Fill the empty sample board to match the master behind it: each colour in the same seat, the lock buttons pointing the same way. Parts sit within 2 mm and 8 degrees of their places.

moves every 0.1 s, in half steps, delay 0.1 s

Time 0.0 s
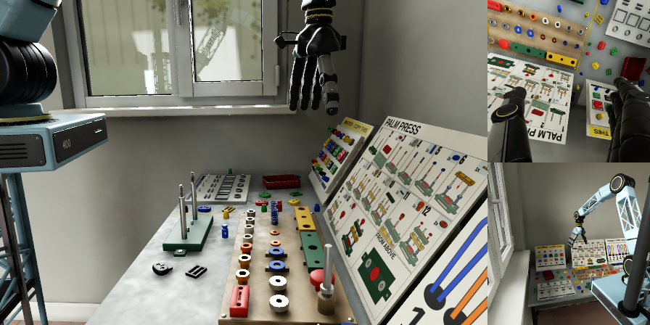C513 R543509443499600500488500599152t500408676i530590678m500590678r470590678e448380414

hold
Ri500503499r500503499
Ri500513494r500513494
Ri500520490r500520490
Ri500528483r500528483
Ri500521485r500521485
Ri500511491r500511491
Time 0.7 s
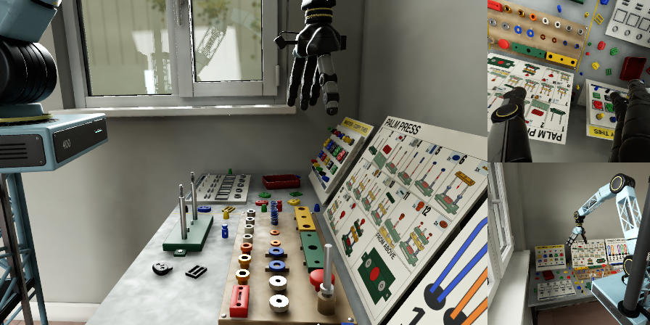C513 R543509443499600500488500599152t500407676i530616665m500590678r470616665e448380414

Ri500505496r500505496
Ri500509492r500509492
Ri500507494r500507494
R497504517500496500500t500504500m500497500
R495508542501488497500t500507500m500493500
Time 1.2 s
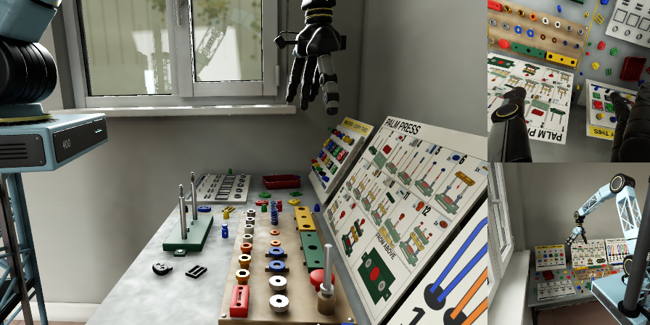C513 R543509443500600500487500599152t500407676i530624658m500590678r470624658e448380414

R491512559502484495500t500510500m500490500
R489514562502484495500t500510499m500490499
R490516561502484495500t500510499m500490499
R492514561503482497500t500508500m500490500
R491514563503482497500t500507500m500490500
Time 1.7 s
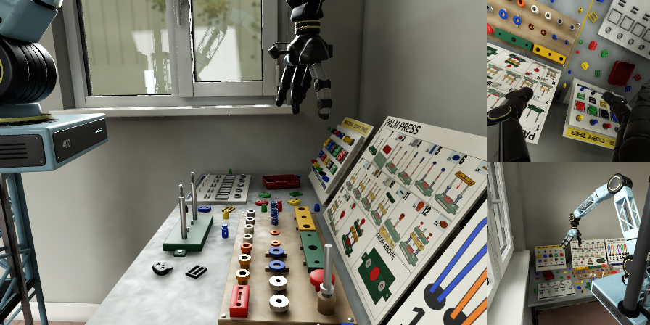C513 R541513459503600502473499596129t500422676i530625657m500574678r470625657e449381418

R489518564505482496500t500506500m500489500
R490520566505482496500t500507500m500489500
R490518566505482496500t500507500m500489500
R490518566504482494500t500508500m500489500
R488520567504482494500t500508500m500488500
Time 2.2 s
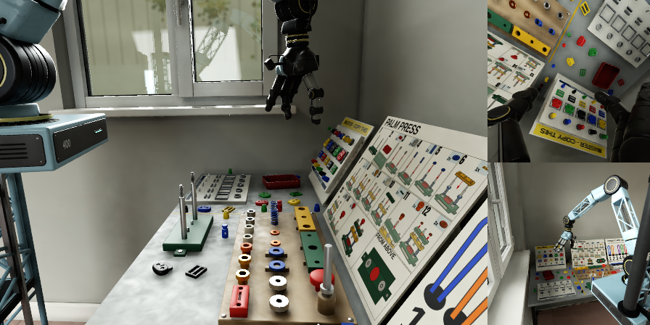C513 R539518478507600506455498589101t500432676i530625657m500556678r470625657e453383424

R489522568505482496500t500509499m500488497
R490522566505482496500t500509500m500488492
R491522563505482496500t500509500m500489488
R489522564505482498500t500509500m500490485
R490524566505482498500t500509500m500491490
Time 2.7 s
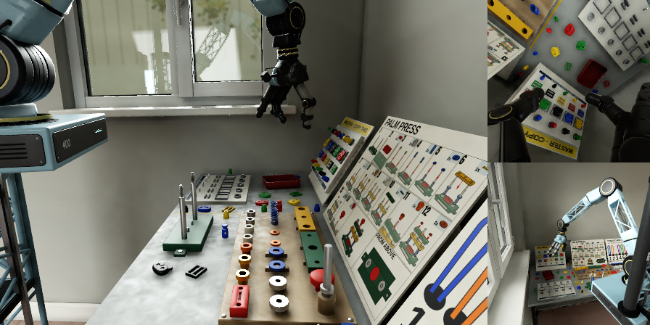C513 R536524496509599511441496581069t500444676i530625657m500537665r470625657e457387429

R491524563505482496500t500510496m500496495
R491526563505482496500t500511491m500497499
R491528563505482498500t500511486m500496500
R492532561505482498500t500510485
R492530561505484496500t500510490
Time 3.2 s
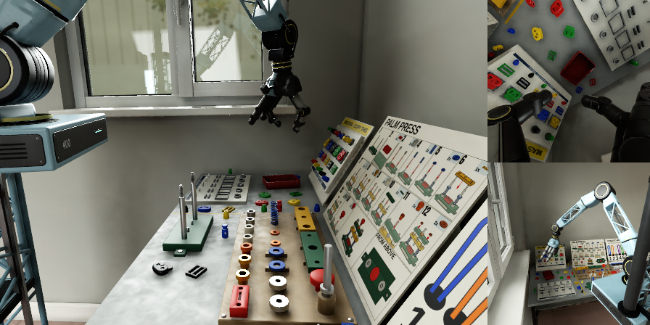C513 R534531513509598516428495569045t500462663i530625657m500530661r470625657e464394436

R490532561505484498500t500506498m500498499
R490534561505484498500t500497505i500497502m500495498r500497502
R493538558505484498500t500494503i500500499m500500499r500500499
R491538557505484498500t500499498i500501499m500501500r500501499
R492540554505484498500t500504496m500502501
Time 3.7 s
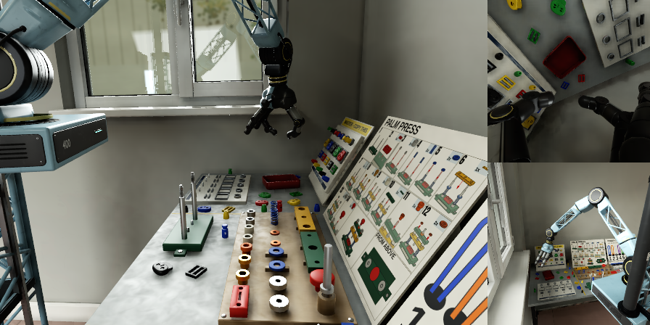C513 R532541530508597521418494557041t500463661i530624657m500527659r470624657e471402443

R494546551504486498500
R494548549504486498500
R492548550505486498500t500503499
R495550542505488498500t500503500
R495552533504492498500t500502500
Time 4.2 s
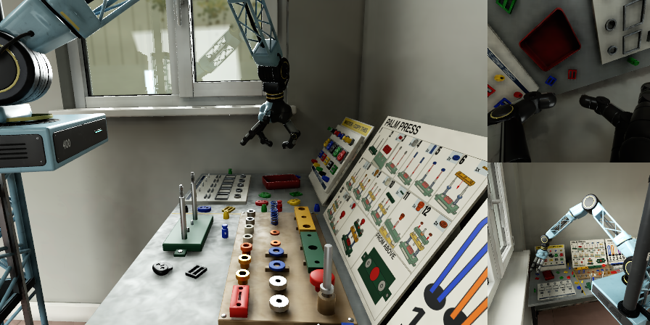C513 R530554543506596526411493546037t500468658i530625657m500528660r470625657e478414450

R495554528502492499500
R497554528504492498500
R497550519
R498540510502498499500
R499532507
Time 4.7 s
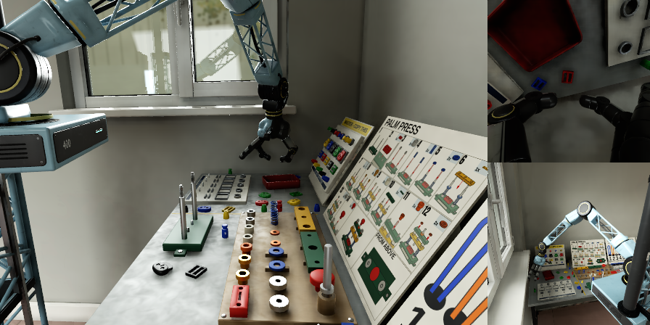C513 R530568549505596528409493541036t500469658i530625657m500528660r470625657e483424456

R500534504
R499528503
R498518501502498499500
R499510498
R500508500500500500500
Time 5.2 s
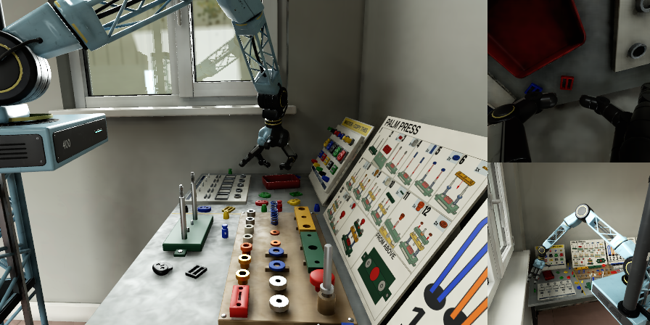C513 R529574550505596528409493540036t500469658i530625657m500528660r470625657e485428457

R500506500
hold
hold
R500500500
hold
hold
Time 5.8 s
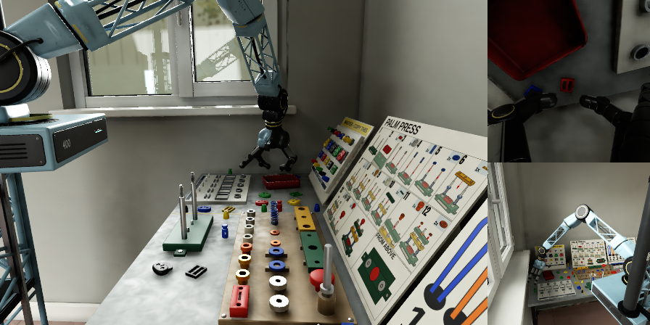C513 R529575550505596528409493540036t500469658i530625657m500528660r470625657e485428458

hold
R499506498t500502500m500498500
R499516498t500501500
R497524499501498502500t500502499i500495504m500496498r500495504
R497526499t500502500i500500499m500499500r500500499
R498524496t500501499i500499500m500498499r500499500
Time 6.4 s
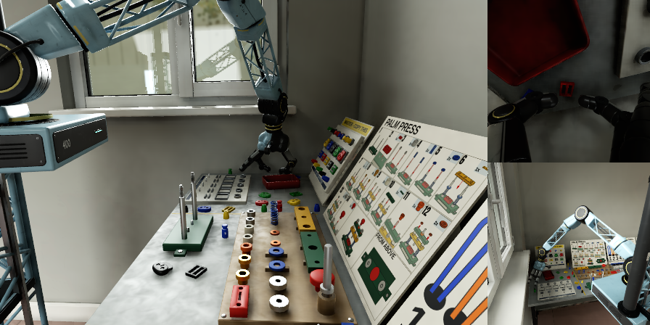C513 R529580550504596528408492540032t500471658i530622659m500525659r470622659e487432458

R499514498t500501500i500503498m500500501r500503498
R500506500m500499500
Rt500502499i500496503m500497499r500496503
Rt500501500i500499500m500501500r500499500
R499500498i500501499m500501501r500501499
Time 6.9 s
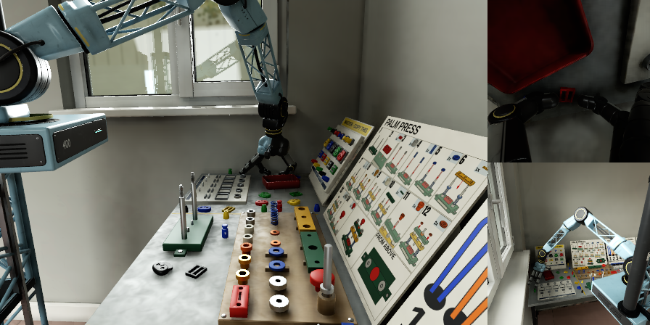C513 R529582550504596528408492540029t500472657i530620661m500524659r470620661e487433459

Ri500503497r500503497
hold
R500500500i500505496r500505496
R500502500i500505496r500505496
R500504500
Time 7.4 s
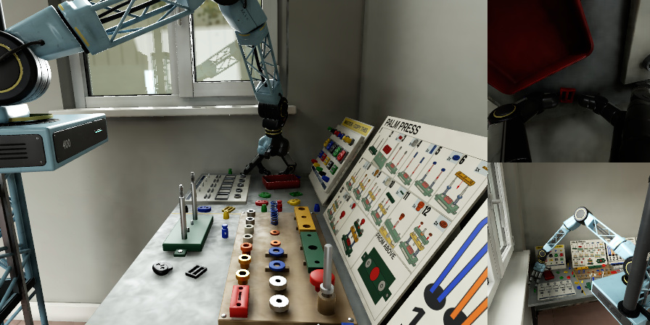C513 R529582550504596528408492540030t500472658i530621660m500526660r470621660e487433459

R500504500i500503497r500503497
R500500500
hold
Rt500500501i500501499r500501499
hold
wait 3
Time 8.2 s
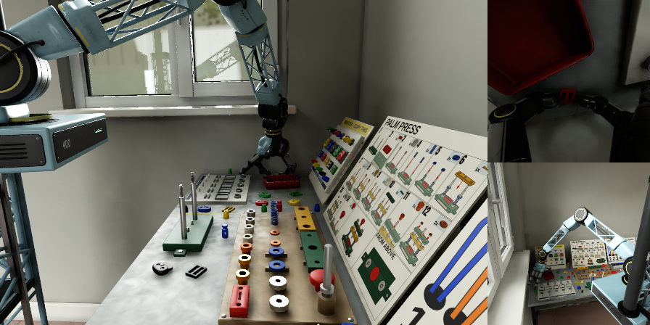C513 R529582550504596528408492540030t500472658i530624657m500526660r470624657e487433459

Rt500503500m500496500
R500500500t500505500m500495500
Rm500495500
Rt500504500m500495500
Rt500503500m500495500
Rt500503500m500495500
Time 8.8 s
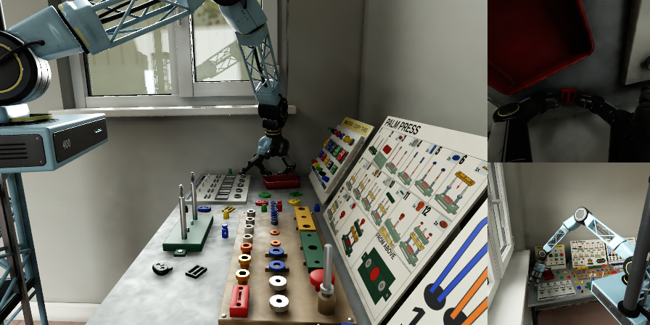C513 R529582550504596528408492540019t500477658i530624657m500519660r470624657e487433459

Rt500499499m500498499
Rt500501498i500495505m500496497r500495505
Ri500493506r500493506
Rt500503499i500493506m500495498r500493506
Ri500493506r500493506
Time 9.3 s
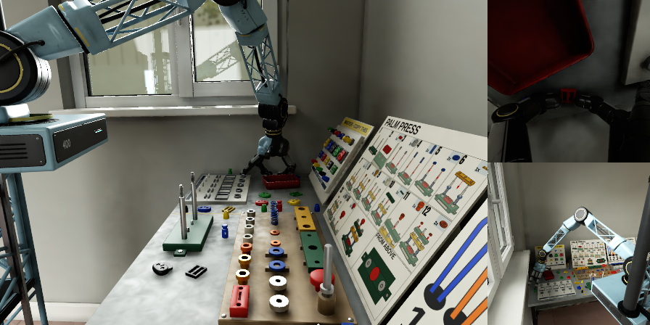C513 R529582550504596528408492540019t500477658i530619662m500518660r470619662e487433459

Ri500493505r500493505
Ri500495504
R500490500
R499474498i500496503r500496502
R489452494500498500500i500499500r500496503
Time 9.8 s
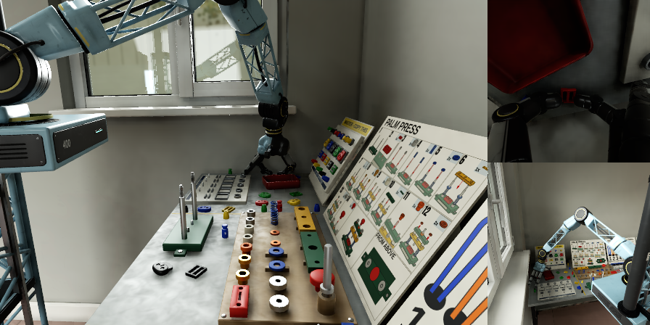C513 R529580550504596528409492540018t500477658i530613667m500518660r470611668e487432458

R474432490500494500500r500495503
R444430479500490500500i500499500
R411442468499484503500i500495503r500498501
R391460462500480504500i500493504r500499500
R384478456500478504500
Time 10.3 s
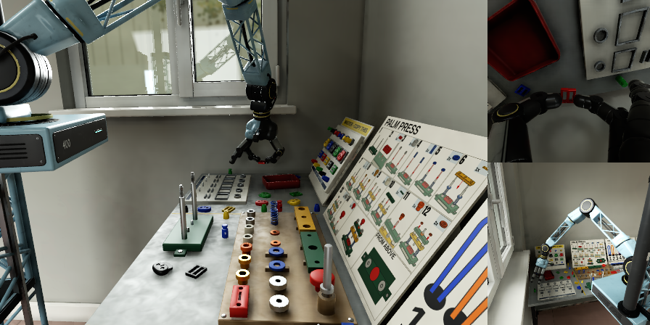C513 R514565544501596529405492531018t500477658i530610668m500518660r470606671e481418451

R376492455498476505500
R376502455498476505500
R385516460500478504500
R398532463500482504500
R421544472497486503500
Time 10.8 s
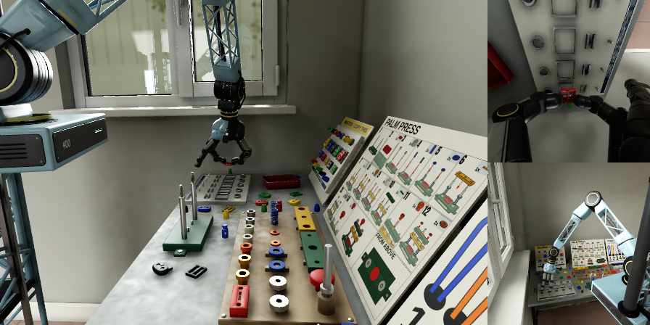C513 R480566532493596528401489510018t500477658i530606670m500518660r470605671e473406447

R452550482499490503500
R477544493
R492528497
R497514499498500501500
hold
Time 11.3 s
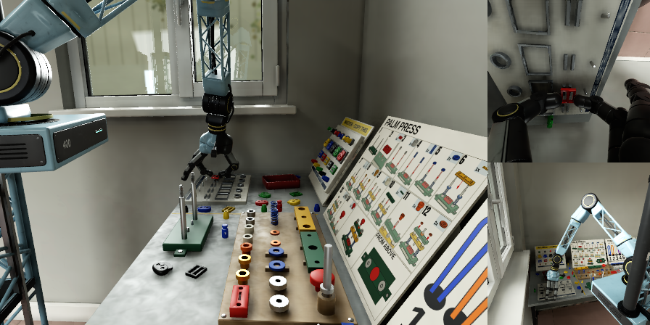C513 R473576530490596527401488506018t500477658i530606670m500518660r470605671e475410452

R502504499
hold
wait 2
R500500500
R500504500
R500506500
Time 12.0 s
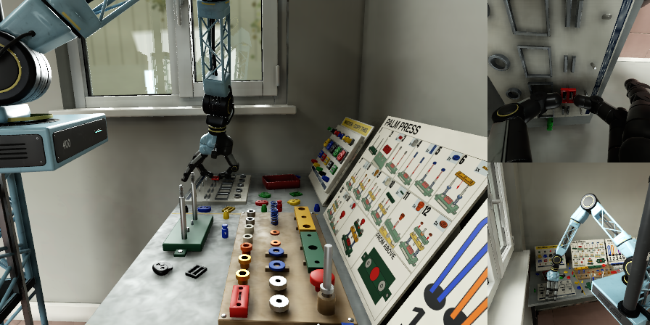C513 R473576530490596526401488506018t500477658i530606670m500518660r470605671e475411452

R500506500
R500506500
R500508500
R500506500
R500500500
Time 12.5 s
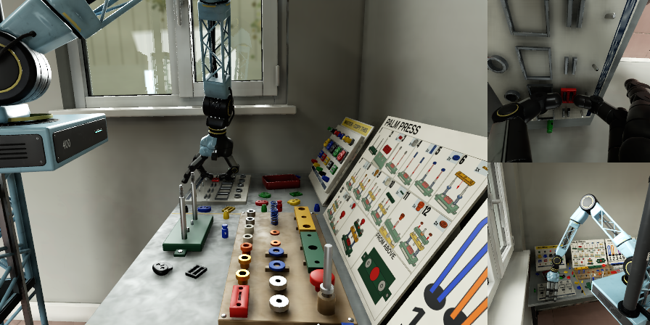C513 R474578530490596527401488506018t500477658i530606670m500518660r470605671e475411453

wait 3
R500500500
hold
Rt500501500m500497499
R500502500t500500499m500499500
Rt500499500m500501500
hold
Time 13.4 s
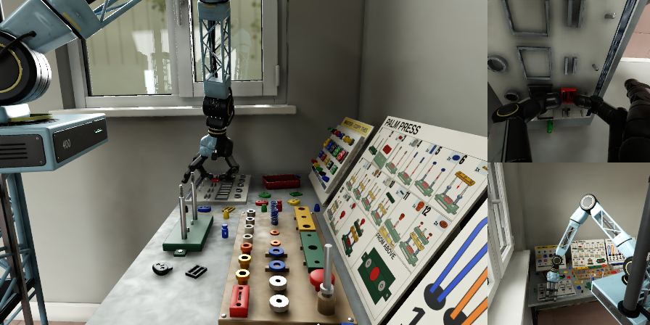C513 R474578530490596526401488506019t500477658i530606670m500518661r470605671e475411453

Rt500498500m500502500
Rt500497500m500503500
Rt500494500m500506500
Rt500494501
Rt500494501m500506501
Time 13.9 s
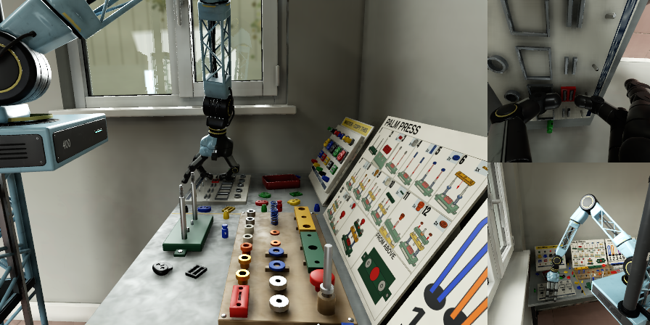C513 R474578530490596526401488506024t500474657i530606670m500521660r470605671e475411453

R502490499
R503468497
R519454485499494498500t500495501i500506496m500505501r500506496
R541454464497486497500t500495501i500512492m500506500r500512492
R567466444495478498500t500493501i500515490m500508499r500513492
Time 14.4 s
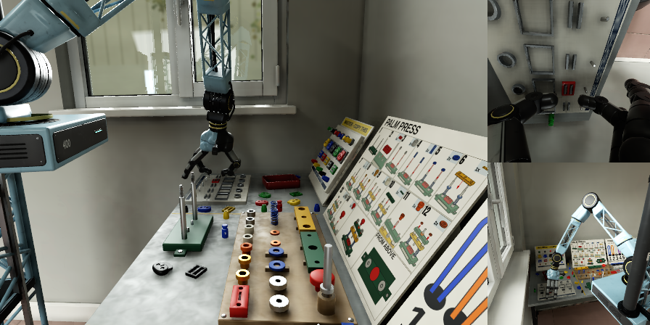C513 R475572529490596526401489504034t500469658i530607670m500526661r470606670e475408448

R584478429493472499500t500496500i500512491r500510493
R594490420493468499500i500507494m500503500r500508494
R599498418492466497500i500504497r500504496
R597502419491468495500
R591504424493470494500i500501499r500505496
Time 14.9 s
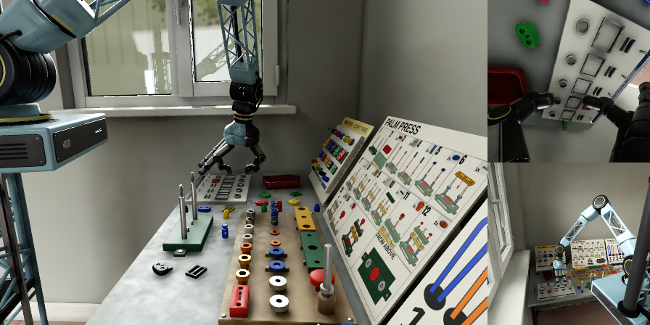C513 R499566507487598516403491475047t500464658i530624657m500534660r470621661e485415419

R576512435494474496500r500503497
R558520449497482497500r500505496
R535526471497488497500r500502498
R516522486
R501516497
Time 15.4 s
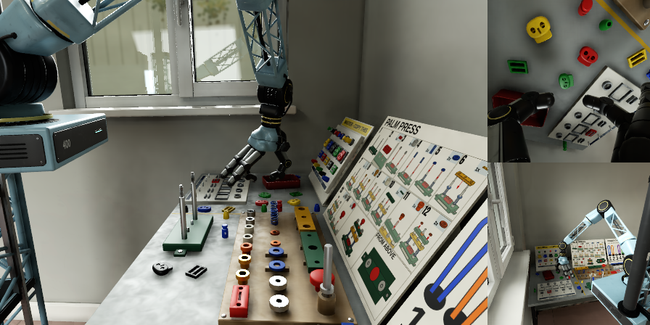C513 R515571494487599510410493458047t500464658i530624657m500534660r470624657e490422411

R500508500
R500504500
hold
hold
hold
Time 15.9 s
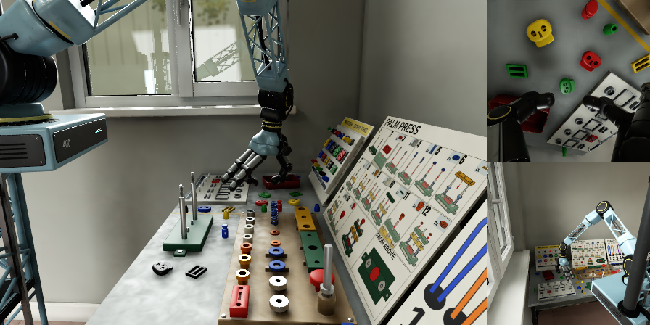C513 R515573493488599510409493458047t500464658i530624657m500534660r470625657e490423412

R500506500t500502500m500497500
R500514500500498500500t500500501i500500501m500498499r500499501
R498524501t500502500i500495504m500496499r500494505
R497528499500498500500i500501500m500499500r500501500
R497526499t500499500i500501500m500498500r500501499
R499522498t500501500i500503498m500500501r500503497
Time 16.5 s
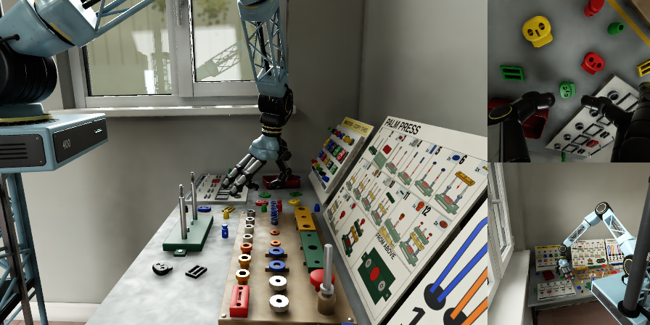C513 R515577493487599510410493457042t500465658i530622659m500531660r470621660e492426413

R500516500
R501508502t500503500m500499500
R500504500t500506500m500495500
R500504500t500506500
Rt500505500m500495500
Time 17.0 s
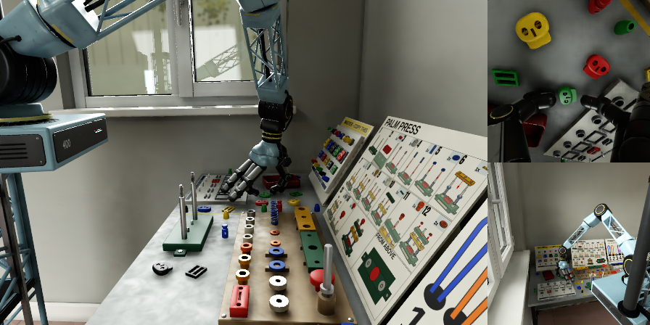C513 R515581493487599510410493457036t500469658i530625657m500528660r470624657e493428414

R500502500t500504500m500495500
Rm500495500
Rt500503500m500495500
Rt500503500m500495500
Rt500500499i500499500m500497499r500499501
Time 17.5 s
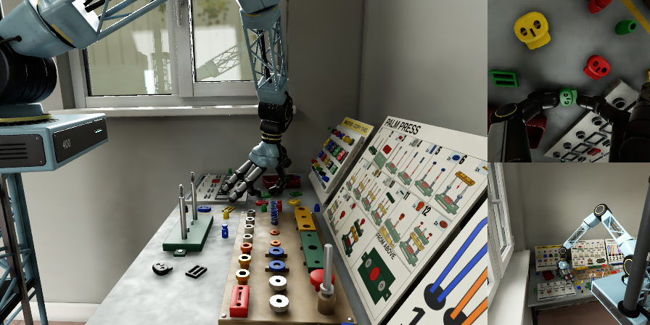C513 R515581493487599510410493457026t500473658i530625657m500522661r470624657e493428414

Rt500501498i500496504m500496497r500496504
Ri500493506r500494505
R500498500t500503499i500492506m500495498r500492506
R500484500i500492506r500492506
R497466499500504500500i500492505r500493505
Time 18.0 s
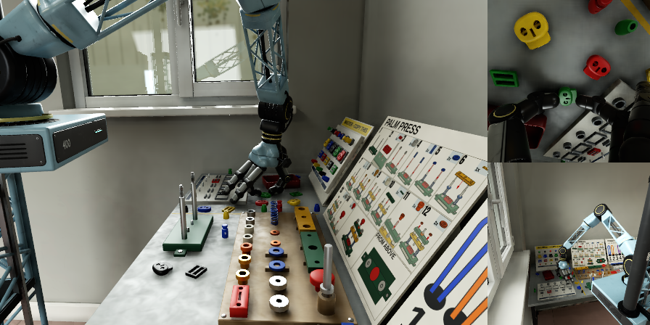C513 R515581493487599510410493457026t500473658i530618663m500522660r470619662e493428414

R494456501500522500500i500492505r500494504
R487456501500542500500i500492505r500494504
R481468502500560500500r500495504
R476478504500574500500
R474488505500580500500r500496503e453438561
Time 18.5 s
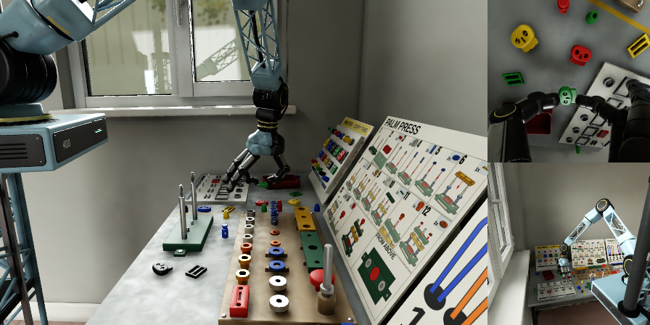C513 R512571494492599513401493492025t500473658i530606670m500521660r470609669e484413418

R474494505500582500500e450442573
R476498504500580500500e449450578
R476500504500578500500e447458581
R477498504500574500500e447464581
R477498504500570500500e447468581
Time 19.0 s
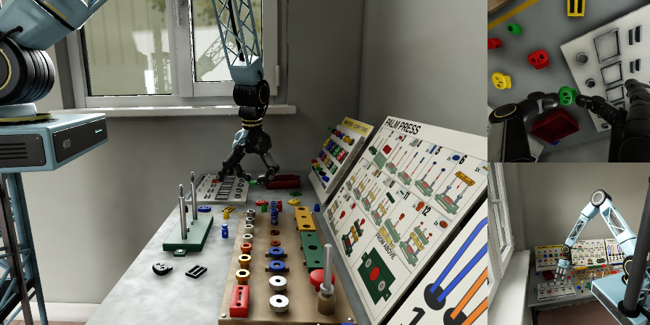C513 R506570495503599515422493563025t500473658i530606670m500521660r470606671e470401439

R480498505500566500500
R478500505498566501500
R480500505498566501500
R480498505499566498500
R478498505499566498500
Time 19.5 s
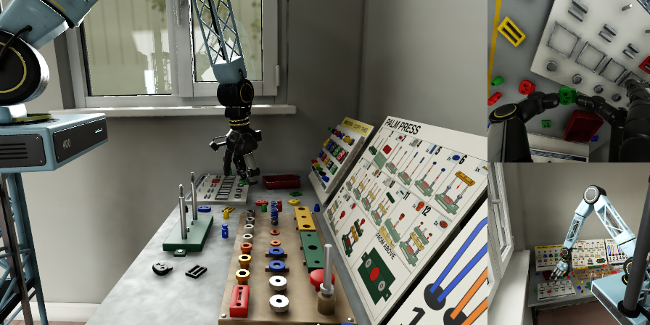C513 R501570496510599511469492595025t500473658i530606670m500521660r470606671e460396455

R479500507498568501500
R478500505498568501500
R480500505497570499500
R478498505499572498500
R476500506500574500500
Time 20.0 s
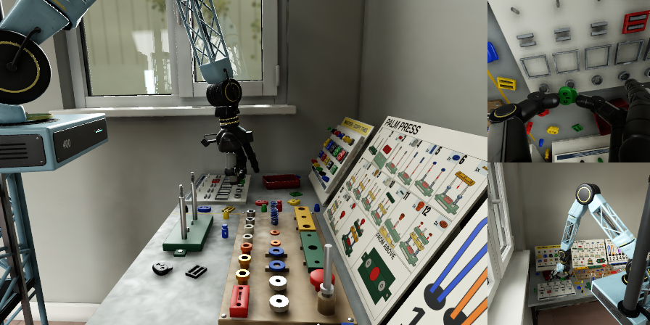C513 R495570497515599501540493591025t500473658i530606670m500521660r470606671e442395478

R476500504498578501500
R475500507498582501500
R475500509498582501500
R476500506498582501500e439524565
R476502506499580498500e444526560
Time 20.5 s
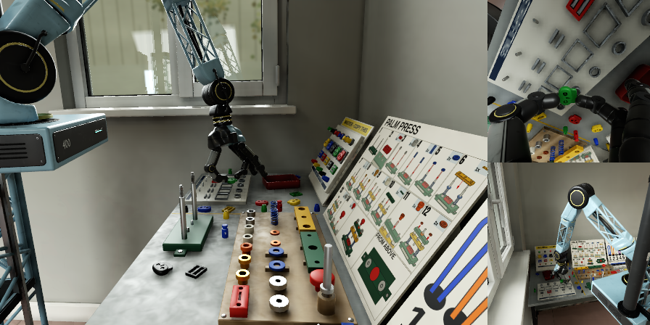C513 R489570499511599490592493539025t500473658i530606670m500521660r470606671e427399494

R477506508499574498500e455526551
R482512504498562501500
R486520502498546501500
R492522501500528500500
R497520499
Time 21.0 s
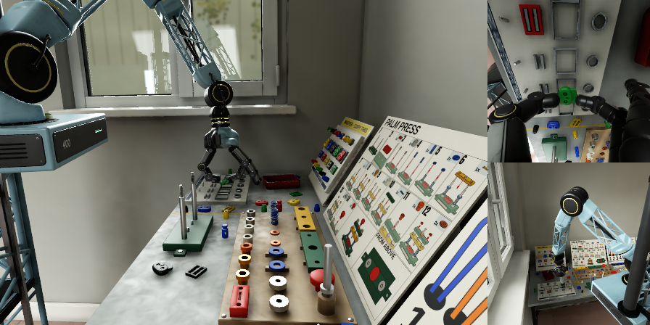C513 R484573500504599485599493484025t500473658i530606670m500521660r470606671e420405503

R500514500
R500508500t500502499m500496498r500500499
Ri500502499r500502498
R499500498500500500500i500503498r500504498
Ri500503498r500504498
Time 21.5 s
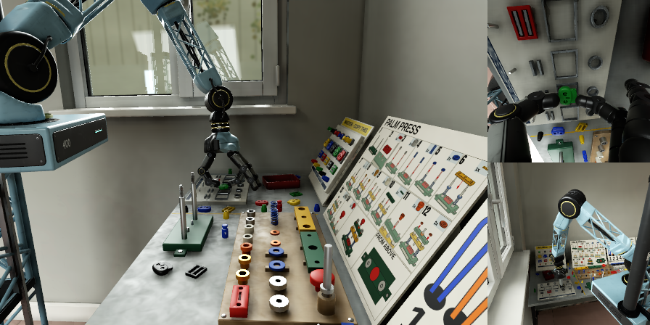C513 R483576500504599485598493480025t500473658i530606670m500521660r470605671e422407505

hold
hold
hold
R501502497499496503500
R502504495498492505500
R502504495498490505500
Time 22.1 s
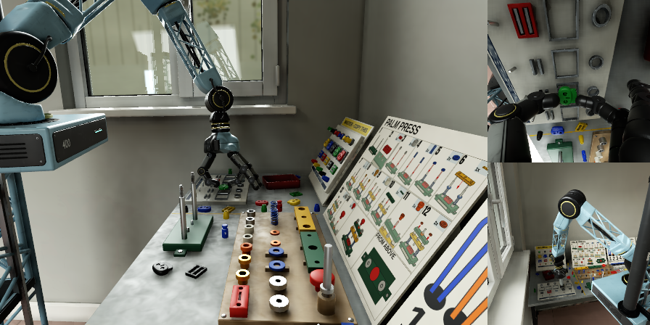C513 R483576500503599484598494482025t500473658i530609668m500521660r470609669e422408505

R503502497498490505500
R502504499
R502506499
R500508500
R500506500
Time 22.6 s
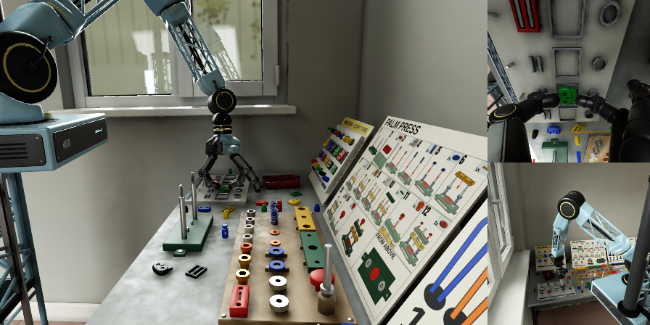C513 R484578499501599483599497487025t500473658i530609668m500521660r470609669e425409505

R499504498
R500500500
hold
hold
hold
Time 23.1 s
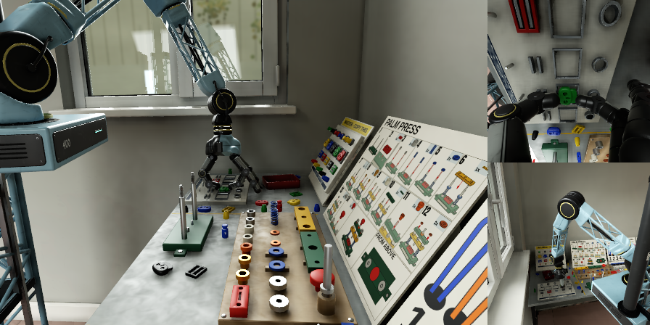C513 R484578499501599483599497487025t500473658i530609668m500521660r470609669e425409505

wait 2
Rt500501500i500501500m500497499
R499502498t500501500i500501500m500499500
Rt500499500i500499500m500501500
hold
R500496500t500498500m500502500
R500490500t500497500i500501500m500502500
R500486500t500495501i500506497m500506500r500505497
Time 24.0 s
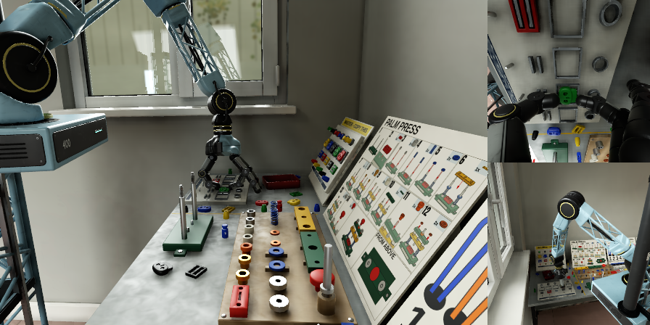C513 R484578499501599483599497487028t500472657i530608668m500523660r470609669e425409505

R502486499t500496500i500509494r500510493
R502490499t500498500i500511492r500511491
Ri500509492r500509493
Ri500507494r500506495
Rr500504497
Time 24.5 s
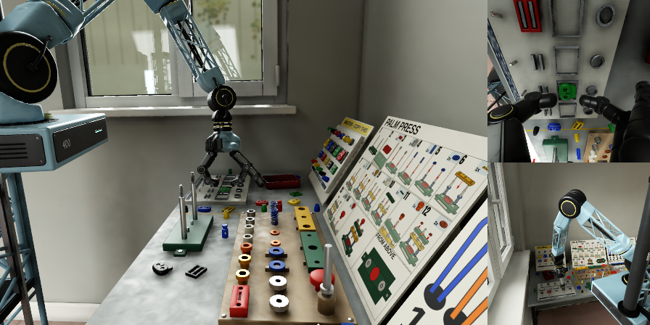C513 R484575499501599484599497487037t500468657i530620661m500528661r470620660e424407504

R500496500
R499474498i500501499r500502498
R498444496m500502499
R498410490500504500500t500498500m500503499
R500388480500510500500m500503500
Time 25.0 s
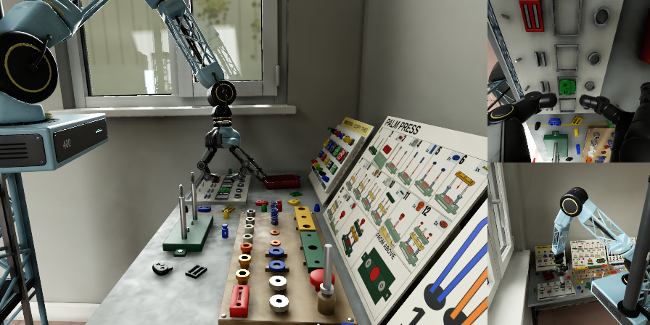C513 R484567499501599484599497486038t500468658i530624657m500529660r470623659e418400499

R498390457501522502500r500503497
R497408431501534502500
R495444401503548501500e486458449
R494476380504560500500
R492494365504568498500
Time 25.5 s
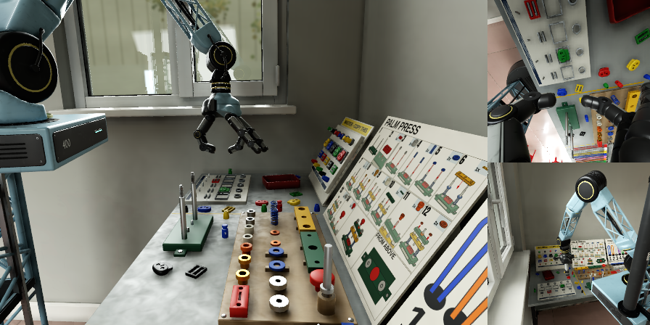C513 R483545485497599486593497462042t500467657i530624657m500531660r470623659e411386485

R493498358504572498500
R490500355504572498500
R490502357504570498500e538490457
R490502357503570497500e539494460
R491500359500572496500e544494456
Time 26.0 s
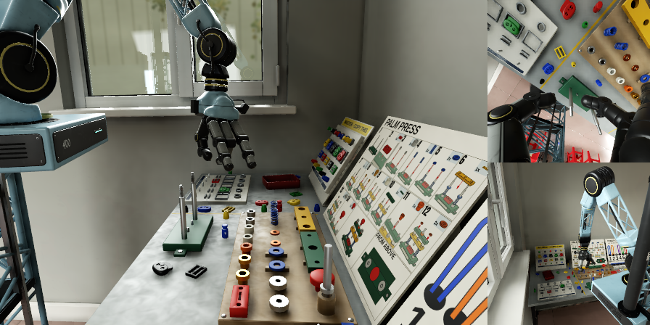C513 R480544448493600495550499413042t500467657i530624657m500531660r470623659e420381472

R493498358500572496500e547496454
R491500359500570496500e550502455
R489502360498570495500e555506456
R492504365498568495500e560512462
R493520387498556495500e576534488
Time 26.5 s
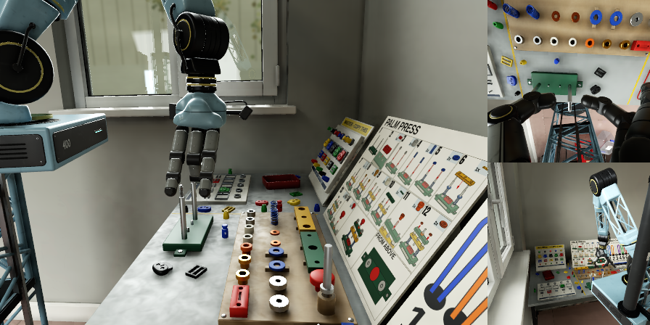C513 R477544406497600501478500402042t500467657i530624657m500531660r470623659e437381455

R494540413497542497500e592560513
R496558438497530497500e597568511
R499576459497520499500e595564488
R497586473497514499500e590560470
R498580486e576554468
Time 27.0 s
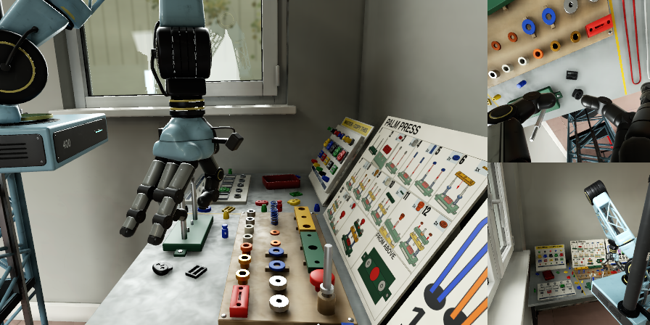C513 R476559387499600501448500415042t500467657i530624657m500531660r470622659e463398453

R499566494499502498500e555538462
R499544498e534522467
R500524500e517512484
R501510502
R500506500
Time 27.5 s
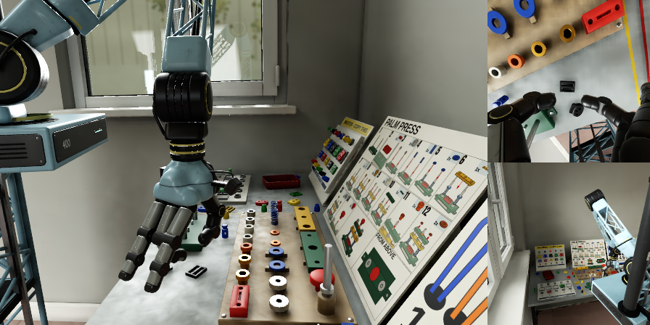C513 R475572386499600500446500416042t500467657i530624657m500531660r470622659e472404447

hold
hold
hold
R500508500t500501501r500502498
R502516499t500503500i500498502m500496499r500501499
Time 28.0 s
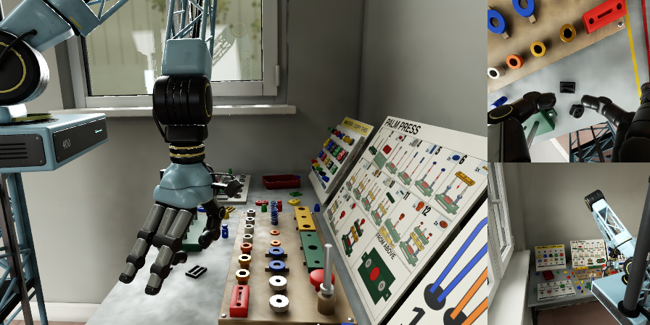C513 R475573386500600500446500416042t500467658i530624657m500531660r470622659e473405446

R502524499i500501500m500498500r500502498
R502528499499498498500t500502500i500501500
R500528500t500503499i500496504m500497499r500500499
R499524498t500499500i500499501m500499500r500503497
R500516500t500500501i500500499r500505496
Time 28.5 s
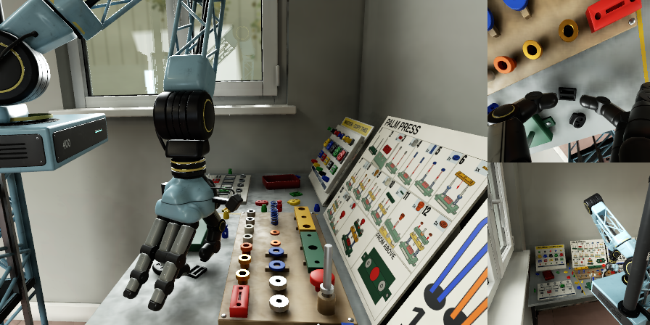C513 R476580386500600500447500415035t500470657i530622659m500528659r470619662e478411445

R500510500t500500501m500499501
Rt500504500m500495500
R498504501t500505500m500495500
Rt500505500m500495500
R500502500m500495500
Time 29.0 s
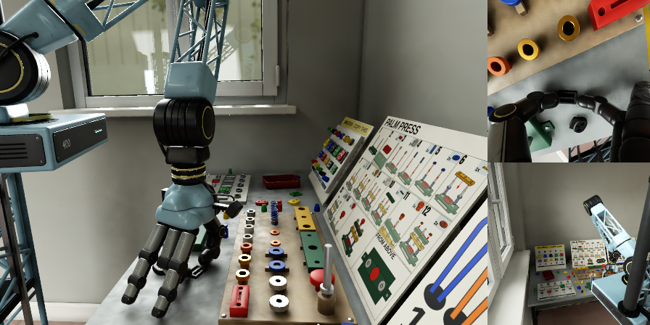C513 R475582386500600500447500415028t500473658i530619662m500524660r470625657e480413445

Rt500498500m500499500
Rt500500498i500504497m500497498r500497502
Ri500500499m500496498r500494506
Rt500503499i500497502r500493506
R500498500i500494505r500492506
R500482500i500492506r500492506
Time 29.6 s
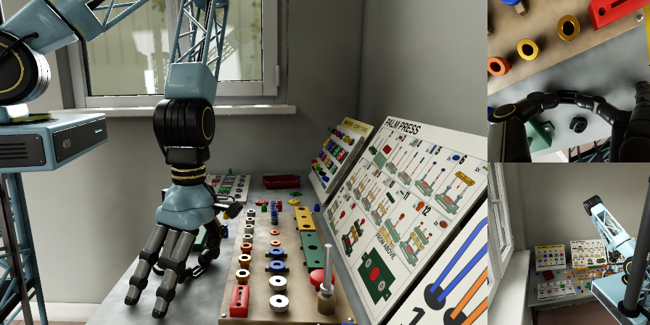C513 R476582386500600500447500415026t500473658i530618663m500522659r470618663e479413445

R500462500m500496499r500492506e470464507
R498432501i500497502r500492505e444440512
R500410504i500496502e421422518
R500400509e409420526
R499402512499498503500i500496502r500498501
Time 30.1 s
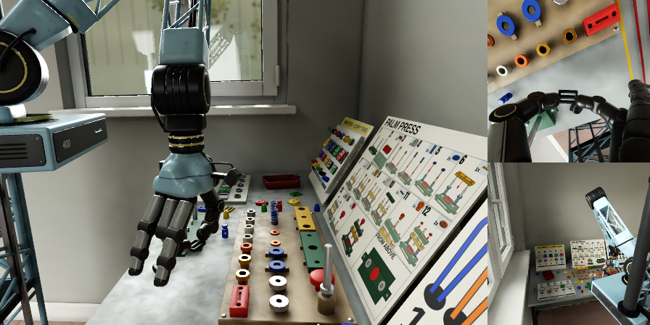C513 R476563387501600500447501415026t500473658i530608669m500522660r470607670e463396448

R498406516i500497502
R499412522501498502500e401440523
R499418527501496502500e396436499
R500424529e393436482
R499432536500496500500e395444477
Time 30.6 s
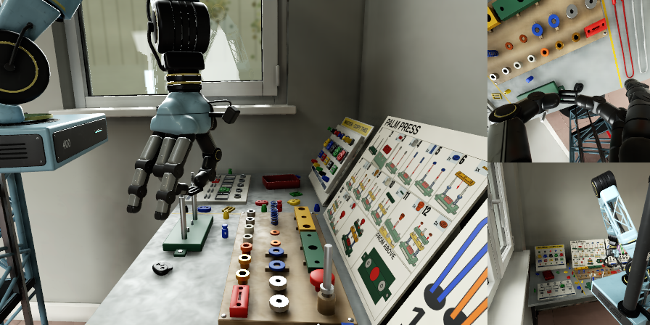C513 R475542392500600500449500414026t500473658i530606671m500522660r470606670e441382452

R498440545500494500500e401452475
R500444548499494503500e404456467
R499452562499492503500e407462454
R497464587501490502500e415466444
R496474607500488500500e431472439
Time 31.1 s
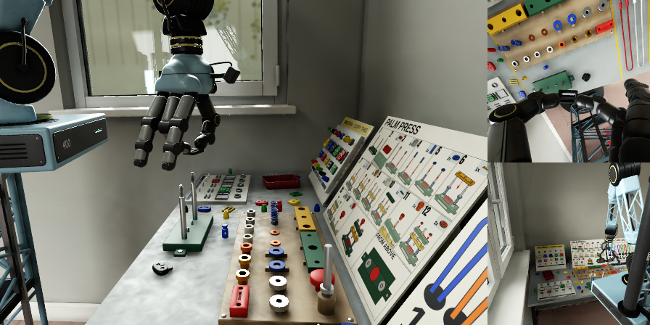C513 R475526409500600500455500411026t500473658i530606671m500522660r470606670e409367440

R497486620500486500500e452484458
R496496631502484499500e473496493
R496500636503482501500e483502521
R494500637503482501500
R496500636503484501500
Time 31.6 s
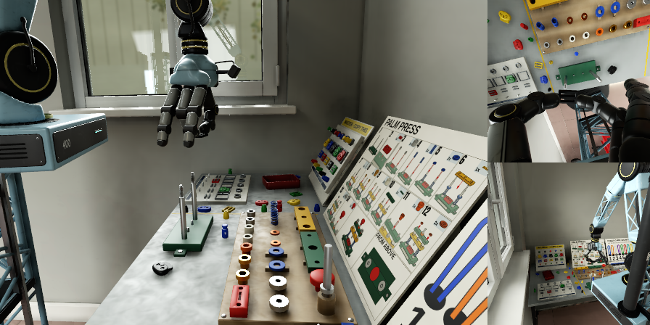C513 R474524443500600499469499405026t500473658i530606671m500522660r470606670e400365440

R496500636503484501500
R494500637503484501500
R493504635503484501500
R495522630504484500500
R498546622504486500500
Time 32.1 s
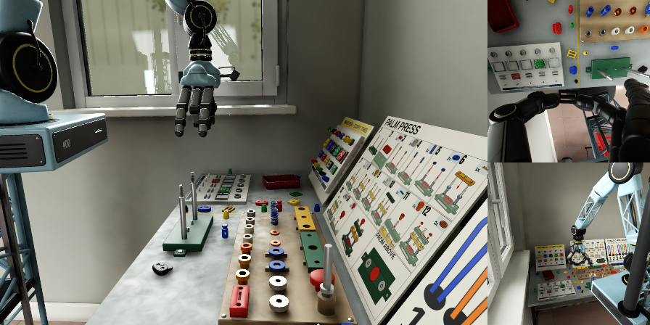C513 R473525476500600498481498402026t500473658i530606671m500522660r470606670e399368453

R498576602502488499500
R499602580502490499500
R499622555504494500500
R502628534504496500500
R502624519
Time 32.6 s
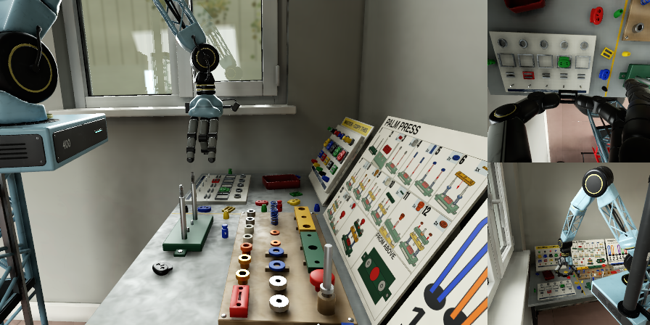C513 R472553499500600498491498400026t500473658i530605671m500522660r470606670e412386484

R500612511
R502592504
R502568499
R501542497502500499500
R501522497
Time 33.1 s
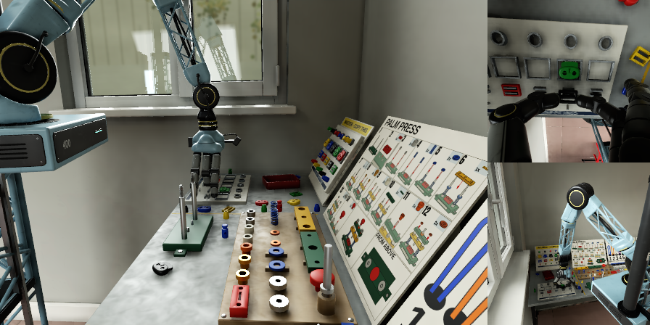C513 R472575500500600499491499400026t500473658i530605671m500522660r470606670e428399493

R501510497
R501506497
hold
hold
hold
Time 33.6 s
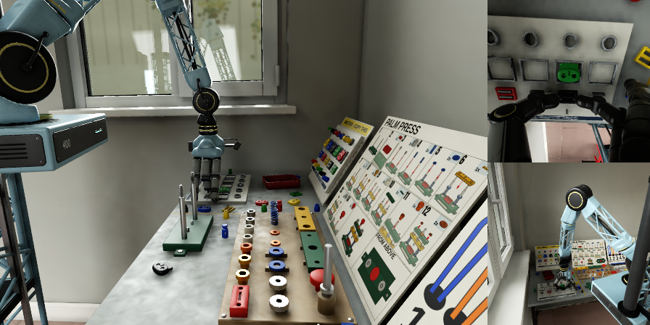C513 R472577500500600499491499400026t500473658i530605671m500522660r470606670e430400493

R500500500501500502500
R500500500502500510500
R500500500502500519500
R502502499501500522500
R502502499504500523500
R500502500504500523500e536518497
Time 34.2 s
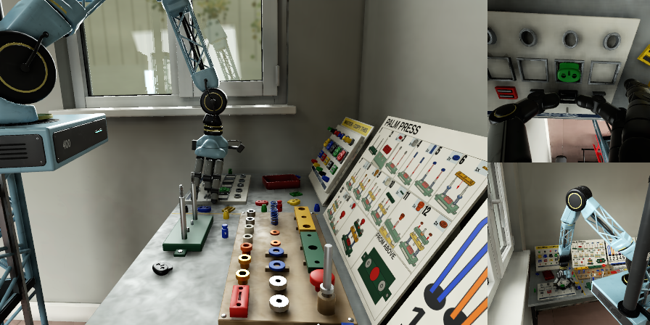C513 R472577500487599501491500400026t500473658i530605671m500522660r470606670e437402491

R501502497503502521500
R500504500501502513500
hold
R500502500
hold
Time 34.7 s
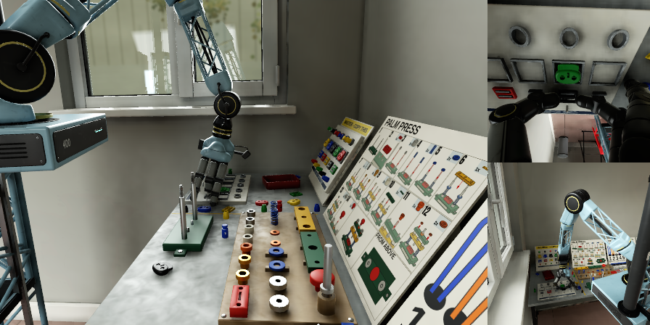C513 R472578500476597503490500401026t500473658i530605671m500522660r470606670e441405491

hold
hold
Rt500502499m500497499
R500502500t500501500m500499500
Rt500499500m500501500
hold
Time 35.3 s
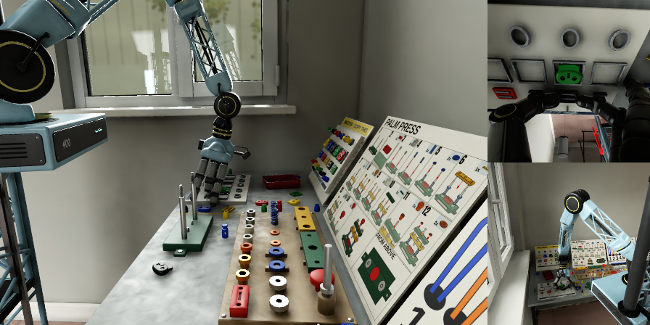C513 R472578500476597503490500401026t500473658i530605671m500522660r470606670e441405491

Rt500498500m500502500
Rt500498500m500502500
Rt500496500m500504500
Rt500498500m500503500
hold
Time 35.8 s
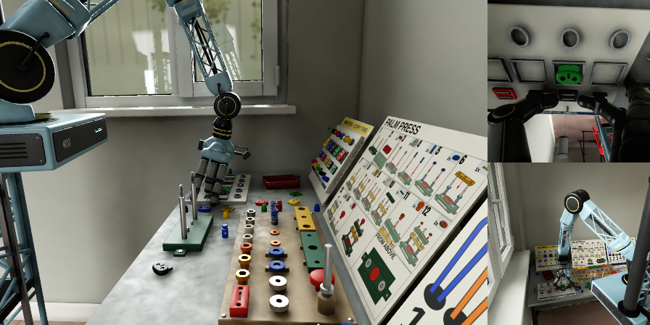C513 R472578500476597503490500401032t500470658i530606671m500525660r470606670e441405491

R499492498500496500500
R501472497500492500500
R502462495499480498500i500507496m500501500r500507496
R505468491498458496500i500513491r500512492
R509478485498438496500i500514490r500513491
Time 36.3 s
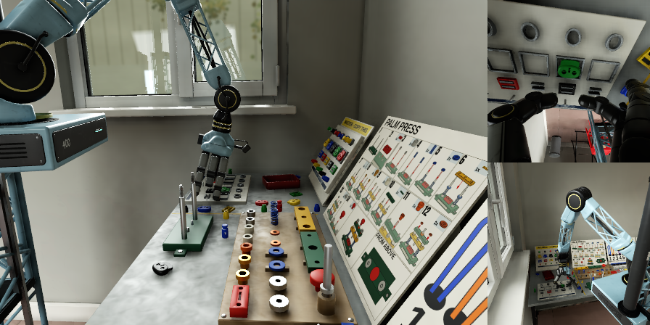C513 R472572499477597498507500400035t500469658i530612667m500527660r470612667e437401489

R510482482498424496500t500501500i500511491r500511491
R511486480498416495500i500507494r500508494
R511490480499414494500i500504496r500505496
R510492478500414496500i500503498
R510494478502414495500
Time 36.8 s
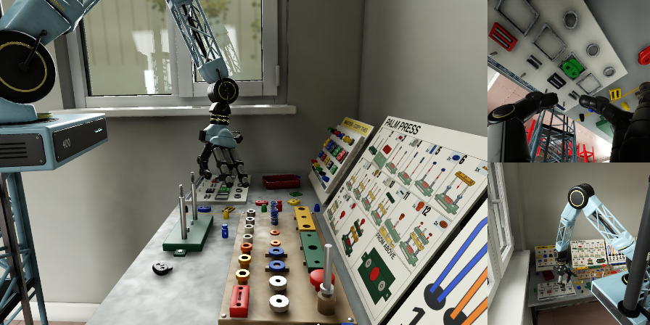C513 R475569494487598485569498428034t500470658i530623658m500528660r470624657e434398488

R507494477502414495500r500502498
R507496477504416494500
R509496476505416496500
R512496477505414496500
R511498475505414498500
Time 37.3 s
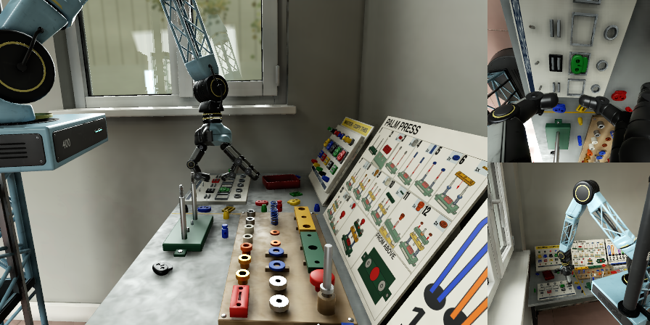C513 R478567487506599486599496509034t500470658i530625657m500528660r470622659e434392480

R509498476505416498500
R511498475504418500500
R510498478504422500500
R512500477505426502500
R510500478505432502500
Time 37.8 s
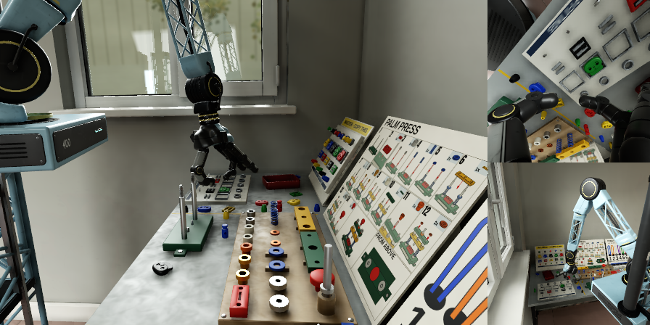C513 R481567481512599498565494576034t500470658i530625657m500528660r470622659e442388465

R511500482505436502500
R510500482503436503500e539500432
R509500481503438503500e541502431
R509500481504436505500e543504426
R511500482502436505500
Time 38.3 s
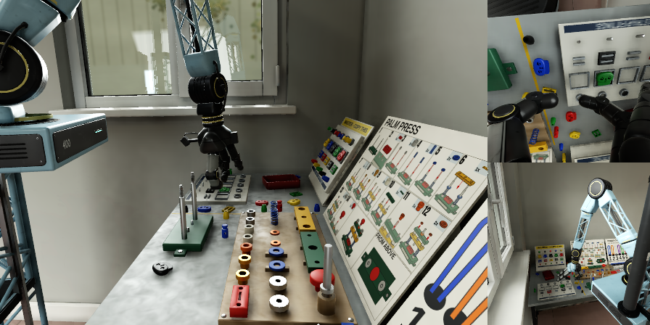C513 R483567477508599508512491599034t500470658i530625657m500528660r470622659e452388448

R511502482502432505500e545512420
R512502479502434505500e540514427
R511504482502436504500e538516434
R510504484502436504500e538520434
R510504482501434506500
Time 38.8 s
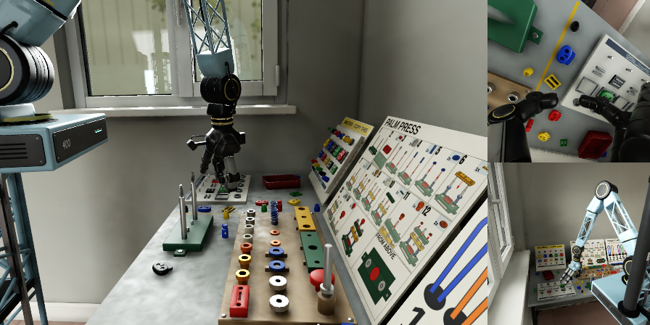C513 R486568472498599511452490587034t500470658i530625657m500528660r470622659e462391430

R511506482498430505500
R512510483500432504500
R509514487500444504500
R506514489499460503500
R503514497498478501500
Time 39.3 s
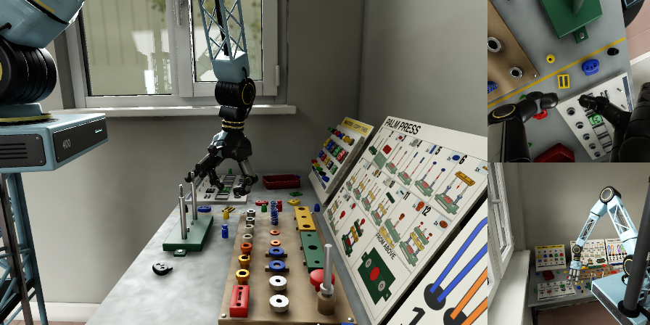C513 R488570468489599507413487548034t500470658i530625657m500528660r470622659e472399417

R500514500
R502510499500500500500
R499506498
hold
hold
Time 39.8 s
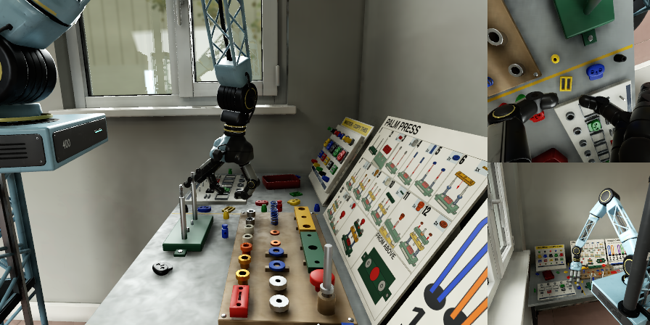C513 R488573468488599506412487545034t500470658i530625657m500528660r470622659e473401417

hold
R500506500t500501500m500499500r500502498
R500514500
R500524500t500502499i500498502m500496498r500500499
R500528500t500501500i500500499m500498500r500503497
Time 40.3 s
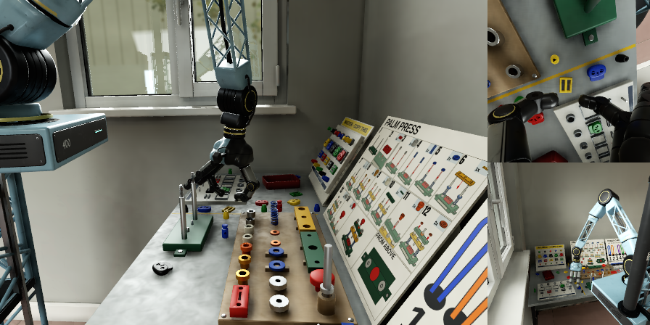C513 R488575468488599506412487546033t500471658i530625657m500527660r470622660e474402418

R501528502m500499500
R500522500t500502499i500498502m500497499r500502498
R500516500t500499500i500503497m500500501r500505496
R502508499t500501499i500503497m500497499r500503497
R500504500t500501501i500504496m500500501r500505495
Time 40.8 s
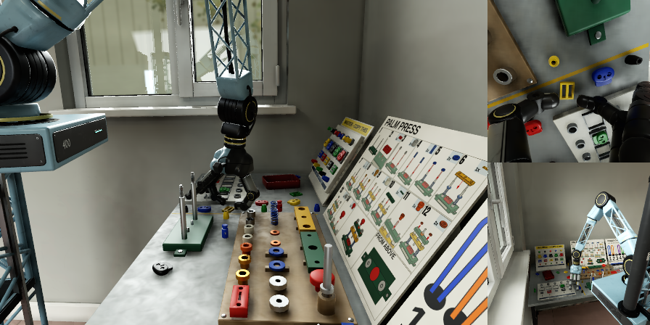C513 R488581468488599506412487546029t500472657i530621661m500524660r470621661e478406422

R500502500t500505500m500496500r500504496
R500502500t500505501m500496501
R500504500t500505500m500495500
R500502500t500504500m500495500
Rt500503500m500495500
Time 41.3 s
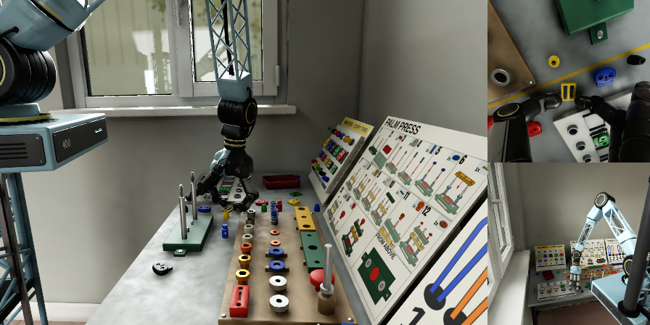C513 R488582468489599506412487546019t500477658i530620661m500519660r470620661e479407422

Rt500499500m500498499
Rt500500499i500501499m500496497r500502499
R500498500i500498501r500499501
R500484500t500503499i500497502m500495498r500496503
R498468505500498500500i500498502r500495504
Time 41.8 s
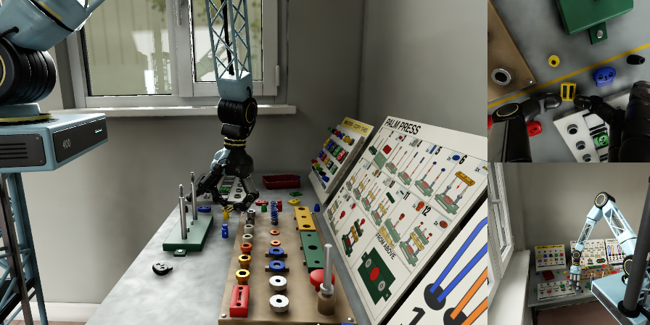C513 R488581468489599506412487546019t500476658i530616665m500518660r470620661e478406422

R492456526500494500500r500496503
R482456552500488500500i500502499r500495503
R471466586500480500500
R463478609500474500500r500495503
R460492621500472500500r500493504
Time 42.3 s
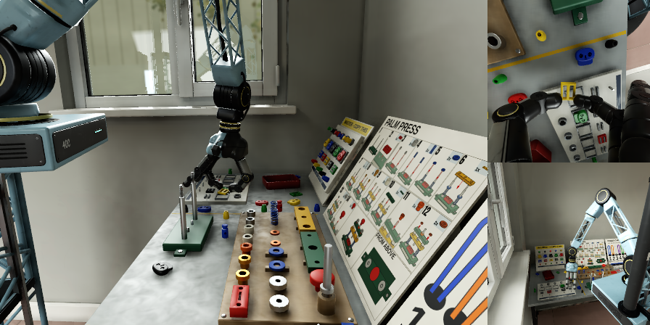C513 R483571485488599504406488533018t500477658i530613667m500518660r470611667e473401429

R459498624500472500500
R460500617501474502500
R464504604501476502500
R473514580502482499500
R480520557502488499500
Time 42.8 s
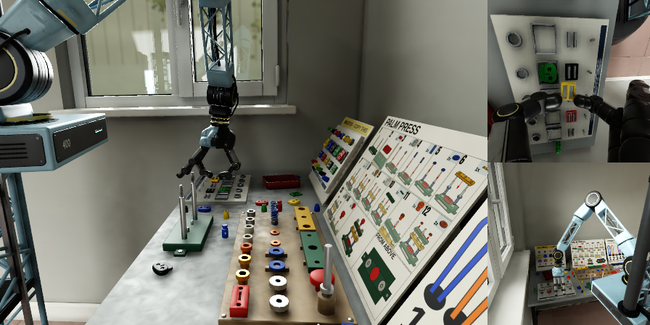C513 R474572514487599501401487511018t500477658i530612667m500518660r470606670e475408448

R490520531502494499500
R498516510
R500510500
hold
R500502500
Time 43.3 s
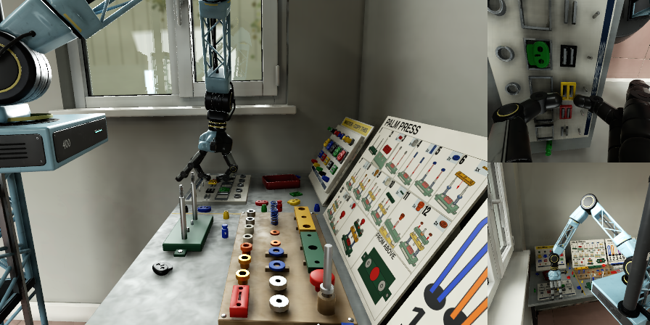C513 R472576518487599501401487508018t500477658i530612667m500518660r470606670e476411453

hold
hold
hold
R501500497500498500500
R501502497
R502506499498498501500
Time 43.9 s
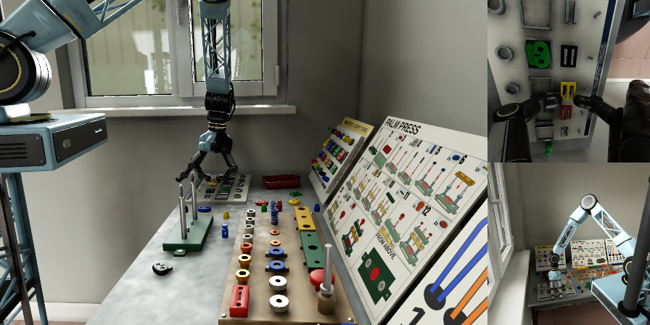C513 R472576518487599501401487507018t500477658i530612667m500518660r470606670e476411453

R502508499
R500510500
R497510499
R500508500
R500498500
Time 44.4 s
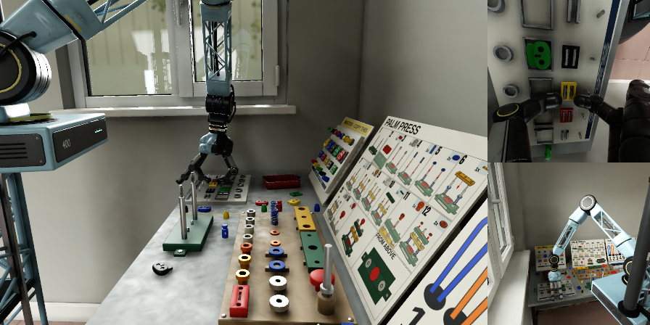C513 R473578518488599500401488507018t500477657i530612667m500519661r470606670e476413454

hold
hold
hold
hold
hold
R499494498
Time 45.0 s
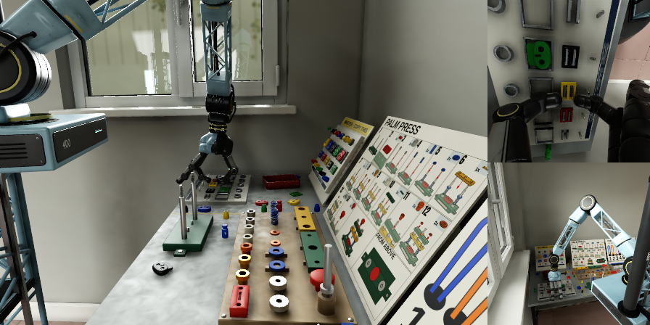C513 R473577518487599500401487507018t500477658i530612667m500518661r470606670e477413453

R499488498
R500490500
hold
hold
hold
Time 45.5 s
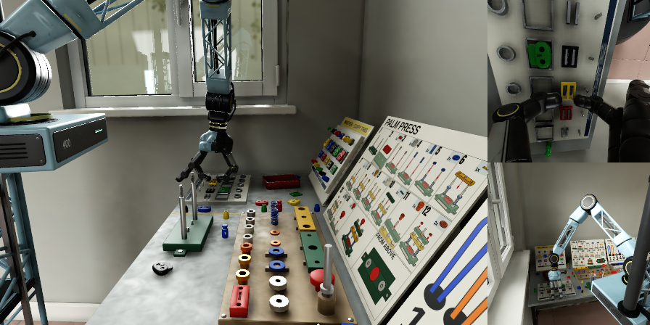C513 R473576518487599500401487507018t500477658i530612667m500518661r470606670e476412453

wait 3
R500500500
R499504503502500499500
R499506503
R500506500
R500506500
R499508498
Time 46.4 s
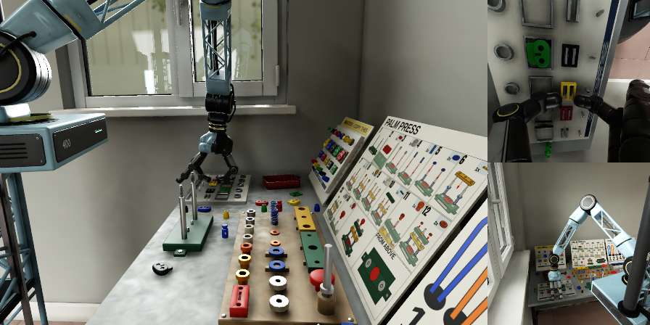C513 R473577518488599501401487506018t500477658i530612667m500518661r470606670e476412453

R499508498
R500500500
hold
hold
R499500498
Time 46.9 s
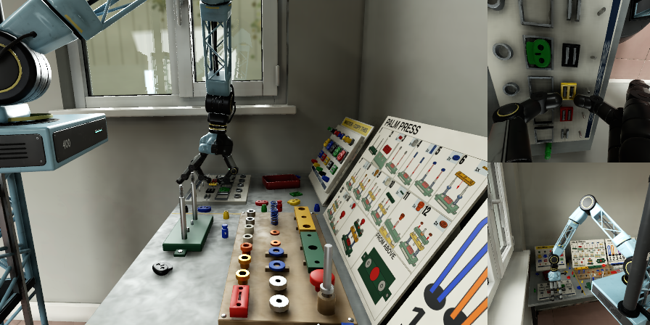C513 R473578519488599501401488506018t500477658i530612667m500518661r470606670e476413454

hold
hold
R499494498
R499490498
R500492500
hold
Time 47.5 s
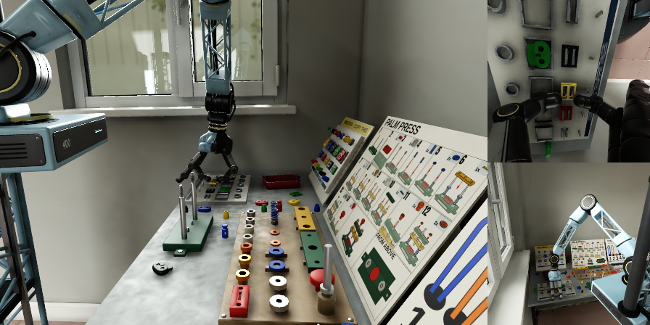C513 R472576518488599501401488506018t500477658i530612667m500518661r470606670e476412453

hold
hold
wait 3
R499500498504500498500
R497502499513502494500
R497506499515502493500
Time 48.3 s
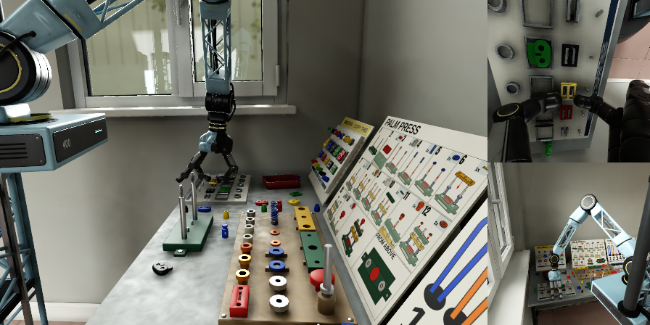C513 R473576518488599502401488506018t500477658i530612667m500518661r470606670e476411453

R499508498
R500510500
R500512500
R500498500
hold
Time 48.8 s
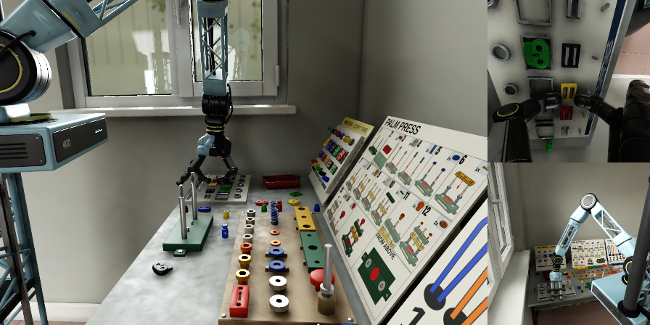C513 R473578518491599509401491507018t500477658i530612667m500519661r470606670e474410453

R499500498
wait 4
R499500498
hold
R498500496
hold
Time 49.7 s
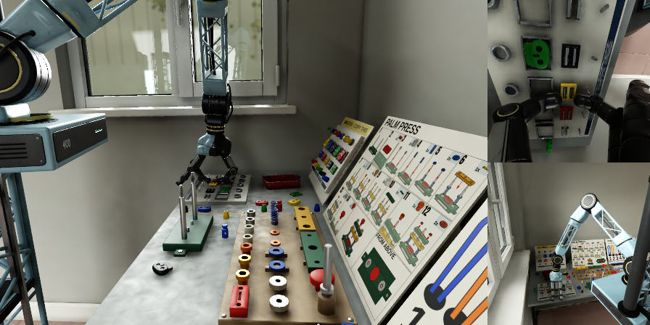C513 R472578518491599508401490507018t500477658i530612667m500518661r470606670e474410453

hold
hold
R500502500t500501499i500501499m500497498
Rt500501500i500501500m500499500
R500502500t500499500i500501500m500501500
hold
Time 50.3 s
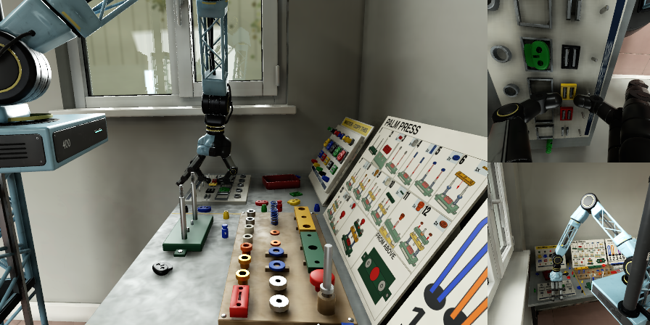C513 R472578518491599508401490507018t500477658i530611668m500518661r470606670e474410453

Rt500498500m500502500
Rt500497501m500502500
R500502500t500494501m500504500
Rt500494501
Rt500493501
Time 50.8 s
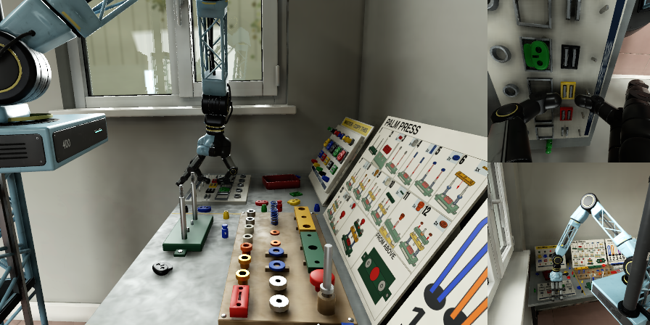C513 R472578518491599508401491507022t500476657i530611668m500521661r470606670e474410453

R501492497
R500472496500502500500t500495502
R494456481498508501500t500499501i500505496m500501500r500505497
R485452452493518499500t500503500i500507495m500501499r500512493
R478462422488530499500t500505499i500506496r500513491
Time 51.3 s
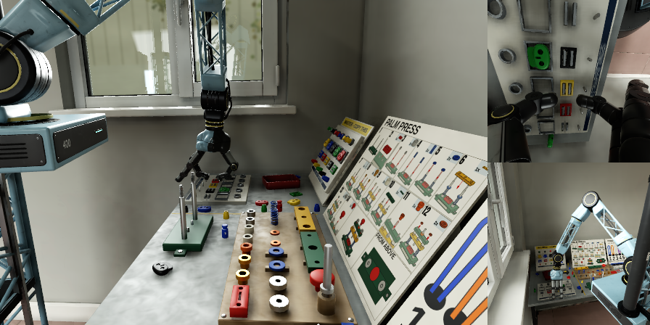C513 R471571515492599508401491511031t500469659i530612668m500523661r470608669e469402449

R469476398484540498500i500505496r500511491
R466488381480544500500i500506495
R464496376478546501500i500508493r500505496
R465500380479546503500i500507494
R467502388480542505500r500505496
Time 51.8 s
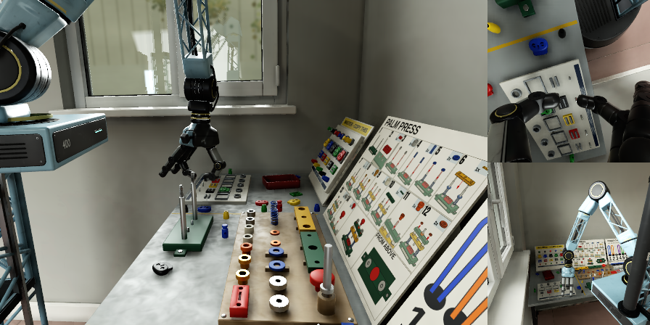C513 R463567485493600495413496549027t500474658i530621660m500524660r470618663e456390446

R472508403483536506500r500505496
R480516426487528506500
R488520453491518504500r500503497
R495520478r500503497
R498514496
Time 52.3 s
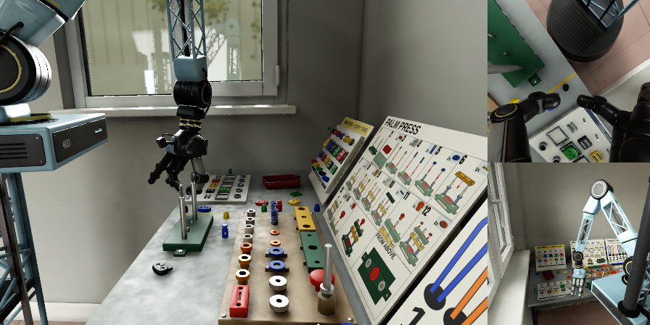C513 R457570465486598487429499570027t500474658i530625657m500524660r470622659e458391445

R500508500r500504496
R500504500
R500502500
hold
hold
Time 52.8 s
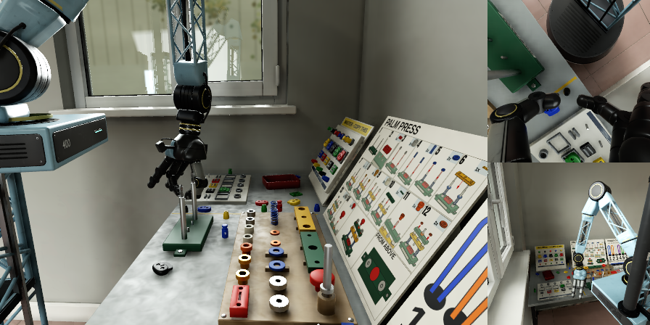C513 R456572465486598486429500570027t500474658i530625657m500524660r470622659e458392446

R500506500t500501500m500499500r500503498
R500514500
R503522501t500502499i500497502m500496498r500499500
R503526501t500502500i500500499m500498500r500501499
R500526500i500499501m500498499r500500501
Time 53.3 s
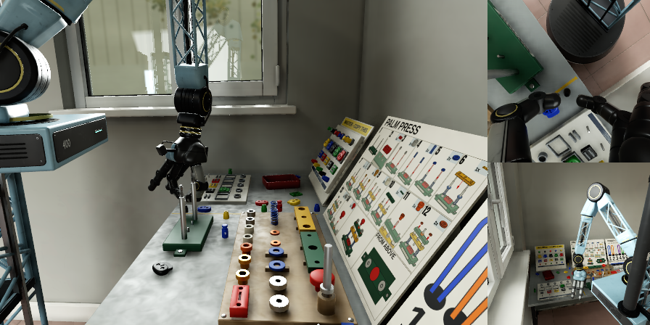C513 R457575465486598486428500570025t500475658i530624658m500522660r470623658e460394449

R500522500t500500501i500502498m500500501r500502498
R499516498t500500499i500501500m500499500r500499500
R500508500t500501499i500495504m500497499r500497502
R500504500500502500500t500503500i500501499m500498500r500503497
R500504500t500504501m500496501r500506495
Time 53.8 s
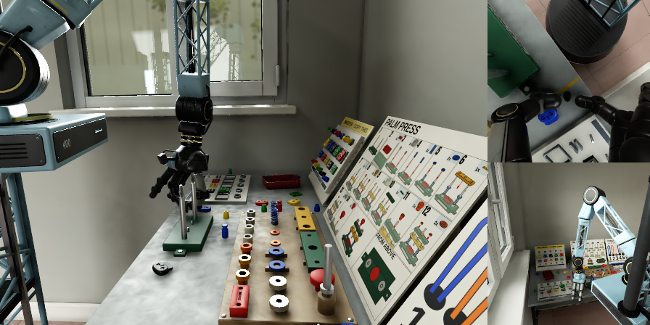C513 R457580465486598486429500570020t500476657i530622659m500520659r470618663e463398453

Rt500504501m500496501
R498502501t500504500m500496500
Rt500504500m500495500
Rt500504500m500495500
Rt500504500m500495500
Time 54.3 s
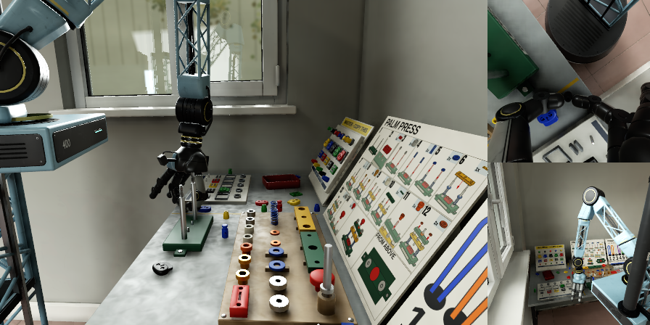C513 R457581465486598486429500571009t500482658i530625657m500514660r470624657e463399454

Rt500500499i500499501m500498499
R500498500t500501498i500495505m500496497r500497503
R500482500i500493506r500494505
R501460502t500503499i500493506m500495498r500492506
R505436520i500493506r500493505
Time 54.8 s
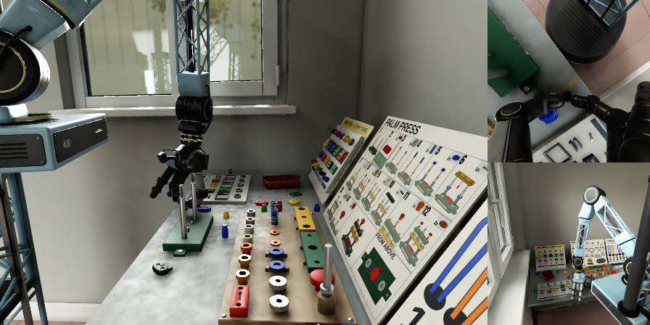C513 R457578466486598486429500571008t500481658i530619662m500513660r470620661e463398452

R507426545i500492506r500492506
R511436583i500495504r500492505
R516458613t500503498r500492505
R519488630
R518512623i500501499r500497502
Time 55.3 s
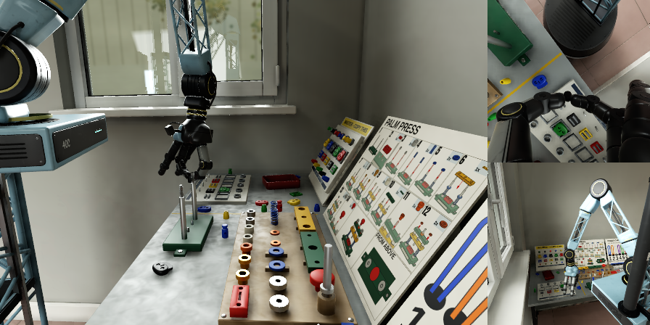C513 R460563485486598486429500570008t500482658i530613667m500513661r470608669e455389447

R513534591
R507546554
R504540523i500498501
R502526505
R500514500i500496502m500495497
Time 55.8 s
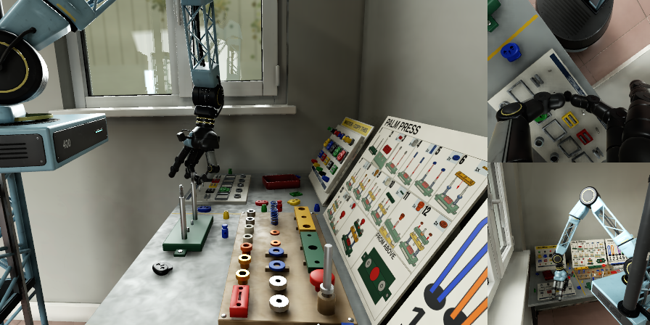C513 R463572502486598486429500571008t500482658i530611668m500513661r470606671e462401461

Ri500496502
R500502500i500496502
hold
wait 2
R500502500
R502504499
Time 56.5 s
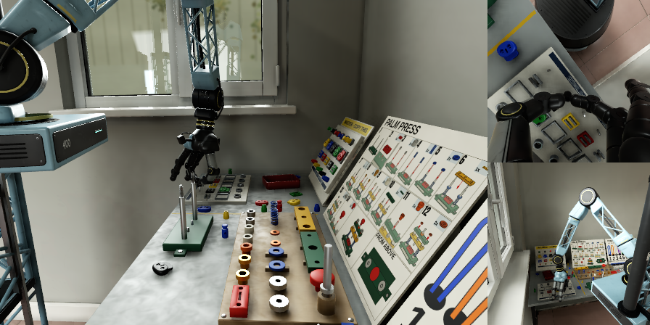C513 R462573502486598486429500571008t500482658i530606670m500513660r470606671e462402461

R502506499499498498500
R502506499
R500508500500500500500
R500508500
R500508500
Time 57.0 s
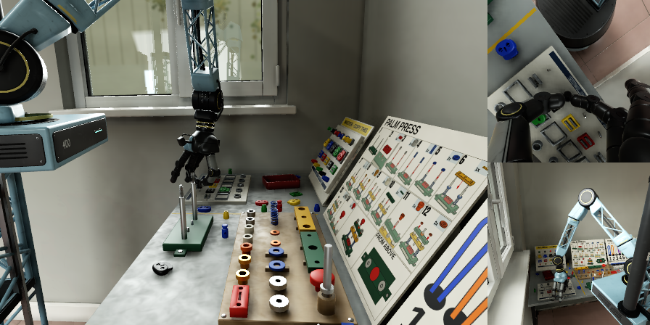C513 R463575502486598486429500570008t500482658i530606670m500513660r470606671e463403463

R500508500
R500510500
R500510500
R500506500
hold
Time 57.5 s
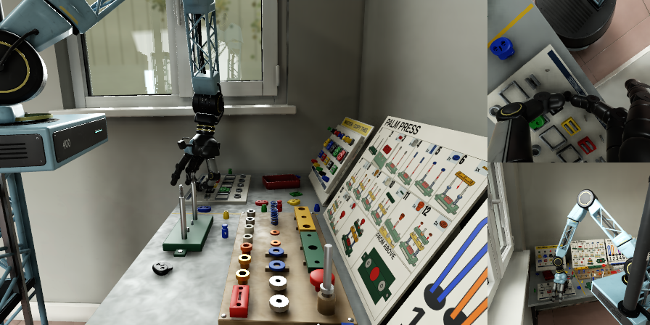C513 R463577502486598486429500570008t500482658i530606670m500513660r470606671e464404464

hold
R499502498t500501500m500498499
Rt500499500m500499500
R500502500m500501500
R500502500t500499500
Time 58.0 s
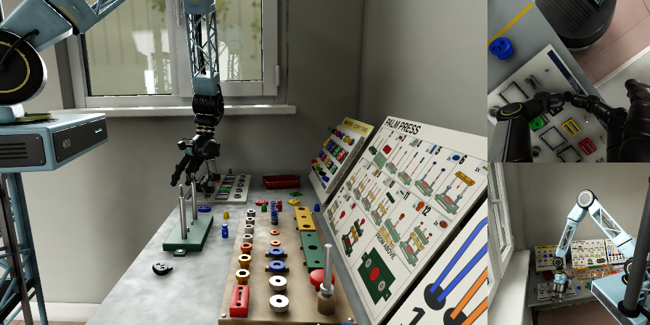C513 R463578502486598486429500570008t500482658i530606670m500513660r470606671e464405464

Rt500499500m500502500
Rt500498500m500502500
Rt500494500i500501499m500506500r500501499
Rt500495500i500509494m500506500r500510494
Rt500498500i500512492r500513491
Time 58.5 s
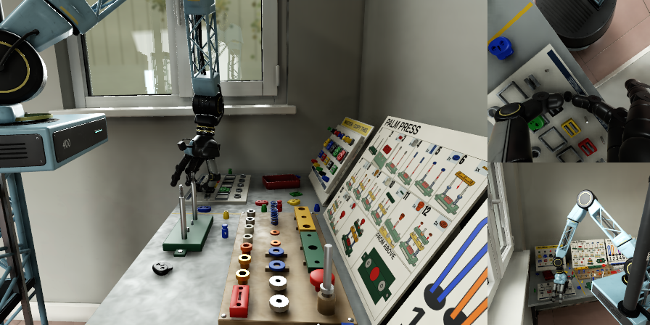C513 R463578502486598486429500570014t500479658i530606670m500516660r470606671e464405464

Ri500514490r500514490
Rr500509492
R501490497t500501500i500506495r500506495
R501470497500498500500i500504497r500503497
R502458486500492500500t500498500m500503500r500502498
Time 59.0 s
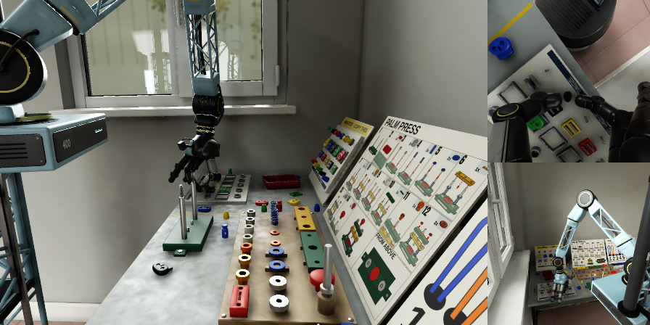C513 R463577502486598486429500570020t500477658i530623659m500521660r470623658e463403463

R508458464499484503500t500494500m500506500r500501499
R512468440498474505500t500490500m500509499
R517478420496466506500t500488500m500511500
R518486413494460505500t500490502m500510502
R518492413494460505500t500493502
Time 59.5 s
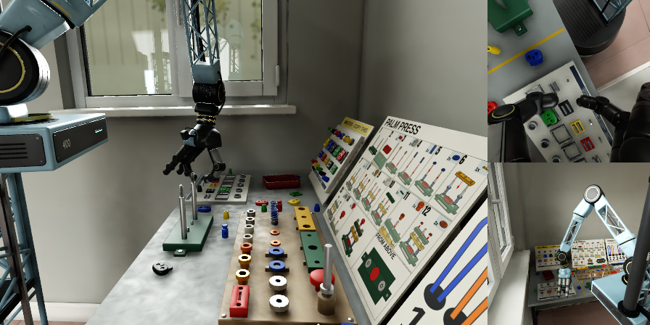C513 R465568490487598483417499555037t500469658i530625657m500529660r470625657e462397452

R517500416495462504500
R515508425495466504500
R510514440495474502500
R510518458496482502500
R506518473496488502500
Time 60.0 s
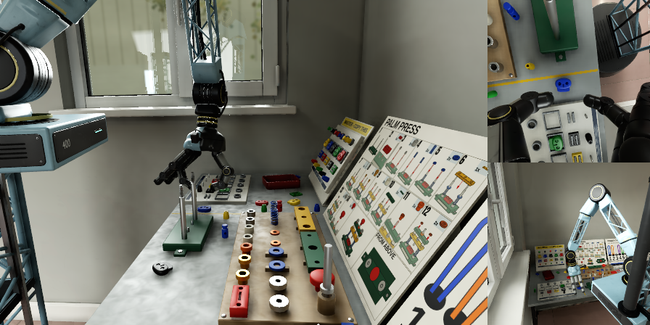C513 R469569468490596475403496524050t500462660i530625657m500536662r470625657e465396442

R503516488497494499500
R501512497
hold
R500502500500500500500
hold
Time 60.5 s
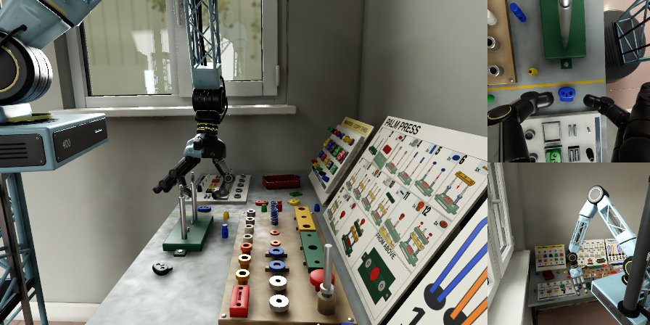C513 R470572465491596473402497520050t500462660i530625657m500536662r470625657e466398444

R500500500
hold
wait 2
R500508500t500502498m500497498
R500514500t500502499i500499501m500497499r500498502
R500522500t500501498i500500499m500499498r500501500
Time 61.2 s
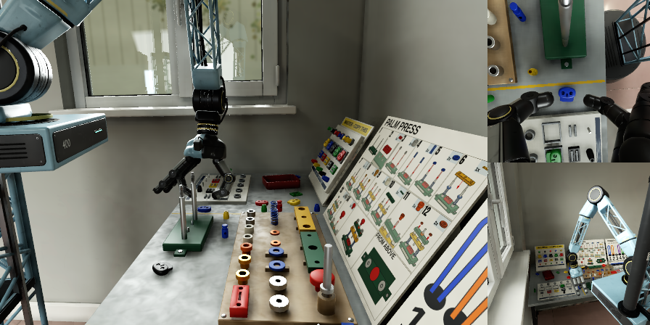C513 R470573465491596473402496520048t500463659i530625657m500534661r470624657e467399445

R500526500t500499500i500500499m500500499r500501500e510518522
R498526501t500503498i500498502m500496498r500496503
R498522501t500500501i500503497m500499500r500499500
R499516498t500501500i500503497m500497499r500499501
R500508500t500499500i500504496m500500501r500503498
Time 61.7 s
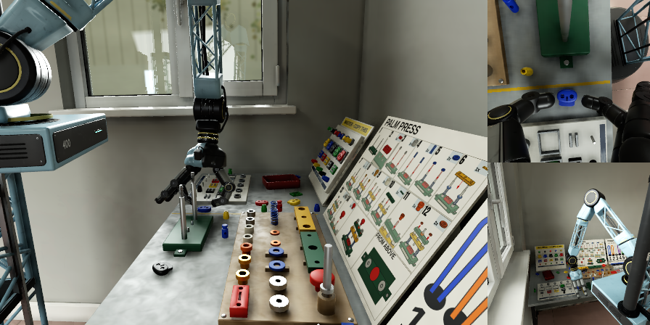C513 R470580466491596473402496520044t500465658i530621660m500532660r470622659e470403449

R500504500t500503500m500496501
Rm500496501r500501499
R501504497t500503500m500495500
Rt500505500m500495500
R500502500t500505500m500495500
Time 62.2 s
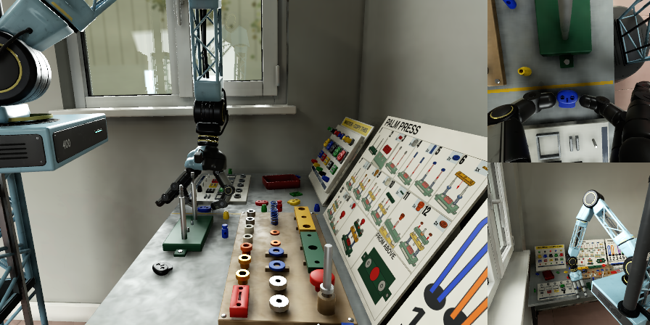C513 R470581465491596473402496520037t500467658i530620661m500527660r470623658e470404450

Rt500505500m500495500
Rt500501500m500495500
Rt500501499i500504496m500497499r500502498
R500498500t500502498i500500499m500496497r500499501
R500482500500502500500i500498502r500496503
R500462504500504500500t500504499i500498502m500495498r500495504
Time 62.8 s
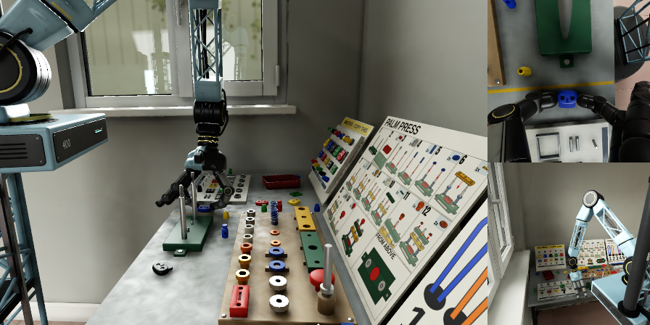C513 R470581466491596473402496520031t500470658i530619662m500523661r470621661e470404450

R504440523500516500500i500499501r500495503
R511430550500532500500i500499501r500494504
R523438584500554500500i500498501r500494504
R527454613501572502500t500503498i500498501r500492505
R530474629501584502500
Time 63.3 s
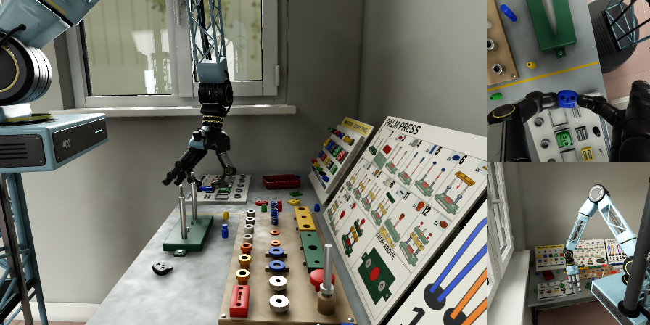C513 R473565479484596477413497549031t500470659i530614666m500524661r470612667e465397444

R532486635501588502500i500496503r500495503
R532498635501588502500i500494504
R531508633503586501500
R529522623502580499500i500498501
R525534609502572499500i500498501
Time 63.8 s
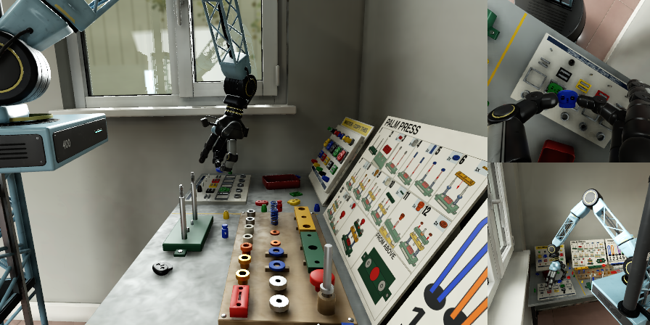C513 R481564515472596495474497597031t500470658i530608670m500524661r470606671e469406457

R518546579502552499500
R510552546504530498500i500497501m500494498
R505540520504514498500
R501526506
R500514500
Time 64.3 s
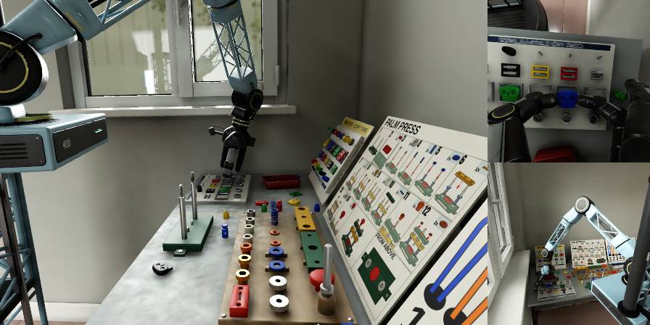C513 R485574529472596504508498600031t500470658i530605671m500524661r470605671e473415465

hold
R502502499
hold
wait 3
R500502500500502500500
R500504500
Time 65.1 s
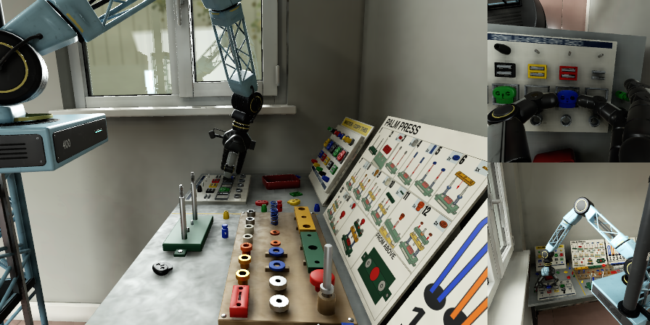C513 R485576529473596505508497600031t500470658i530605671m500524661r470605671e473416465

R498506501
R500508500
R499508498
R499508498
hold
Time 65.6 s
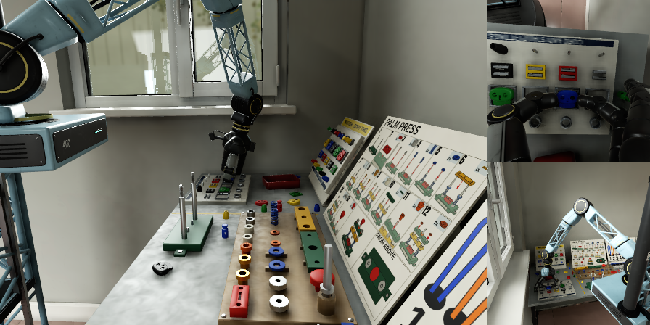C513 R485578529473596505508497600031t500470658i530605671m500524661r470605671e474417465

R500500500
hold
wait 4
Rt500502500m500494497
R500502500t500501500m500497499
Rt500499500m500501500
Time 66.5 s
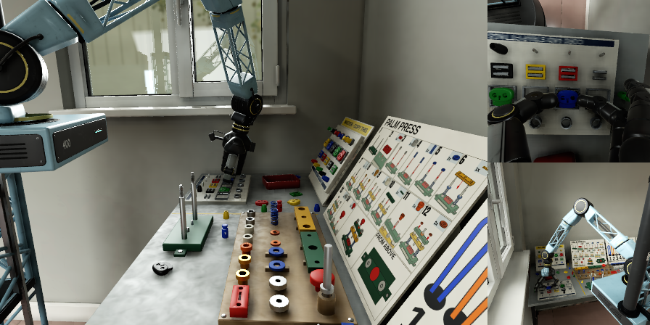C513 R485578529473596505508497600031t500470658i530605671m500524661r470605671e474417466

hold
R500498500
R500492500t500498500m500502500
R500486500t500497500i500505497m500504500r500504497
R500484500t500495500i500511493m500507499r500512492
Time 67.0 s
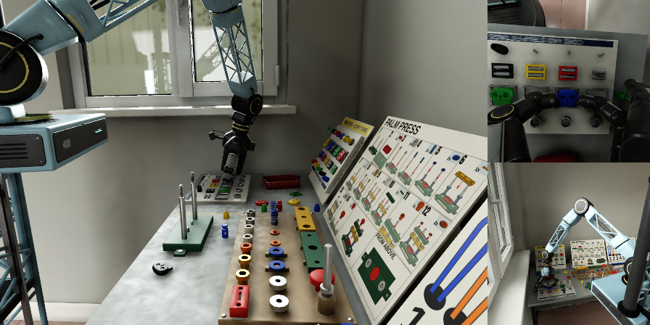C513 R485576530473596505508497600034t500468657i530606670m500526661r470606670e473416465

R500490500t500497500i500515490r500513491
Rt500499501i500513491r500511492
Ri500509493m500501500r500509493
Rt500501500i500505496
R499498498t500501500
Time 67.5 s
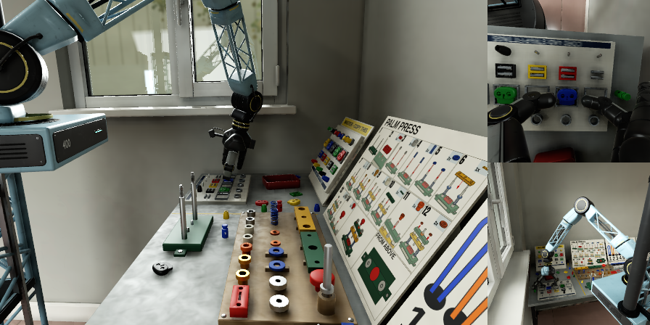C513 R485575530473596505508497600042t500466658i530622659m500531660r470622659e473415465

R499488498499500498500
R500480500499500494500r500501499
R498484501498502490500
R498494501497502484500t500502500i500500499m500498500
R501498502496500482500t500506500m500495500
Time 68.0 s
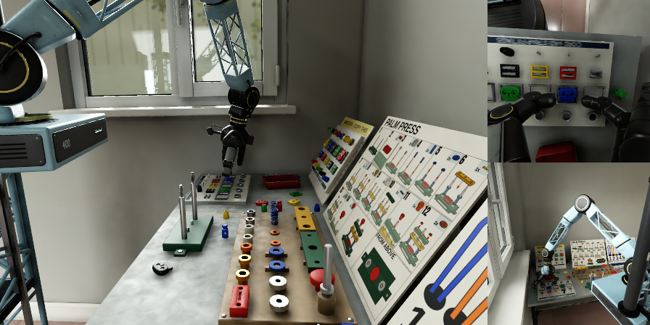C513 R485572530480598504509498600041t500467658i530624658m500531660r470624657e467410467

R498498501495500480500t500509500i500501499m500492500
R500500500496500482500t500511500m500490500
R498502501497500484500t500506500m500493500
R497504499495500485500t500499499i500497503m500498499r500498502
R498502501496500486500t500496500i500500501m500499500r500501500
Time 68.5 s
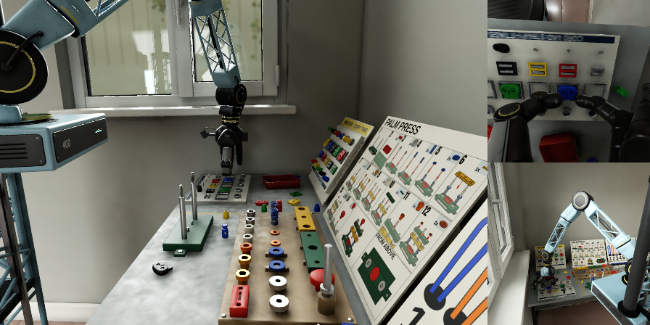C513 R485573529495600501509500600021t500477658i530625657m500521660r470624657e457406476

R498504501498500490500t500500499m500496500
R501508497t500504500
R499508498t500506500
R500508500t500505500m500499500
Rt500501499i500499500m500497499r500499500
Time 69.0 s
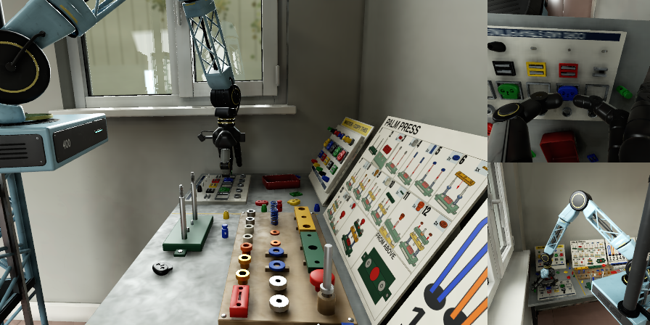C513 R485575529499600500509500600015t500479658i530624658m500517660r470624658e454406480

Rt500499500i500501499m500500501r500501499
Rt500499500m500499500r500501499
Rt500502500i500502498m500497499r500501499
Rt500502500i500504496m500501500r500504497
R500502500
R500504500r500503497
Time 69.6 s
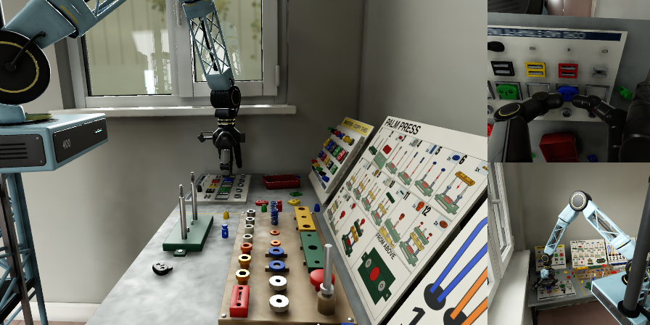C513 R485575529499600500509500600012t500480658i530621661m500515659r470622660e454406480

R500506500
R500506500i500503497
R500504500
R499504498
R499506498i500503497
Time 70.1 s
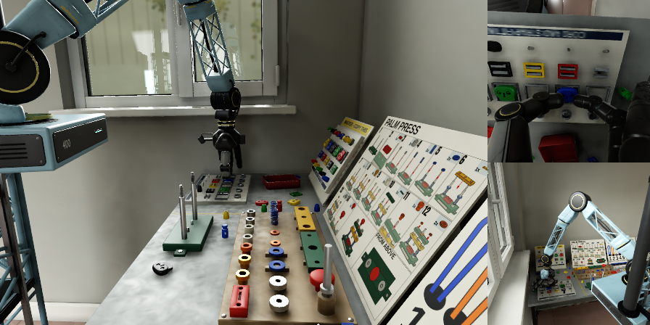C513 R485576530499600500509500600013t500480658i530620661m500517660r470625657e454407481

R500506500
R500506500i500503497
Ri500503497
R499498498i500503497
Rt500500501i500506494
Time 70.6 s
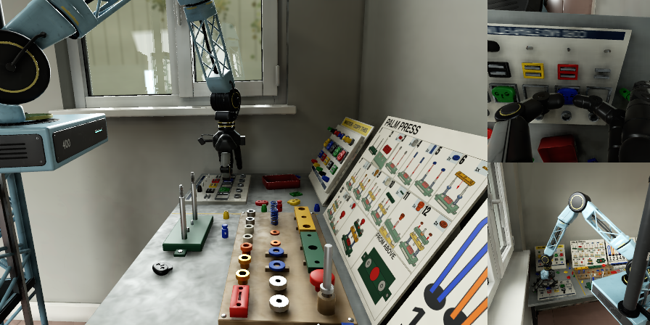C513 R485577529499600500509500600013t500481657i530618663m500517660r470625657e454407481

R500500500
hold
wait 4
R497500499
R497502499
R497502499
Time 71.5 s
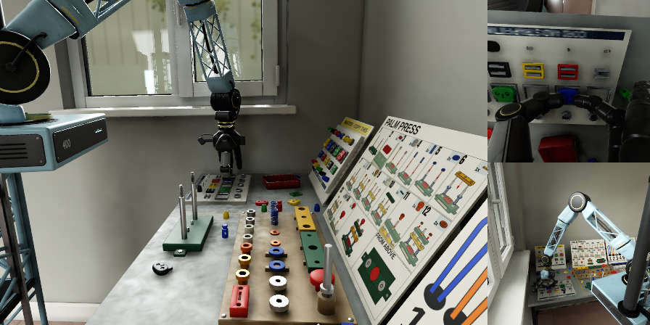C513 R485577529499600500509500600013t500481658i530619662m500517660r470625657e454407481

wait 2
R501502497
hold
R502500499
R501500502
R499500503t500498500m500502500
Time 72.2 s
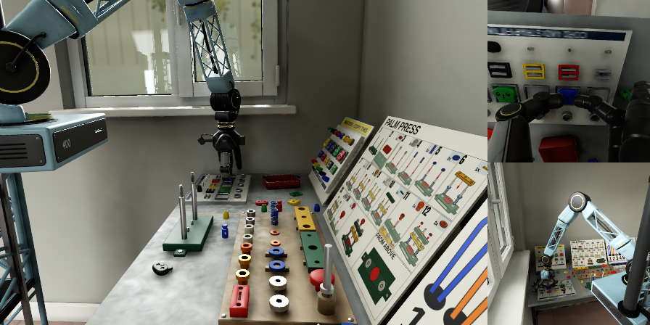C513 R485577529499600500509500600013t500481658i530619662m500517660r470625657e454407481

R498494501t500493500m500505500
R499488498t500489500m500509500
R501480497t500488501m500511500
R502474499t500490501m500510500
R501474502
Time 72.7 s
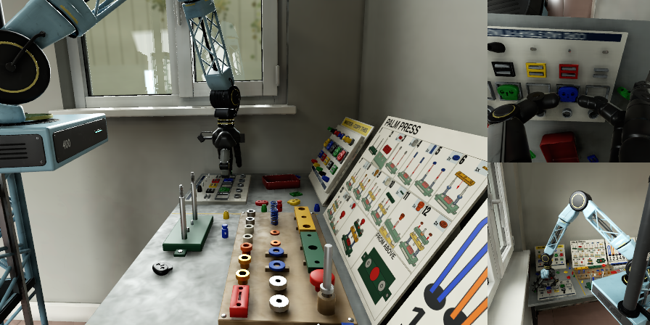C513 R485573529499600500509500600036t500469658i530619662m500528660r470625657e453405479

R500480500t500497500
R500486500t500499499
R500492500
R500496500
hold
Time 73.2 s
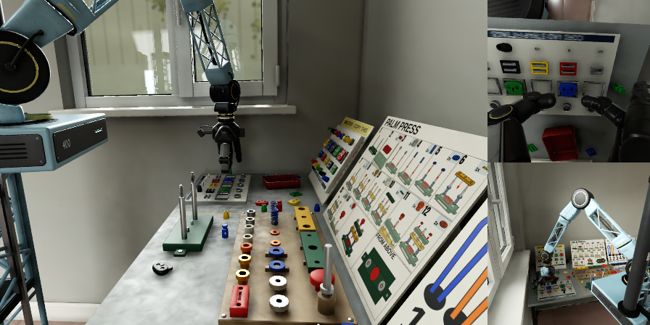C513 R485570529499600500509500600042t500466657i530619662m500531660r470625657e452403478

hold
R503478501502494499500
R508458503501486497500
R520456506505468496500
R533468514507448497500
R543482518510432498500
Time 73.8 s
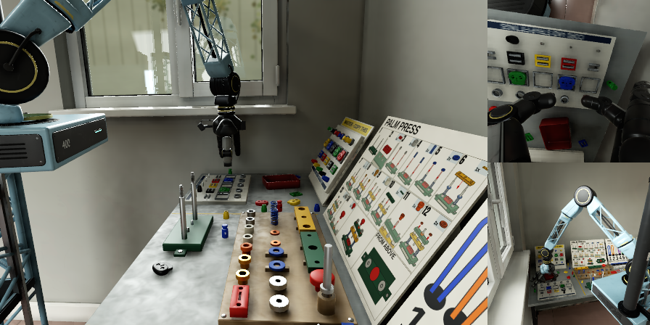C513 R488563531501600502491498600042t500466657i530619662m500531660r470625657e453399471

R548488520513424499500
R548492520515424500500
R551494521516428502500
R548498520514428502500
R548500520513426505500
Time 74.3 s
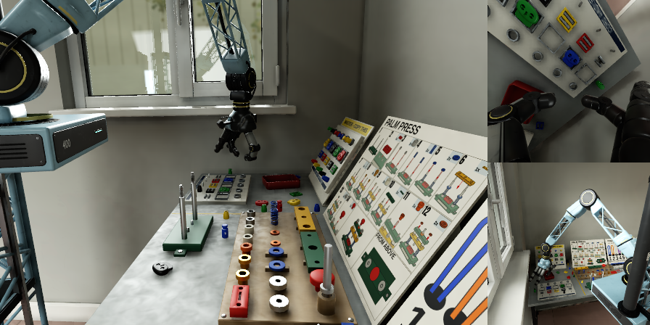C513 R500560537496599514430487570042t500466657i530619662m500531660r470625657e473408453

R549500522512426508500
R552502523511426510500
R550504523511430510500
R542508520509440509500
R531510515505454506500
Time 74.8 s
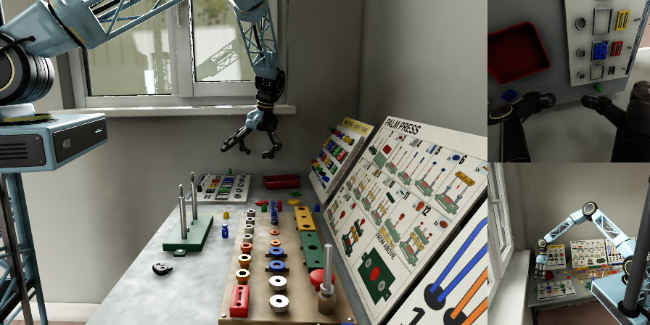C513 R514560542478596516403477508042t500466657i530619662m500531660r470625657e492432442

R518516510502472504500
R507518506501488502500
R501512502
hold
R500500500
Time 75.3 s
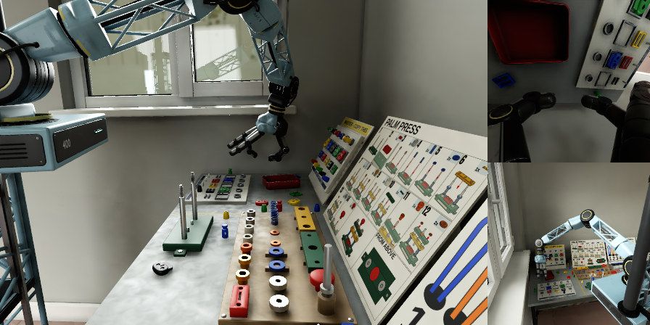C513 R517563544473595513404474490042t500466657i530619662m500531660r470625657e495439444

hold
Rt500499501i500505496
Rt500489507m500511506r500499500
Rt500462513i500502498m500539514r500497502
Rt500435506i500503496m500569507r500496502
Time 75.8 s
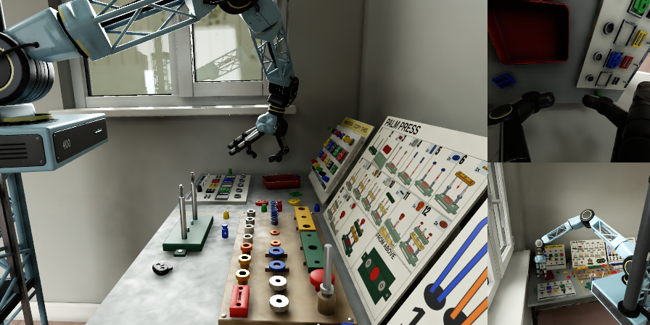C513 R517563544473595513404474490053t500461662i530622660m500538664r470623658e495439444

Rt500430493i500501498m500572493r500496502
Rt500449487i500503496m500548486
Ri500503496m500522489
Rt500487492i500503496m500508495
Rt500493495i500503496m500503498
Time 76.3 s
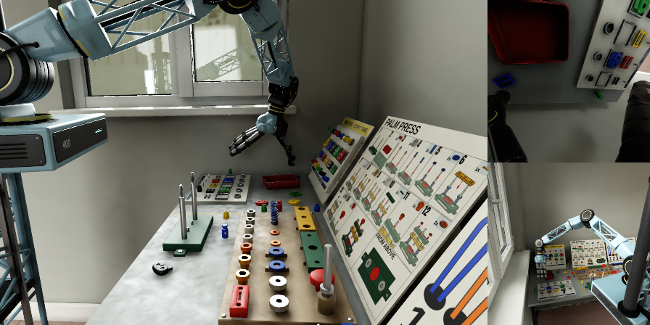C513 R517563544473595513404474490152t500386659i530618663m500617661r470619660e495439444

Ri500503496
hold
Rt500499500i500504495
Ri500504495
Ri500504495
Ri500506494
Ri500506494
R503510501i500505495
R510532502i500506494
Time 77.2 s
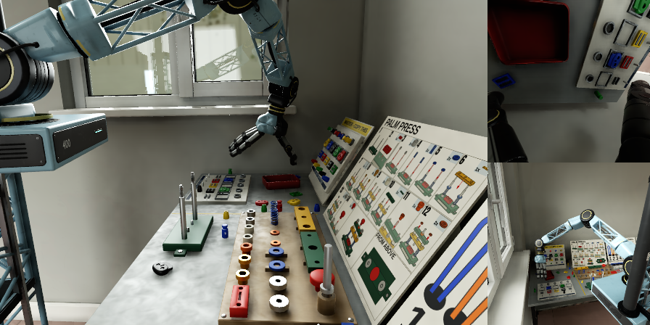C513 R517564544473595513404474490152t500380656i530615665m500618660r470619660e495440444

R514546502i500504495
R512540501i500505495
R504524500i500505495
R500510500i500505495
Ri500506494
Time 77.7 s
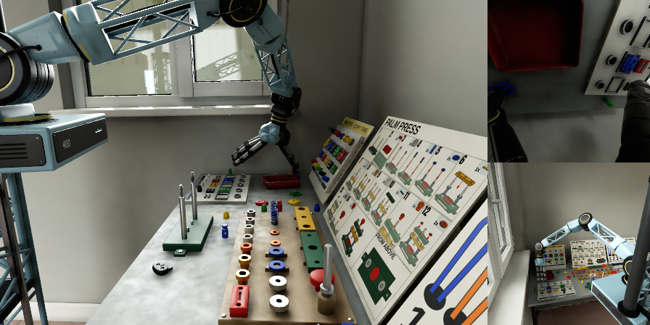C513 R519572545473595513404474490152t500380656i530615665m500618660r470619660e497446446

Ri500505495
Ri500506494
Ri500505495
Ri500506494
Ri500505495
Ri500506494
Ri500505495
Ri500506494
Ri500505495
Ri500506494
Ri500505495
R500500500i500506494
R500502500i500505495
R500504500i500506494
R500506500i500505495
R500506500i500506494
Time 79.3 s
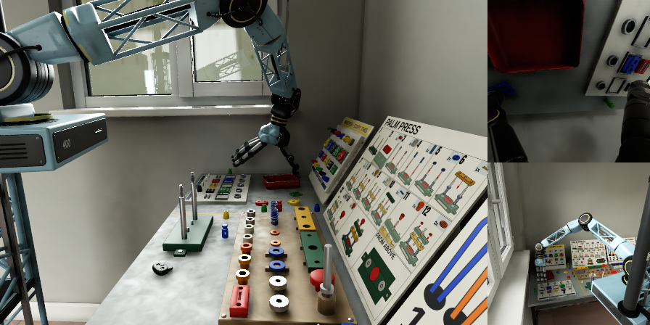C513 R519573545473595513404474490152t500380656i530615665m500618660r470619660e497446446

R500506500i500506494
R500506500i500505495
R500506500i500504495
R500504500i500504495
R500500500i500505495
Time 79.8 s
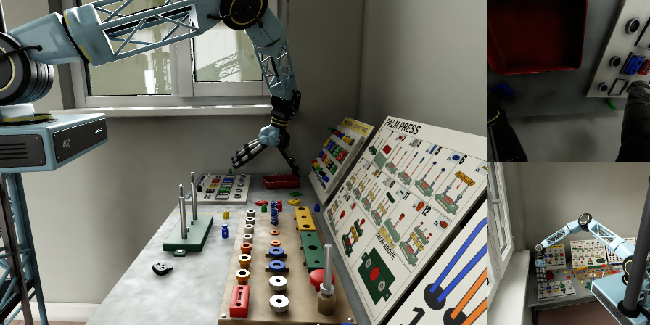C513 R519574545473595513404474490152t500380656i530615665m500618660r470619660e498447446

Ri500506493
Ri500505495
Ri500505494
Ri500501498
hold
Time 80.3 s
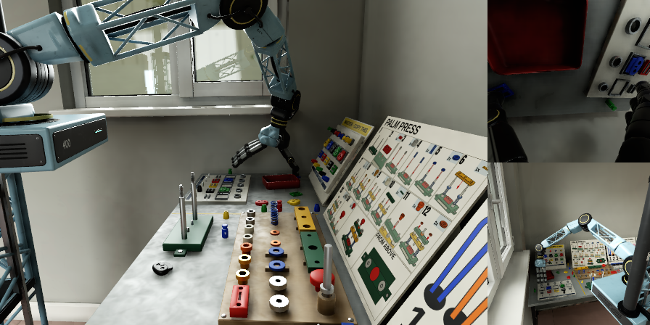C513 R519574545473595513404474490152t500380656i530619661m500618660r470619660e497447446

hold
R491500500t500501501
R482502499
R471502500
R463502501
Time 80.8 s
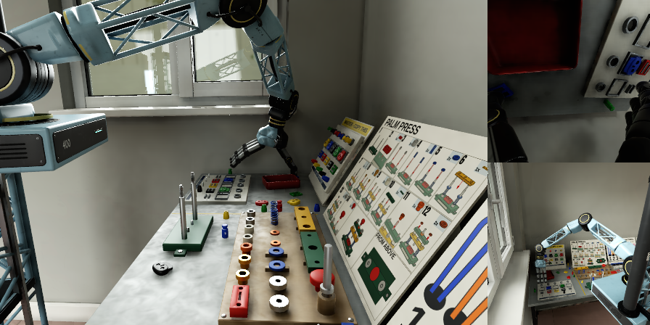C513 R516574545473596513404475490152t500380655i530619660m500618660r470619660e497445446

R459502501
R459502501
R459502501
R459502501
R459500501t500502501
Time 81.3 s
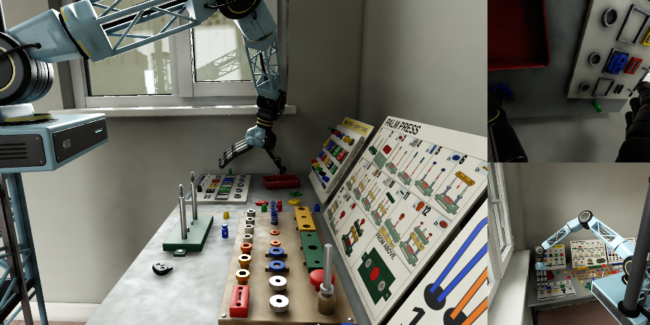C513 R505575545474596513404475490152t500380655i530619660m500618660r470619660e495440447

R461500502
R468502501
R477502502
R487500499
hold
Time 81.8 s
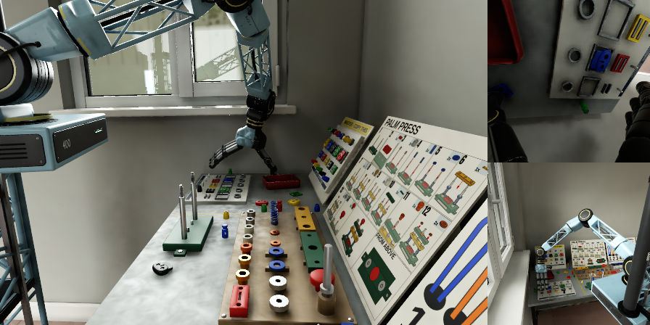C513 R498575546474596513404475491152t500380655i530619660m500618660r470619660e493437448

hold
R500490500t500502502
R500478500
R500468500t500501501
R500464500t500499500
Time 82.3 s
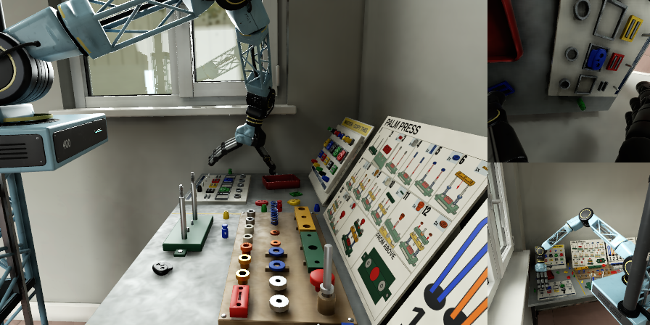C513 R497572546473595513404474490152t500382657i530619660m500618660r470619660e493436448

R500470500t500499499
R499482498t500499499
R499492498
R500496500
hold
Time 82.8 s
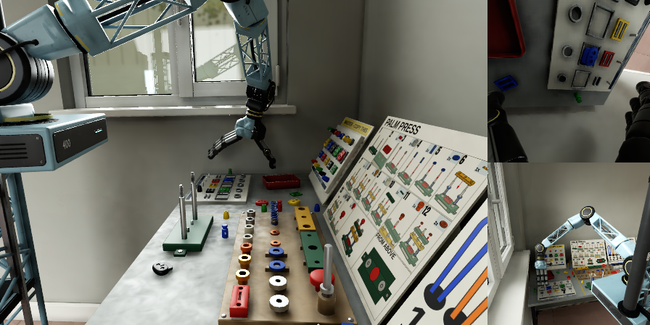C513 R497566545473595513404474490152t500381656i530619660m500618660r470619660e492433446

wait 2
Rt500503504i500501499m500497503r500501500
Rt500512510i500503498m500488509r500503499
Rt500521517i500505497m500478515r500504498
Rt500524517i500501500m500476515r500504498
Ri500500501
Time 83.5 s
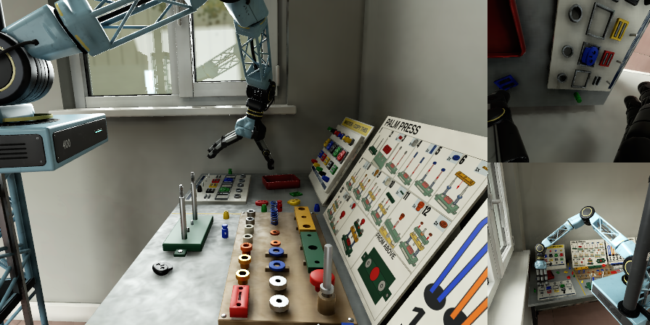C513 R497566546473595513404474490152t500389664i530622658m500608668r470622659e492433446

Ri500501500
Ri500503498
hold
R501500497500502500500t500503500m500498500
R508496488499512498500t500505500m500495500
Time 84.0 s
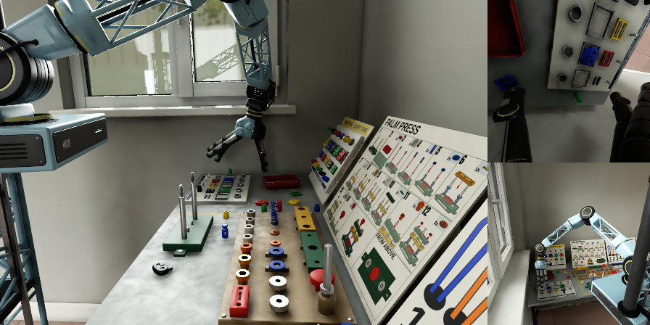C513 R497566546473595513404474491152t500407676i530625657m500591678r470625657e492433446

R516490477499524498500t500508500m500492500
R520492471497532497500t500510500m500490500
R522498470497534497500t500510499m500490499
R521500473497536497500t500509499m500490499
R523498472495538498500t500507499m500490499
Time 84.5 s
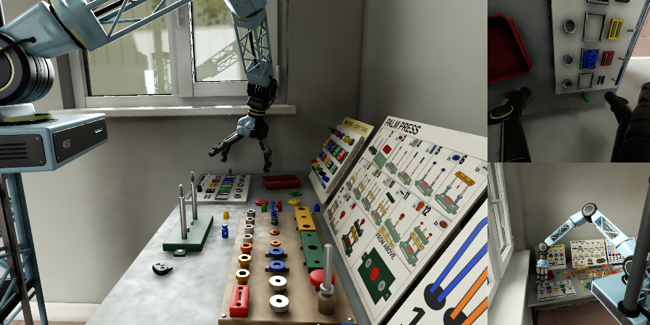C513 R502565540479596517404476516133t500421676i530625657m500576678r470625657e488425442

R521498473495540498500t500506500m500490500
R522498475495542498500t500506500m500489500
R522498475495544498500t500507500m500489500
R522500477493544499500t500508500m500488500
R520500482494542501500t500508500m500489500
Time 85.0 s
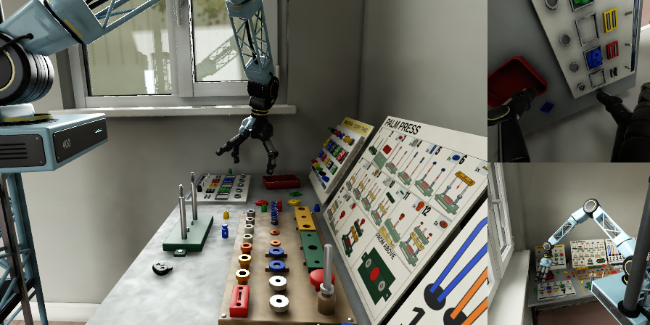C513 R508565533487597519418479553107t500430676i530625657m500560678r470625657e483417444

R519498485494542501500t500509500m500489501
R518498487494544501500t500509500m500489496
R517500490494544501500t500509500m500488490
R518502492494544501500t500509500m500488486
R517502494494544501500t500509500m500490487
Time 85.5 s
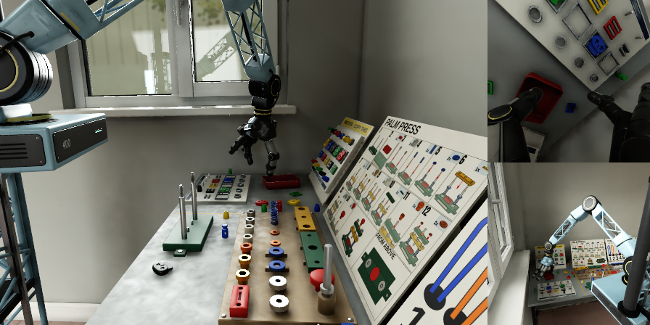C513 R513565529492598517443482580079t500440676i530625657m500543674r470625657e479413448

R516502497494542501500t500509499m500497493
R517502499495542502500t500510494m500497496
R516502502495544502500t500511488m500497498
R515502504495544502500t500511485
R512502508495544504500t500510487
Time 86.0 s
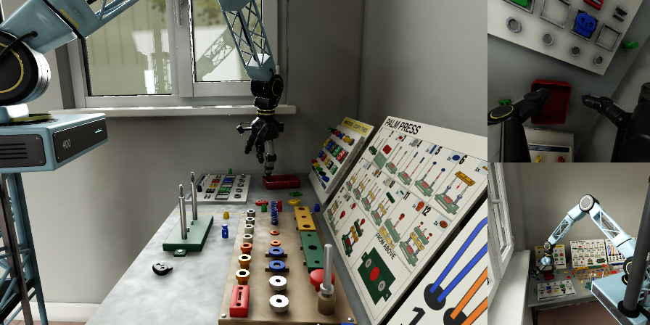C513 R518566529497599513486486598052t500458668i530625657m500532660r470625657e473411458

R513504509497544503500t500506497i500499501m500498499
R513504514497542503500t500498505i500495504m500496499r500496503
R512504517498542505500t500496502i500499500m500500501r500500499
R513504518498544505500t500501496i500501499m500501500r500501499
R513506518498544505500t500504495
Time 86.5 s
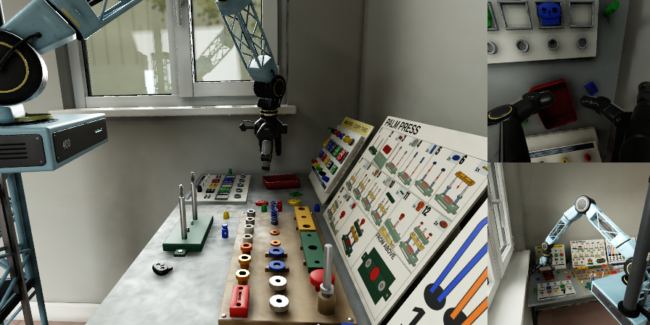C513 R521567532497599512523489597044t500462663i530621660m500529660r470622659e471413465

R510506522498544505500t500501499i500501499m500499499
R512506526498544505500t500500501i500494505m500496499r500494505
R512506527500542504500t500501499i500501500m500501500r500500499
R510506526500540504500t500500498i500501499m500499500r500500499
R508506527502538504500t500502498i500497503m500498500r500497503
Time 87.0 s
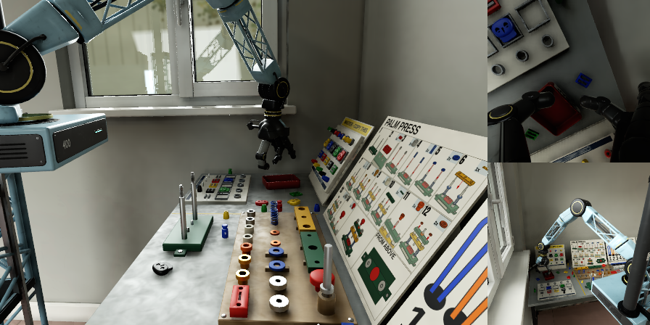C513 R525568538497599511561493579041t500464659i530622659m500529659r470621660e469417473

R509506529502536505500i500502499m500502501r500502499
R507504525502532504500
R505504522502526504500t500501500
R503504521501522502500
R506506517501520502500
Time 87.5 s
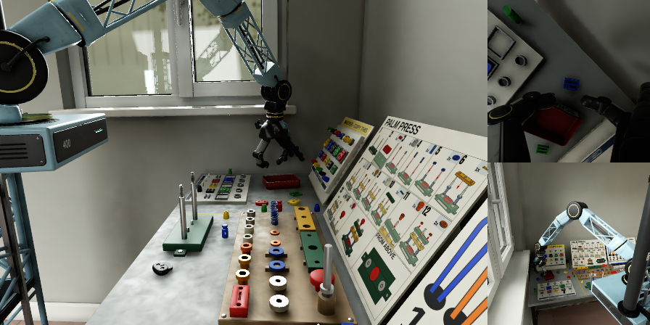C513 R527570545496599513584496554042t500466658i530624657m500531660r470624658e468421480

R504506514501514502500
R502508505
R501508502502504499500
R501506502
R500504500
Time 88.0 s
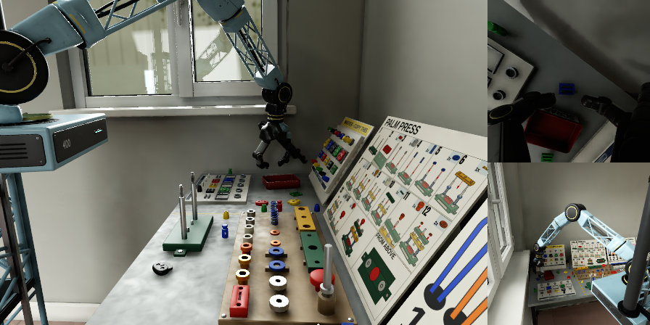C513 R528572548497599514589497545042t500466658i530625657m500531660r470624657e468423482

hold
hold
hold
R500500500
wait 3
R500506500t500501500m500499500
R498516501t500503500i500497502m500496499r500497502
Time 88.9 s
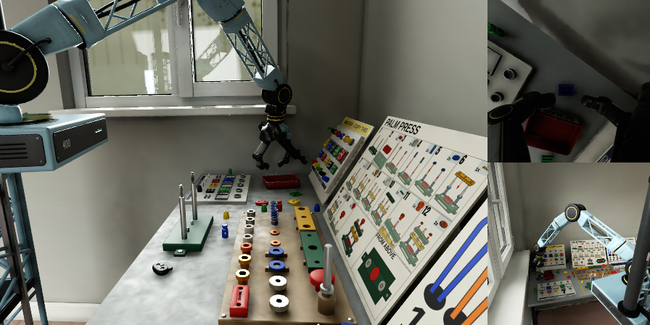C513 R528573548497599514589496545042t500466658i530625657m500531660r470624657e468424482

R497526499498500501500t500502500i500500499m500499500r500500499
R497528499t500502500i500500499m500499500r500501499
R500526500t500503499i500497503m500497499r500497503
R500524500t500501500i500501500m500499500r500501499
R500518500t500502500i500498502m500496499r500497503
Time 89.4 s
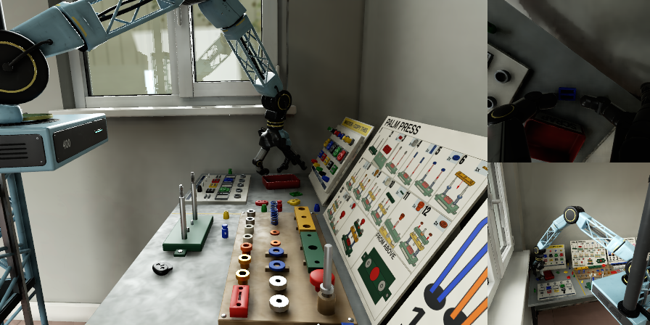C513 R527579548496599513589497545035t500469657i530623659m500528659r470622659e470429484

R500510500t500500501i500502498m500499501r500503498
Rt500504501m500496501
R500502500t500504500m500496501
R500502500t500505500m500495500
R500502500t500504500m500495500
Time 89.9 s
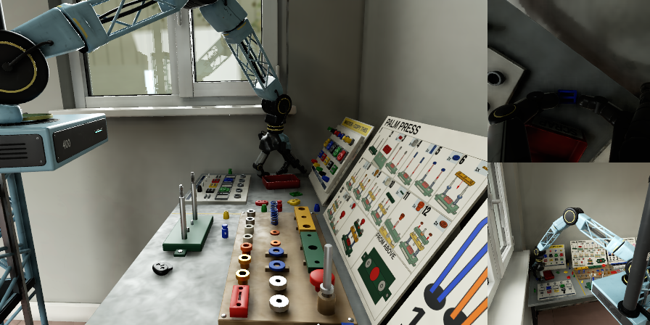C513 R527582548496599513589497545028t500473658i530624657m500524660r470623658e471430485

R499502498t500503500m500495500
Rt500500499i500499501m500497498r500501499
Rt500501498i500494505m500495497r500497502
R500502500i500493506r500495504
R500498500i500492506m500496498r500495504
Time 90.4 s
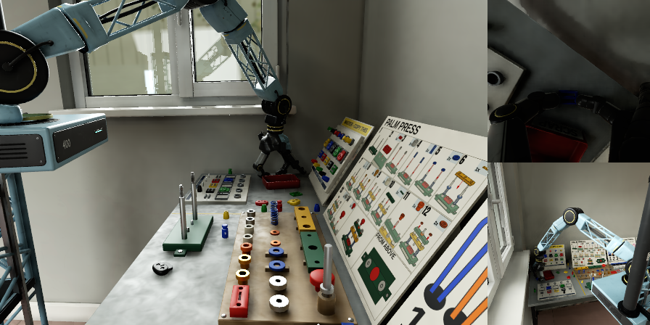C513 R527582548496599513589497545026t500473658i530621660m500522660r470619662e471430485

R500482500i500492506r500498502
R496464495500498500500i500492506r500499501
R485442482500488500500i500493505
R470430463501474502500i500493505r500499500
R451434434500458500500
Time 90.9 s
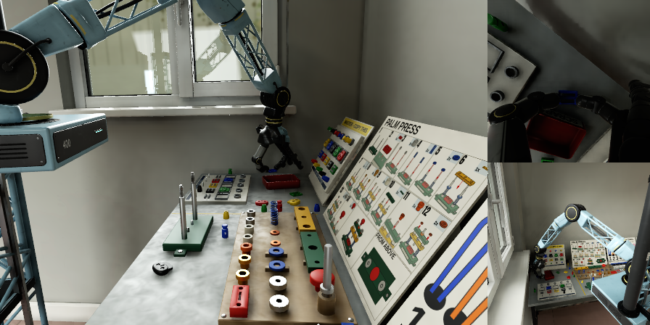C513 R525573546496599513586497551026t500473658i530610668m500522660r470615665e469424482

R432448412502444499500
R420466400500434500500i500498501r500495503
R418480397501430502500t500503499m500496499r500493505
R416492396501430502500
R416496396501430502500
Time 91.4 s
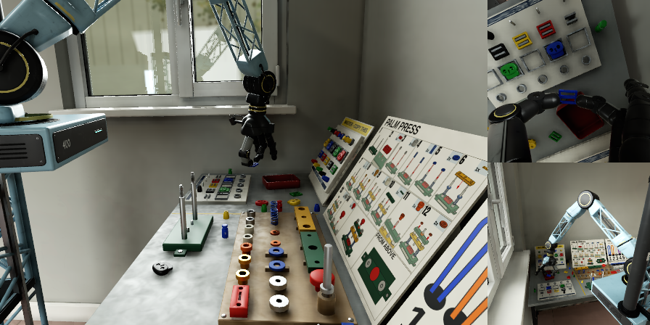C513 R503563519490599511540494592026t500473658i530605671m500522660r470608670e465402457

R414498396499430503500
R416500396499430503500
R416504396499430503500
R416504396501430502500
R414510396501432502500
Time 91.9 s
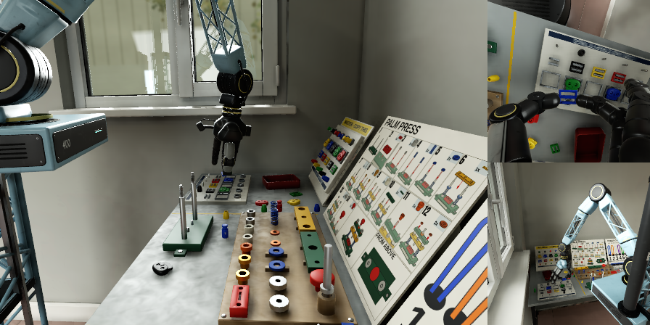C513 R480563491485599504475493597026t500473658i530605671m500522661r470606671e462393440

R417520399500434504500
R426536408500438504500
R437548423499448503500
R457554449498466501500
R477552473498482501500
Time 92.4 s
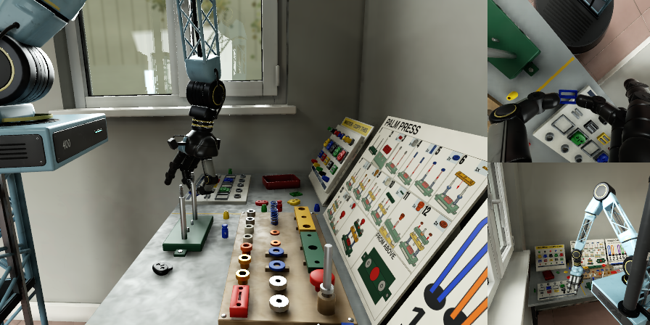C513 R462572469484599497432491572026t500473658i530605671m500522661r470606671e464394437

R491538489
R497522497500498500500
R500510500
hold
hold
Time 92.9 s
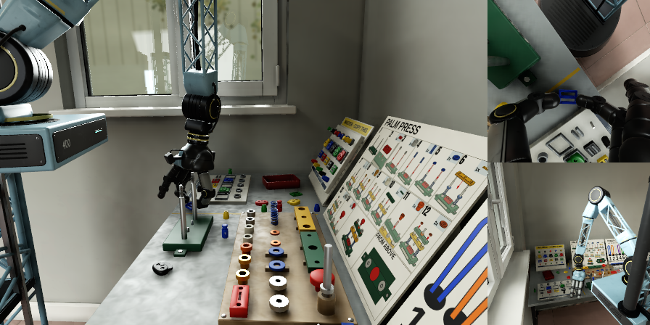C513 R461579468483599496429491570026t500473658i530605671m500522661r470606671e467398441

hold
hold
R500502500
R502504499498498501500
R504506498496498502500
R502508499
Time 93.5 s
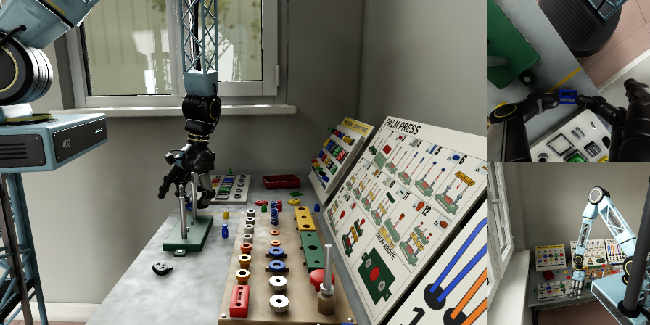C513 R461579468483598495429491570026t500473658i530605671m500522661r470606671e468399442

R500510500
R500510500
R500510500
Rm500495497r500501499
hold
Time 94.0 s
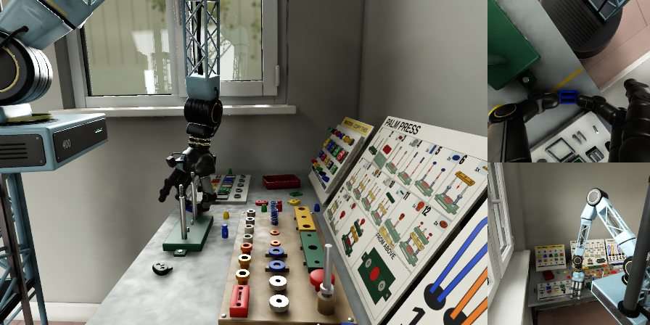C513 R461581468483598494429492570026t500473658i530605671m500522661r470606671e469401444

hold
R499502498t500501500m500497499r500499500
Rt500501500m500500501r500499501
R500502500t500499500m500501500
Rm500501500
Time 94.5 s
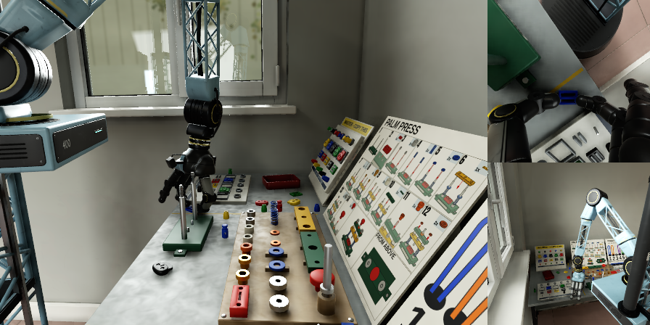C513 R461582467483598494429492570026t500473658i530605671m500523661r470606671e469401444

R500502500t500498500m500502500
Rt500498500m500502500
Rt500495500m500504500
Rt500495500m500503500
Rt500495500
R500496500500498500500t500496501
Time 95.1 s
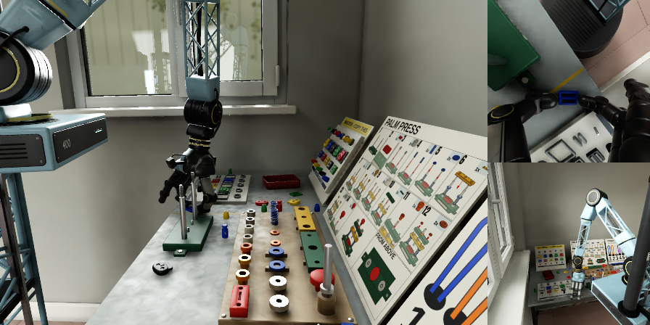C513 R461582468483598494429492570035t500468657i530605671m500527661r470606671e470401444

R500478500499494498500
R500460500499488498500t500501501i500506496m500501500r500506496
R500454500501472497500t500503500i500513492r500512491e465462481
R499458498503452497500i500514490r500513491e464464488
R497462499504434494500t500503500i500512491r500512491
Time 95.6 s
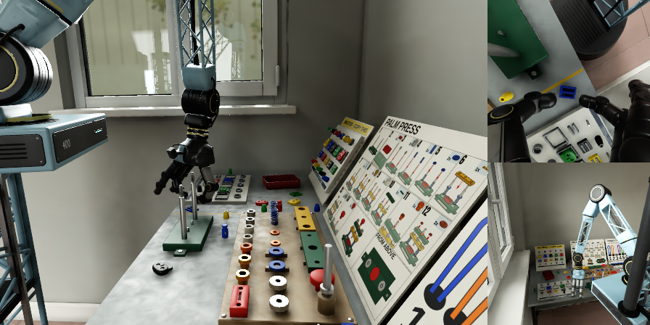C513 R461573467487599492415493552036t500469658i530616664m500528661r470616664e462393441

R499462498506424493500i500507494r500508494
R501464497506420495500t500501500i500505496r500504496
R502468495507420497500
R503476492507422497500r500502498
R507484490510424498500m500500499
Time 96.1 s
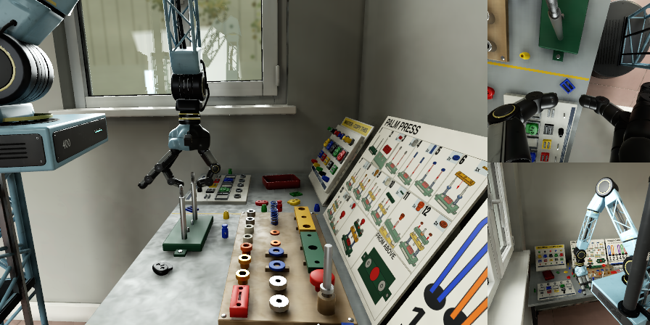C513 R462564466498600493402496480035t500470658i530625657m500528661r470624658e454386434

R507502490509428500500
R505522491507434501500
R503534497507446501500
R501536497504462500500
R499528498502480499500
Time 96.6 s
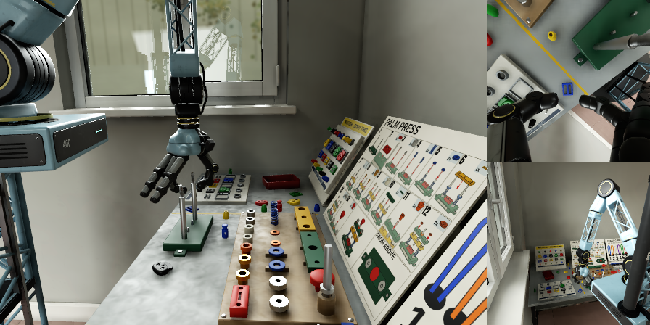C513 R463570465499600499428499431034t500470658i530624657m500528660r470625657e460390431

R500518500
R500510500500500500500
hold
R502502499
hold
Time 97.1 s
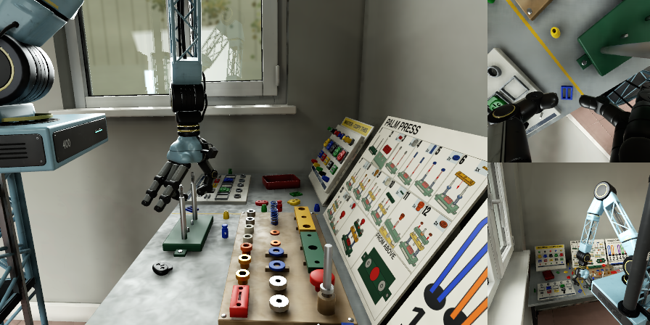C513 R463572465499600499430499429034t500470658i530624657m500528660r470625657e462392435

hold
hold
R500506500t500503500m500497500
R498516501500498500500t500501499m500498499r500498502
R498524501t500501500m500499500r500500501
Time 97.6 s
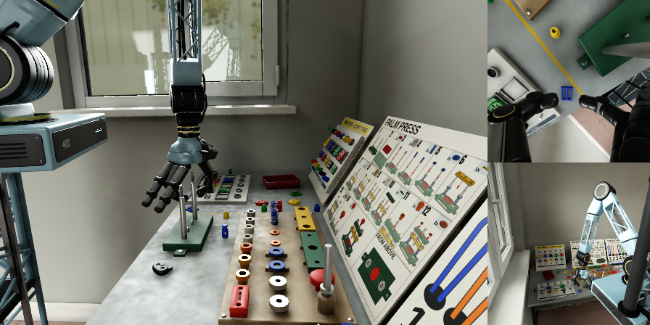C513 R463574465499600499430499429031t500471658i530624657m500526660r470625657e463393437

R501528502502498499500
R501528502t500501499i500498501m500497499r500498502
R500524500t500501500i500500499m500499500r500500499e515520519
R499516498i500501499m500499500r500501499e511514510
R500508500t500502500i500497503m500498500r500499501e509510500
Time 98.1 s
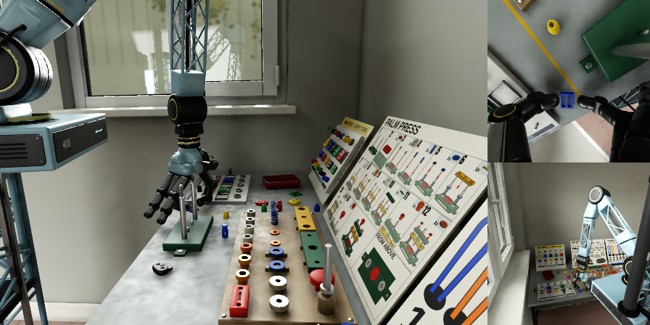C513 R463581465500600500431500428029t500472657i530623658m500525659r470622659e466397442

R500504500t500502500i500501499m500498501r500503497e507506497
R500504500t500504500i500501499m500496501e505504498
Rt500504500m500496501e504504498
R500502500t500504500m500495500
Rt500504500m500495500
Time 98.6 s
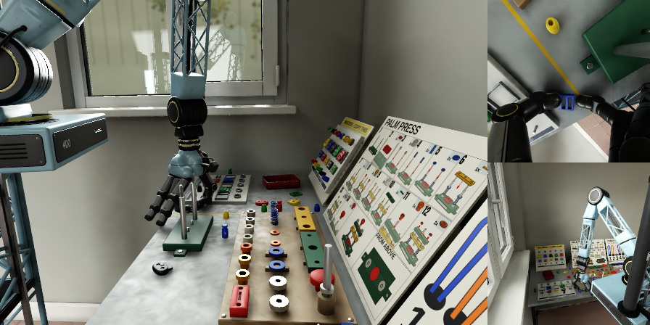C513 R463582465500600500431500428022t500476658i530624657m500521660r470621660e468399442

Rm500495500
Rt500499499i500500501m500498499
Rt500501498i500494505m500496497r500500499
R500498500i500493506r500497502
R500484500t500503499i500493506m500496499r500496503e476482511
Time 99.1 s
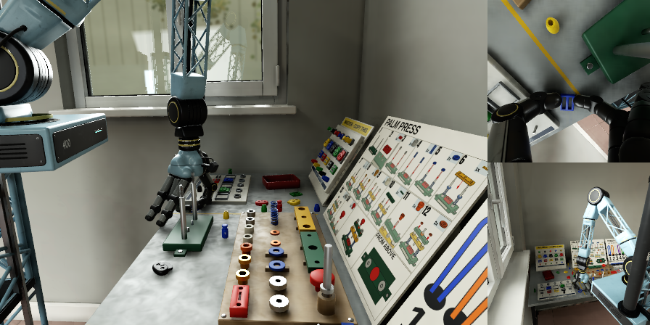C513 R463582465500600500431500428019t500476658i530618663m500518659r470617664e468399442

R499466503i500498502r500498501e458466510
R501458513500504500500i500499500r500501499e464464488
R503460521500506500500i500499500r500502498e480474465
R504462524500508500500i500498501e488480455
R505460535500512500500i500494504r500504497e490484458
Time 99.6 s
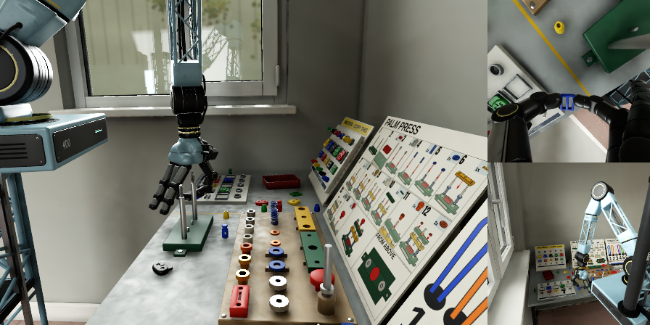C513 R463573468500600500428500430018t500476658i530613666m500518660r470609669e461392440

R510458570500524500500e493490479
R515460607501536502500i500494504m500496498e499500507
R518470628501542502500
R518482632500542500500
R518492632500542500500
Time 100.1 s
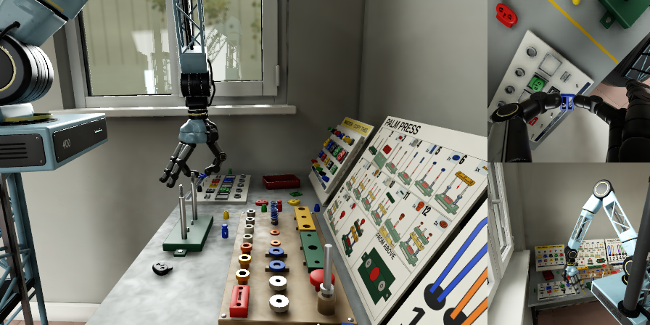C513 R467563496500600499410500457018t500476658i530607670m500518660r470610669e460392442

R519498634500544500500
R518506632502544499500
R519512630502542499500
R516524618502538499500
R515538601502534499500
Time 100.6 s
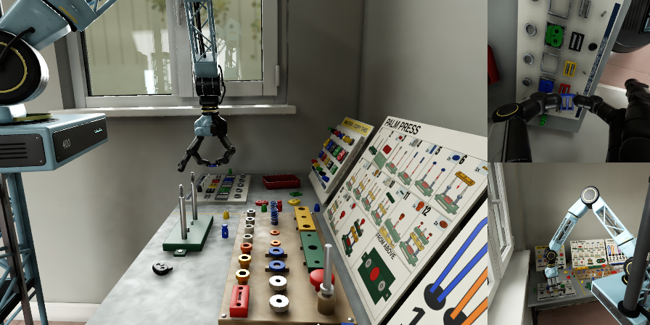C513 R473565531499600499400499496018t500476658i530606671m500518660r470610669e463403463

R511546568501524497500
R506546537501512497500
R502534514
R503522501
R502510499
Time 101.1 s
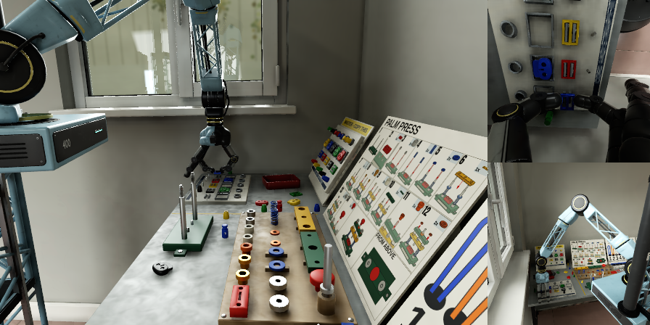C513 R474575541499600499400499508018t500476658i530606671m500518660r470610669e465412475

R499504498502500499500
R499502498
hold
hold
hold
R502502499500502500500
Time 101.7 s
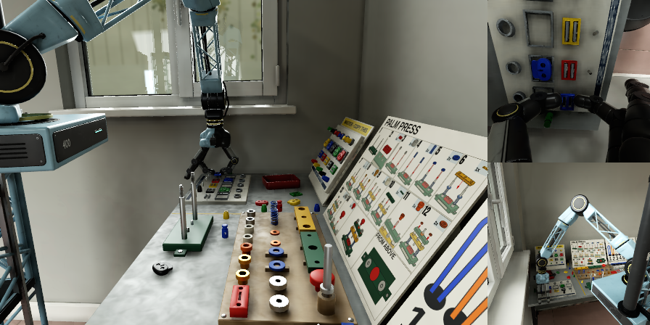C513 R474576541500600500400500508018t500476658i530606671m500518660r470610669e465413475

R502506499
R500508500
R499508498
R499508498
R500508500
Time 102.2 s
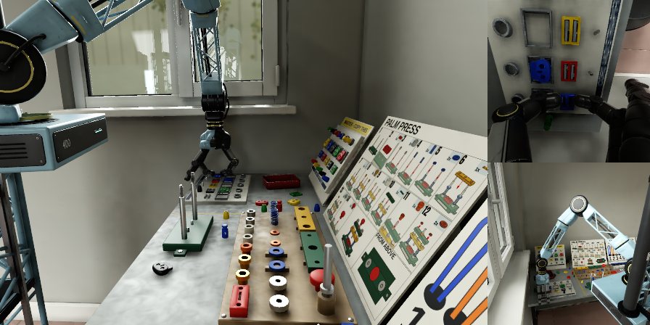C513 R474578541500600500400500509018t500476658i530606671m500518660r470610669e465414476

hold
R500500500
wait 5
Ri500499500r500505497
Rt500501500m500498499r500502499
R502502499t500499500i500501500m500501500r500499500
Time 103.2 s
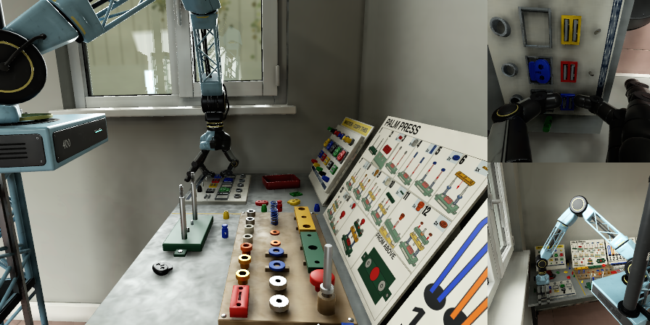C513 R474579541500600500400500509018t500477658i530605671m500518660r470612667e465414476

hold
Rm500501500r500498502
Rt500498500i500499500m500502500r500501500
Rt500496501m500503500
Rt500494501m500504500r500499501
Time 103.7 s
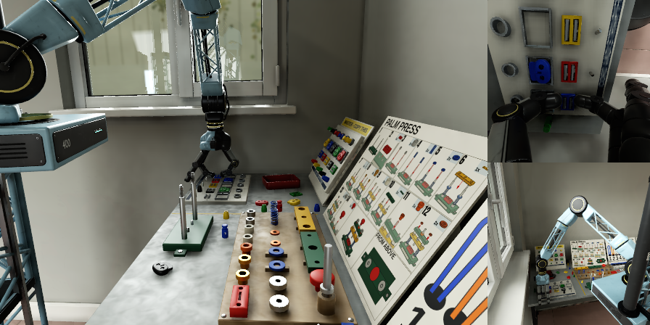C513 R474579541500600500400500509020t500477657i530606671m500519660r470611668e465414476

Rt500494501m500504500r500499501
R500498500t500494501m500504500
R500478496500502500500
R501458487501508502500m500501500
R506450455497526503500t500502500i500508495r500508494
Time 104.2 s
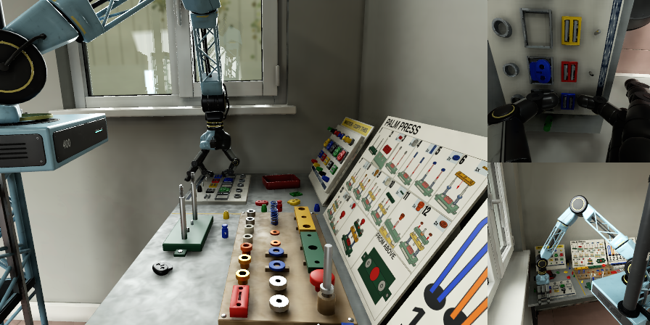C513 R474576541500600500401500510031t500470658i530606670m500524660r470609670e464411473

R513458422495544504500t500504500i500513491r500507495
R517472391494560507500i500514490m500499500r500513490
R520486370496570511500i500510492r500509492
R524496364496574511500i500506495r500508493
R523500362497576512500i500504497
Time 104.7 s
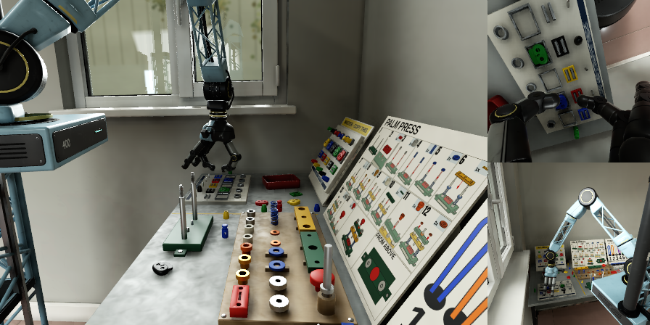C513 R478568515493600498418496557027t500474658i530621660m500524660r470619662e463399456

R522500363499574512500r500503497
R521500361499574512500r500505496
R521500361501574513500e502478422
R520500364503574512500i500502498r500505496e493478435
R520500370502570510500r500505496e491482441
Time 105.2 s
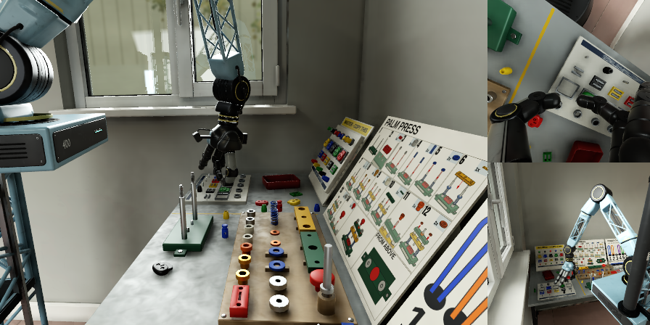C513 R483568478484599507476489596027t500474658i530623659m500524660r470621660e464393434

R518502380503564507500r500503497e496488443
R515508403504550505500e506498445
R510514430502536505500e513508450
R505518463502520504500r500503497e515514471
R501516488e513512490
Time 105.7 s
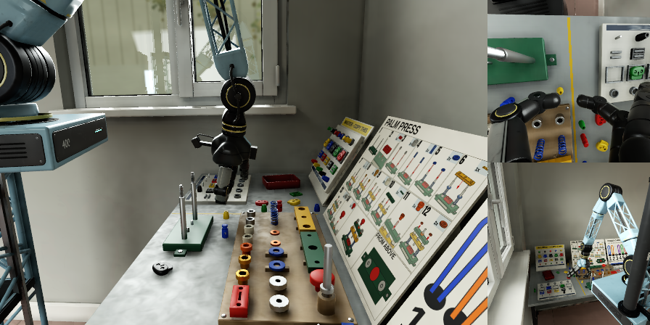C513 R487570452484597518524486596027t500474658i530623659m500524660r470622659e466393420

R499512498e509508500
Re505504502
R500502500
hold
hold
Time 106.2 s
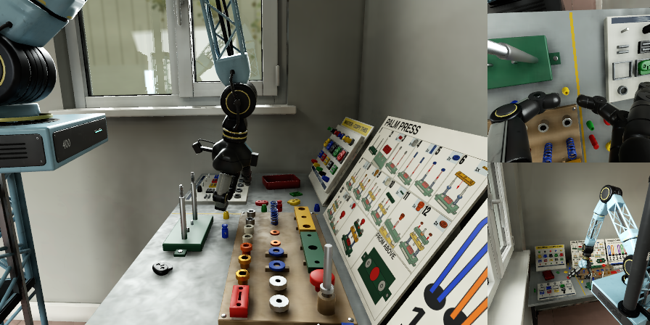C513 R487572452484597518525486596027t500474658i530623659m500524660r470622659e467395420

hold
R500506500t500502500i500502498m500498500r500503497
R500514500t500501499m500498499r500502498
R500522500t500502499i500499501m500496498r500499501
R500528500499502498500t500502500i500502498m500499500r500503497
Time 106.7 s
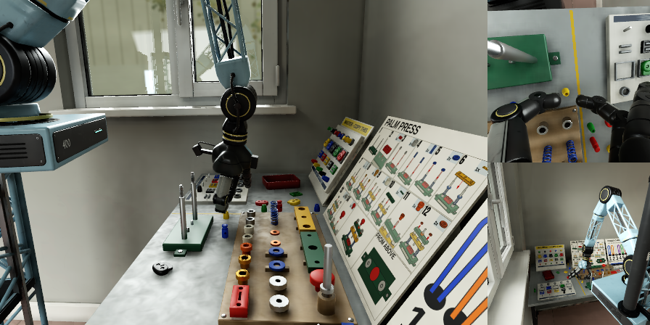C513 R487574452484597518525486596024t500475658i530622659m500522660r470621660e468396420

R500528500t500501500i500502498m500498500r500503497
R502522499i500503497m500500501r500504496
R500514500m500499500r500503497
R500508500t500501500r500504496
R500504500t500504500m500495500
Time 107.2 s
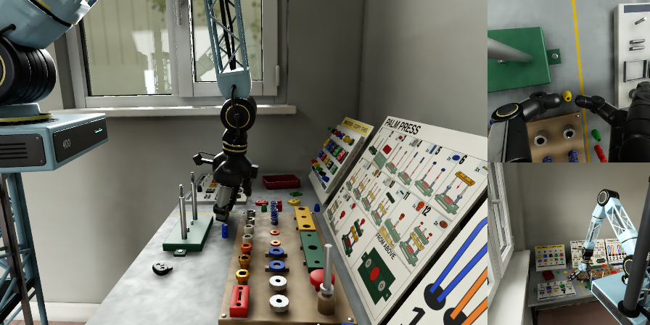C513 R487580452485597518525486596021t500476657i530621660m500520660r470620661e473401420

R500504500t500505500
R500504500m500496500
Rt500504500m500495500
Rt500503500
Rt500504500m500495500
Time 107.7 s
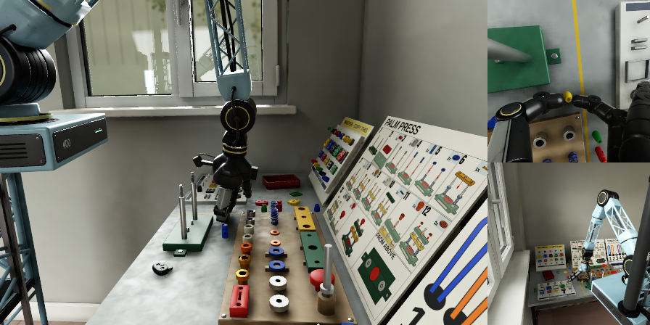C513 R487581452485597518525486596009t500481658i530621660m500514660r470620661e474401420

Rt500500499i500503497m500499499r500504496
R500502500t500501499i500499500m500497498r500501499
R500500500t500501498i500497503r500498501
R500484500t500503499i500496503m500496499r500497502
R498466505i500498502r500498501
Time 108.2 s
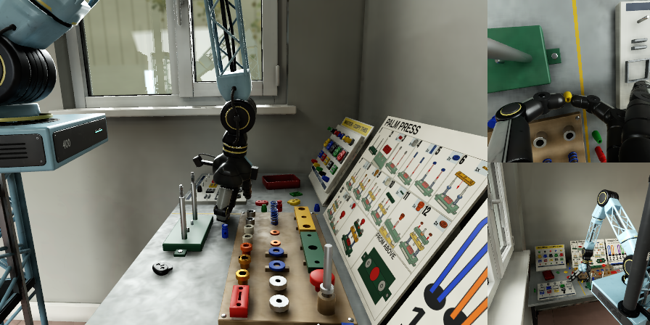C513 R487580452485597518525486596009t500481658i530617664m500513659r470615665e474401420

R493456527500502500500i500498502r500501499
R483456556500506500500i500496503m500496498r500503498
R476466588498510501500i500498501
R467480611498514501500
R464492624501516502500
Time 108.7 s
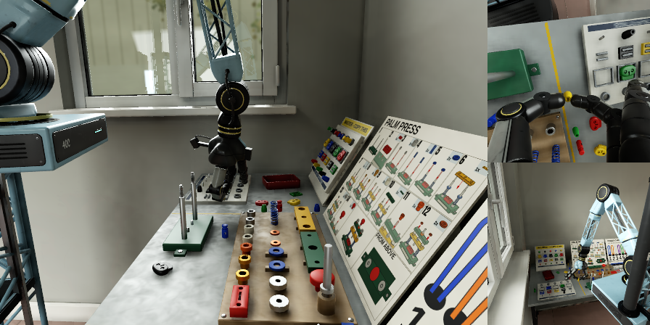C513 R482570469486597518532487594008t500482658i530609669m500513660r470614666e464393433

R464498624503516501500
R465500621502516499500
R464500624500514500500e469504591
R466500623500514500500e469508586
R466500619502516499500e477510570
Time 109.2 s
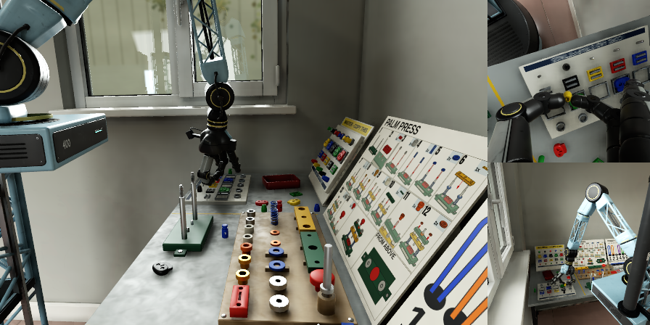C513 R474570500488597519545488589008t500482658i530608670m500513660r470614666e458394451

R468500613502514499500e476512563
R468500609502512499500
R473504591502512499500
R481510565502508499500
R491514535502504499500
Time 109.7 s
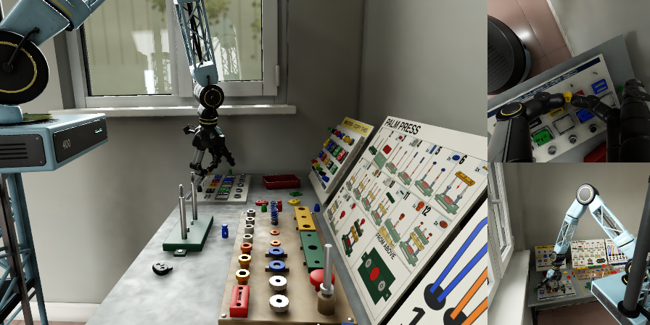C513 R466571529491597521556487582008t500482658i530608670m500513660r470614666e449398473

R498514514
R499510503
hold
R499502498
hold
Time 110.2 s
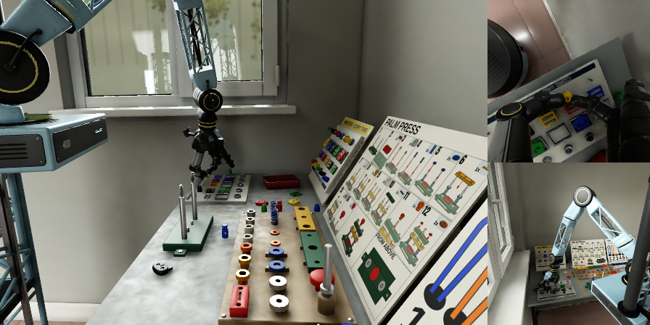C513 R466573531492597522556487582008t500482658i530608670m500513660r470614666e450400475

hold
hold
R500490500
R500482500500496500500
R500484500498484501500
R502492499495472502500
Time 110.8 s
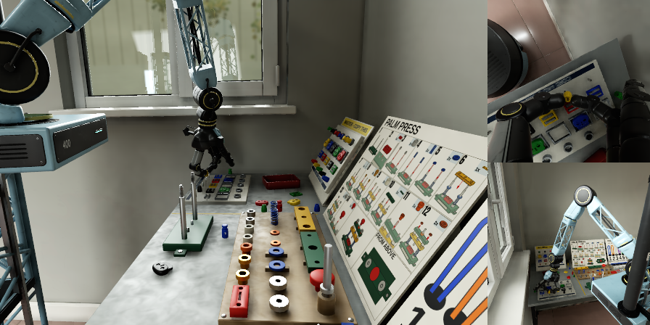C513 R466571531491597521554487583008t500482658i530608670m500513660r470614666e449398474

R501498502493456503500
R498500501493444503500
R500502500492442501500
R500504500491448500500
R499504503493460499500
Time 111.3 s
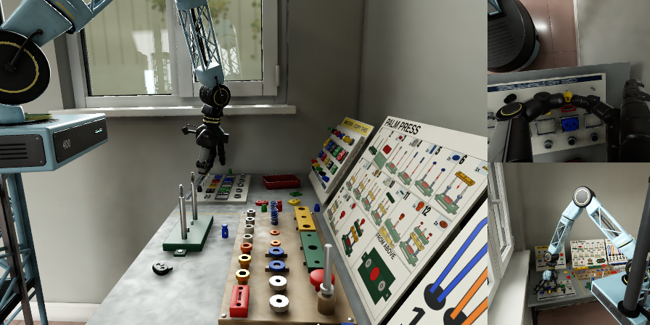C513 R465571530482598509512493599008t500482658i530608670m500513660r470614666e450401478

R499504503496472500500e495510522
R500508500496486502500
R500510500498496501500
R502508499
R500504500
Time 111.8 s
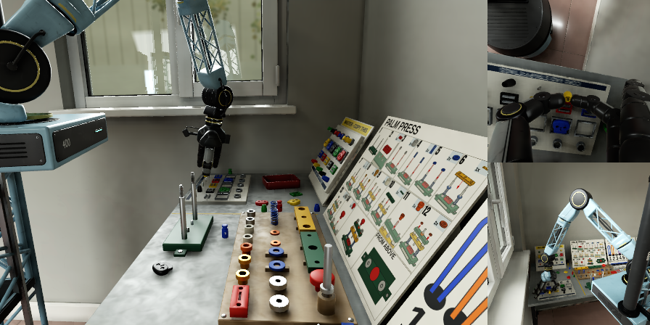C513 R465573531481598502494496600008t500482658i530608670m500513660r470614666e450403481

hold
hold
hold
hold
R500502500500498500500
R500504500
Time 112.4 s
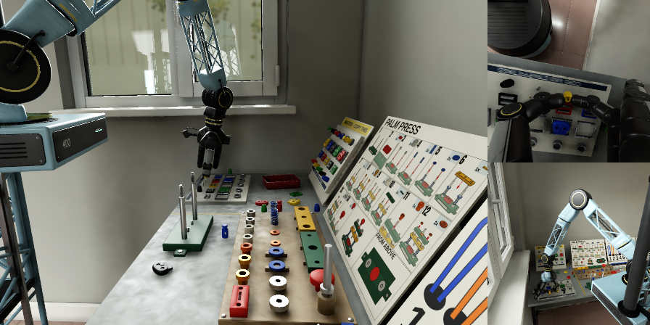C513 R465574531481598502494496600008t500482658i530608670m500513660r470614666e450404481

R500506500
R500508500
R499510498
R499510498
R500508500
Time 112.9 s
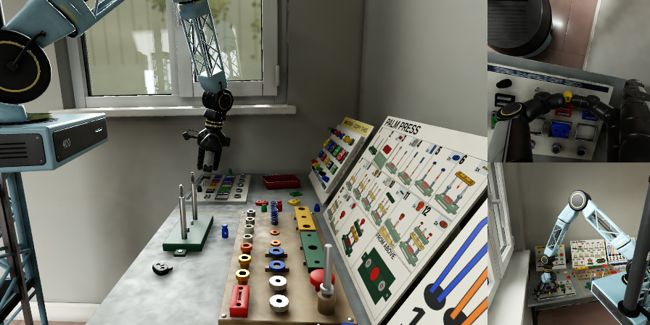C513 R465576531481598502493496600008t500482658i530608670m500513660r470614666e451405482

R502508499
R500508500
R500508500
hold
hold
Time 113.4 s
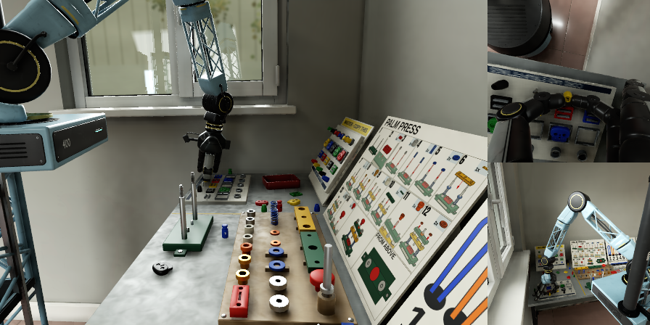C513 R465578531481598502493496600008t500482658i530608670m500513660r470614666e452407483

Rt500502499i500505497m500497499
R500504500t500501500i500502499m500499500
Rt500499500i500499500m500501500
Ri500498501
Rt500498500i500498501m500501500
Ri500497502m500501500
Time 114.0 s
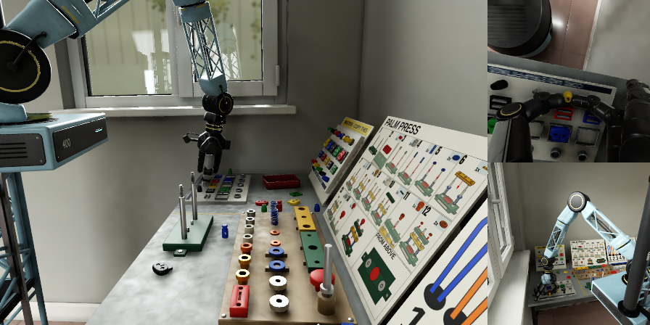C513 R465578531481598502493496600010t500481658i530608670m500514660r470614666e452407483

Rt500496500m500504500
Rt500495500i500504498m500507500r500503497
Rt500497500i500513491m500505500r500507494
Rt500499500i500513491m500503500r500505496
R501488497500502500500i500509493r500506495
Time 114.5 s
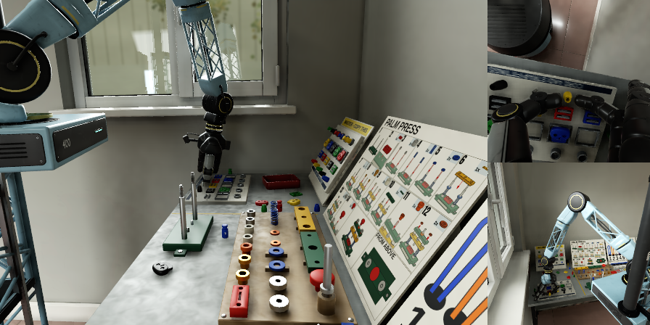C513 R465578531481598502493496600020t500477658i530616664m500520660r470616665e452407483

R501464493499506498500i500507494r500505496
R505448476499520498500t500498500i500506495m500503500r500505496
R508450450499544498500r500505496
R515464427499566498500r500505495
R519476410498580496500i500501499r500504496
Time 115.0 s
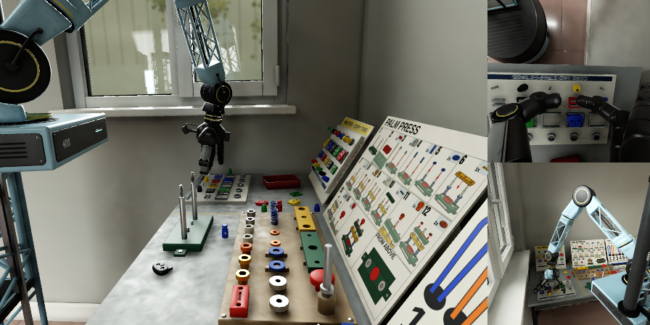C513 R467569524484598506517497598024t500475658i530624658m500523660r470621660e448399477

R520486403498586496500r500504496
R519494401497588497500r500503497
R519498401495588498500
R519500401495588498500
R518498404495588498500r500503497
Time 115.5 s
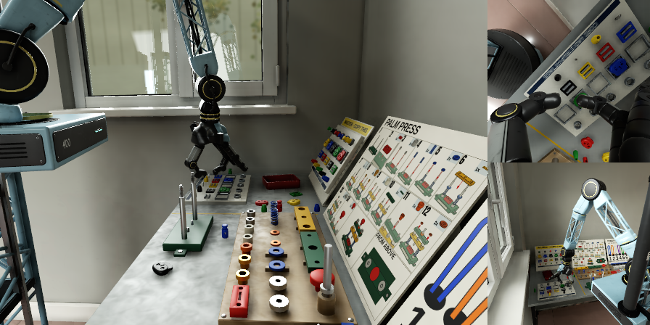C513 R473566495496599512588498547025t500475658i530623658m500523660r470619662e445388462

R519500401493588499500r500503497e487486486
R518500404494588501500r500503497e489490490
R519500406494588501500r500506494
R520500403495588502500
R521500405495588502500
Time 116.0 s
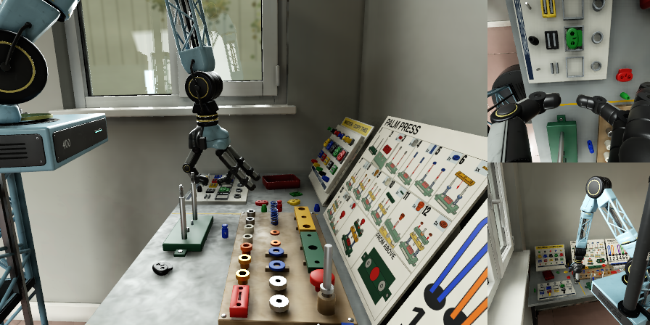C513 R478566469504600507594499465025t500475658i530623658m500523660r470618663e444385457

R523500404495588502500
R521500405495588504500
R521502405495588504500
R523502404495586504500
R522502407497584503500
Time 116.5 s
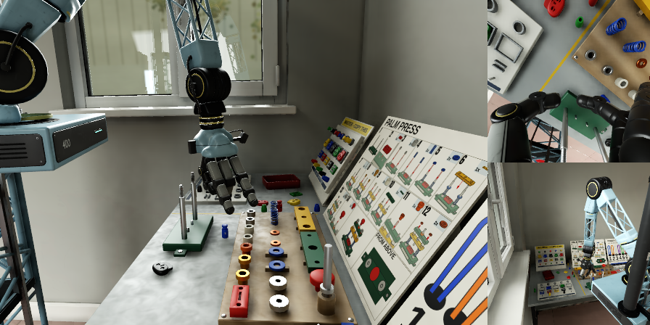C513 R483566442503600501537500407025t500475658i530623658m500523660r470619662e446387457

R521500411500582504500e524522513
R519504421500572504500
R514508439499556503500
R509512456498538501500
R505512478498518501500
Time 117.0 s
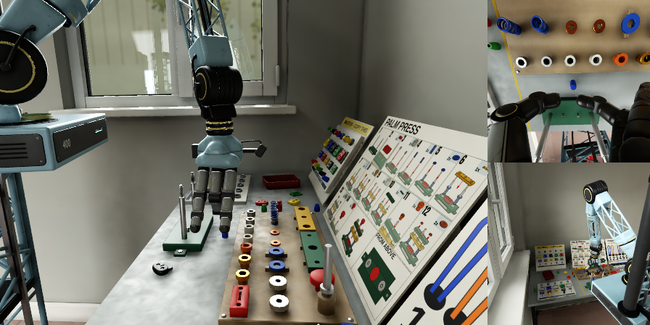C513 R487567423500600501477501403025t500475658i530623658m500523660r470619662e454392457

R502512495498506501500
R500510500
hold
hold
hold
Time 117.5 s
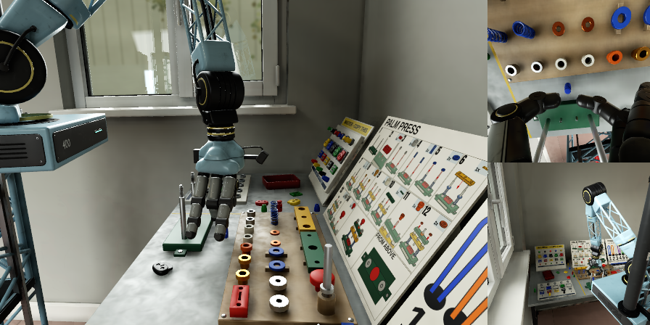C513 R488569423500600500474500403025t500475658i530623658m500523660r470619662e456394458

R500500500
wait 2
R500508500
R500514500t500502499i500500499m500497498r500504496
R500522500t500501500i500501498m500498500r500506495
R500524500i500502498m500499500
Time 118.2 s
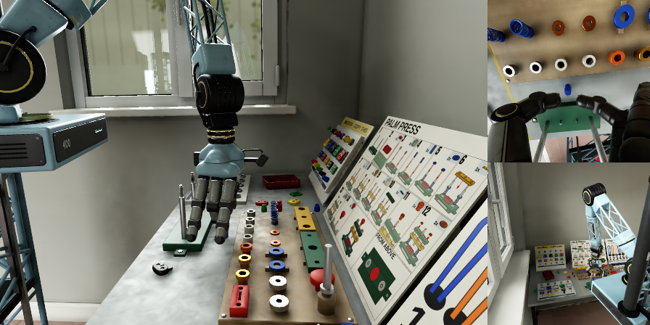C513 R488572423500600500475500403023t500475658i530620661m500522659r470619662e458396457

R500520500t500502499i500501499m500497499r500502498
R500514500t500501500i500505496m500499500r500503497
R500508500t500504500m500496500
Rt500504501m500496501
R500502500t500504501
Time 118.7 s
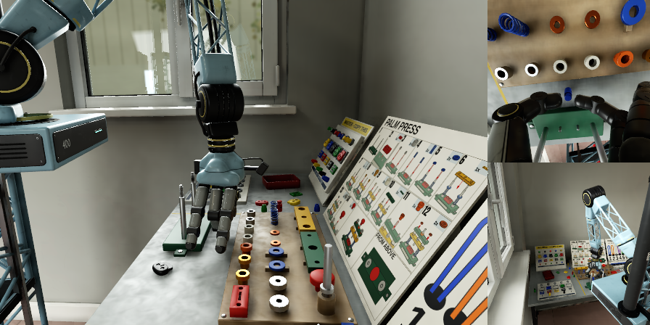C513 R488576423500600500475500403018t500478658i530622659m500519660r470624657e462398455

Rt500504500m500496500
R500502500t500504500m500495500
Rt500504499m500495500
Rt500504499m500495500
Rt500501500m500499500
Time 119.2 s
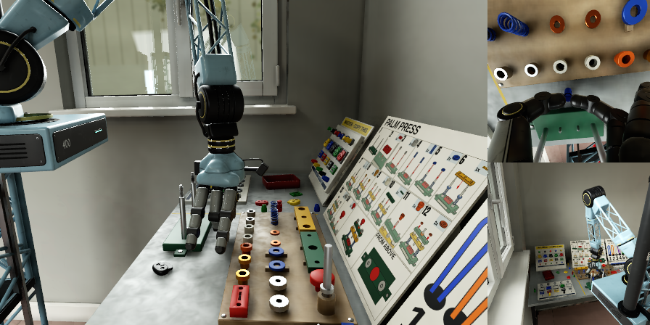C513 R488576423500600500475500403006t500483658i530623659m500512660r470625657e462398455

R500498500t500500499i500501499m500498498r500498502
R500482500t500501499i500497503m500497498r500493506
R500464504500496500500t500502499i500495505m500495498r500493506
R501442522500484500500t500503499i500494505m500496499r500492506
R504430547500470500500i500495504r500492506
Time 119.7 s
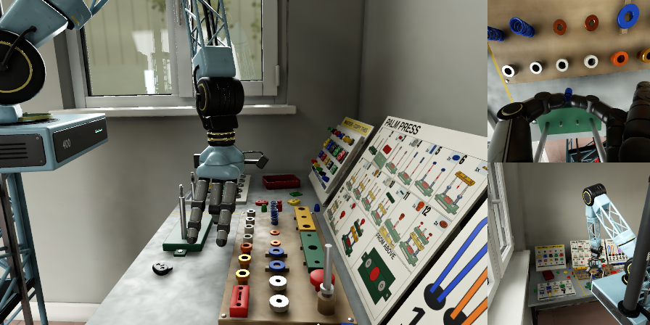C513 R488569425500600500480500402005t500483658i530618663m500511660r470618663e455393458

R507436583500446500500i500496503r500492506e413464550
R511450611500426500500r500492505
R514468628498418501500
R511482631498416501500
R512492633501414502500m500496498r500498502
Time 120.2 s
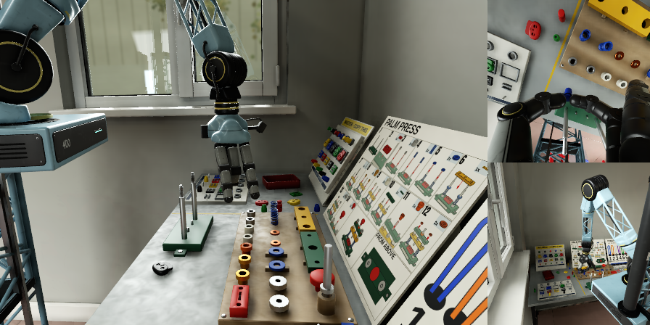C513 R491557453500600499543499410005t500483658i530611668m500512660r470607670e435387470

R514496632501414502500
R513504630500414500500
R510512629502416499500r500499500e498520534
R510524620503422501500r500501499e511528534
R510534605503432501500
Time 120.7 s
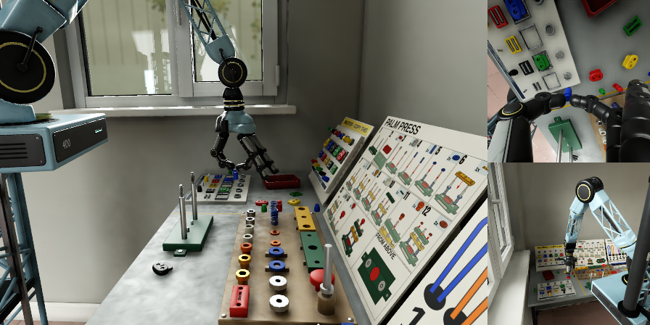C513 R494559488500600499595500468005t500483658i530611668m500512660r470606671e433392480

R507544574502452499500r500499500
R506548541502474499500
R503538516503490501500
R501524502503498501500
R499510498
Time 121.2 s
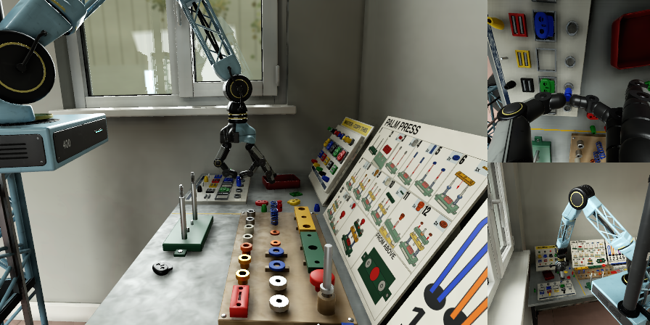C513 R495569499499600499600501492005t500483658i530611668m500512660r470605671e440399485

R499504498
hold
R500500500502500499500
R500500500
hold
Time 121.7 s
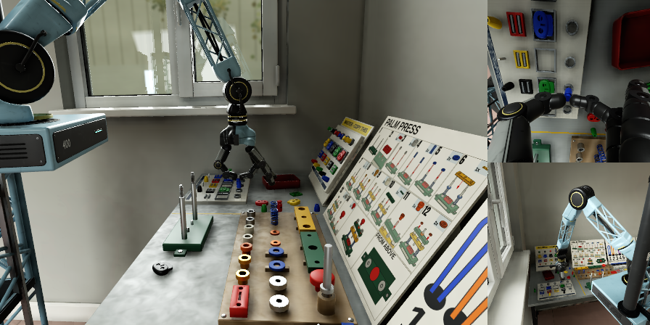C513 R495570499500600500600500492005t500483658i530611668m500512660r470605671e440399485

hold
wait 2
R500504500
R500506500
R500508500
R500510500
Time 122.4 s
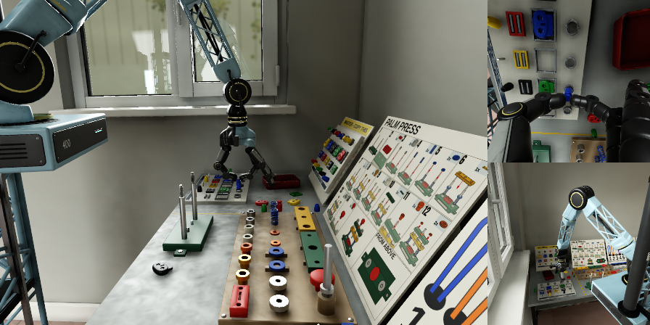C513 R495571499499600500600501492005t500483658i530611668m500512660r470605671e441400485

R500510500
R500508500
hold
hold
hold
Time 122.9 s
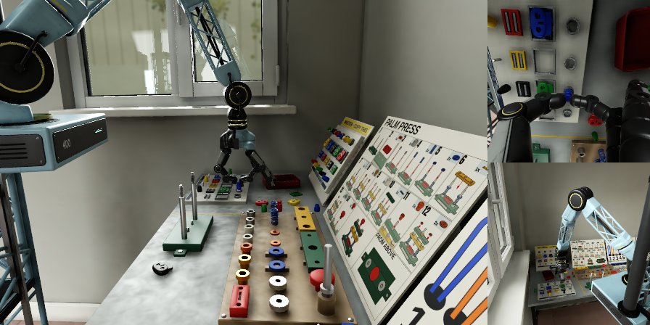C513 R495573499500600500600500492005t500483658i530611668m500512660r470605671e442401485

R499502498t500501499i500501499m500498499
Rt500500499i500501500m500499500
Rt500499500i500501500m500501500
Rt500499500
Rt500498500m500502500
Rm500502500
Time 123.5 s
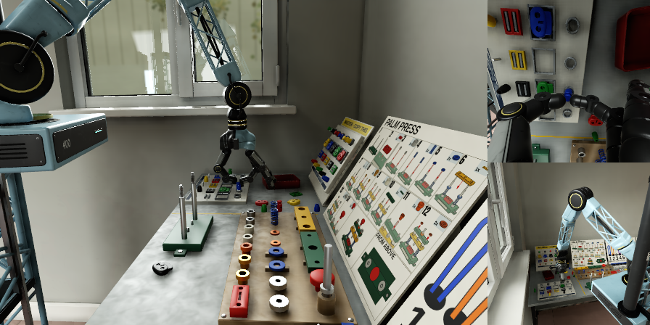C513 R495573499500600500600500492007t500482658i530612668m500512660r470605671e443401485

Rt500495500i500501499m500506500r500501499
Ri500508494m500507500r500510494
Rt500497500i500506495r500513492
Ri500512490r500513491
R500490500i500507494r500510492
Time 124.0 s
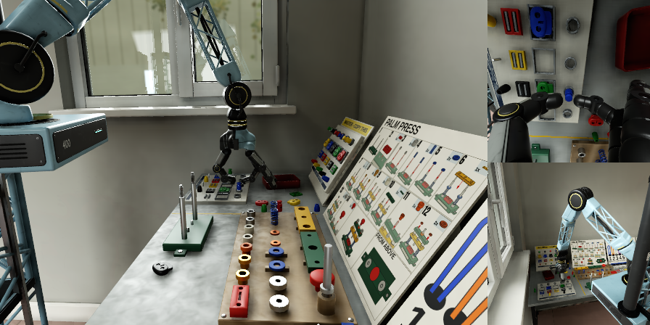C513 R495573499500600500600500492019t500478658i530615665m500520660r470615665e443401485

R500468500i500508493r500507494
R499436498498502501500t500498500m500502500r500505496
R499406492497504499500t500495500m500505500
R494388481499512498500t500492500m500508500
R488382464499522498500t500489501i500501499m500510500e419432456
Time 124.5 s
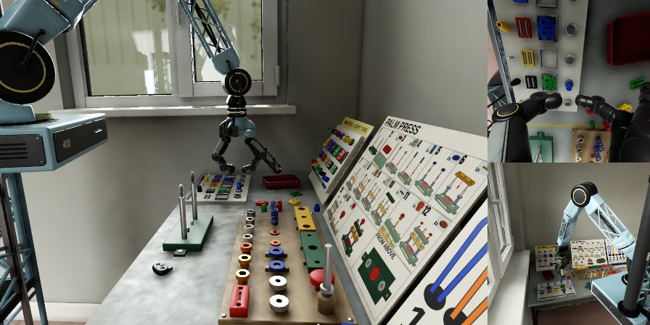C513 R495558498500600500599500490025t500475658i530624657m500523660r470625657e430390479

R482396440496536500500m500508500
R472430418494552501500t500495500
R466462397494564501500
R464486380494572501500
R460496373492578501500
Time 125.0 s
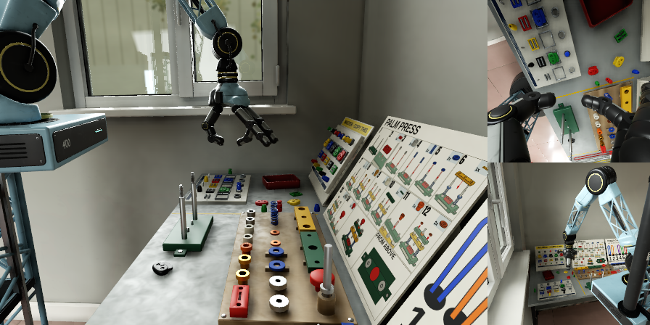C513 R488537477501600497585498448043t500466658i530625657m500532660r470625657e415377468

R459500369492580501500
R458502368492582501500e489494494
R460502367493582503500
R460500369491580504500
R460500367492580506500
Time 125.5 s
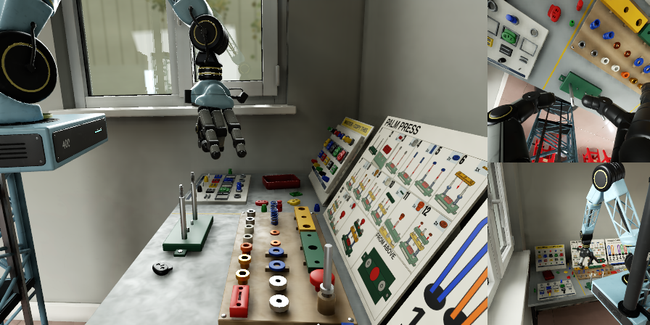C513 R477537443495600494526495404044t500465658i530625657m500532660r470624657e414375463

R460500367494580505500
R461502366494582507500
R462504372494578507500
R468510390494566507500e568526500
R470514404496558506500e576530499
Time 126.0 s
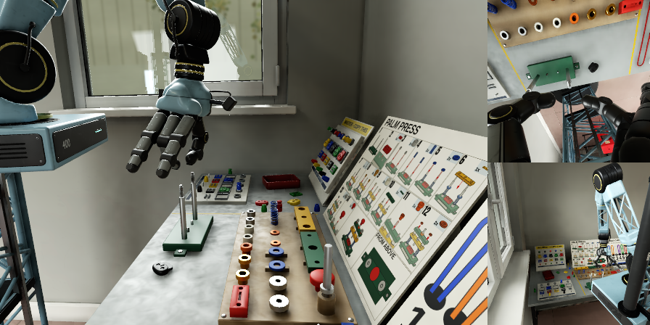C513 R467538411486599497461492408044t500465658i530625657m500532660r470624657e423377459

R476530423498546505500e589544508
R483550444497534503500e604564521
R487562457497526503500e609576523
R489570466499520503500e603570500
R491580471498514501500e596564474
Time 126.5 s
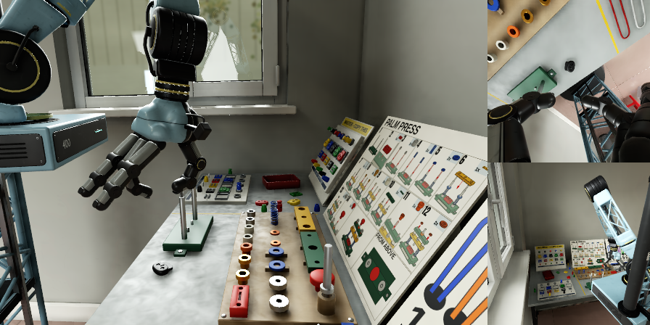C513 R460550392482598502427488432044t500465658i530625657m500532660r470624657e454394460

R495588478497510499500
R498580490499506498500e572542446
R498564495e553532452
R499540498499502498500e531522471
R501522502
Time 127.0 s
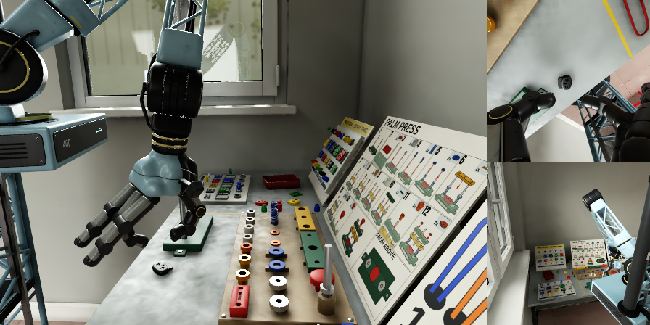C513 R459569388481598504423488437044t500465658i530625657m500532660r470624657e471405451

R500510500
hold
R500500500
R500500500
hold
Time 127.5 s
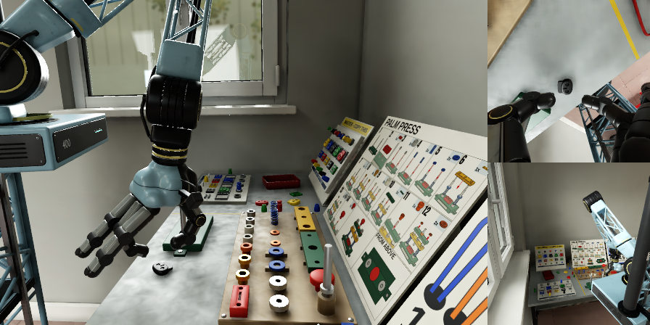C513 R459572388482598503423488438044t500465658i530625657m500532660r470624657e473407449

hold
hold
R500488500500496500500
R502478499500492500500
R502488499500484500500
R504504498501478502500
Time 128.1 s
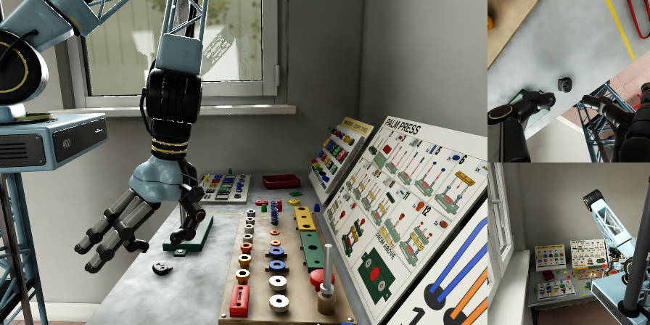C513 R459570388482598502427488433044t500465658i530625657m500532660r470624657e471404450

R504512498501482502500
R500512500
R500510500
R500506500
hold
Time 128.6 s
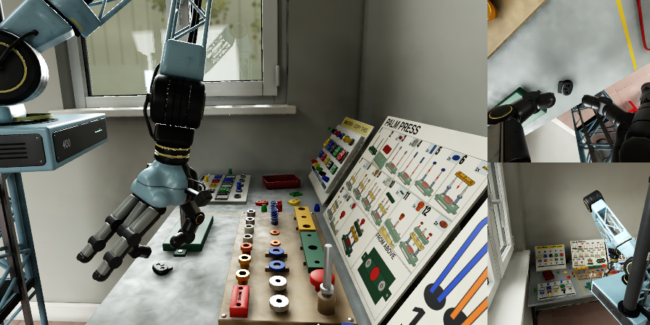C513 R460572388481598501433488427044t500465658i530625657m500532660r470624657e472406449

hold
hold
R500488500500502500500
R498480501500508500500
R496488502500520500500
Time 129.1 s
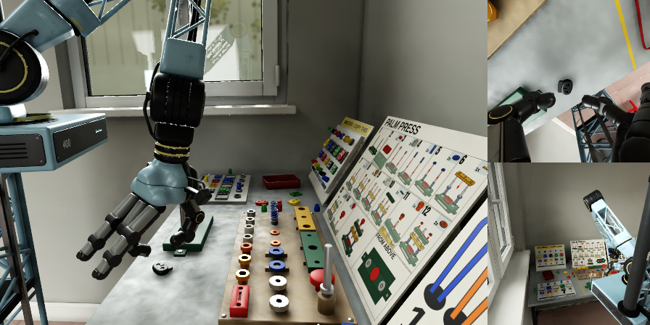C513 R460571388481598501432488428044t500465658i530625657m500532660r470624657e472405449

R498502501500526500500
R500512500500520500500
R498514501
R500510500500502500500
R500504500
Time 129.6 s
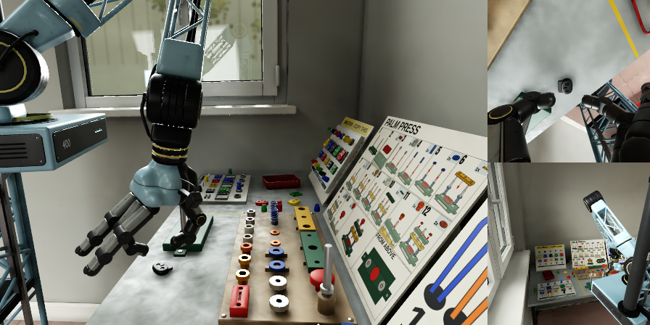C513 R459572388482598504421488439044t500465658i530625657m500532660r470624657e473406448

R500502500
hold
hold
hold
R500488500500498500500e489492509
R500478500500492500500e482484513
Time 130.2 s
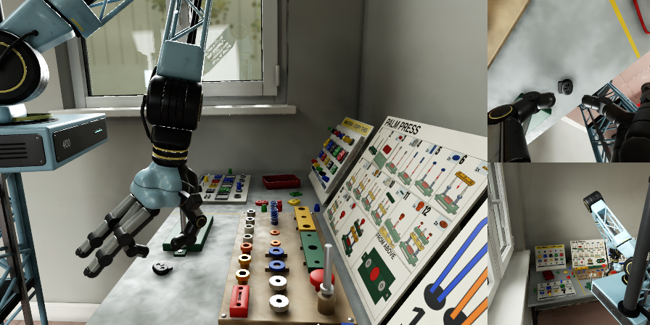C513 R459572388482598504422488439044t500465658i530625657m500532660r470624657e473406449

R502486499500480500500e485486507
R503502497500474500500e497496499
R503512497500480500500
R500512500
R500508500500498500500
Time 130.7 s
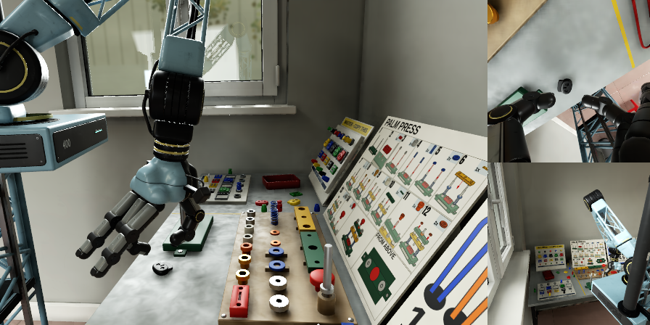C513 R460571388481598501432488427044t500465658i530625657m500532660r470624657e472405449

R500504500
R500502500
hold
hold
R498508501500504500500t500503500m500498500
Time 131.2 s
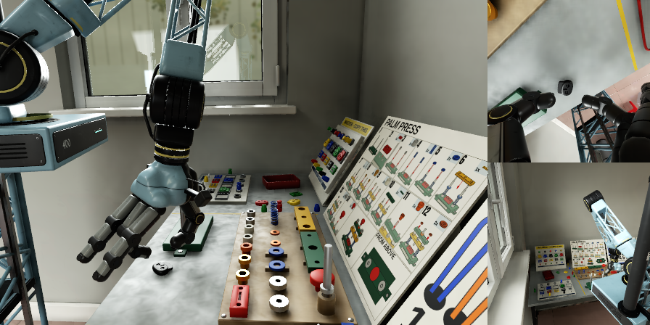C513 R460572388481598501433488427044t500465658i530625657m500532660r470624657e472405448

R499516503500510500500t500503499i500499501m500497499
R499524503500518500500t500504499i500495504m500496498r500496503
R497526503500520500500t500501500i500500501m500499500r500500499
R497526503500514500500r500501499
R498522501e518520492
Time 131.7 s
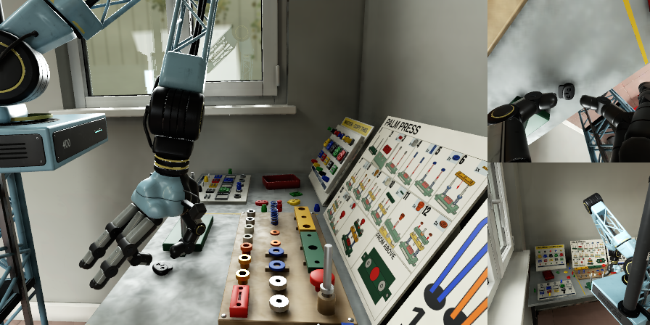C513 R459578389481598503424487437038t500469658i530624658m500530660r470623658e478411446

R500516500i500501499e513514494
R500510500t500501500m500498500e506508495
R500506500t500505500m500495500e503504497
Rm500495500e504502498
R500502500m500495500
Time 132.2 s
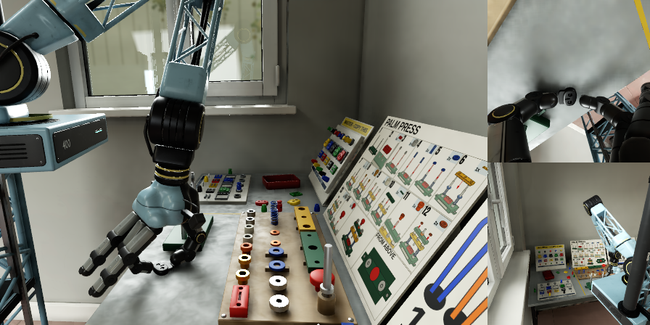C513 R459581389481598503423487437032t500472658i530625657m500526660r470624657e480413445

R500502500t500503500m500495500
Rm500495500
Rt500503500m500495500
Rt500499499m500499499
Rt500501499i500495504m500496498r500495504
R500498500i500493506r500493506
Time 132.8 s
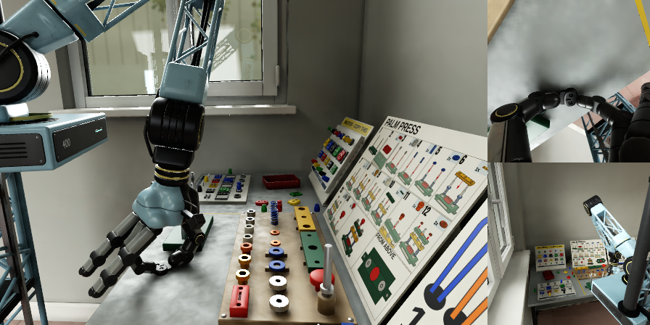C513 R459581389481598503423488437026t500473658i530625657m500522660r470624657e480413445

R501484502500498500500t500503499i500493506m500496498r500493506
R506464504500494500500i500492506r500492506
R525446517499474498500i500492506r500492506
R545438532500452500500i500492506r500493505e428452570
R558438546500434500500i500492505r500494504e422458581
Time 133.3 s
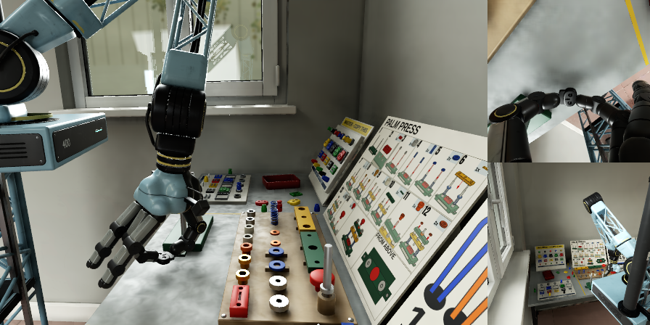C513 R461574390482598502429488431025t500473658i530614665m500522660r470614666e473407449

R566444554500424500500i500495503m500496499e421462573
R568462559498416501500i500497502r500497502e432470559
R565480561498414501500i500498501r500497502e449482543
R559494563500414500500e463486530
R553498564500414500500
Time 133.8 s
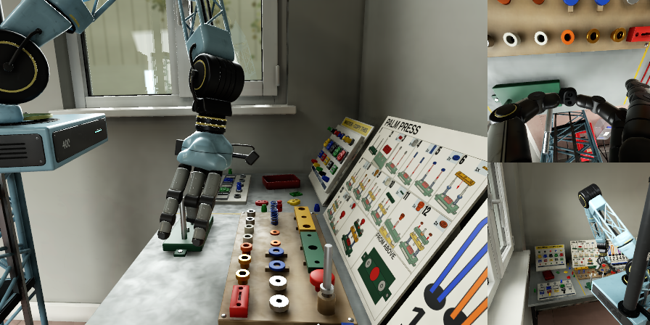C513 R480562405486598488499488401025t500473658i530606671m500522660r470607670e453397467

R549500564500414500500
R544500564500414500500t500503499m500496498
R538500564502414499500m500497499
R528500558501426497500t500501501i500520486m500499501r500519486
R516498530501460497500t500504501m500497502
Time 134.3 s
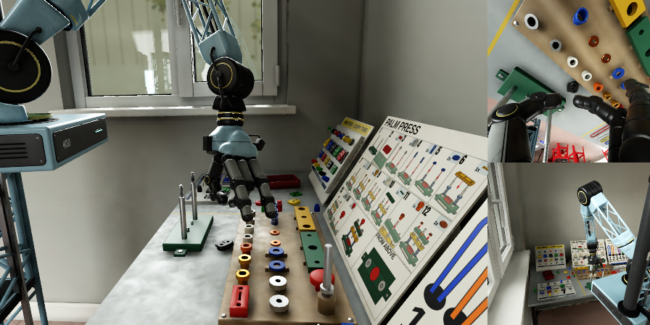C513 R492562422498598482572488431017t500477657i530606671m500516658r470607671e447392468

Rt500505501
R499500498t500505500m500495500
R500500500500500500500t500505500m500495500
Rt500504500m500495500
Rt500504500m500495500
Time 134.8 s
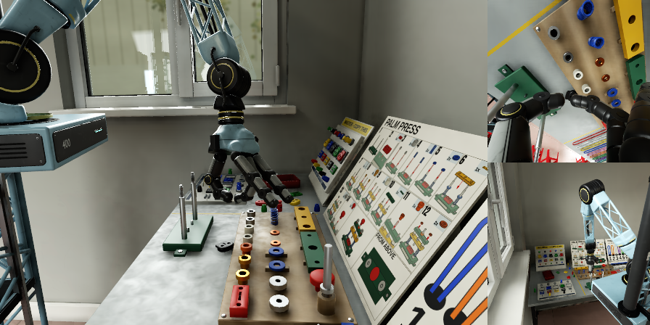C513 R494562425501598481579488440006t500482658i530624658m500511660r470624657e446392468

Rt500504500m500496500
R499500492499506498500t500499500m500506500
R495502474500518496500t500496500m500509500
R493506455502532490500m500509500
R490510439501548487500
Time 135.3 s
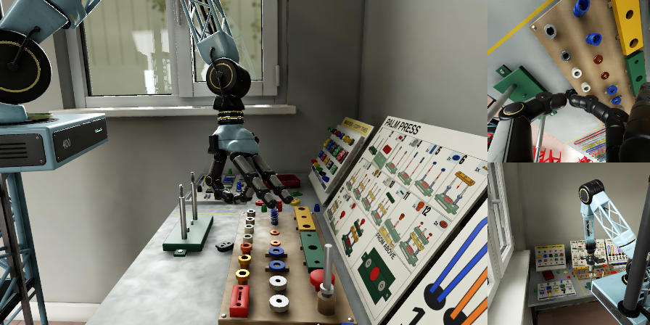C513 R493562421502598481573486433008t500483658i530624658m500514660r470624657e448392464

R488516435500558485500
R488528440497560484500
R491538447496554486500t500499500
R493546466498538490500
R496544482497522493500
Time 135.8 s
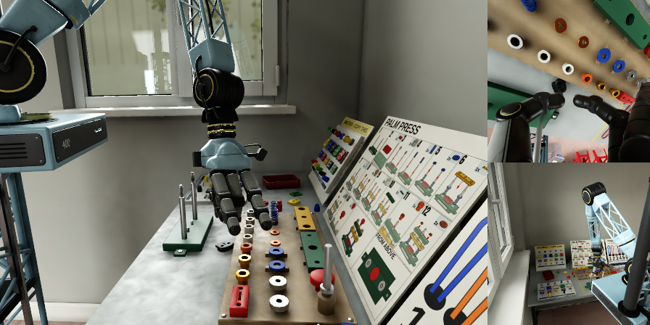C513 R490570406504597478529478407013t500481658i530624658m500518660r470625657e460396456

R498532490
R499518498
R500508500
hold
hold
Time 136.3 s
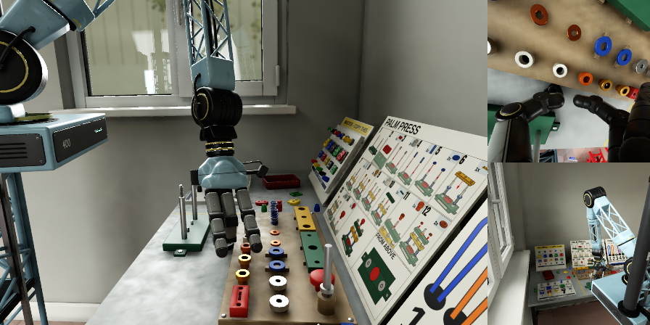C513 R490576404505597476523476406014t500481658i530624658m500518660r470625657e465399451

R500500500
hold
hold
hold
R500502500
R500506500
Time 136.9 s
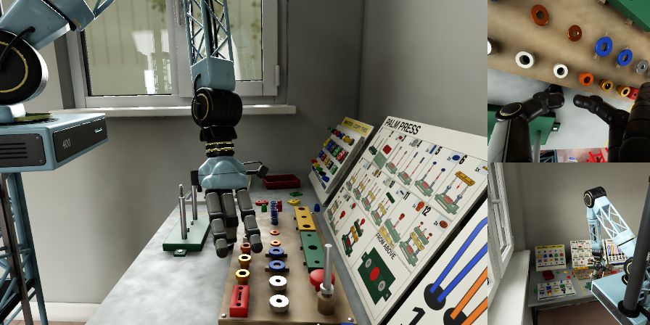C513 R490576404505597476523476406014t500481658i530624658m500518660r470625657e465399451

R500508500
R500506500
R500506500
R500506500
R500506500
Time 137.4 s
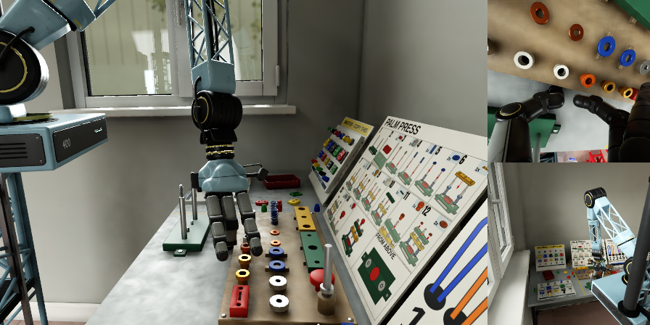C513 R490578404505597476523476406014t500481658i530624658m500518660r470625657e467400449

R500506500
R500508500
R500500500
hold
hold
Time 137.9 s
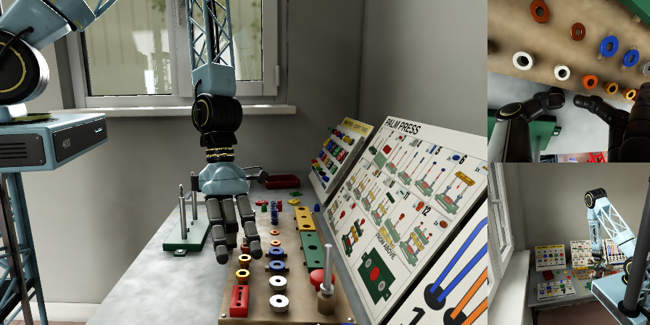C513 R490579404505597477523476406014t500481658i530624658m500518660r470625657e468400448

hold
hold
hold
R498502490
R495502478t500499500
R492502464
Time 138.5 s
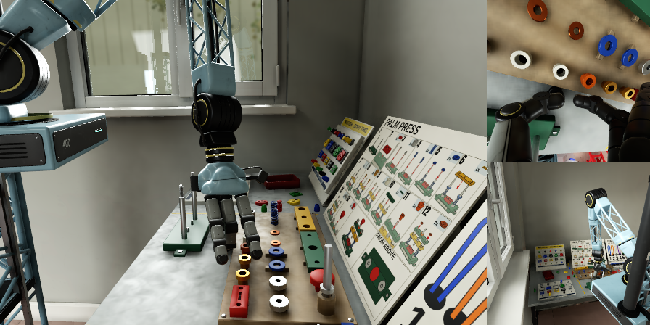C513 R489579403505597476523476406013t500481658i530624658m500518660r470625657e468400447

R489502457
R488502453t500499501
R487502451
R487502451
R486502454
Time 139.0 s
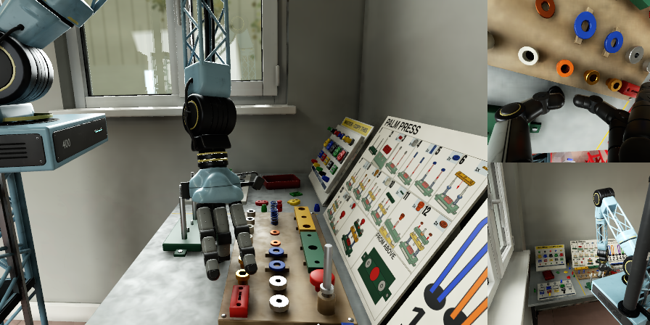C513 R486579390505597477523476406014t500481657i530624658m500518660r470625657e471398428

R485502452
R485502452t500498502
R483502453
R483502453
R483502453
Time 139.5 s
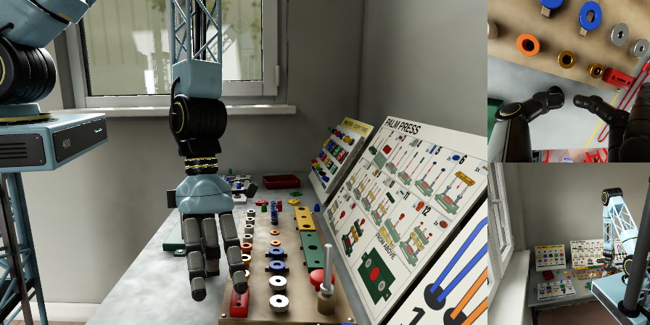C513 R482579379505597477523476406014t500481657i530624658m500518660r470625657e470397415

R481502454
R479502454
R479504453
R479504453
R479504454
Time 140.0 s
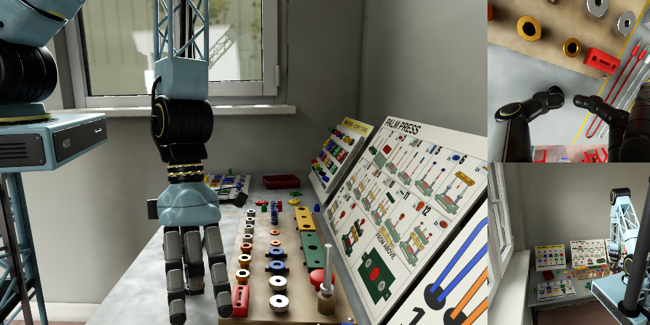C513 R477579367505597477523476406014t500480657i530624658m500518660r470625657e468397400

R480504456t500498502
R480502461
R484504470
R491504480
R495504489
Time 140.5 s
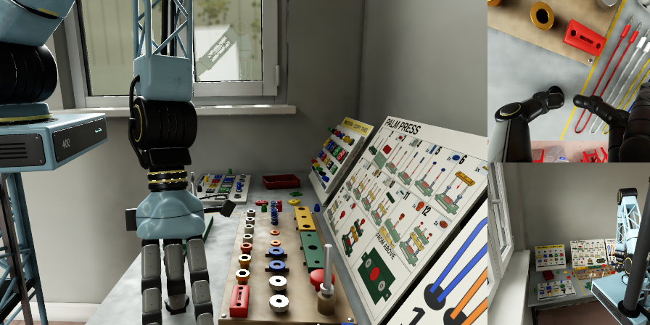C513 R473579358505597477523477405014t500480658i530624658m500518660r470625657e465397388

hold
hold
hold
hold
R500486500500496500500t500498503
R501468502503490501500
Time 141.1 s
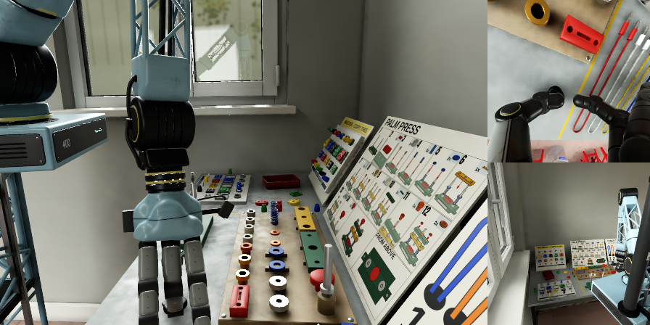C513 R472578357505597477524477406015t500480659i530624658m500518660r470625657e463396387

R498466505508476503500t500500501
R497476508513466505500t500500498m500501500
R495486509514462507500t500497498m500505500
R497492512514464507500t500493498m500508500
R498496514511468506500t500490499m500510500
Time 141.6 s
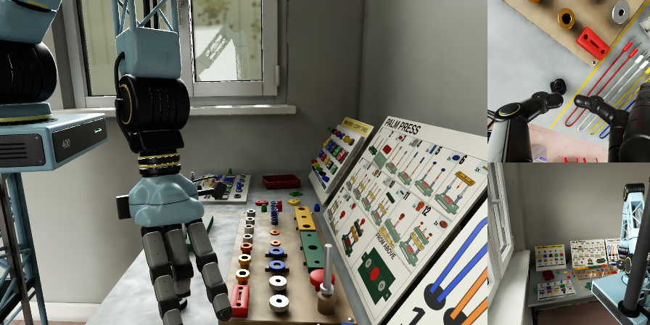C513 R472572360506599489551487415022t500477658i530624658m500522660r470625657e454389383

R498498510509474505500t500489500m500511500
R498502510506484504500t500492500
R499504507503492501500
R500504504502496499500
R499502503
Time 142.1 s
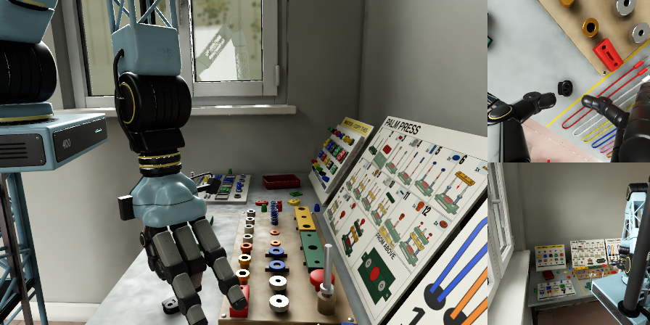C513 R471572362505600494563492423043t500466658i530624658m500532660r470625657e452389379

hold
R500502500501500502500
hold
R500500500500500500500
hold
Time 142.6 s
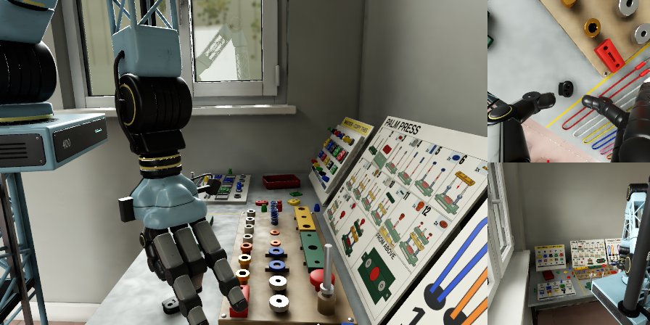C513 R471573362505600495563493423044t500466658i530624658m500532660r470625657e452390379

hold
R500506500500502500500t500498500m500498500
R498514501500504500500t500502500
R497522499500506500500t500502500
R497528499498508501500
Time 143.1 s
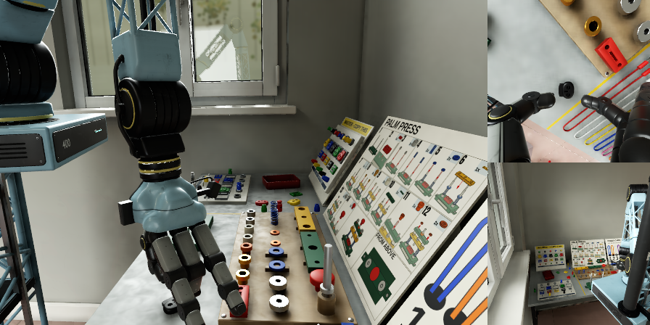C513 R471575362504600495561493421041t500466658i530624658m500531660r470625657e454392377

R498526501
R499522503
R498514501
R499508498t500502500m500498500
R500506500t500505500m500495500
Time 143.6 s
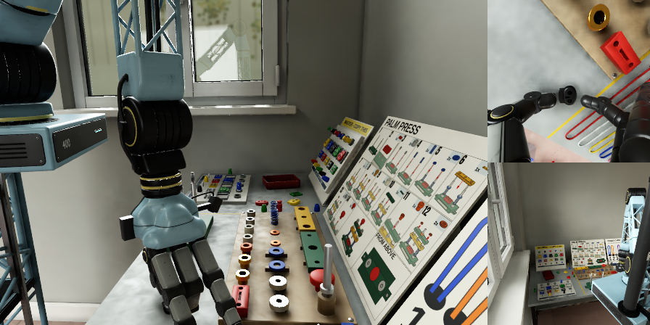C513 R471580362504600494559493420040t500467658i530624658m500531660r470625657e458396375

R500504500m500495500
R500502500t500504500m500495500
R500502500t500503500m500495500
Rt500503500m500495500
Rt500503500m500495500
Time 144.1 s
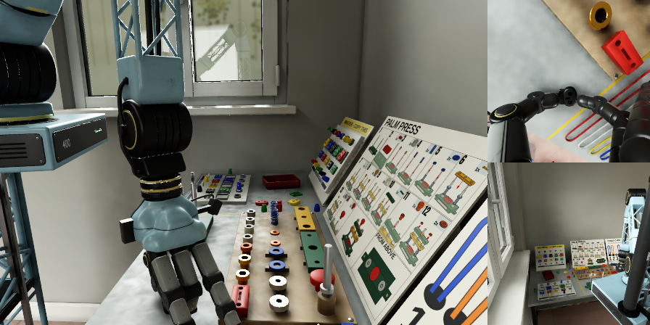C513 R471581362504600494559493420027t500473658i530624658m500523660r470625657e459397374

Rt500504500m500495500
Rt500500499m500498499
R500498500t500501498i500497503m500496497r500496503
R500482500i500494505r500494505
R501460502t500503499i500493506m500495498r500493506
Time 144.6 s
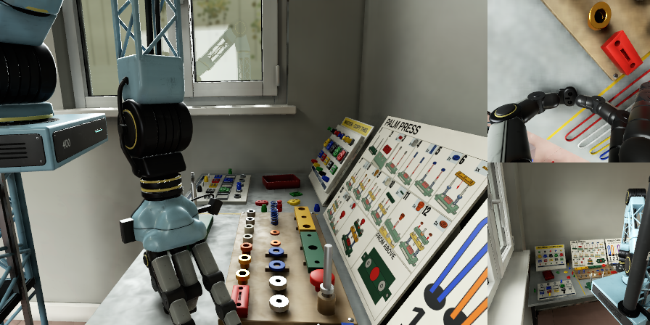C513 R471581362504600494559493420025t500473658i530623659m500521660r470621660e459397374

R499430503i500494505r500497503
R499406503500498500500t500504499i500494504r500499501
R500394509500494500500i500497503r500499501
R501394513500492500500i500498502
R502396514500490500500i500495503
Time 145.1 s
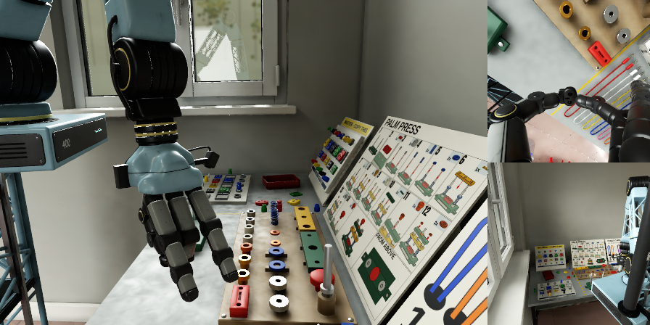C513 R471556364505600494562492422025t500473658i530614666m500521660r470614666e439377393

R501396522501484502500
R502396528501480502500i500497502
R504400538501472502500i500496502
R504404549501462502500
R505410564499452503500
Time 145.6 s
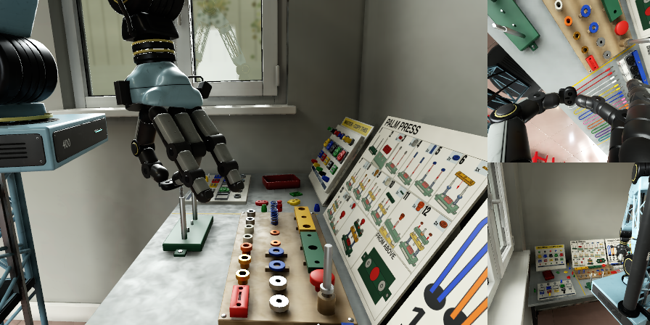C513 R471531371507600495575492435025t500473658i530607670m500521660r470614666e415366407

R506422587499434503500
R508440606501420502500
R509466617501412502500
R510486620501410502500
R511498622503410501500
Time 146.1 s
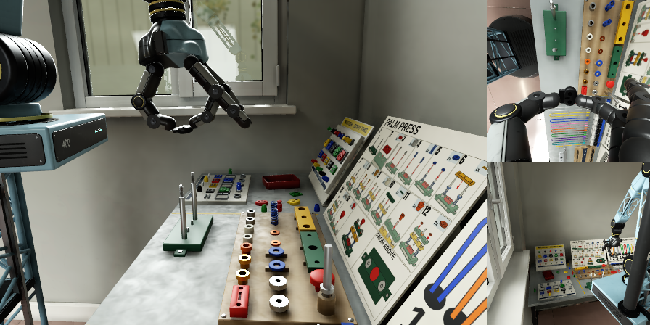C513 R474515400508600499600492505025t500473658i530606671m500521660r470614666e390362414

R510500620503410501500
R510500620503410501500
R510500620503410501500
R510502620503410501500
R511502622503410501500
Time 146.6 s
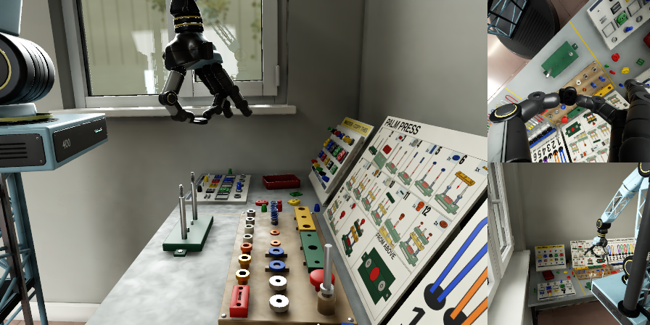C513 R476515429505600504569493572025t500473658i530606671m500521660r470614666e392362417

R511500622503410501500
R509502623503410501500
R509500623503410501500
R511500622503410501500
R512502624503410501500
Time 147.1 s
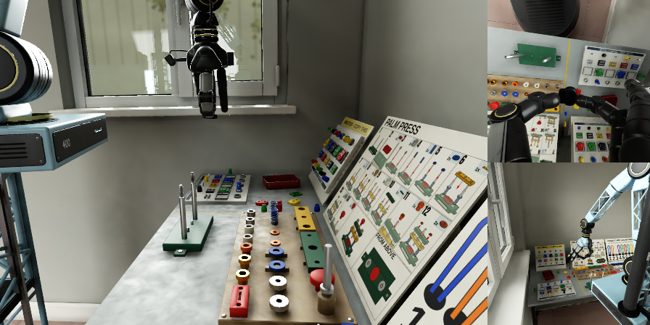C513 R479515464498600506484494599025t500473658i530606671m500521660r470614666e406364425

R509504623503412501500
R509506623503412501500
R510518619503412501500
R512544613503418501500
R509572603503426501500
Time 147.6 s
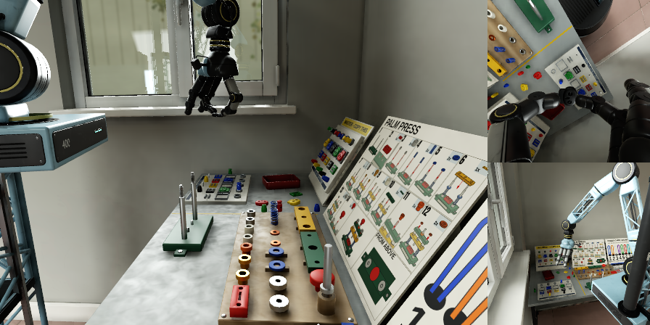C513 R482518493493600504421492561025t500473658i530606671m500521660r470614666e421369433

R507596583502440499500
R505614564502454499500
R503626545504468498500
R501632532504478498500e576572567
R500630520502486499500e565572567
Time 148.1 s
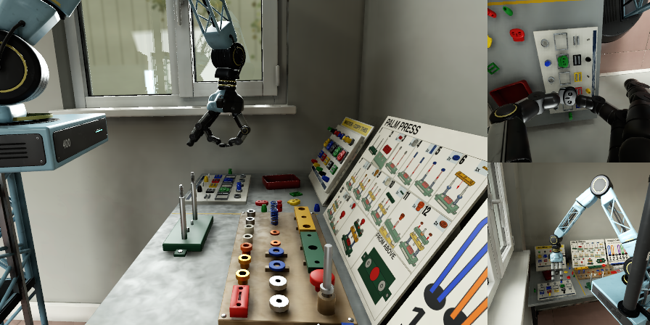C513 R484550513491600500402491517025t500473658i530606671m500521660r470613666e451389454

R500622511501492497500
R502600504503496497500
R502574499
R499544498
R499526498
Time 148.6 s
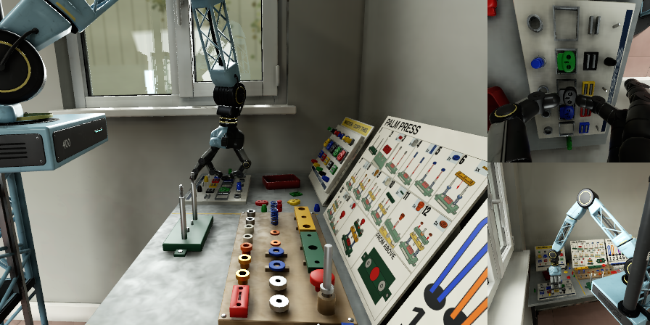C513 R484573515491600501401491513025t500473658i530606671m500521660r470613666e462402464

R501512497
R501506497500500500500
hold
hold
hold
R499502498500498500500
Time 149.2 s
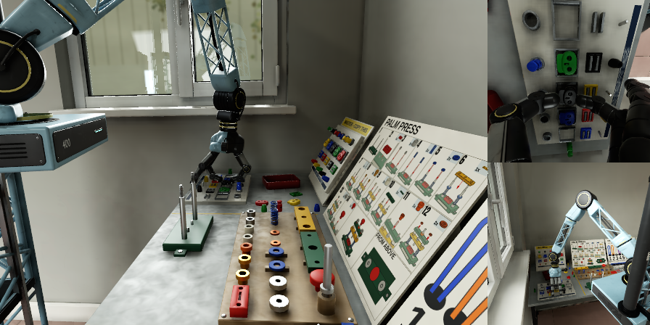C513 R484576515492600501401492513025t500473658i530606671m500521661r470613666e463405466

R499504498500492500500
R500506500500490500500
R502506499
R502506499
R500506500
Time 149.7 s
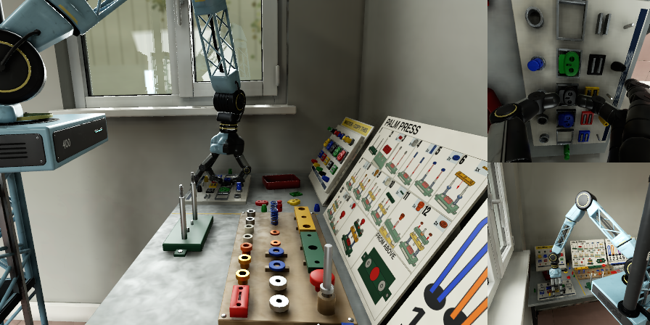C513 R484577514492600500401492508025t500473658i530606671m500521661r470613666e464406466

R500506500
R500500500
hold
hold
hold
hold
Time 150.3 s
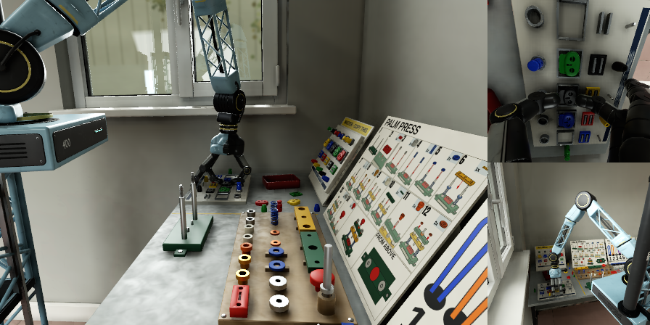C513 R484578514492600500401492508025t500474658i530606671m500522661r470613666e464406466

hold
R499500498t500502499m500496498
R499502498t500501500m500499500r500501500
Rt500499500m500501500
R500500500
R500496500t500498500m500502500
R500492500t500498500m500502500r500499501
R499486498t500496500i500506496m500505500r500503498
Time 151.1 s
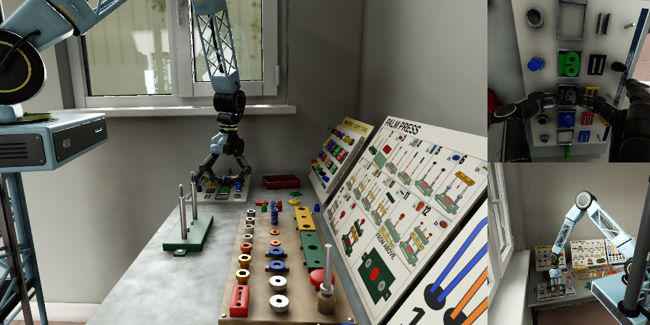C513 R484577514492600500401492508027t500473658i530606671m500523661r470614666e464406466

R500484500t500496500i500512492m500505499r500507495
R500490500t500498500i500513491r500508494
Ri500511492
Ri500508494r500505495
Ri500506496r500504496
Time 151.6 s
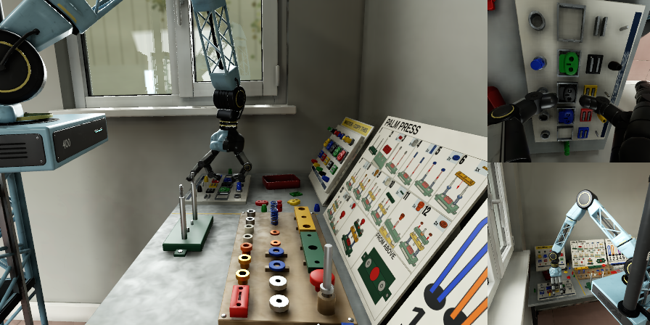C513 R484575514492600500401492508036t500469658i530621660m500528660r470621660e463404465

R500496500
R501478497i500501499
R505460491500502500500t500502500m500498500
R521452473499508498500t500505500m500495500
R541458449499516498500t500502499i500501499m500497499r500499502
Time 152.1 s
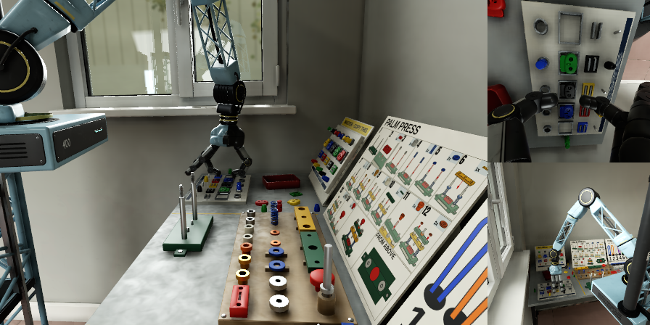C513 R485568512492600500401492510032t500471658i530623659m500527660r470624657e461399460

R560470425501522497500t500501500i500502498m500499500r500501500
R570484407501526497500t500502500m500498500
R576494400498528496500t500500499i500502498m500497500r500498501
R577498399498530496500t500500501i500503497m500499500r500499500e513496457
R577500399498530495500t500499500i500503497e512498459
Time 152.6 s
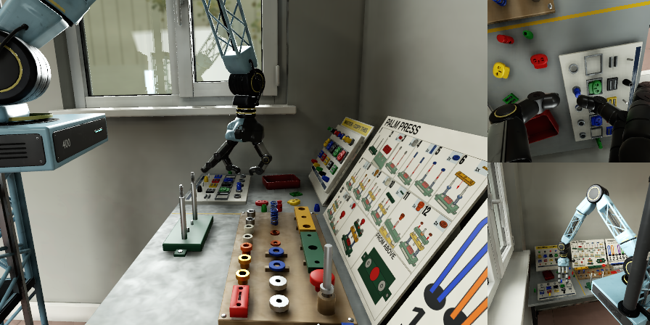C513 R502564491495600502405495531027t500473657i530622660m500523660r470621660e463396447

R576500400498528495500t500502500i500501499m500497499r500502498e516502458
R570502407497526497500t500501500i500503497m500500501r500505495e518506461
R562506419497522497500t500502500m500499500r500505495e519510469
R547516439498518496500i500505496m500501501r500505496e520514482
R532522459498512496500
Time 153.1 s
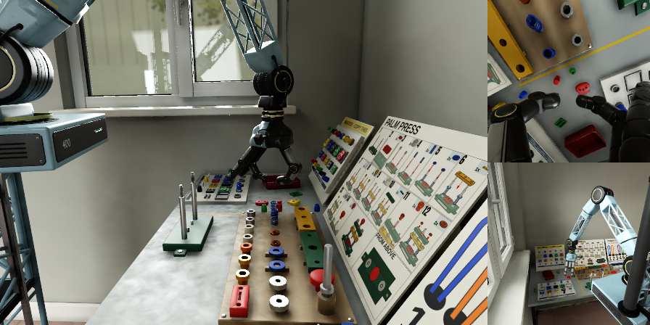C513 R520565466498600501415498553025t500474658i530620661m500522660r470619662e467397436

R519520478r500505496
R506516493499502498500r500504496
R499510498
R498506501
hold
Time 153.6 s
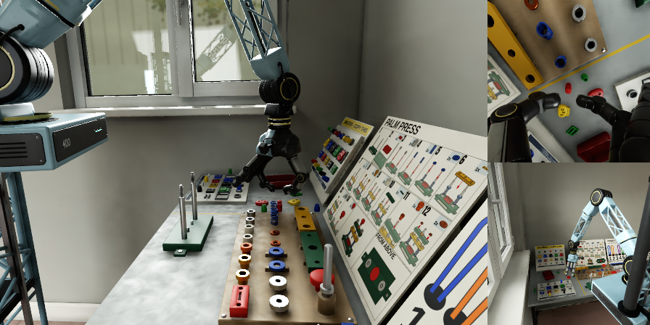C513 R523569462500600500418500557025t500474658i530625657m500523660r470624657e471400435

hold
hold
R500506500m500499500
R500514500t500502499i500497502m500496498r500497503
R500522500t500501500i500499500m500498500r500500501
R500524500501500502500m500499500
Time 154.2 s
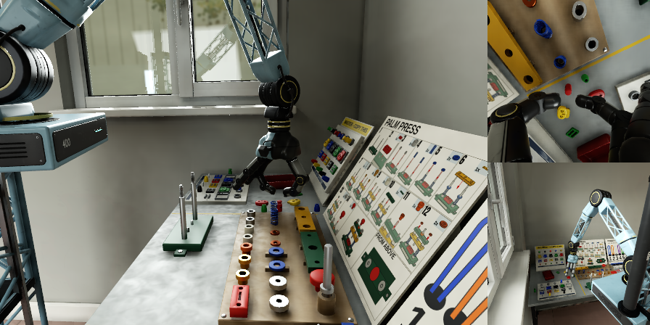C513 R523572462500600500418500557022t500475657i530623658m500520659r470624658e473402436

R500520500t500502499i500497503m500497499r500497503
R502514499t500503500i500502499m500498500r500500499
R500508500t500505500m500496500r500501499
R500506500m500496501
Rt500504500m500496500
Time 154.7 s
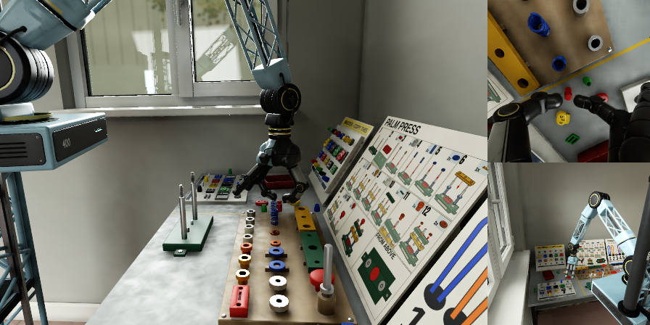C513 R524576462499600500418499557015t500479658i530625657m500517660r470624657e475405436

R500502500t500504500m500495500
Rt500504500m500495500
Rt500504500m500495500
Rt500504500m500495500
Rt500500499i500499501m500498499
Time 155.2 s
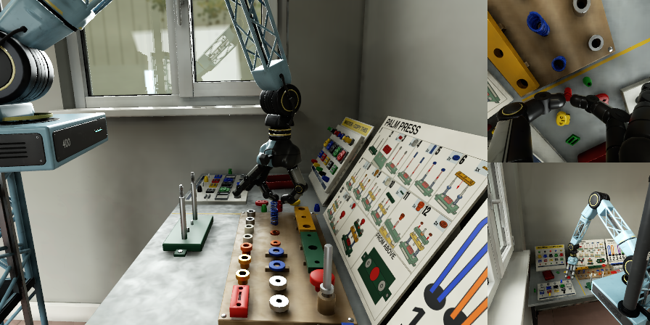C513 R524576462499600500418499557006t500483658i530625656m500512661r470625657e475405436

R498498501t500501498i500496504m500496497r500496504
R498484501i500493506r500493506
R499466503t500504499i500492507m500495498r500493506
R493442514i500493505r500493505
R482428532i500494504r500494504
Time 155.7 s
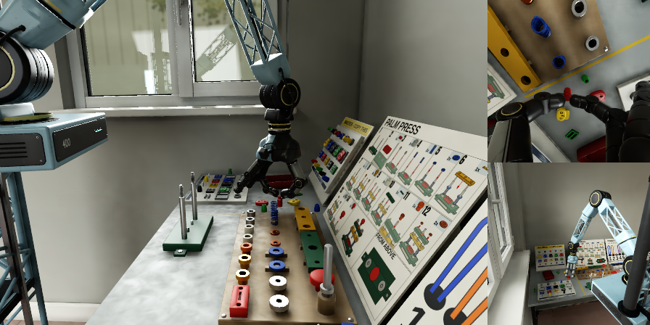C513 R523569463499600501418499557006t500483659i530617664m500511660r470617664e471400435

R463432565t500503498i500496503r500494504
R451446590498498501500i500493504r500493505
R443468607r500493505e453478565
R436482612
R437496614i500497502r500498501
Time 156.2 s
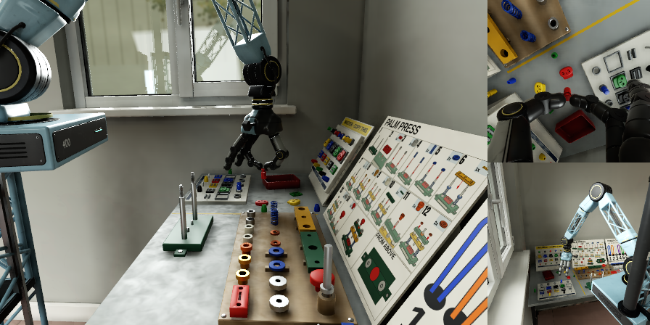C513 R512557484499600500417500556006t500483659i530608669m500511661r470608670e460392444

R439506613
R443524602
R452538588r500499500
R467548559
R483548530
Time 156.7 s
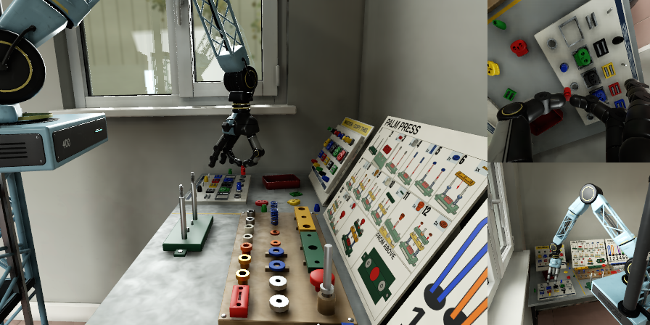C513 R497562511499600499417500556006t500483658i530606671m500511661r470606671e455396463

R493536510
R499522503
R500510500
hold
hold
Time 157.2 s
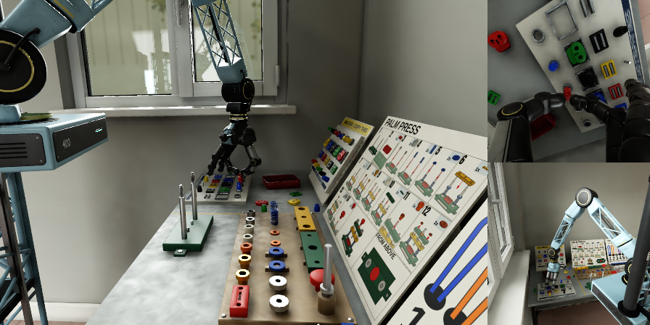C513 R496570514499600499417499556006t500483658i530606671m500511661r470605671e458401469

R500500500
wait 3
R500502500
R498504501
R498506501
R498508501
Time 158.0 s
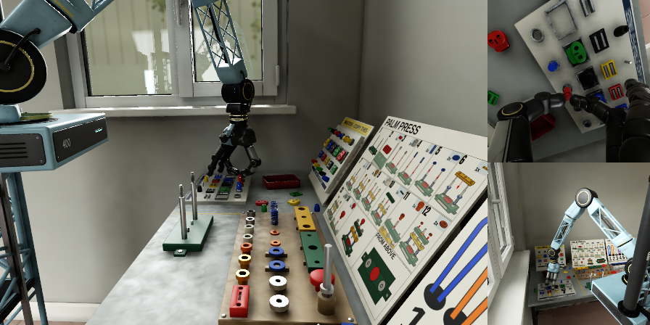C513 R496571514499600500417499556006t500483658i530606671m500511661r470605671e458402469

R500510500
R500512500
R500508500
hold
hold
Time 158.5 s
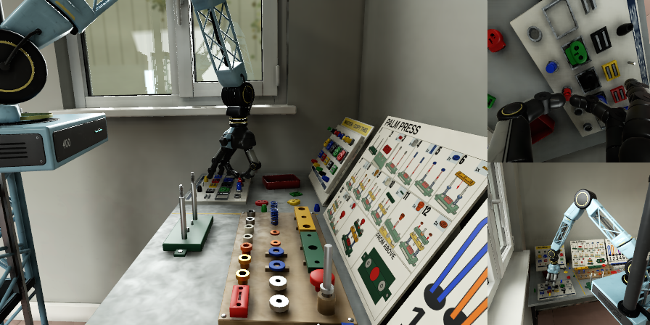C513 R496573514499600500417499556006t500483658i530606671m500511661r470605671e459403470

R499502498m500496498
Rt500501499m500499499
R500502500t500499500m500501500
hold
Rt500498500m500501500
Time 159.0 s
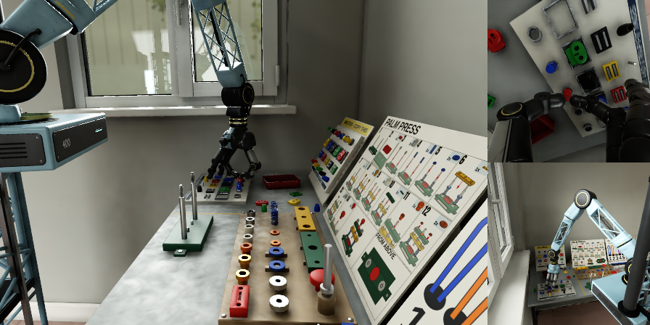C513 R496573514499600500417499556007t500482658i530606671m500512660r470605671e459403470

Rm500502500
Rt500496500m500504500
Rt500494500i500506496m500508500r500506496
Rt500496500i500512492r500512492
Rt500499500i500514490m500504500r500513491
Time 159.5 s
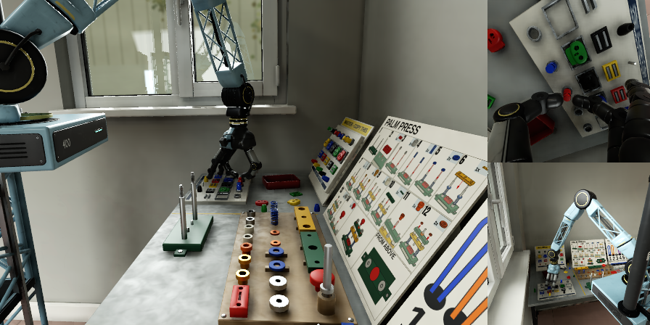C513 R495573514499600500417499556019t500477658i530611667m500519660r470610667e459403470

R499496498i500512491r500510493
R500480496i500508494r500508494e487484495
R504462489500498500500i500505496m500501500r500506495
R512458464500490500500t500497500m500504500
R523466430500480500500i500501499
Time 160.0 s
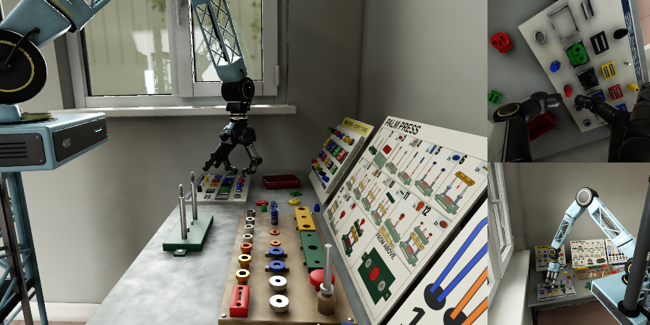C513 R497567511499600500415500553021t500477658i530624658m500521660r470623658e457399466

R534480401500472500500r500501499
R539490386500468500500
R540498379500466500500
R540500379501466502500
R539506386500468500500e527500418
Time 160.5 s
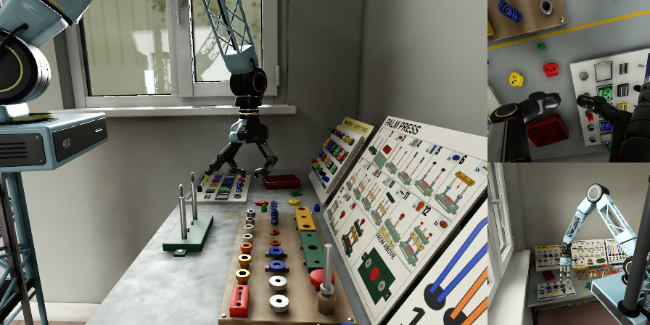C513 R505564484500600500404500529026t500474658i530625657m500524660r470624657e462395447

R534514395500472500500e523506430
R526524420500478500500
R517532446500486500500
R510530474498492501500
R503522492
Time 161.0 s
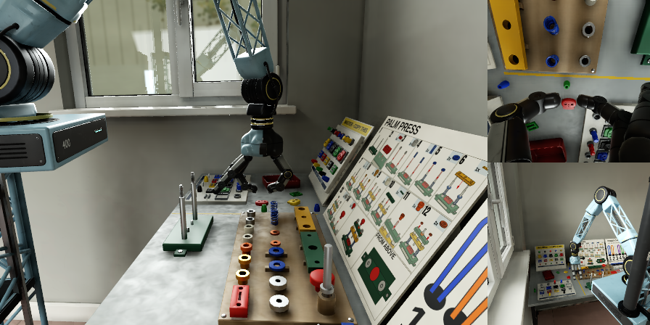C513 R512570462499600500400499507026t500474658i530625657m500524660r470624657e470398429

R500512500
hold
R501502502
R500500500
hold
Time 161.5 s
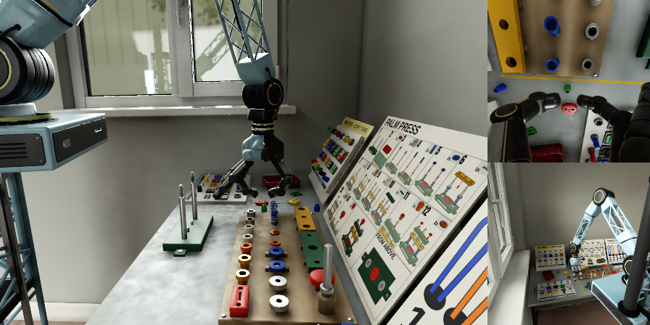C513 R512572462499600500400499508026t500474658i530625657m500524660r470624657e471400430

hold
R500506500t500502499m500499499
R500516500t500504499i500497503m500496498r500497503
R501524502t500502500i500500499m500498500r500501500
R501526502t500501500i500499500m500499500r500500501
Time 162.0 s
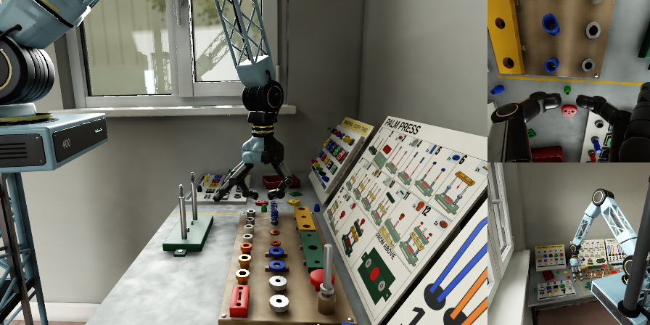C513 R512575462499600500400499508021t500477657i530624658m500521659r470623658e473401431

R500526500t500501499i500497502m500497499r500495504
R499522498t500502499i500497503r500493506
R500514500t500499500i500506495m500499500r500502498
R498508501t500500501m500500501
R498506501t500504501m500497501
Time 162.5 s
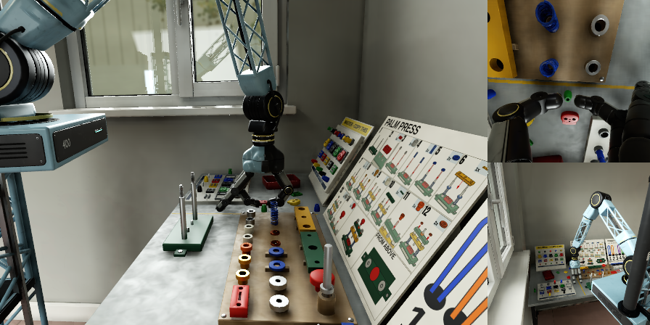C513 R513580462499600500400499508019t500477657i530621661m500519659r470618663e476405433

Rm500496501
R500502500t500505500m500496500
R499502498t500504500m500495500
Rt500504500m500495500
Rt500499500m500500501
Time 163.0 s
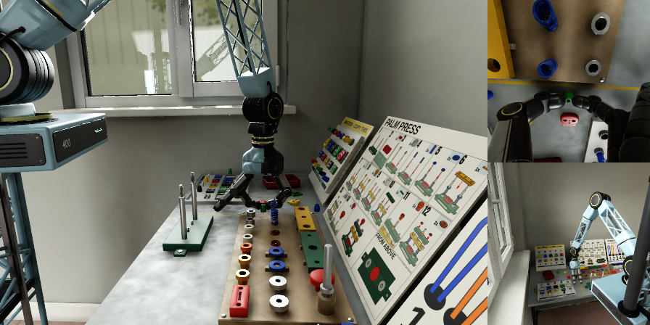C513 R512581462499600500400499508009t500483658i530624657m500515660r470621660e476405434

R500500500t500500499i500499501m500498498r500502498
Ri500495504m500497497r500498501
R500498500t500502499i500493506m500496498r500496503
R500484500i500493506r500497503
R497466503502502499500i500492506r500499501
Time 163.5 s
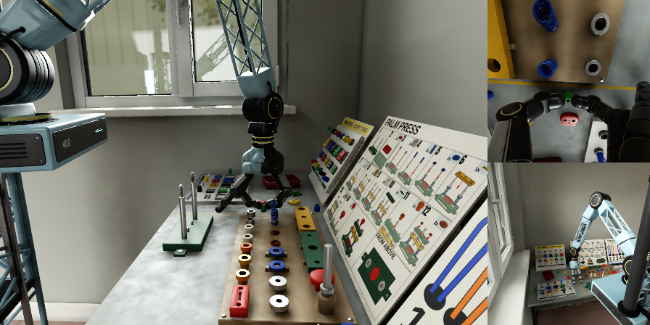C513 R512580462499600500400499508009t500482658i530619662m500514659r470615666e476405434

R487446515502504499500i500495504
R472436530500508500500t500503499
R449440556498516501500i500498501r500499501
R429454576500522500500i500499500e436456562
R419468589500524500500
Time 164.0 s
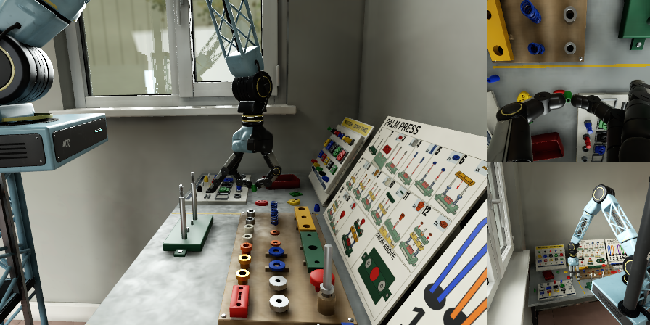C513 R502565474500600500402500519008t500482658i530612667m500514660r470614666e462393439

R415482593498526501500i500497502
R414492591499526503500i500494504
R416496591501524502500e458494563
R416500591500524500500e469500553
R416506591500524500500e479506547
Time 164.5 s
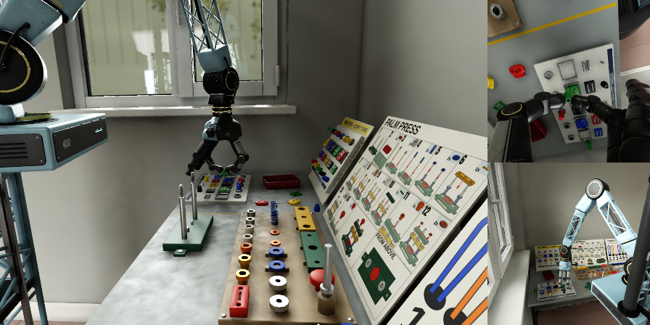C513 R482562496500600500408500540008t500482658i530607670m500514660r470614666e451389455

R422516586501522502500e481514555
R431524575501520502500e477518565
R450534554501516502500e486524561
R470540531502510499500e496526550
R489532514
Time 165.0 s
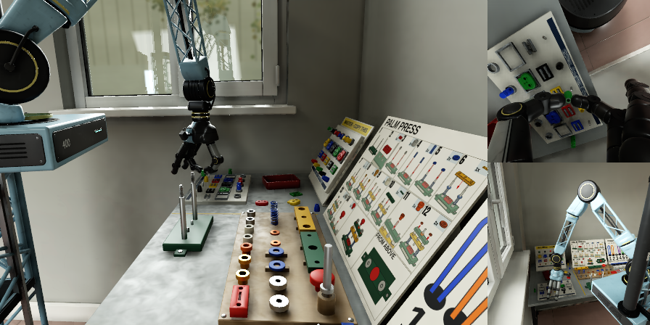C513 R464570516500600499418500557008t500482658i530606671m500514660r470614666e444394474

R495520504
R500510500
R501506497
hold
hold
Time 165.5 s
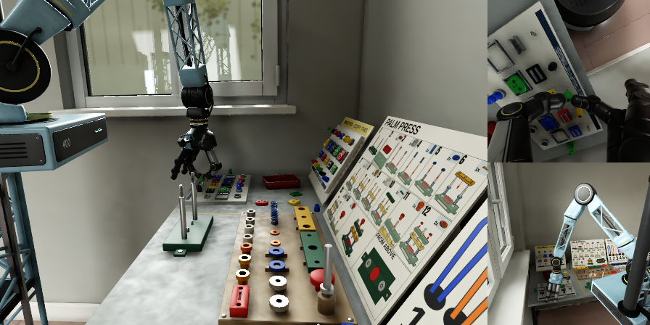C513 R463573516500600500418500557008t500482658i530606671m500514660r470614666e445396476

R500500500
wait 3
R502500499
R504502500
R504506500
R502508499
R500508500
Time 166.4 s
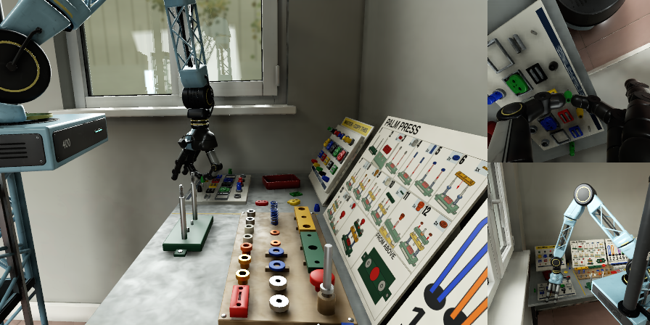C513 R464574516500600500418500557008t500482658i530606671m500514660r470614666e446397477

R498508501
R500508500
R500510500
R500510500
R500510500
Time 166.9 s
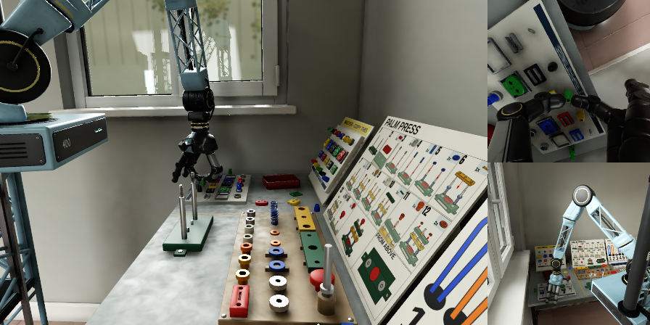C513 R464577516500600500418500557008t500483658i530606671m500514660r470614666e447399479

R500506500
hold
hold
R499502498t500501499m500498499
R500504500t500501500m500499500
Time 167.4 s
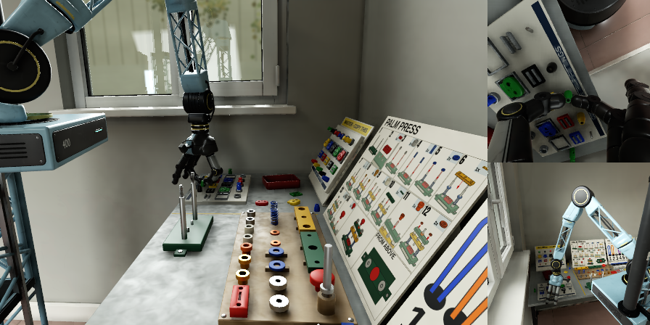C513 R464578516500600500418500557008t500483658i530606671m500514660r470614666e447400479

Rt500499500m500501500
R500502500
Rt500498500m500502500
Rt500498500
Rt500495500m500505500
Ri500501499r500501499
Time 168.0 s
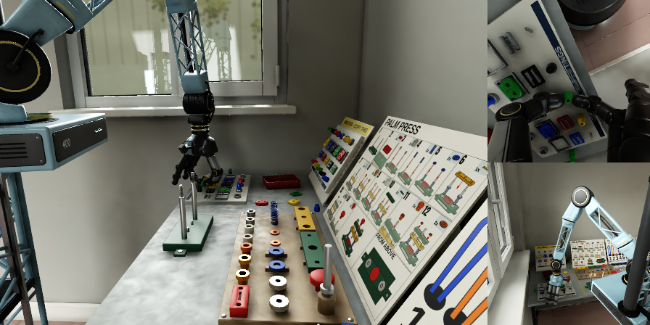C513 R464578516500600500418500557012t500480658i530606671m500516660r470614666e447400480

Rt500497500i500509494r500506496
Rt500499500i500514490r500508493
R502486499i500514490r500508493
R506464499501502502500i500509492
R528450494502508504500t500501500i500506495r500507494e506472451
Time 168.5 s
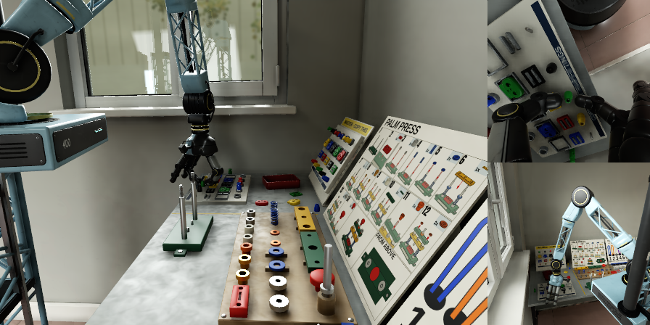C513 R464576516500600500418500557020t500477658i530621660m500520660r470618663e447398477

R566454486503518507500t500503499i500501499m500497499r500505496e522480442
R600466479508526512500t500502500i500504497m500499500r500505495e541496440
R627482475510532513500t500501500i500502498r500502498e557512446
R637492473513536514500t500502499i500498501m500497499r500499501e561524455
R637500473515536513500t500499500i500501499m500500501r500501499e566532452
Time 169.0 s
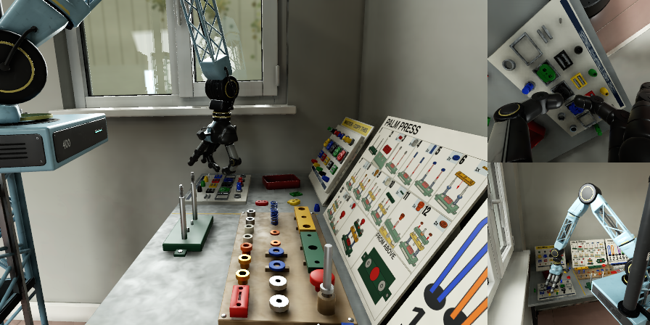C513 R487567512492599507432490573017t500479658i530623658m500519660r470624658e457398463

R634500472516536510500t500501499i500501499m500498499r500498501e572536441
R638500471515536509500t500499501i500505495m500501501r500501499
R636502471517536508500t500501500i500503498m500497499r500502498
R628508473516534506500t500502500i500499501m500497499r500500499
R612514476515530504500t500501500i500504496m500500501r500505496
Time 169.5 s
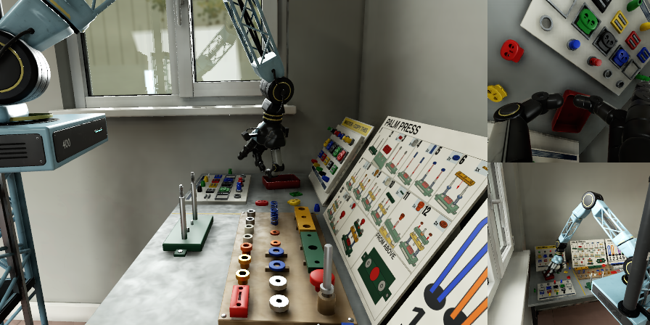C513 R520567506488597522458474587015t500479657i530621661m500517660r470621661e473407450

R584526482512522503500r500503497e549548463
R551530490509514500500m500502501r500503497
R521526497i500505496r500505496
R504516500i500503497r500505496
R498510501i500504497r500508493
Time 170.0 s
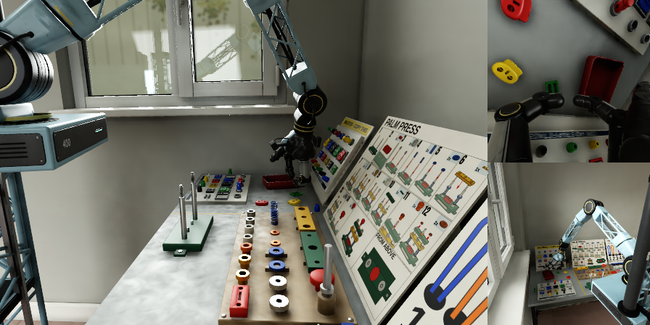C513 R540573502490594533475465590014t500480658i530623659m500517660r470619662e485418441

Ri500501499r500504496
R499502498
hold
Ri500502498
hold
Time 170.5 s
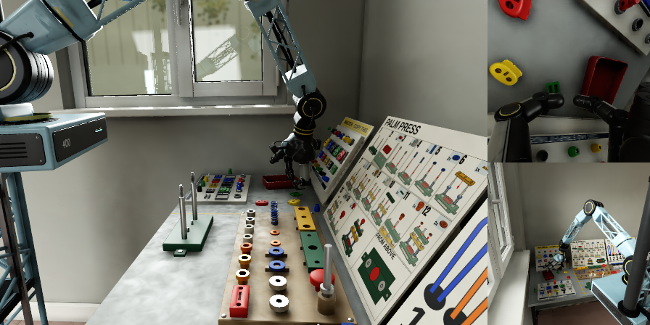C513 R540574501490594533475466590014t500480658i530623659m500517660r470624657e485419441

hold
R500504500
R498510501
R498516501
R498516501
R500514500
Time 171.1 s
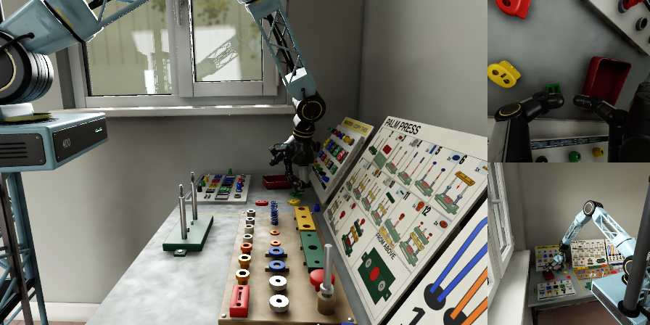C513 R540577502490594533475466590014t500480657i530622659m500517660r470625657e486420441

R500510500
hold
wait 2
R500500500
R500504500
R500506500
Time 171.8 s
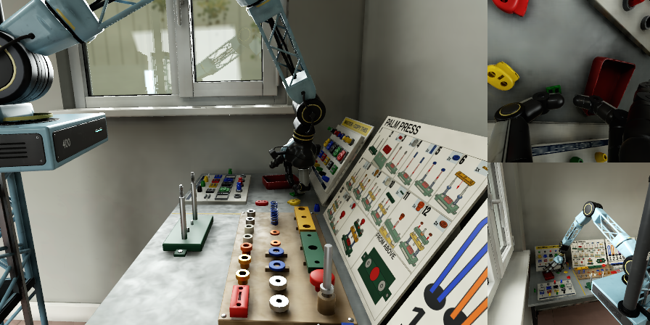C513 R540578502490594533475466590014t500480658i530622659m500517660r470625657e487422441

R500506500
R500504500
R500500500
Rt500500501
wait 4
R491500495
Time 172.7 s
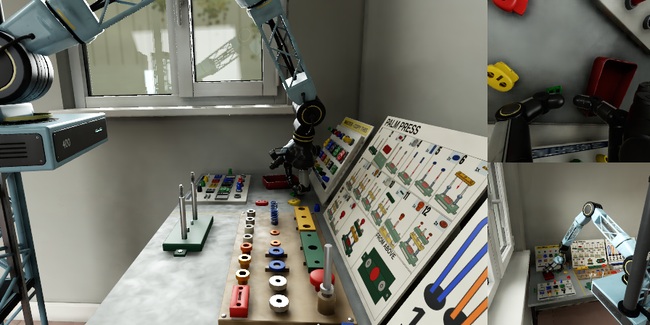C513 R540579502490594533475466591014t500481658i530622659m500517660r470625657e487422441

R479502492
R466502487
R458502484
R454502481t500499501
R452502482
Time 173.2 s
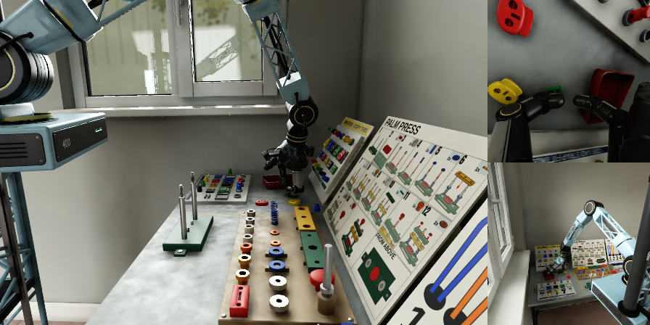C513 R532579499491594533475466591013t500481658i530622659m500517660r470625657e485418438

R454502481
R457502482t500498501
R466502487
R477502493
hold
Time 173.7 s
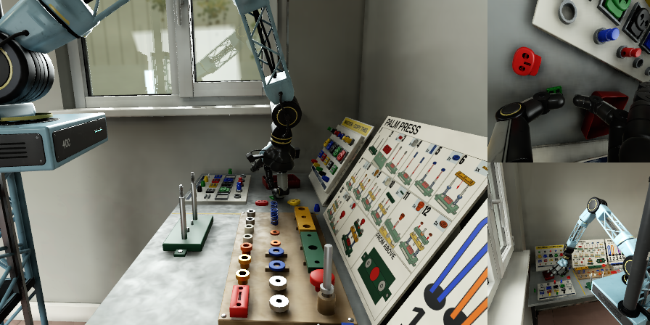C513 R522579495491594533475466591013t500481658i530623659m500517660r470625657e483414434

R497502499
hold
Rt500498501
R500498500501502502500
R500482500500506500500
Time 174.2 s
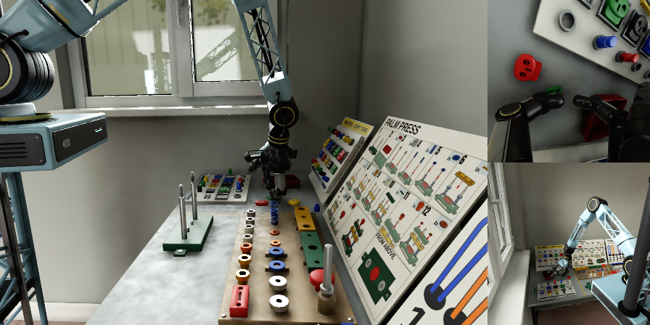C513 R521579494491594533475466591014t500480658i530623659m500517660r470625657e483414434

R500466500500514500500
R500460500497534499500t500501500
R499466498496556500500t500499500m500502500e454454534
R496472500494568501500t500496499m500505500
R496476500492574501500t500492500m500508500
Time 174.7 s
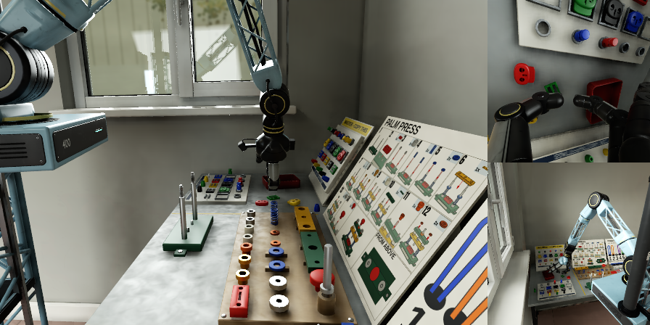C513 R521571494501595532505468595016t500479658i530623659m500518660r470625657e476406437

R497482499492572501500t500491500m500509500
R497484499494566501500t500493500
R498484501494562501500
R497486499495560502500e448486574
R498488501495558502500e452492568
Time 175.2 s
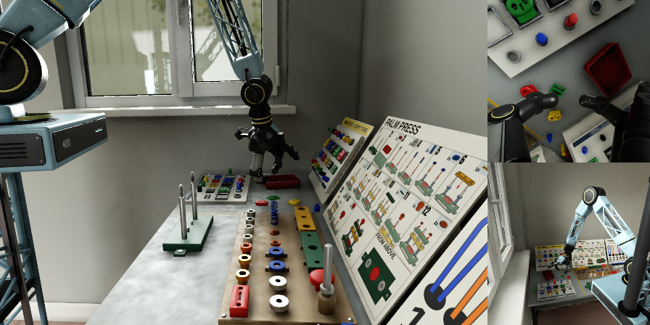C513 R520566494517597520566474571035t500470658i530623659m500528660r470625657e459397458

R501490497495558504500e450498573
R499490498495558504500e449502576
R497490499495558504500e451504572
R498492496495560504500e453508567
R499494494495564504500e453516572
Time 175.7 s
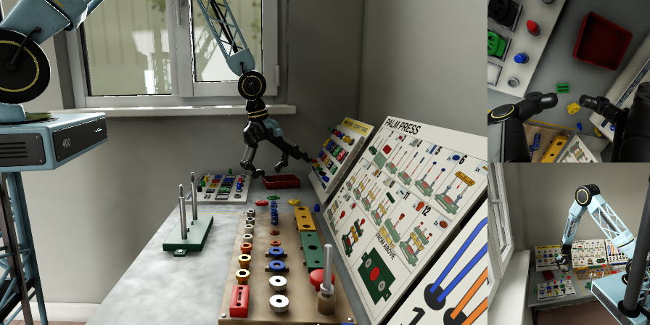C513 R520563492519598506595480525036t500469658i530623659m500528660r470625657e447397475

R499494494496568506500
R499496494499572507500
R500500491499580507500
R500506489500586509500e464548580
R499510492501588508500e475552571
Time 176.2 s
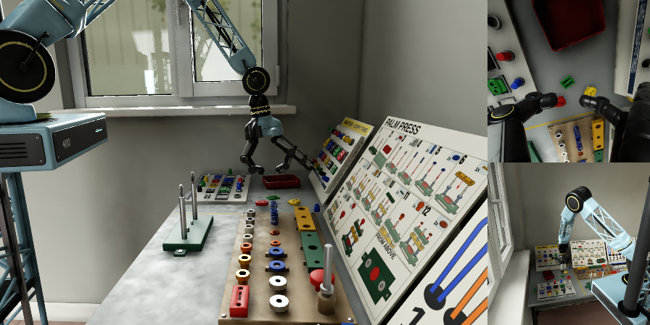C513 R520563490514599495592486463036t500469658i530623659m500528660r470625657e439402490

R500516491502586505500e489550558
R503520492504582505500e498548545
R499524494504574505500
R500526496503560503500
R501524497503542501500
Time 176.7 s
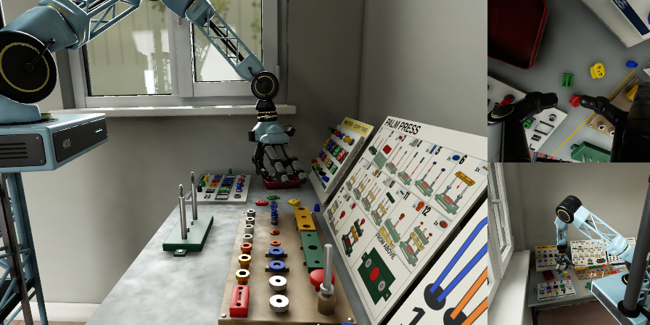C513 R520568488502600492537492407036t500469658i530623659m500528660r470625657e437417505

R501522497503522501500
R499518498502508499500
R500510500
R500504500500500500500
hold
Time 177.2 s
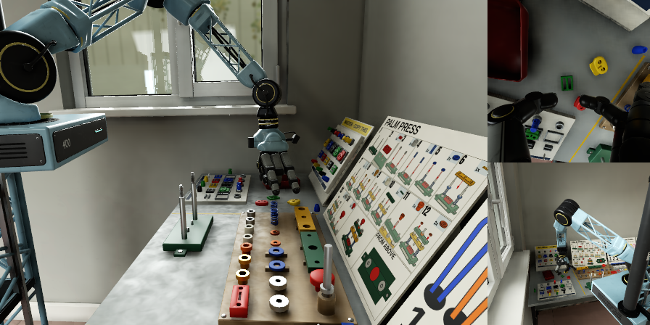C513 R520572488502600493527493404036t500469658i530623659m500528660r470625657e438420506

hold
hold
R500508500t500503500i500502498m500499500
R499518498t500505499i500501499m500496499r500498502
R499526498t500502500i500502498m500498500r500501500
R499530498t500501500i500502498m500498499r500500501
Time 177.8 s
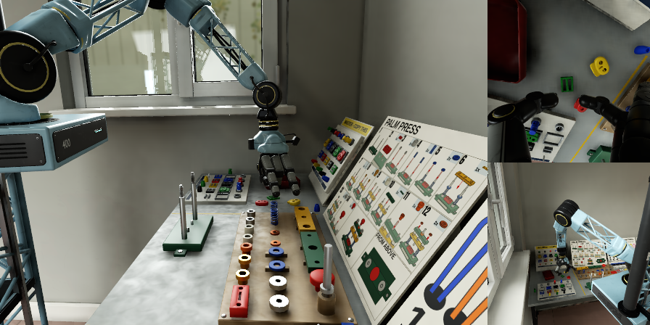C513 R520575487501600493527493404031t500472657i530622660m500526660r470624657e440422507

R499530498i500504496m500500501r500500499
R499524498m500500501
R498516501m500500501r500501499
R500510500t500501500i500503497m500498500
R500506500t500504500m500494499
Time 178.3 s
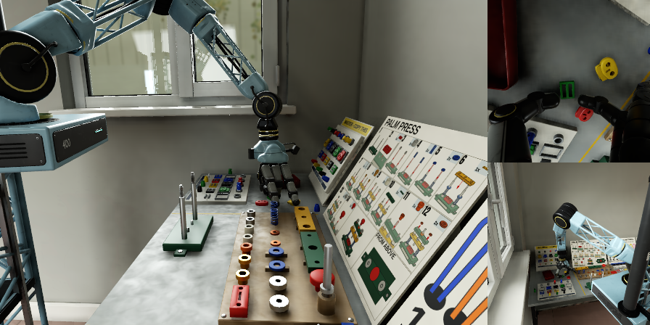C513 R519581487501600493527493404030t500473658i530622660m500526661r470624657e443425507

hold
R499502498t500504500m500495500
Rt500503500m500495500
R500502500t500503500m500495500
Rt500499500m500499500
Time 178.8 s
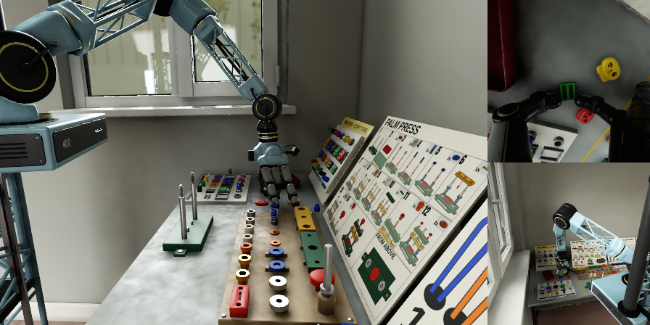C513 R519582487501600493527493404019t500477658i530621661m500519660r470625657e443426507

Rt500500499i500503498m500497498r500498502
Rt500501498i500499501m500496497r500493506
R499498498t500503499i500496503m500495498r500493506e497502503
R499482498t500503499i500494505r500492506e488492503
R497464499500496500500i500495504m500496499r500492506
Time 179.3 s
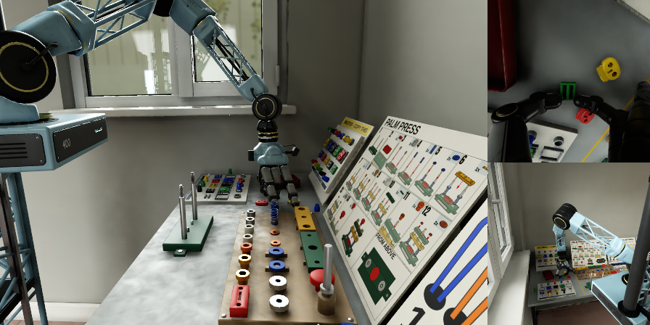C513 R519582487501600493527493404019t500476658i530619662m500518660r470619662e443426508

R491448500500476500500i500494504r500492506
R482442499500452500500i500496503r500492505
R471450500500432500500i500496503r500494504
R466462502500420500500i500496503r500495503
R465472500500414500500i500498501e494440448
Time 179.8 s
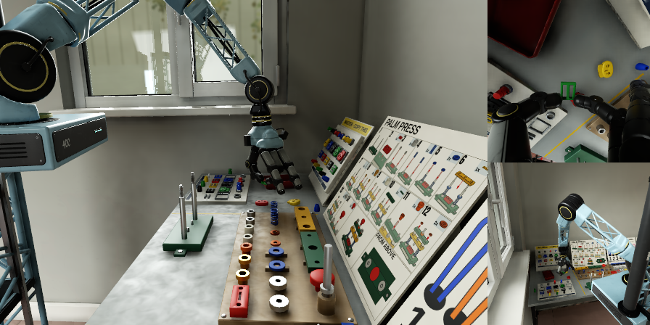C513 R515569487504600495562493422019t500476658i530612667m500518660r470608670e438413501

R464478499501414502500
R465484500499414503500i500499500
R467488500498414501500i500497502
R465490500500414500500
R464492499501412502500i500496502
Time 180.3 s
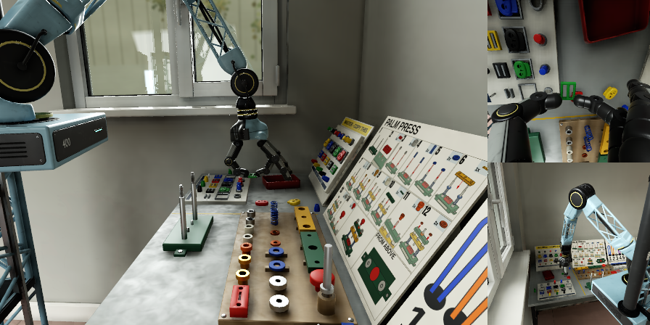C513 R504564488507600500600493501018t500476658i530608670m500518660r470606671e439396482

R466494498501412502500
R467496500501414502500
R465496500501414502500
R465496500501414502500
R467498500500414500500e518488452
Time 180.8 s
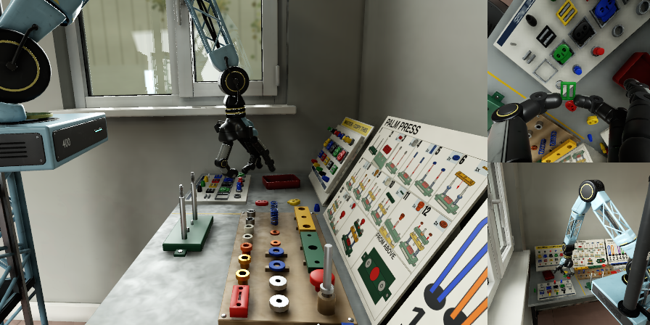C513 R496563488505600504572494569018t500476658i530605671m500518660r470606671e443390469

R467500500500412500500e517490455
R465500500501412502500e518494457
R467502500501414502500e519496460
R467502500501414502500e521498464
R465504500501414502500
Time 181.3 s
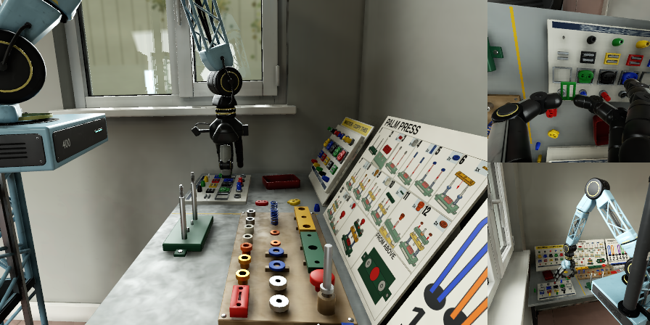C513 R485563488499600507490493599018t500476658i530605671m500518660r470606671e449388456

R466506502501414502500
R468508501500414500500
R468512501500414500500
R465516500501414502500
R466522502501418502500
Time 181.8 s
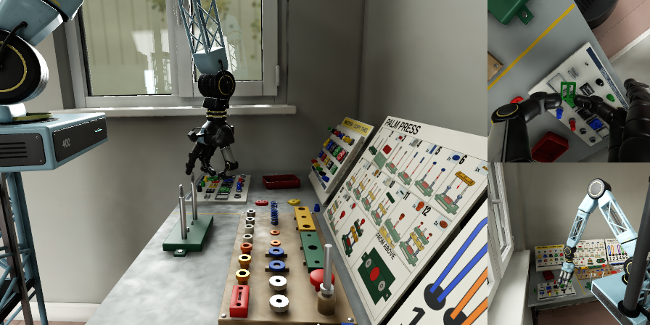C513 R476566489494600504420493560018t500476658i530605671m500518660r470606671e454390450

R470526502500424500500
R477534502500440500500
R483540501500458500500
R491534500500478500500
R496522500
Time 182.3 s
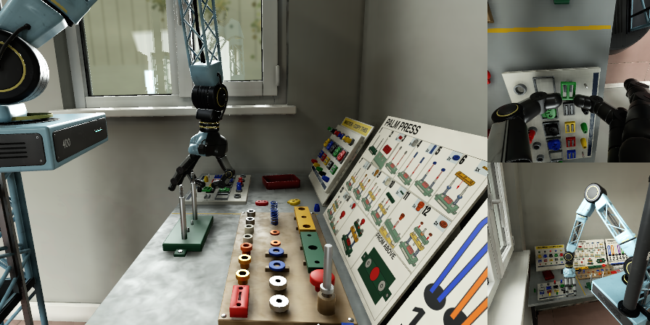C513 R471574489492600501401492515018t500476658i530605671m500518660r470606671e460395453

R499512498
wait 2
R500500500
hold
R500500500500498500500
hold
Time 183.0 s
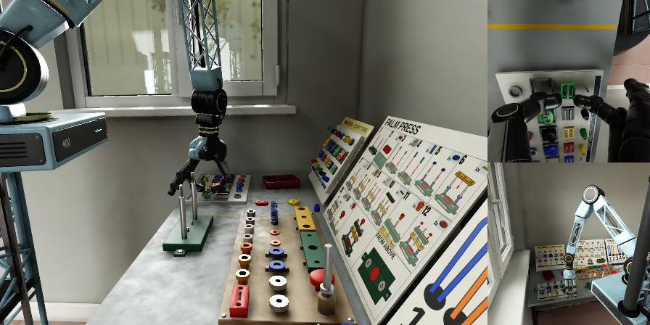C513 R470576489493600501401493514018t500476658i530605671m500518660r470606671e461397455

hold
hold
R499502503502494499500
R499504503502490499500
R501506502500492500500
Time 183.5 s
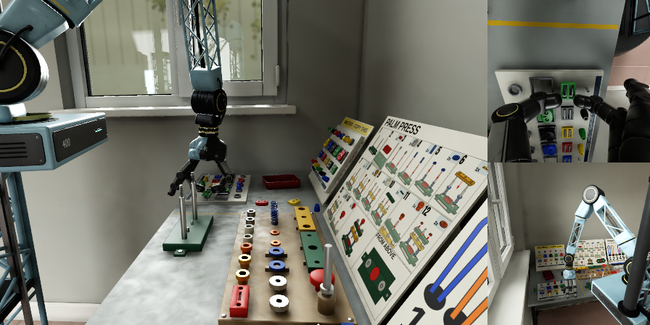C513 R470577489493600501401493511018t500476658i530605671m500518660r470606671e461397455

R500508500
R500508500
R500506500
R500504500
hold
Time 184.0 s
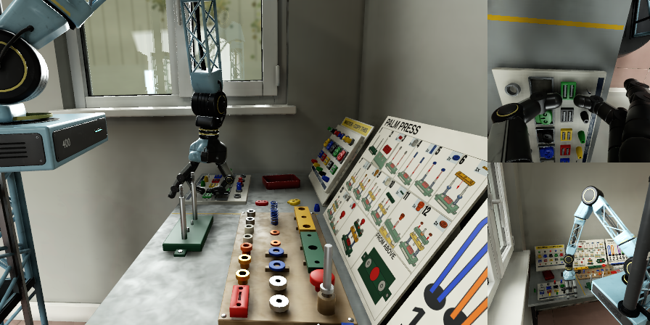C513 R471578489493600501401493508019t500477657i530605671m500519661r470606671e462399456

R500500500
hold
hold
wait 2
Rt500501500m500495497
hold
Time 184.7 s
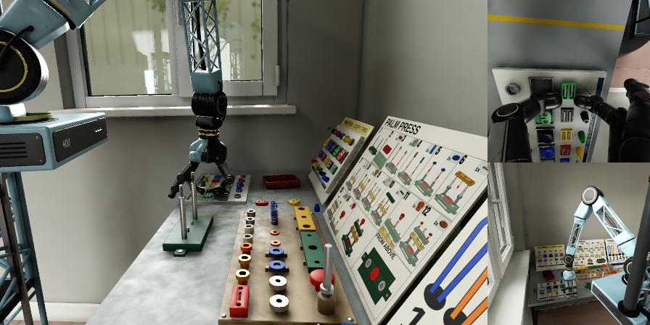C513 R471578489493600501401493508018t500477657i530605671m500519661r470606671e462399456

Rm500498499
R498502501t500500499m500500501
R498504501t500499500m500501501
Rm500501500
Rt500498501m500502500
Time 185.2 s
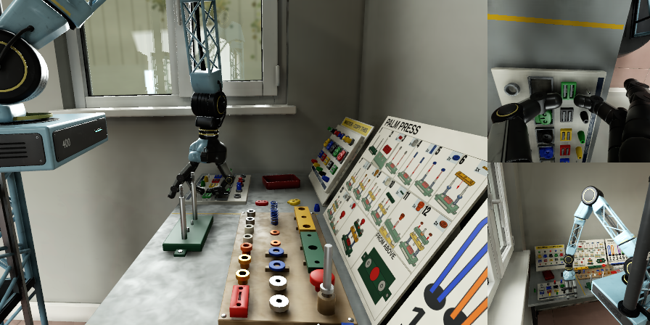C513 R470578490493600501401493508019t500477657i530605671m500519661r470606671e462399457

Rt500497501m500503500
Rt500494501m500504500
Rt500493501
Rt500493501
hold
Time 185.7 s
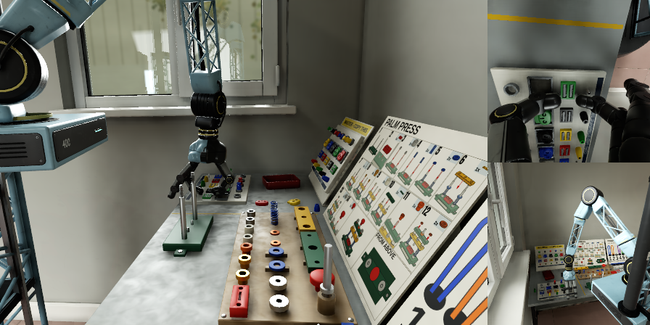C513 R470578490493600501401493508025t500474656i530605671m500523661r470606671e462399457

R502498499t500495502
R501492497
R499486498
R500482500t500502500i500507496m500501499r500507496
R500484500t500505500i500513492r500513491
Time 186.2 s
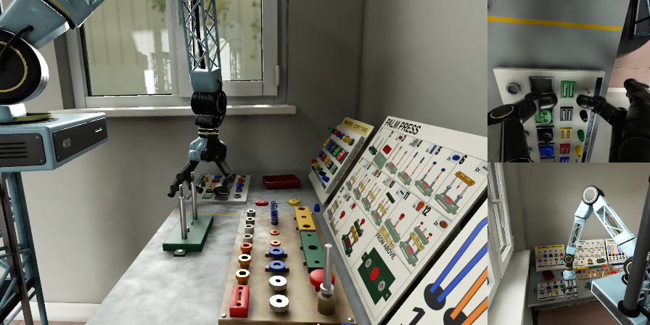C513 R470577489493600501401493508032t500469658i530605671m500523661r470606671e461397455

R502488499i500514490r500514490
R500492500i500511491r500511491
Ri500507494r500507494
Ri500505496r500504496
Rr500503498
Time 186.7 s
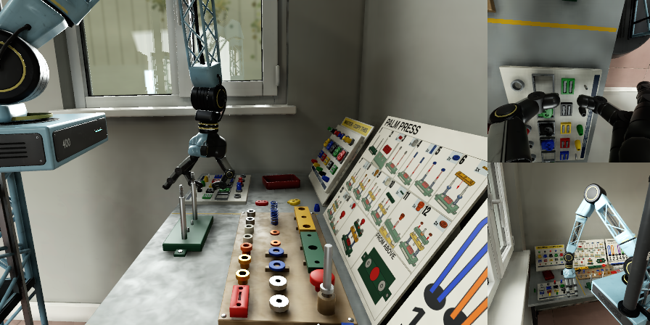C513 R470574490493600501401493508028t500473658i530622659m500524660r470622659e460396453

R500498500i500501499
hold
Ri500501499
R504482498500504500500
R507462497500508500500t500499500m500501500
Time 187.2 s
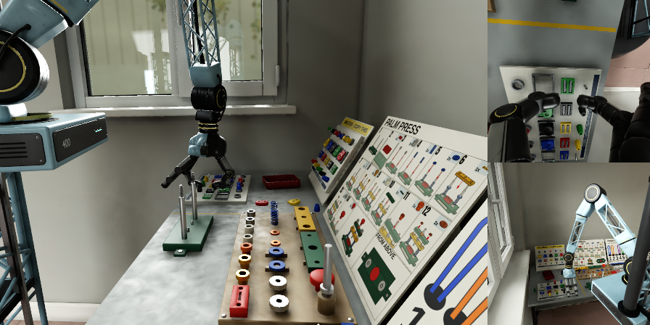C513 R470573490493600501401493509028t500473658i530624657m500524660r470625657e460395453

R525456491499528498500t500496500m500505500
R542464486499550498500t500492500m500508500
R559476484499568498500t500491500m500508500
R569486478499582498500
R573494478498588496500m500503500
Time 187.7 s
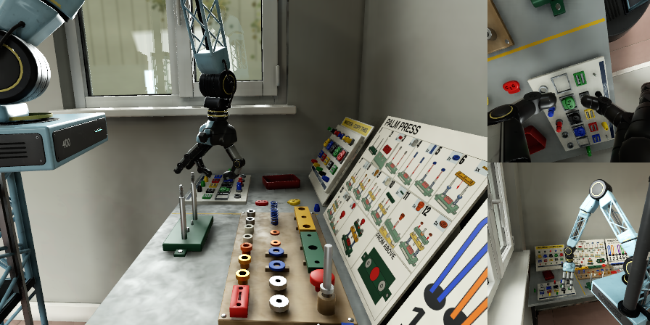C513 R483564486495600503418495556044t500465658i530625657m500533660r470625657e456389446

R576496479497588497500
R575500477497586497500
R575504477497586497500e503512531
R572508479497584499500e506518537
R567514483497578499500e512524536
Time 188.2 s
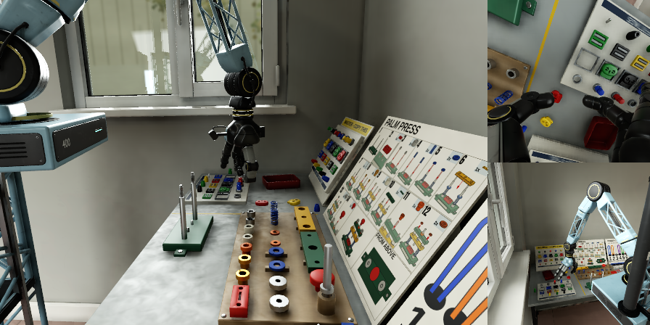C513 R503565480499600502486498599047t500464658i530625657m500534660r470625657e457392452

R557522485497564497500e518528531
R543530487497548499500e522532530
R523530492497528499500e519526522
R507524497e512518512
R500514500499500498500e507510506
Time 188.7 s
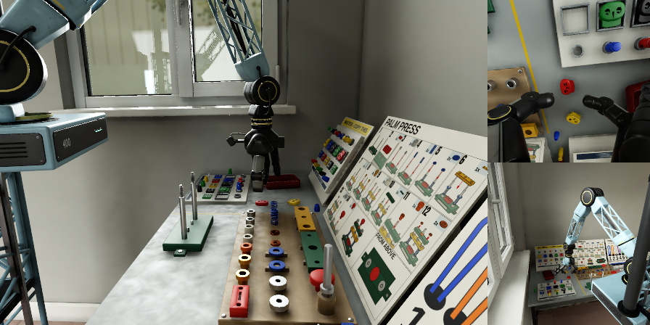C513 R513571477499600500524500597047t500464658i530625657m500534660r470625657e462399458

R500506500e503504503
R500502500500500500500e501500502
hold
hold
R500506500m500499500
R500514500t500499501
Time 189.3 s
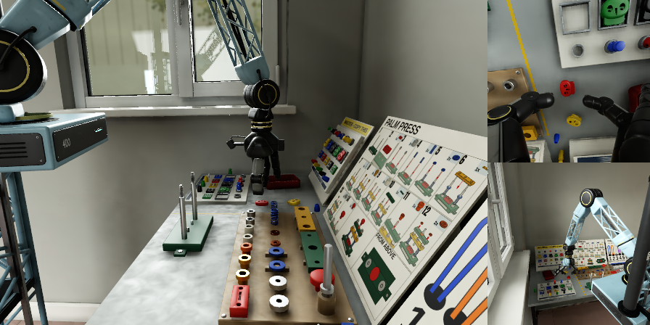C513 R512572477499600500524500597047t500464658i530625657m500534660r470625657e463400458

R500524500t500501500i500497502m500496499r500499501
R500528500t500501500i500500501m500498500r500500499
R499528498t500500501m500499500
R500522500t500502499i500499501m500497499r500499501
R500516500t500500499i500501499m500499500r500503497
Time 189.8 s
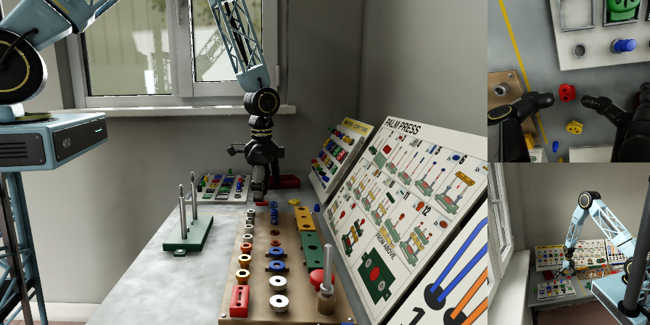C513 R513578477499600500524501597044t500464658i530624657m500531660r470622660e467404460

R500510500t500504499m500498500
Rm500496501
R499502498m500495500
Rt500505500m500495500
R500502500t500505500m500495500
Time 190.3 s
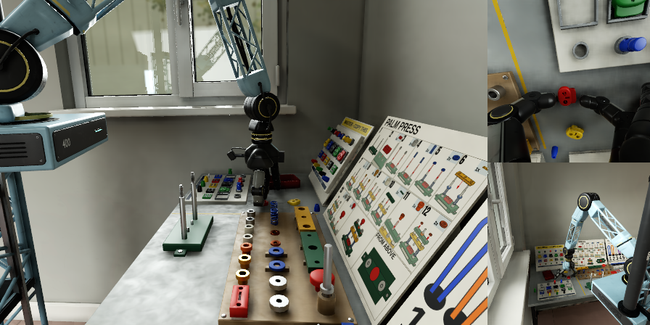C513 R513581477499600500524500597037t500467658i530625657m500527660r470621661e468406460

R500502500t500505500m500495500
Rt500504500m500495500
Rt500504500m500495500
Rt500504500m500495500
Rt500500499i500499502m500497499r500503497
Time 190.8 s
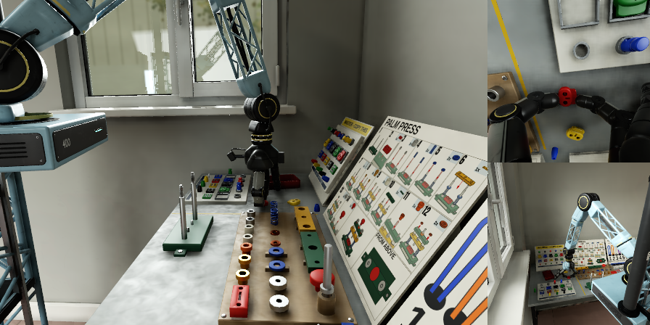C513 R513581477499600500524500597025t500472659i530625657m500521661r470621661e468406460

Rt500501498i500495504m500496497r500499500
R500498500i500493506r500497502
R498484501t500504499i500492506m500495498r500497502
R496468502502504499500i500492506r500499500
R486460504502520499500i500492506r500502499
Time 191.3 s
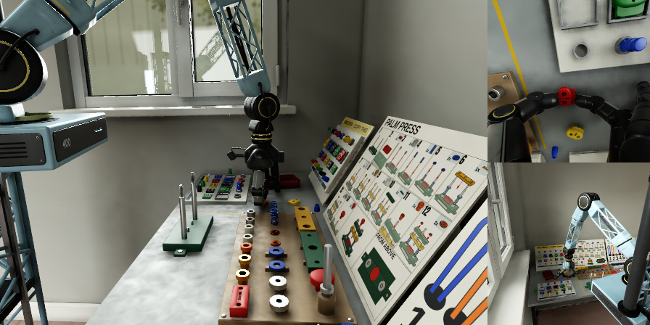C513 R512580477499600500524500597025t500471658i530618662m500520660r470613667e468405460

R472460506500538500500
R459468512498556501500t500504498i500493504m500494498r500504497
R451478513498570501500i500494504
R445488514500578500500
R445492514500580500500e449488547
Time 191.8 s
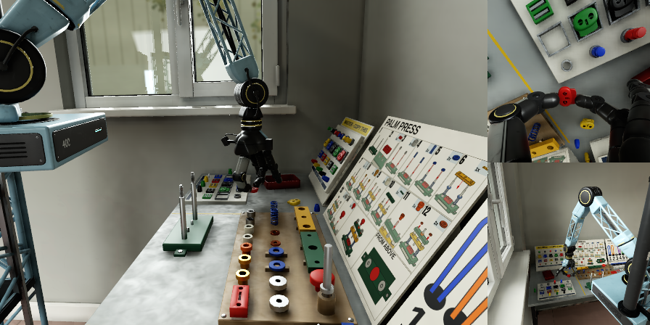C513 R504571479500600500561500579025t500472659i530608669m500521661r470612668e456397464

R443496515501580502500e450492549
R444500517501580502500e453496546
R447504515498574501500e459498540
R451508513498566501500e466500537
R458516510500554500500e477506532
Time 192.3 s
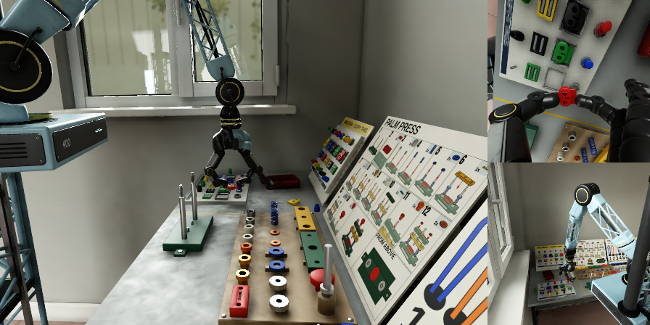C513 R488571484500600500599500510025t500472659i530606671m500521661r470611668e442395478

R470520507500540500500
R484520503500520500500
R495516502500506500500
R500510500
R500506500
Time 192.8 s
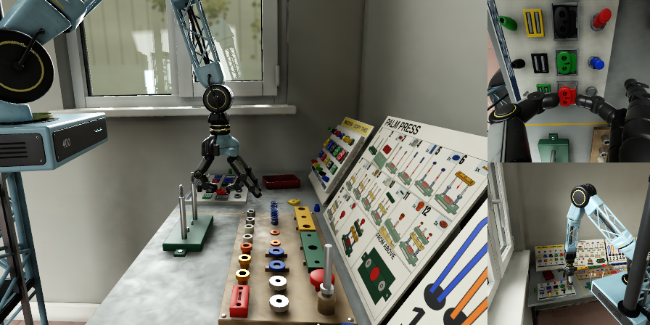C513 R483575485500600500599500485025t500472659i530606671m500521661r470611668e441397482

hold
hold
hold
R500502500
R500504500
R500506500
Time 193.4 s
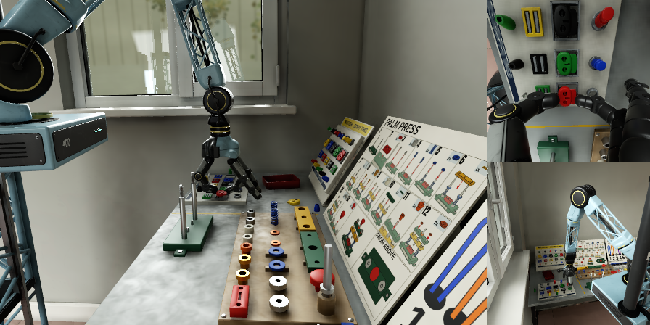C513 R483576485500600500599500485025t500472659i530606671m500521661r470611668e442398482

R499506498
R499508498
R500508500
R500506500
R500504500
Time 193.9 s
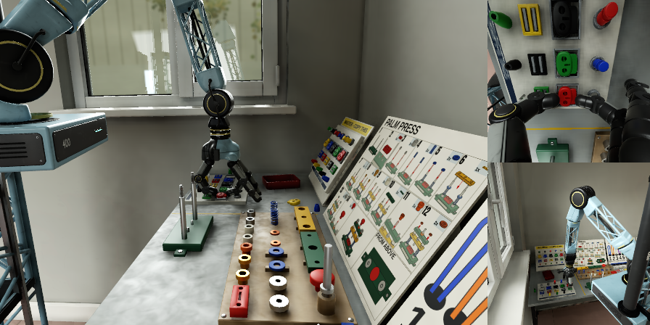C513 R483578485500600500599500485025t500472658i530606671m500521661r470611668e444399482

R500500500
hold
hold
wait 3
Rt500502499m500496498r500502499
Rt500501500m500499500r500501500
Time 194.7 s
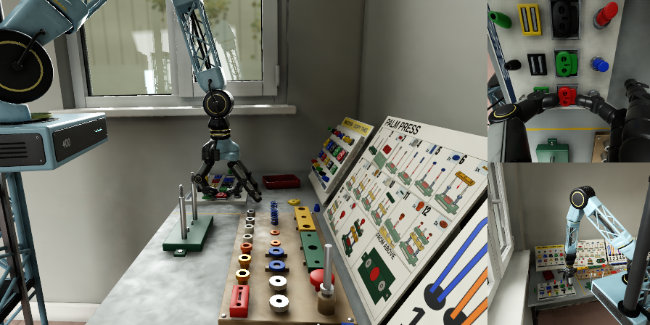C513 R483578485500600500599500485025t500472658i530606671m500521661r470611668e444399482

Rt500499500m500501500
R500502500
Rt500498500m500502500
hold
Rt500495500m500506500
Rt500492500i500508495m500510500r500506495
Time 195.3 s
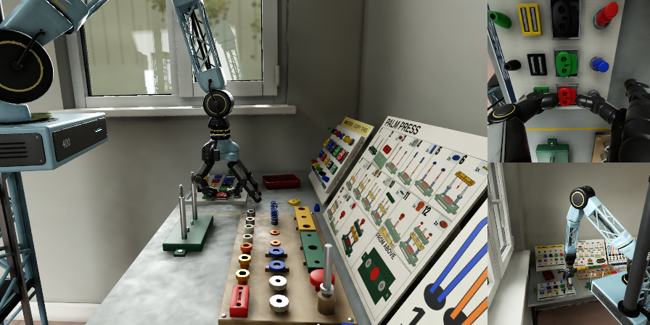C513 R483578485500600500599500485028t500471658i530606671m500522660r470611669e444400482

Ri500513491m500511500r500510492
Rt500496500i500514490m500507500
Ri500511492r500508494
Ri500507494
Rm500502501r500505496
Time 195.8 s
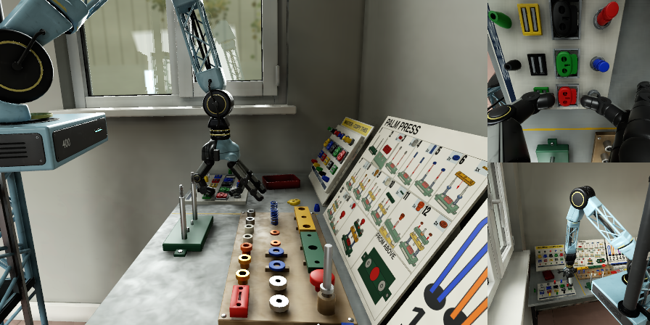C513 R483578485500600500599500485042t500465657i530622659m500530659r470618663e444399482

R500500500t500499501i500502498m500500501r500506495
Rt500503501m500499501
Rt500503500
hold
Rt500502500m500498500
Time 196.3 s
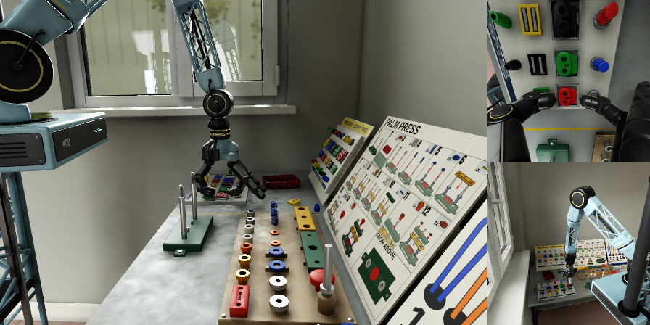C513 R483578485500600500599500485039t500467658i530621660m500529660r470623659e444399482

Rt500503499i500500499m500496498r500498501
Rt500502500i500505496m500501500r500502498
Rm500501500r500503497
R500494500i500503497m500502501r500505496
R500488500i500503497r500505496
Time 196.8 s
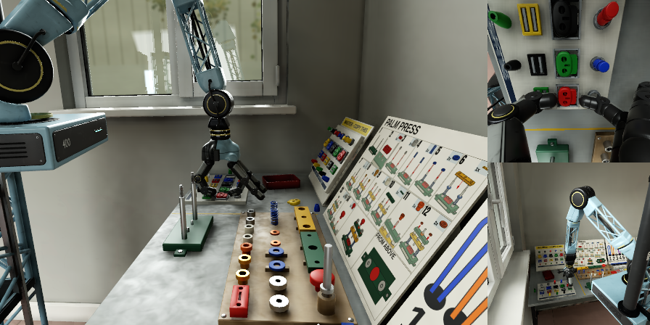C513 R483578485500600500599500485036t500469658i530623659m500528659r470621660e444400482

R500486500i500503497
R499486498r500501499
Rr500501499
hold
Ri500504496
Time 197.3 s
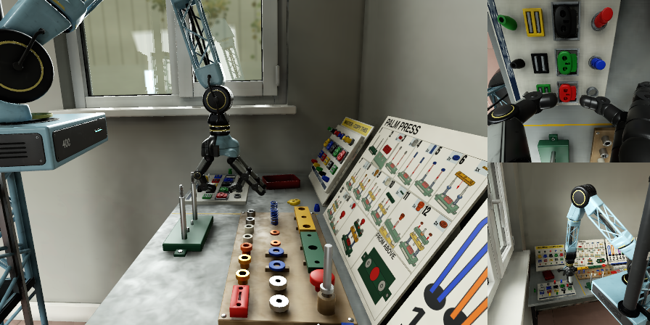C513 R483575485500600500599500485037t500469658i530622659m500529660r470623658e442397481

hold
R502492499
R504472500500494500500i500503497
R511456500503482501500t500498500m500503500
R526458495503460501500t500495500i500503497m500505500
R542470492503440501500
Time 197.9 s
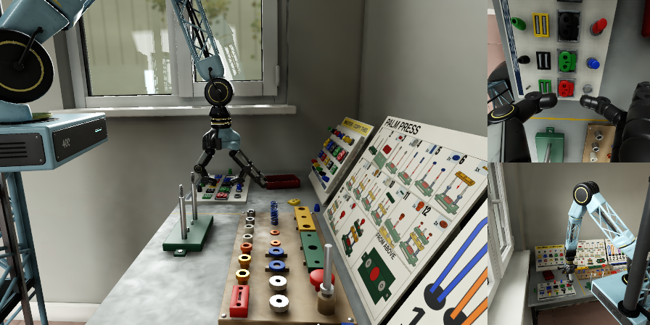C513 R485568485500600501600500501040t500467658i530621660m500531660r470623658e439393477

R553480491503424501500
R557484490504416500500i500503497
R560490488505412502500
R561494490503412503500e551512453
R562498492503414503500i500503497e550516460
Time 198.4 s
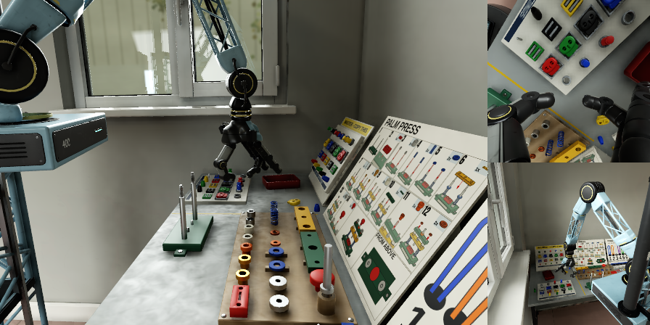C513 R501564482496600503570500571046t500464658i530620661m500533660r470623658e451393463

R560498493503414503500
R561500490502412504500
R561500490502412504500i500503497
R559500491500414504500
R559502491500414504500i500503497
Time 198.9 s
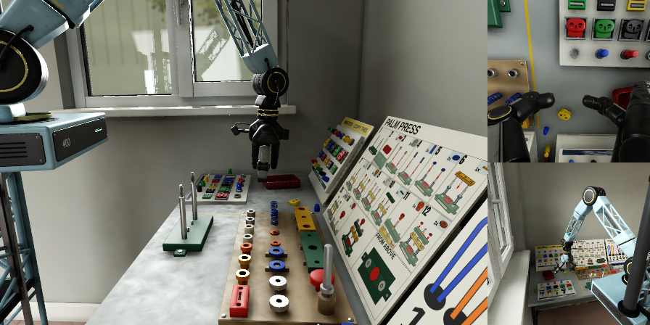C513 R515564480491600500503500600046t500464658i530618663m500534660r470623658e462397454

R558504493500412504500i500503497e541532479
R558506493499414503500
R556510492497418503500
R550516493496426502500
R541526494498440501500i500506495
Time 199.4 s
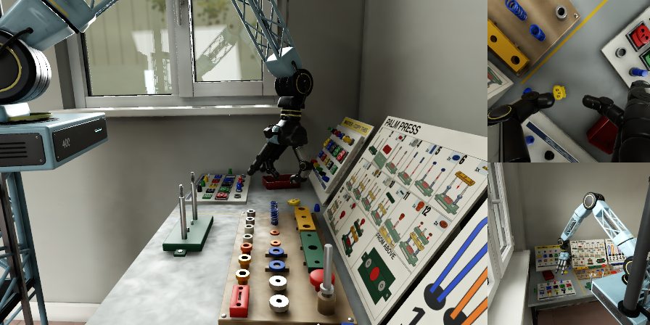C513 R532566477490599490425499566046t500464658i530615665m500534660r470623658e475408447

R527528497500458500500
R514524498499480498500
R504518500499494498500i500505496
R499510503i500505496
Ri500505496
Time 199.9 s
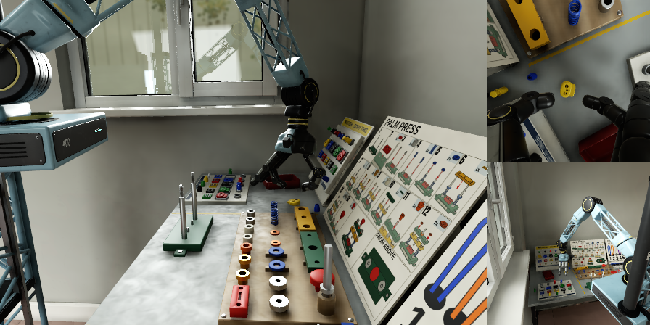C513 R536572477492599488413499550046t500464658i530620662m500534660r470623658e479413447

R499502498i500504496
hold
hold
hold
R500506500t500501500m500498500
R500514500t500500501r500501499
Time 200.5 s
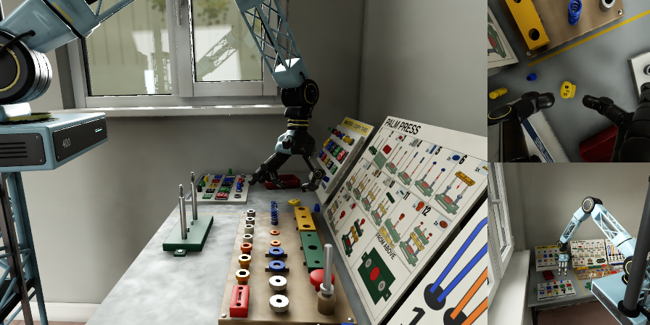C513 R536573477493599488414500550046t500464658i530624657m500534660r470623658e480414447

R500524500t500501500i500495504m500496499r500498501
R500528500t500501500i500501500m500499500r500502498
R500526500t500500499i500501500m500498500r500503498
R500522500t500501499i500496503m500497499r500501499
R497516499t500501500i500500499m500501500r500503497
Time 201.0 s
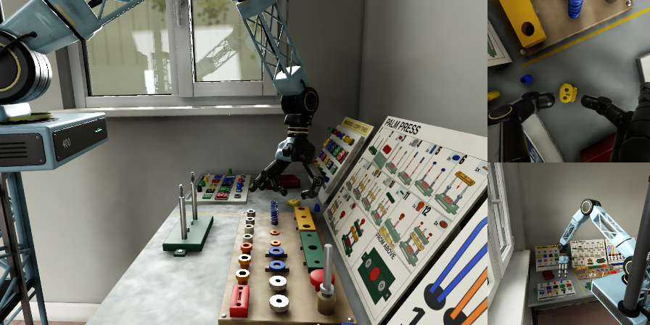C513 R536579477492599488414499550042t500465658i530625657m500530660r470622659e482418449

R499510498t500503500i500501499m500499500r500502498
R500504500t500504500i500503498m500497500r500496503
R500502500t500504500i500506495m500497500r500502499
R500502500t500505500m500496500
R500502500m500496501
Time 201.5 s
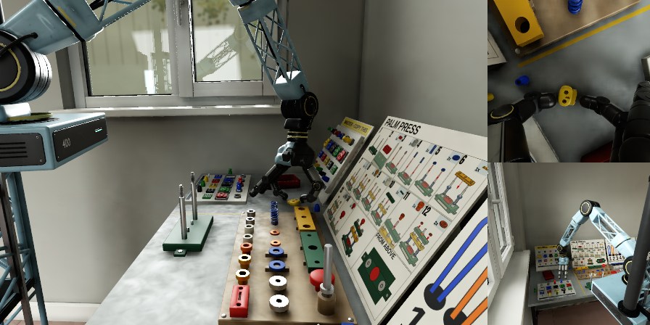C513 R536581477492599488414499550035t500469658i530623659m500527659r470622659e483419449

Rt500504500m500496501
Rt500503500m500496500
Rt500503500m500495500
Rt500504500m500495500
Rt500501500m500499500
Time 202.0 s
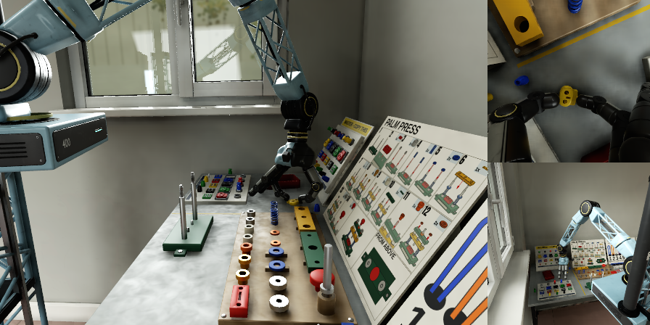C513 R536581477492599488414500550026t500473658i530625657m500522660r470624657e483419449

Rt500501499i500499501m500497498r500498501
R500498500t500501498i500495504m500496497r500493506
R500482500t500503498i500493506m500495497r500493506
R495462502500504500500i500493506m500495498r500493506
R478444519500524500500i500492506r500492506
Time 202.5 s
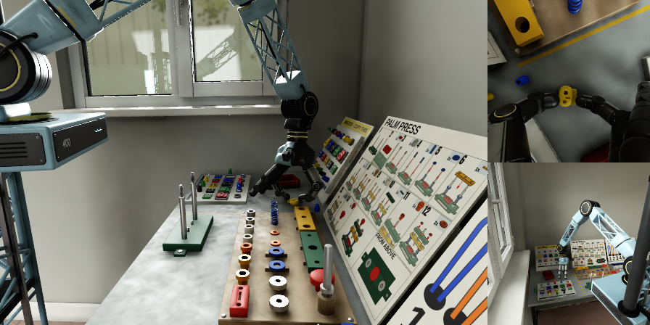C513 R536580477492599488414500550025t500473658i530620661m500521660r470619661e482418449

R460440538500546500500i500495504r500492506e455454522
R444448556500566500500e451458537
R433464565501580502500i500497502r500495503e453466546
R434478572501588502500i500499501e456476548
R434488573499588503500
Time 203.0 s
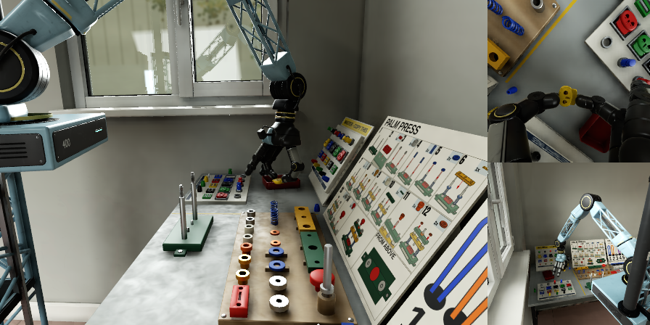C513 R524567488489599493446500584025t500473658i530613667m500521660r470609669e471407455

R437494574501588502500i500499500r500498501
R437498574501588502500i500501499r500498501
R439500574501586502500i500501499
R442500575500586500500i500497502
R447500577500586500500
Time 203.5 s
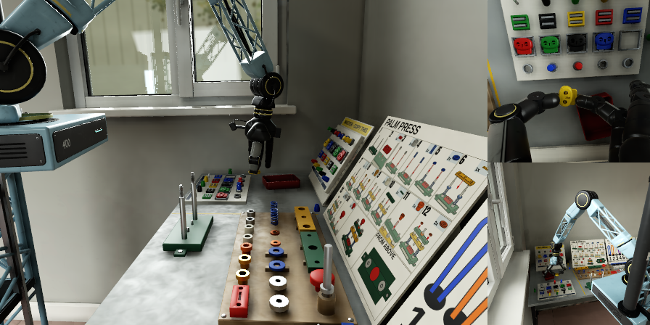C513 R506565511486599505534500594025t500473658i530613667m500521660r470606671e457402471

R447500577501586502500e443492559
R449504578502588499500
R449506578502586499500
R453514576500582500500
R461522570500574500500
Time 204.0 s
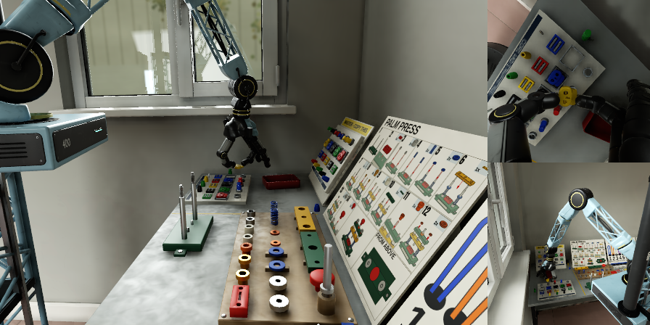C513 R492566532494599513592501539025t500473658i530609669m500521660r470606671e440402489

R468532556500558500500
R479538536502540499500
R490534518502520499500
R496522506502506499500
R498510501
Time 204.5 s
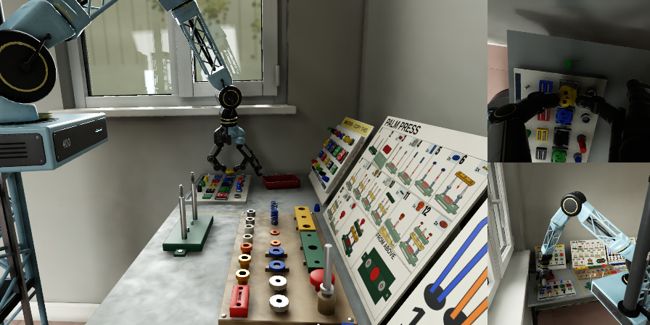C513 R487575543499599514600501499025t500473658i530609669m500521660r470606671e435408499

R499504498
hold
hold
R502500499
hold
hold
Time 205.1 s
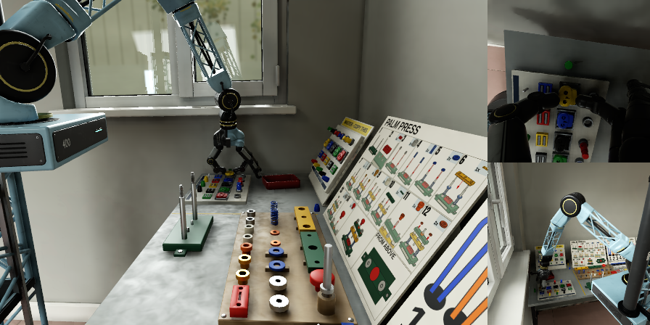C513 R487576543499599514600501499025t500473658i530609669m500521660r470606671e436409499

hold
R500500500500502500500
R502502499500504500500
R503506497
R503508497
R500508500
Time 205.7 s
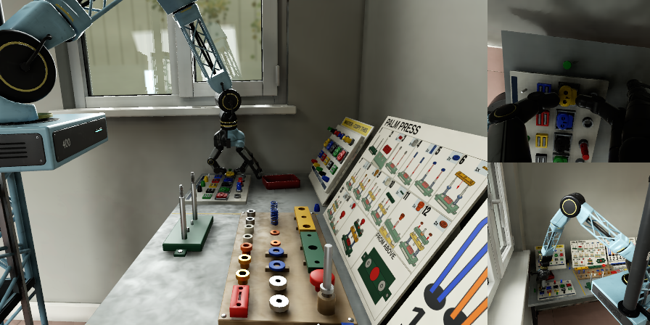C513 R487577543500599514600501498025t500473658i530609669m500521660r470606671e436409499

R498508501
R500508500
hold
R500500500
hold
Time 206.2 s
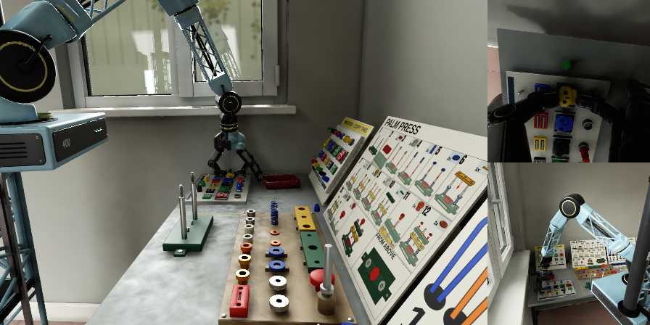C513 R487578543500599514600501498025t500473658i530609669m500521660r470606671e437410499

hold
hold
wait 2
Rt500503499i500499500m500496499
R499502498t500501500m500498500
Rt500499500i500501500m500501500
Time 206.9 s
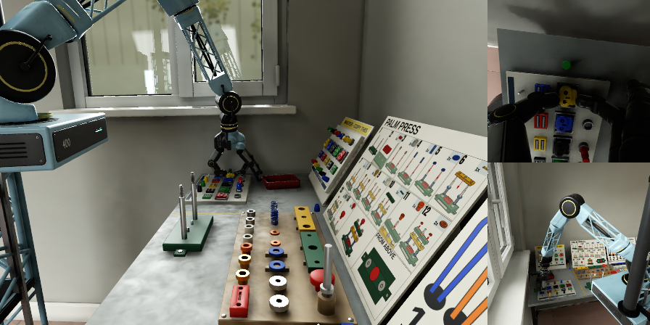C513 R487578543500599514600501498025t500473658i530608670m500521660r470606671e437410499

hold
R500498500
R500492500t500498500m500502500
R500486500t500497500i500504497m500505500r500504497
R499484498t500496500i500505496m500507500r500511493
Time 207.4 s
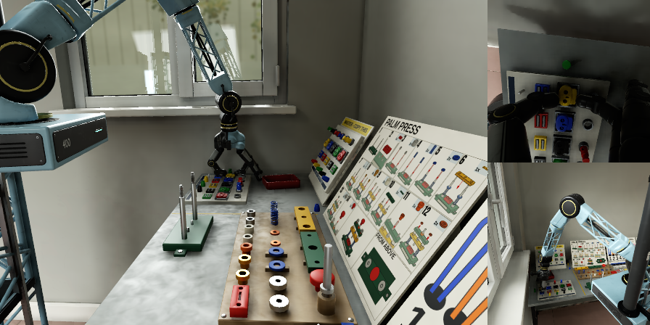C513 R487578543500599514600501498027t500472658i530610669m500522660r470606671e437410499

R500488500i500505496r500513491
Rt500499500i500513490r500512492
Rr500509493
hold
R501498497i500507493r500503497
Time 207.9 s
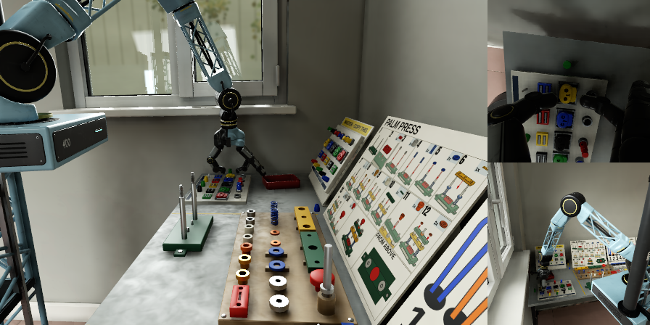C513 R487575543500599514600501498037t500469658i530618663m500529660r470622660e436409498

R501486497497498499500
R500474496497494499500i500505496
R500474489498478501500i500503497
R499484478496460500500t500502500i500504497m500498500
R503490472495444498500t500505500m500495500
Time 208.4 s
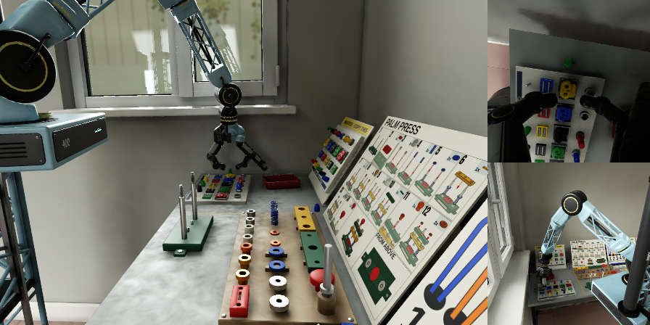C513 R487571541499599513600500509037t500469658i530623658m500529660r470624657e435405496

R500490471493430499500
R500492471492422497500t500501500m500499500
R501496473491418495500t500501500i500499501m500498499r500498502
R499496478491418495500t500499500i500501499m500499500r500501500e505496491
R501496487493418494500t500499500m500500501
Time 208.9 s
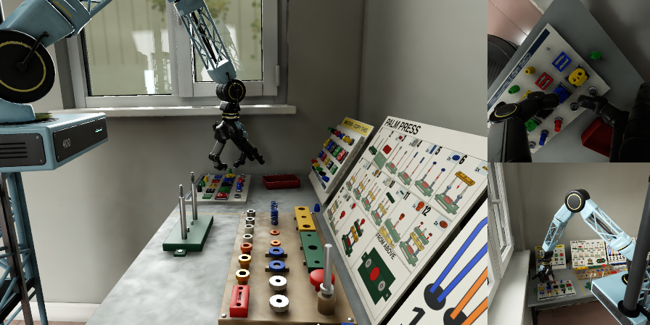C513 R487569533496600504570500571029t500473658i530623658m500525660r470624658e439403490

R499496494494418492500t500501499i500500499m500497499r500498502
R499498498496418491500t500501500i500501499m500499500r500499500
R497498503499420492500m500498499
R498498510500420491500t500502499i500500499m500497499r500498501
R498498514500418491500t500500501i500503497m500500501r500504497
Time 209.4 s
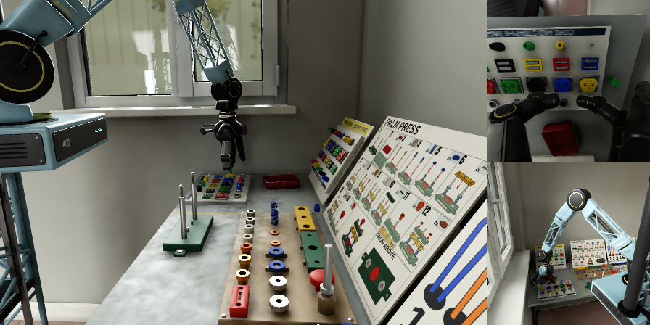C513 R487568532503600500500500600027t500473658i530621660m500523659r470620661e442402487

R495500522502418490500t500501500i500505496m500499500r500505496
R498500529505420491500t500499500i500503497m500502500r500508493
R497498537506420493500t500497500i500505496m500505500r500504496
R497500543506418493500t500496500m500507501e535508480
R498500549506418495500t500501500i500502498m500500501e542514477
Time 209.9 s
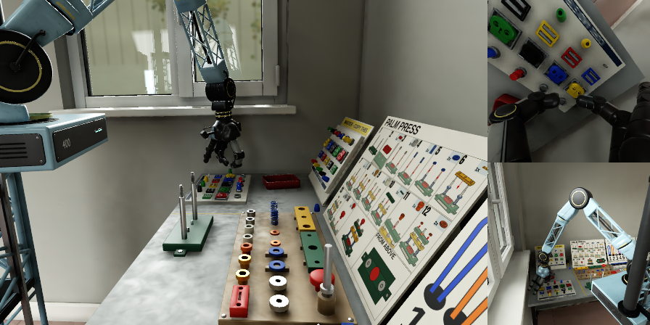C513 R486568540508599508430500571029t500472658i530623658m500525660r470624657e448402482

R498500554507424497500t500504499i500498502m500495499r500498502
R498500554510434498500t500503500i500500499m500499500r500501500
R497500547508446499500t500501500i500501500m500499500
R500500539506460499500t500502500i500498501m500498499r500499501
R500504524504476500500t500500501i500501499m500499500r500500499
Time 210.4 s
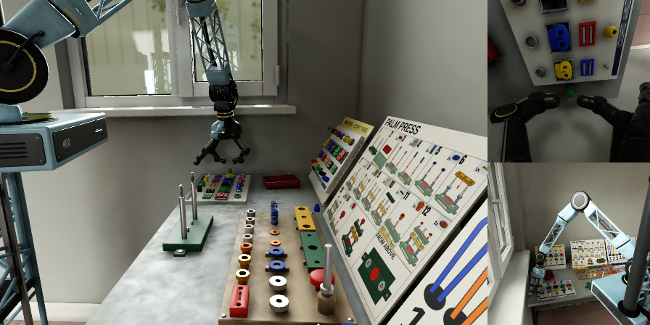C513 R486568554503598517401500516027t500474657i530624657m500524660r470624658e461409476

R500506511503490501500t500501500i500501500m500498500r500501499
R497506503i500502499m500501501r500502498
Rr500504496
R500502500500500500500
hold
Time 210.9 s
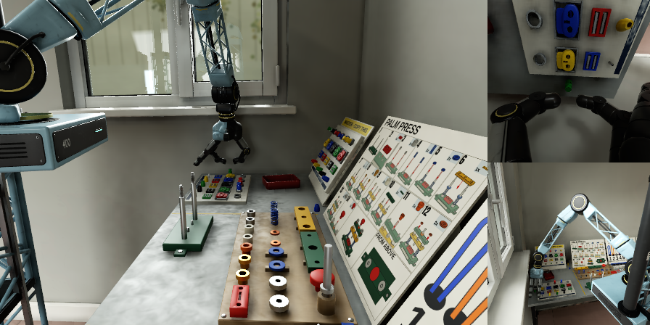C513 R486570557501598519400500508025t500475658i530625657m500523660r470622659e463411476

Rr500503497
Rr500503497
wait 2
R500506500
R500512500t500502500i500499501m500497499r500502498
R500520500500498500500t500501500i500500499m500498500r500504496
R500522500i500500499m500499499r500504496
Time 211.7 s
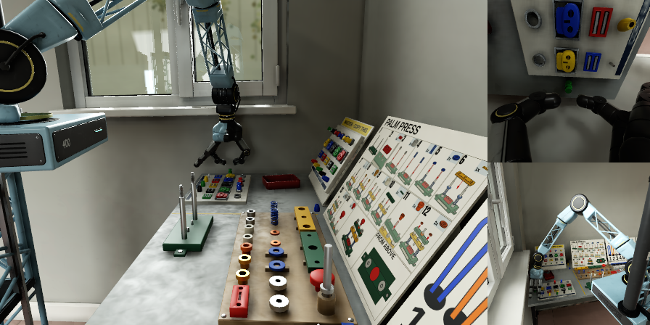C513 R486572557501598519400500508024t500476658i530624657m500522660r470620661e463412477

R500520500t500502499i500498502m500497498r500502498
R498514501t500502500i500503497m500497500r500505496
Rt500504500m500496501
R500502500t500504501
R502502499t500504501m500496501
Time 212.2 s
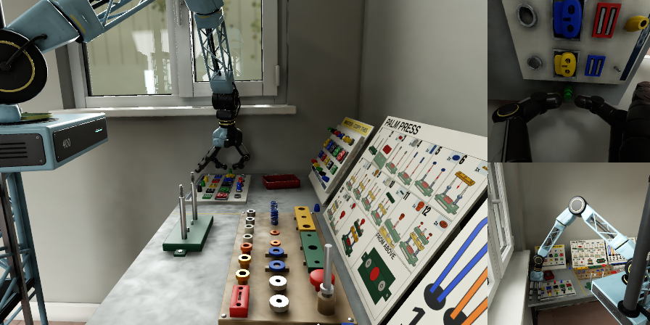C513 R485575557501598519400500507017t500478657i530621661m500518660r470622659e464414478

R500504500t500504500m500495500
Rt500504500m500495500
Rt500504500m500495500
Rt500504500m500495500
Rt500500499m500499499
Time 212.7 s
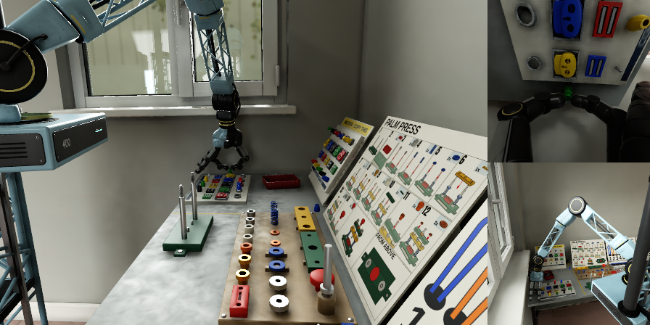C513 R485576557501598519400500507006t500483658i530620661m500513661r470623659e464415479

R501498497t500501498i500503498m500496497r500500499
R501486497i500499501r500496503
R503470497500502500500t500503498i500496503m500496498r500495504
R511458486496510502500i500494505r500497503
R524458471490522502500i500495504r500499501
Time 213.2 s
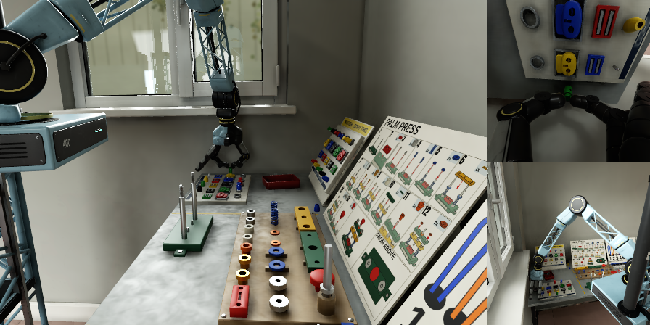C513 R486572556501598518400500509006t500483658i530619662m500512660r470615665e463411476

R541470455482534504500i500495504
R549486447476542506500i500498502
R547502453478536505500
R536510462485524505500
R519514478
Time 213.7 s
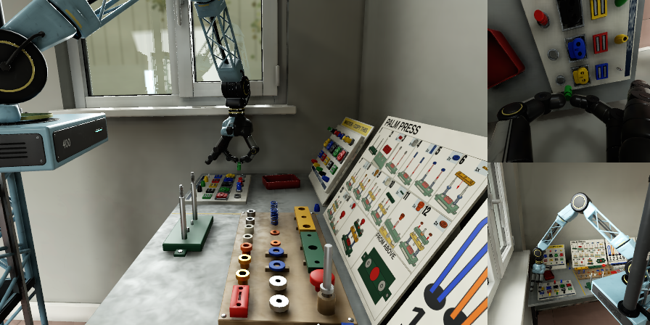C513 R496567544500600502408499538006t500483658i530613667m500512660r470615665e462410476

R507514492498504501500
R499510498
R500504500499500498500
hold
R500500500
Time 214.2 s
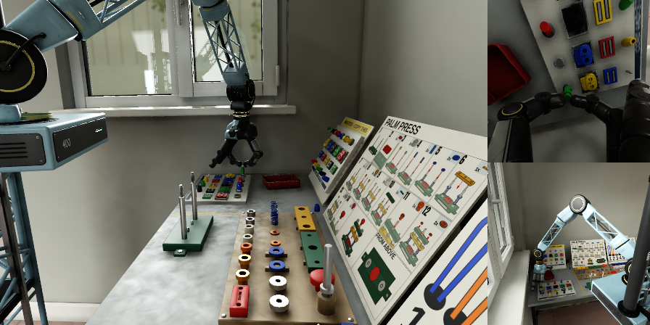C513 R498570542500600500409500541006t500483658i530612667m500512660r470615665e463412477

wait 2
R501502502
R502504505
R502506505
R499508503
R500510500
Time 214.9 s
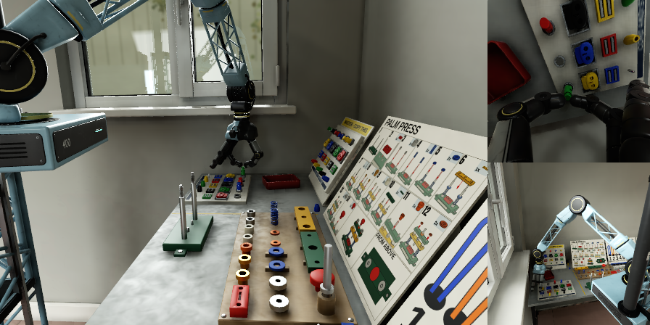C513 R499571543500600500409500541006t500483658i530612667m500512660r470615665e463413477

R500510500
R500508500
hold
hold
R500502500t500502499i500501499m500497499r500499501
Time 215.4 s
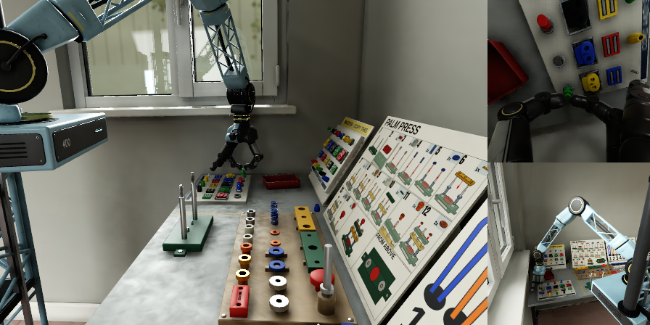C513 R498573543500600500409500541006t500483658i530612667m500512660r470615665e464414478

Rt500501500m500499500r500499500
R500504500t500499500i500501500m500501500r500501500
Rr500501499
Rt500498500m500501500r500500501
Rt500498500i500501500m500502500
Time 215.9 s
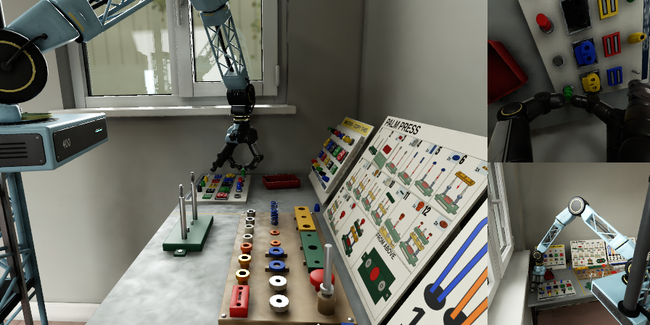C513 R498573543500600500409500541008t500482658i530611668m500513660r470615665e464414478

Rt500496500i500498502m500504500r500501500
Rt500495500i500504498m500507500r500504497
Rt500497500i500509493r500508494
Rr500508493
R499490498i500509493m500501500r500506495
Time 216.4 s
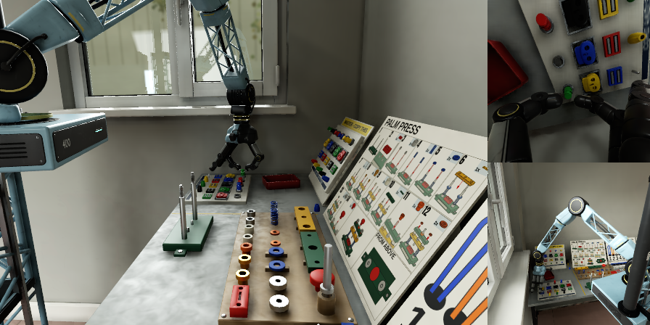C513 R498573543500600500409500541018t500478658i530616664m500519660r470619662e464414478

R499466498i500505496e488478492
R504442494t500498500i500505495m500502500r500505496e482464480
R511426482498498501500t500496500m500504500e484458465
R523430463r500502498
R538454439498496501500
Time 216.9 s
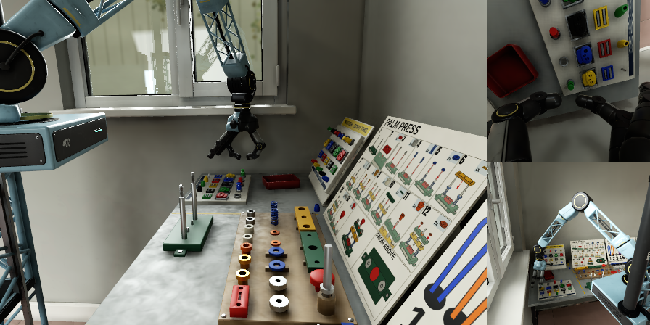C513 R500560541500600500409500540024t500476658i530623658m500522660r470624658e461408474

R554482414496494502500
R567498395495492504500
R573500386495490504500
R575500380496490502500
R575500380496492500500
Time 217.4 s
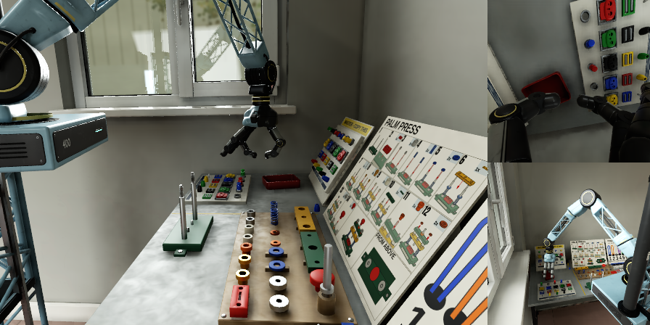C513 R516556515498600497406499533027t500474658i530624657m500524660r470625657e466403457

R574500381496492500500
R574500383495492502500e524504441
R576500382495490502500
R573500386496490500500
R568502388496492500500
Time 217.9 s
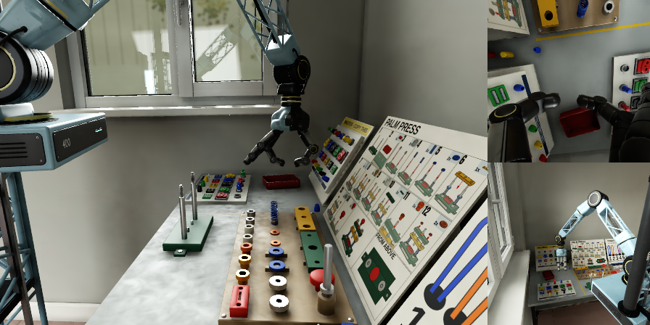C513 R536556483497600493403499525027t500474658i530624657m500524660r470625657e474404439

R560508400496494500500
R550528425496494500500
R536548449
R518564472
R508560488
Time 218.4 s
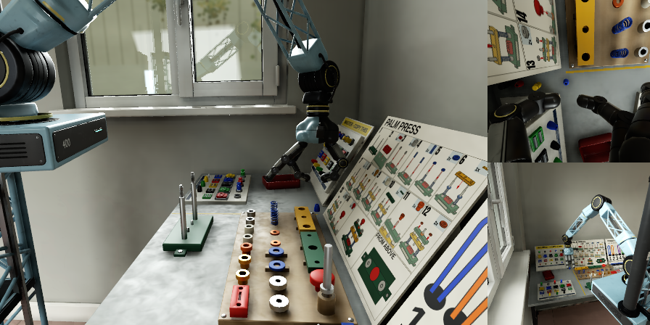C513 R549564462497600491402499520027t500474658i530624657m500524660r470625657e481410427

R501542497
R498522501
R498508501
R498504501
hold
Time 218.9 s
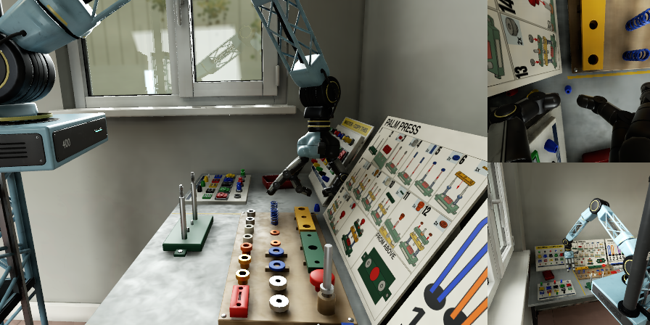C513 R550572461497599490402499520027t500474658i530624657m500524660r470625657e486416428

hold
R500500500
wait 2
R499506498t500503500m500499500
R499514498t500502500
R497522499498498501500t500504499i500497503m500496498r500496503
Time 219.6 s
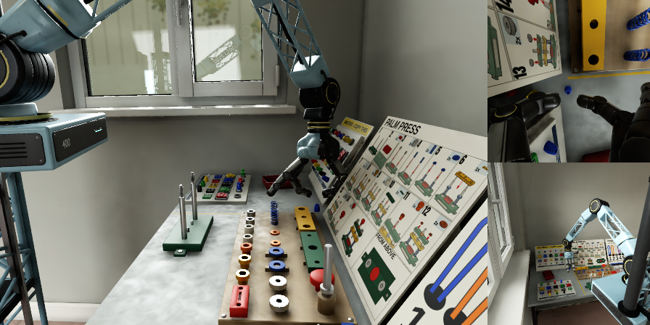C513 R549573461497599490402499520026t500475658i530624657m500524660r470625657e486417429

R498526501t500501500i500501500m500499500r500500499
R500526500i500501500m500499500r500501500
R500522500t500501499i500495504m500497499r500497503
R500514500t500500501i500499500m500499500r500501499
R500508500t500501500i500501499m500498500r500500501
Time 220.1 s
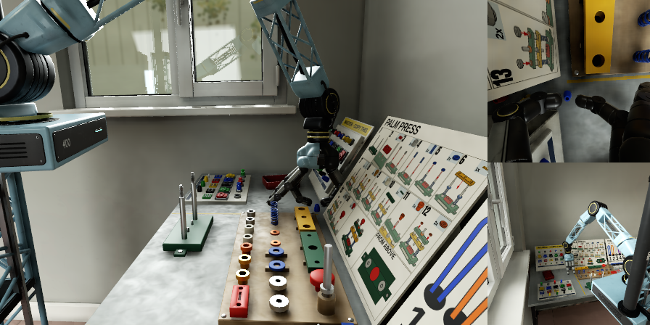C513 R549580461497599490402499519020t500477657i530618663m500520659r470622659e489421430

Rt500502500i500502498m500498500r500496504
R500502500t500502500i500506495m500498501r500502499
R500502500t500504500m500496501
R500504500t500504500m500496500
Rt500504500i500503497m500495500
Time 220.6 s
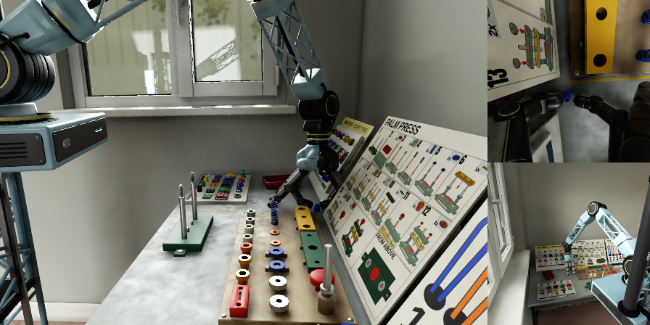C513 R549581461497599489402499519013t500480658i530623658m500517660r470623659e489422430

Rt500504500m500495500
Rt500504500m500495500
Rt500499500m500499499
R499496498t500500498i500499500m500497497r500498501
R499482498i500497502r500495504
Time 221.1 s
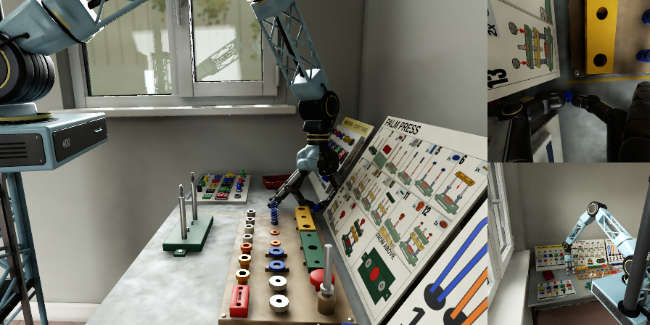C513 R549581461497599489402499519009t500482658i530620661m500514660r470622659e489422430

R496464502t500503499i500496503m500496499r500494505
R479444507i500498501r500497502
R454434514i500501500
R420438523500502500500r500501499e444428517
R391454532i500503498m500496498r500503498
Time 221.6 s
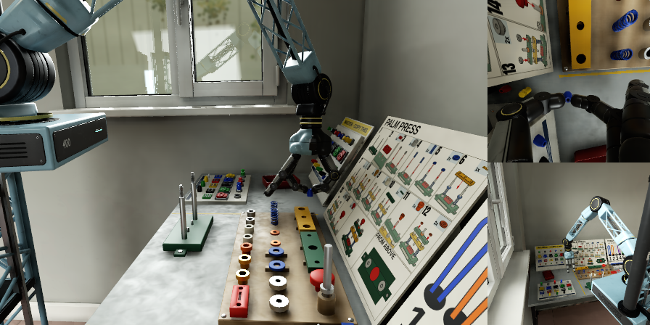C513 R542568463498599490402500520008t500482658i530612667m500513660r470611668e483413429

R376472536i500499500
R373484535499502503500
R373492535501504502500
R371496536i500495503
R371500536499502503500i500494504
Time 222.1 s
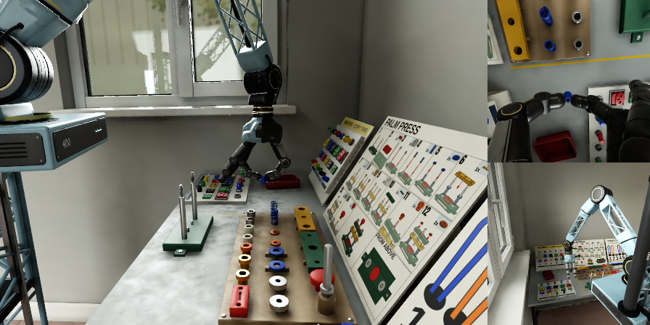C513 R506562474498599490402500522008t500482658i530611667m500513660r470614666e464394440

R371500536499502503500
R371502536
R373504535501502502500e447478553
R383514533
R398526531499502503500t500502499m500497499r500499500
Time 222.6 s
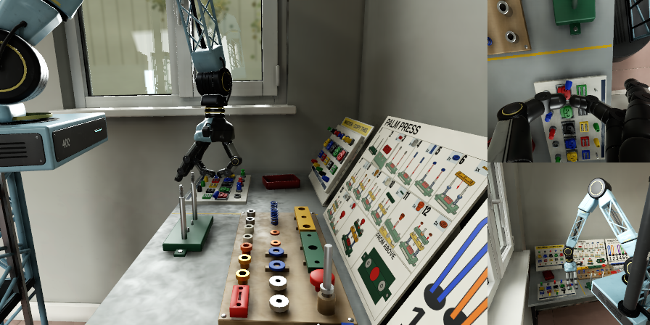C513 R472564483498599490403500524003t500484657i530606671m500510659r470614666e449387454

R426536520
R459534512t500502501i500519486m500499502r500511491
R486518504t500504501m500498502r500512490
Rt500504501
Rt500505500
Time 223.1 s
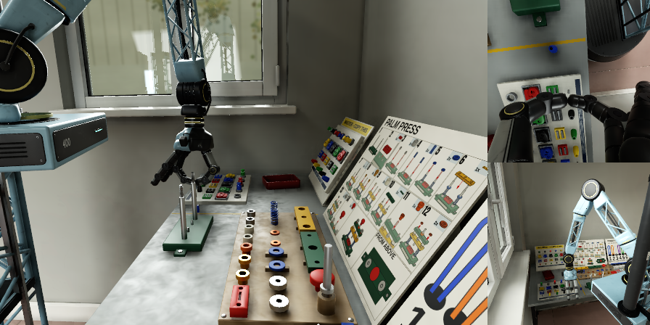C513 R462570486497599489403499524000t500487658i530623658m500508660r470623658e448390463

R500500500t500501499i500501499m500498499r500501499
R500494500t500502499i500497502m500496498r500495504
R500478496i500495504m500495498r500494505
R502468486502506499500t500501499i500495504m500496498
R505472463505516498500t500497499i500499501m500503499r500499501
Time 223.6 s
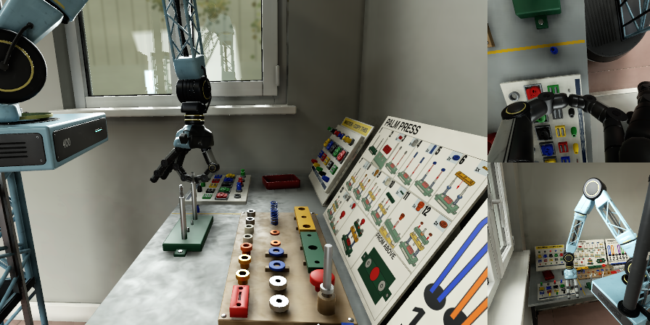C513 R462566485497599490403500526000t500488658i530620661m500507660r470619661e446387459

R509484437507526497500t500490500i500503497m500512500r500504497
R513498413512538497500t500487501i500505496m500516500r500506495
R512514411512542497500t500489500
R510528430509532496500r500502498
R504534461505518496500
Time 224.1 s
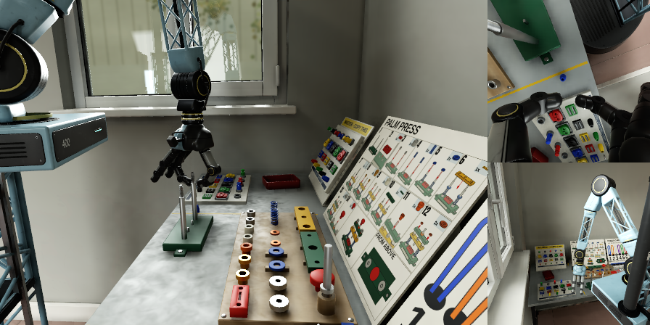C513 R465567466499600499416499554024t500475658i530625657m500523660r470624657e448385448

R502528484
R500518496
R501510497
R500504500500500500500
hold
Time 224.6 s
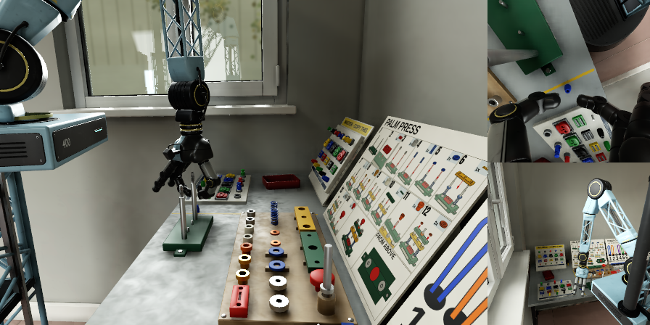C513 R465572464499600500417499556026t500474658i530624657m500524660r470624657e452388452

R500500500
hold
hold
R500506500t500502500m500499500
R500514500m500499499
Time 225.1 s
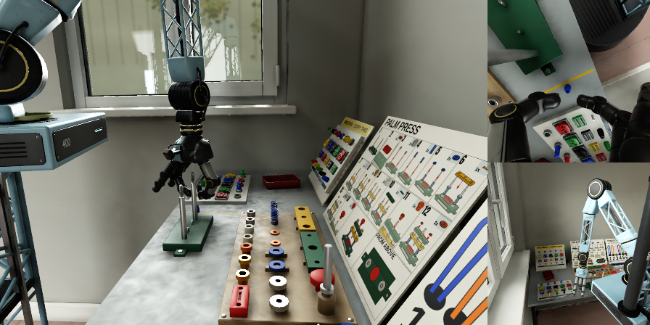C513 R465572464499600500417499556026t500474658i530624657m500524660r470624657e452388452

R500524500t500504499i500497502m500496498r500496504
R500528500t500500501i500500499m500499500r500501500
R500526500t500501499i500498501m500497499r500498502
R500522500t500501499i500495504m500497499r500496503
R500514500t500501500i500502499m500500501r500501499
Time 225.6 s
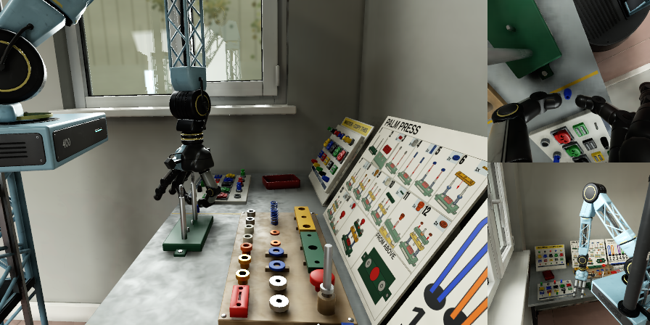C513 R465578464499600500418499557021t500477657i530622658m500521659r470622659e455393457

R500508500i500502499m500499500r500503497
R499504498i500504497m500500501r500507494
R499504498t500504501m500496501
R500504500t500505501
Rt500505500m500495500r500502498
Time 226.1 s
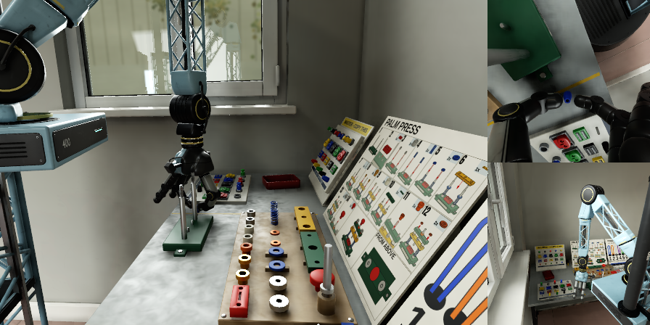C513 R465580464499600500417499556016t500479658i530625657m500518660r470624658e457396460

Rt500504500m500495500
Rt500504500m500495500
Rt500499500m500499500
Rt500500499i500498501m500497498r500498502
R500498500t500501498i500495504r500493506
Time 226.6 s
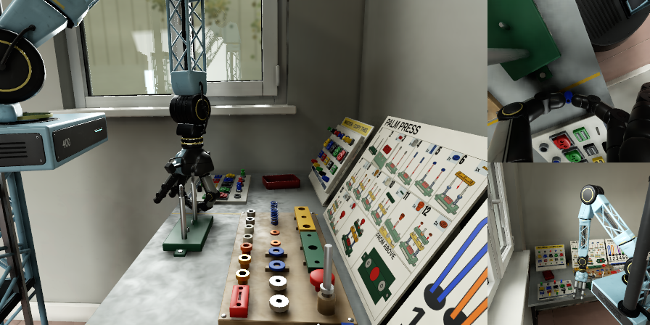C513 R465581464499600500417500556009t500482658i530624658m500514660r470625657e457396460

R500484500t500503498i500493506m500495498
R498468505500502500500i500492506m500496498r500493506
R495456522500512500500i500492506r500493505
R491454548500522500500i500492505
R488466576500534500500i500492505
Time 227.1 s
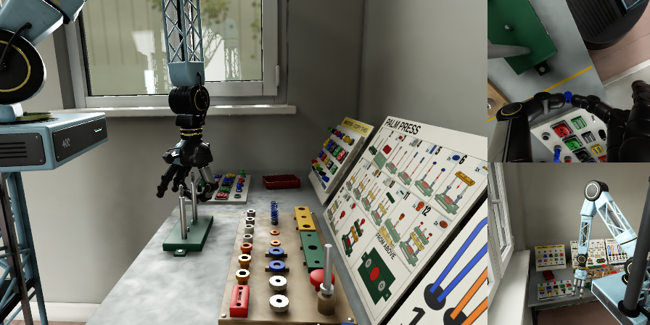C513 R464572469500600500423500563008t500482658i530613666m500513660r470613666e450389456

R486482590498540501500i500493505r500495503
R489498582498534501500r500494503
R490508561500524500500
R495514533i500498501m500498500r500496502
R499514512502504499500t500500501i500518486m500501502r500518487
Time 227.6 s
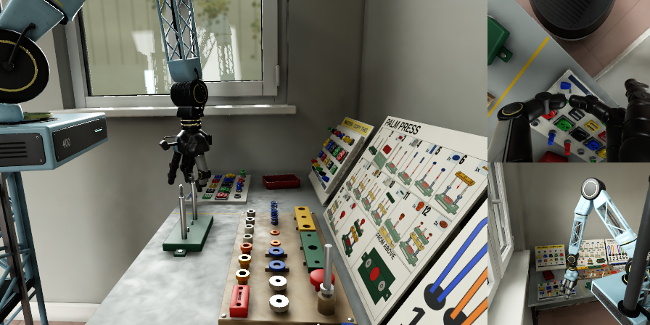C513 R461572487500600499442501581002t500484657i530606671m500510658r470606670e443390467

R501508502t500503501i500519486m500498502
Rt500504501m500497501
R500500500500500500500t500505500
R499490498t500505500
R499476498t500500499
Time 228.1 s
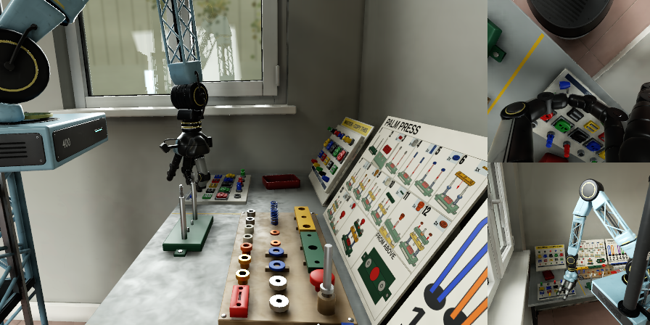C513 R461573487500600499442501582000t500488658i530625657m500508660r470624657e444390468

R498476495500498500500t500497500m500501500
R496486491500496500500t500489502m500510500
R495496489501494502500t500485501m500517499
R495496489t500485501m500517499
R496498491500496500500m500511500
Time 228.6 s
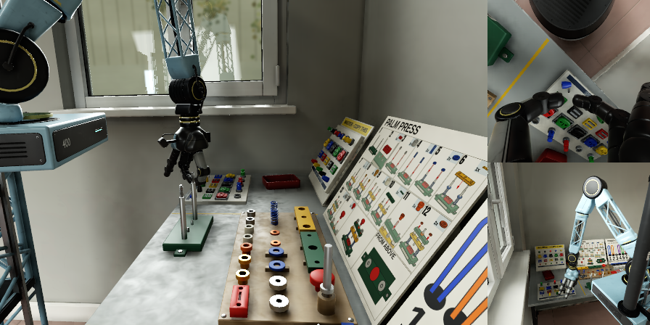C513 R460568485500600500440500580019t500478659i530625657m500520660r470624657e442387464

R498500495
R498502496t500498499
R498502496
R498502496
R499502498
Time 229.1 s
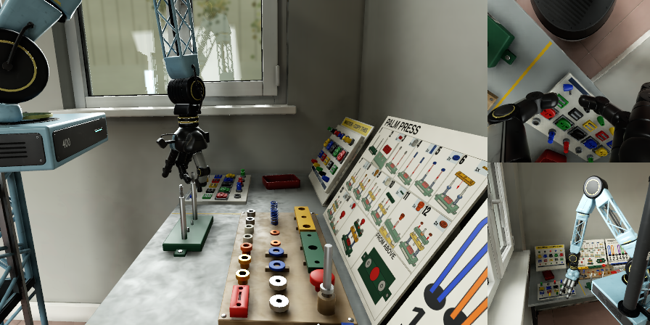C513 R460569484500600500439500579033t500470658i530625657m500527660r470624657e442387463

hold
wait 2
R500506500t500503500m500498500
R499514498t500503499i500499501m500497499r500499501
R499524498t500502500i500499500m500499500r500501500
R500528500t500501500m500499500r500500501
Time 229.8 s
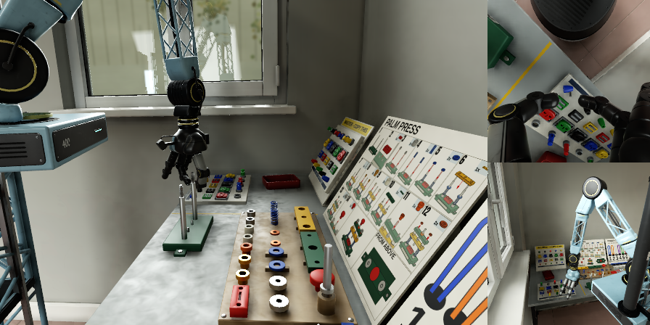C513 R460570484500600500439500579030t500472658i530625657m500526660r470624657e443388465

R500526500t500502499i500497502m500497499r500495504
R499522498t500501500i500504497m500499500r500499500
R499516498i500505495m500498500r500501499
R500508500i500507494r500503497
R500504500t500504500m500496500
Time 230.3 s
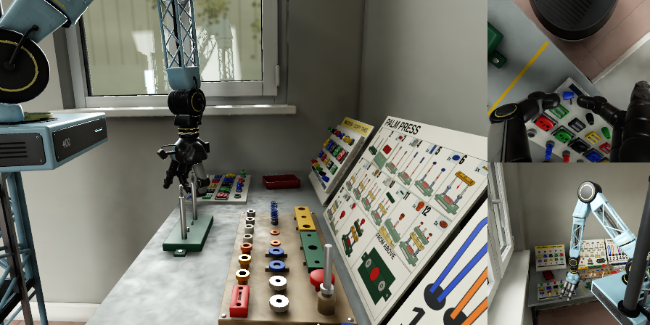C513 R460577484500600499439500579027t500474658i530620661m500523660r470623658e447393470

R500504500m500496500
Rt500505500m500496500
R500502500t500504500m500496500
Rm500496500
Rt500503500m500496500
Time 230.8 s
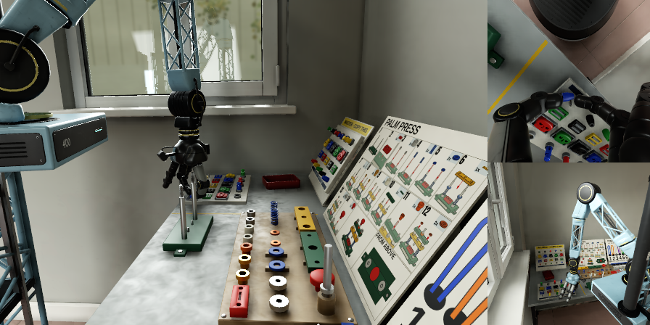C513 R460578484500600500439500579016t500479658i530625657m500518660r470624657e447394471

Rt500504500m500496501
Rt500499500m500499500
R500498500501500502500t500501499i500498502m500497498r500499502
R500484500t500501498i500494505m500496497r500496504
R504466498500502500500t500503499i500492506m500495498r500493506
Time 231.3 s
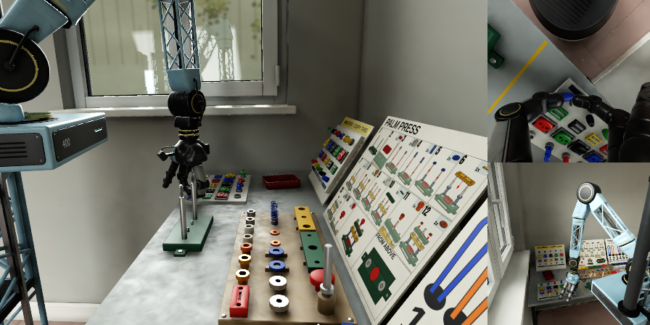C513 R460578484499600500439500579014t500479658i530625657m500516660r470625657e448394470

R521448493500512500500t500503499i500493506r500493506
R546440490500524500500i500492506r500492506
R583450484500542500500i500492506r500492506
R610466481500556500500i500496503m500495497r500493505
R625484476501562502500i500497502r500493504
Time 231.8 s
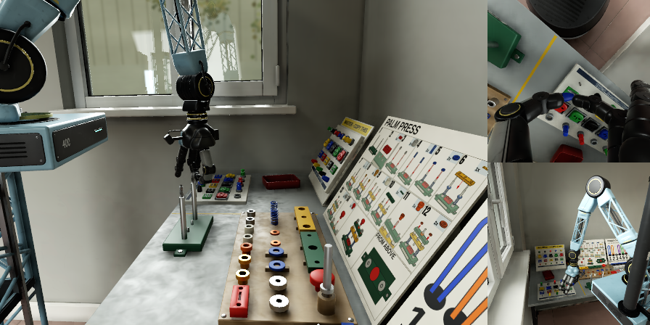C513 R473564481500600500459500591013t500480658i530612668m500516661r470613666e446386454

R628496473501564502500
R629506475500566500500r500496503e546532499
R626518478499564498500
R612534480499556498500
R592548480499548498500i500499501r500499500
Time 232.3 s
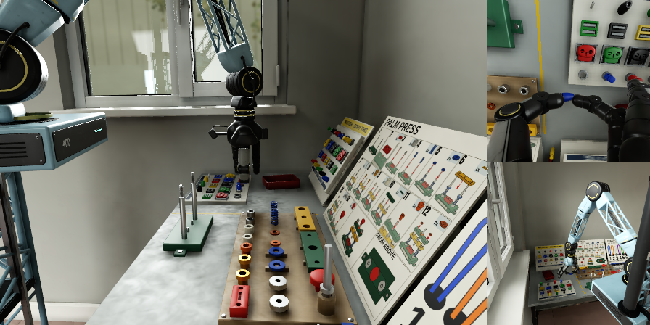C513 R507566475499600500518500598013t500480658i530610669m500516661r470607671e460395452

R560556488499532498500r500501499
R531554495501516497500
R510540498i500502498r500499500
R502524499
R498512501
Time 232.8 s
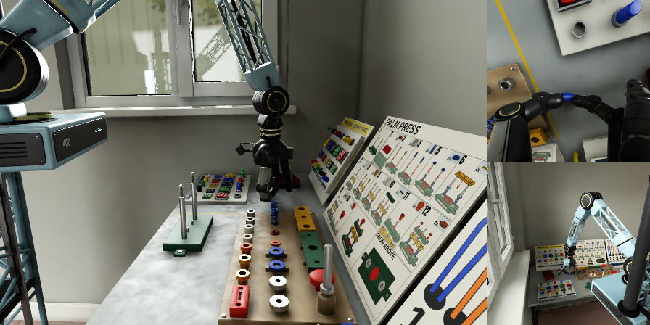C513 R518578472499600501538500592013t500480658i530609669m500516661r470606671e470406455

Ri500497501
Ri500495503
hold
hold
R500504500
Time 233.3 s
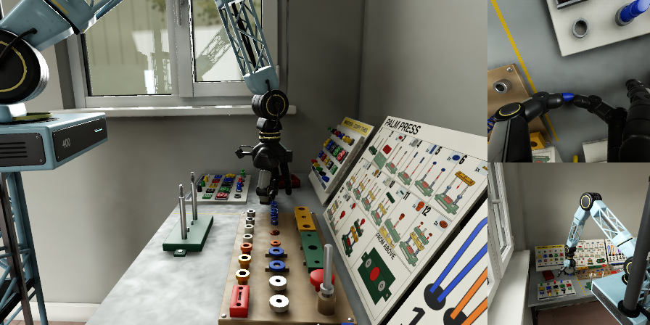C513 R518579472499600501538500593013t500480658i530606670m500516661r470605671e470406455

R503506501
R503508501
R500506500
R497504499
R500504500498500501500
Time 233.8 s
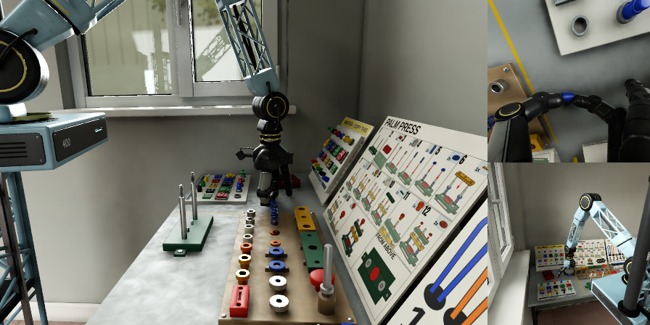C513 R518581473500600501538499593013t500480658i530606671m500516661r470605671e471407455

R500504500
hold
hold
hold
Rt500501500m500497499
Rt500499500i500499500m500499500r500499500
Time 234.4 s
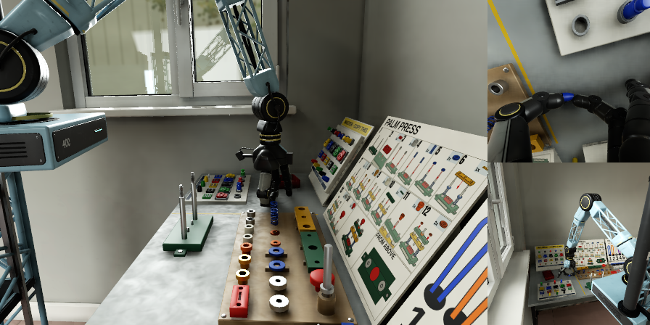C513 R518581472500600501538499593013t500480658i530606670m500516661r470606670e471407455

Ri500499500m500501500r500499500
Rt500499500i500500501r500500501
Rt500499500i500500501m500502500r500500501
Rt500498500m500502500
Rt500495500i500499500m500506500r500501499
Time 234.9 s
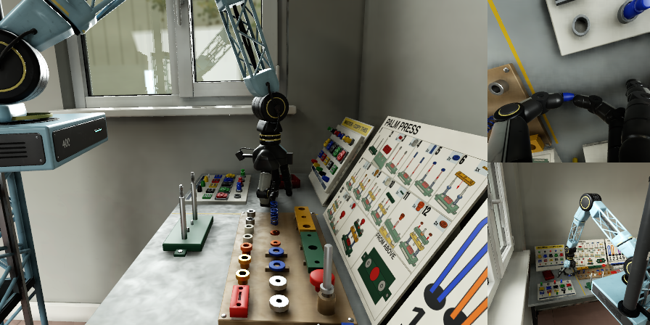C513 R518581472500600501538499593016t500478658i530608670m500518661r470606670e471407455

Rt500496500i500507494r500506496
Ri500510493r500511493
Ri500510493r500514490
Ri500512491r500513490
Rr500508493
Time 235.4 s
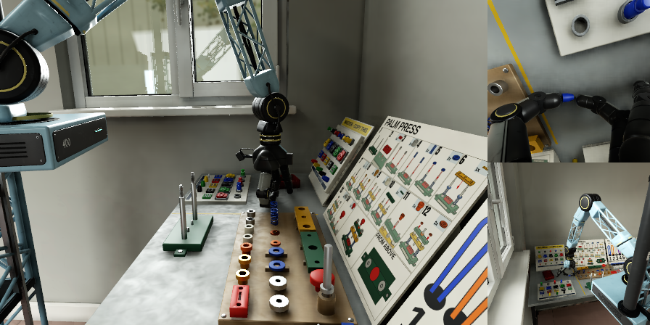C513 R518581473499600500538500593025t500475658i530617663m500523661r470619662e471407456

Rm500500499
Rr500501499
hold
Rt500501500
hold
R500492500500502500500
R500480500499504498500
R498476501499512494500
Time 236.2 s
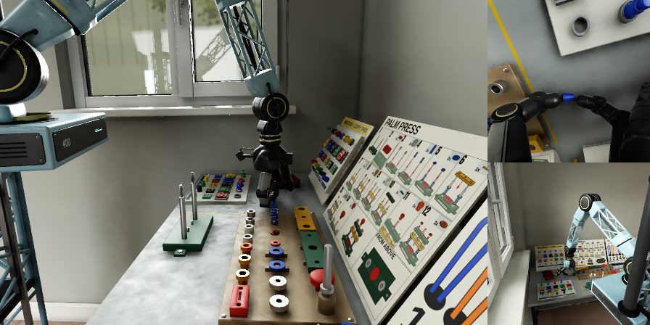C513 R518580472499600500539500592025t500475658i530624657m500523660r470625657e470406456

R498482501497526488500
R498488501495540485500
R496492502492548482500e451494571
R497494503491552480500e447502581
R497496503487550482500e444510591
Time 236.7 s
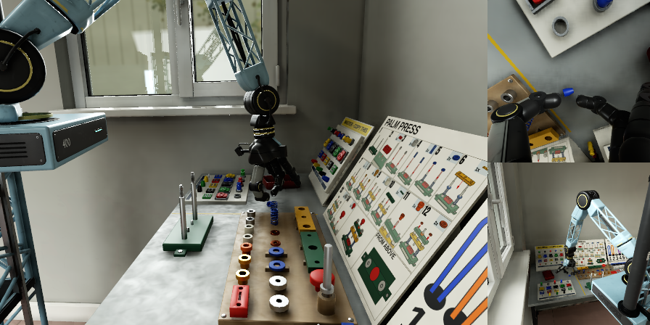C513 R518576472510599495562498578024t500475658i530624657m500523660r470625657e462403466

R499496503485546482500e442518596
R499496503484546485500e442526596
R499496503484546485500e444532591
R502496504480550485500e447542592
R502496504478556486500
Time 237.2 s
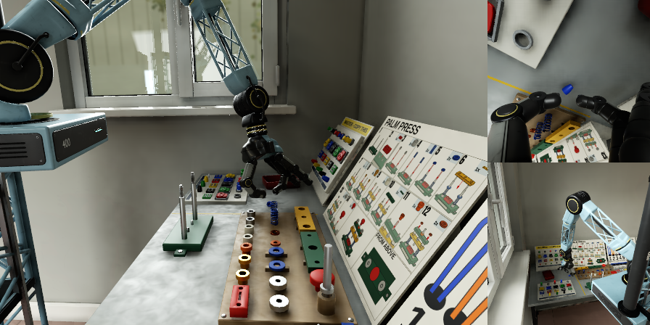C513 R518575472518596477590494544024t500475658i530624657m500523660r470625657e448408488

R502494505475562487500
R504494505469570490500
R506494504466576493500t500498500m500502500
R506496504466576498500
R506496499470566501500
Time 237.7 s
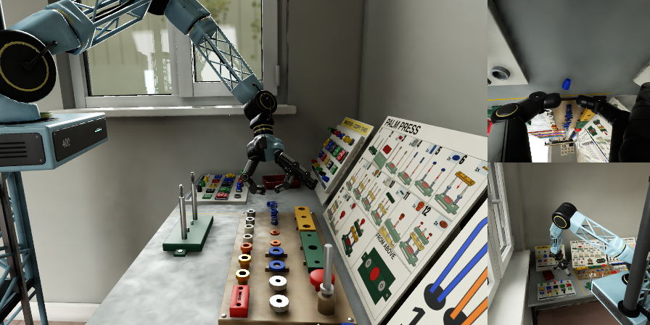C513 R518573473503585448598488486025t500475658i530624657m500523660r470625657e439427511

R505496498476552504500
R504496498485538505500
R503498497491522504500
R502500495495512502500
R501502497496506502500
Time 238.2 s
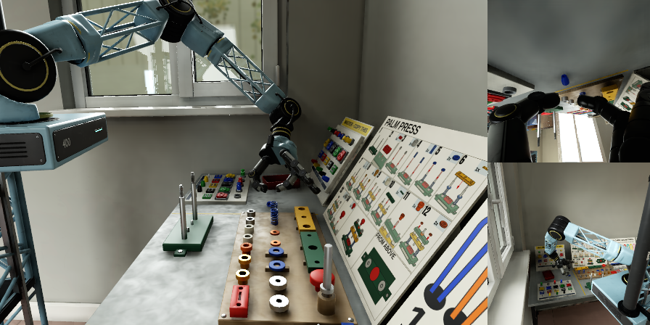C513 R519572472476574437584483448028t500473658i530624657m500525660r470625657e448445515

hold
hold
R499500498
hold
hold
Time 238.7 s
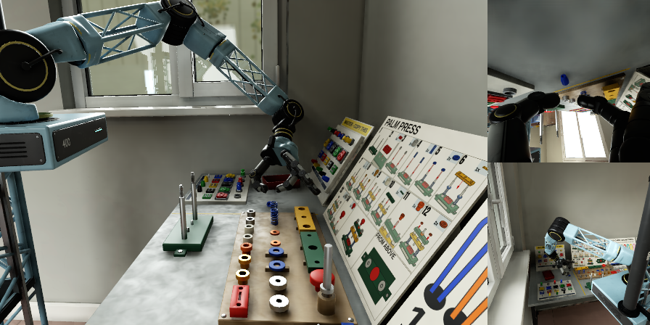C513 R519572472474573437583483446028t500473658i530624657m500525660r470625657e449446515

hold
R500508500t500503500m500497500
R500516500t500503499i500499501m500498499r500498502
R497524499t500502500i500500499m500499500r500500499
R497528499500498500500m500499500r500499500
R499528498t500501500i500498501m500498500r500497503
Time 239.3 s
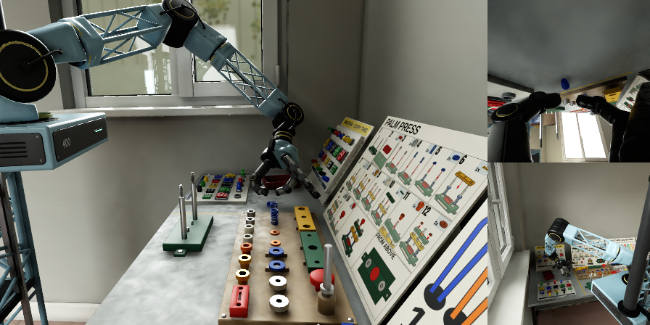C513 R519575472474573437583483447024t500475658i530624658m500523659r470623658e449448515

R500524500t500499500i500503497m500499500r500502499
R500516500t500501499i500503497m500498499r500498502
R500508500t500501500i500507494m500499501r500501499
R500504500t500505500m500496501
R500504500i500506495m500496501
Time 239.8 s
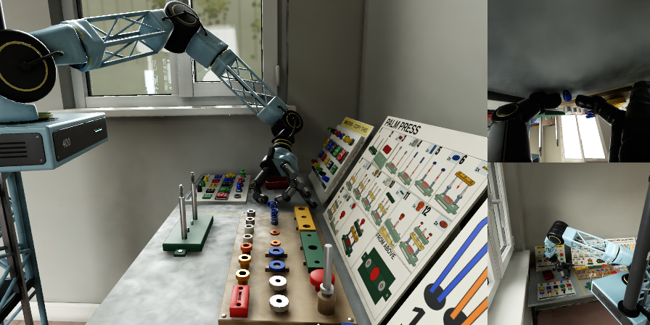C513 R519581472475573437583483447022t500476658i530621661m500521660r470623659e450452516

R500504500t500504500m500495500
Rt500504500m500495500r500501499
Rm500495500
R502502499t500503500m500495500
Rt500504500m500495500
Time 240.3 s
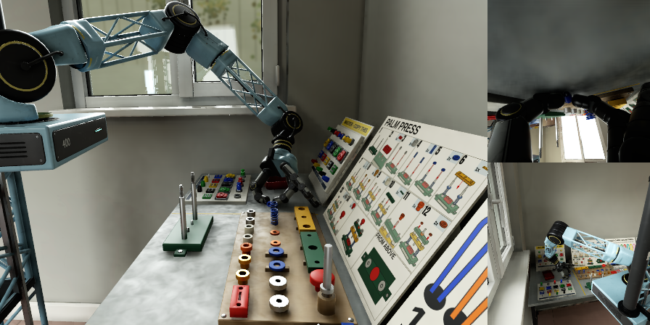C513 R519581472475573437583483447010t500482658i530625657m500514660r470624657e451452516

Rt500499500m500498499
R499500498t500500499i500497502m500497498r500495504
R499486498500498500500i500496504m500497497r500493506
R498470501502492499500t500502499i500494505m500496498r500493506
R498464501507474497500i500493506m500497499r500494505
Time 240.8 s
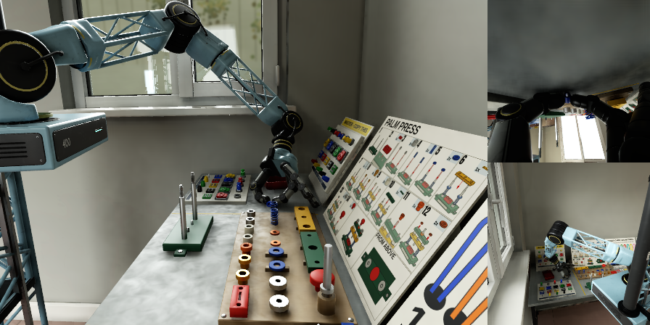C513 R519579472476573437584483448008t500481658i530622660m500512660r470620661e449449516

R495466498515454493500
R493470499519438494500
R493474499524430494500
R495478498524424496500i500501499r500498501
R496480495526422499500i500501499m500498499
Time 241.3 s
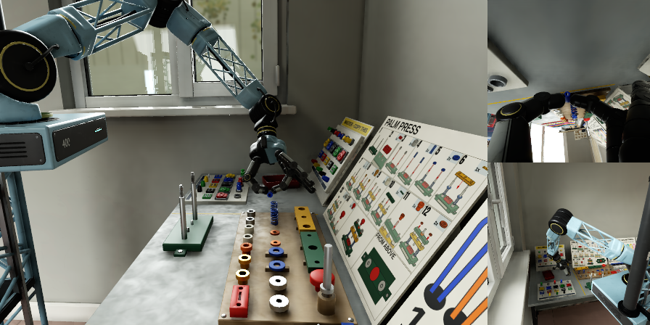C513 R519572472509584446598484492005t500483657i530615665m500511660r470615665e435424512

R496482495525426502500t500501500i500500499m500498499r500498501
R498486496521440504500t500502501i500509492m500498501r500511491
R499492498512466503500t500505501m500497501
hold
Rt500505500i500503498
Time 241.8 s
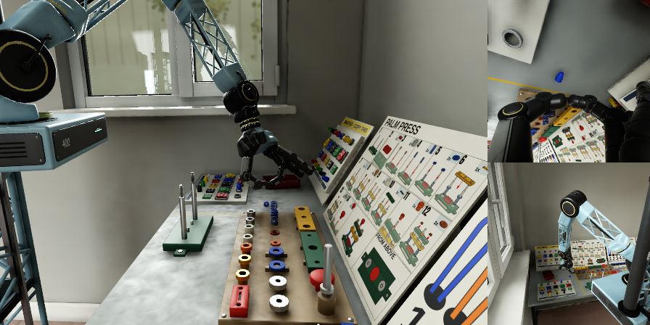C513 R519569472529591471591483538000t500485658i530622659m500508660r470621660e436408498

R500498500500500500500t500501500m500503500
R499486498500502500500t500496499m500507499
R497476499498506501500t500492500m500509499
R493482499494518501500t500489500m500511500
R489498496489530500500t500488500m500511500
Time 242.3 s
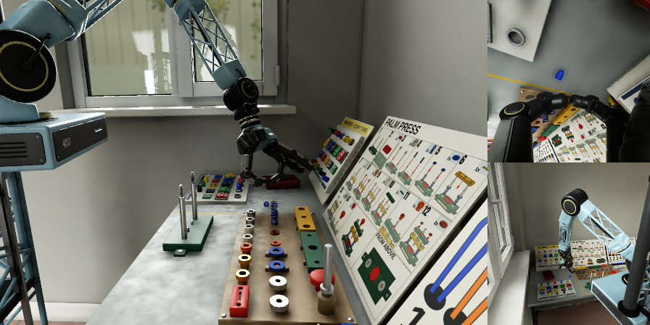C513 R518566472528591470592484537006t500485658i530625657m500514660r470624657e435406496

R491514500483544501500t500492500
R496520500481552502500
R499526503482546504500t500498500
R500526500486536504500
R500522500493522503500
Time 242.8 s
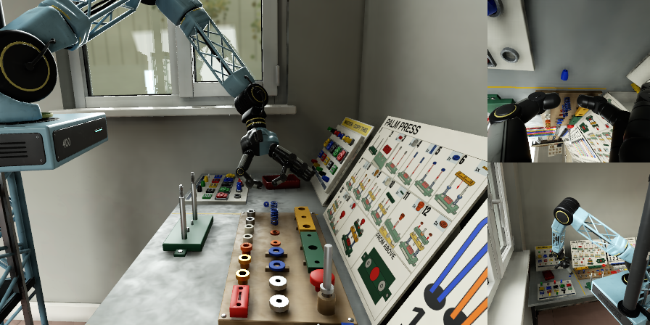C513 R516570471509585449599488499028t500474658i530625657m500524660r470624657e436422510

R502516499
R502510499
R499506498500500500500
hold
hold
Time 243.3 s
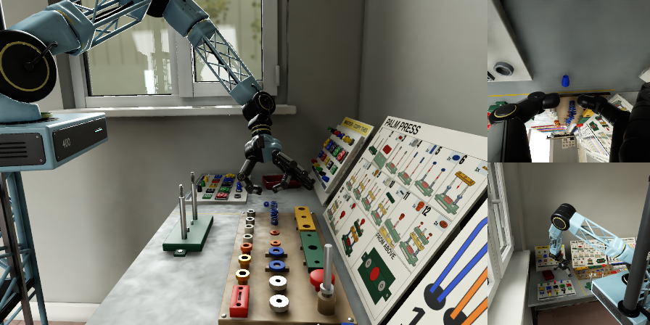C513 R516573471505584447599489492028t500473658i530625657m500524660r470624657e437426511

R500500500
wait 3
R499506498t500503500m500497500
R499514498t500503499i500499501m500497499r500498502
R500522500t500502500i500499500m500499500r500501500
R500526500m500499500
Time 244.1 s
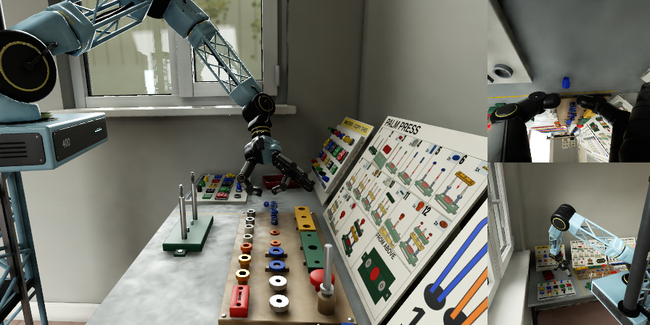C513 R516574471505584447599489492024t500475658i530625657m500523660r470624657e438427511

R500526500t500501499i500498502m500497499r500496504
R500522500t500499500i500504497m500499500r500499500
R500514500t500501500i500504497r500500499
R500508500t500500501i500504496m500501501r500502498
Rr500503497
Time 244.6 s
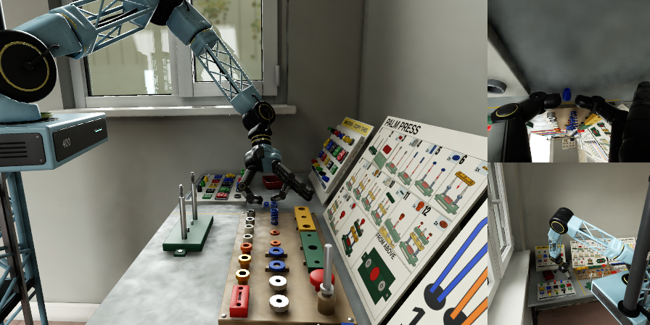C513 R516580471505584446599489492022t500476657i530622659m500521659r470621661e440431513

Rr500503497
Rt500502500m500499500r500504496
Rt500505500m500495500
R500502500t500505500
Rt500504500m500495500
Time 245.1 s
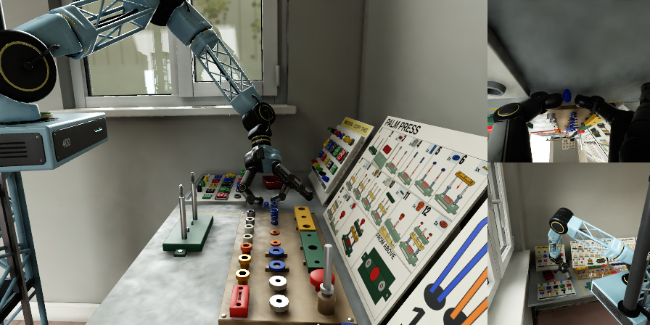C513 R516581471505584447599489492017t500478658i530625657m500519660r470619662e440432513

Rt500504500m500495500
Rm500495500
Rt500504500m500495500
Rt500500499m500499499
Rt500501498i500496504m500497498r500503498
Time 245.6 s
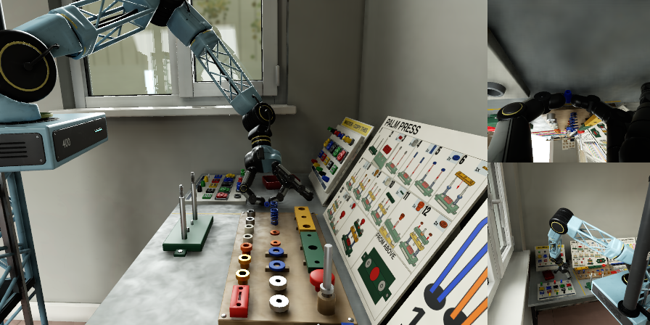C513 R516581471505584447599489492008t500482659i530625657m500514661r470619662e440432513

Ri500493506r500500499
Rt500502499i500493506m500496499r500498502
Ri500493505r500495504
Ri500493505r500492506
Ri500493505r500495504
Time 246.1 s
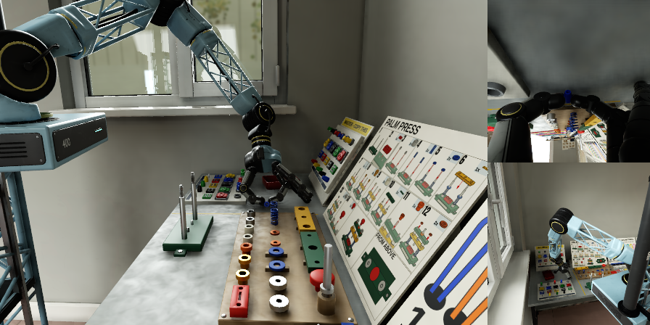C513 R516581471505584447599489492008t500482658i530615664m500513660r470616665e440432513

Ri500493505r500496502
Rr500497502
hold
Rr500497502
hold
R497500499
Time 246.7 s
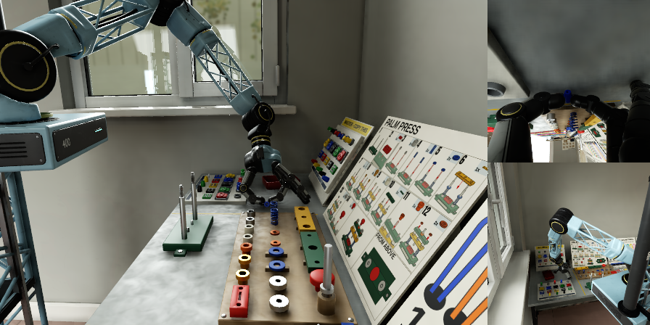C513 R516581471506584447599488492008t500482658i530613666m500513660r470610669e440432513

R497488499
R497472499501498502500
R489452496508484503500
R479442492514466502500
R469448490520454504500e464402448
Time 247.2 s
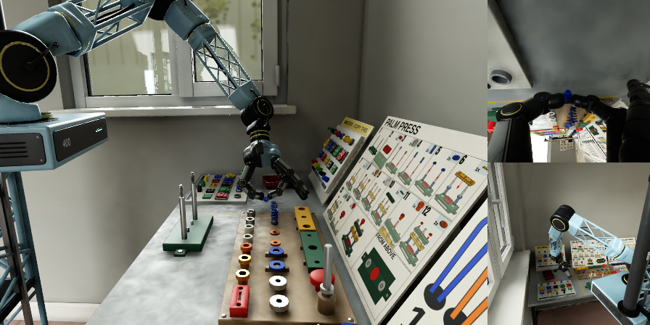C513 R514574471509586451599490500008t500482658i530609669m500513660r470609669e436419508

R465464490523446507500e473408440
R466476489524448509500e495416426
R472482486519456509500e515428416
R477488488518462510500e528440415
R479490492516464510500e533448413
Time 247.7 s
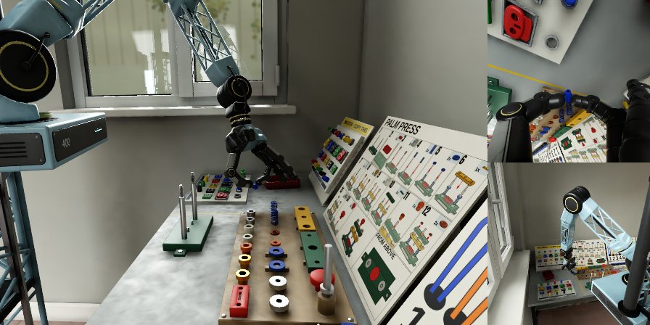C513 R506566469521595475590492543008t500482658i530609669m500513660r470609669e435399489

R481490491516464510500e537454407
R481492491514466511500e539462406
R481494491512468512500e540468409
R481496493510468513500e539474412
R483496492510468513500e537480413
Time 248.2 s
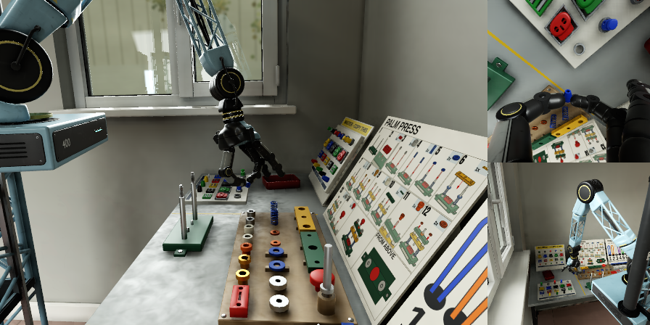C513 R500564467517598493572493569008t500482658i530609669m500513660r470609669e443389466

R484496494510468513500e536484416
R481494493512464517500e537488417
R478496490511460519500e535494423
R476496491509458520500e531500433
R474498492509450525500e531506447
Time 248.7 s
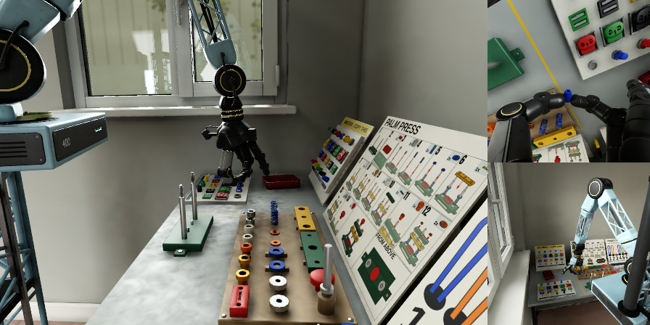C513 R495563466504600505545494589008t500482658i530609669m500513660r470609669e451386448

R467498491508436532500
R461500491504426538500
R458502490498422540500
R455504492492422541500
R455506492487422539500
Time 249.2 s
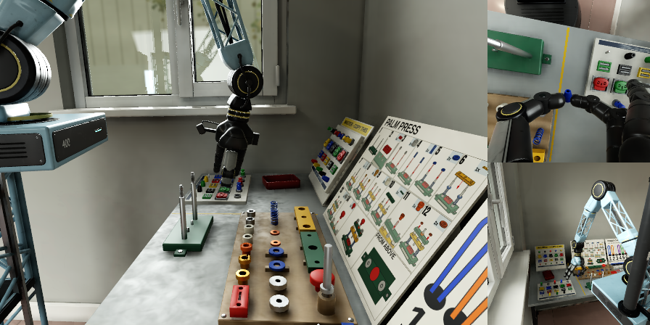C513 R484562463471596500484495599008t500482658i530609669m500513660r470609669e460392443

R453508493481422535500i500499500m500496497r500499500e522544573
R454510495475422531500
R453514497470422527500
R452518495469422523500
R451522494466426517500
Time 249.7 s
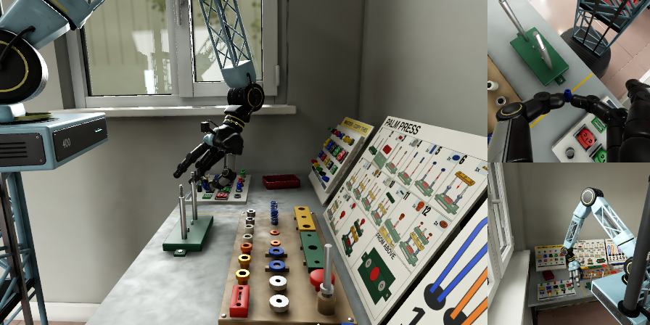C513 R471564461461581456423497563008t500482658i530607669m500513660r470607669e462403465

R452528495466430511500e475556614
R457534497468438506500e470560614
R467544495475452503500e471564605
R476548495482466499500e477564585
R488540497488480499500e487548554
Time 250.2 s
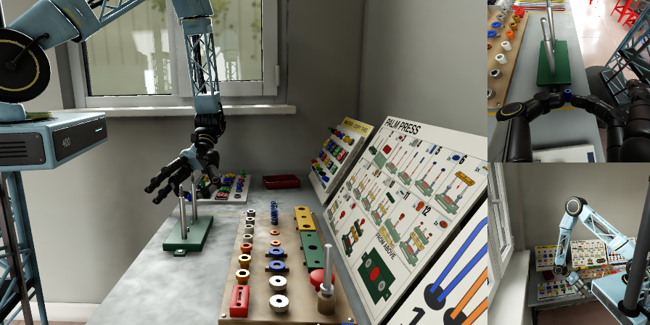C513 R461572459486564424401498517008t500482658i530608669m500513660r470608669e457415488

R496524500i500501500m500497498r500501500e496528526
R500512500e500512511
R500506500i500501499r500501499
Ri500501499m500497499r500501499
hold
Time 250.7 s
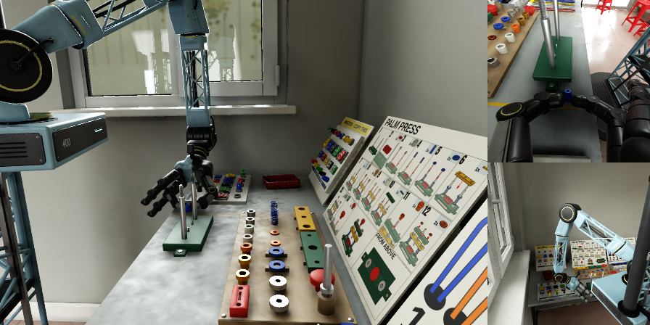C513 R460578458493560420400500508008t500482658i530608669m500513660r470608669e456423495

hold
R500500500500496500500
R500502500497490499500
R500504500494482496500
R500506500490476493500
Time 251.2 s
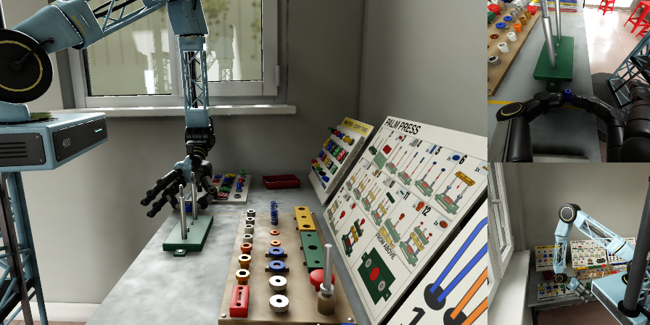C513 R460578458498559419400500503008t500482658i530609668m500513660r470609668e453424499

R500506500491478495500
R500506500495488498500
R499506498
R499508498
R500506500
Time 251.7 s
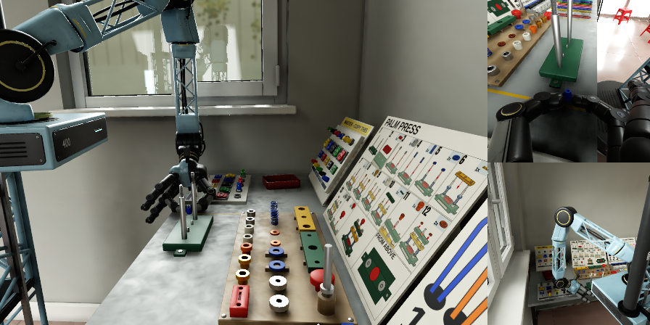C513 R460580458509554417400503491008t500482658i530610668m500513660r470609668e449427504

R500504500
R500504500
R500504500
hold
hold
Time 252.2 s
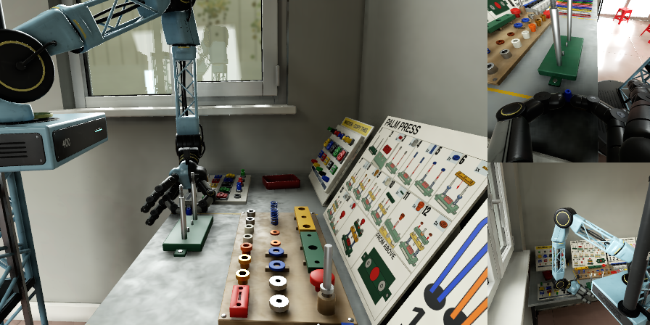C513 R460581458509554417400503491008t500482658i530610668m500513660r470609668e449428505

hold
Rt500501499m500498499
Rt500500499m500499500
Rt500499500m500501500
hold
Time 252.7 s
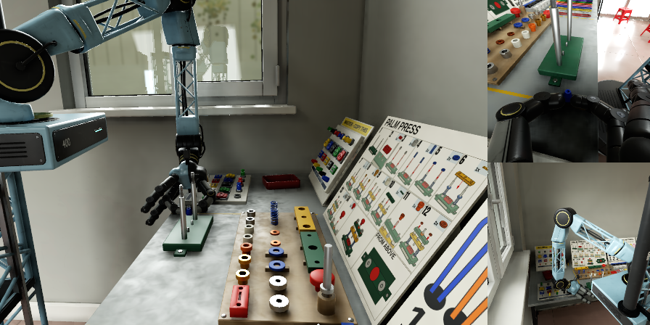C513 R460581458509554417400503491008t500481658i530610668m500513660r470609668e449428505

Rt500498500m500502500
Rt500496500i500507495m500506500r500507495
Rt500493500i500511492m500509500r500511493
Rt500495500i500511492r500511492
Ri500508494r500508494
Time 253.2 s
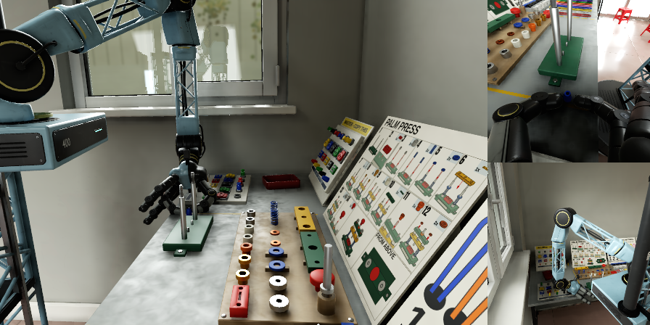C513 R460581458509554417400503491022t500476658i530619661m500521660r470621661e449428505

Ri500505496
Rr500505496
Ri500502498
hold
hold
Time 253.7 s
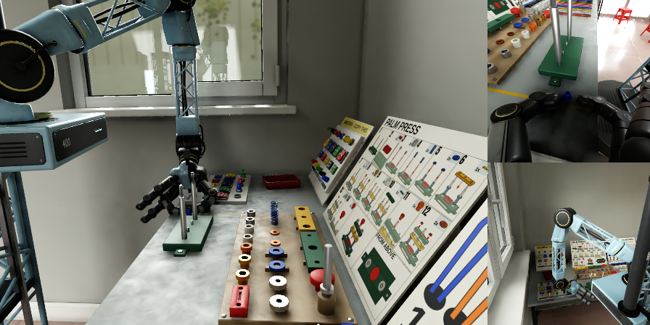C513 R460581458509554417400503491025t500475658i530624657m500523660r470624657e449428505

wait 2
R499486498502500499500
R499474498504502500500
R501474497517508503500
R503482497530514504500
R502484495545518502500
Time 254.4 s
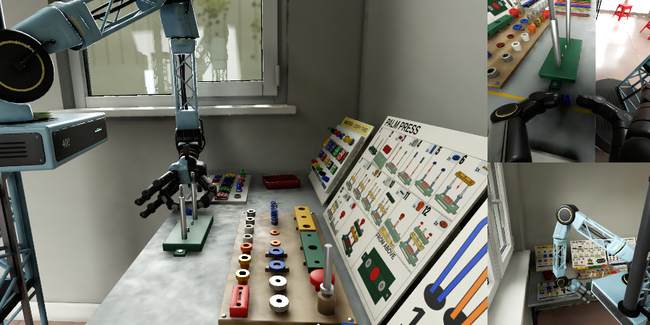C513 R460577458506562421400502495025t500475658i530624657m500523660r470625657e451418496

R502482495555522501500
R503482492560524501500
R503482492563526498500m500501500e501410372
R499484494556524497500t500499500e493428393
R500486496544518495500
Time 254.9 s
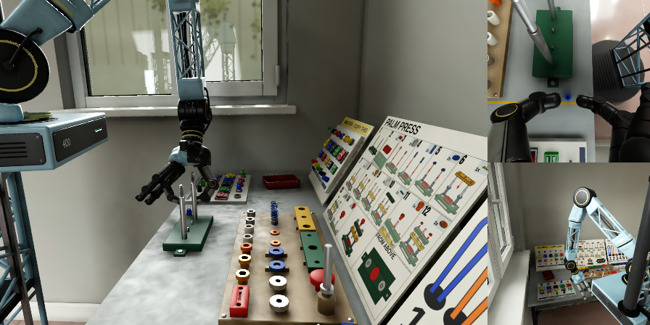C513 R460574458495590456401501515025t500475658i530624657m500523660r470625657e452398471

R501492497530512498500
R499494498519506498500
R500496500511504500500
hold
hold
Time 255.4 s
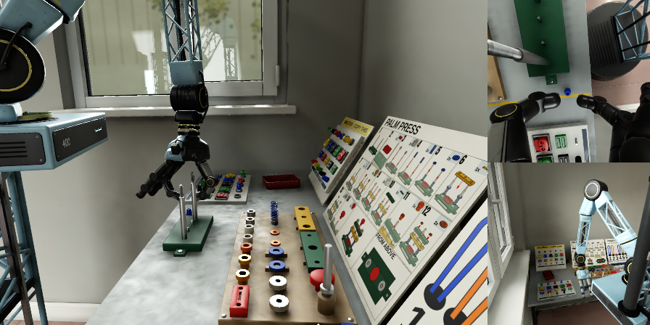C513 R460572458495598480403500525026t500474658i530624657m500524660r470625657e451390457

R500500500502500499500
hold
R499498498500500500500
hold
R500500500
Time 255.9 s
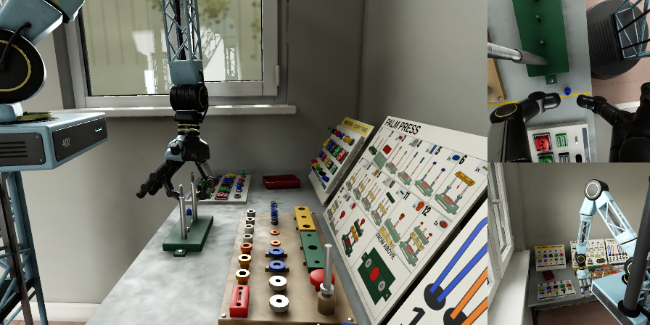C513 R460572458495598481403499525026t500474658i530624657m500524660r470625657e451390456

Rt500501500m500499500
R500506500
R500512500t500503499i500496504m500496498r500497503
R500520500t500502500i500501500m500498500r500500499
R500526500t500501499i500499501m500498499r500499500
R500526500t500499500i500501499m500501501r500502498
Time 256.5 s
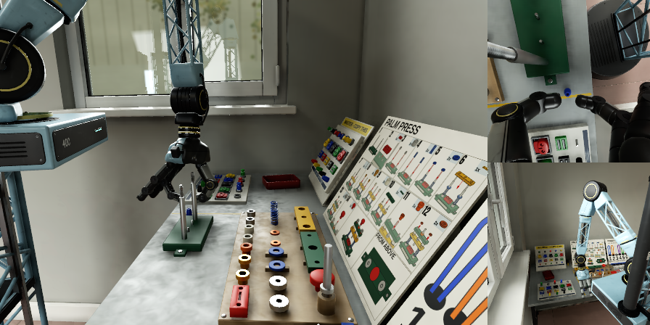C513 R460575458494598481403499525022t500476658i530624657m500521659r470623659e454393460

R500522500t500499500m500499500
R500516500t500502500i500500499m500497499r500498502
R500510500t500500501i500501499m500500501r500499501
R500506500t500504500i500503497m500498500r500501500
R500504500t500505500m500496501
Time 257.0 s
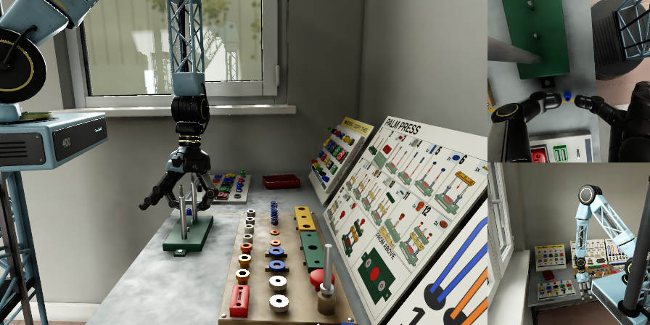C513 R460580458495598481403499525020t500476658i530619662m500519659r470623658e455396464

R500504500i500505495
Rt500504500m500495500
Rt500504500m500495500
Rm500495500
Rt500499500m500499500
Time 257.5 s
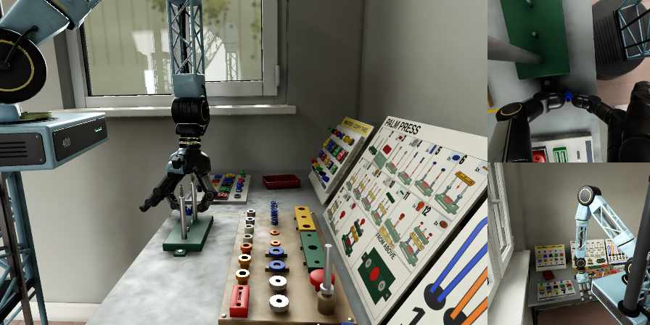C513 R461581458495598481403499525010t500482658i530619662m500514660r470624658e456397465

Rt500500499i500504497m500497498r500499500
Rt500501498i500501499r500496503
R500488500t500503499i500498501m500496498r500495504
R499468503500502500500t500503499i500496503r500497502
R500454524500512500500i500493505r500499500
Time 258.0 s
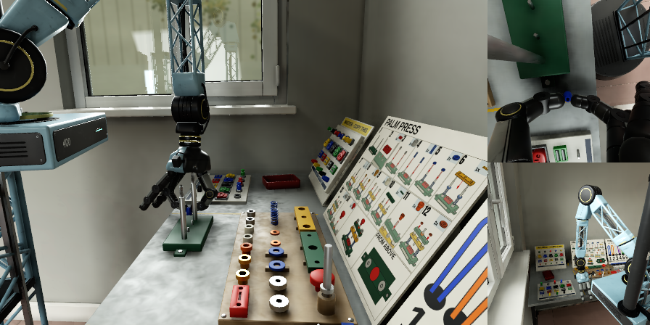C513 R461579458495598481403500525009t500481658i530619662m500513660r470615665e455396464

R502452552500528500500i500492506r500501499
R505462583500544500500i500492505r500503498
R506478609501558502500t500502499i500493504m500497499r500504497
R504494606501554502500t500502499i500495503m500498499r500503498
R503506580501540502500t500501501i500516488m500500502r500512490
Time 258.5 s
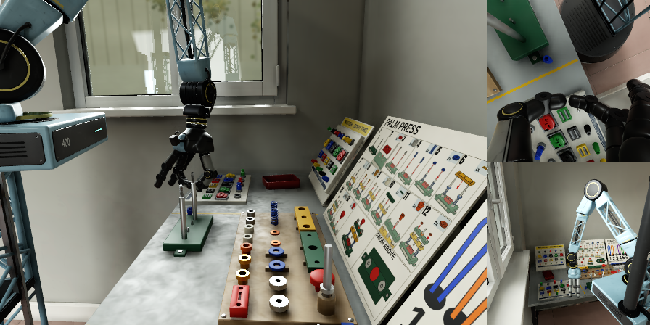C513 R461569480488598484421500561002t500484657i530607669m500509658r470614666e452391459

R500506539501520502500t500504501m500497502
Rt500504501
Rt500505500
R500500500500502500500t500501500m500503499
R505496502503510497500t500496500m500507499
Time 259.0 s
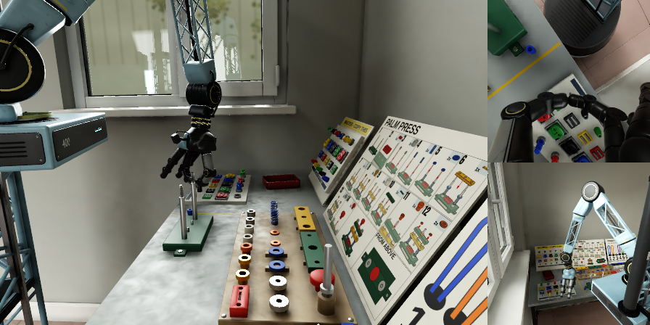C513 R461570485486598486427500568000t500488658i530624657m500508661r470624658e453393461

R512492501506522495500t500492500m500509499
R517492499511542491500t500489500m500511500
R523496498516560486500t500489500m500511500
R523498496515572480500t500492500
R521498493513576476500
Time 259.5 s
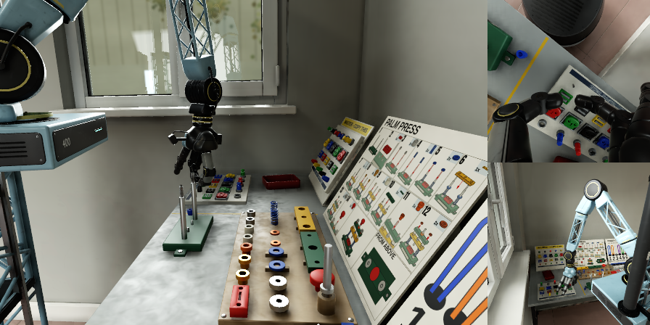C513 R467569486494600500463498593024t500476658i530624657m500523660r470624657e449389458

R515498493510566478500
R508500490507552481500
R506502489503546483500t500499500
R503500492502544484500
R500500491500540485500
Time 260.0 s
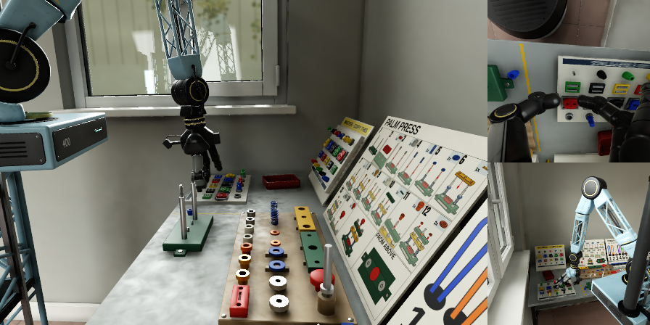C513 R470569483511599504510495599028t500474658i530624657m500524660r470624657e440387466

R499500487498536486500
R498500486496536486500
R499500487496536486500
R498502486494536487500
R494502483492536488500
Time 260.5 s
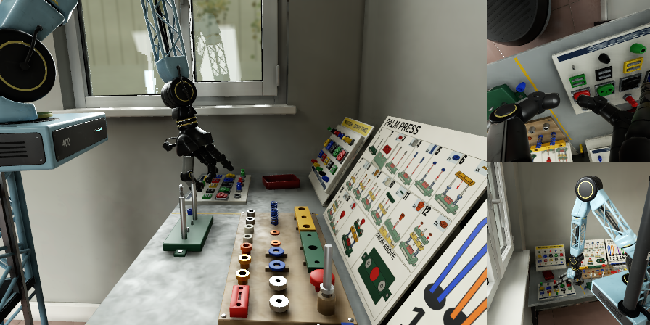C513 R470569480523597496544493590028t500473658i530624657m500524660r470624657e427389481

R494502481492536488500
R494502481492536486500
R495502478492538486500
R491502475490540487500
R489502470488542488500e416552571
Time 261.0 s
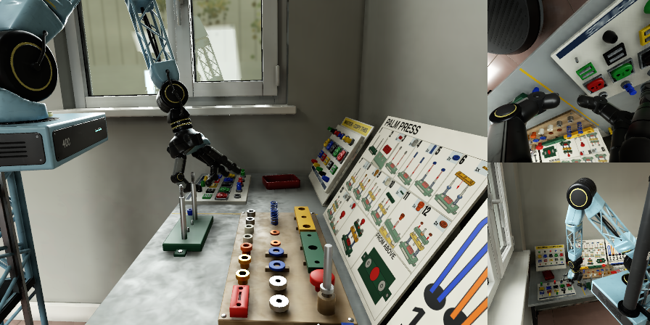C513 R469569474530594481572491569028t500473658i530624657m500524660r470624657e409395498

R489502470488544488500e424554565
R487502457483554488500
R481502447479562488500
R479506444480560489500
R482508451483550492500
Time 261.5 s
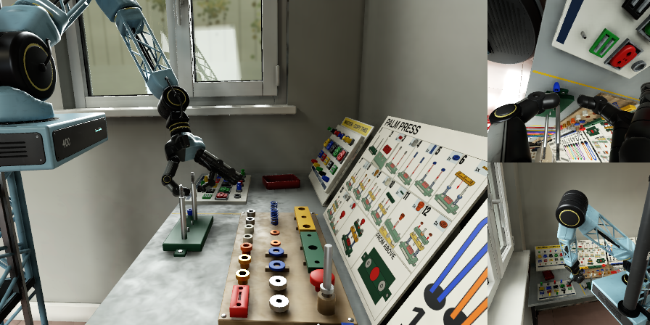C513 R464569461522586453596488524028t500473658i530624657m500524660r470624657e388415519

R486510465488532497500
R494512481493516499500
R497512493
R499508498
hold
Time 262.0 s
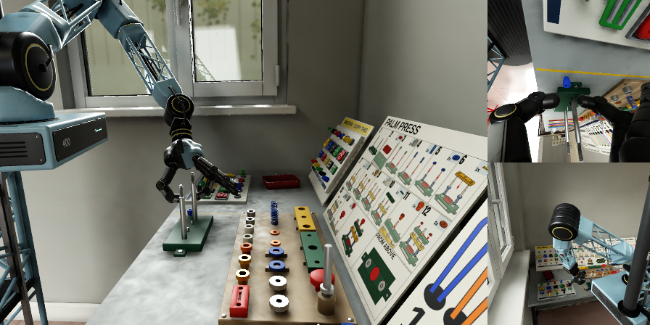C513 R462572456515582446599487509028t500473658i530624657m500524660r470624657e387423524

hold
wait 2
R499508498500502500500t500501500
R502516499t500502499i500498502m500497499r500499501
R504520498t500502500i500501500m500499500r500500499
R504522498t500501500m500499500
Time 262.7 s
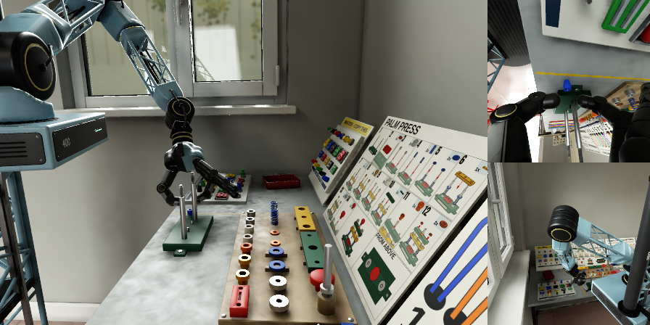C513 R463575456515582445599488508025t500474657i530624657m500523660r470623658e389426526

R502522499500500500500t500502499i500496503m500497499r500498501
R500518500t500501500i500499500m500499500r500503497
R500512500m500499500
R500506500t500501500i500502498m500498500r500503497
R500504500500500500500t500502501i500506495m500498501r500506495
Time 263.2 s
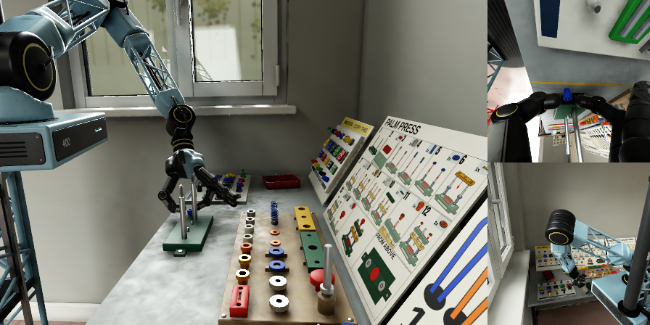C513 R463579456515582445599488508023t500476657i530619662m500522659r470619662e391429527

Rt500504501m500496501
Rt500505500m500496500
R500500500m500495500
Rt500504500m500495500
Rt500503500m500495500
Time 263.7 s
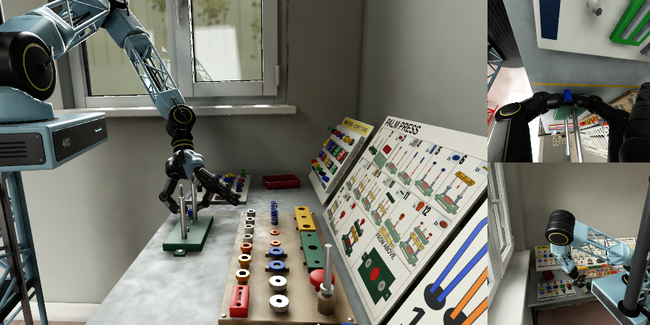C513 R463579456515582445599487508013t500480658i530624657m500516660r470624657e391430528

Rt500499499m500499499
Rt500500499i500498502m500497498r500498502
Ri500495504r500495504
Rt500502499i500494505m500496499r500493506
Rm500498499r500496503
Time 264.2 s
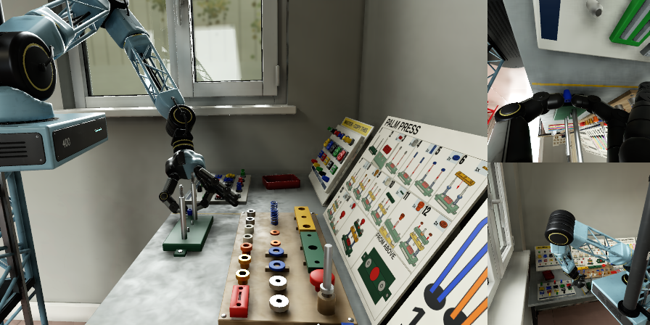C513 R463579456515582445599488508011t500480658i530620661m500514660r470620661e391430528

Rt500501500i500502498m500499500r500502498
Rt500499500i500504496m500501500r500505496
Ri500504497m500501500r500504497
Rt500498500i500501500m500502500r500502498
Rt500498500i500500501m500502500
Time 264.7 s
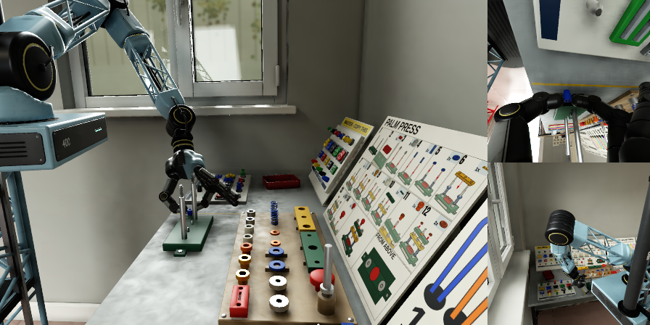C513 R463579456515582445599487508013t500479658i530623658m500515660r470623658e391430528

Rt500498500i500501500m500502500
Rt500499500m500503500r500503497
Rt500501500i500502498r500505496
R500498500t500501500
R500494500
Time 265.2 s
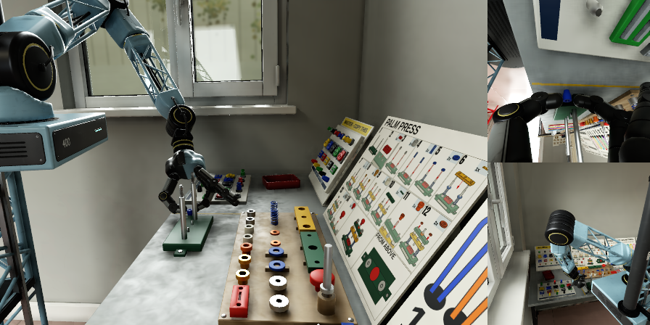C513 R463579456515582445599488508017t500478658i530624658m500519660r470621660e391430528

Rr500504497
hold
Rt500502500m500498500
Rt500505500m500495500
hold
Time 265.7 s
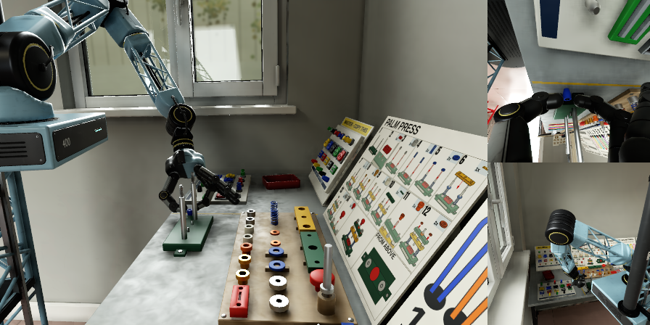C513 R463579456515582445599488508015t500480658i530624657m500518660r470624657e391429527

Rt500504500m500495500
Rt500504500m500495500
Rt500500499i500499501m500497499r500498501
Rt500501498i500494505m500497497r500493506
Ri500493506m500497497r500493506
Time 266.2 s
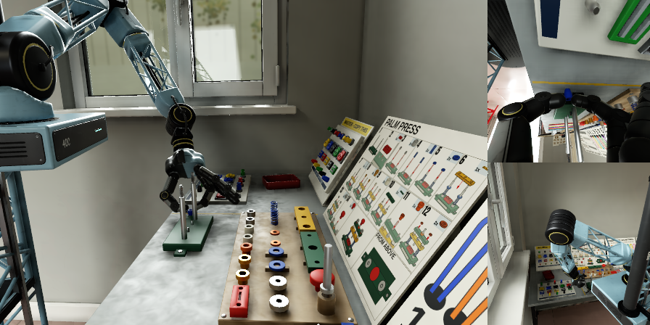C513 R463579456515582445599487508009t500482658i530623659m500514660r470622659e391429527

Rt500503498i500492506m500496498r500494505
Ri500493506r500492506
Ri500493505r500492506
R499496498r500493505
R502480499i500500499r500495503
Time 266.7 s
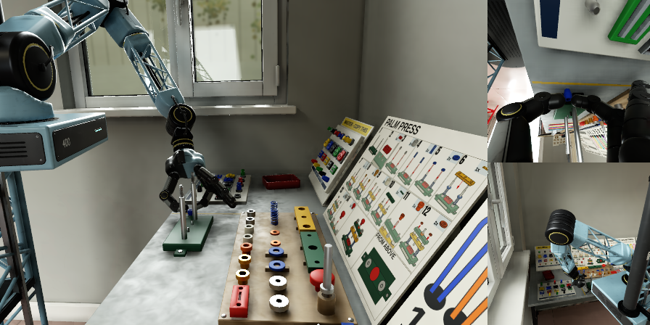C513 R463579456515582445599488508009t500482658i530609669m500514660r470611668e391429527

R507464501504500500500
R527458507516498502500e526434460
R550458513529496502500e562412437
R553468511529498502500e578414430
R543482507525498502500e575434438
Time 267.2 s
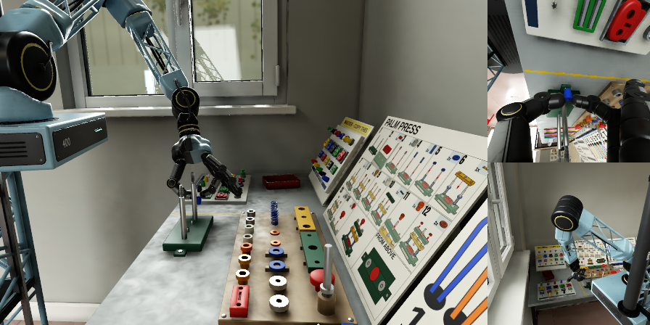C513 R471569458515590460599487508009t500482658i530609670m500514660r470608669e400411515

R532494508521498502500
R530496508518498501500
R532496508518498501500e567458439
R530496508518498501500e567460435
R529496507518498501500e568460428
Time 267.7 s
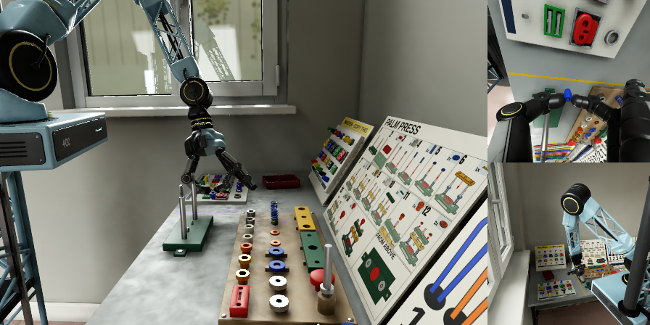C513 R480568461515596476599487508009t500482658i530609670m500514660r470608669e418400500

R531496506521498502500e569462420
R531496506521498502500e570464416
R527496507518500501500
R525498506515500500500
R523500507516498502500
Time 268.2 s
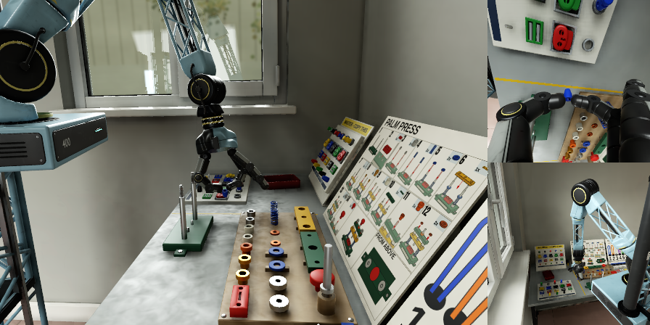C513 R487568463514599491599486507009t500482658i530609670m500514660r470608669e434392481

R524498505516498502500e555482423
R526498504516498502500e550486425
R523498507516498502500e551490422
R527498506516498502500e550492421
R527498506515498500500e546494422
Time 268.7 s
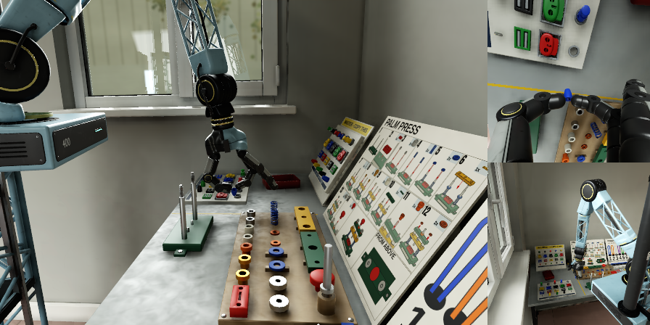C513 R494568465513599505599486507009t500482658i530609670m500514660r470608669e447389462

R525500506515500500500
R525500506516500502500
R527498506516498502500e537504435
R532500508521498502500e539510436
R540506511525498502500e545518440
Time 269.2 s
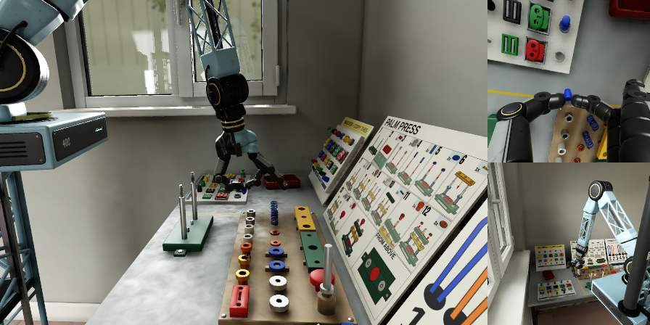C513 R501568467513597519599486507009t500482658i530609670m500514660r470608669e458390444

R548508509529496502500e545526458
R549510511529496502500e544530467
R547510512529496500500e547534463
R546522510529498500500
R544538509527498501500
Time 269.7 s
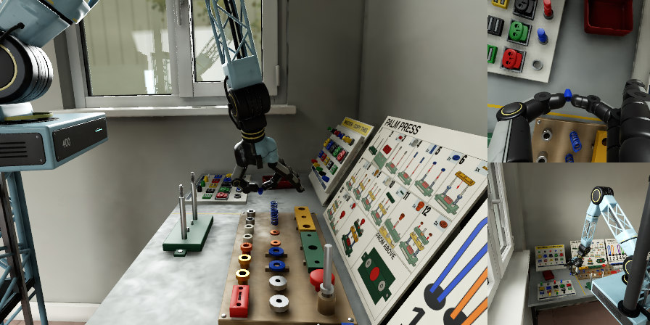C513 R514571471511590543599485506008t500482658i530609670m500514660r470608669e470399434

R531538506520498500500
R512528503
R501514502
R498508501
R499504498
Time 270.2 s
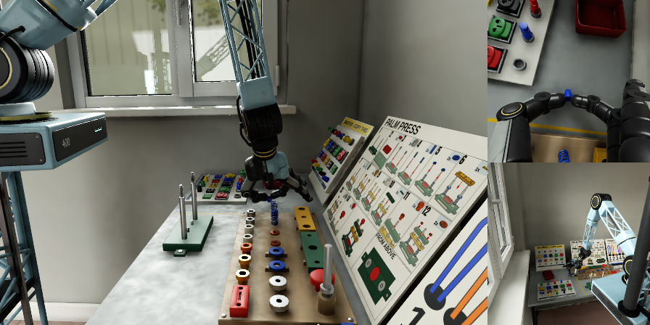C513 R518577472511586551599484506008t500482658i530609670m500514660r470608669e478407431

R499502498
hold
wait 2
R500502500
R500506500
R500510500
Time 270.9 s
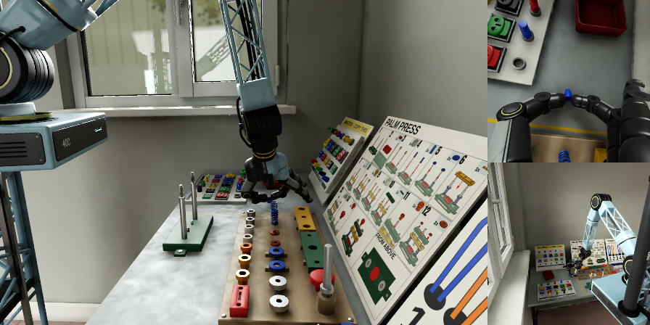C513 R518578472511586551599484506008t500482658i530609670m500514660r470608669e479407431

R499508498
R500506496
R499506494
R501506493
R502504495
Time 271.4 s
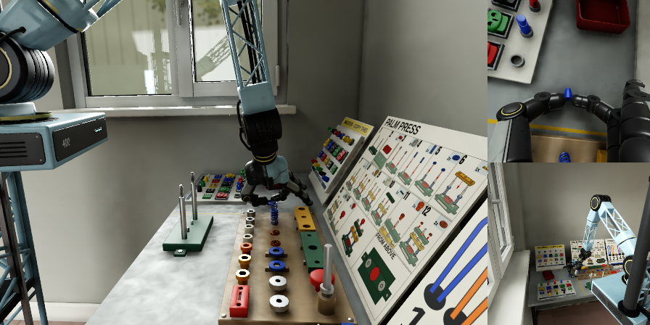C513 R518580471511586551599484505008t500482658i530609670m500514660r470608669e480409430

R500502496
R500502496
R500502496
hold
hold
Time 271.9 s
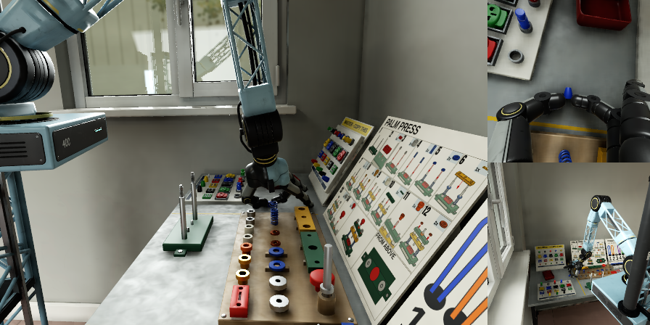C513 R518581470511586551599484505008t500482658i530609670m500514660r470608669e481409429

R500500500
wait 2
Rt500502499i500504497m500498499
Rt500501500i500501499m500499500
Rt500499500i500501500m500501500
hold
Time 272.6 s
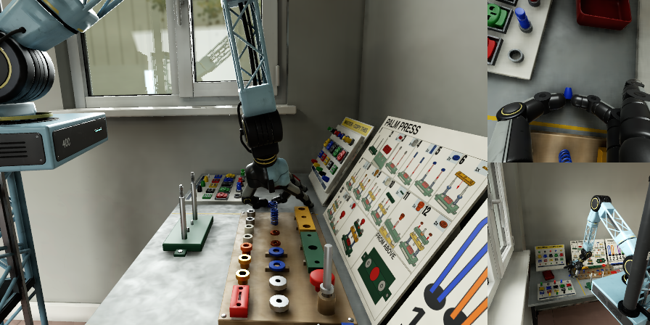C513 R518581470511586551599484505008t500482658i530607671m500514660r470608669e481409429

Rt500498500m500502500
Rt500496500i500508495m500505500r500507496
Rt500493500i500511492m500508500r500511492
Rt500495500i500510492r500512491
Rr500509493
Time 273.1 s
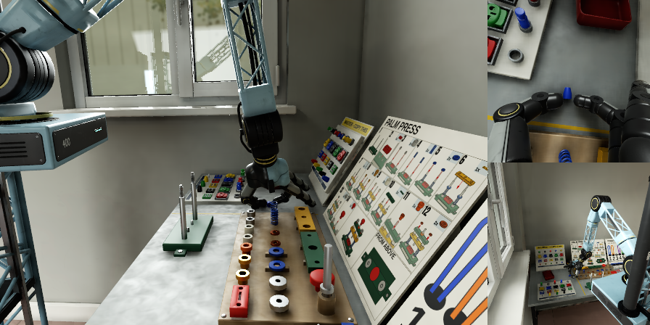C513 R518581470511586551599484505019t500478658i530616664m500520660r470616664e481409429

Ri500505496r500506495
Rt500499500r500503497
Rr500502498
Ri500505496
Ri500504496
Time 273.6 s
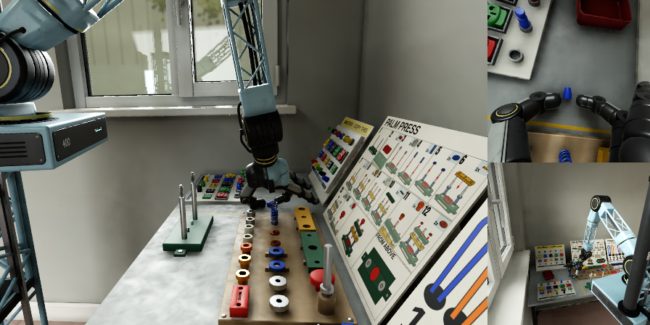C513 R518581470511586551599484505024t500476658i530622660m500522660r470624657e481409429

hold
hold
R500482500
R500468500498500501500
R498472501489502500500
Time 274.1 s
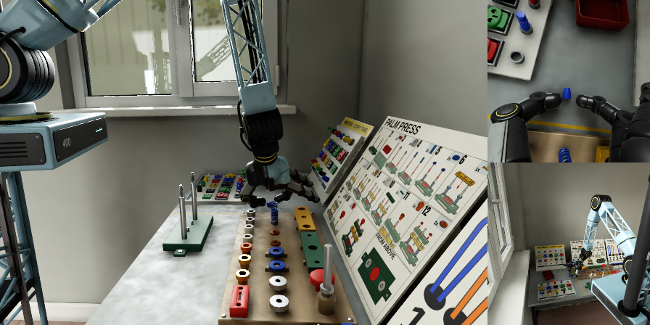C513 R518577470511586550599485505024t500475658i530625657m500522660r470625657e478406429

R499488503478506501500
R500494504473506499500
R499496503475506498500e475482542
R501498502476506500500
R501498502476506500500
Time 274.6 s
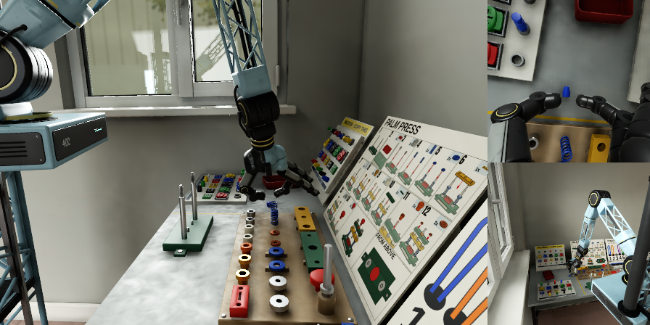C513 R518575470512594531599486503024t500475658i530625657m500522660r470625657e471401441

R498498505475506498500
R497498503478506499500e461498588
R499500503479504498500
R501500502480504500500e458510596
R500500504480504500500e455514599
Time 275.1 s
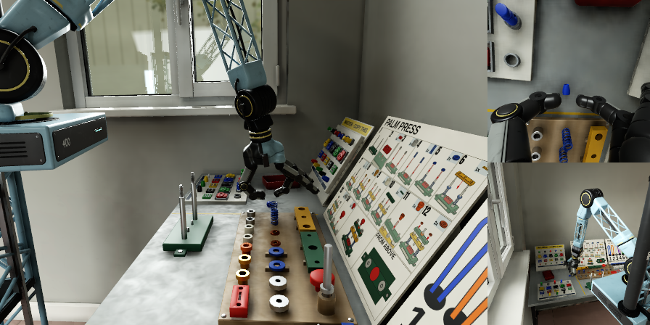C513 R518575470514598512599486501024t500475658i530625657m500522660r470625657e462401462

R499500503480504500500e453520600
R501500502480504500500e451524597
R499500503480504500500e452528592
R499500503479504498500e451532590
R499500503480504500500e453534585
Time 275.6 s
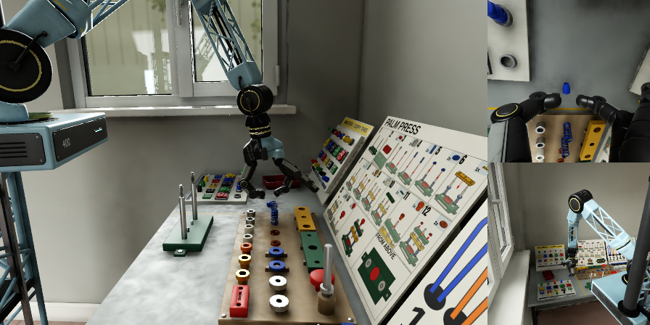C513 R518575470514599495599486499024t500475658i530625657m500522660r470625657e450407485

R499500503478504501500e451542586
R499502503474506501500e442554594
R500500504470506501500e436568601
R500500504467506500500e438574596
R502500504467508500500t500499500e445576586
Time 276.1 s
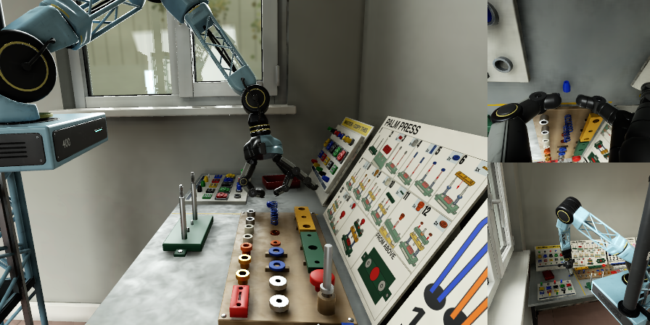C513 R518575470512596475599487497024t500475658i530625657m500522660r470625657e439417504

R502502504465508500500t500498500m500502500
R501502506463508501500
R501502506470506502500
R500502504481504502500
R500504500489502500500
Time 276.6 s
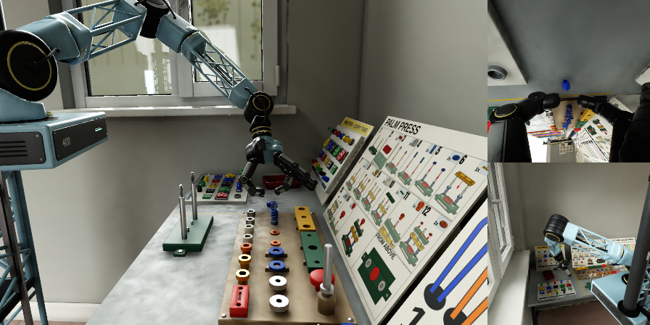C513 R518574471508585449599487494027t500474658i530625657m500524660r470625657e426438524

R500502500
hold
R501500497498500501500
hold
hold
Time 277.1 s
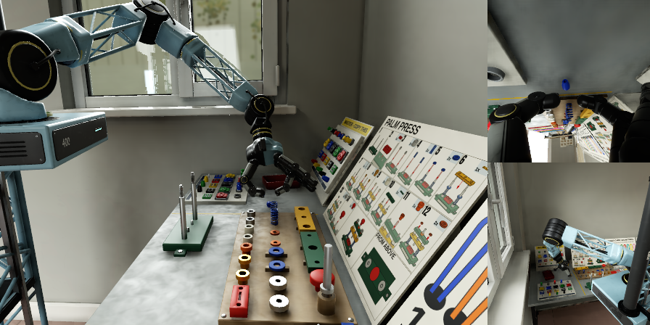C513 R518575471508583445599487494028t500474658i530625657m500524660r470625657e425443526

hold
hold
R500506500500498500500t500502500m500499500
R499512498500494500500m500498499
R498518496501492497500t500503499i500495505m500496498r500495505
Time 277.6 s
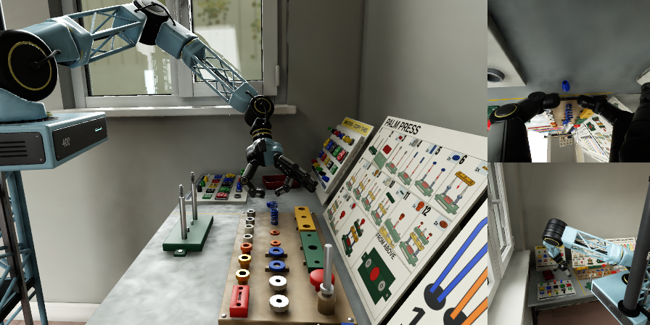C513 R518576471508583445599487495027t500474658i530625657m500524660r470625657e425444526

R498520496501492497500t500500501i500500501m500499500r500500501
R497518499t500501499i500497502m500497499r500497502
R499516498i500497503r500497503
R500510500t500500499i500502498m500500501r500502498
R500506500t500500501
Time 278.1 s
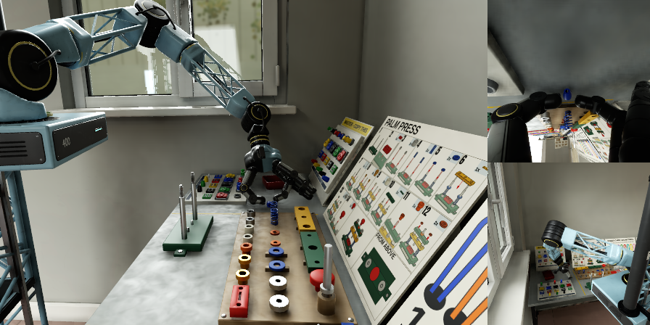C513 R518581470511583446599486499021t500476657i530620661m500520659r470621660e425446527

Rr500503497
hold
Rt500502500i500501499m500498500
Rt500505500m500495500
R500502500t500505500m500495500
Rt500504500m500495500
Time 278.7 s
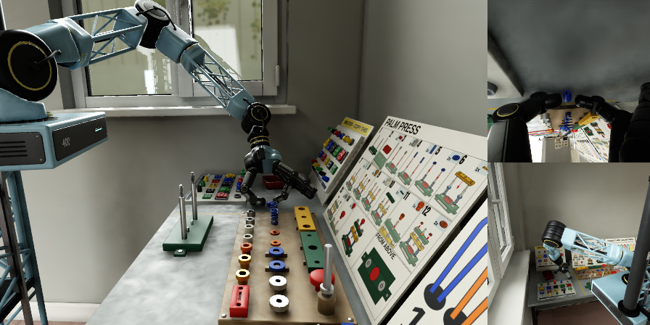C513 R518581471511583446599486499017t500479658i530624657m500519660r470624657e425446527

Rt500504500m500495500
Rm500495500
Rt500504500m500495500
Rt500500499i500499501m500498499r500500501
R499500498t500500498i500494505m500497497r500495504
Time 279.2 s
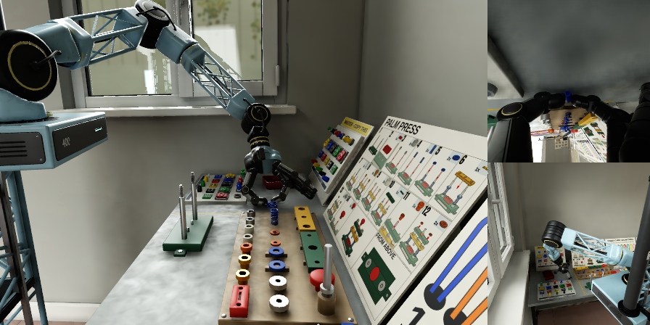C513 R518581471511583446599486499008t500482658i530624657m500514661r470624657e425446527

Ri500493506r500493506
Rt500503499i500492506m500496498r500492506
Ri500492506r500493506
Ri500492506r500493505
Ri500493505r500493505
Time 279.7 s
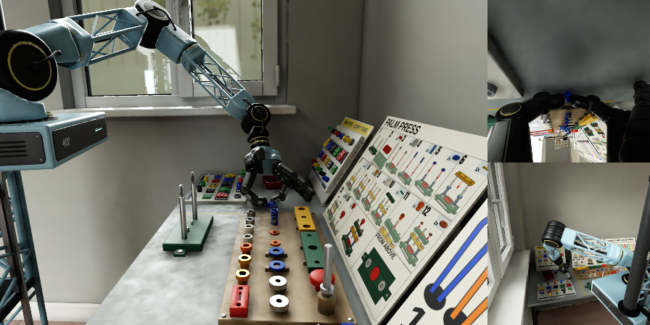C513 R518581470511583446599486499008t500482658i530615664m500513660r470616664e425446527

hold
R500498500r500496502
R500484500
R499464498500498500500e487476495
R501432497505486502500e467450491
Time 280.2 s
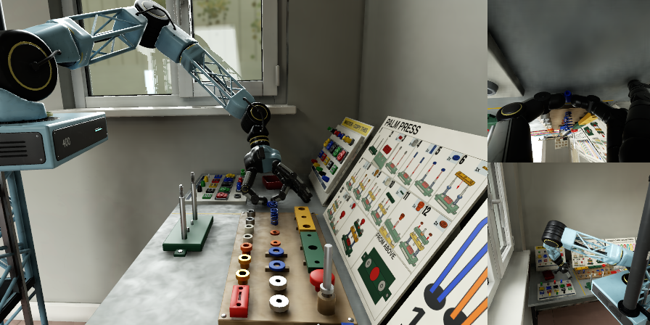C513 R518579471512583446599486500008t500482658i530609669m500513660r470608669e424444527

R502410499512472503500e451428485
R502414499515462504500e461412472
R503432497516456506500e480404456
R505442496519454507500e498400442
R505446496519454509500e510400430
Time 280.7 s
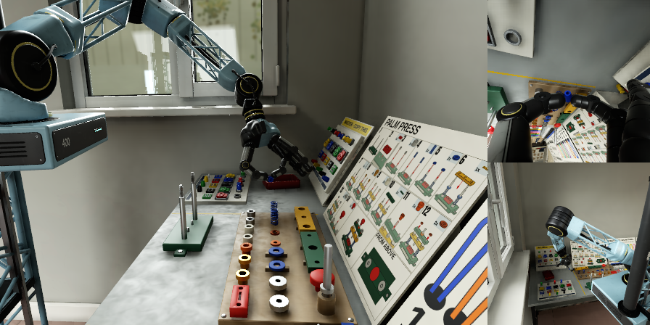C513 R519559471523590462595488529008t500482658i530609669m500513660r470608669e416420517

R505454498517456512500e521410425
R508462499515456513500e530420421
R510464498515456513500e539420408
R510466498516454515500e549422395
R512468497515450518500e554432390
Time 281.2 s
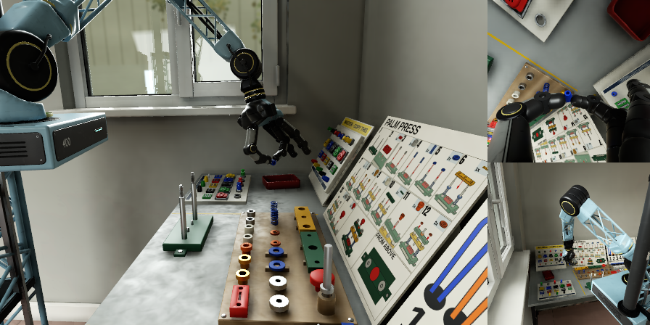C513 R521548471524596487576490564008t500482658i530609669m500513660r470608669e425397494

R513470499515448518500e555448398
R515472500514448520500
R518474501512442526500
R521478502509434529500
R523482503506428532500e571522463
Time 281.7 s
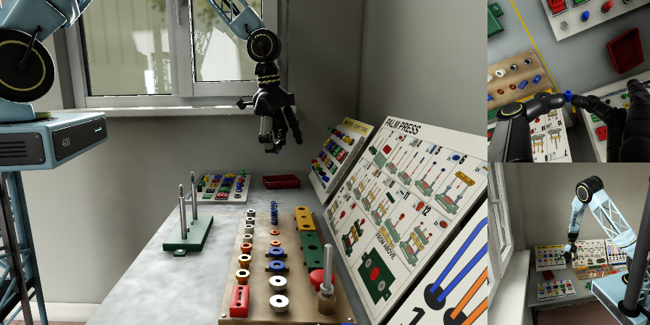C513 R524541471509599505541492591008t500482658i530609669m500513660r470608669e436389475

R526488504501422537500e577544487
R529494507496418539500e581560505
R529502507491416539500e578570513
R526508510483418536500e570576523
R525516511477418532500e556580541
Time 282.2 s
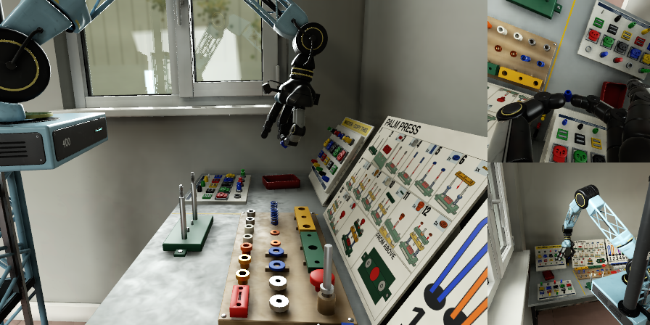C513 R530538473472596495464494593008t500482658i530609669m500513660r470608669e458404473

R523524512473418528500e537582558
R520534511469418525500e519582571
R516542510464418518500e498576582
R511550510462416513500e477568589
R509562511460416505500e456564597
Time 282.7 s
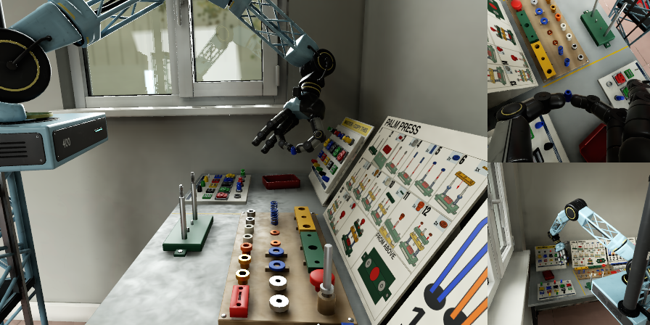C513 R536544474470583453413497550008t500482658i530609669m500513660r470608669e463420486

R506574508460418498500e440564601
R503590507462422493500e431570604
R501606506465428491500e425588606
R500602504474446492500
R497584503486466493500
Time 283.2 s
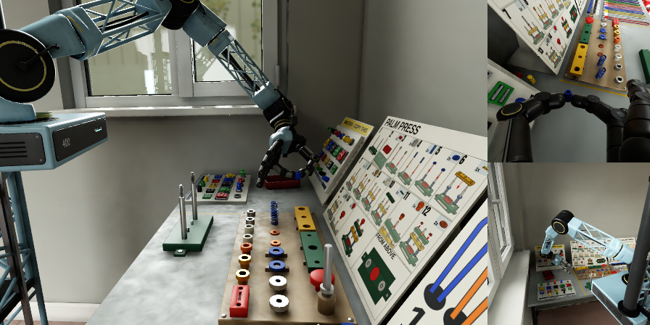C513 R538565475516561422402501481008t500482658i530609669m500513660r470608669e449438511

R500558500495484494500
R497536499
R497528499
R497526497502500490500
hold
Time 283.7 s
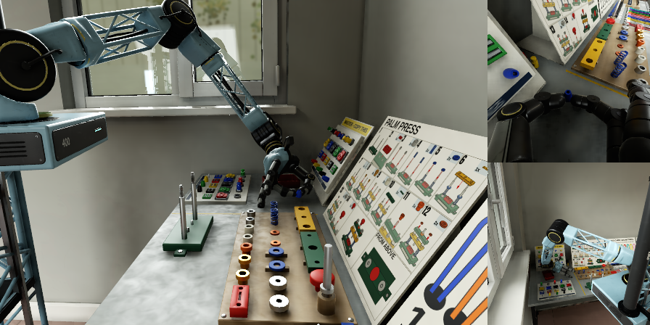C513 R539576475527556421406497465008t500482658i530609669m500513660r470610667e447448517

hold
hold
R495512498
R495506498
R495496498
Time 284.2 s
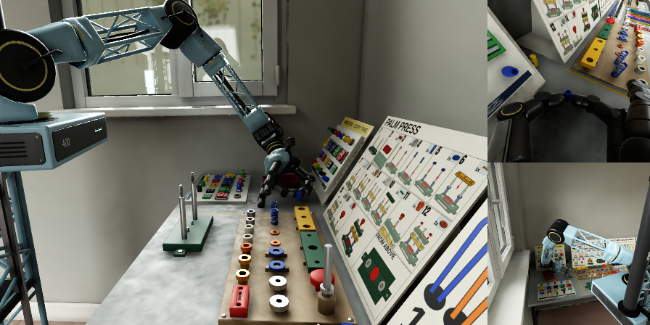C513 R539577475526556421406495465008t500482658i530609669m500513660r470610668e448448516

R495488498
R495484498
R497482497
R500486500t500502499r500501500
R500492500i500501499
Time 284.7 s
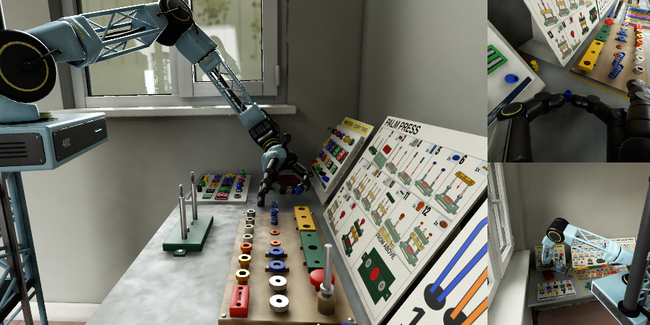C513 R538573475530555422406501465008t500482658i530609669m500513660r470608669e444446517

Rr500501500
hold
R500500500
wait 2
R500486500
R496472502
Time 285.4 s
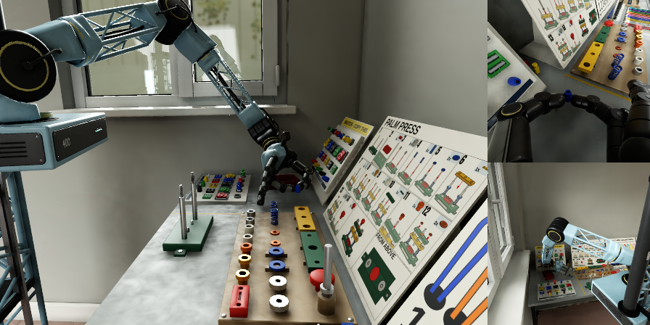C513 R538572475530555422406503465008t500482658i530610668m500513660r470610668e443445518

R475468498500496500500e468470506
R449472494497494499500
R416478498
R392488505497498499500
R377492509499496498500e409464521
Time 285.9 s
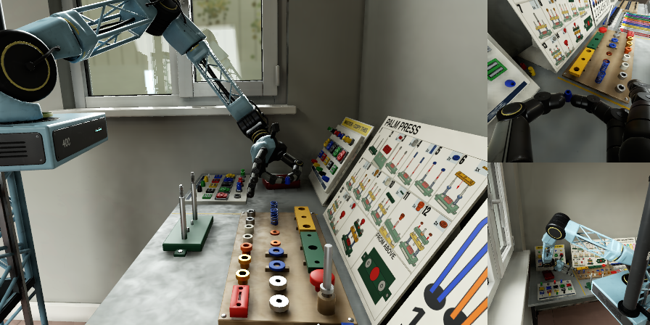C513 R527565475533554423407503462008t500482658i530610668m500513660r470610669e433436519

R367494512500492500500e399466519
R366496510498492501500e399466515
R367500507498492501500e404472511
R372510518e415484510
R377520529e428498511
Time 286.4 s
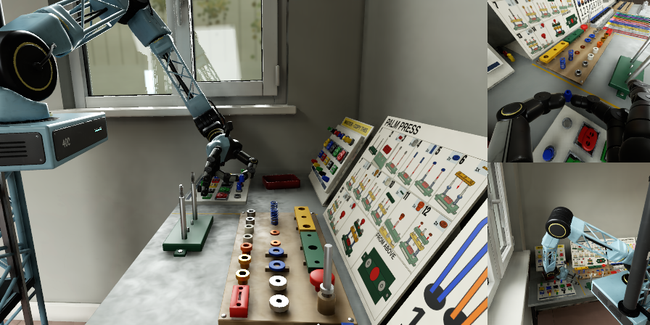C513 R493564477540553425411504455008t500482658i530610668m500513660r470610669e406427524

R387530527496510502500i500499501r500499500e449514514
R398534522494516501500
R421530525494516501500r500499501
R447524528
R471518519498506501500
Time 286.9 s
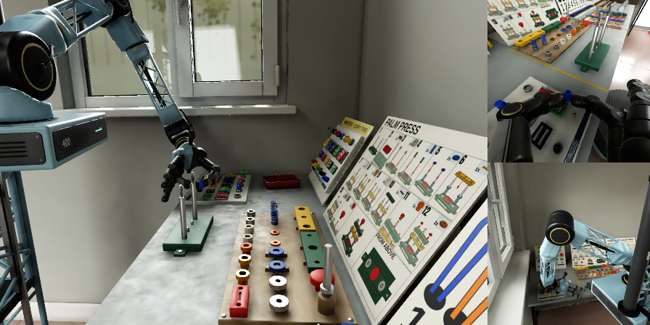C513 R463571485534550421408503462008t500482658i530609669m500513660r470609669e392431528

R489514509
R498510501
R500506500501502502500i500501499r500501499
hold
hold
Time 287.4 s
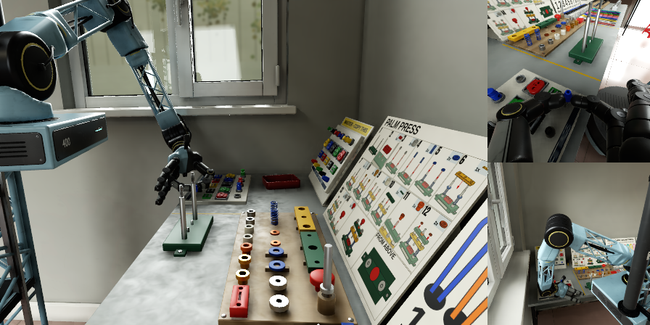C513 R461574487532550420407502464008t500482658i530609669m500513660r470608669e393433529

hold
R502500499
R502504499
R502506499
R500508500
R500508500
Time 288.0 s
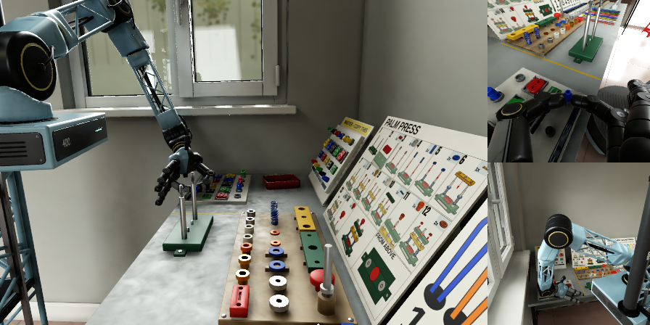C513 R461575487532550420407502464008t500482658i530610668m500513660r470609669e393434530

R500508500502500499500
R500506500507500501500
R500504500513498505500
R502502499519498507500
R499502498521500508500e512460477
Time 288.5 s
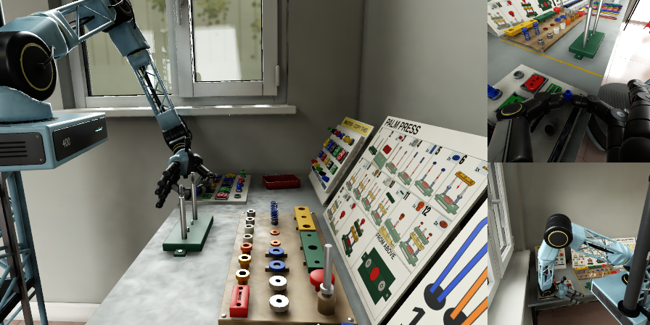C513 R461577487532556423407503463008t500482658i530610668m500513660r470609669e395430528

R499502498523500507500
R501500497523500507500
R501500497521500508500
R501500497519498507500
R501500497519498507500
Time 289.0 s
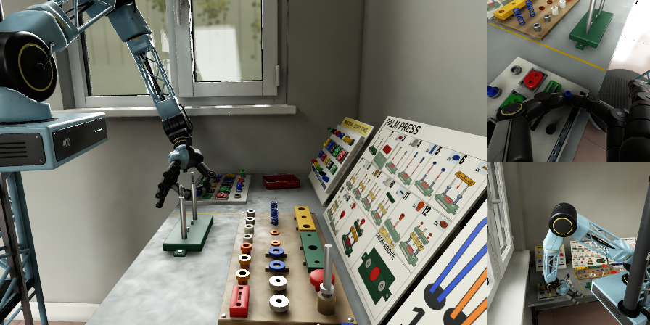C513 R461578487528572436407504464008t500482658i530610668m500513660r470609669e399420521

R501500497516500506500
R501500497511500504500
hold
R500500500501500502500
hold
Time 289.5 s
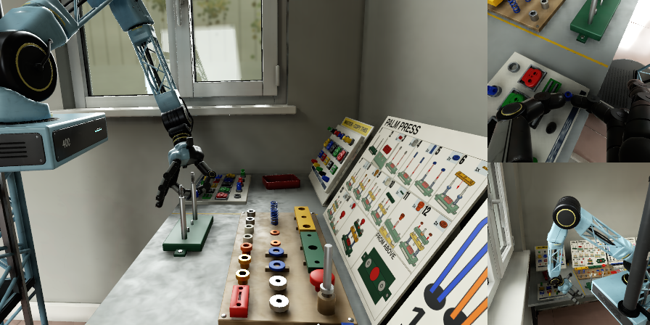C513 R461578487526579444407504464008t500482658i530610668m500513660r470609669e403415517

hold
R500502500
Rm500497499r500501499
R501502497t500501500m500499500r500501500
Rt500499500m500501500r500500501
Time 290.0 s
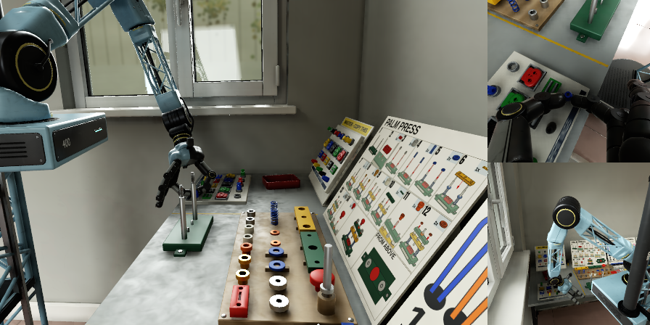C513 R461578487525579444407504464008t500482658i530610668m500513660r470610668e403415517

Rr500499501
Rt500498500m500501500
R500500500t500498500m500502500
Rt500496500m500504500r500497501
Rt500496500i500505497m500506500r500509493
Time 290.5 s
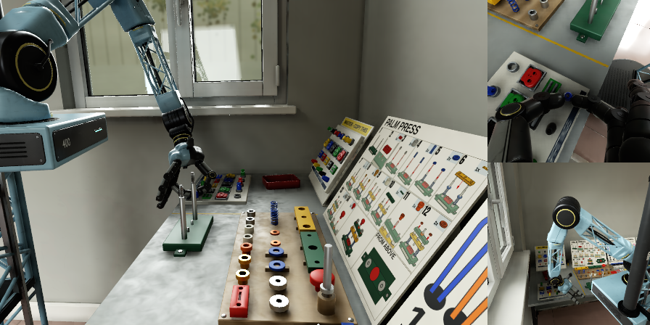C513 R461578487525579444407504464011t500481658i530610668m500514660r470605672e403415517

Rt500498500i500510493r500512492
Ri500511492r500520485
Ri500509493m500501500r500517487
Ri500506495
hold
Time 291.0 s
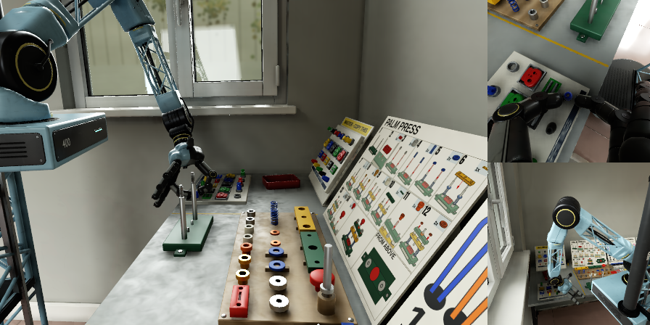C513 R461578487525579444407504464019t500478658i530622660m500520660r470618663e403415517

Ri500502498r500505496
Rr500503497
R500496500
R500476500
R504450498
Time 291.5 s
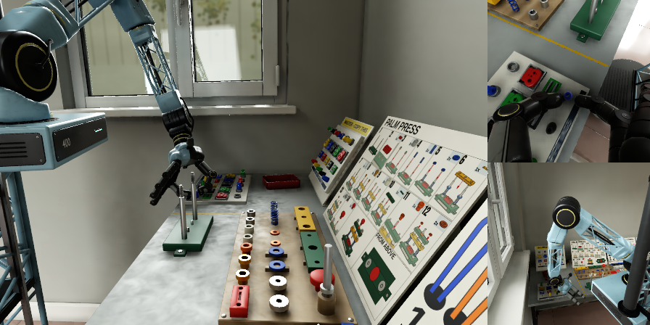C513 R461578487525579444407504464019t500478658i530624657m500520660r470624658e403414516

R514422498504506505500e513430441
R530406498508512507500e530416421
R547410496511518510500e545422416
R557424496515522513500e562438415
R565434497516526517500e572452417
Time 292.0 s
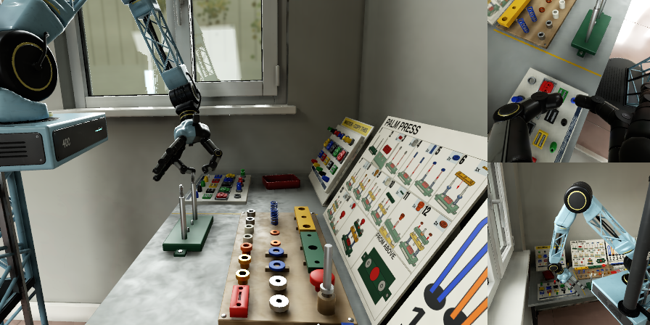C513 R467558487518583447404502471019t500478658i530624657m500520660r470624657e408397501

R569446493518528516500e574466425
R569458493520528515500e572478435
R570466495520528515500
R572470494521530512500
R575474492525532511500
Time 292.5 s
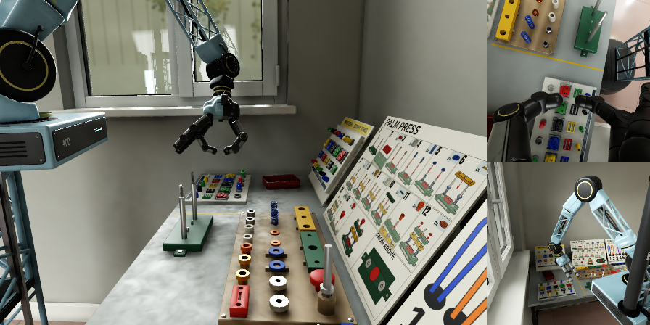C513 R484545486494592460401491495019t500478658i530624657m500520660r470624657e426389482

R575476492527534512500
R579480491527534512500
R583484489528538509500e564510447
R585486490532540508500e563512445
R588488491534542507500e564514438
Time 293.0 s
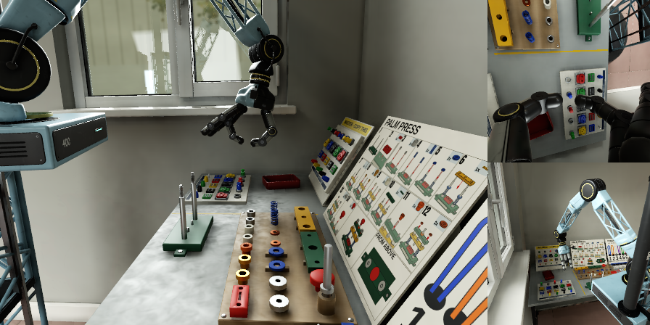C513 R504539485476596488405479523019t500478658i530624657m500520660r470624657e444389466

R595492488537548503500e565516431
R602494489539552500500e564518427
R604496488541556499500e560518425
R604500488542558496500e555520423
R594504490536552492500
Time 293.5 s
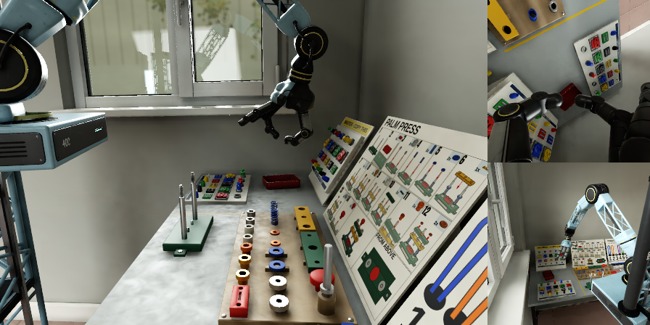C513 R530536483478593530423464553019t500478658i530624657m500520660r470624657e461394449

R575508490529542491500
R546516495519528494500
R521520497509514496500
R505516502
R499508503502502499500
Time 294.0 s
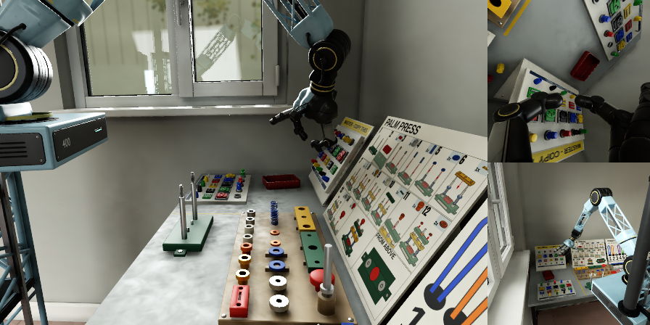C513 R548539482496584554441454566019t500478658i530624657m500520660r470624657e469398437

hold
hold
hold
Rt500496503m500504503
Rt500474513i500499501m500526513r500499501
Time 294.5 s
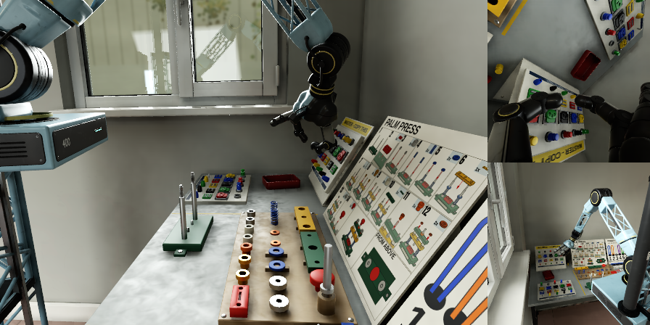C513 R548540482496584554441454567021t500477659i530624657m500521661r470624657e470399437

Rt500438513i500496502m500557516r500496502
Rt500417498m500577502r500495502
Rt500426485i500496501m500565491
Ri500498500m500543483r500499500
Rm500522488
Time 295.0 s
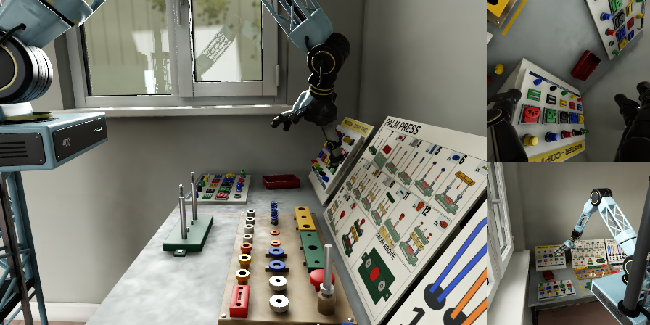C513 R548540482496584554441454567152t500389661i530618660m500608667r470619660e470399437

Rt500491494
Ri500502499
R502512499i500502499
R508532499
R514550498
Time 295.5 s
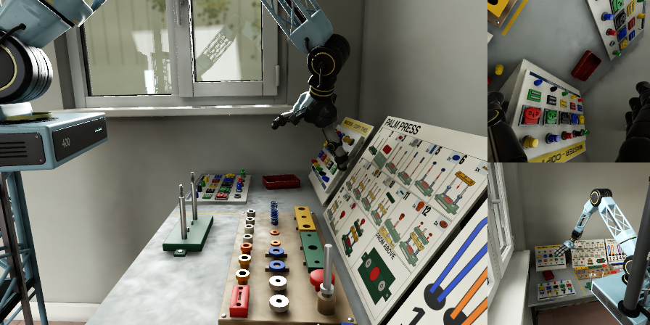C513 R548543482496584554441454567152t500380655i530619660m500617661r470619660e472401437

R519556498e536540506
R516558497e534540507
R513556499e532540503
R512546497
R506532499
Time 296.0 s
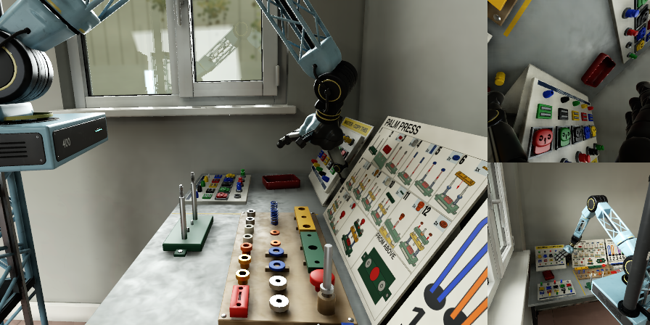C513 R553557481496584554441454566152t500380655i530619660m500617661r470619660e480411437

R503518501
hold
hold
hold
R500502500
R500504500
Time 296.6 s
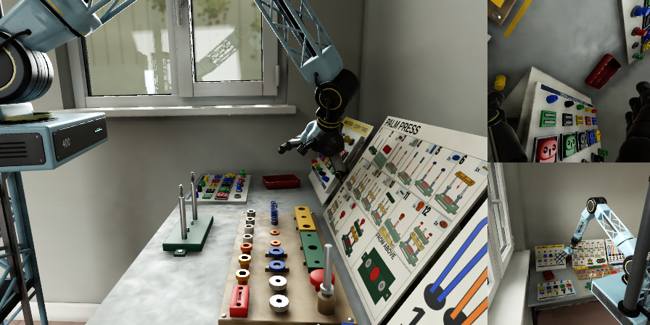C513 R553560481496584554441454567152t500380655i530619660m500617661r470619660e482413437

R500504500
R500504500
R500506500
R500506500
R500506500
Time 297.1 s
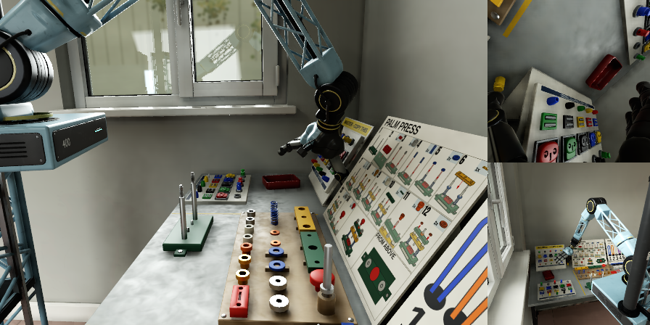C513 R553561481496584554441454567152t500380655i530619660m500617661r470619660e482414437

R500506500
R499506498
R499506498
R500498500t500501501
hold
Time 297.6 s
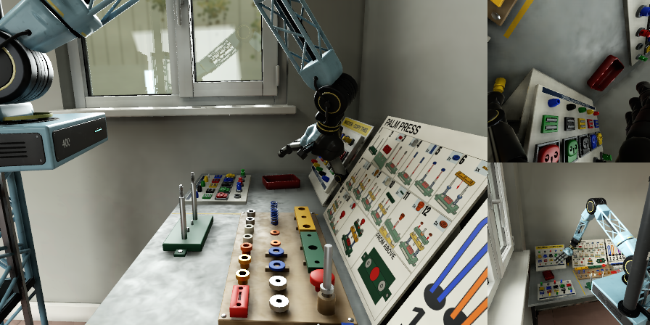C513 R553562481497584554441455567152t500380655i530619660m500617661r470619660e483414437

R498500501
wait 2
R500500500
R496500500
R487502501
R477502502500502500500
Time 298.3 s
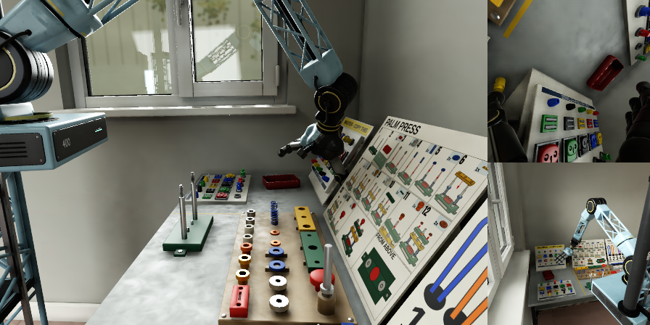C513 R552562481496584554441455567152t500380656i530619660m500617661r470619660e482413437

R469502503501504502500
R462500504501504502500
R460502505501504502500
R460502505501504502500
R462500504503504501500e488484497
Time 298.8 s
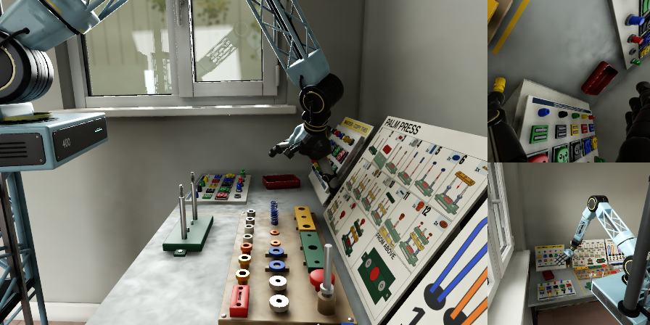C513 R544562482498584554443455569152t500380656i530619660m500617661r470619660e479409436

R462500504503506501500
R462502504
R462500504501504502500
R462500504501504502500
R460502505501504502500
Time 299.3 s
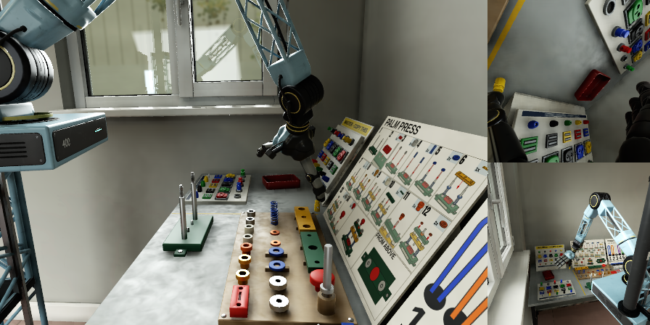C513 R533562483501584554446455571152t500380656i530619660m500617661r470619660e475403434

R462502504501504502500
R462500504503504501500
R462500504503504501500
R461500502501504502500e497492469
R462502504501504502500e503496448
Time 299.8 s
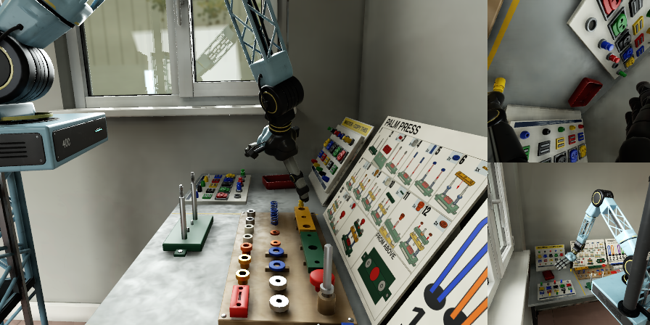C513 R523562484503584554448456573152t500380656i530619660m500617661r470619660e472400430

R468502501503504501500e506500440
R474500501e506502451
R484500503502502504500e507504466
Re505504482
hold
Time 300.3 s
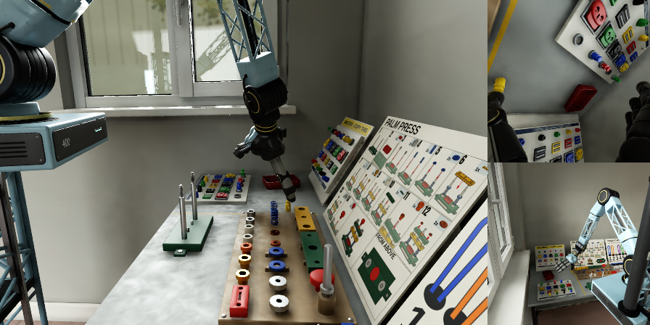C513 R516562485504584553450455574152t500380656i530619660m500617661r470619660e472399420

R500500500503500501500
hold
R500502500
hold
R500496500
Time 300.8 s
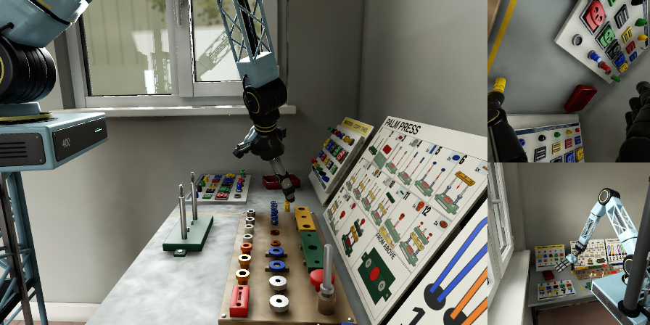C513 R516562485504584553451455575152t500380656i530619660m500617661r470619660e473399419

R500482500e490490493
R499472498499494503500e485486500
R494474492494480507500e481482535
R490480487490470511500
R484486485484460514500
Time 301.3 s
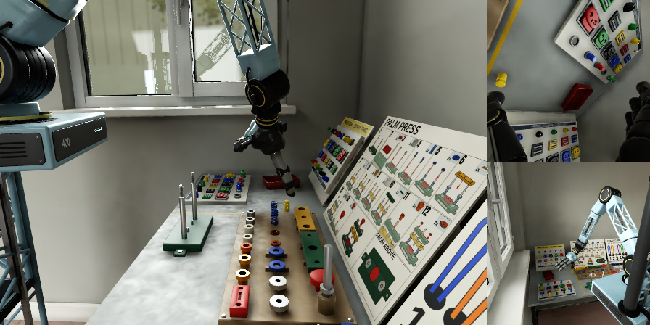C513 R515557484496586552445455571152t500381656i530619660m500617661r470619660e469396424

R482490475479450516500
R482494469474442516500
R482496460468434517500e501522585
R483498453463426515500e501528594
R490500448457420513500
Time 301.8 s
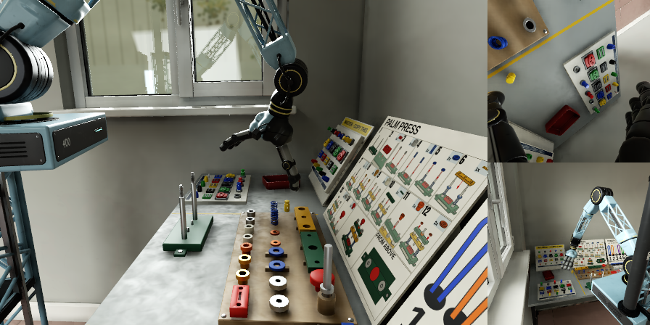C513 R510555476468591527423458548152t500381656i530619660m500617661r470619660e468398439

R497504440453416508500
R508504435450414501500
R517504435449414494500e466524610
R528504437451416489500e455522610
R538506439453418484500e451520605
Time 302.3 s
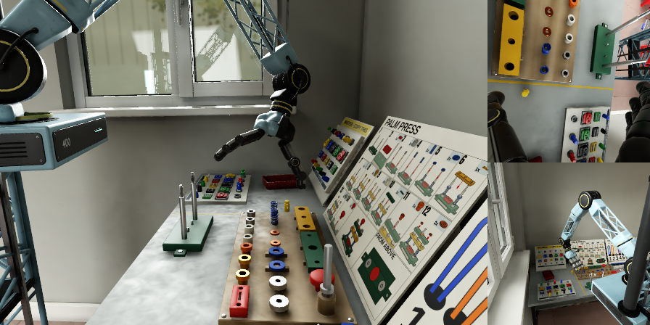C513 R511556456472586457407464490152t500381656i530619660m500617661r470619660e462405467

R546508442458422480500e448524603
R554508449463430477500e446528599
R556510455468436477500e447540601
R563512459472442477500e448554604
R572512465479448477500e454570606
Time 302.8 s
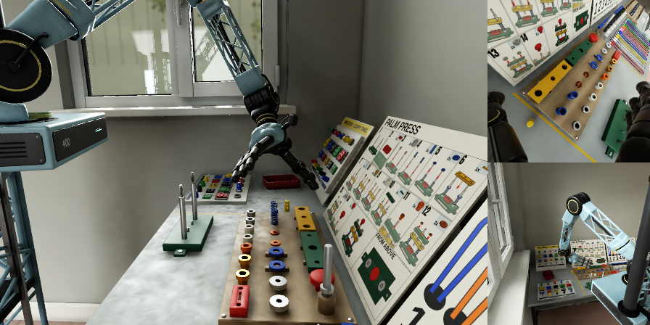C513 R526558441523567430423468445152t500381656i530619660m500617661r470619660e451413491

R574512475485458481500e466578594
R565512484491476489500
R551510492495490494500
R535506495
R520504500
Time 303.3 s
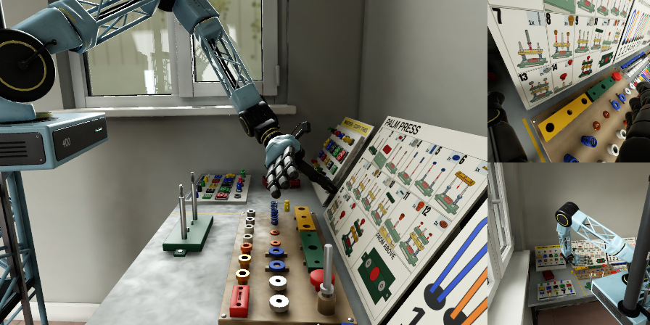C513 R543561435546557432435470430152t500381656i530619660m500617661r470619660e449424502

R508502499
hold
R502500499
hold
hold
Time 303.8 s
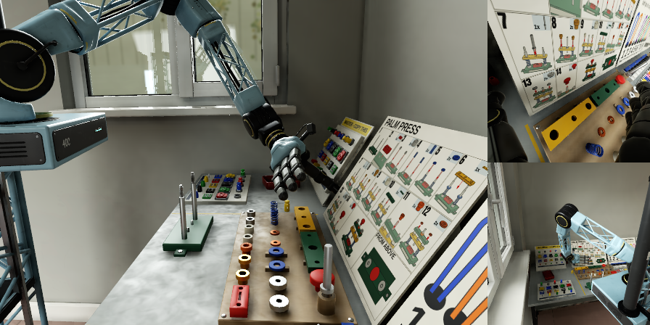C513 R545561435547556432435470430152t500381656i530619660m500617661r470619660e451426503

hold
R521502497
R542506496
R557512496502500499500
R557516496
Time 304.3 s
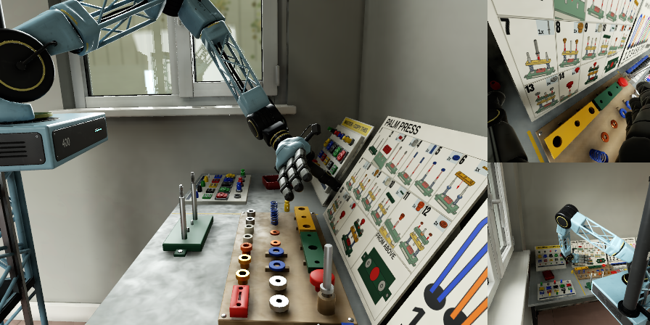C513 R552562435547556432435470430152t500381656i530619660m500617661r470619660e456429500

R553518496
R547518496
R530514498
R513510501
R506506499
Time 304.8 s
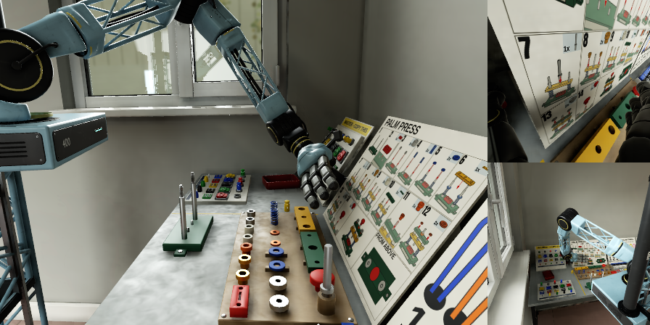C513 R563567434547556432435471430152t500381656i530619660m500617661r470619660e463434497

hold
R502502499
hold
hold
hold
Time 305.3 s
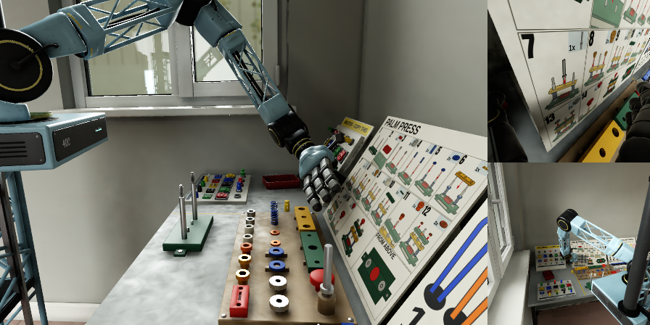C513 R564568434548556433435471430152t500381656i530619660m500617661r470619660e464435497

R499500498
R499504498
R499506498
R499506498
R500504500
R500506500
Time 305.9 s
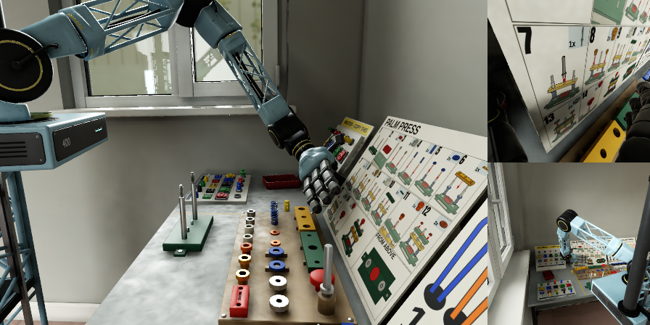C513 R564569433548556433435471430152t500381656i530619660m500617661r470619660e464436497

R500506500
R500506500
R500498500t500499500
hold
hold
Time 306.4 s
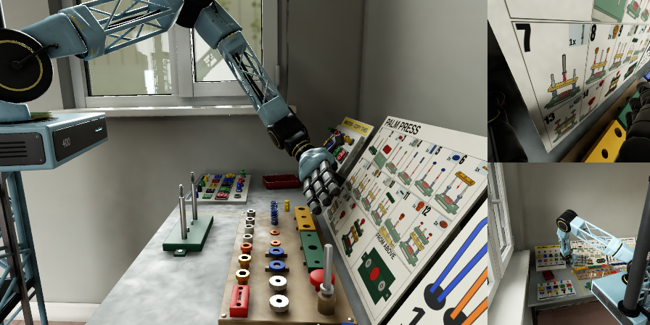C513 R564569434548557433435472429152t500380656i530619660m500617661r470619660e464436497

hold
Rt500501500
hold
R494502501
R485504500
R474502501
R466502502
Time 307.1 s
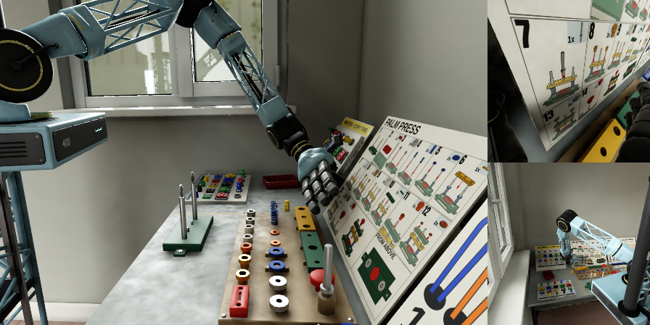C513 R562569434548557433435472430152t500380656i530619660m500617661r470619660e462436499

R461502507
R460500505
R460500505
R461500507t500501500
R460502509
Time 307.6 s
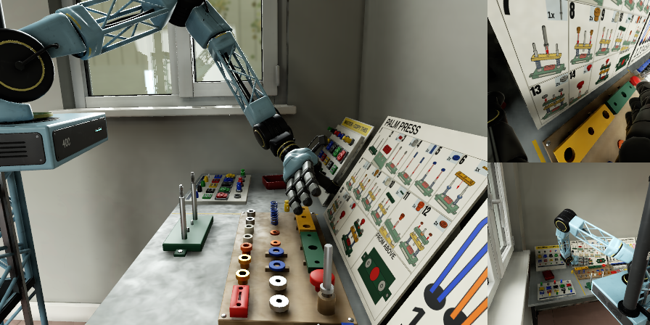C513 R551569435548557433435472429152t500380655i530619660m500617661r470619660e456434504

R460502509
R462500508
R463500510
R464502512
R462502513
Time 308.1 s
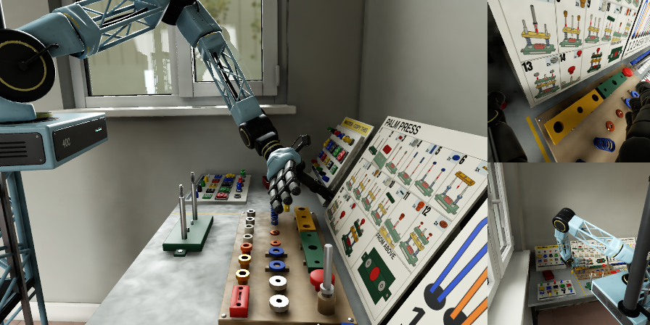C513 R541569438548556433435472429152t500381655i530619660m500617661r470619660e449432508

R462502513t500499501
R463500515e475494513
R464500516e475496513
R465502520
R467502519
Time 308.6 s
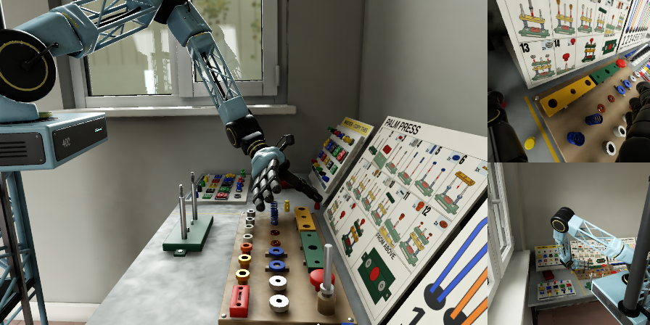C513 R531569442548556433435472429152t500380656i530619660m500617661r470619660e442430511

R468502521t500501500
R469502523
R469500523
R469500525
R472502526
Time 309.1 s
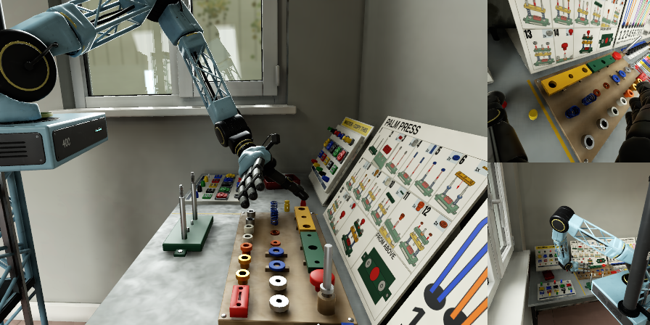C513 R523569448548556433435472430152t500381656i530619660m500617661r470619660e436428513

R478502523
R484500518t500500499
R492500512
R498502505t500499499
hold
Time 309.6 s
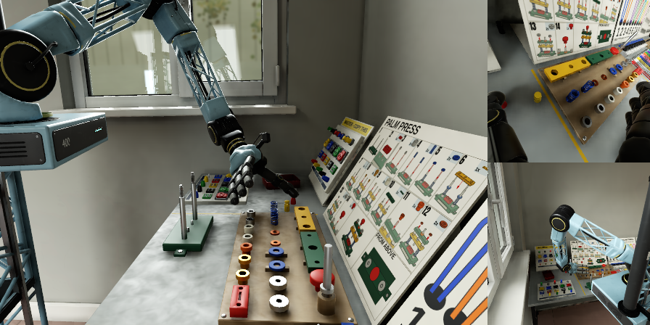C513 R518569453548556433435472430152t500381656i530619660m500617661r470619660e434427514

hold
hold
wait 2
R503484497
R505468487
R518458463496500495500
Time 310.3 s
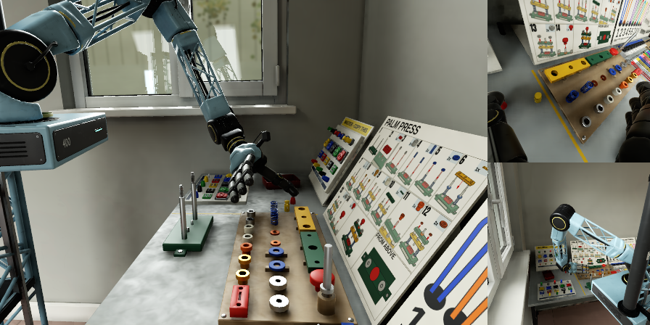C513 R518567453548556433435472430152t500380655i530619660m500617661r470619660e433426513

R535460442494500487500e491512513
R561476442493500484500
R581490450493500485500
R596502461496500491500
R599504471
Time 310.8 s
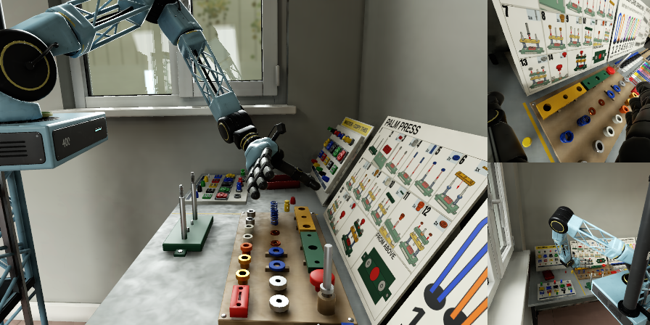C513 R533560439553548430432475431152t500380655i530619660m500617661r470619660e436429514

R588504480
R573504487
R550504493
R528502498
R513502501
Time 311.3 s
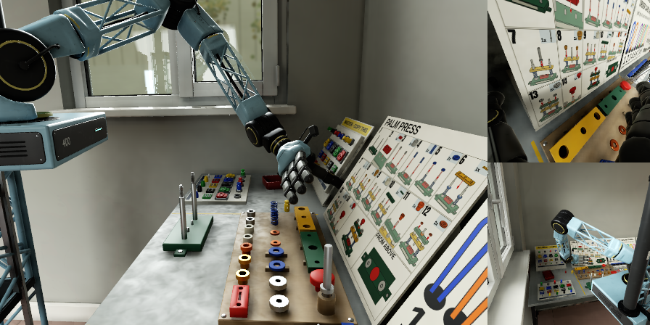C513 R553562435553547430432475431152t500380655i530619660m500617661r470619660e451435508

hold
hold
R500500500
hold
R502500499
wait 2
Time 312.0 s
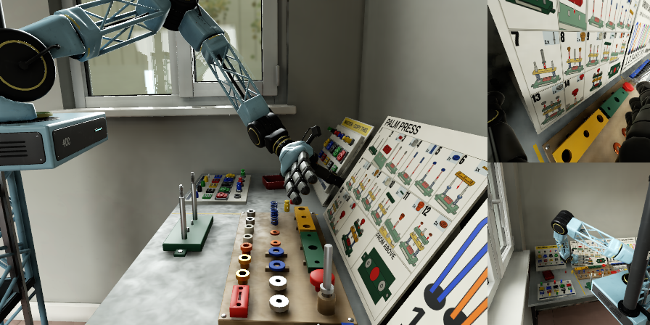C513 R553562435554547430432475431152t500380655i530619660m500617661r470619660e451436508

R521502497
R544504495
R558506493
R559508495e533524485
R556510497499498498500e530528489
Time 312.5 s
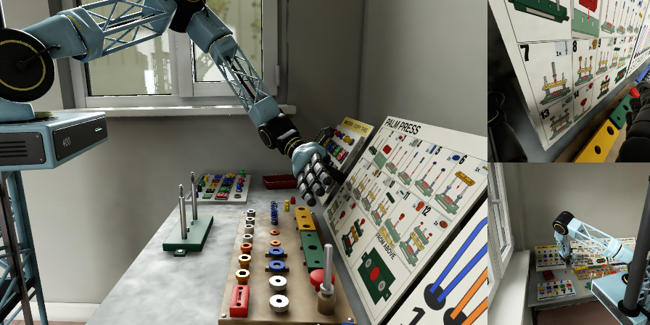C513 R563563434553547430432475431152t500380655i530619660m500617661r470619660e457438505

R549512496e529524487
R533510496e520516491
R517508499e510514498
R507506501
R502504499
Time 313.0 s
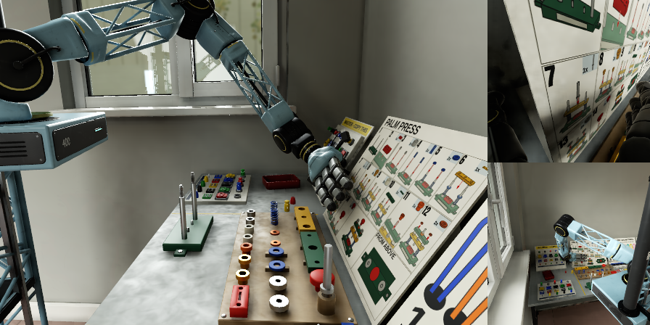C513 R572566433554547430432475431152t500380655i530619660m500617661r470619660e463444502

hold
R500500500
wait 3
R499502498
R501506497
R502506499
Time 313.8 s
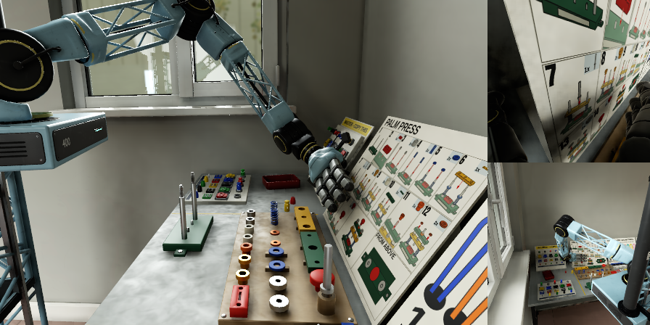C513 R572566433554547430432475431152t500380655i530619660m500617661r470619660e464445502

R500506500
R500506500
R500506500
R500506500t500500501
R500498500
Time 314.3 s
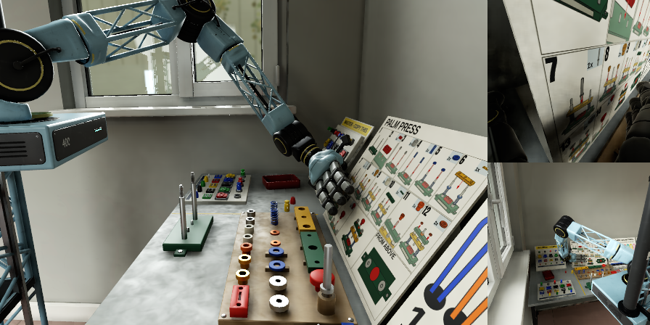C513 R573568433555547430432476431152t500380655i530619660m500617661r470619660e464446503

hold
R499500498t500501501
hold
Rt500501500
hold
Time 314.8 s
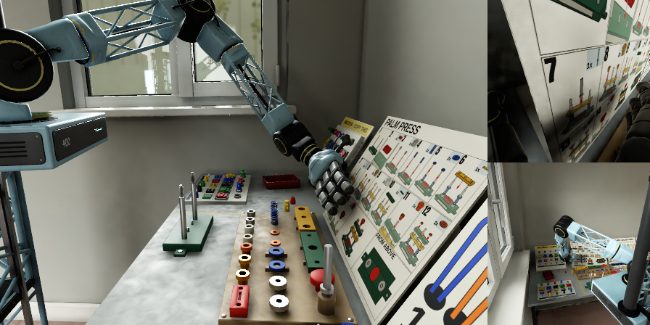C513 R573567433555547430432476431152t500380656i530619660m500617661r470619660e464446503

R496500500
R485502500
R475502503
R467502504
R462502504
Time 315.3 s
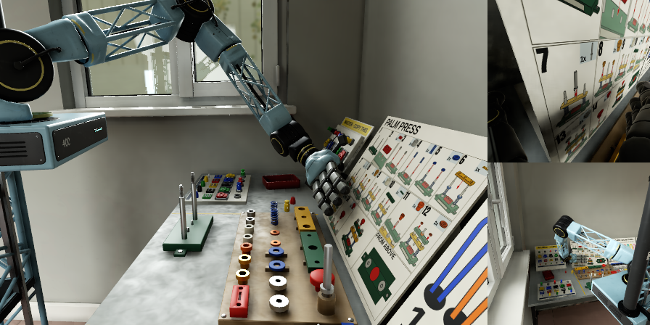C513 R569568433555547431432476431152t500381656i530619660m500617661r470619660e461445505

R460500503
R460502505
R460502505
R460502503
R460500503
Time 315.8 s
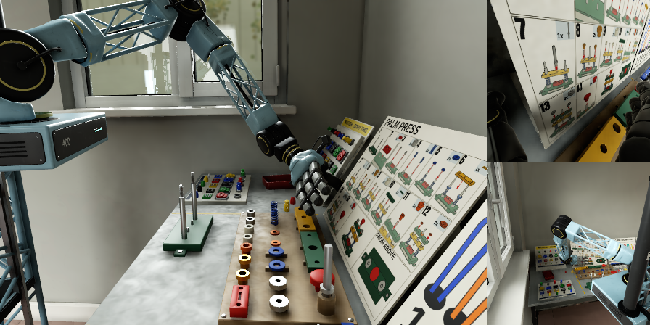C513 R559568434555547431432477430152t500381656i530619660m500617661r470619660e455443509

R460500505
R460502503
R460502503
R460500503
R460500505
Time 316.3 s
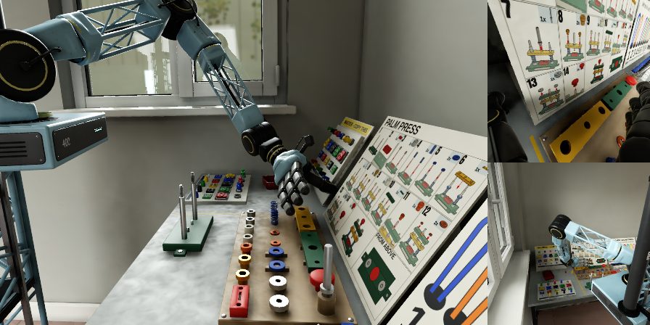C513 R547568436555547431432477430152t500381656i530619660m500617661r470619660e447441514

R460502505e475494513
R461502502e472498517
R462500504t500499500
R460500503
R460502505
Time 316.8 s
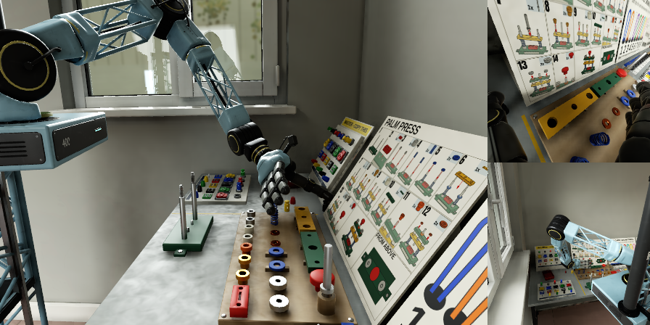C513 R537567437555547431432476430152t500380655i530619660m500617661r470619660e439441518

R460502503t500501501
R462502504
R466502502
R475502503499500503500
R483502501
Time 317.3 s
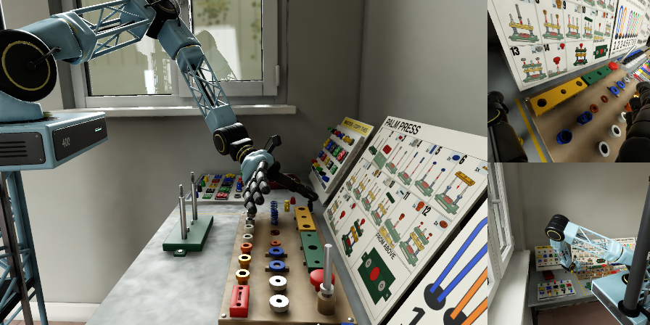C513 R527568438555547431432477430152t500380656i530619660m500617661r470619660e433439521

Rt500501500
hold
Rt500501500
hold
R500494500
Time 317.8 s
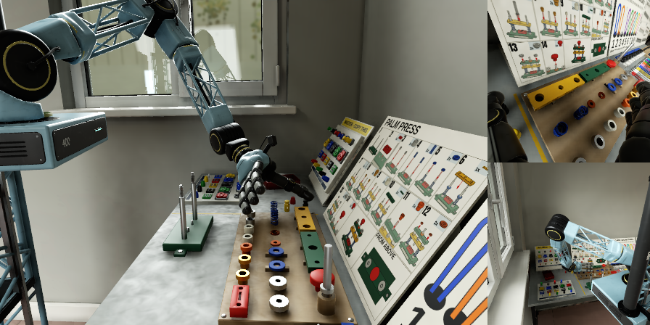C513 R526568438555547431432477431152t500380655i530619660m500617661r470619660e432439521

R500478504499502503500t500501501
R501468506504508505500e508448470
R500470511513518509500t500499500e534422439
R501476513521526512500t500499500e559404407
R501480513524532515500e570404392
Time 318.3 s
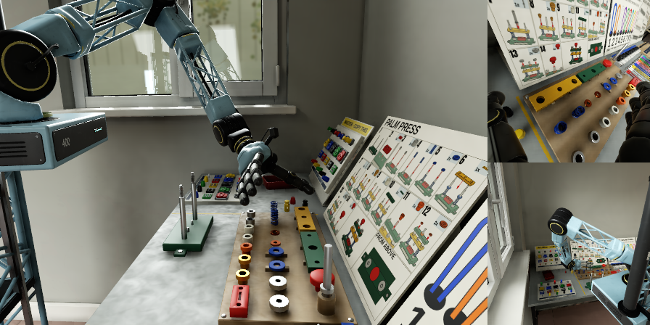C513 R525562440546554429427477435152t500380656i530619660m500617661r470619660e438423509

R501482513528534514500e567416386
R500486515531534515500e563428386
R499486513533536514500
R500486515534538513500
R498486521540540511500
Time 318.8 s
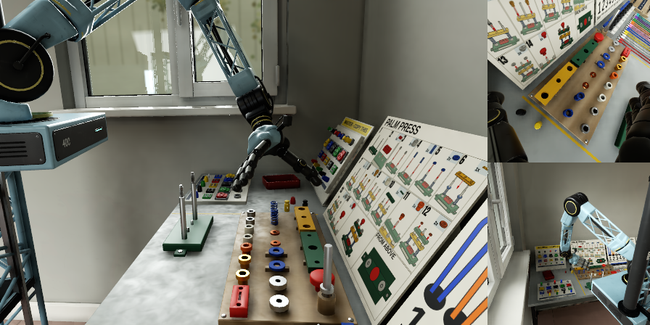C513 R524559444520573435414482453152t500380656i530619660m500617661r470619660e451408486

R495488524544542511500
R493488529545542508500
R490490537544540504500
R490490542537534503500
R491494533523520503500
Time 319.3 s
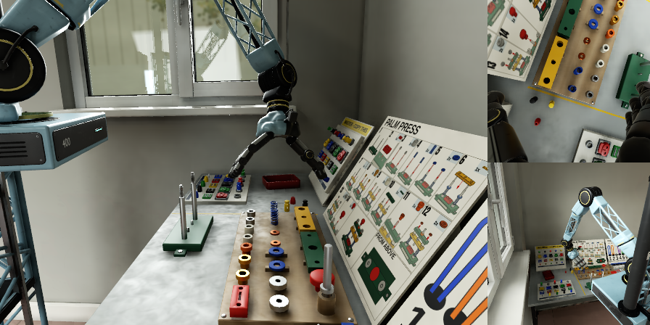C513 R521556454495594467402489485152t500380656i530619660m500617661r470619660e460396457

R495498522
R494502511
hold
hold
hold
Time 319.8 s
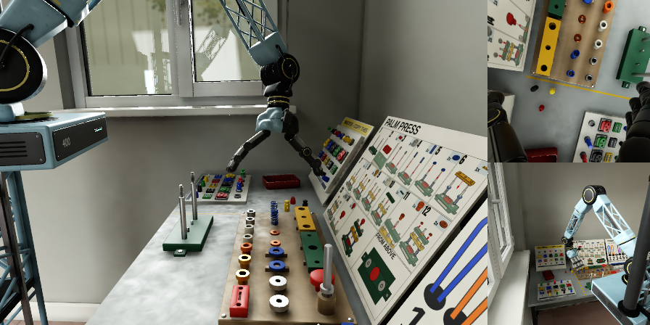C513 R520555458492596473401489490152t500380656i530619660m500617661r470619660e460396455

Rt500501501m500501500
Rt500506505i500501499m500495504r500501500
Rt500515512i500504498m500485511r500503499
Rt500523517i500502500m500477515r500501500
Rt500522516i500504498m500478514r500501500
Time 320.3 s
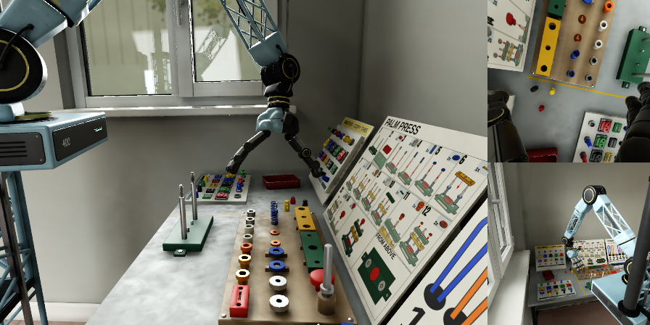C513 R520555458492596474401489490152t500388663i530622658m500609667r470621659e460396455

Rm500485508r500502499
Rt500509505
Rm500497501r500502498
hold
R505502502502506499500t500503500m500497500r500501499
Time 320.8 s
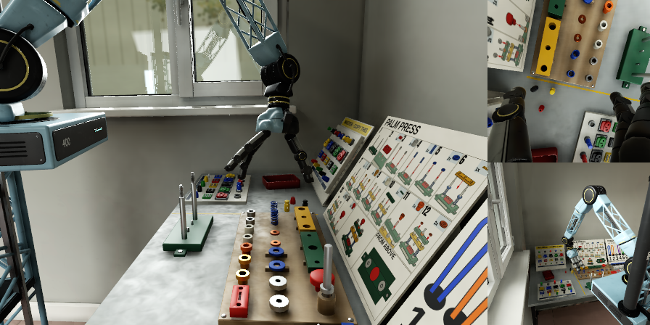C513 R520555458492596474401489490152t500407676i530624657m500591678r470624657e460396455

R516506506507518497500t500506500m500493500e510508498
R521510508509526496500t500509500m500491500
R516508506507522497500t500510500m500490500
R509504505505514498500t500510500m500490500
R505504502505510498500t500509500m500490500
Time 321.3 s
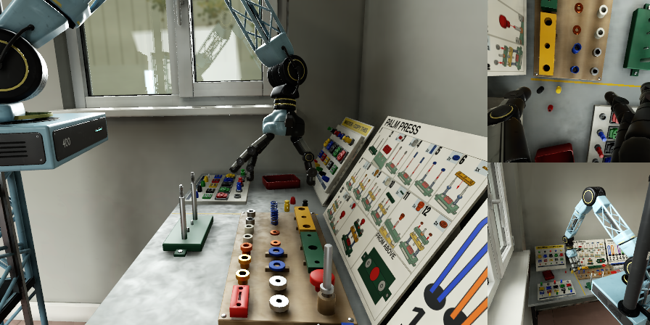C513 R524557460491598480401492506137t500418676i530624657m500578678r470625657e462397454

R504504500505512498500t500507500m500489500
R504504500505512498500t500506499m500489500
R505504502505510498500t500506499m500489500
R505504502504512498500t500507499m500489500
R504506500504512498500t500508500m500489500
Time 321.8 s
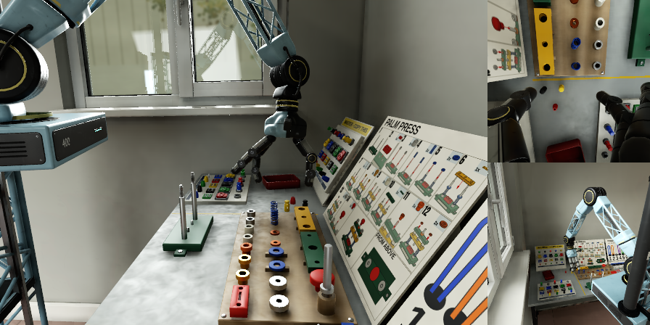C513 R525558460491598485401493516110t500429676i530624657m500562678r470625657e464398452

R504504500505512498500t500509500m500488500
R503504501505512498500t500509500m500488498
R503504503504510498500t500509500m500488493
R503506503504510498500t500509500m500489488
R503506501503512497500t500509500m500490485
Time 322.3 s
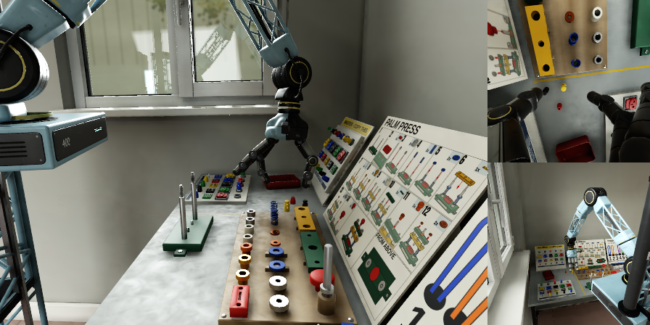C513 R527560461491599490404494526079t500440676i530624657m500543674r470625657e465398451

R502506499503512497500t500509500m500491489
R503506501505510498500t500510497m500490494
R504506500505510498500t500511491m500490498
R504506500503510497500t500511486m500494499
R501506502503510497500t500511485m500495500
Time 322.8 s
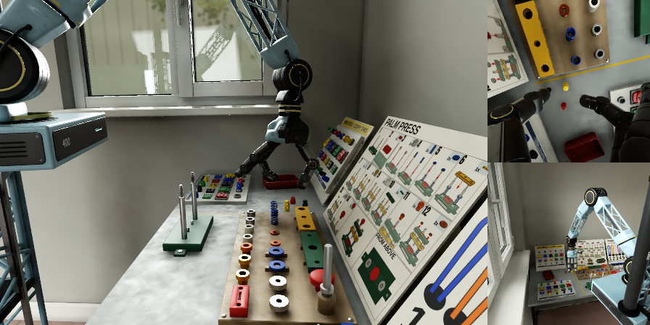C513 R528561461493600494407496536048t500456671i530624657m500527660r470625657e466399449

R502506504503512497500t500510490m500497500
R504506500503512497500t500509495
R503506501503510497500t500507499
R503506501503510497500t500506500
R503504501504508498500t500505500
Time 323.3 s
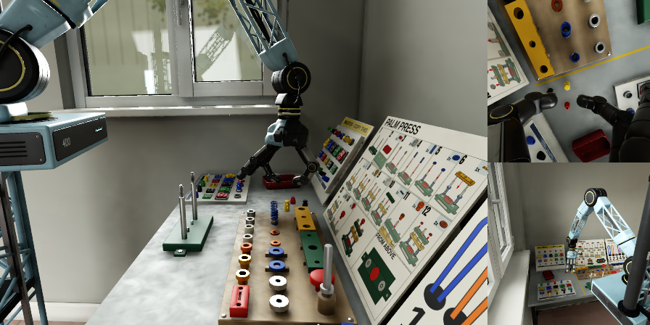C513 R528563462496600497412498547030t500471658i530624657m500523660r470625657e466399449

R500506500504506498500t500503500i500500501m500498499r500499501
R500508500501506497500t500500501i500501500m500499500r500500501
R500506500501506497500t500499500
R501506502502504499500t500501500m500501500e500502504
R502506499502504499500t500502500
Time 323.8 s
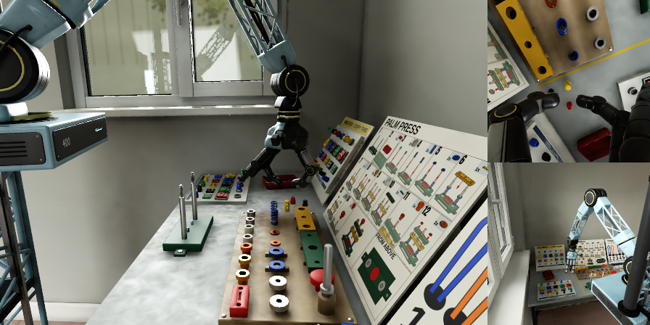C513 R529565462498600499414499551027t500472658i530624657m500523660r470625657e467399449

R500508500501506497500t500502500
R500508500501506497500
R502506499501506497500
R502506499502506499500
R500506500502504499500
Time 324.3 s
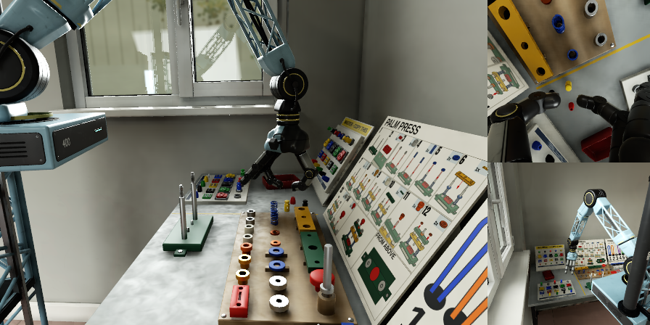C513 R529567462499600500417499556026t500474658i530623658m500523660r470624657e468401450

R500504500
R500504500
R500504500
R500504500
R500504500
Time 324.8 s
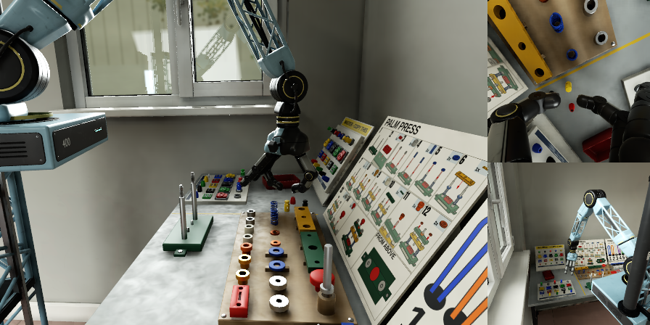C513 R529568462499600500418499557026t500474658i530623658m500523660r470624657e468401449

hold
R500504500
hold
R500504500
hold
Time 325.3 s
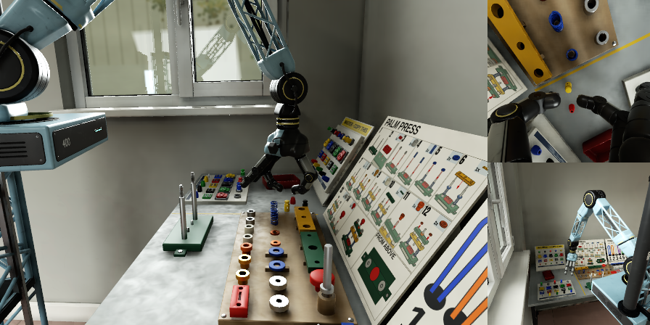C513 R529569462499600500418499557026t500474658i530623658m500523660r470624657e469402449

R500502500
hold
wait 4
R499508498t500503500m500498500
R499516498t500501499i500501499m500498499r500499501
R499522498t500502499i500497502m500496499r500494505
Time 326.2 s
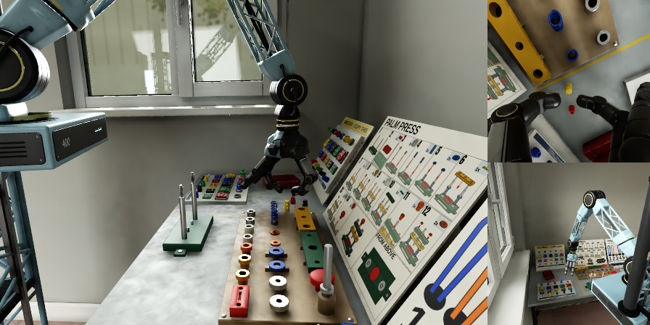C513 R529571462499600500418499557023t500476658i530623659m500522660r470624657e470403450

R500522500t500502500i500502498m500498501r500500499
R498520501t500501500i500502498m500498500r500499500
R498514501i500506495m500500501r500504497
R499508498t500503500m500497500
Rt500504500m500495500
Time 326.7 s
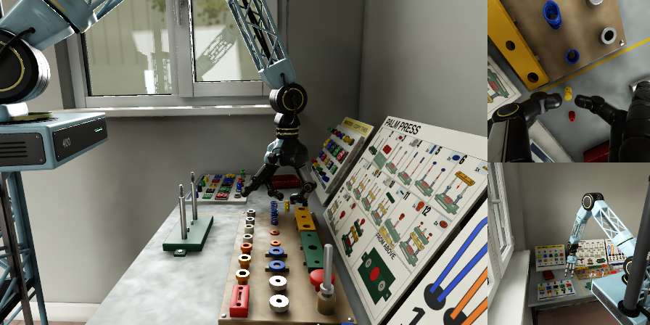C513 R529576462499600500418499557020t500477658i530622660m500520660r470624657e472406450

R500502500t500505500
R500502500t500504500m500495500
R500502500t500504500m500495500
Rt500503500m500495500
Rt500504500m500495500
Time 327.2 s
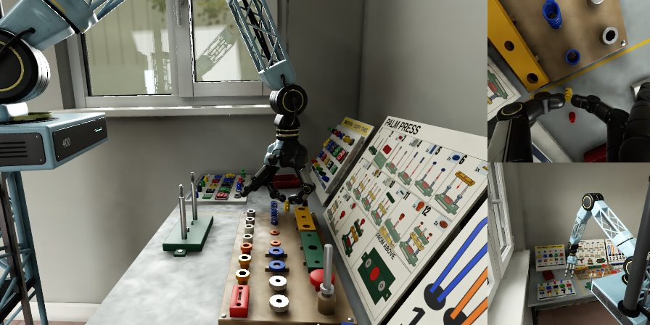C513 R529576462499600500418499557007t500483658i530624658m500513660r470625657e473406450

Rt500500499m500498499
R500498500500502500500t500501498i500497503m500497497r500496503
R498484501i500494505r500493506
R495466502t500503499i500493506m500496498r500493506
R474454516500506500500i500494505r500497503
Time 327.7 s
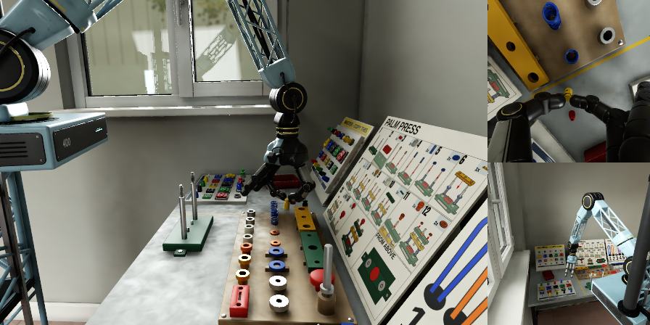C513 R528573462500600500418499557006t500483658i530619662m500512659r470616664e471404450

R449454534500514500500i500495504r500498501e447458528
R419466554500524500500e434458548
R398480566500530500500r500497502e431464557
R393494568500530500500r500495503e434474558
R402502564498528501500r500494504
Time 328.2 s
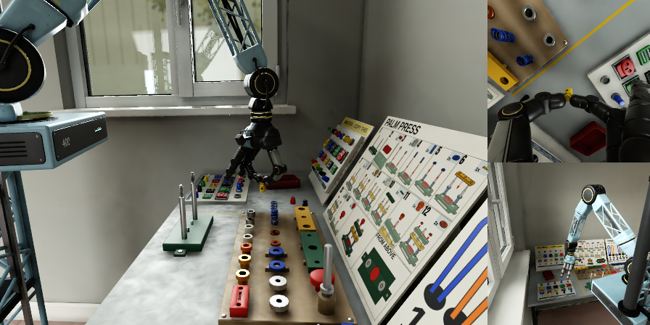C513 R507565476500600501433500574005t500483658i530614666m500512660r470612667e454393461

R420510551499522503500
R444516536501514502500i500499501r500496502
R470520520501508502500
R490518507
R498512501
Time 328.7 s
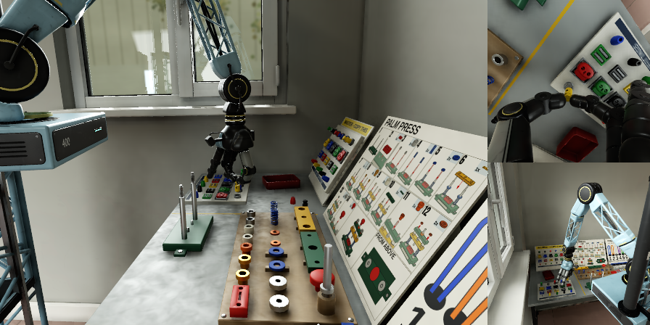C513 R494569485500600500443500582005t500483658i530613667m500512660r470606670e449394469

R500506500
R500502500
hold
hold
hold
R499500498
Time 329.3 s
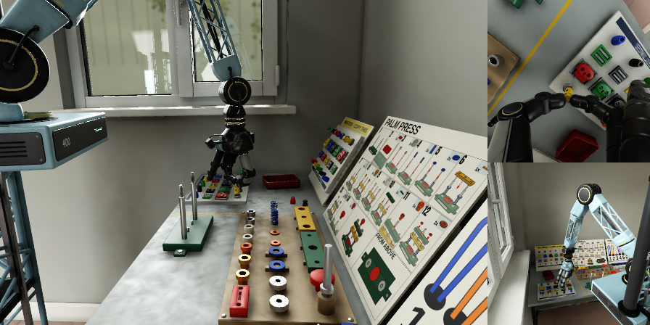C513 R494570485499600500442499582005t500483658i530613667m500512660r470606670e450395469

R500504496
R500506496
R501508497
R500510500
R500510500
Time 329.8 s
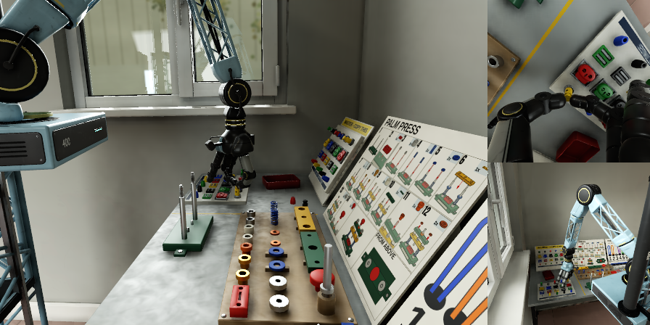C513 R494572484499600500442499582005t500483658i530613667m500512660r470606670e451396469

R500508500
hold
hold
hold
R499500498t500501499m500498499
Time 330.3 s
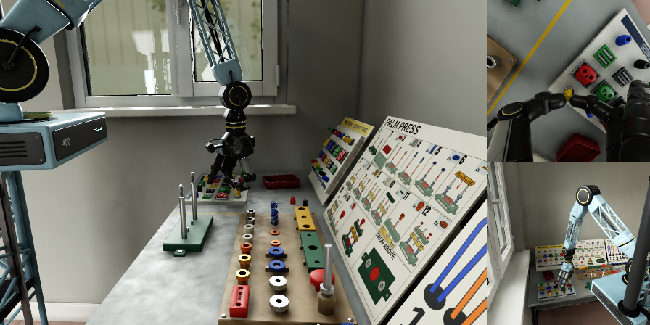C513 R494573484499600500442499582005t500483658i530613667m500512660r470606670e452397470

R499502498t500499500m500499500
Rm500501500
Rt500499500
Rt500499500m500502500
Rt500498500m500502500
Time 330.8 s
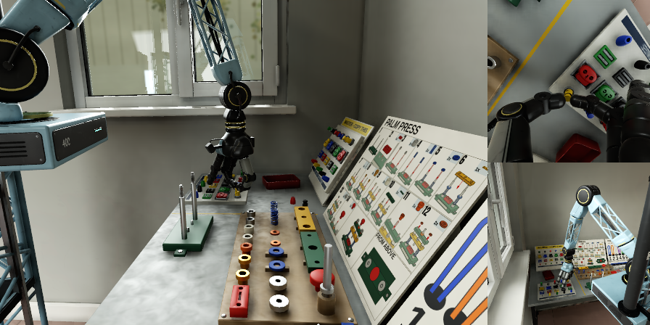C513 R494573484499600500442499582007t500482658i530613667m500512660r470606670e452397469

Rt500495500m500506500r500501499
Ri500506495m500507500r500510494
Rt500497500r500512492
Rr500512491
R502488499i500505496r500510492
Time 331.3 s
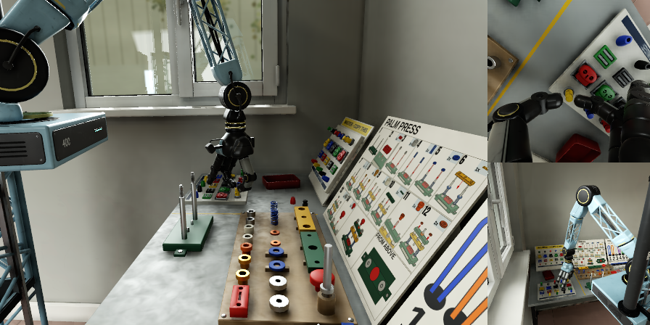C513 R494573484499600500442499582019t500478658i530614666m500520660r470617663e452397469

R504470498500498500500
R518458492500492500500t500497500i500505496m500503500r500505496
R545462478500480500500i500505496e497484475
R576472464500468500500i500505496e523498463
R598486454500460500500i500505496
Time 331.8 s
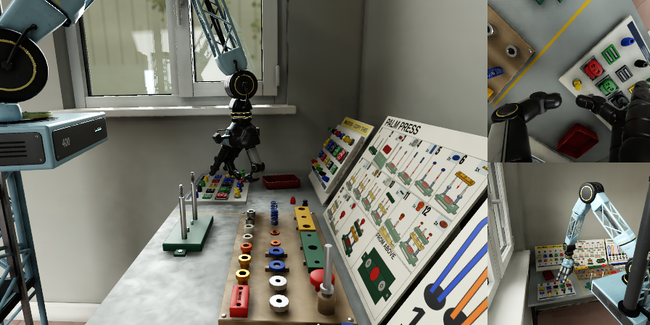C513 R503565480500600501431499573024t500475658i530620661m500523660r470624657e452393463

R612494447500456500500i500505496
R616498446499452498500
R612500447499454498500
R602504449500458500500i500502498e557534450
R585510459502466499500
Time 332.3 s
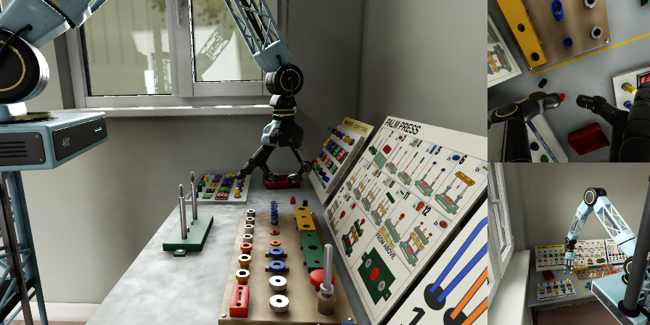C513 R532564466499600500407499537025t500475658i530623659m500523660r470624657e468400448

R560520473501476497500
R536522482499486498500
R515520493499494498500
R504512498
R498506501
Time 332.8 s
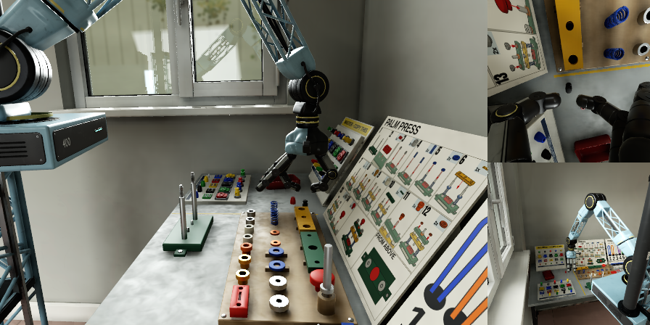C513 R542569461499600500403499525025t500475658i530623659m500523660r470624657e475406444

hold
R500502500
hold
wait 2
R500508500i500502498
R498514501t500502499i500501499m500497499r500498502
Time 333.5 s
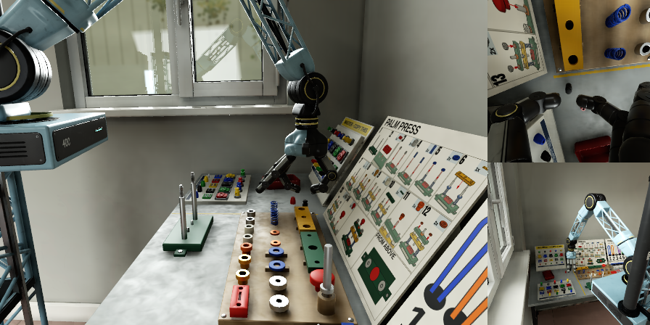C513 R542570461500600500403500526025t500475658i530623659m500523660r470624657e475407444

R498522501t500501500i500502498m500499500r500501500
R499524503m500499500
R501520502t500502499i500500499m500497499r500496503
R500514500t500501500i500503497m500499500r500499500
R499508498t500504500m500496500r500502498
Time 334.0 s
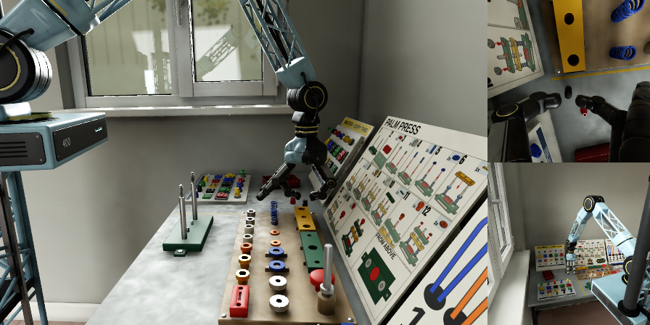C513 R541575462500600500403500526021t500476657i530619662m500520659r470619662e478410445

Rt500504501m500496501
R500502500t500504501
R500504500t500504500m500496500
Rt500504500m500495500
Rt500504500m500495500
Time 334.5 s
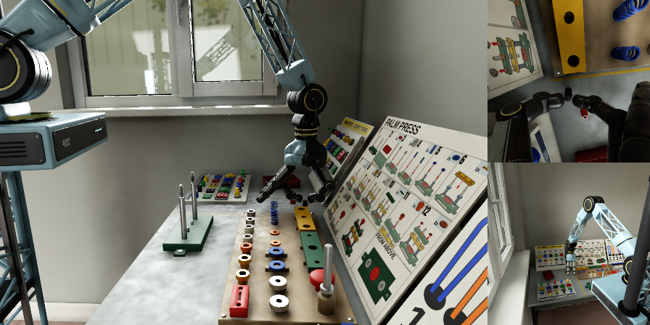C513 R541576462500600500403500526010t500482658i530621660m500515660r470622660e479411445

Rt500504500m500495500
Rt500500499m500499499
R500496500t500501498i500502498m500497498r500501499
R498482501i500498501r500497502
R495468504t500502499i500496503m500496499r500496504
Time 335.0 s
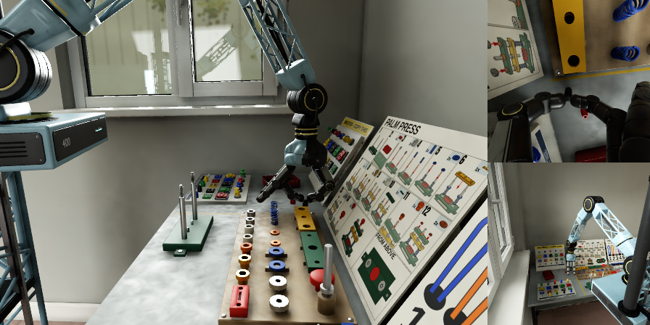C513 R541575462500600500403500526006t500483658i530619662m500512660r470619662e478410445

R484456523i500497502r500496503e471470513
R471454548i500499500m500496498e462466528
R452464579t500503499r500497502e459472545
R437480599r500495503e456478557
R431492610e457488565
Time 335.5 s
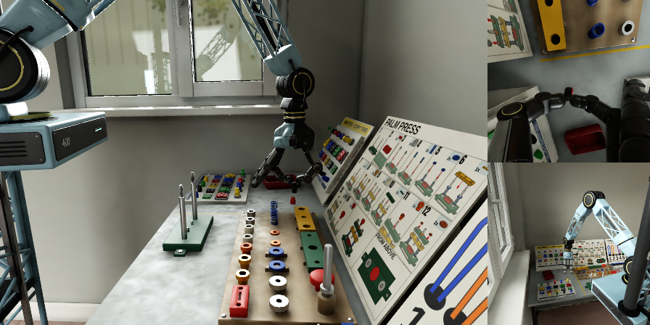C513 R533566474500600500403500526005t500483658i530609669m500512660r470614666e470403450

R430496613i500505496r500495503e458492567
R429500611r500495503e458496567
R429500611501498502500e458500567
R429500611
R431500610
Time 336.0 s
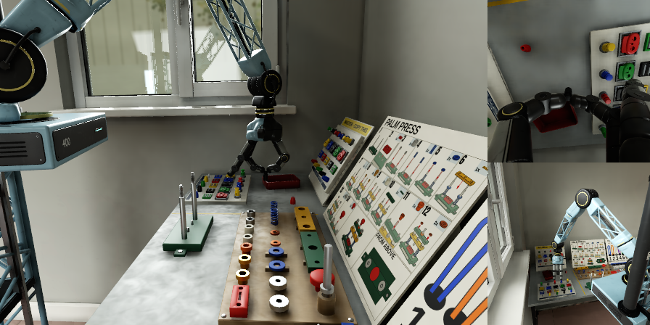C513 R513565508500600500403500525005t500483658i530608670m500512660r470606670e456401472

R435500604
R439500593
R452504574e466510546
R467510554
R483514530
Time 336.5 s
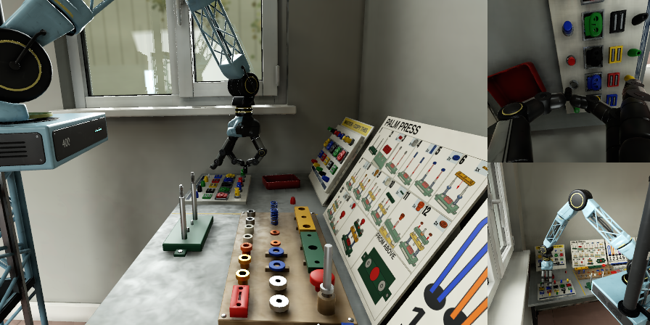C513 R500566529499600500403499525005t500483658i530608670m500512660r470606670e448403483

R493514508
R499510498
R500504500
R500502500
hold
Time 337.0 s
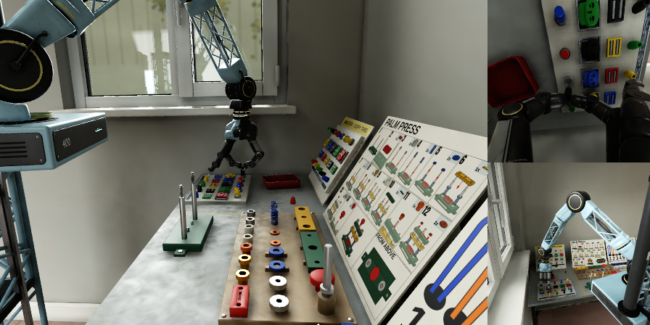C513 R498568532499600500403499525005t500483658i530608670m500512660r470606670e448405486

hold
hold
R499498498
R499500494
R499502492
R498502490
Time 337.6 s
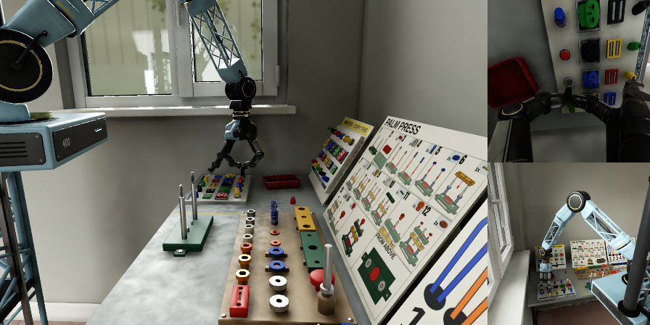C513 R498569531499600500403499525005t500483658i530608670m500512660r470606670e448405486

R498500490
R499500492
R499500492
R498502490
R499504492
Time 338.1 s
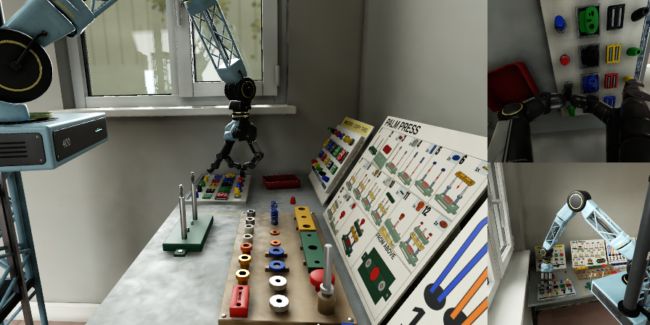C513 R497569528499600500403499525005t500483658i530608670m500512660r470606670e448404485

R498506496
R500508500
R500508500
R500508500
R500508500
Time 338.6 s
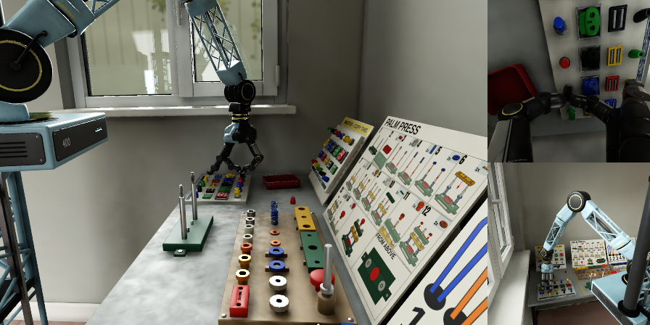C513 R497571528499600500403499525005t500483658i530608670m500512660r470606670e449405485

R499508498
R499508498
R500506500
hold
hold
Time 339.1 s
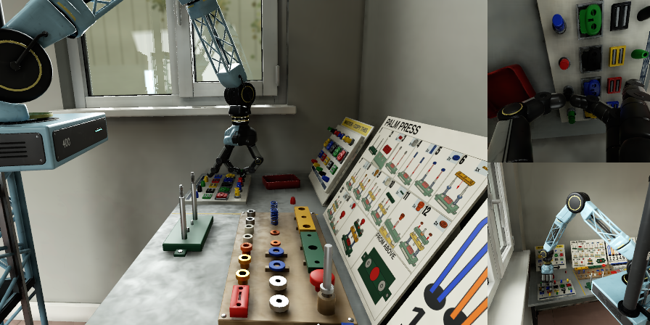C513 R497573528499600500403499525005t500483658i530608670m500512660r470606670e450407486

hold
R499500498t500501499i500503498m500498499
R499502498t500499500i500501500m500499500
Rm500501500
Rt500499500
Rt500499500i500499501m500502500
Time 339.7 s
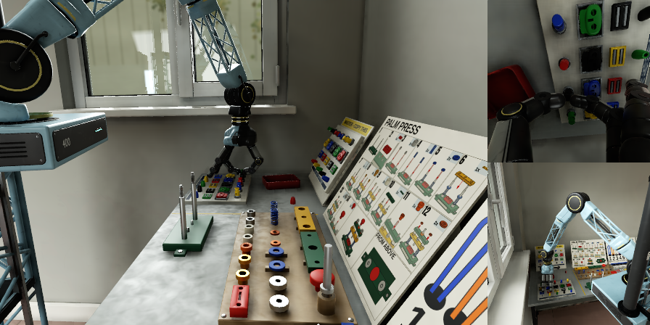C513 R497573528499600500403499525007t500482658i530608670m500512660r470606670e450407486

Rt500498500i500498502m500502500
Rt500495500i500506496m500506500r500507496
Ri500510493m500507500r500512492
Rt500497500i500511491r500514490
Ri500506495r500511492
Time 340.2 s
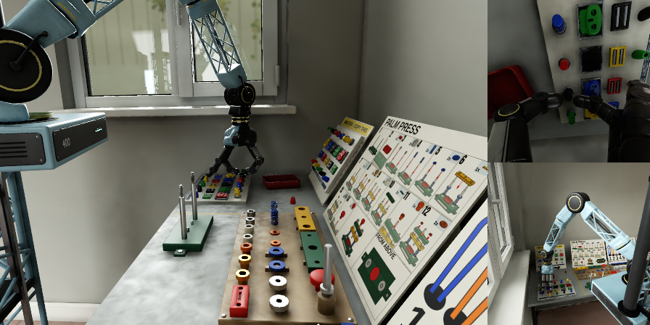C513 R497573528499600500403499525018t500478658i530614666m500519660r470617664e450407486

R502490499500502500500i500505496m500501500r500507494
R504468494
R516454477500504500500t500498500m500502500r500503497
R540458447500510500500t500496500i500505496m500504500
R562474419500516500500i500505496e520480456
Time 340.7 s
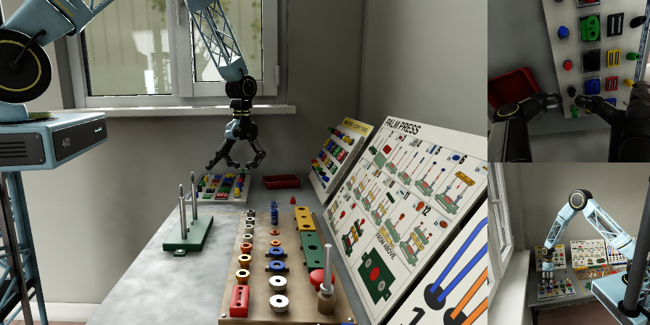C513 R501565522500600500404500529022t500476658i530618663m500522660r470622660e449402480

R577486399500520500500i500505496e533490452
R584494390500522500500t500499500i500505495r500504496e543498445
R586500384500522500500e547504444
R585504387500522500500
R581506393500522500500r500504496
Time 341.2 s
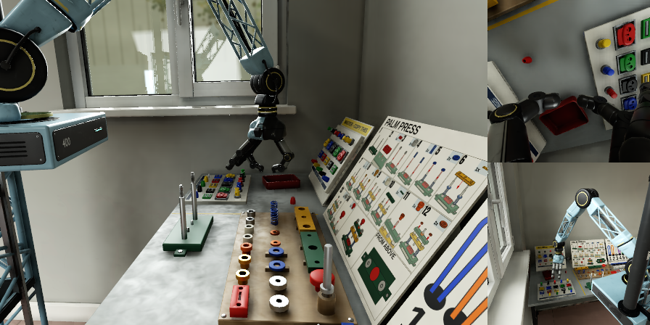C513 R523564493500600501412499547027t500474658i530624657m500524660r470622660e460401465

R572516406500520500500
R552530430500514500500
R531534457499508498500
R513528481
R505516496
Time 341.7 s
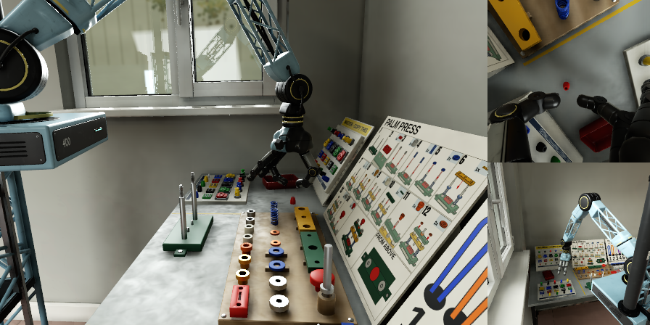C513 R535571477500600501418499557027t500474658i530625657m500524660r470622659e471407457

R500508500e499506513
R498504501e498504510
hold
hold
hold
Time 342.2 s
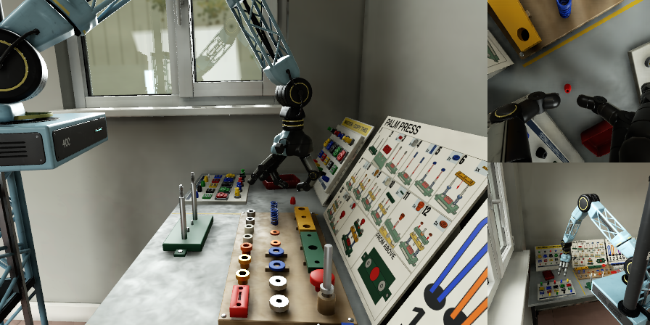C513 R535572477500600501418500557027t500474658i530625657m500524660r470622659e471408459

R500500500
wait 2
R500506500t500503500m500497500r500503497
R500514500t500502500i500498502m500497499r500502498
R500524500t500501500i500500501m500499500r500503497
R500528500m500499500r500503497
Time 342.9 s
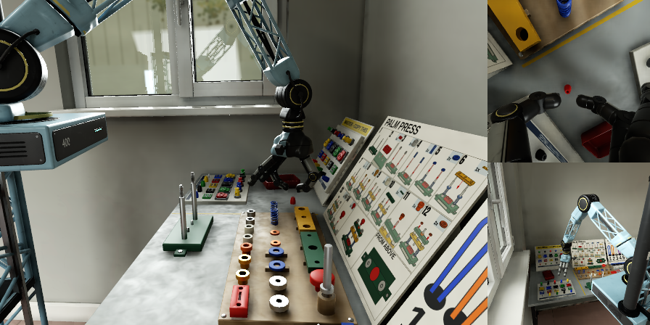C513 R535573477500600500418500557024t500475658i530624657m500522660r470621660e471409459

R500526500t500502499i500495504m500497499r500501499
R500522500t500499500i500499500m500500501r500504496
R500514500500500500500t500502499i500501499m500497499r500503497
R500508500t500501501i500506494m500499501r500505495
R500506500t500504500m500496500
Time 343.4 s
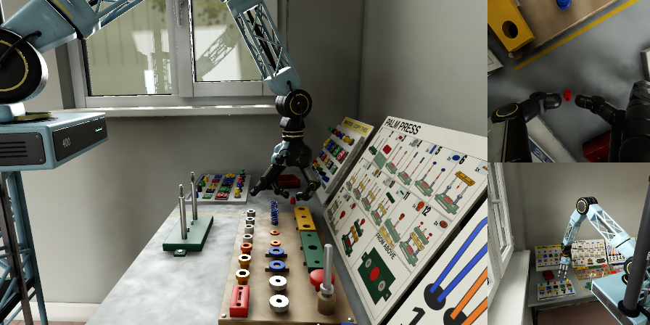C513 R535580477500600500418500557022t500476657i530618662m500521660r470620661e474413460

Rt500504500m500496500
R500502500t500505500m500495500
R500502500m500495500
Rt500504500m500495500
Rt500504500m500495500
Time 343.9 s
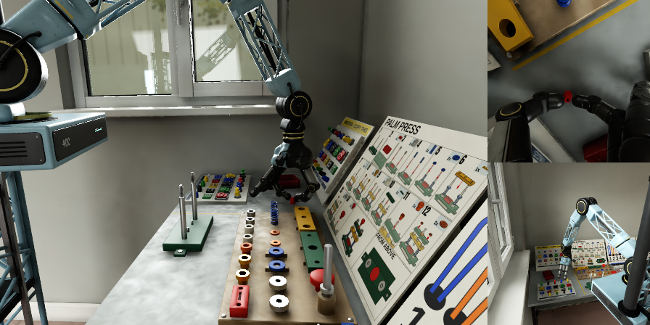C513 R535581477500600500418500557010t500481658i530619662m500515660r470620662e475414460

Rt500500499m500499499
Rt500501498i500503498m500496497r500502498
Ri500499500r500499501
R500498500t500503499i500497502m500496498r500498502
R500494500t500503499i500495504r500498502
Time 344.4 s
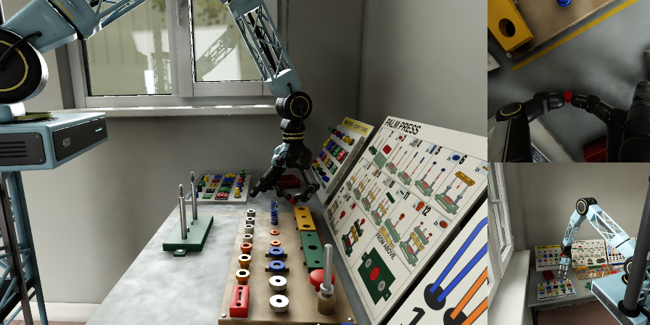C513 R535581477500600500418500557008t500481657i530619662m500513660r470617663e475414460

R500494500i500492506r500497502
R499494498i500492506
R499494498i500495503
Ri500497502
hold
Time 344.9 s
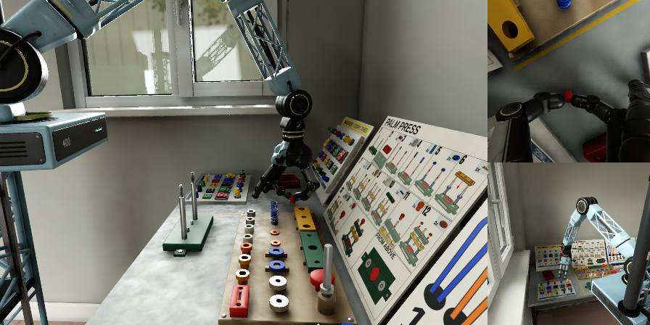C513 R535579477500600500418500557008t500482658i530610668m500513660r470610669e474413460

Ri500497502r500504497
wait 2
R500482500
R495460504
R480442520e460460509
R460436538
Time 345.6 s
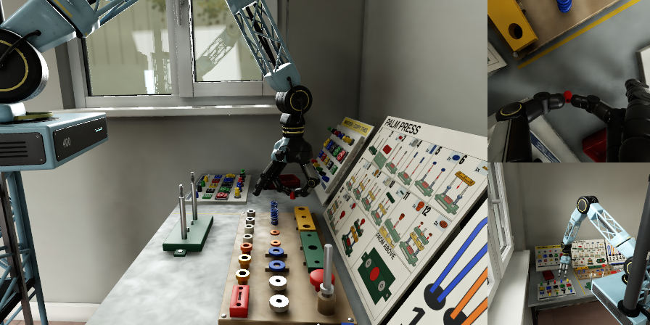C513 R534574478500600501418500557008t500482658i530607671m500513660r470611669e470407460

R435446565
R414462583
R404480594
R400490595e435482560
R400494595e436488562
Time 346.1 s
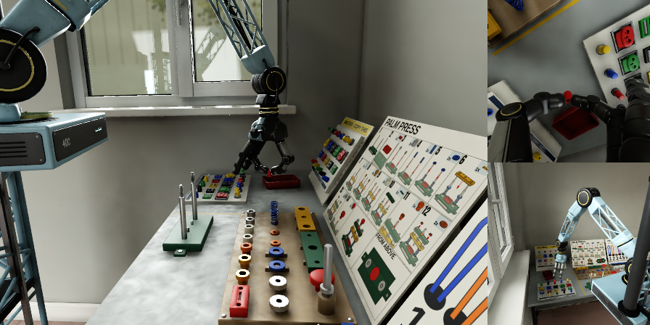C513 R514563498500600500418500557008t500482658i530607671m500513660r470611669e452398471

R400498595e438492557
R402500595499500503500e441496553
R402500595e441498553
R402500595e438500552
R401504593
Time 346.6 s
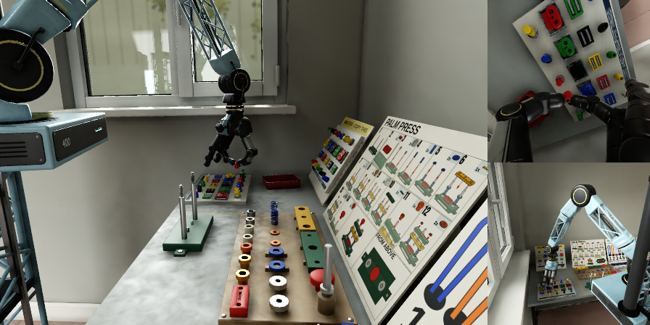C513 R488563524499600500418500557008t500482658i530607671m500513660r470611668e435397486

R408512588
R419522578
R440536558
R464542536
R485534516
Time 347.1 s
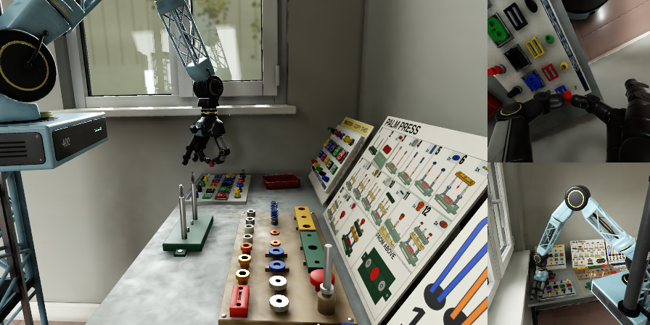C513 R467569544499600499418500557008t500482658i530607671m500513660r470611668e426402499

R495522504
R499510498
R501506497
hold
hold
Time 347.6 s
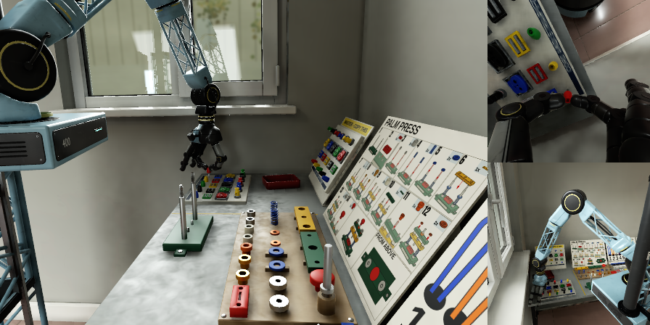C513 R466573545499600500418500557008t500482658i530607671m500513660r470611668e427405500

hold
R500500500
R500504500
R500506500
R500506500
R500508500
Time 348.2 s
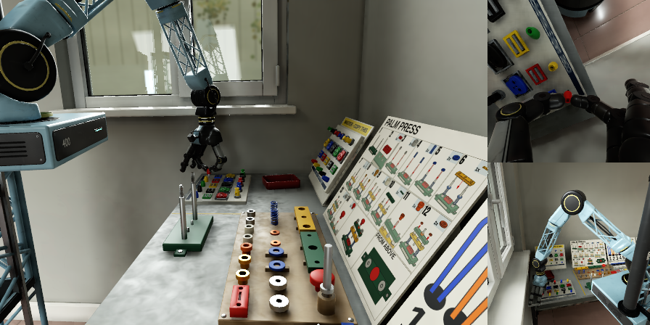C513 R466574545499600500418499557008t500482658i530607671m500513660r470611668e428405501

R500508500
R500508500
R499508498
R499510498
R499510498e495506509
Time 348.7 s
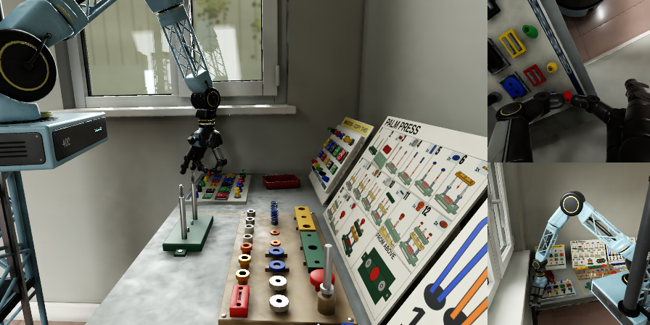C513 R466577545499600500418499557008t500482658i530607671m500513660r470611668e428407501

R500506500e493504508
R500502500e497502503
hold
hold
hold
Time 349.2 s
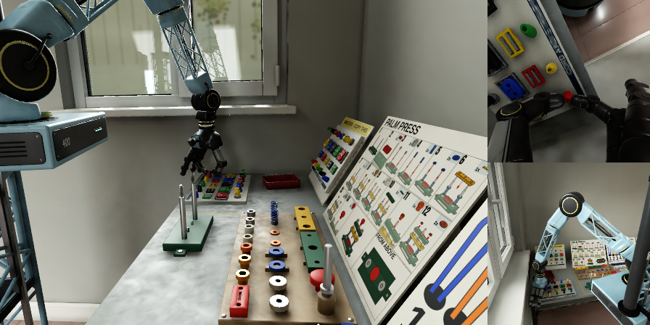C513 R466578545499600500418499557008t500482658i530607671m500513660r470611668e428408503

R500502500t500501500m500498499r500502499
Rt500501500m500499500r500501500
Rt500499500m500501500
hold
Rt500498500m500502500
Rt500498500m500502500
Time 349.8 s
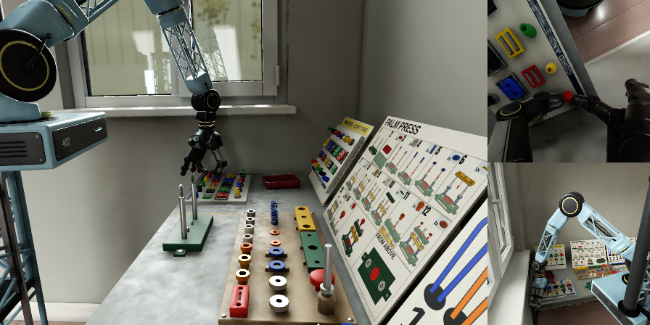C513 R466578545499600500418499557010t500481658i530607671m500514660r470610669e428408503

Rt500494500i500501499m500505500
Rt500496500i500509494m500506500r500508494
Rt500498500i500513490r500511491
Ri500513490
R499490498i500510492r500508493
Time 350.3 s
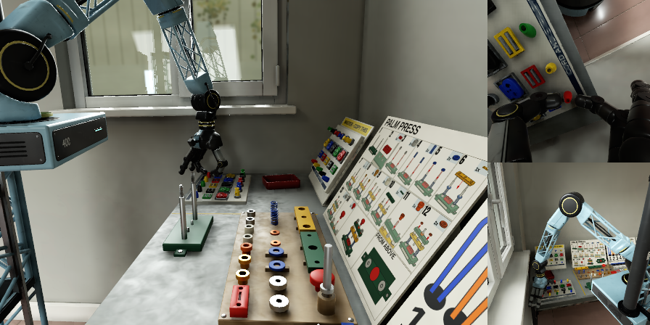C513 R466578545499600500418499557021t500477658i530618662m500520660r470617664e428408503

R499466498r500509492
R500442496t500498500m500503500
R503424492t500494500i500501499m500506500r500505496
R505418487t500491500m500509500r500504496
R505414478t500488502i500501499m500511500r500502498
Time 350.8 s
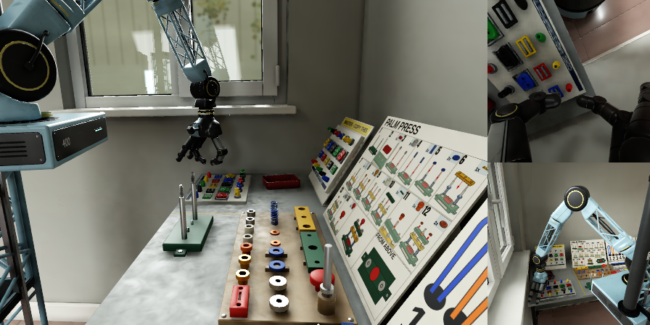C513 R466565544499600500418499557028t500474658i530624658m500524660r470623659e425400497

R509414465t500488504m500511504e471444445
R513418455t500488509m500511509
R515426445t500491510m500510511
R518436433
R520450423
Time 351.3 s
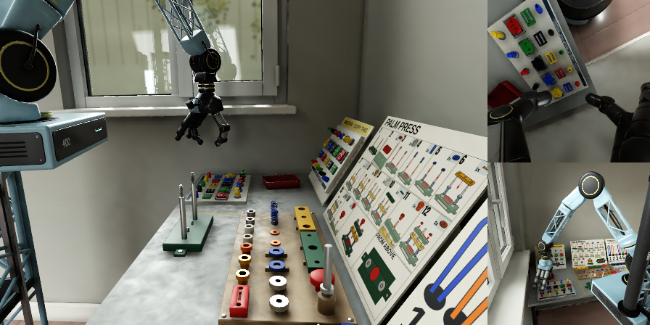C513 R470542530499600500418499557063t500457668i530625657m500543671r470625657e418383477

R522468422t500499502m500500501
R520486427t500499500
R516496438t500501499e499486474
R513502450499500498500
R510506465t500500499
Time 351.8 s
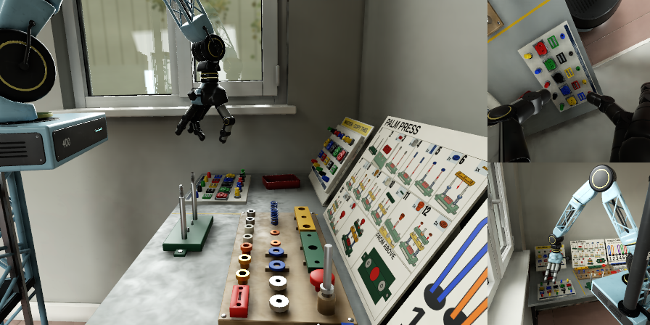C513 R474537513500600501418499557064t500456670i530625657m500543672r470624657e418377467

R507510477
R504512489t500499500
R501510497
R500506500
R500502500
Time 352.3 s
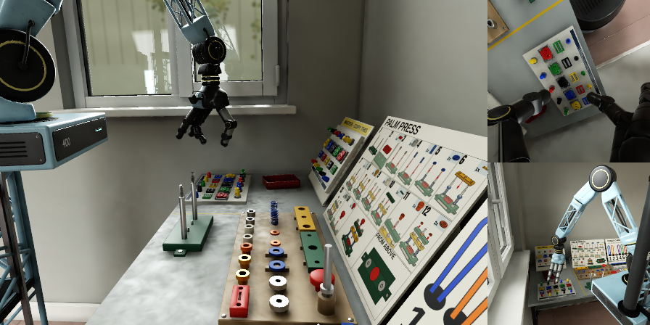C513 R475540509500600500418500557064t500455670i530625657m500543672r470624657e420378467

hold
hold
hold
hold
hold
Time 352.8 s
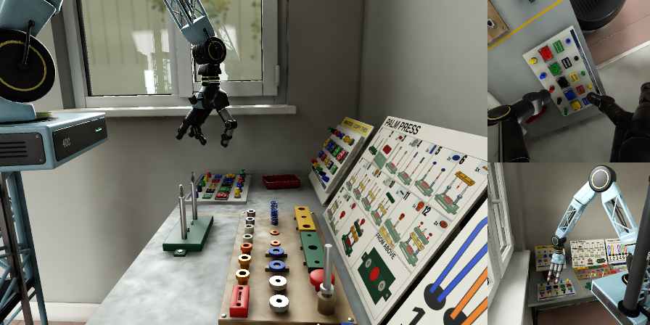C513 R475540509500600500418500557064t500455670i530625657m500543672r470624657e420378467

hold
hold
hold
hold
hold
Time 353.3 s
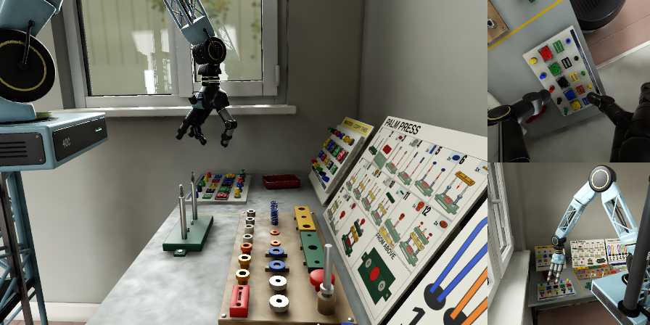C513 R475540509500600500418500557064t500455670i530625657m500543672r470624657e420378467

done
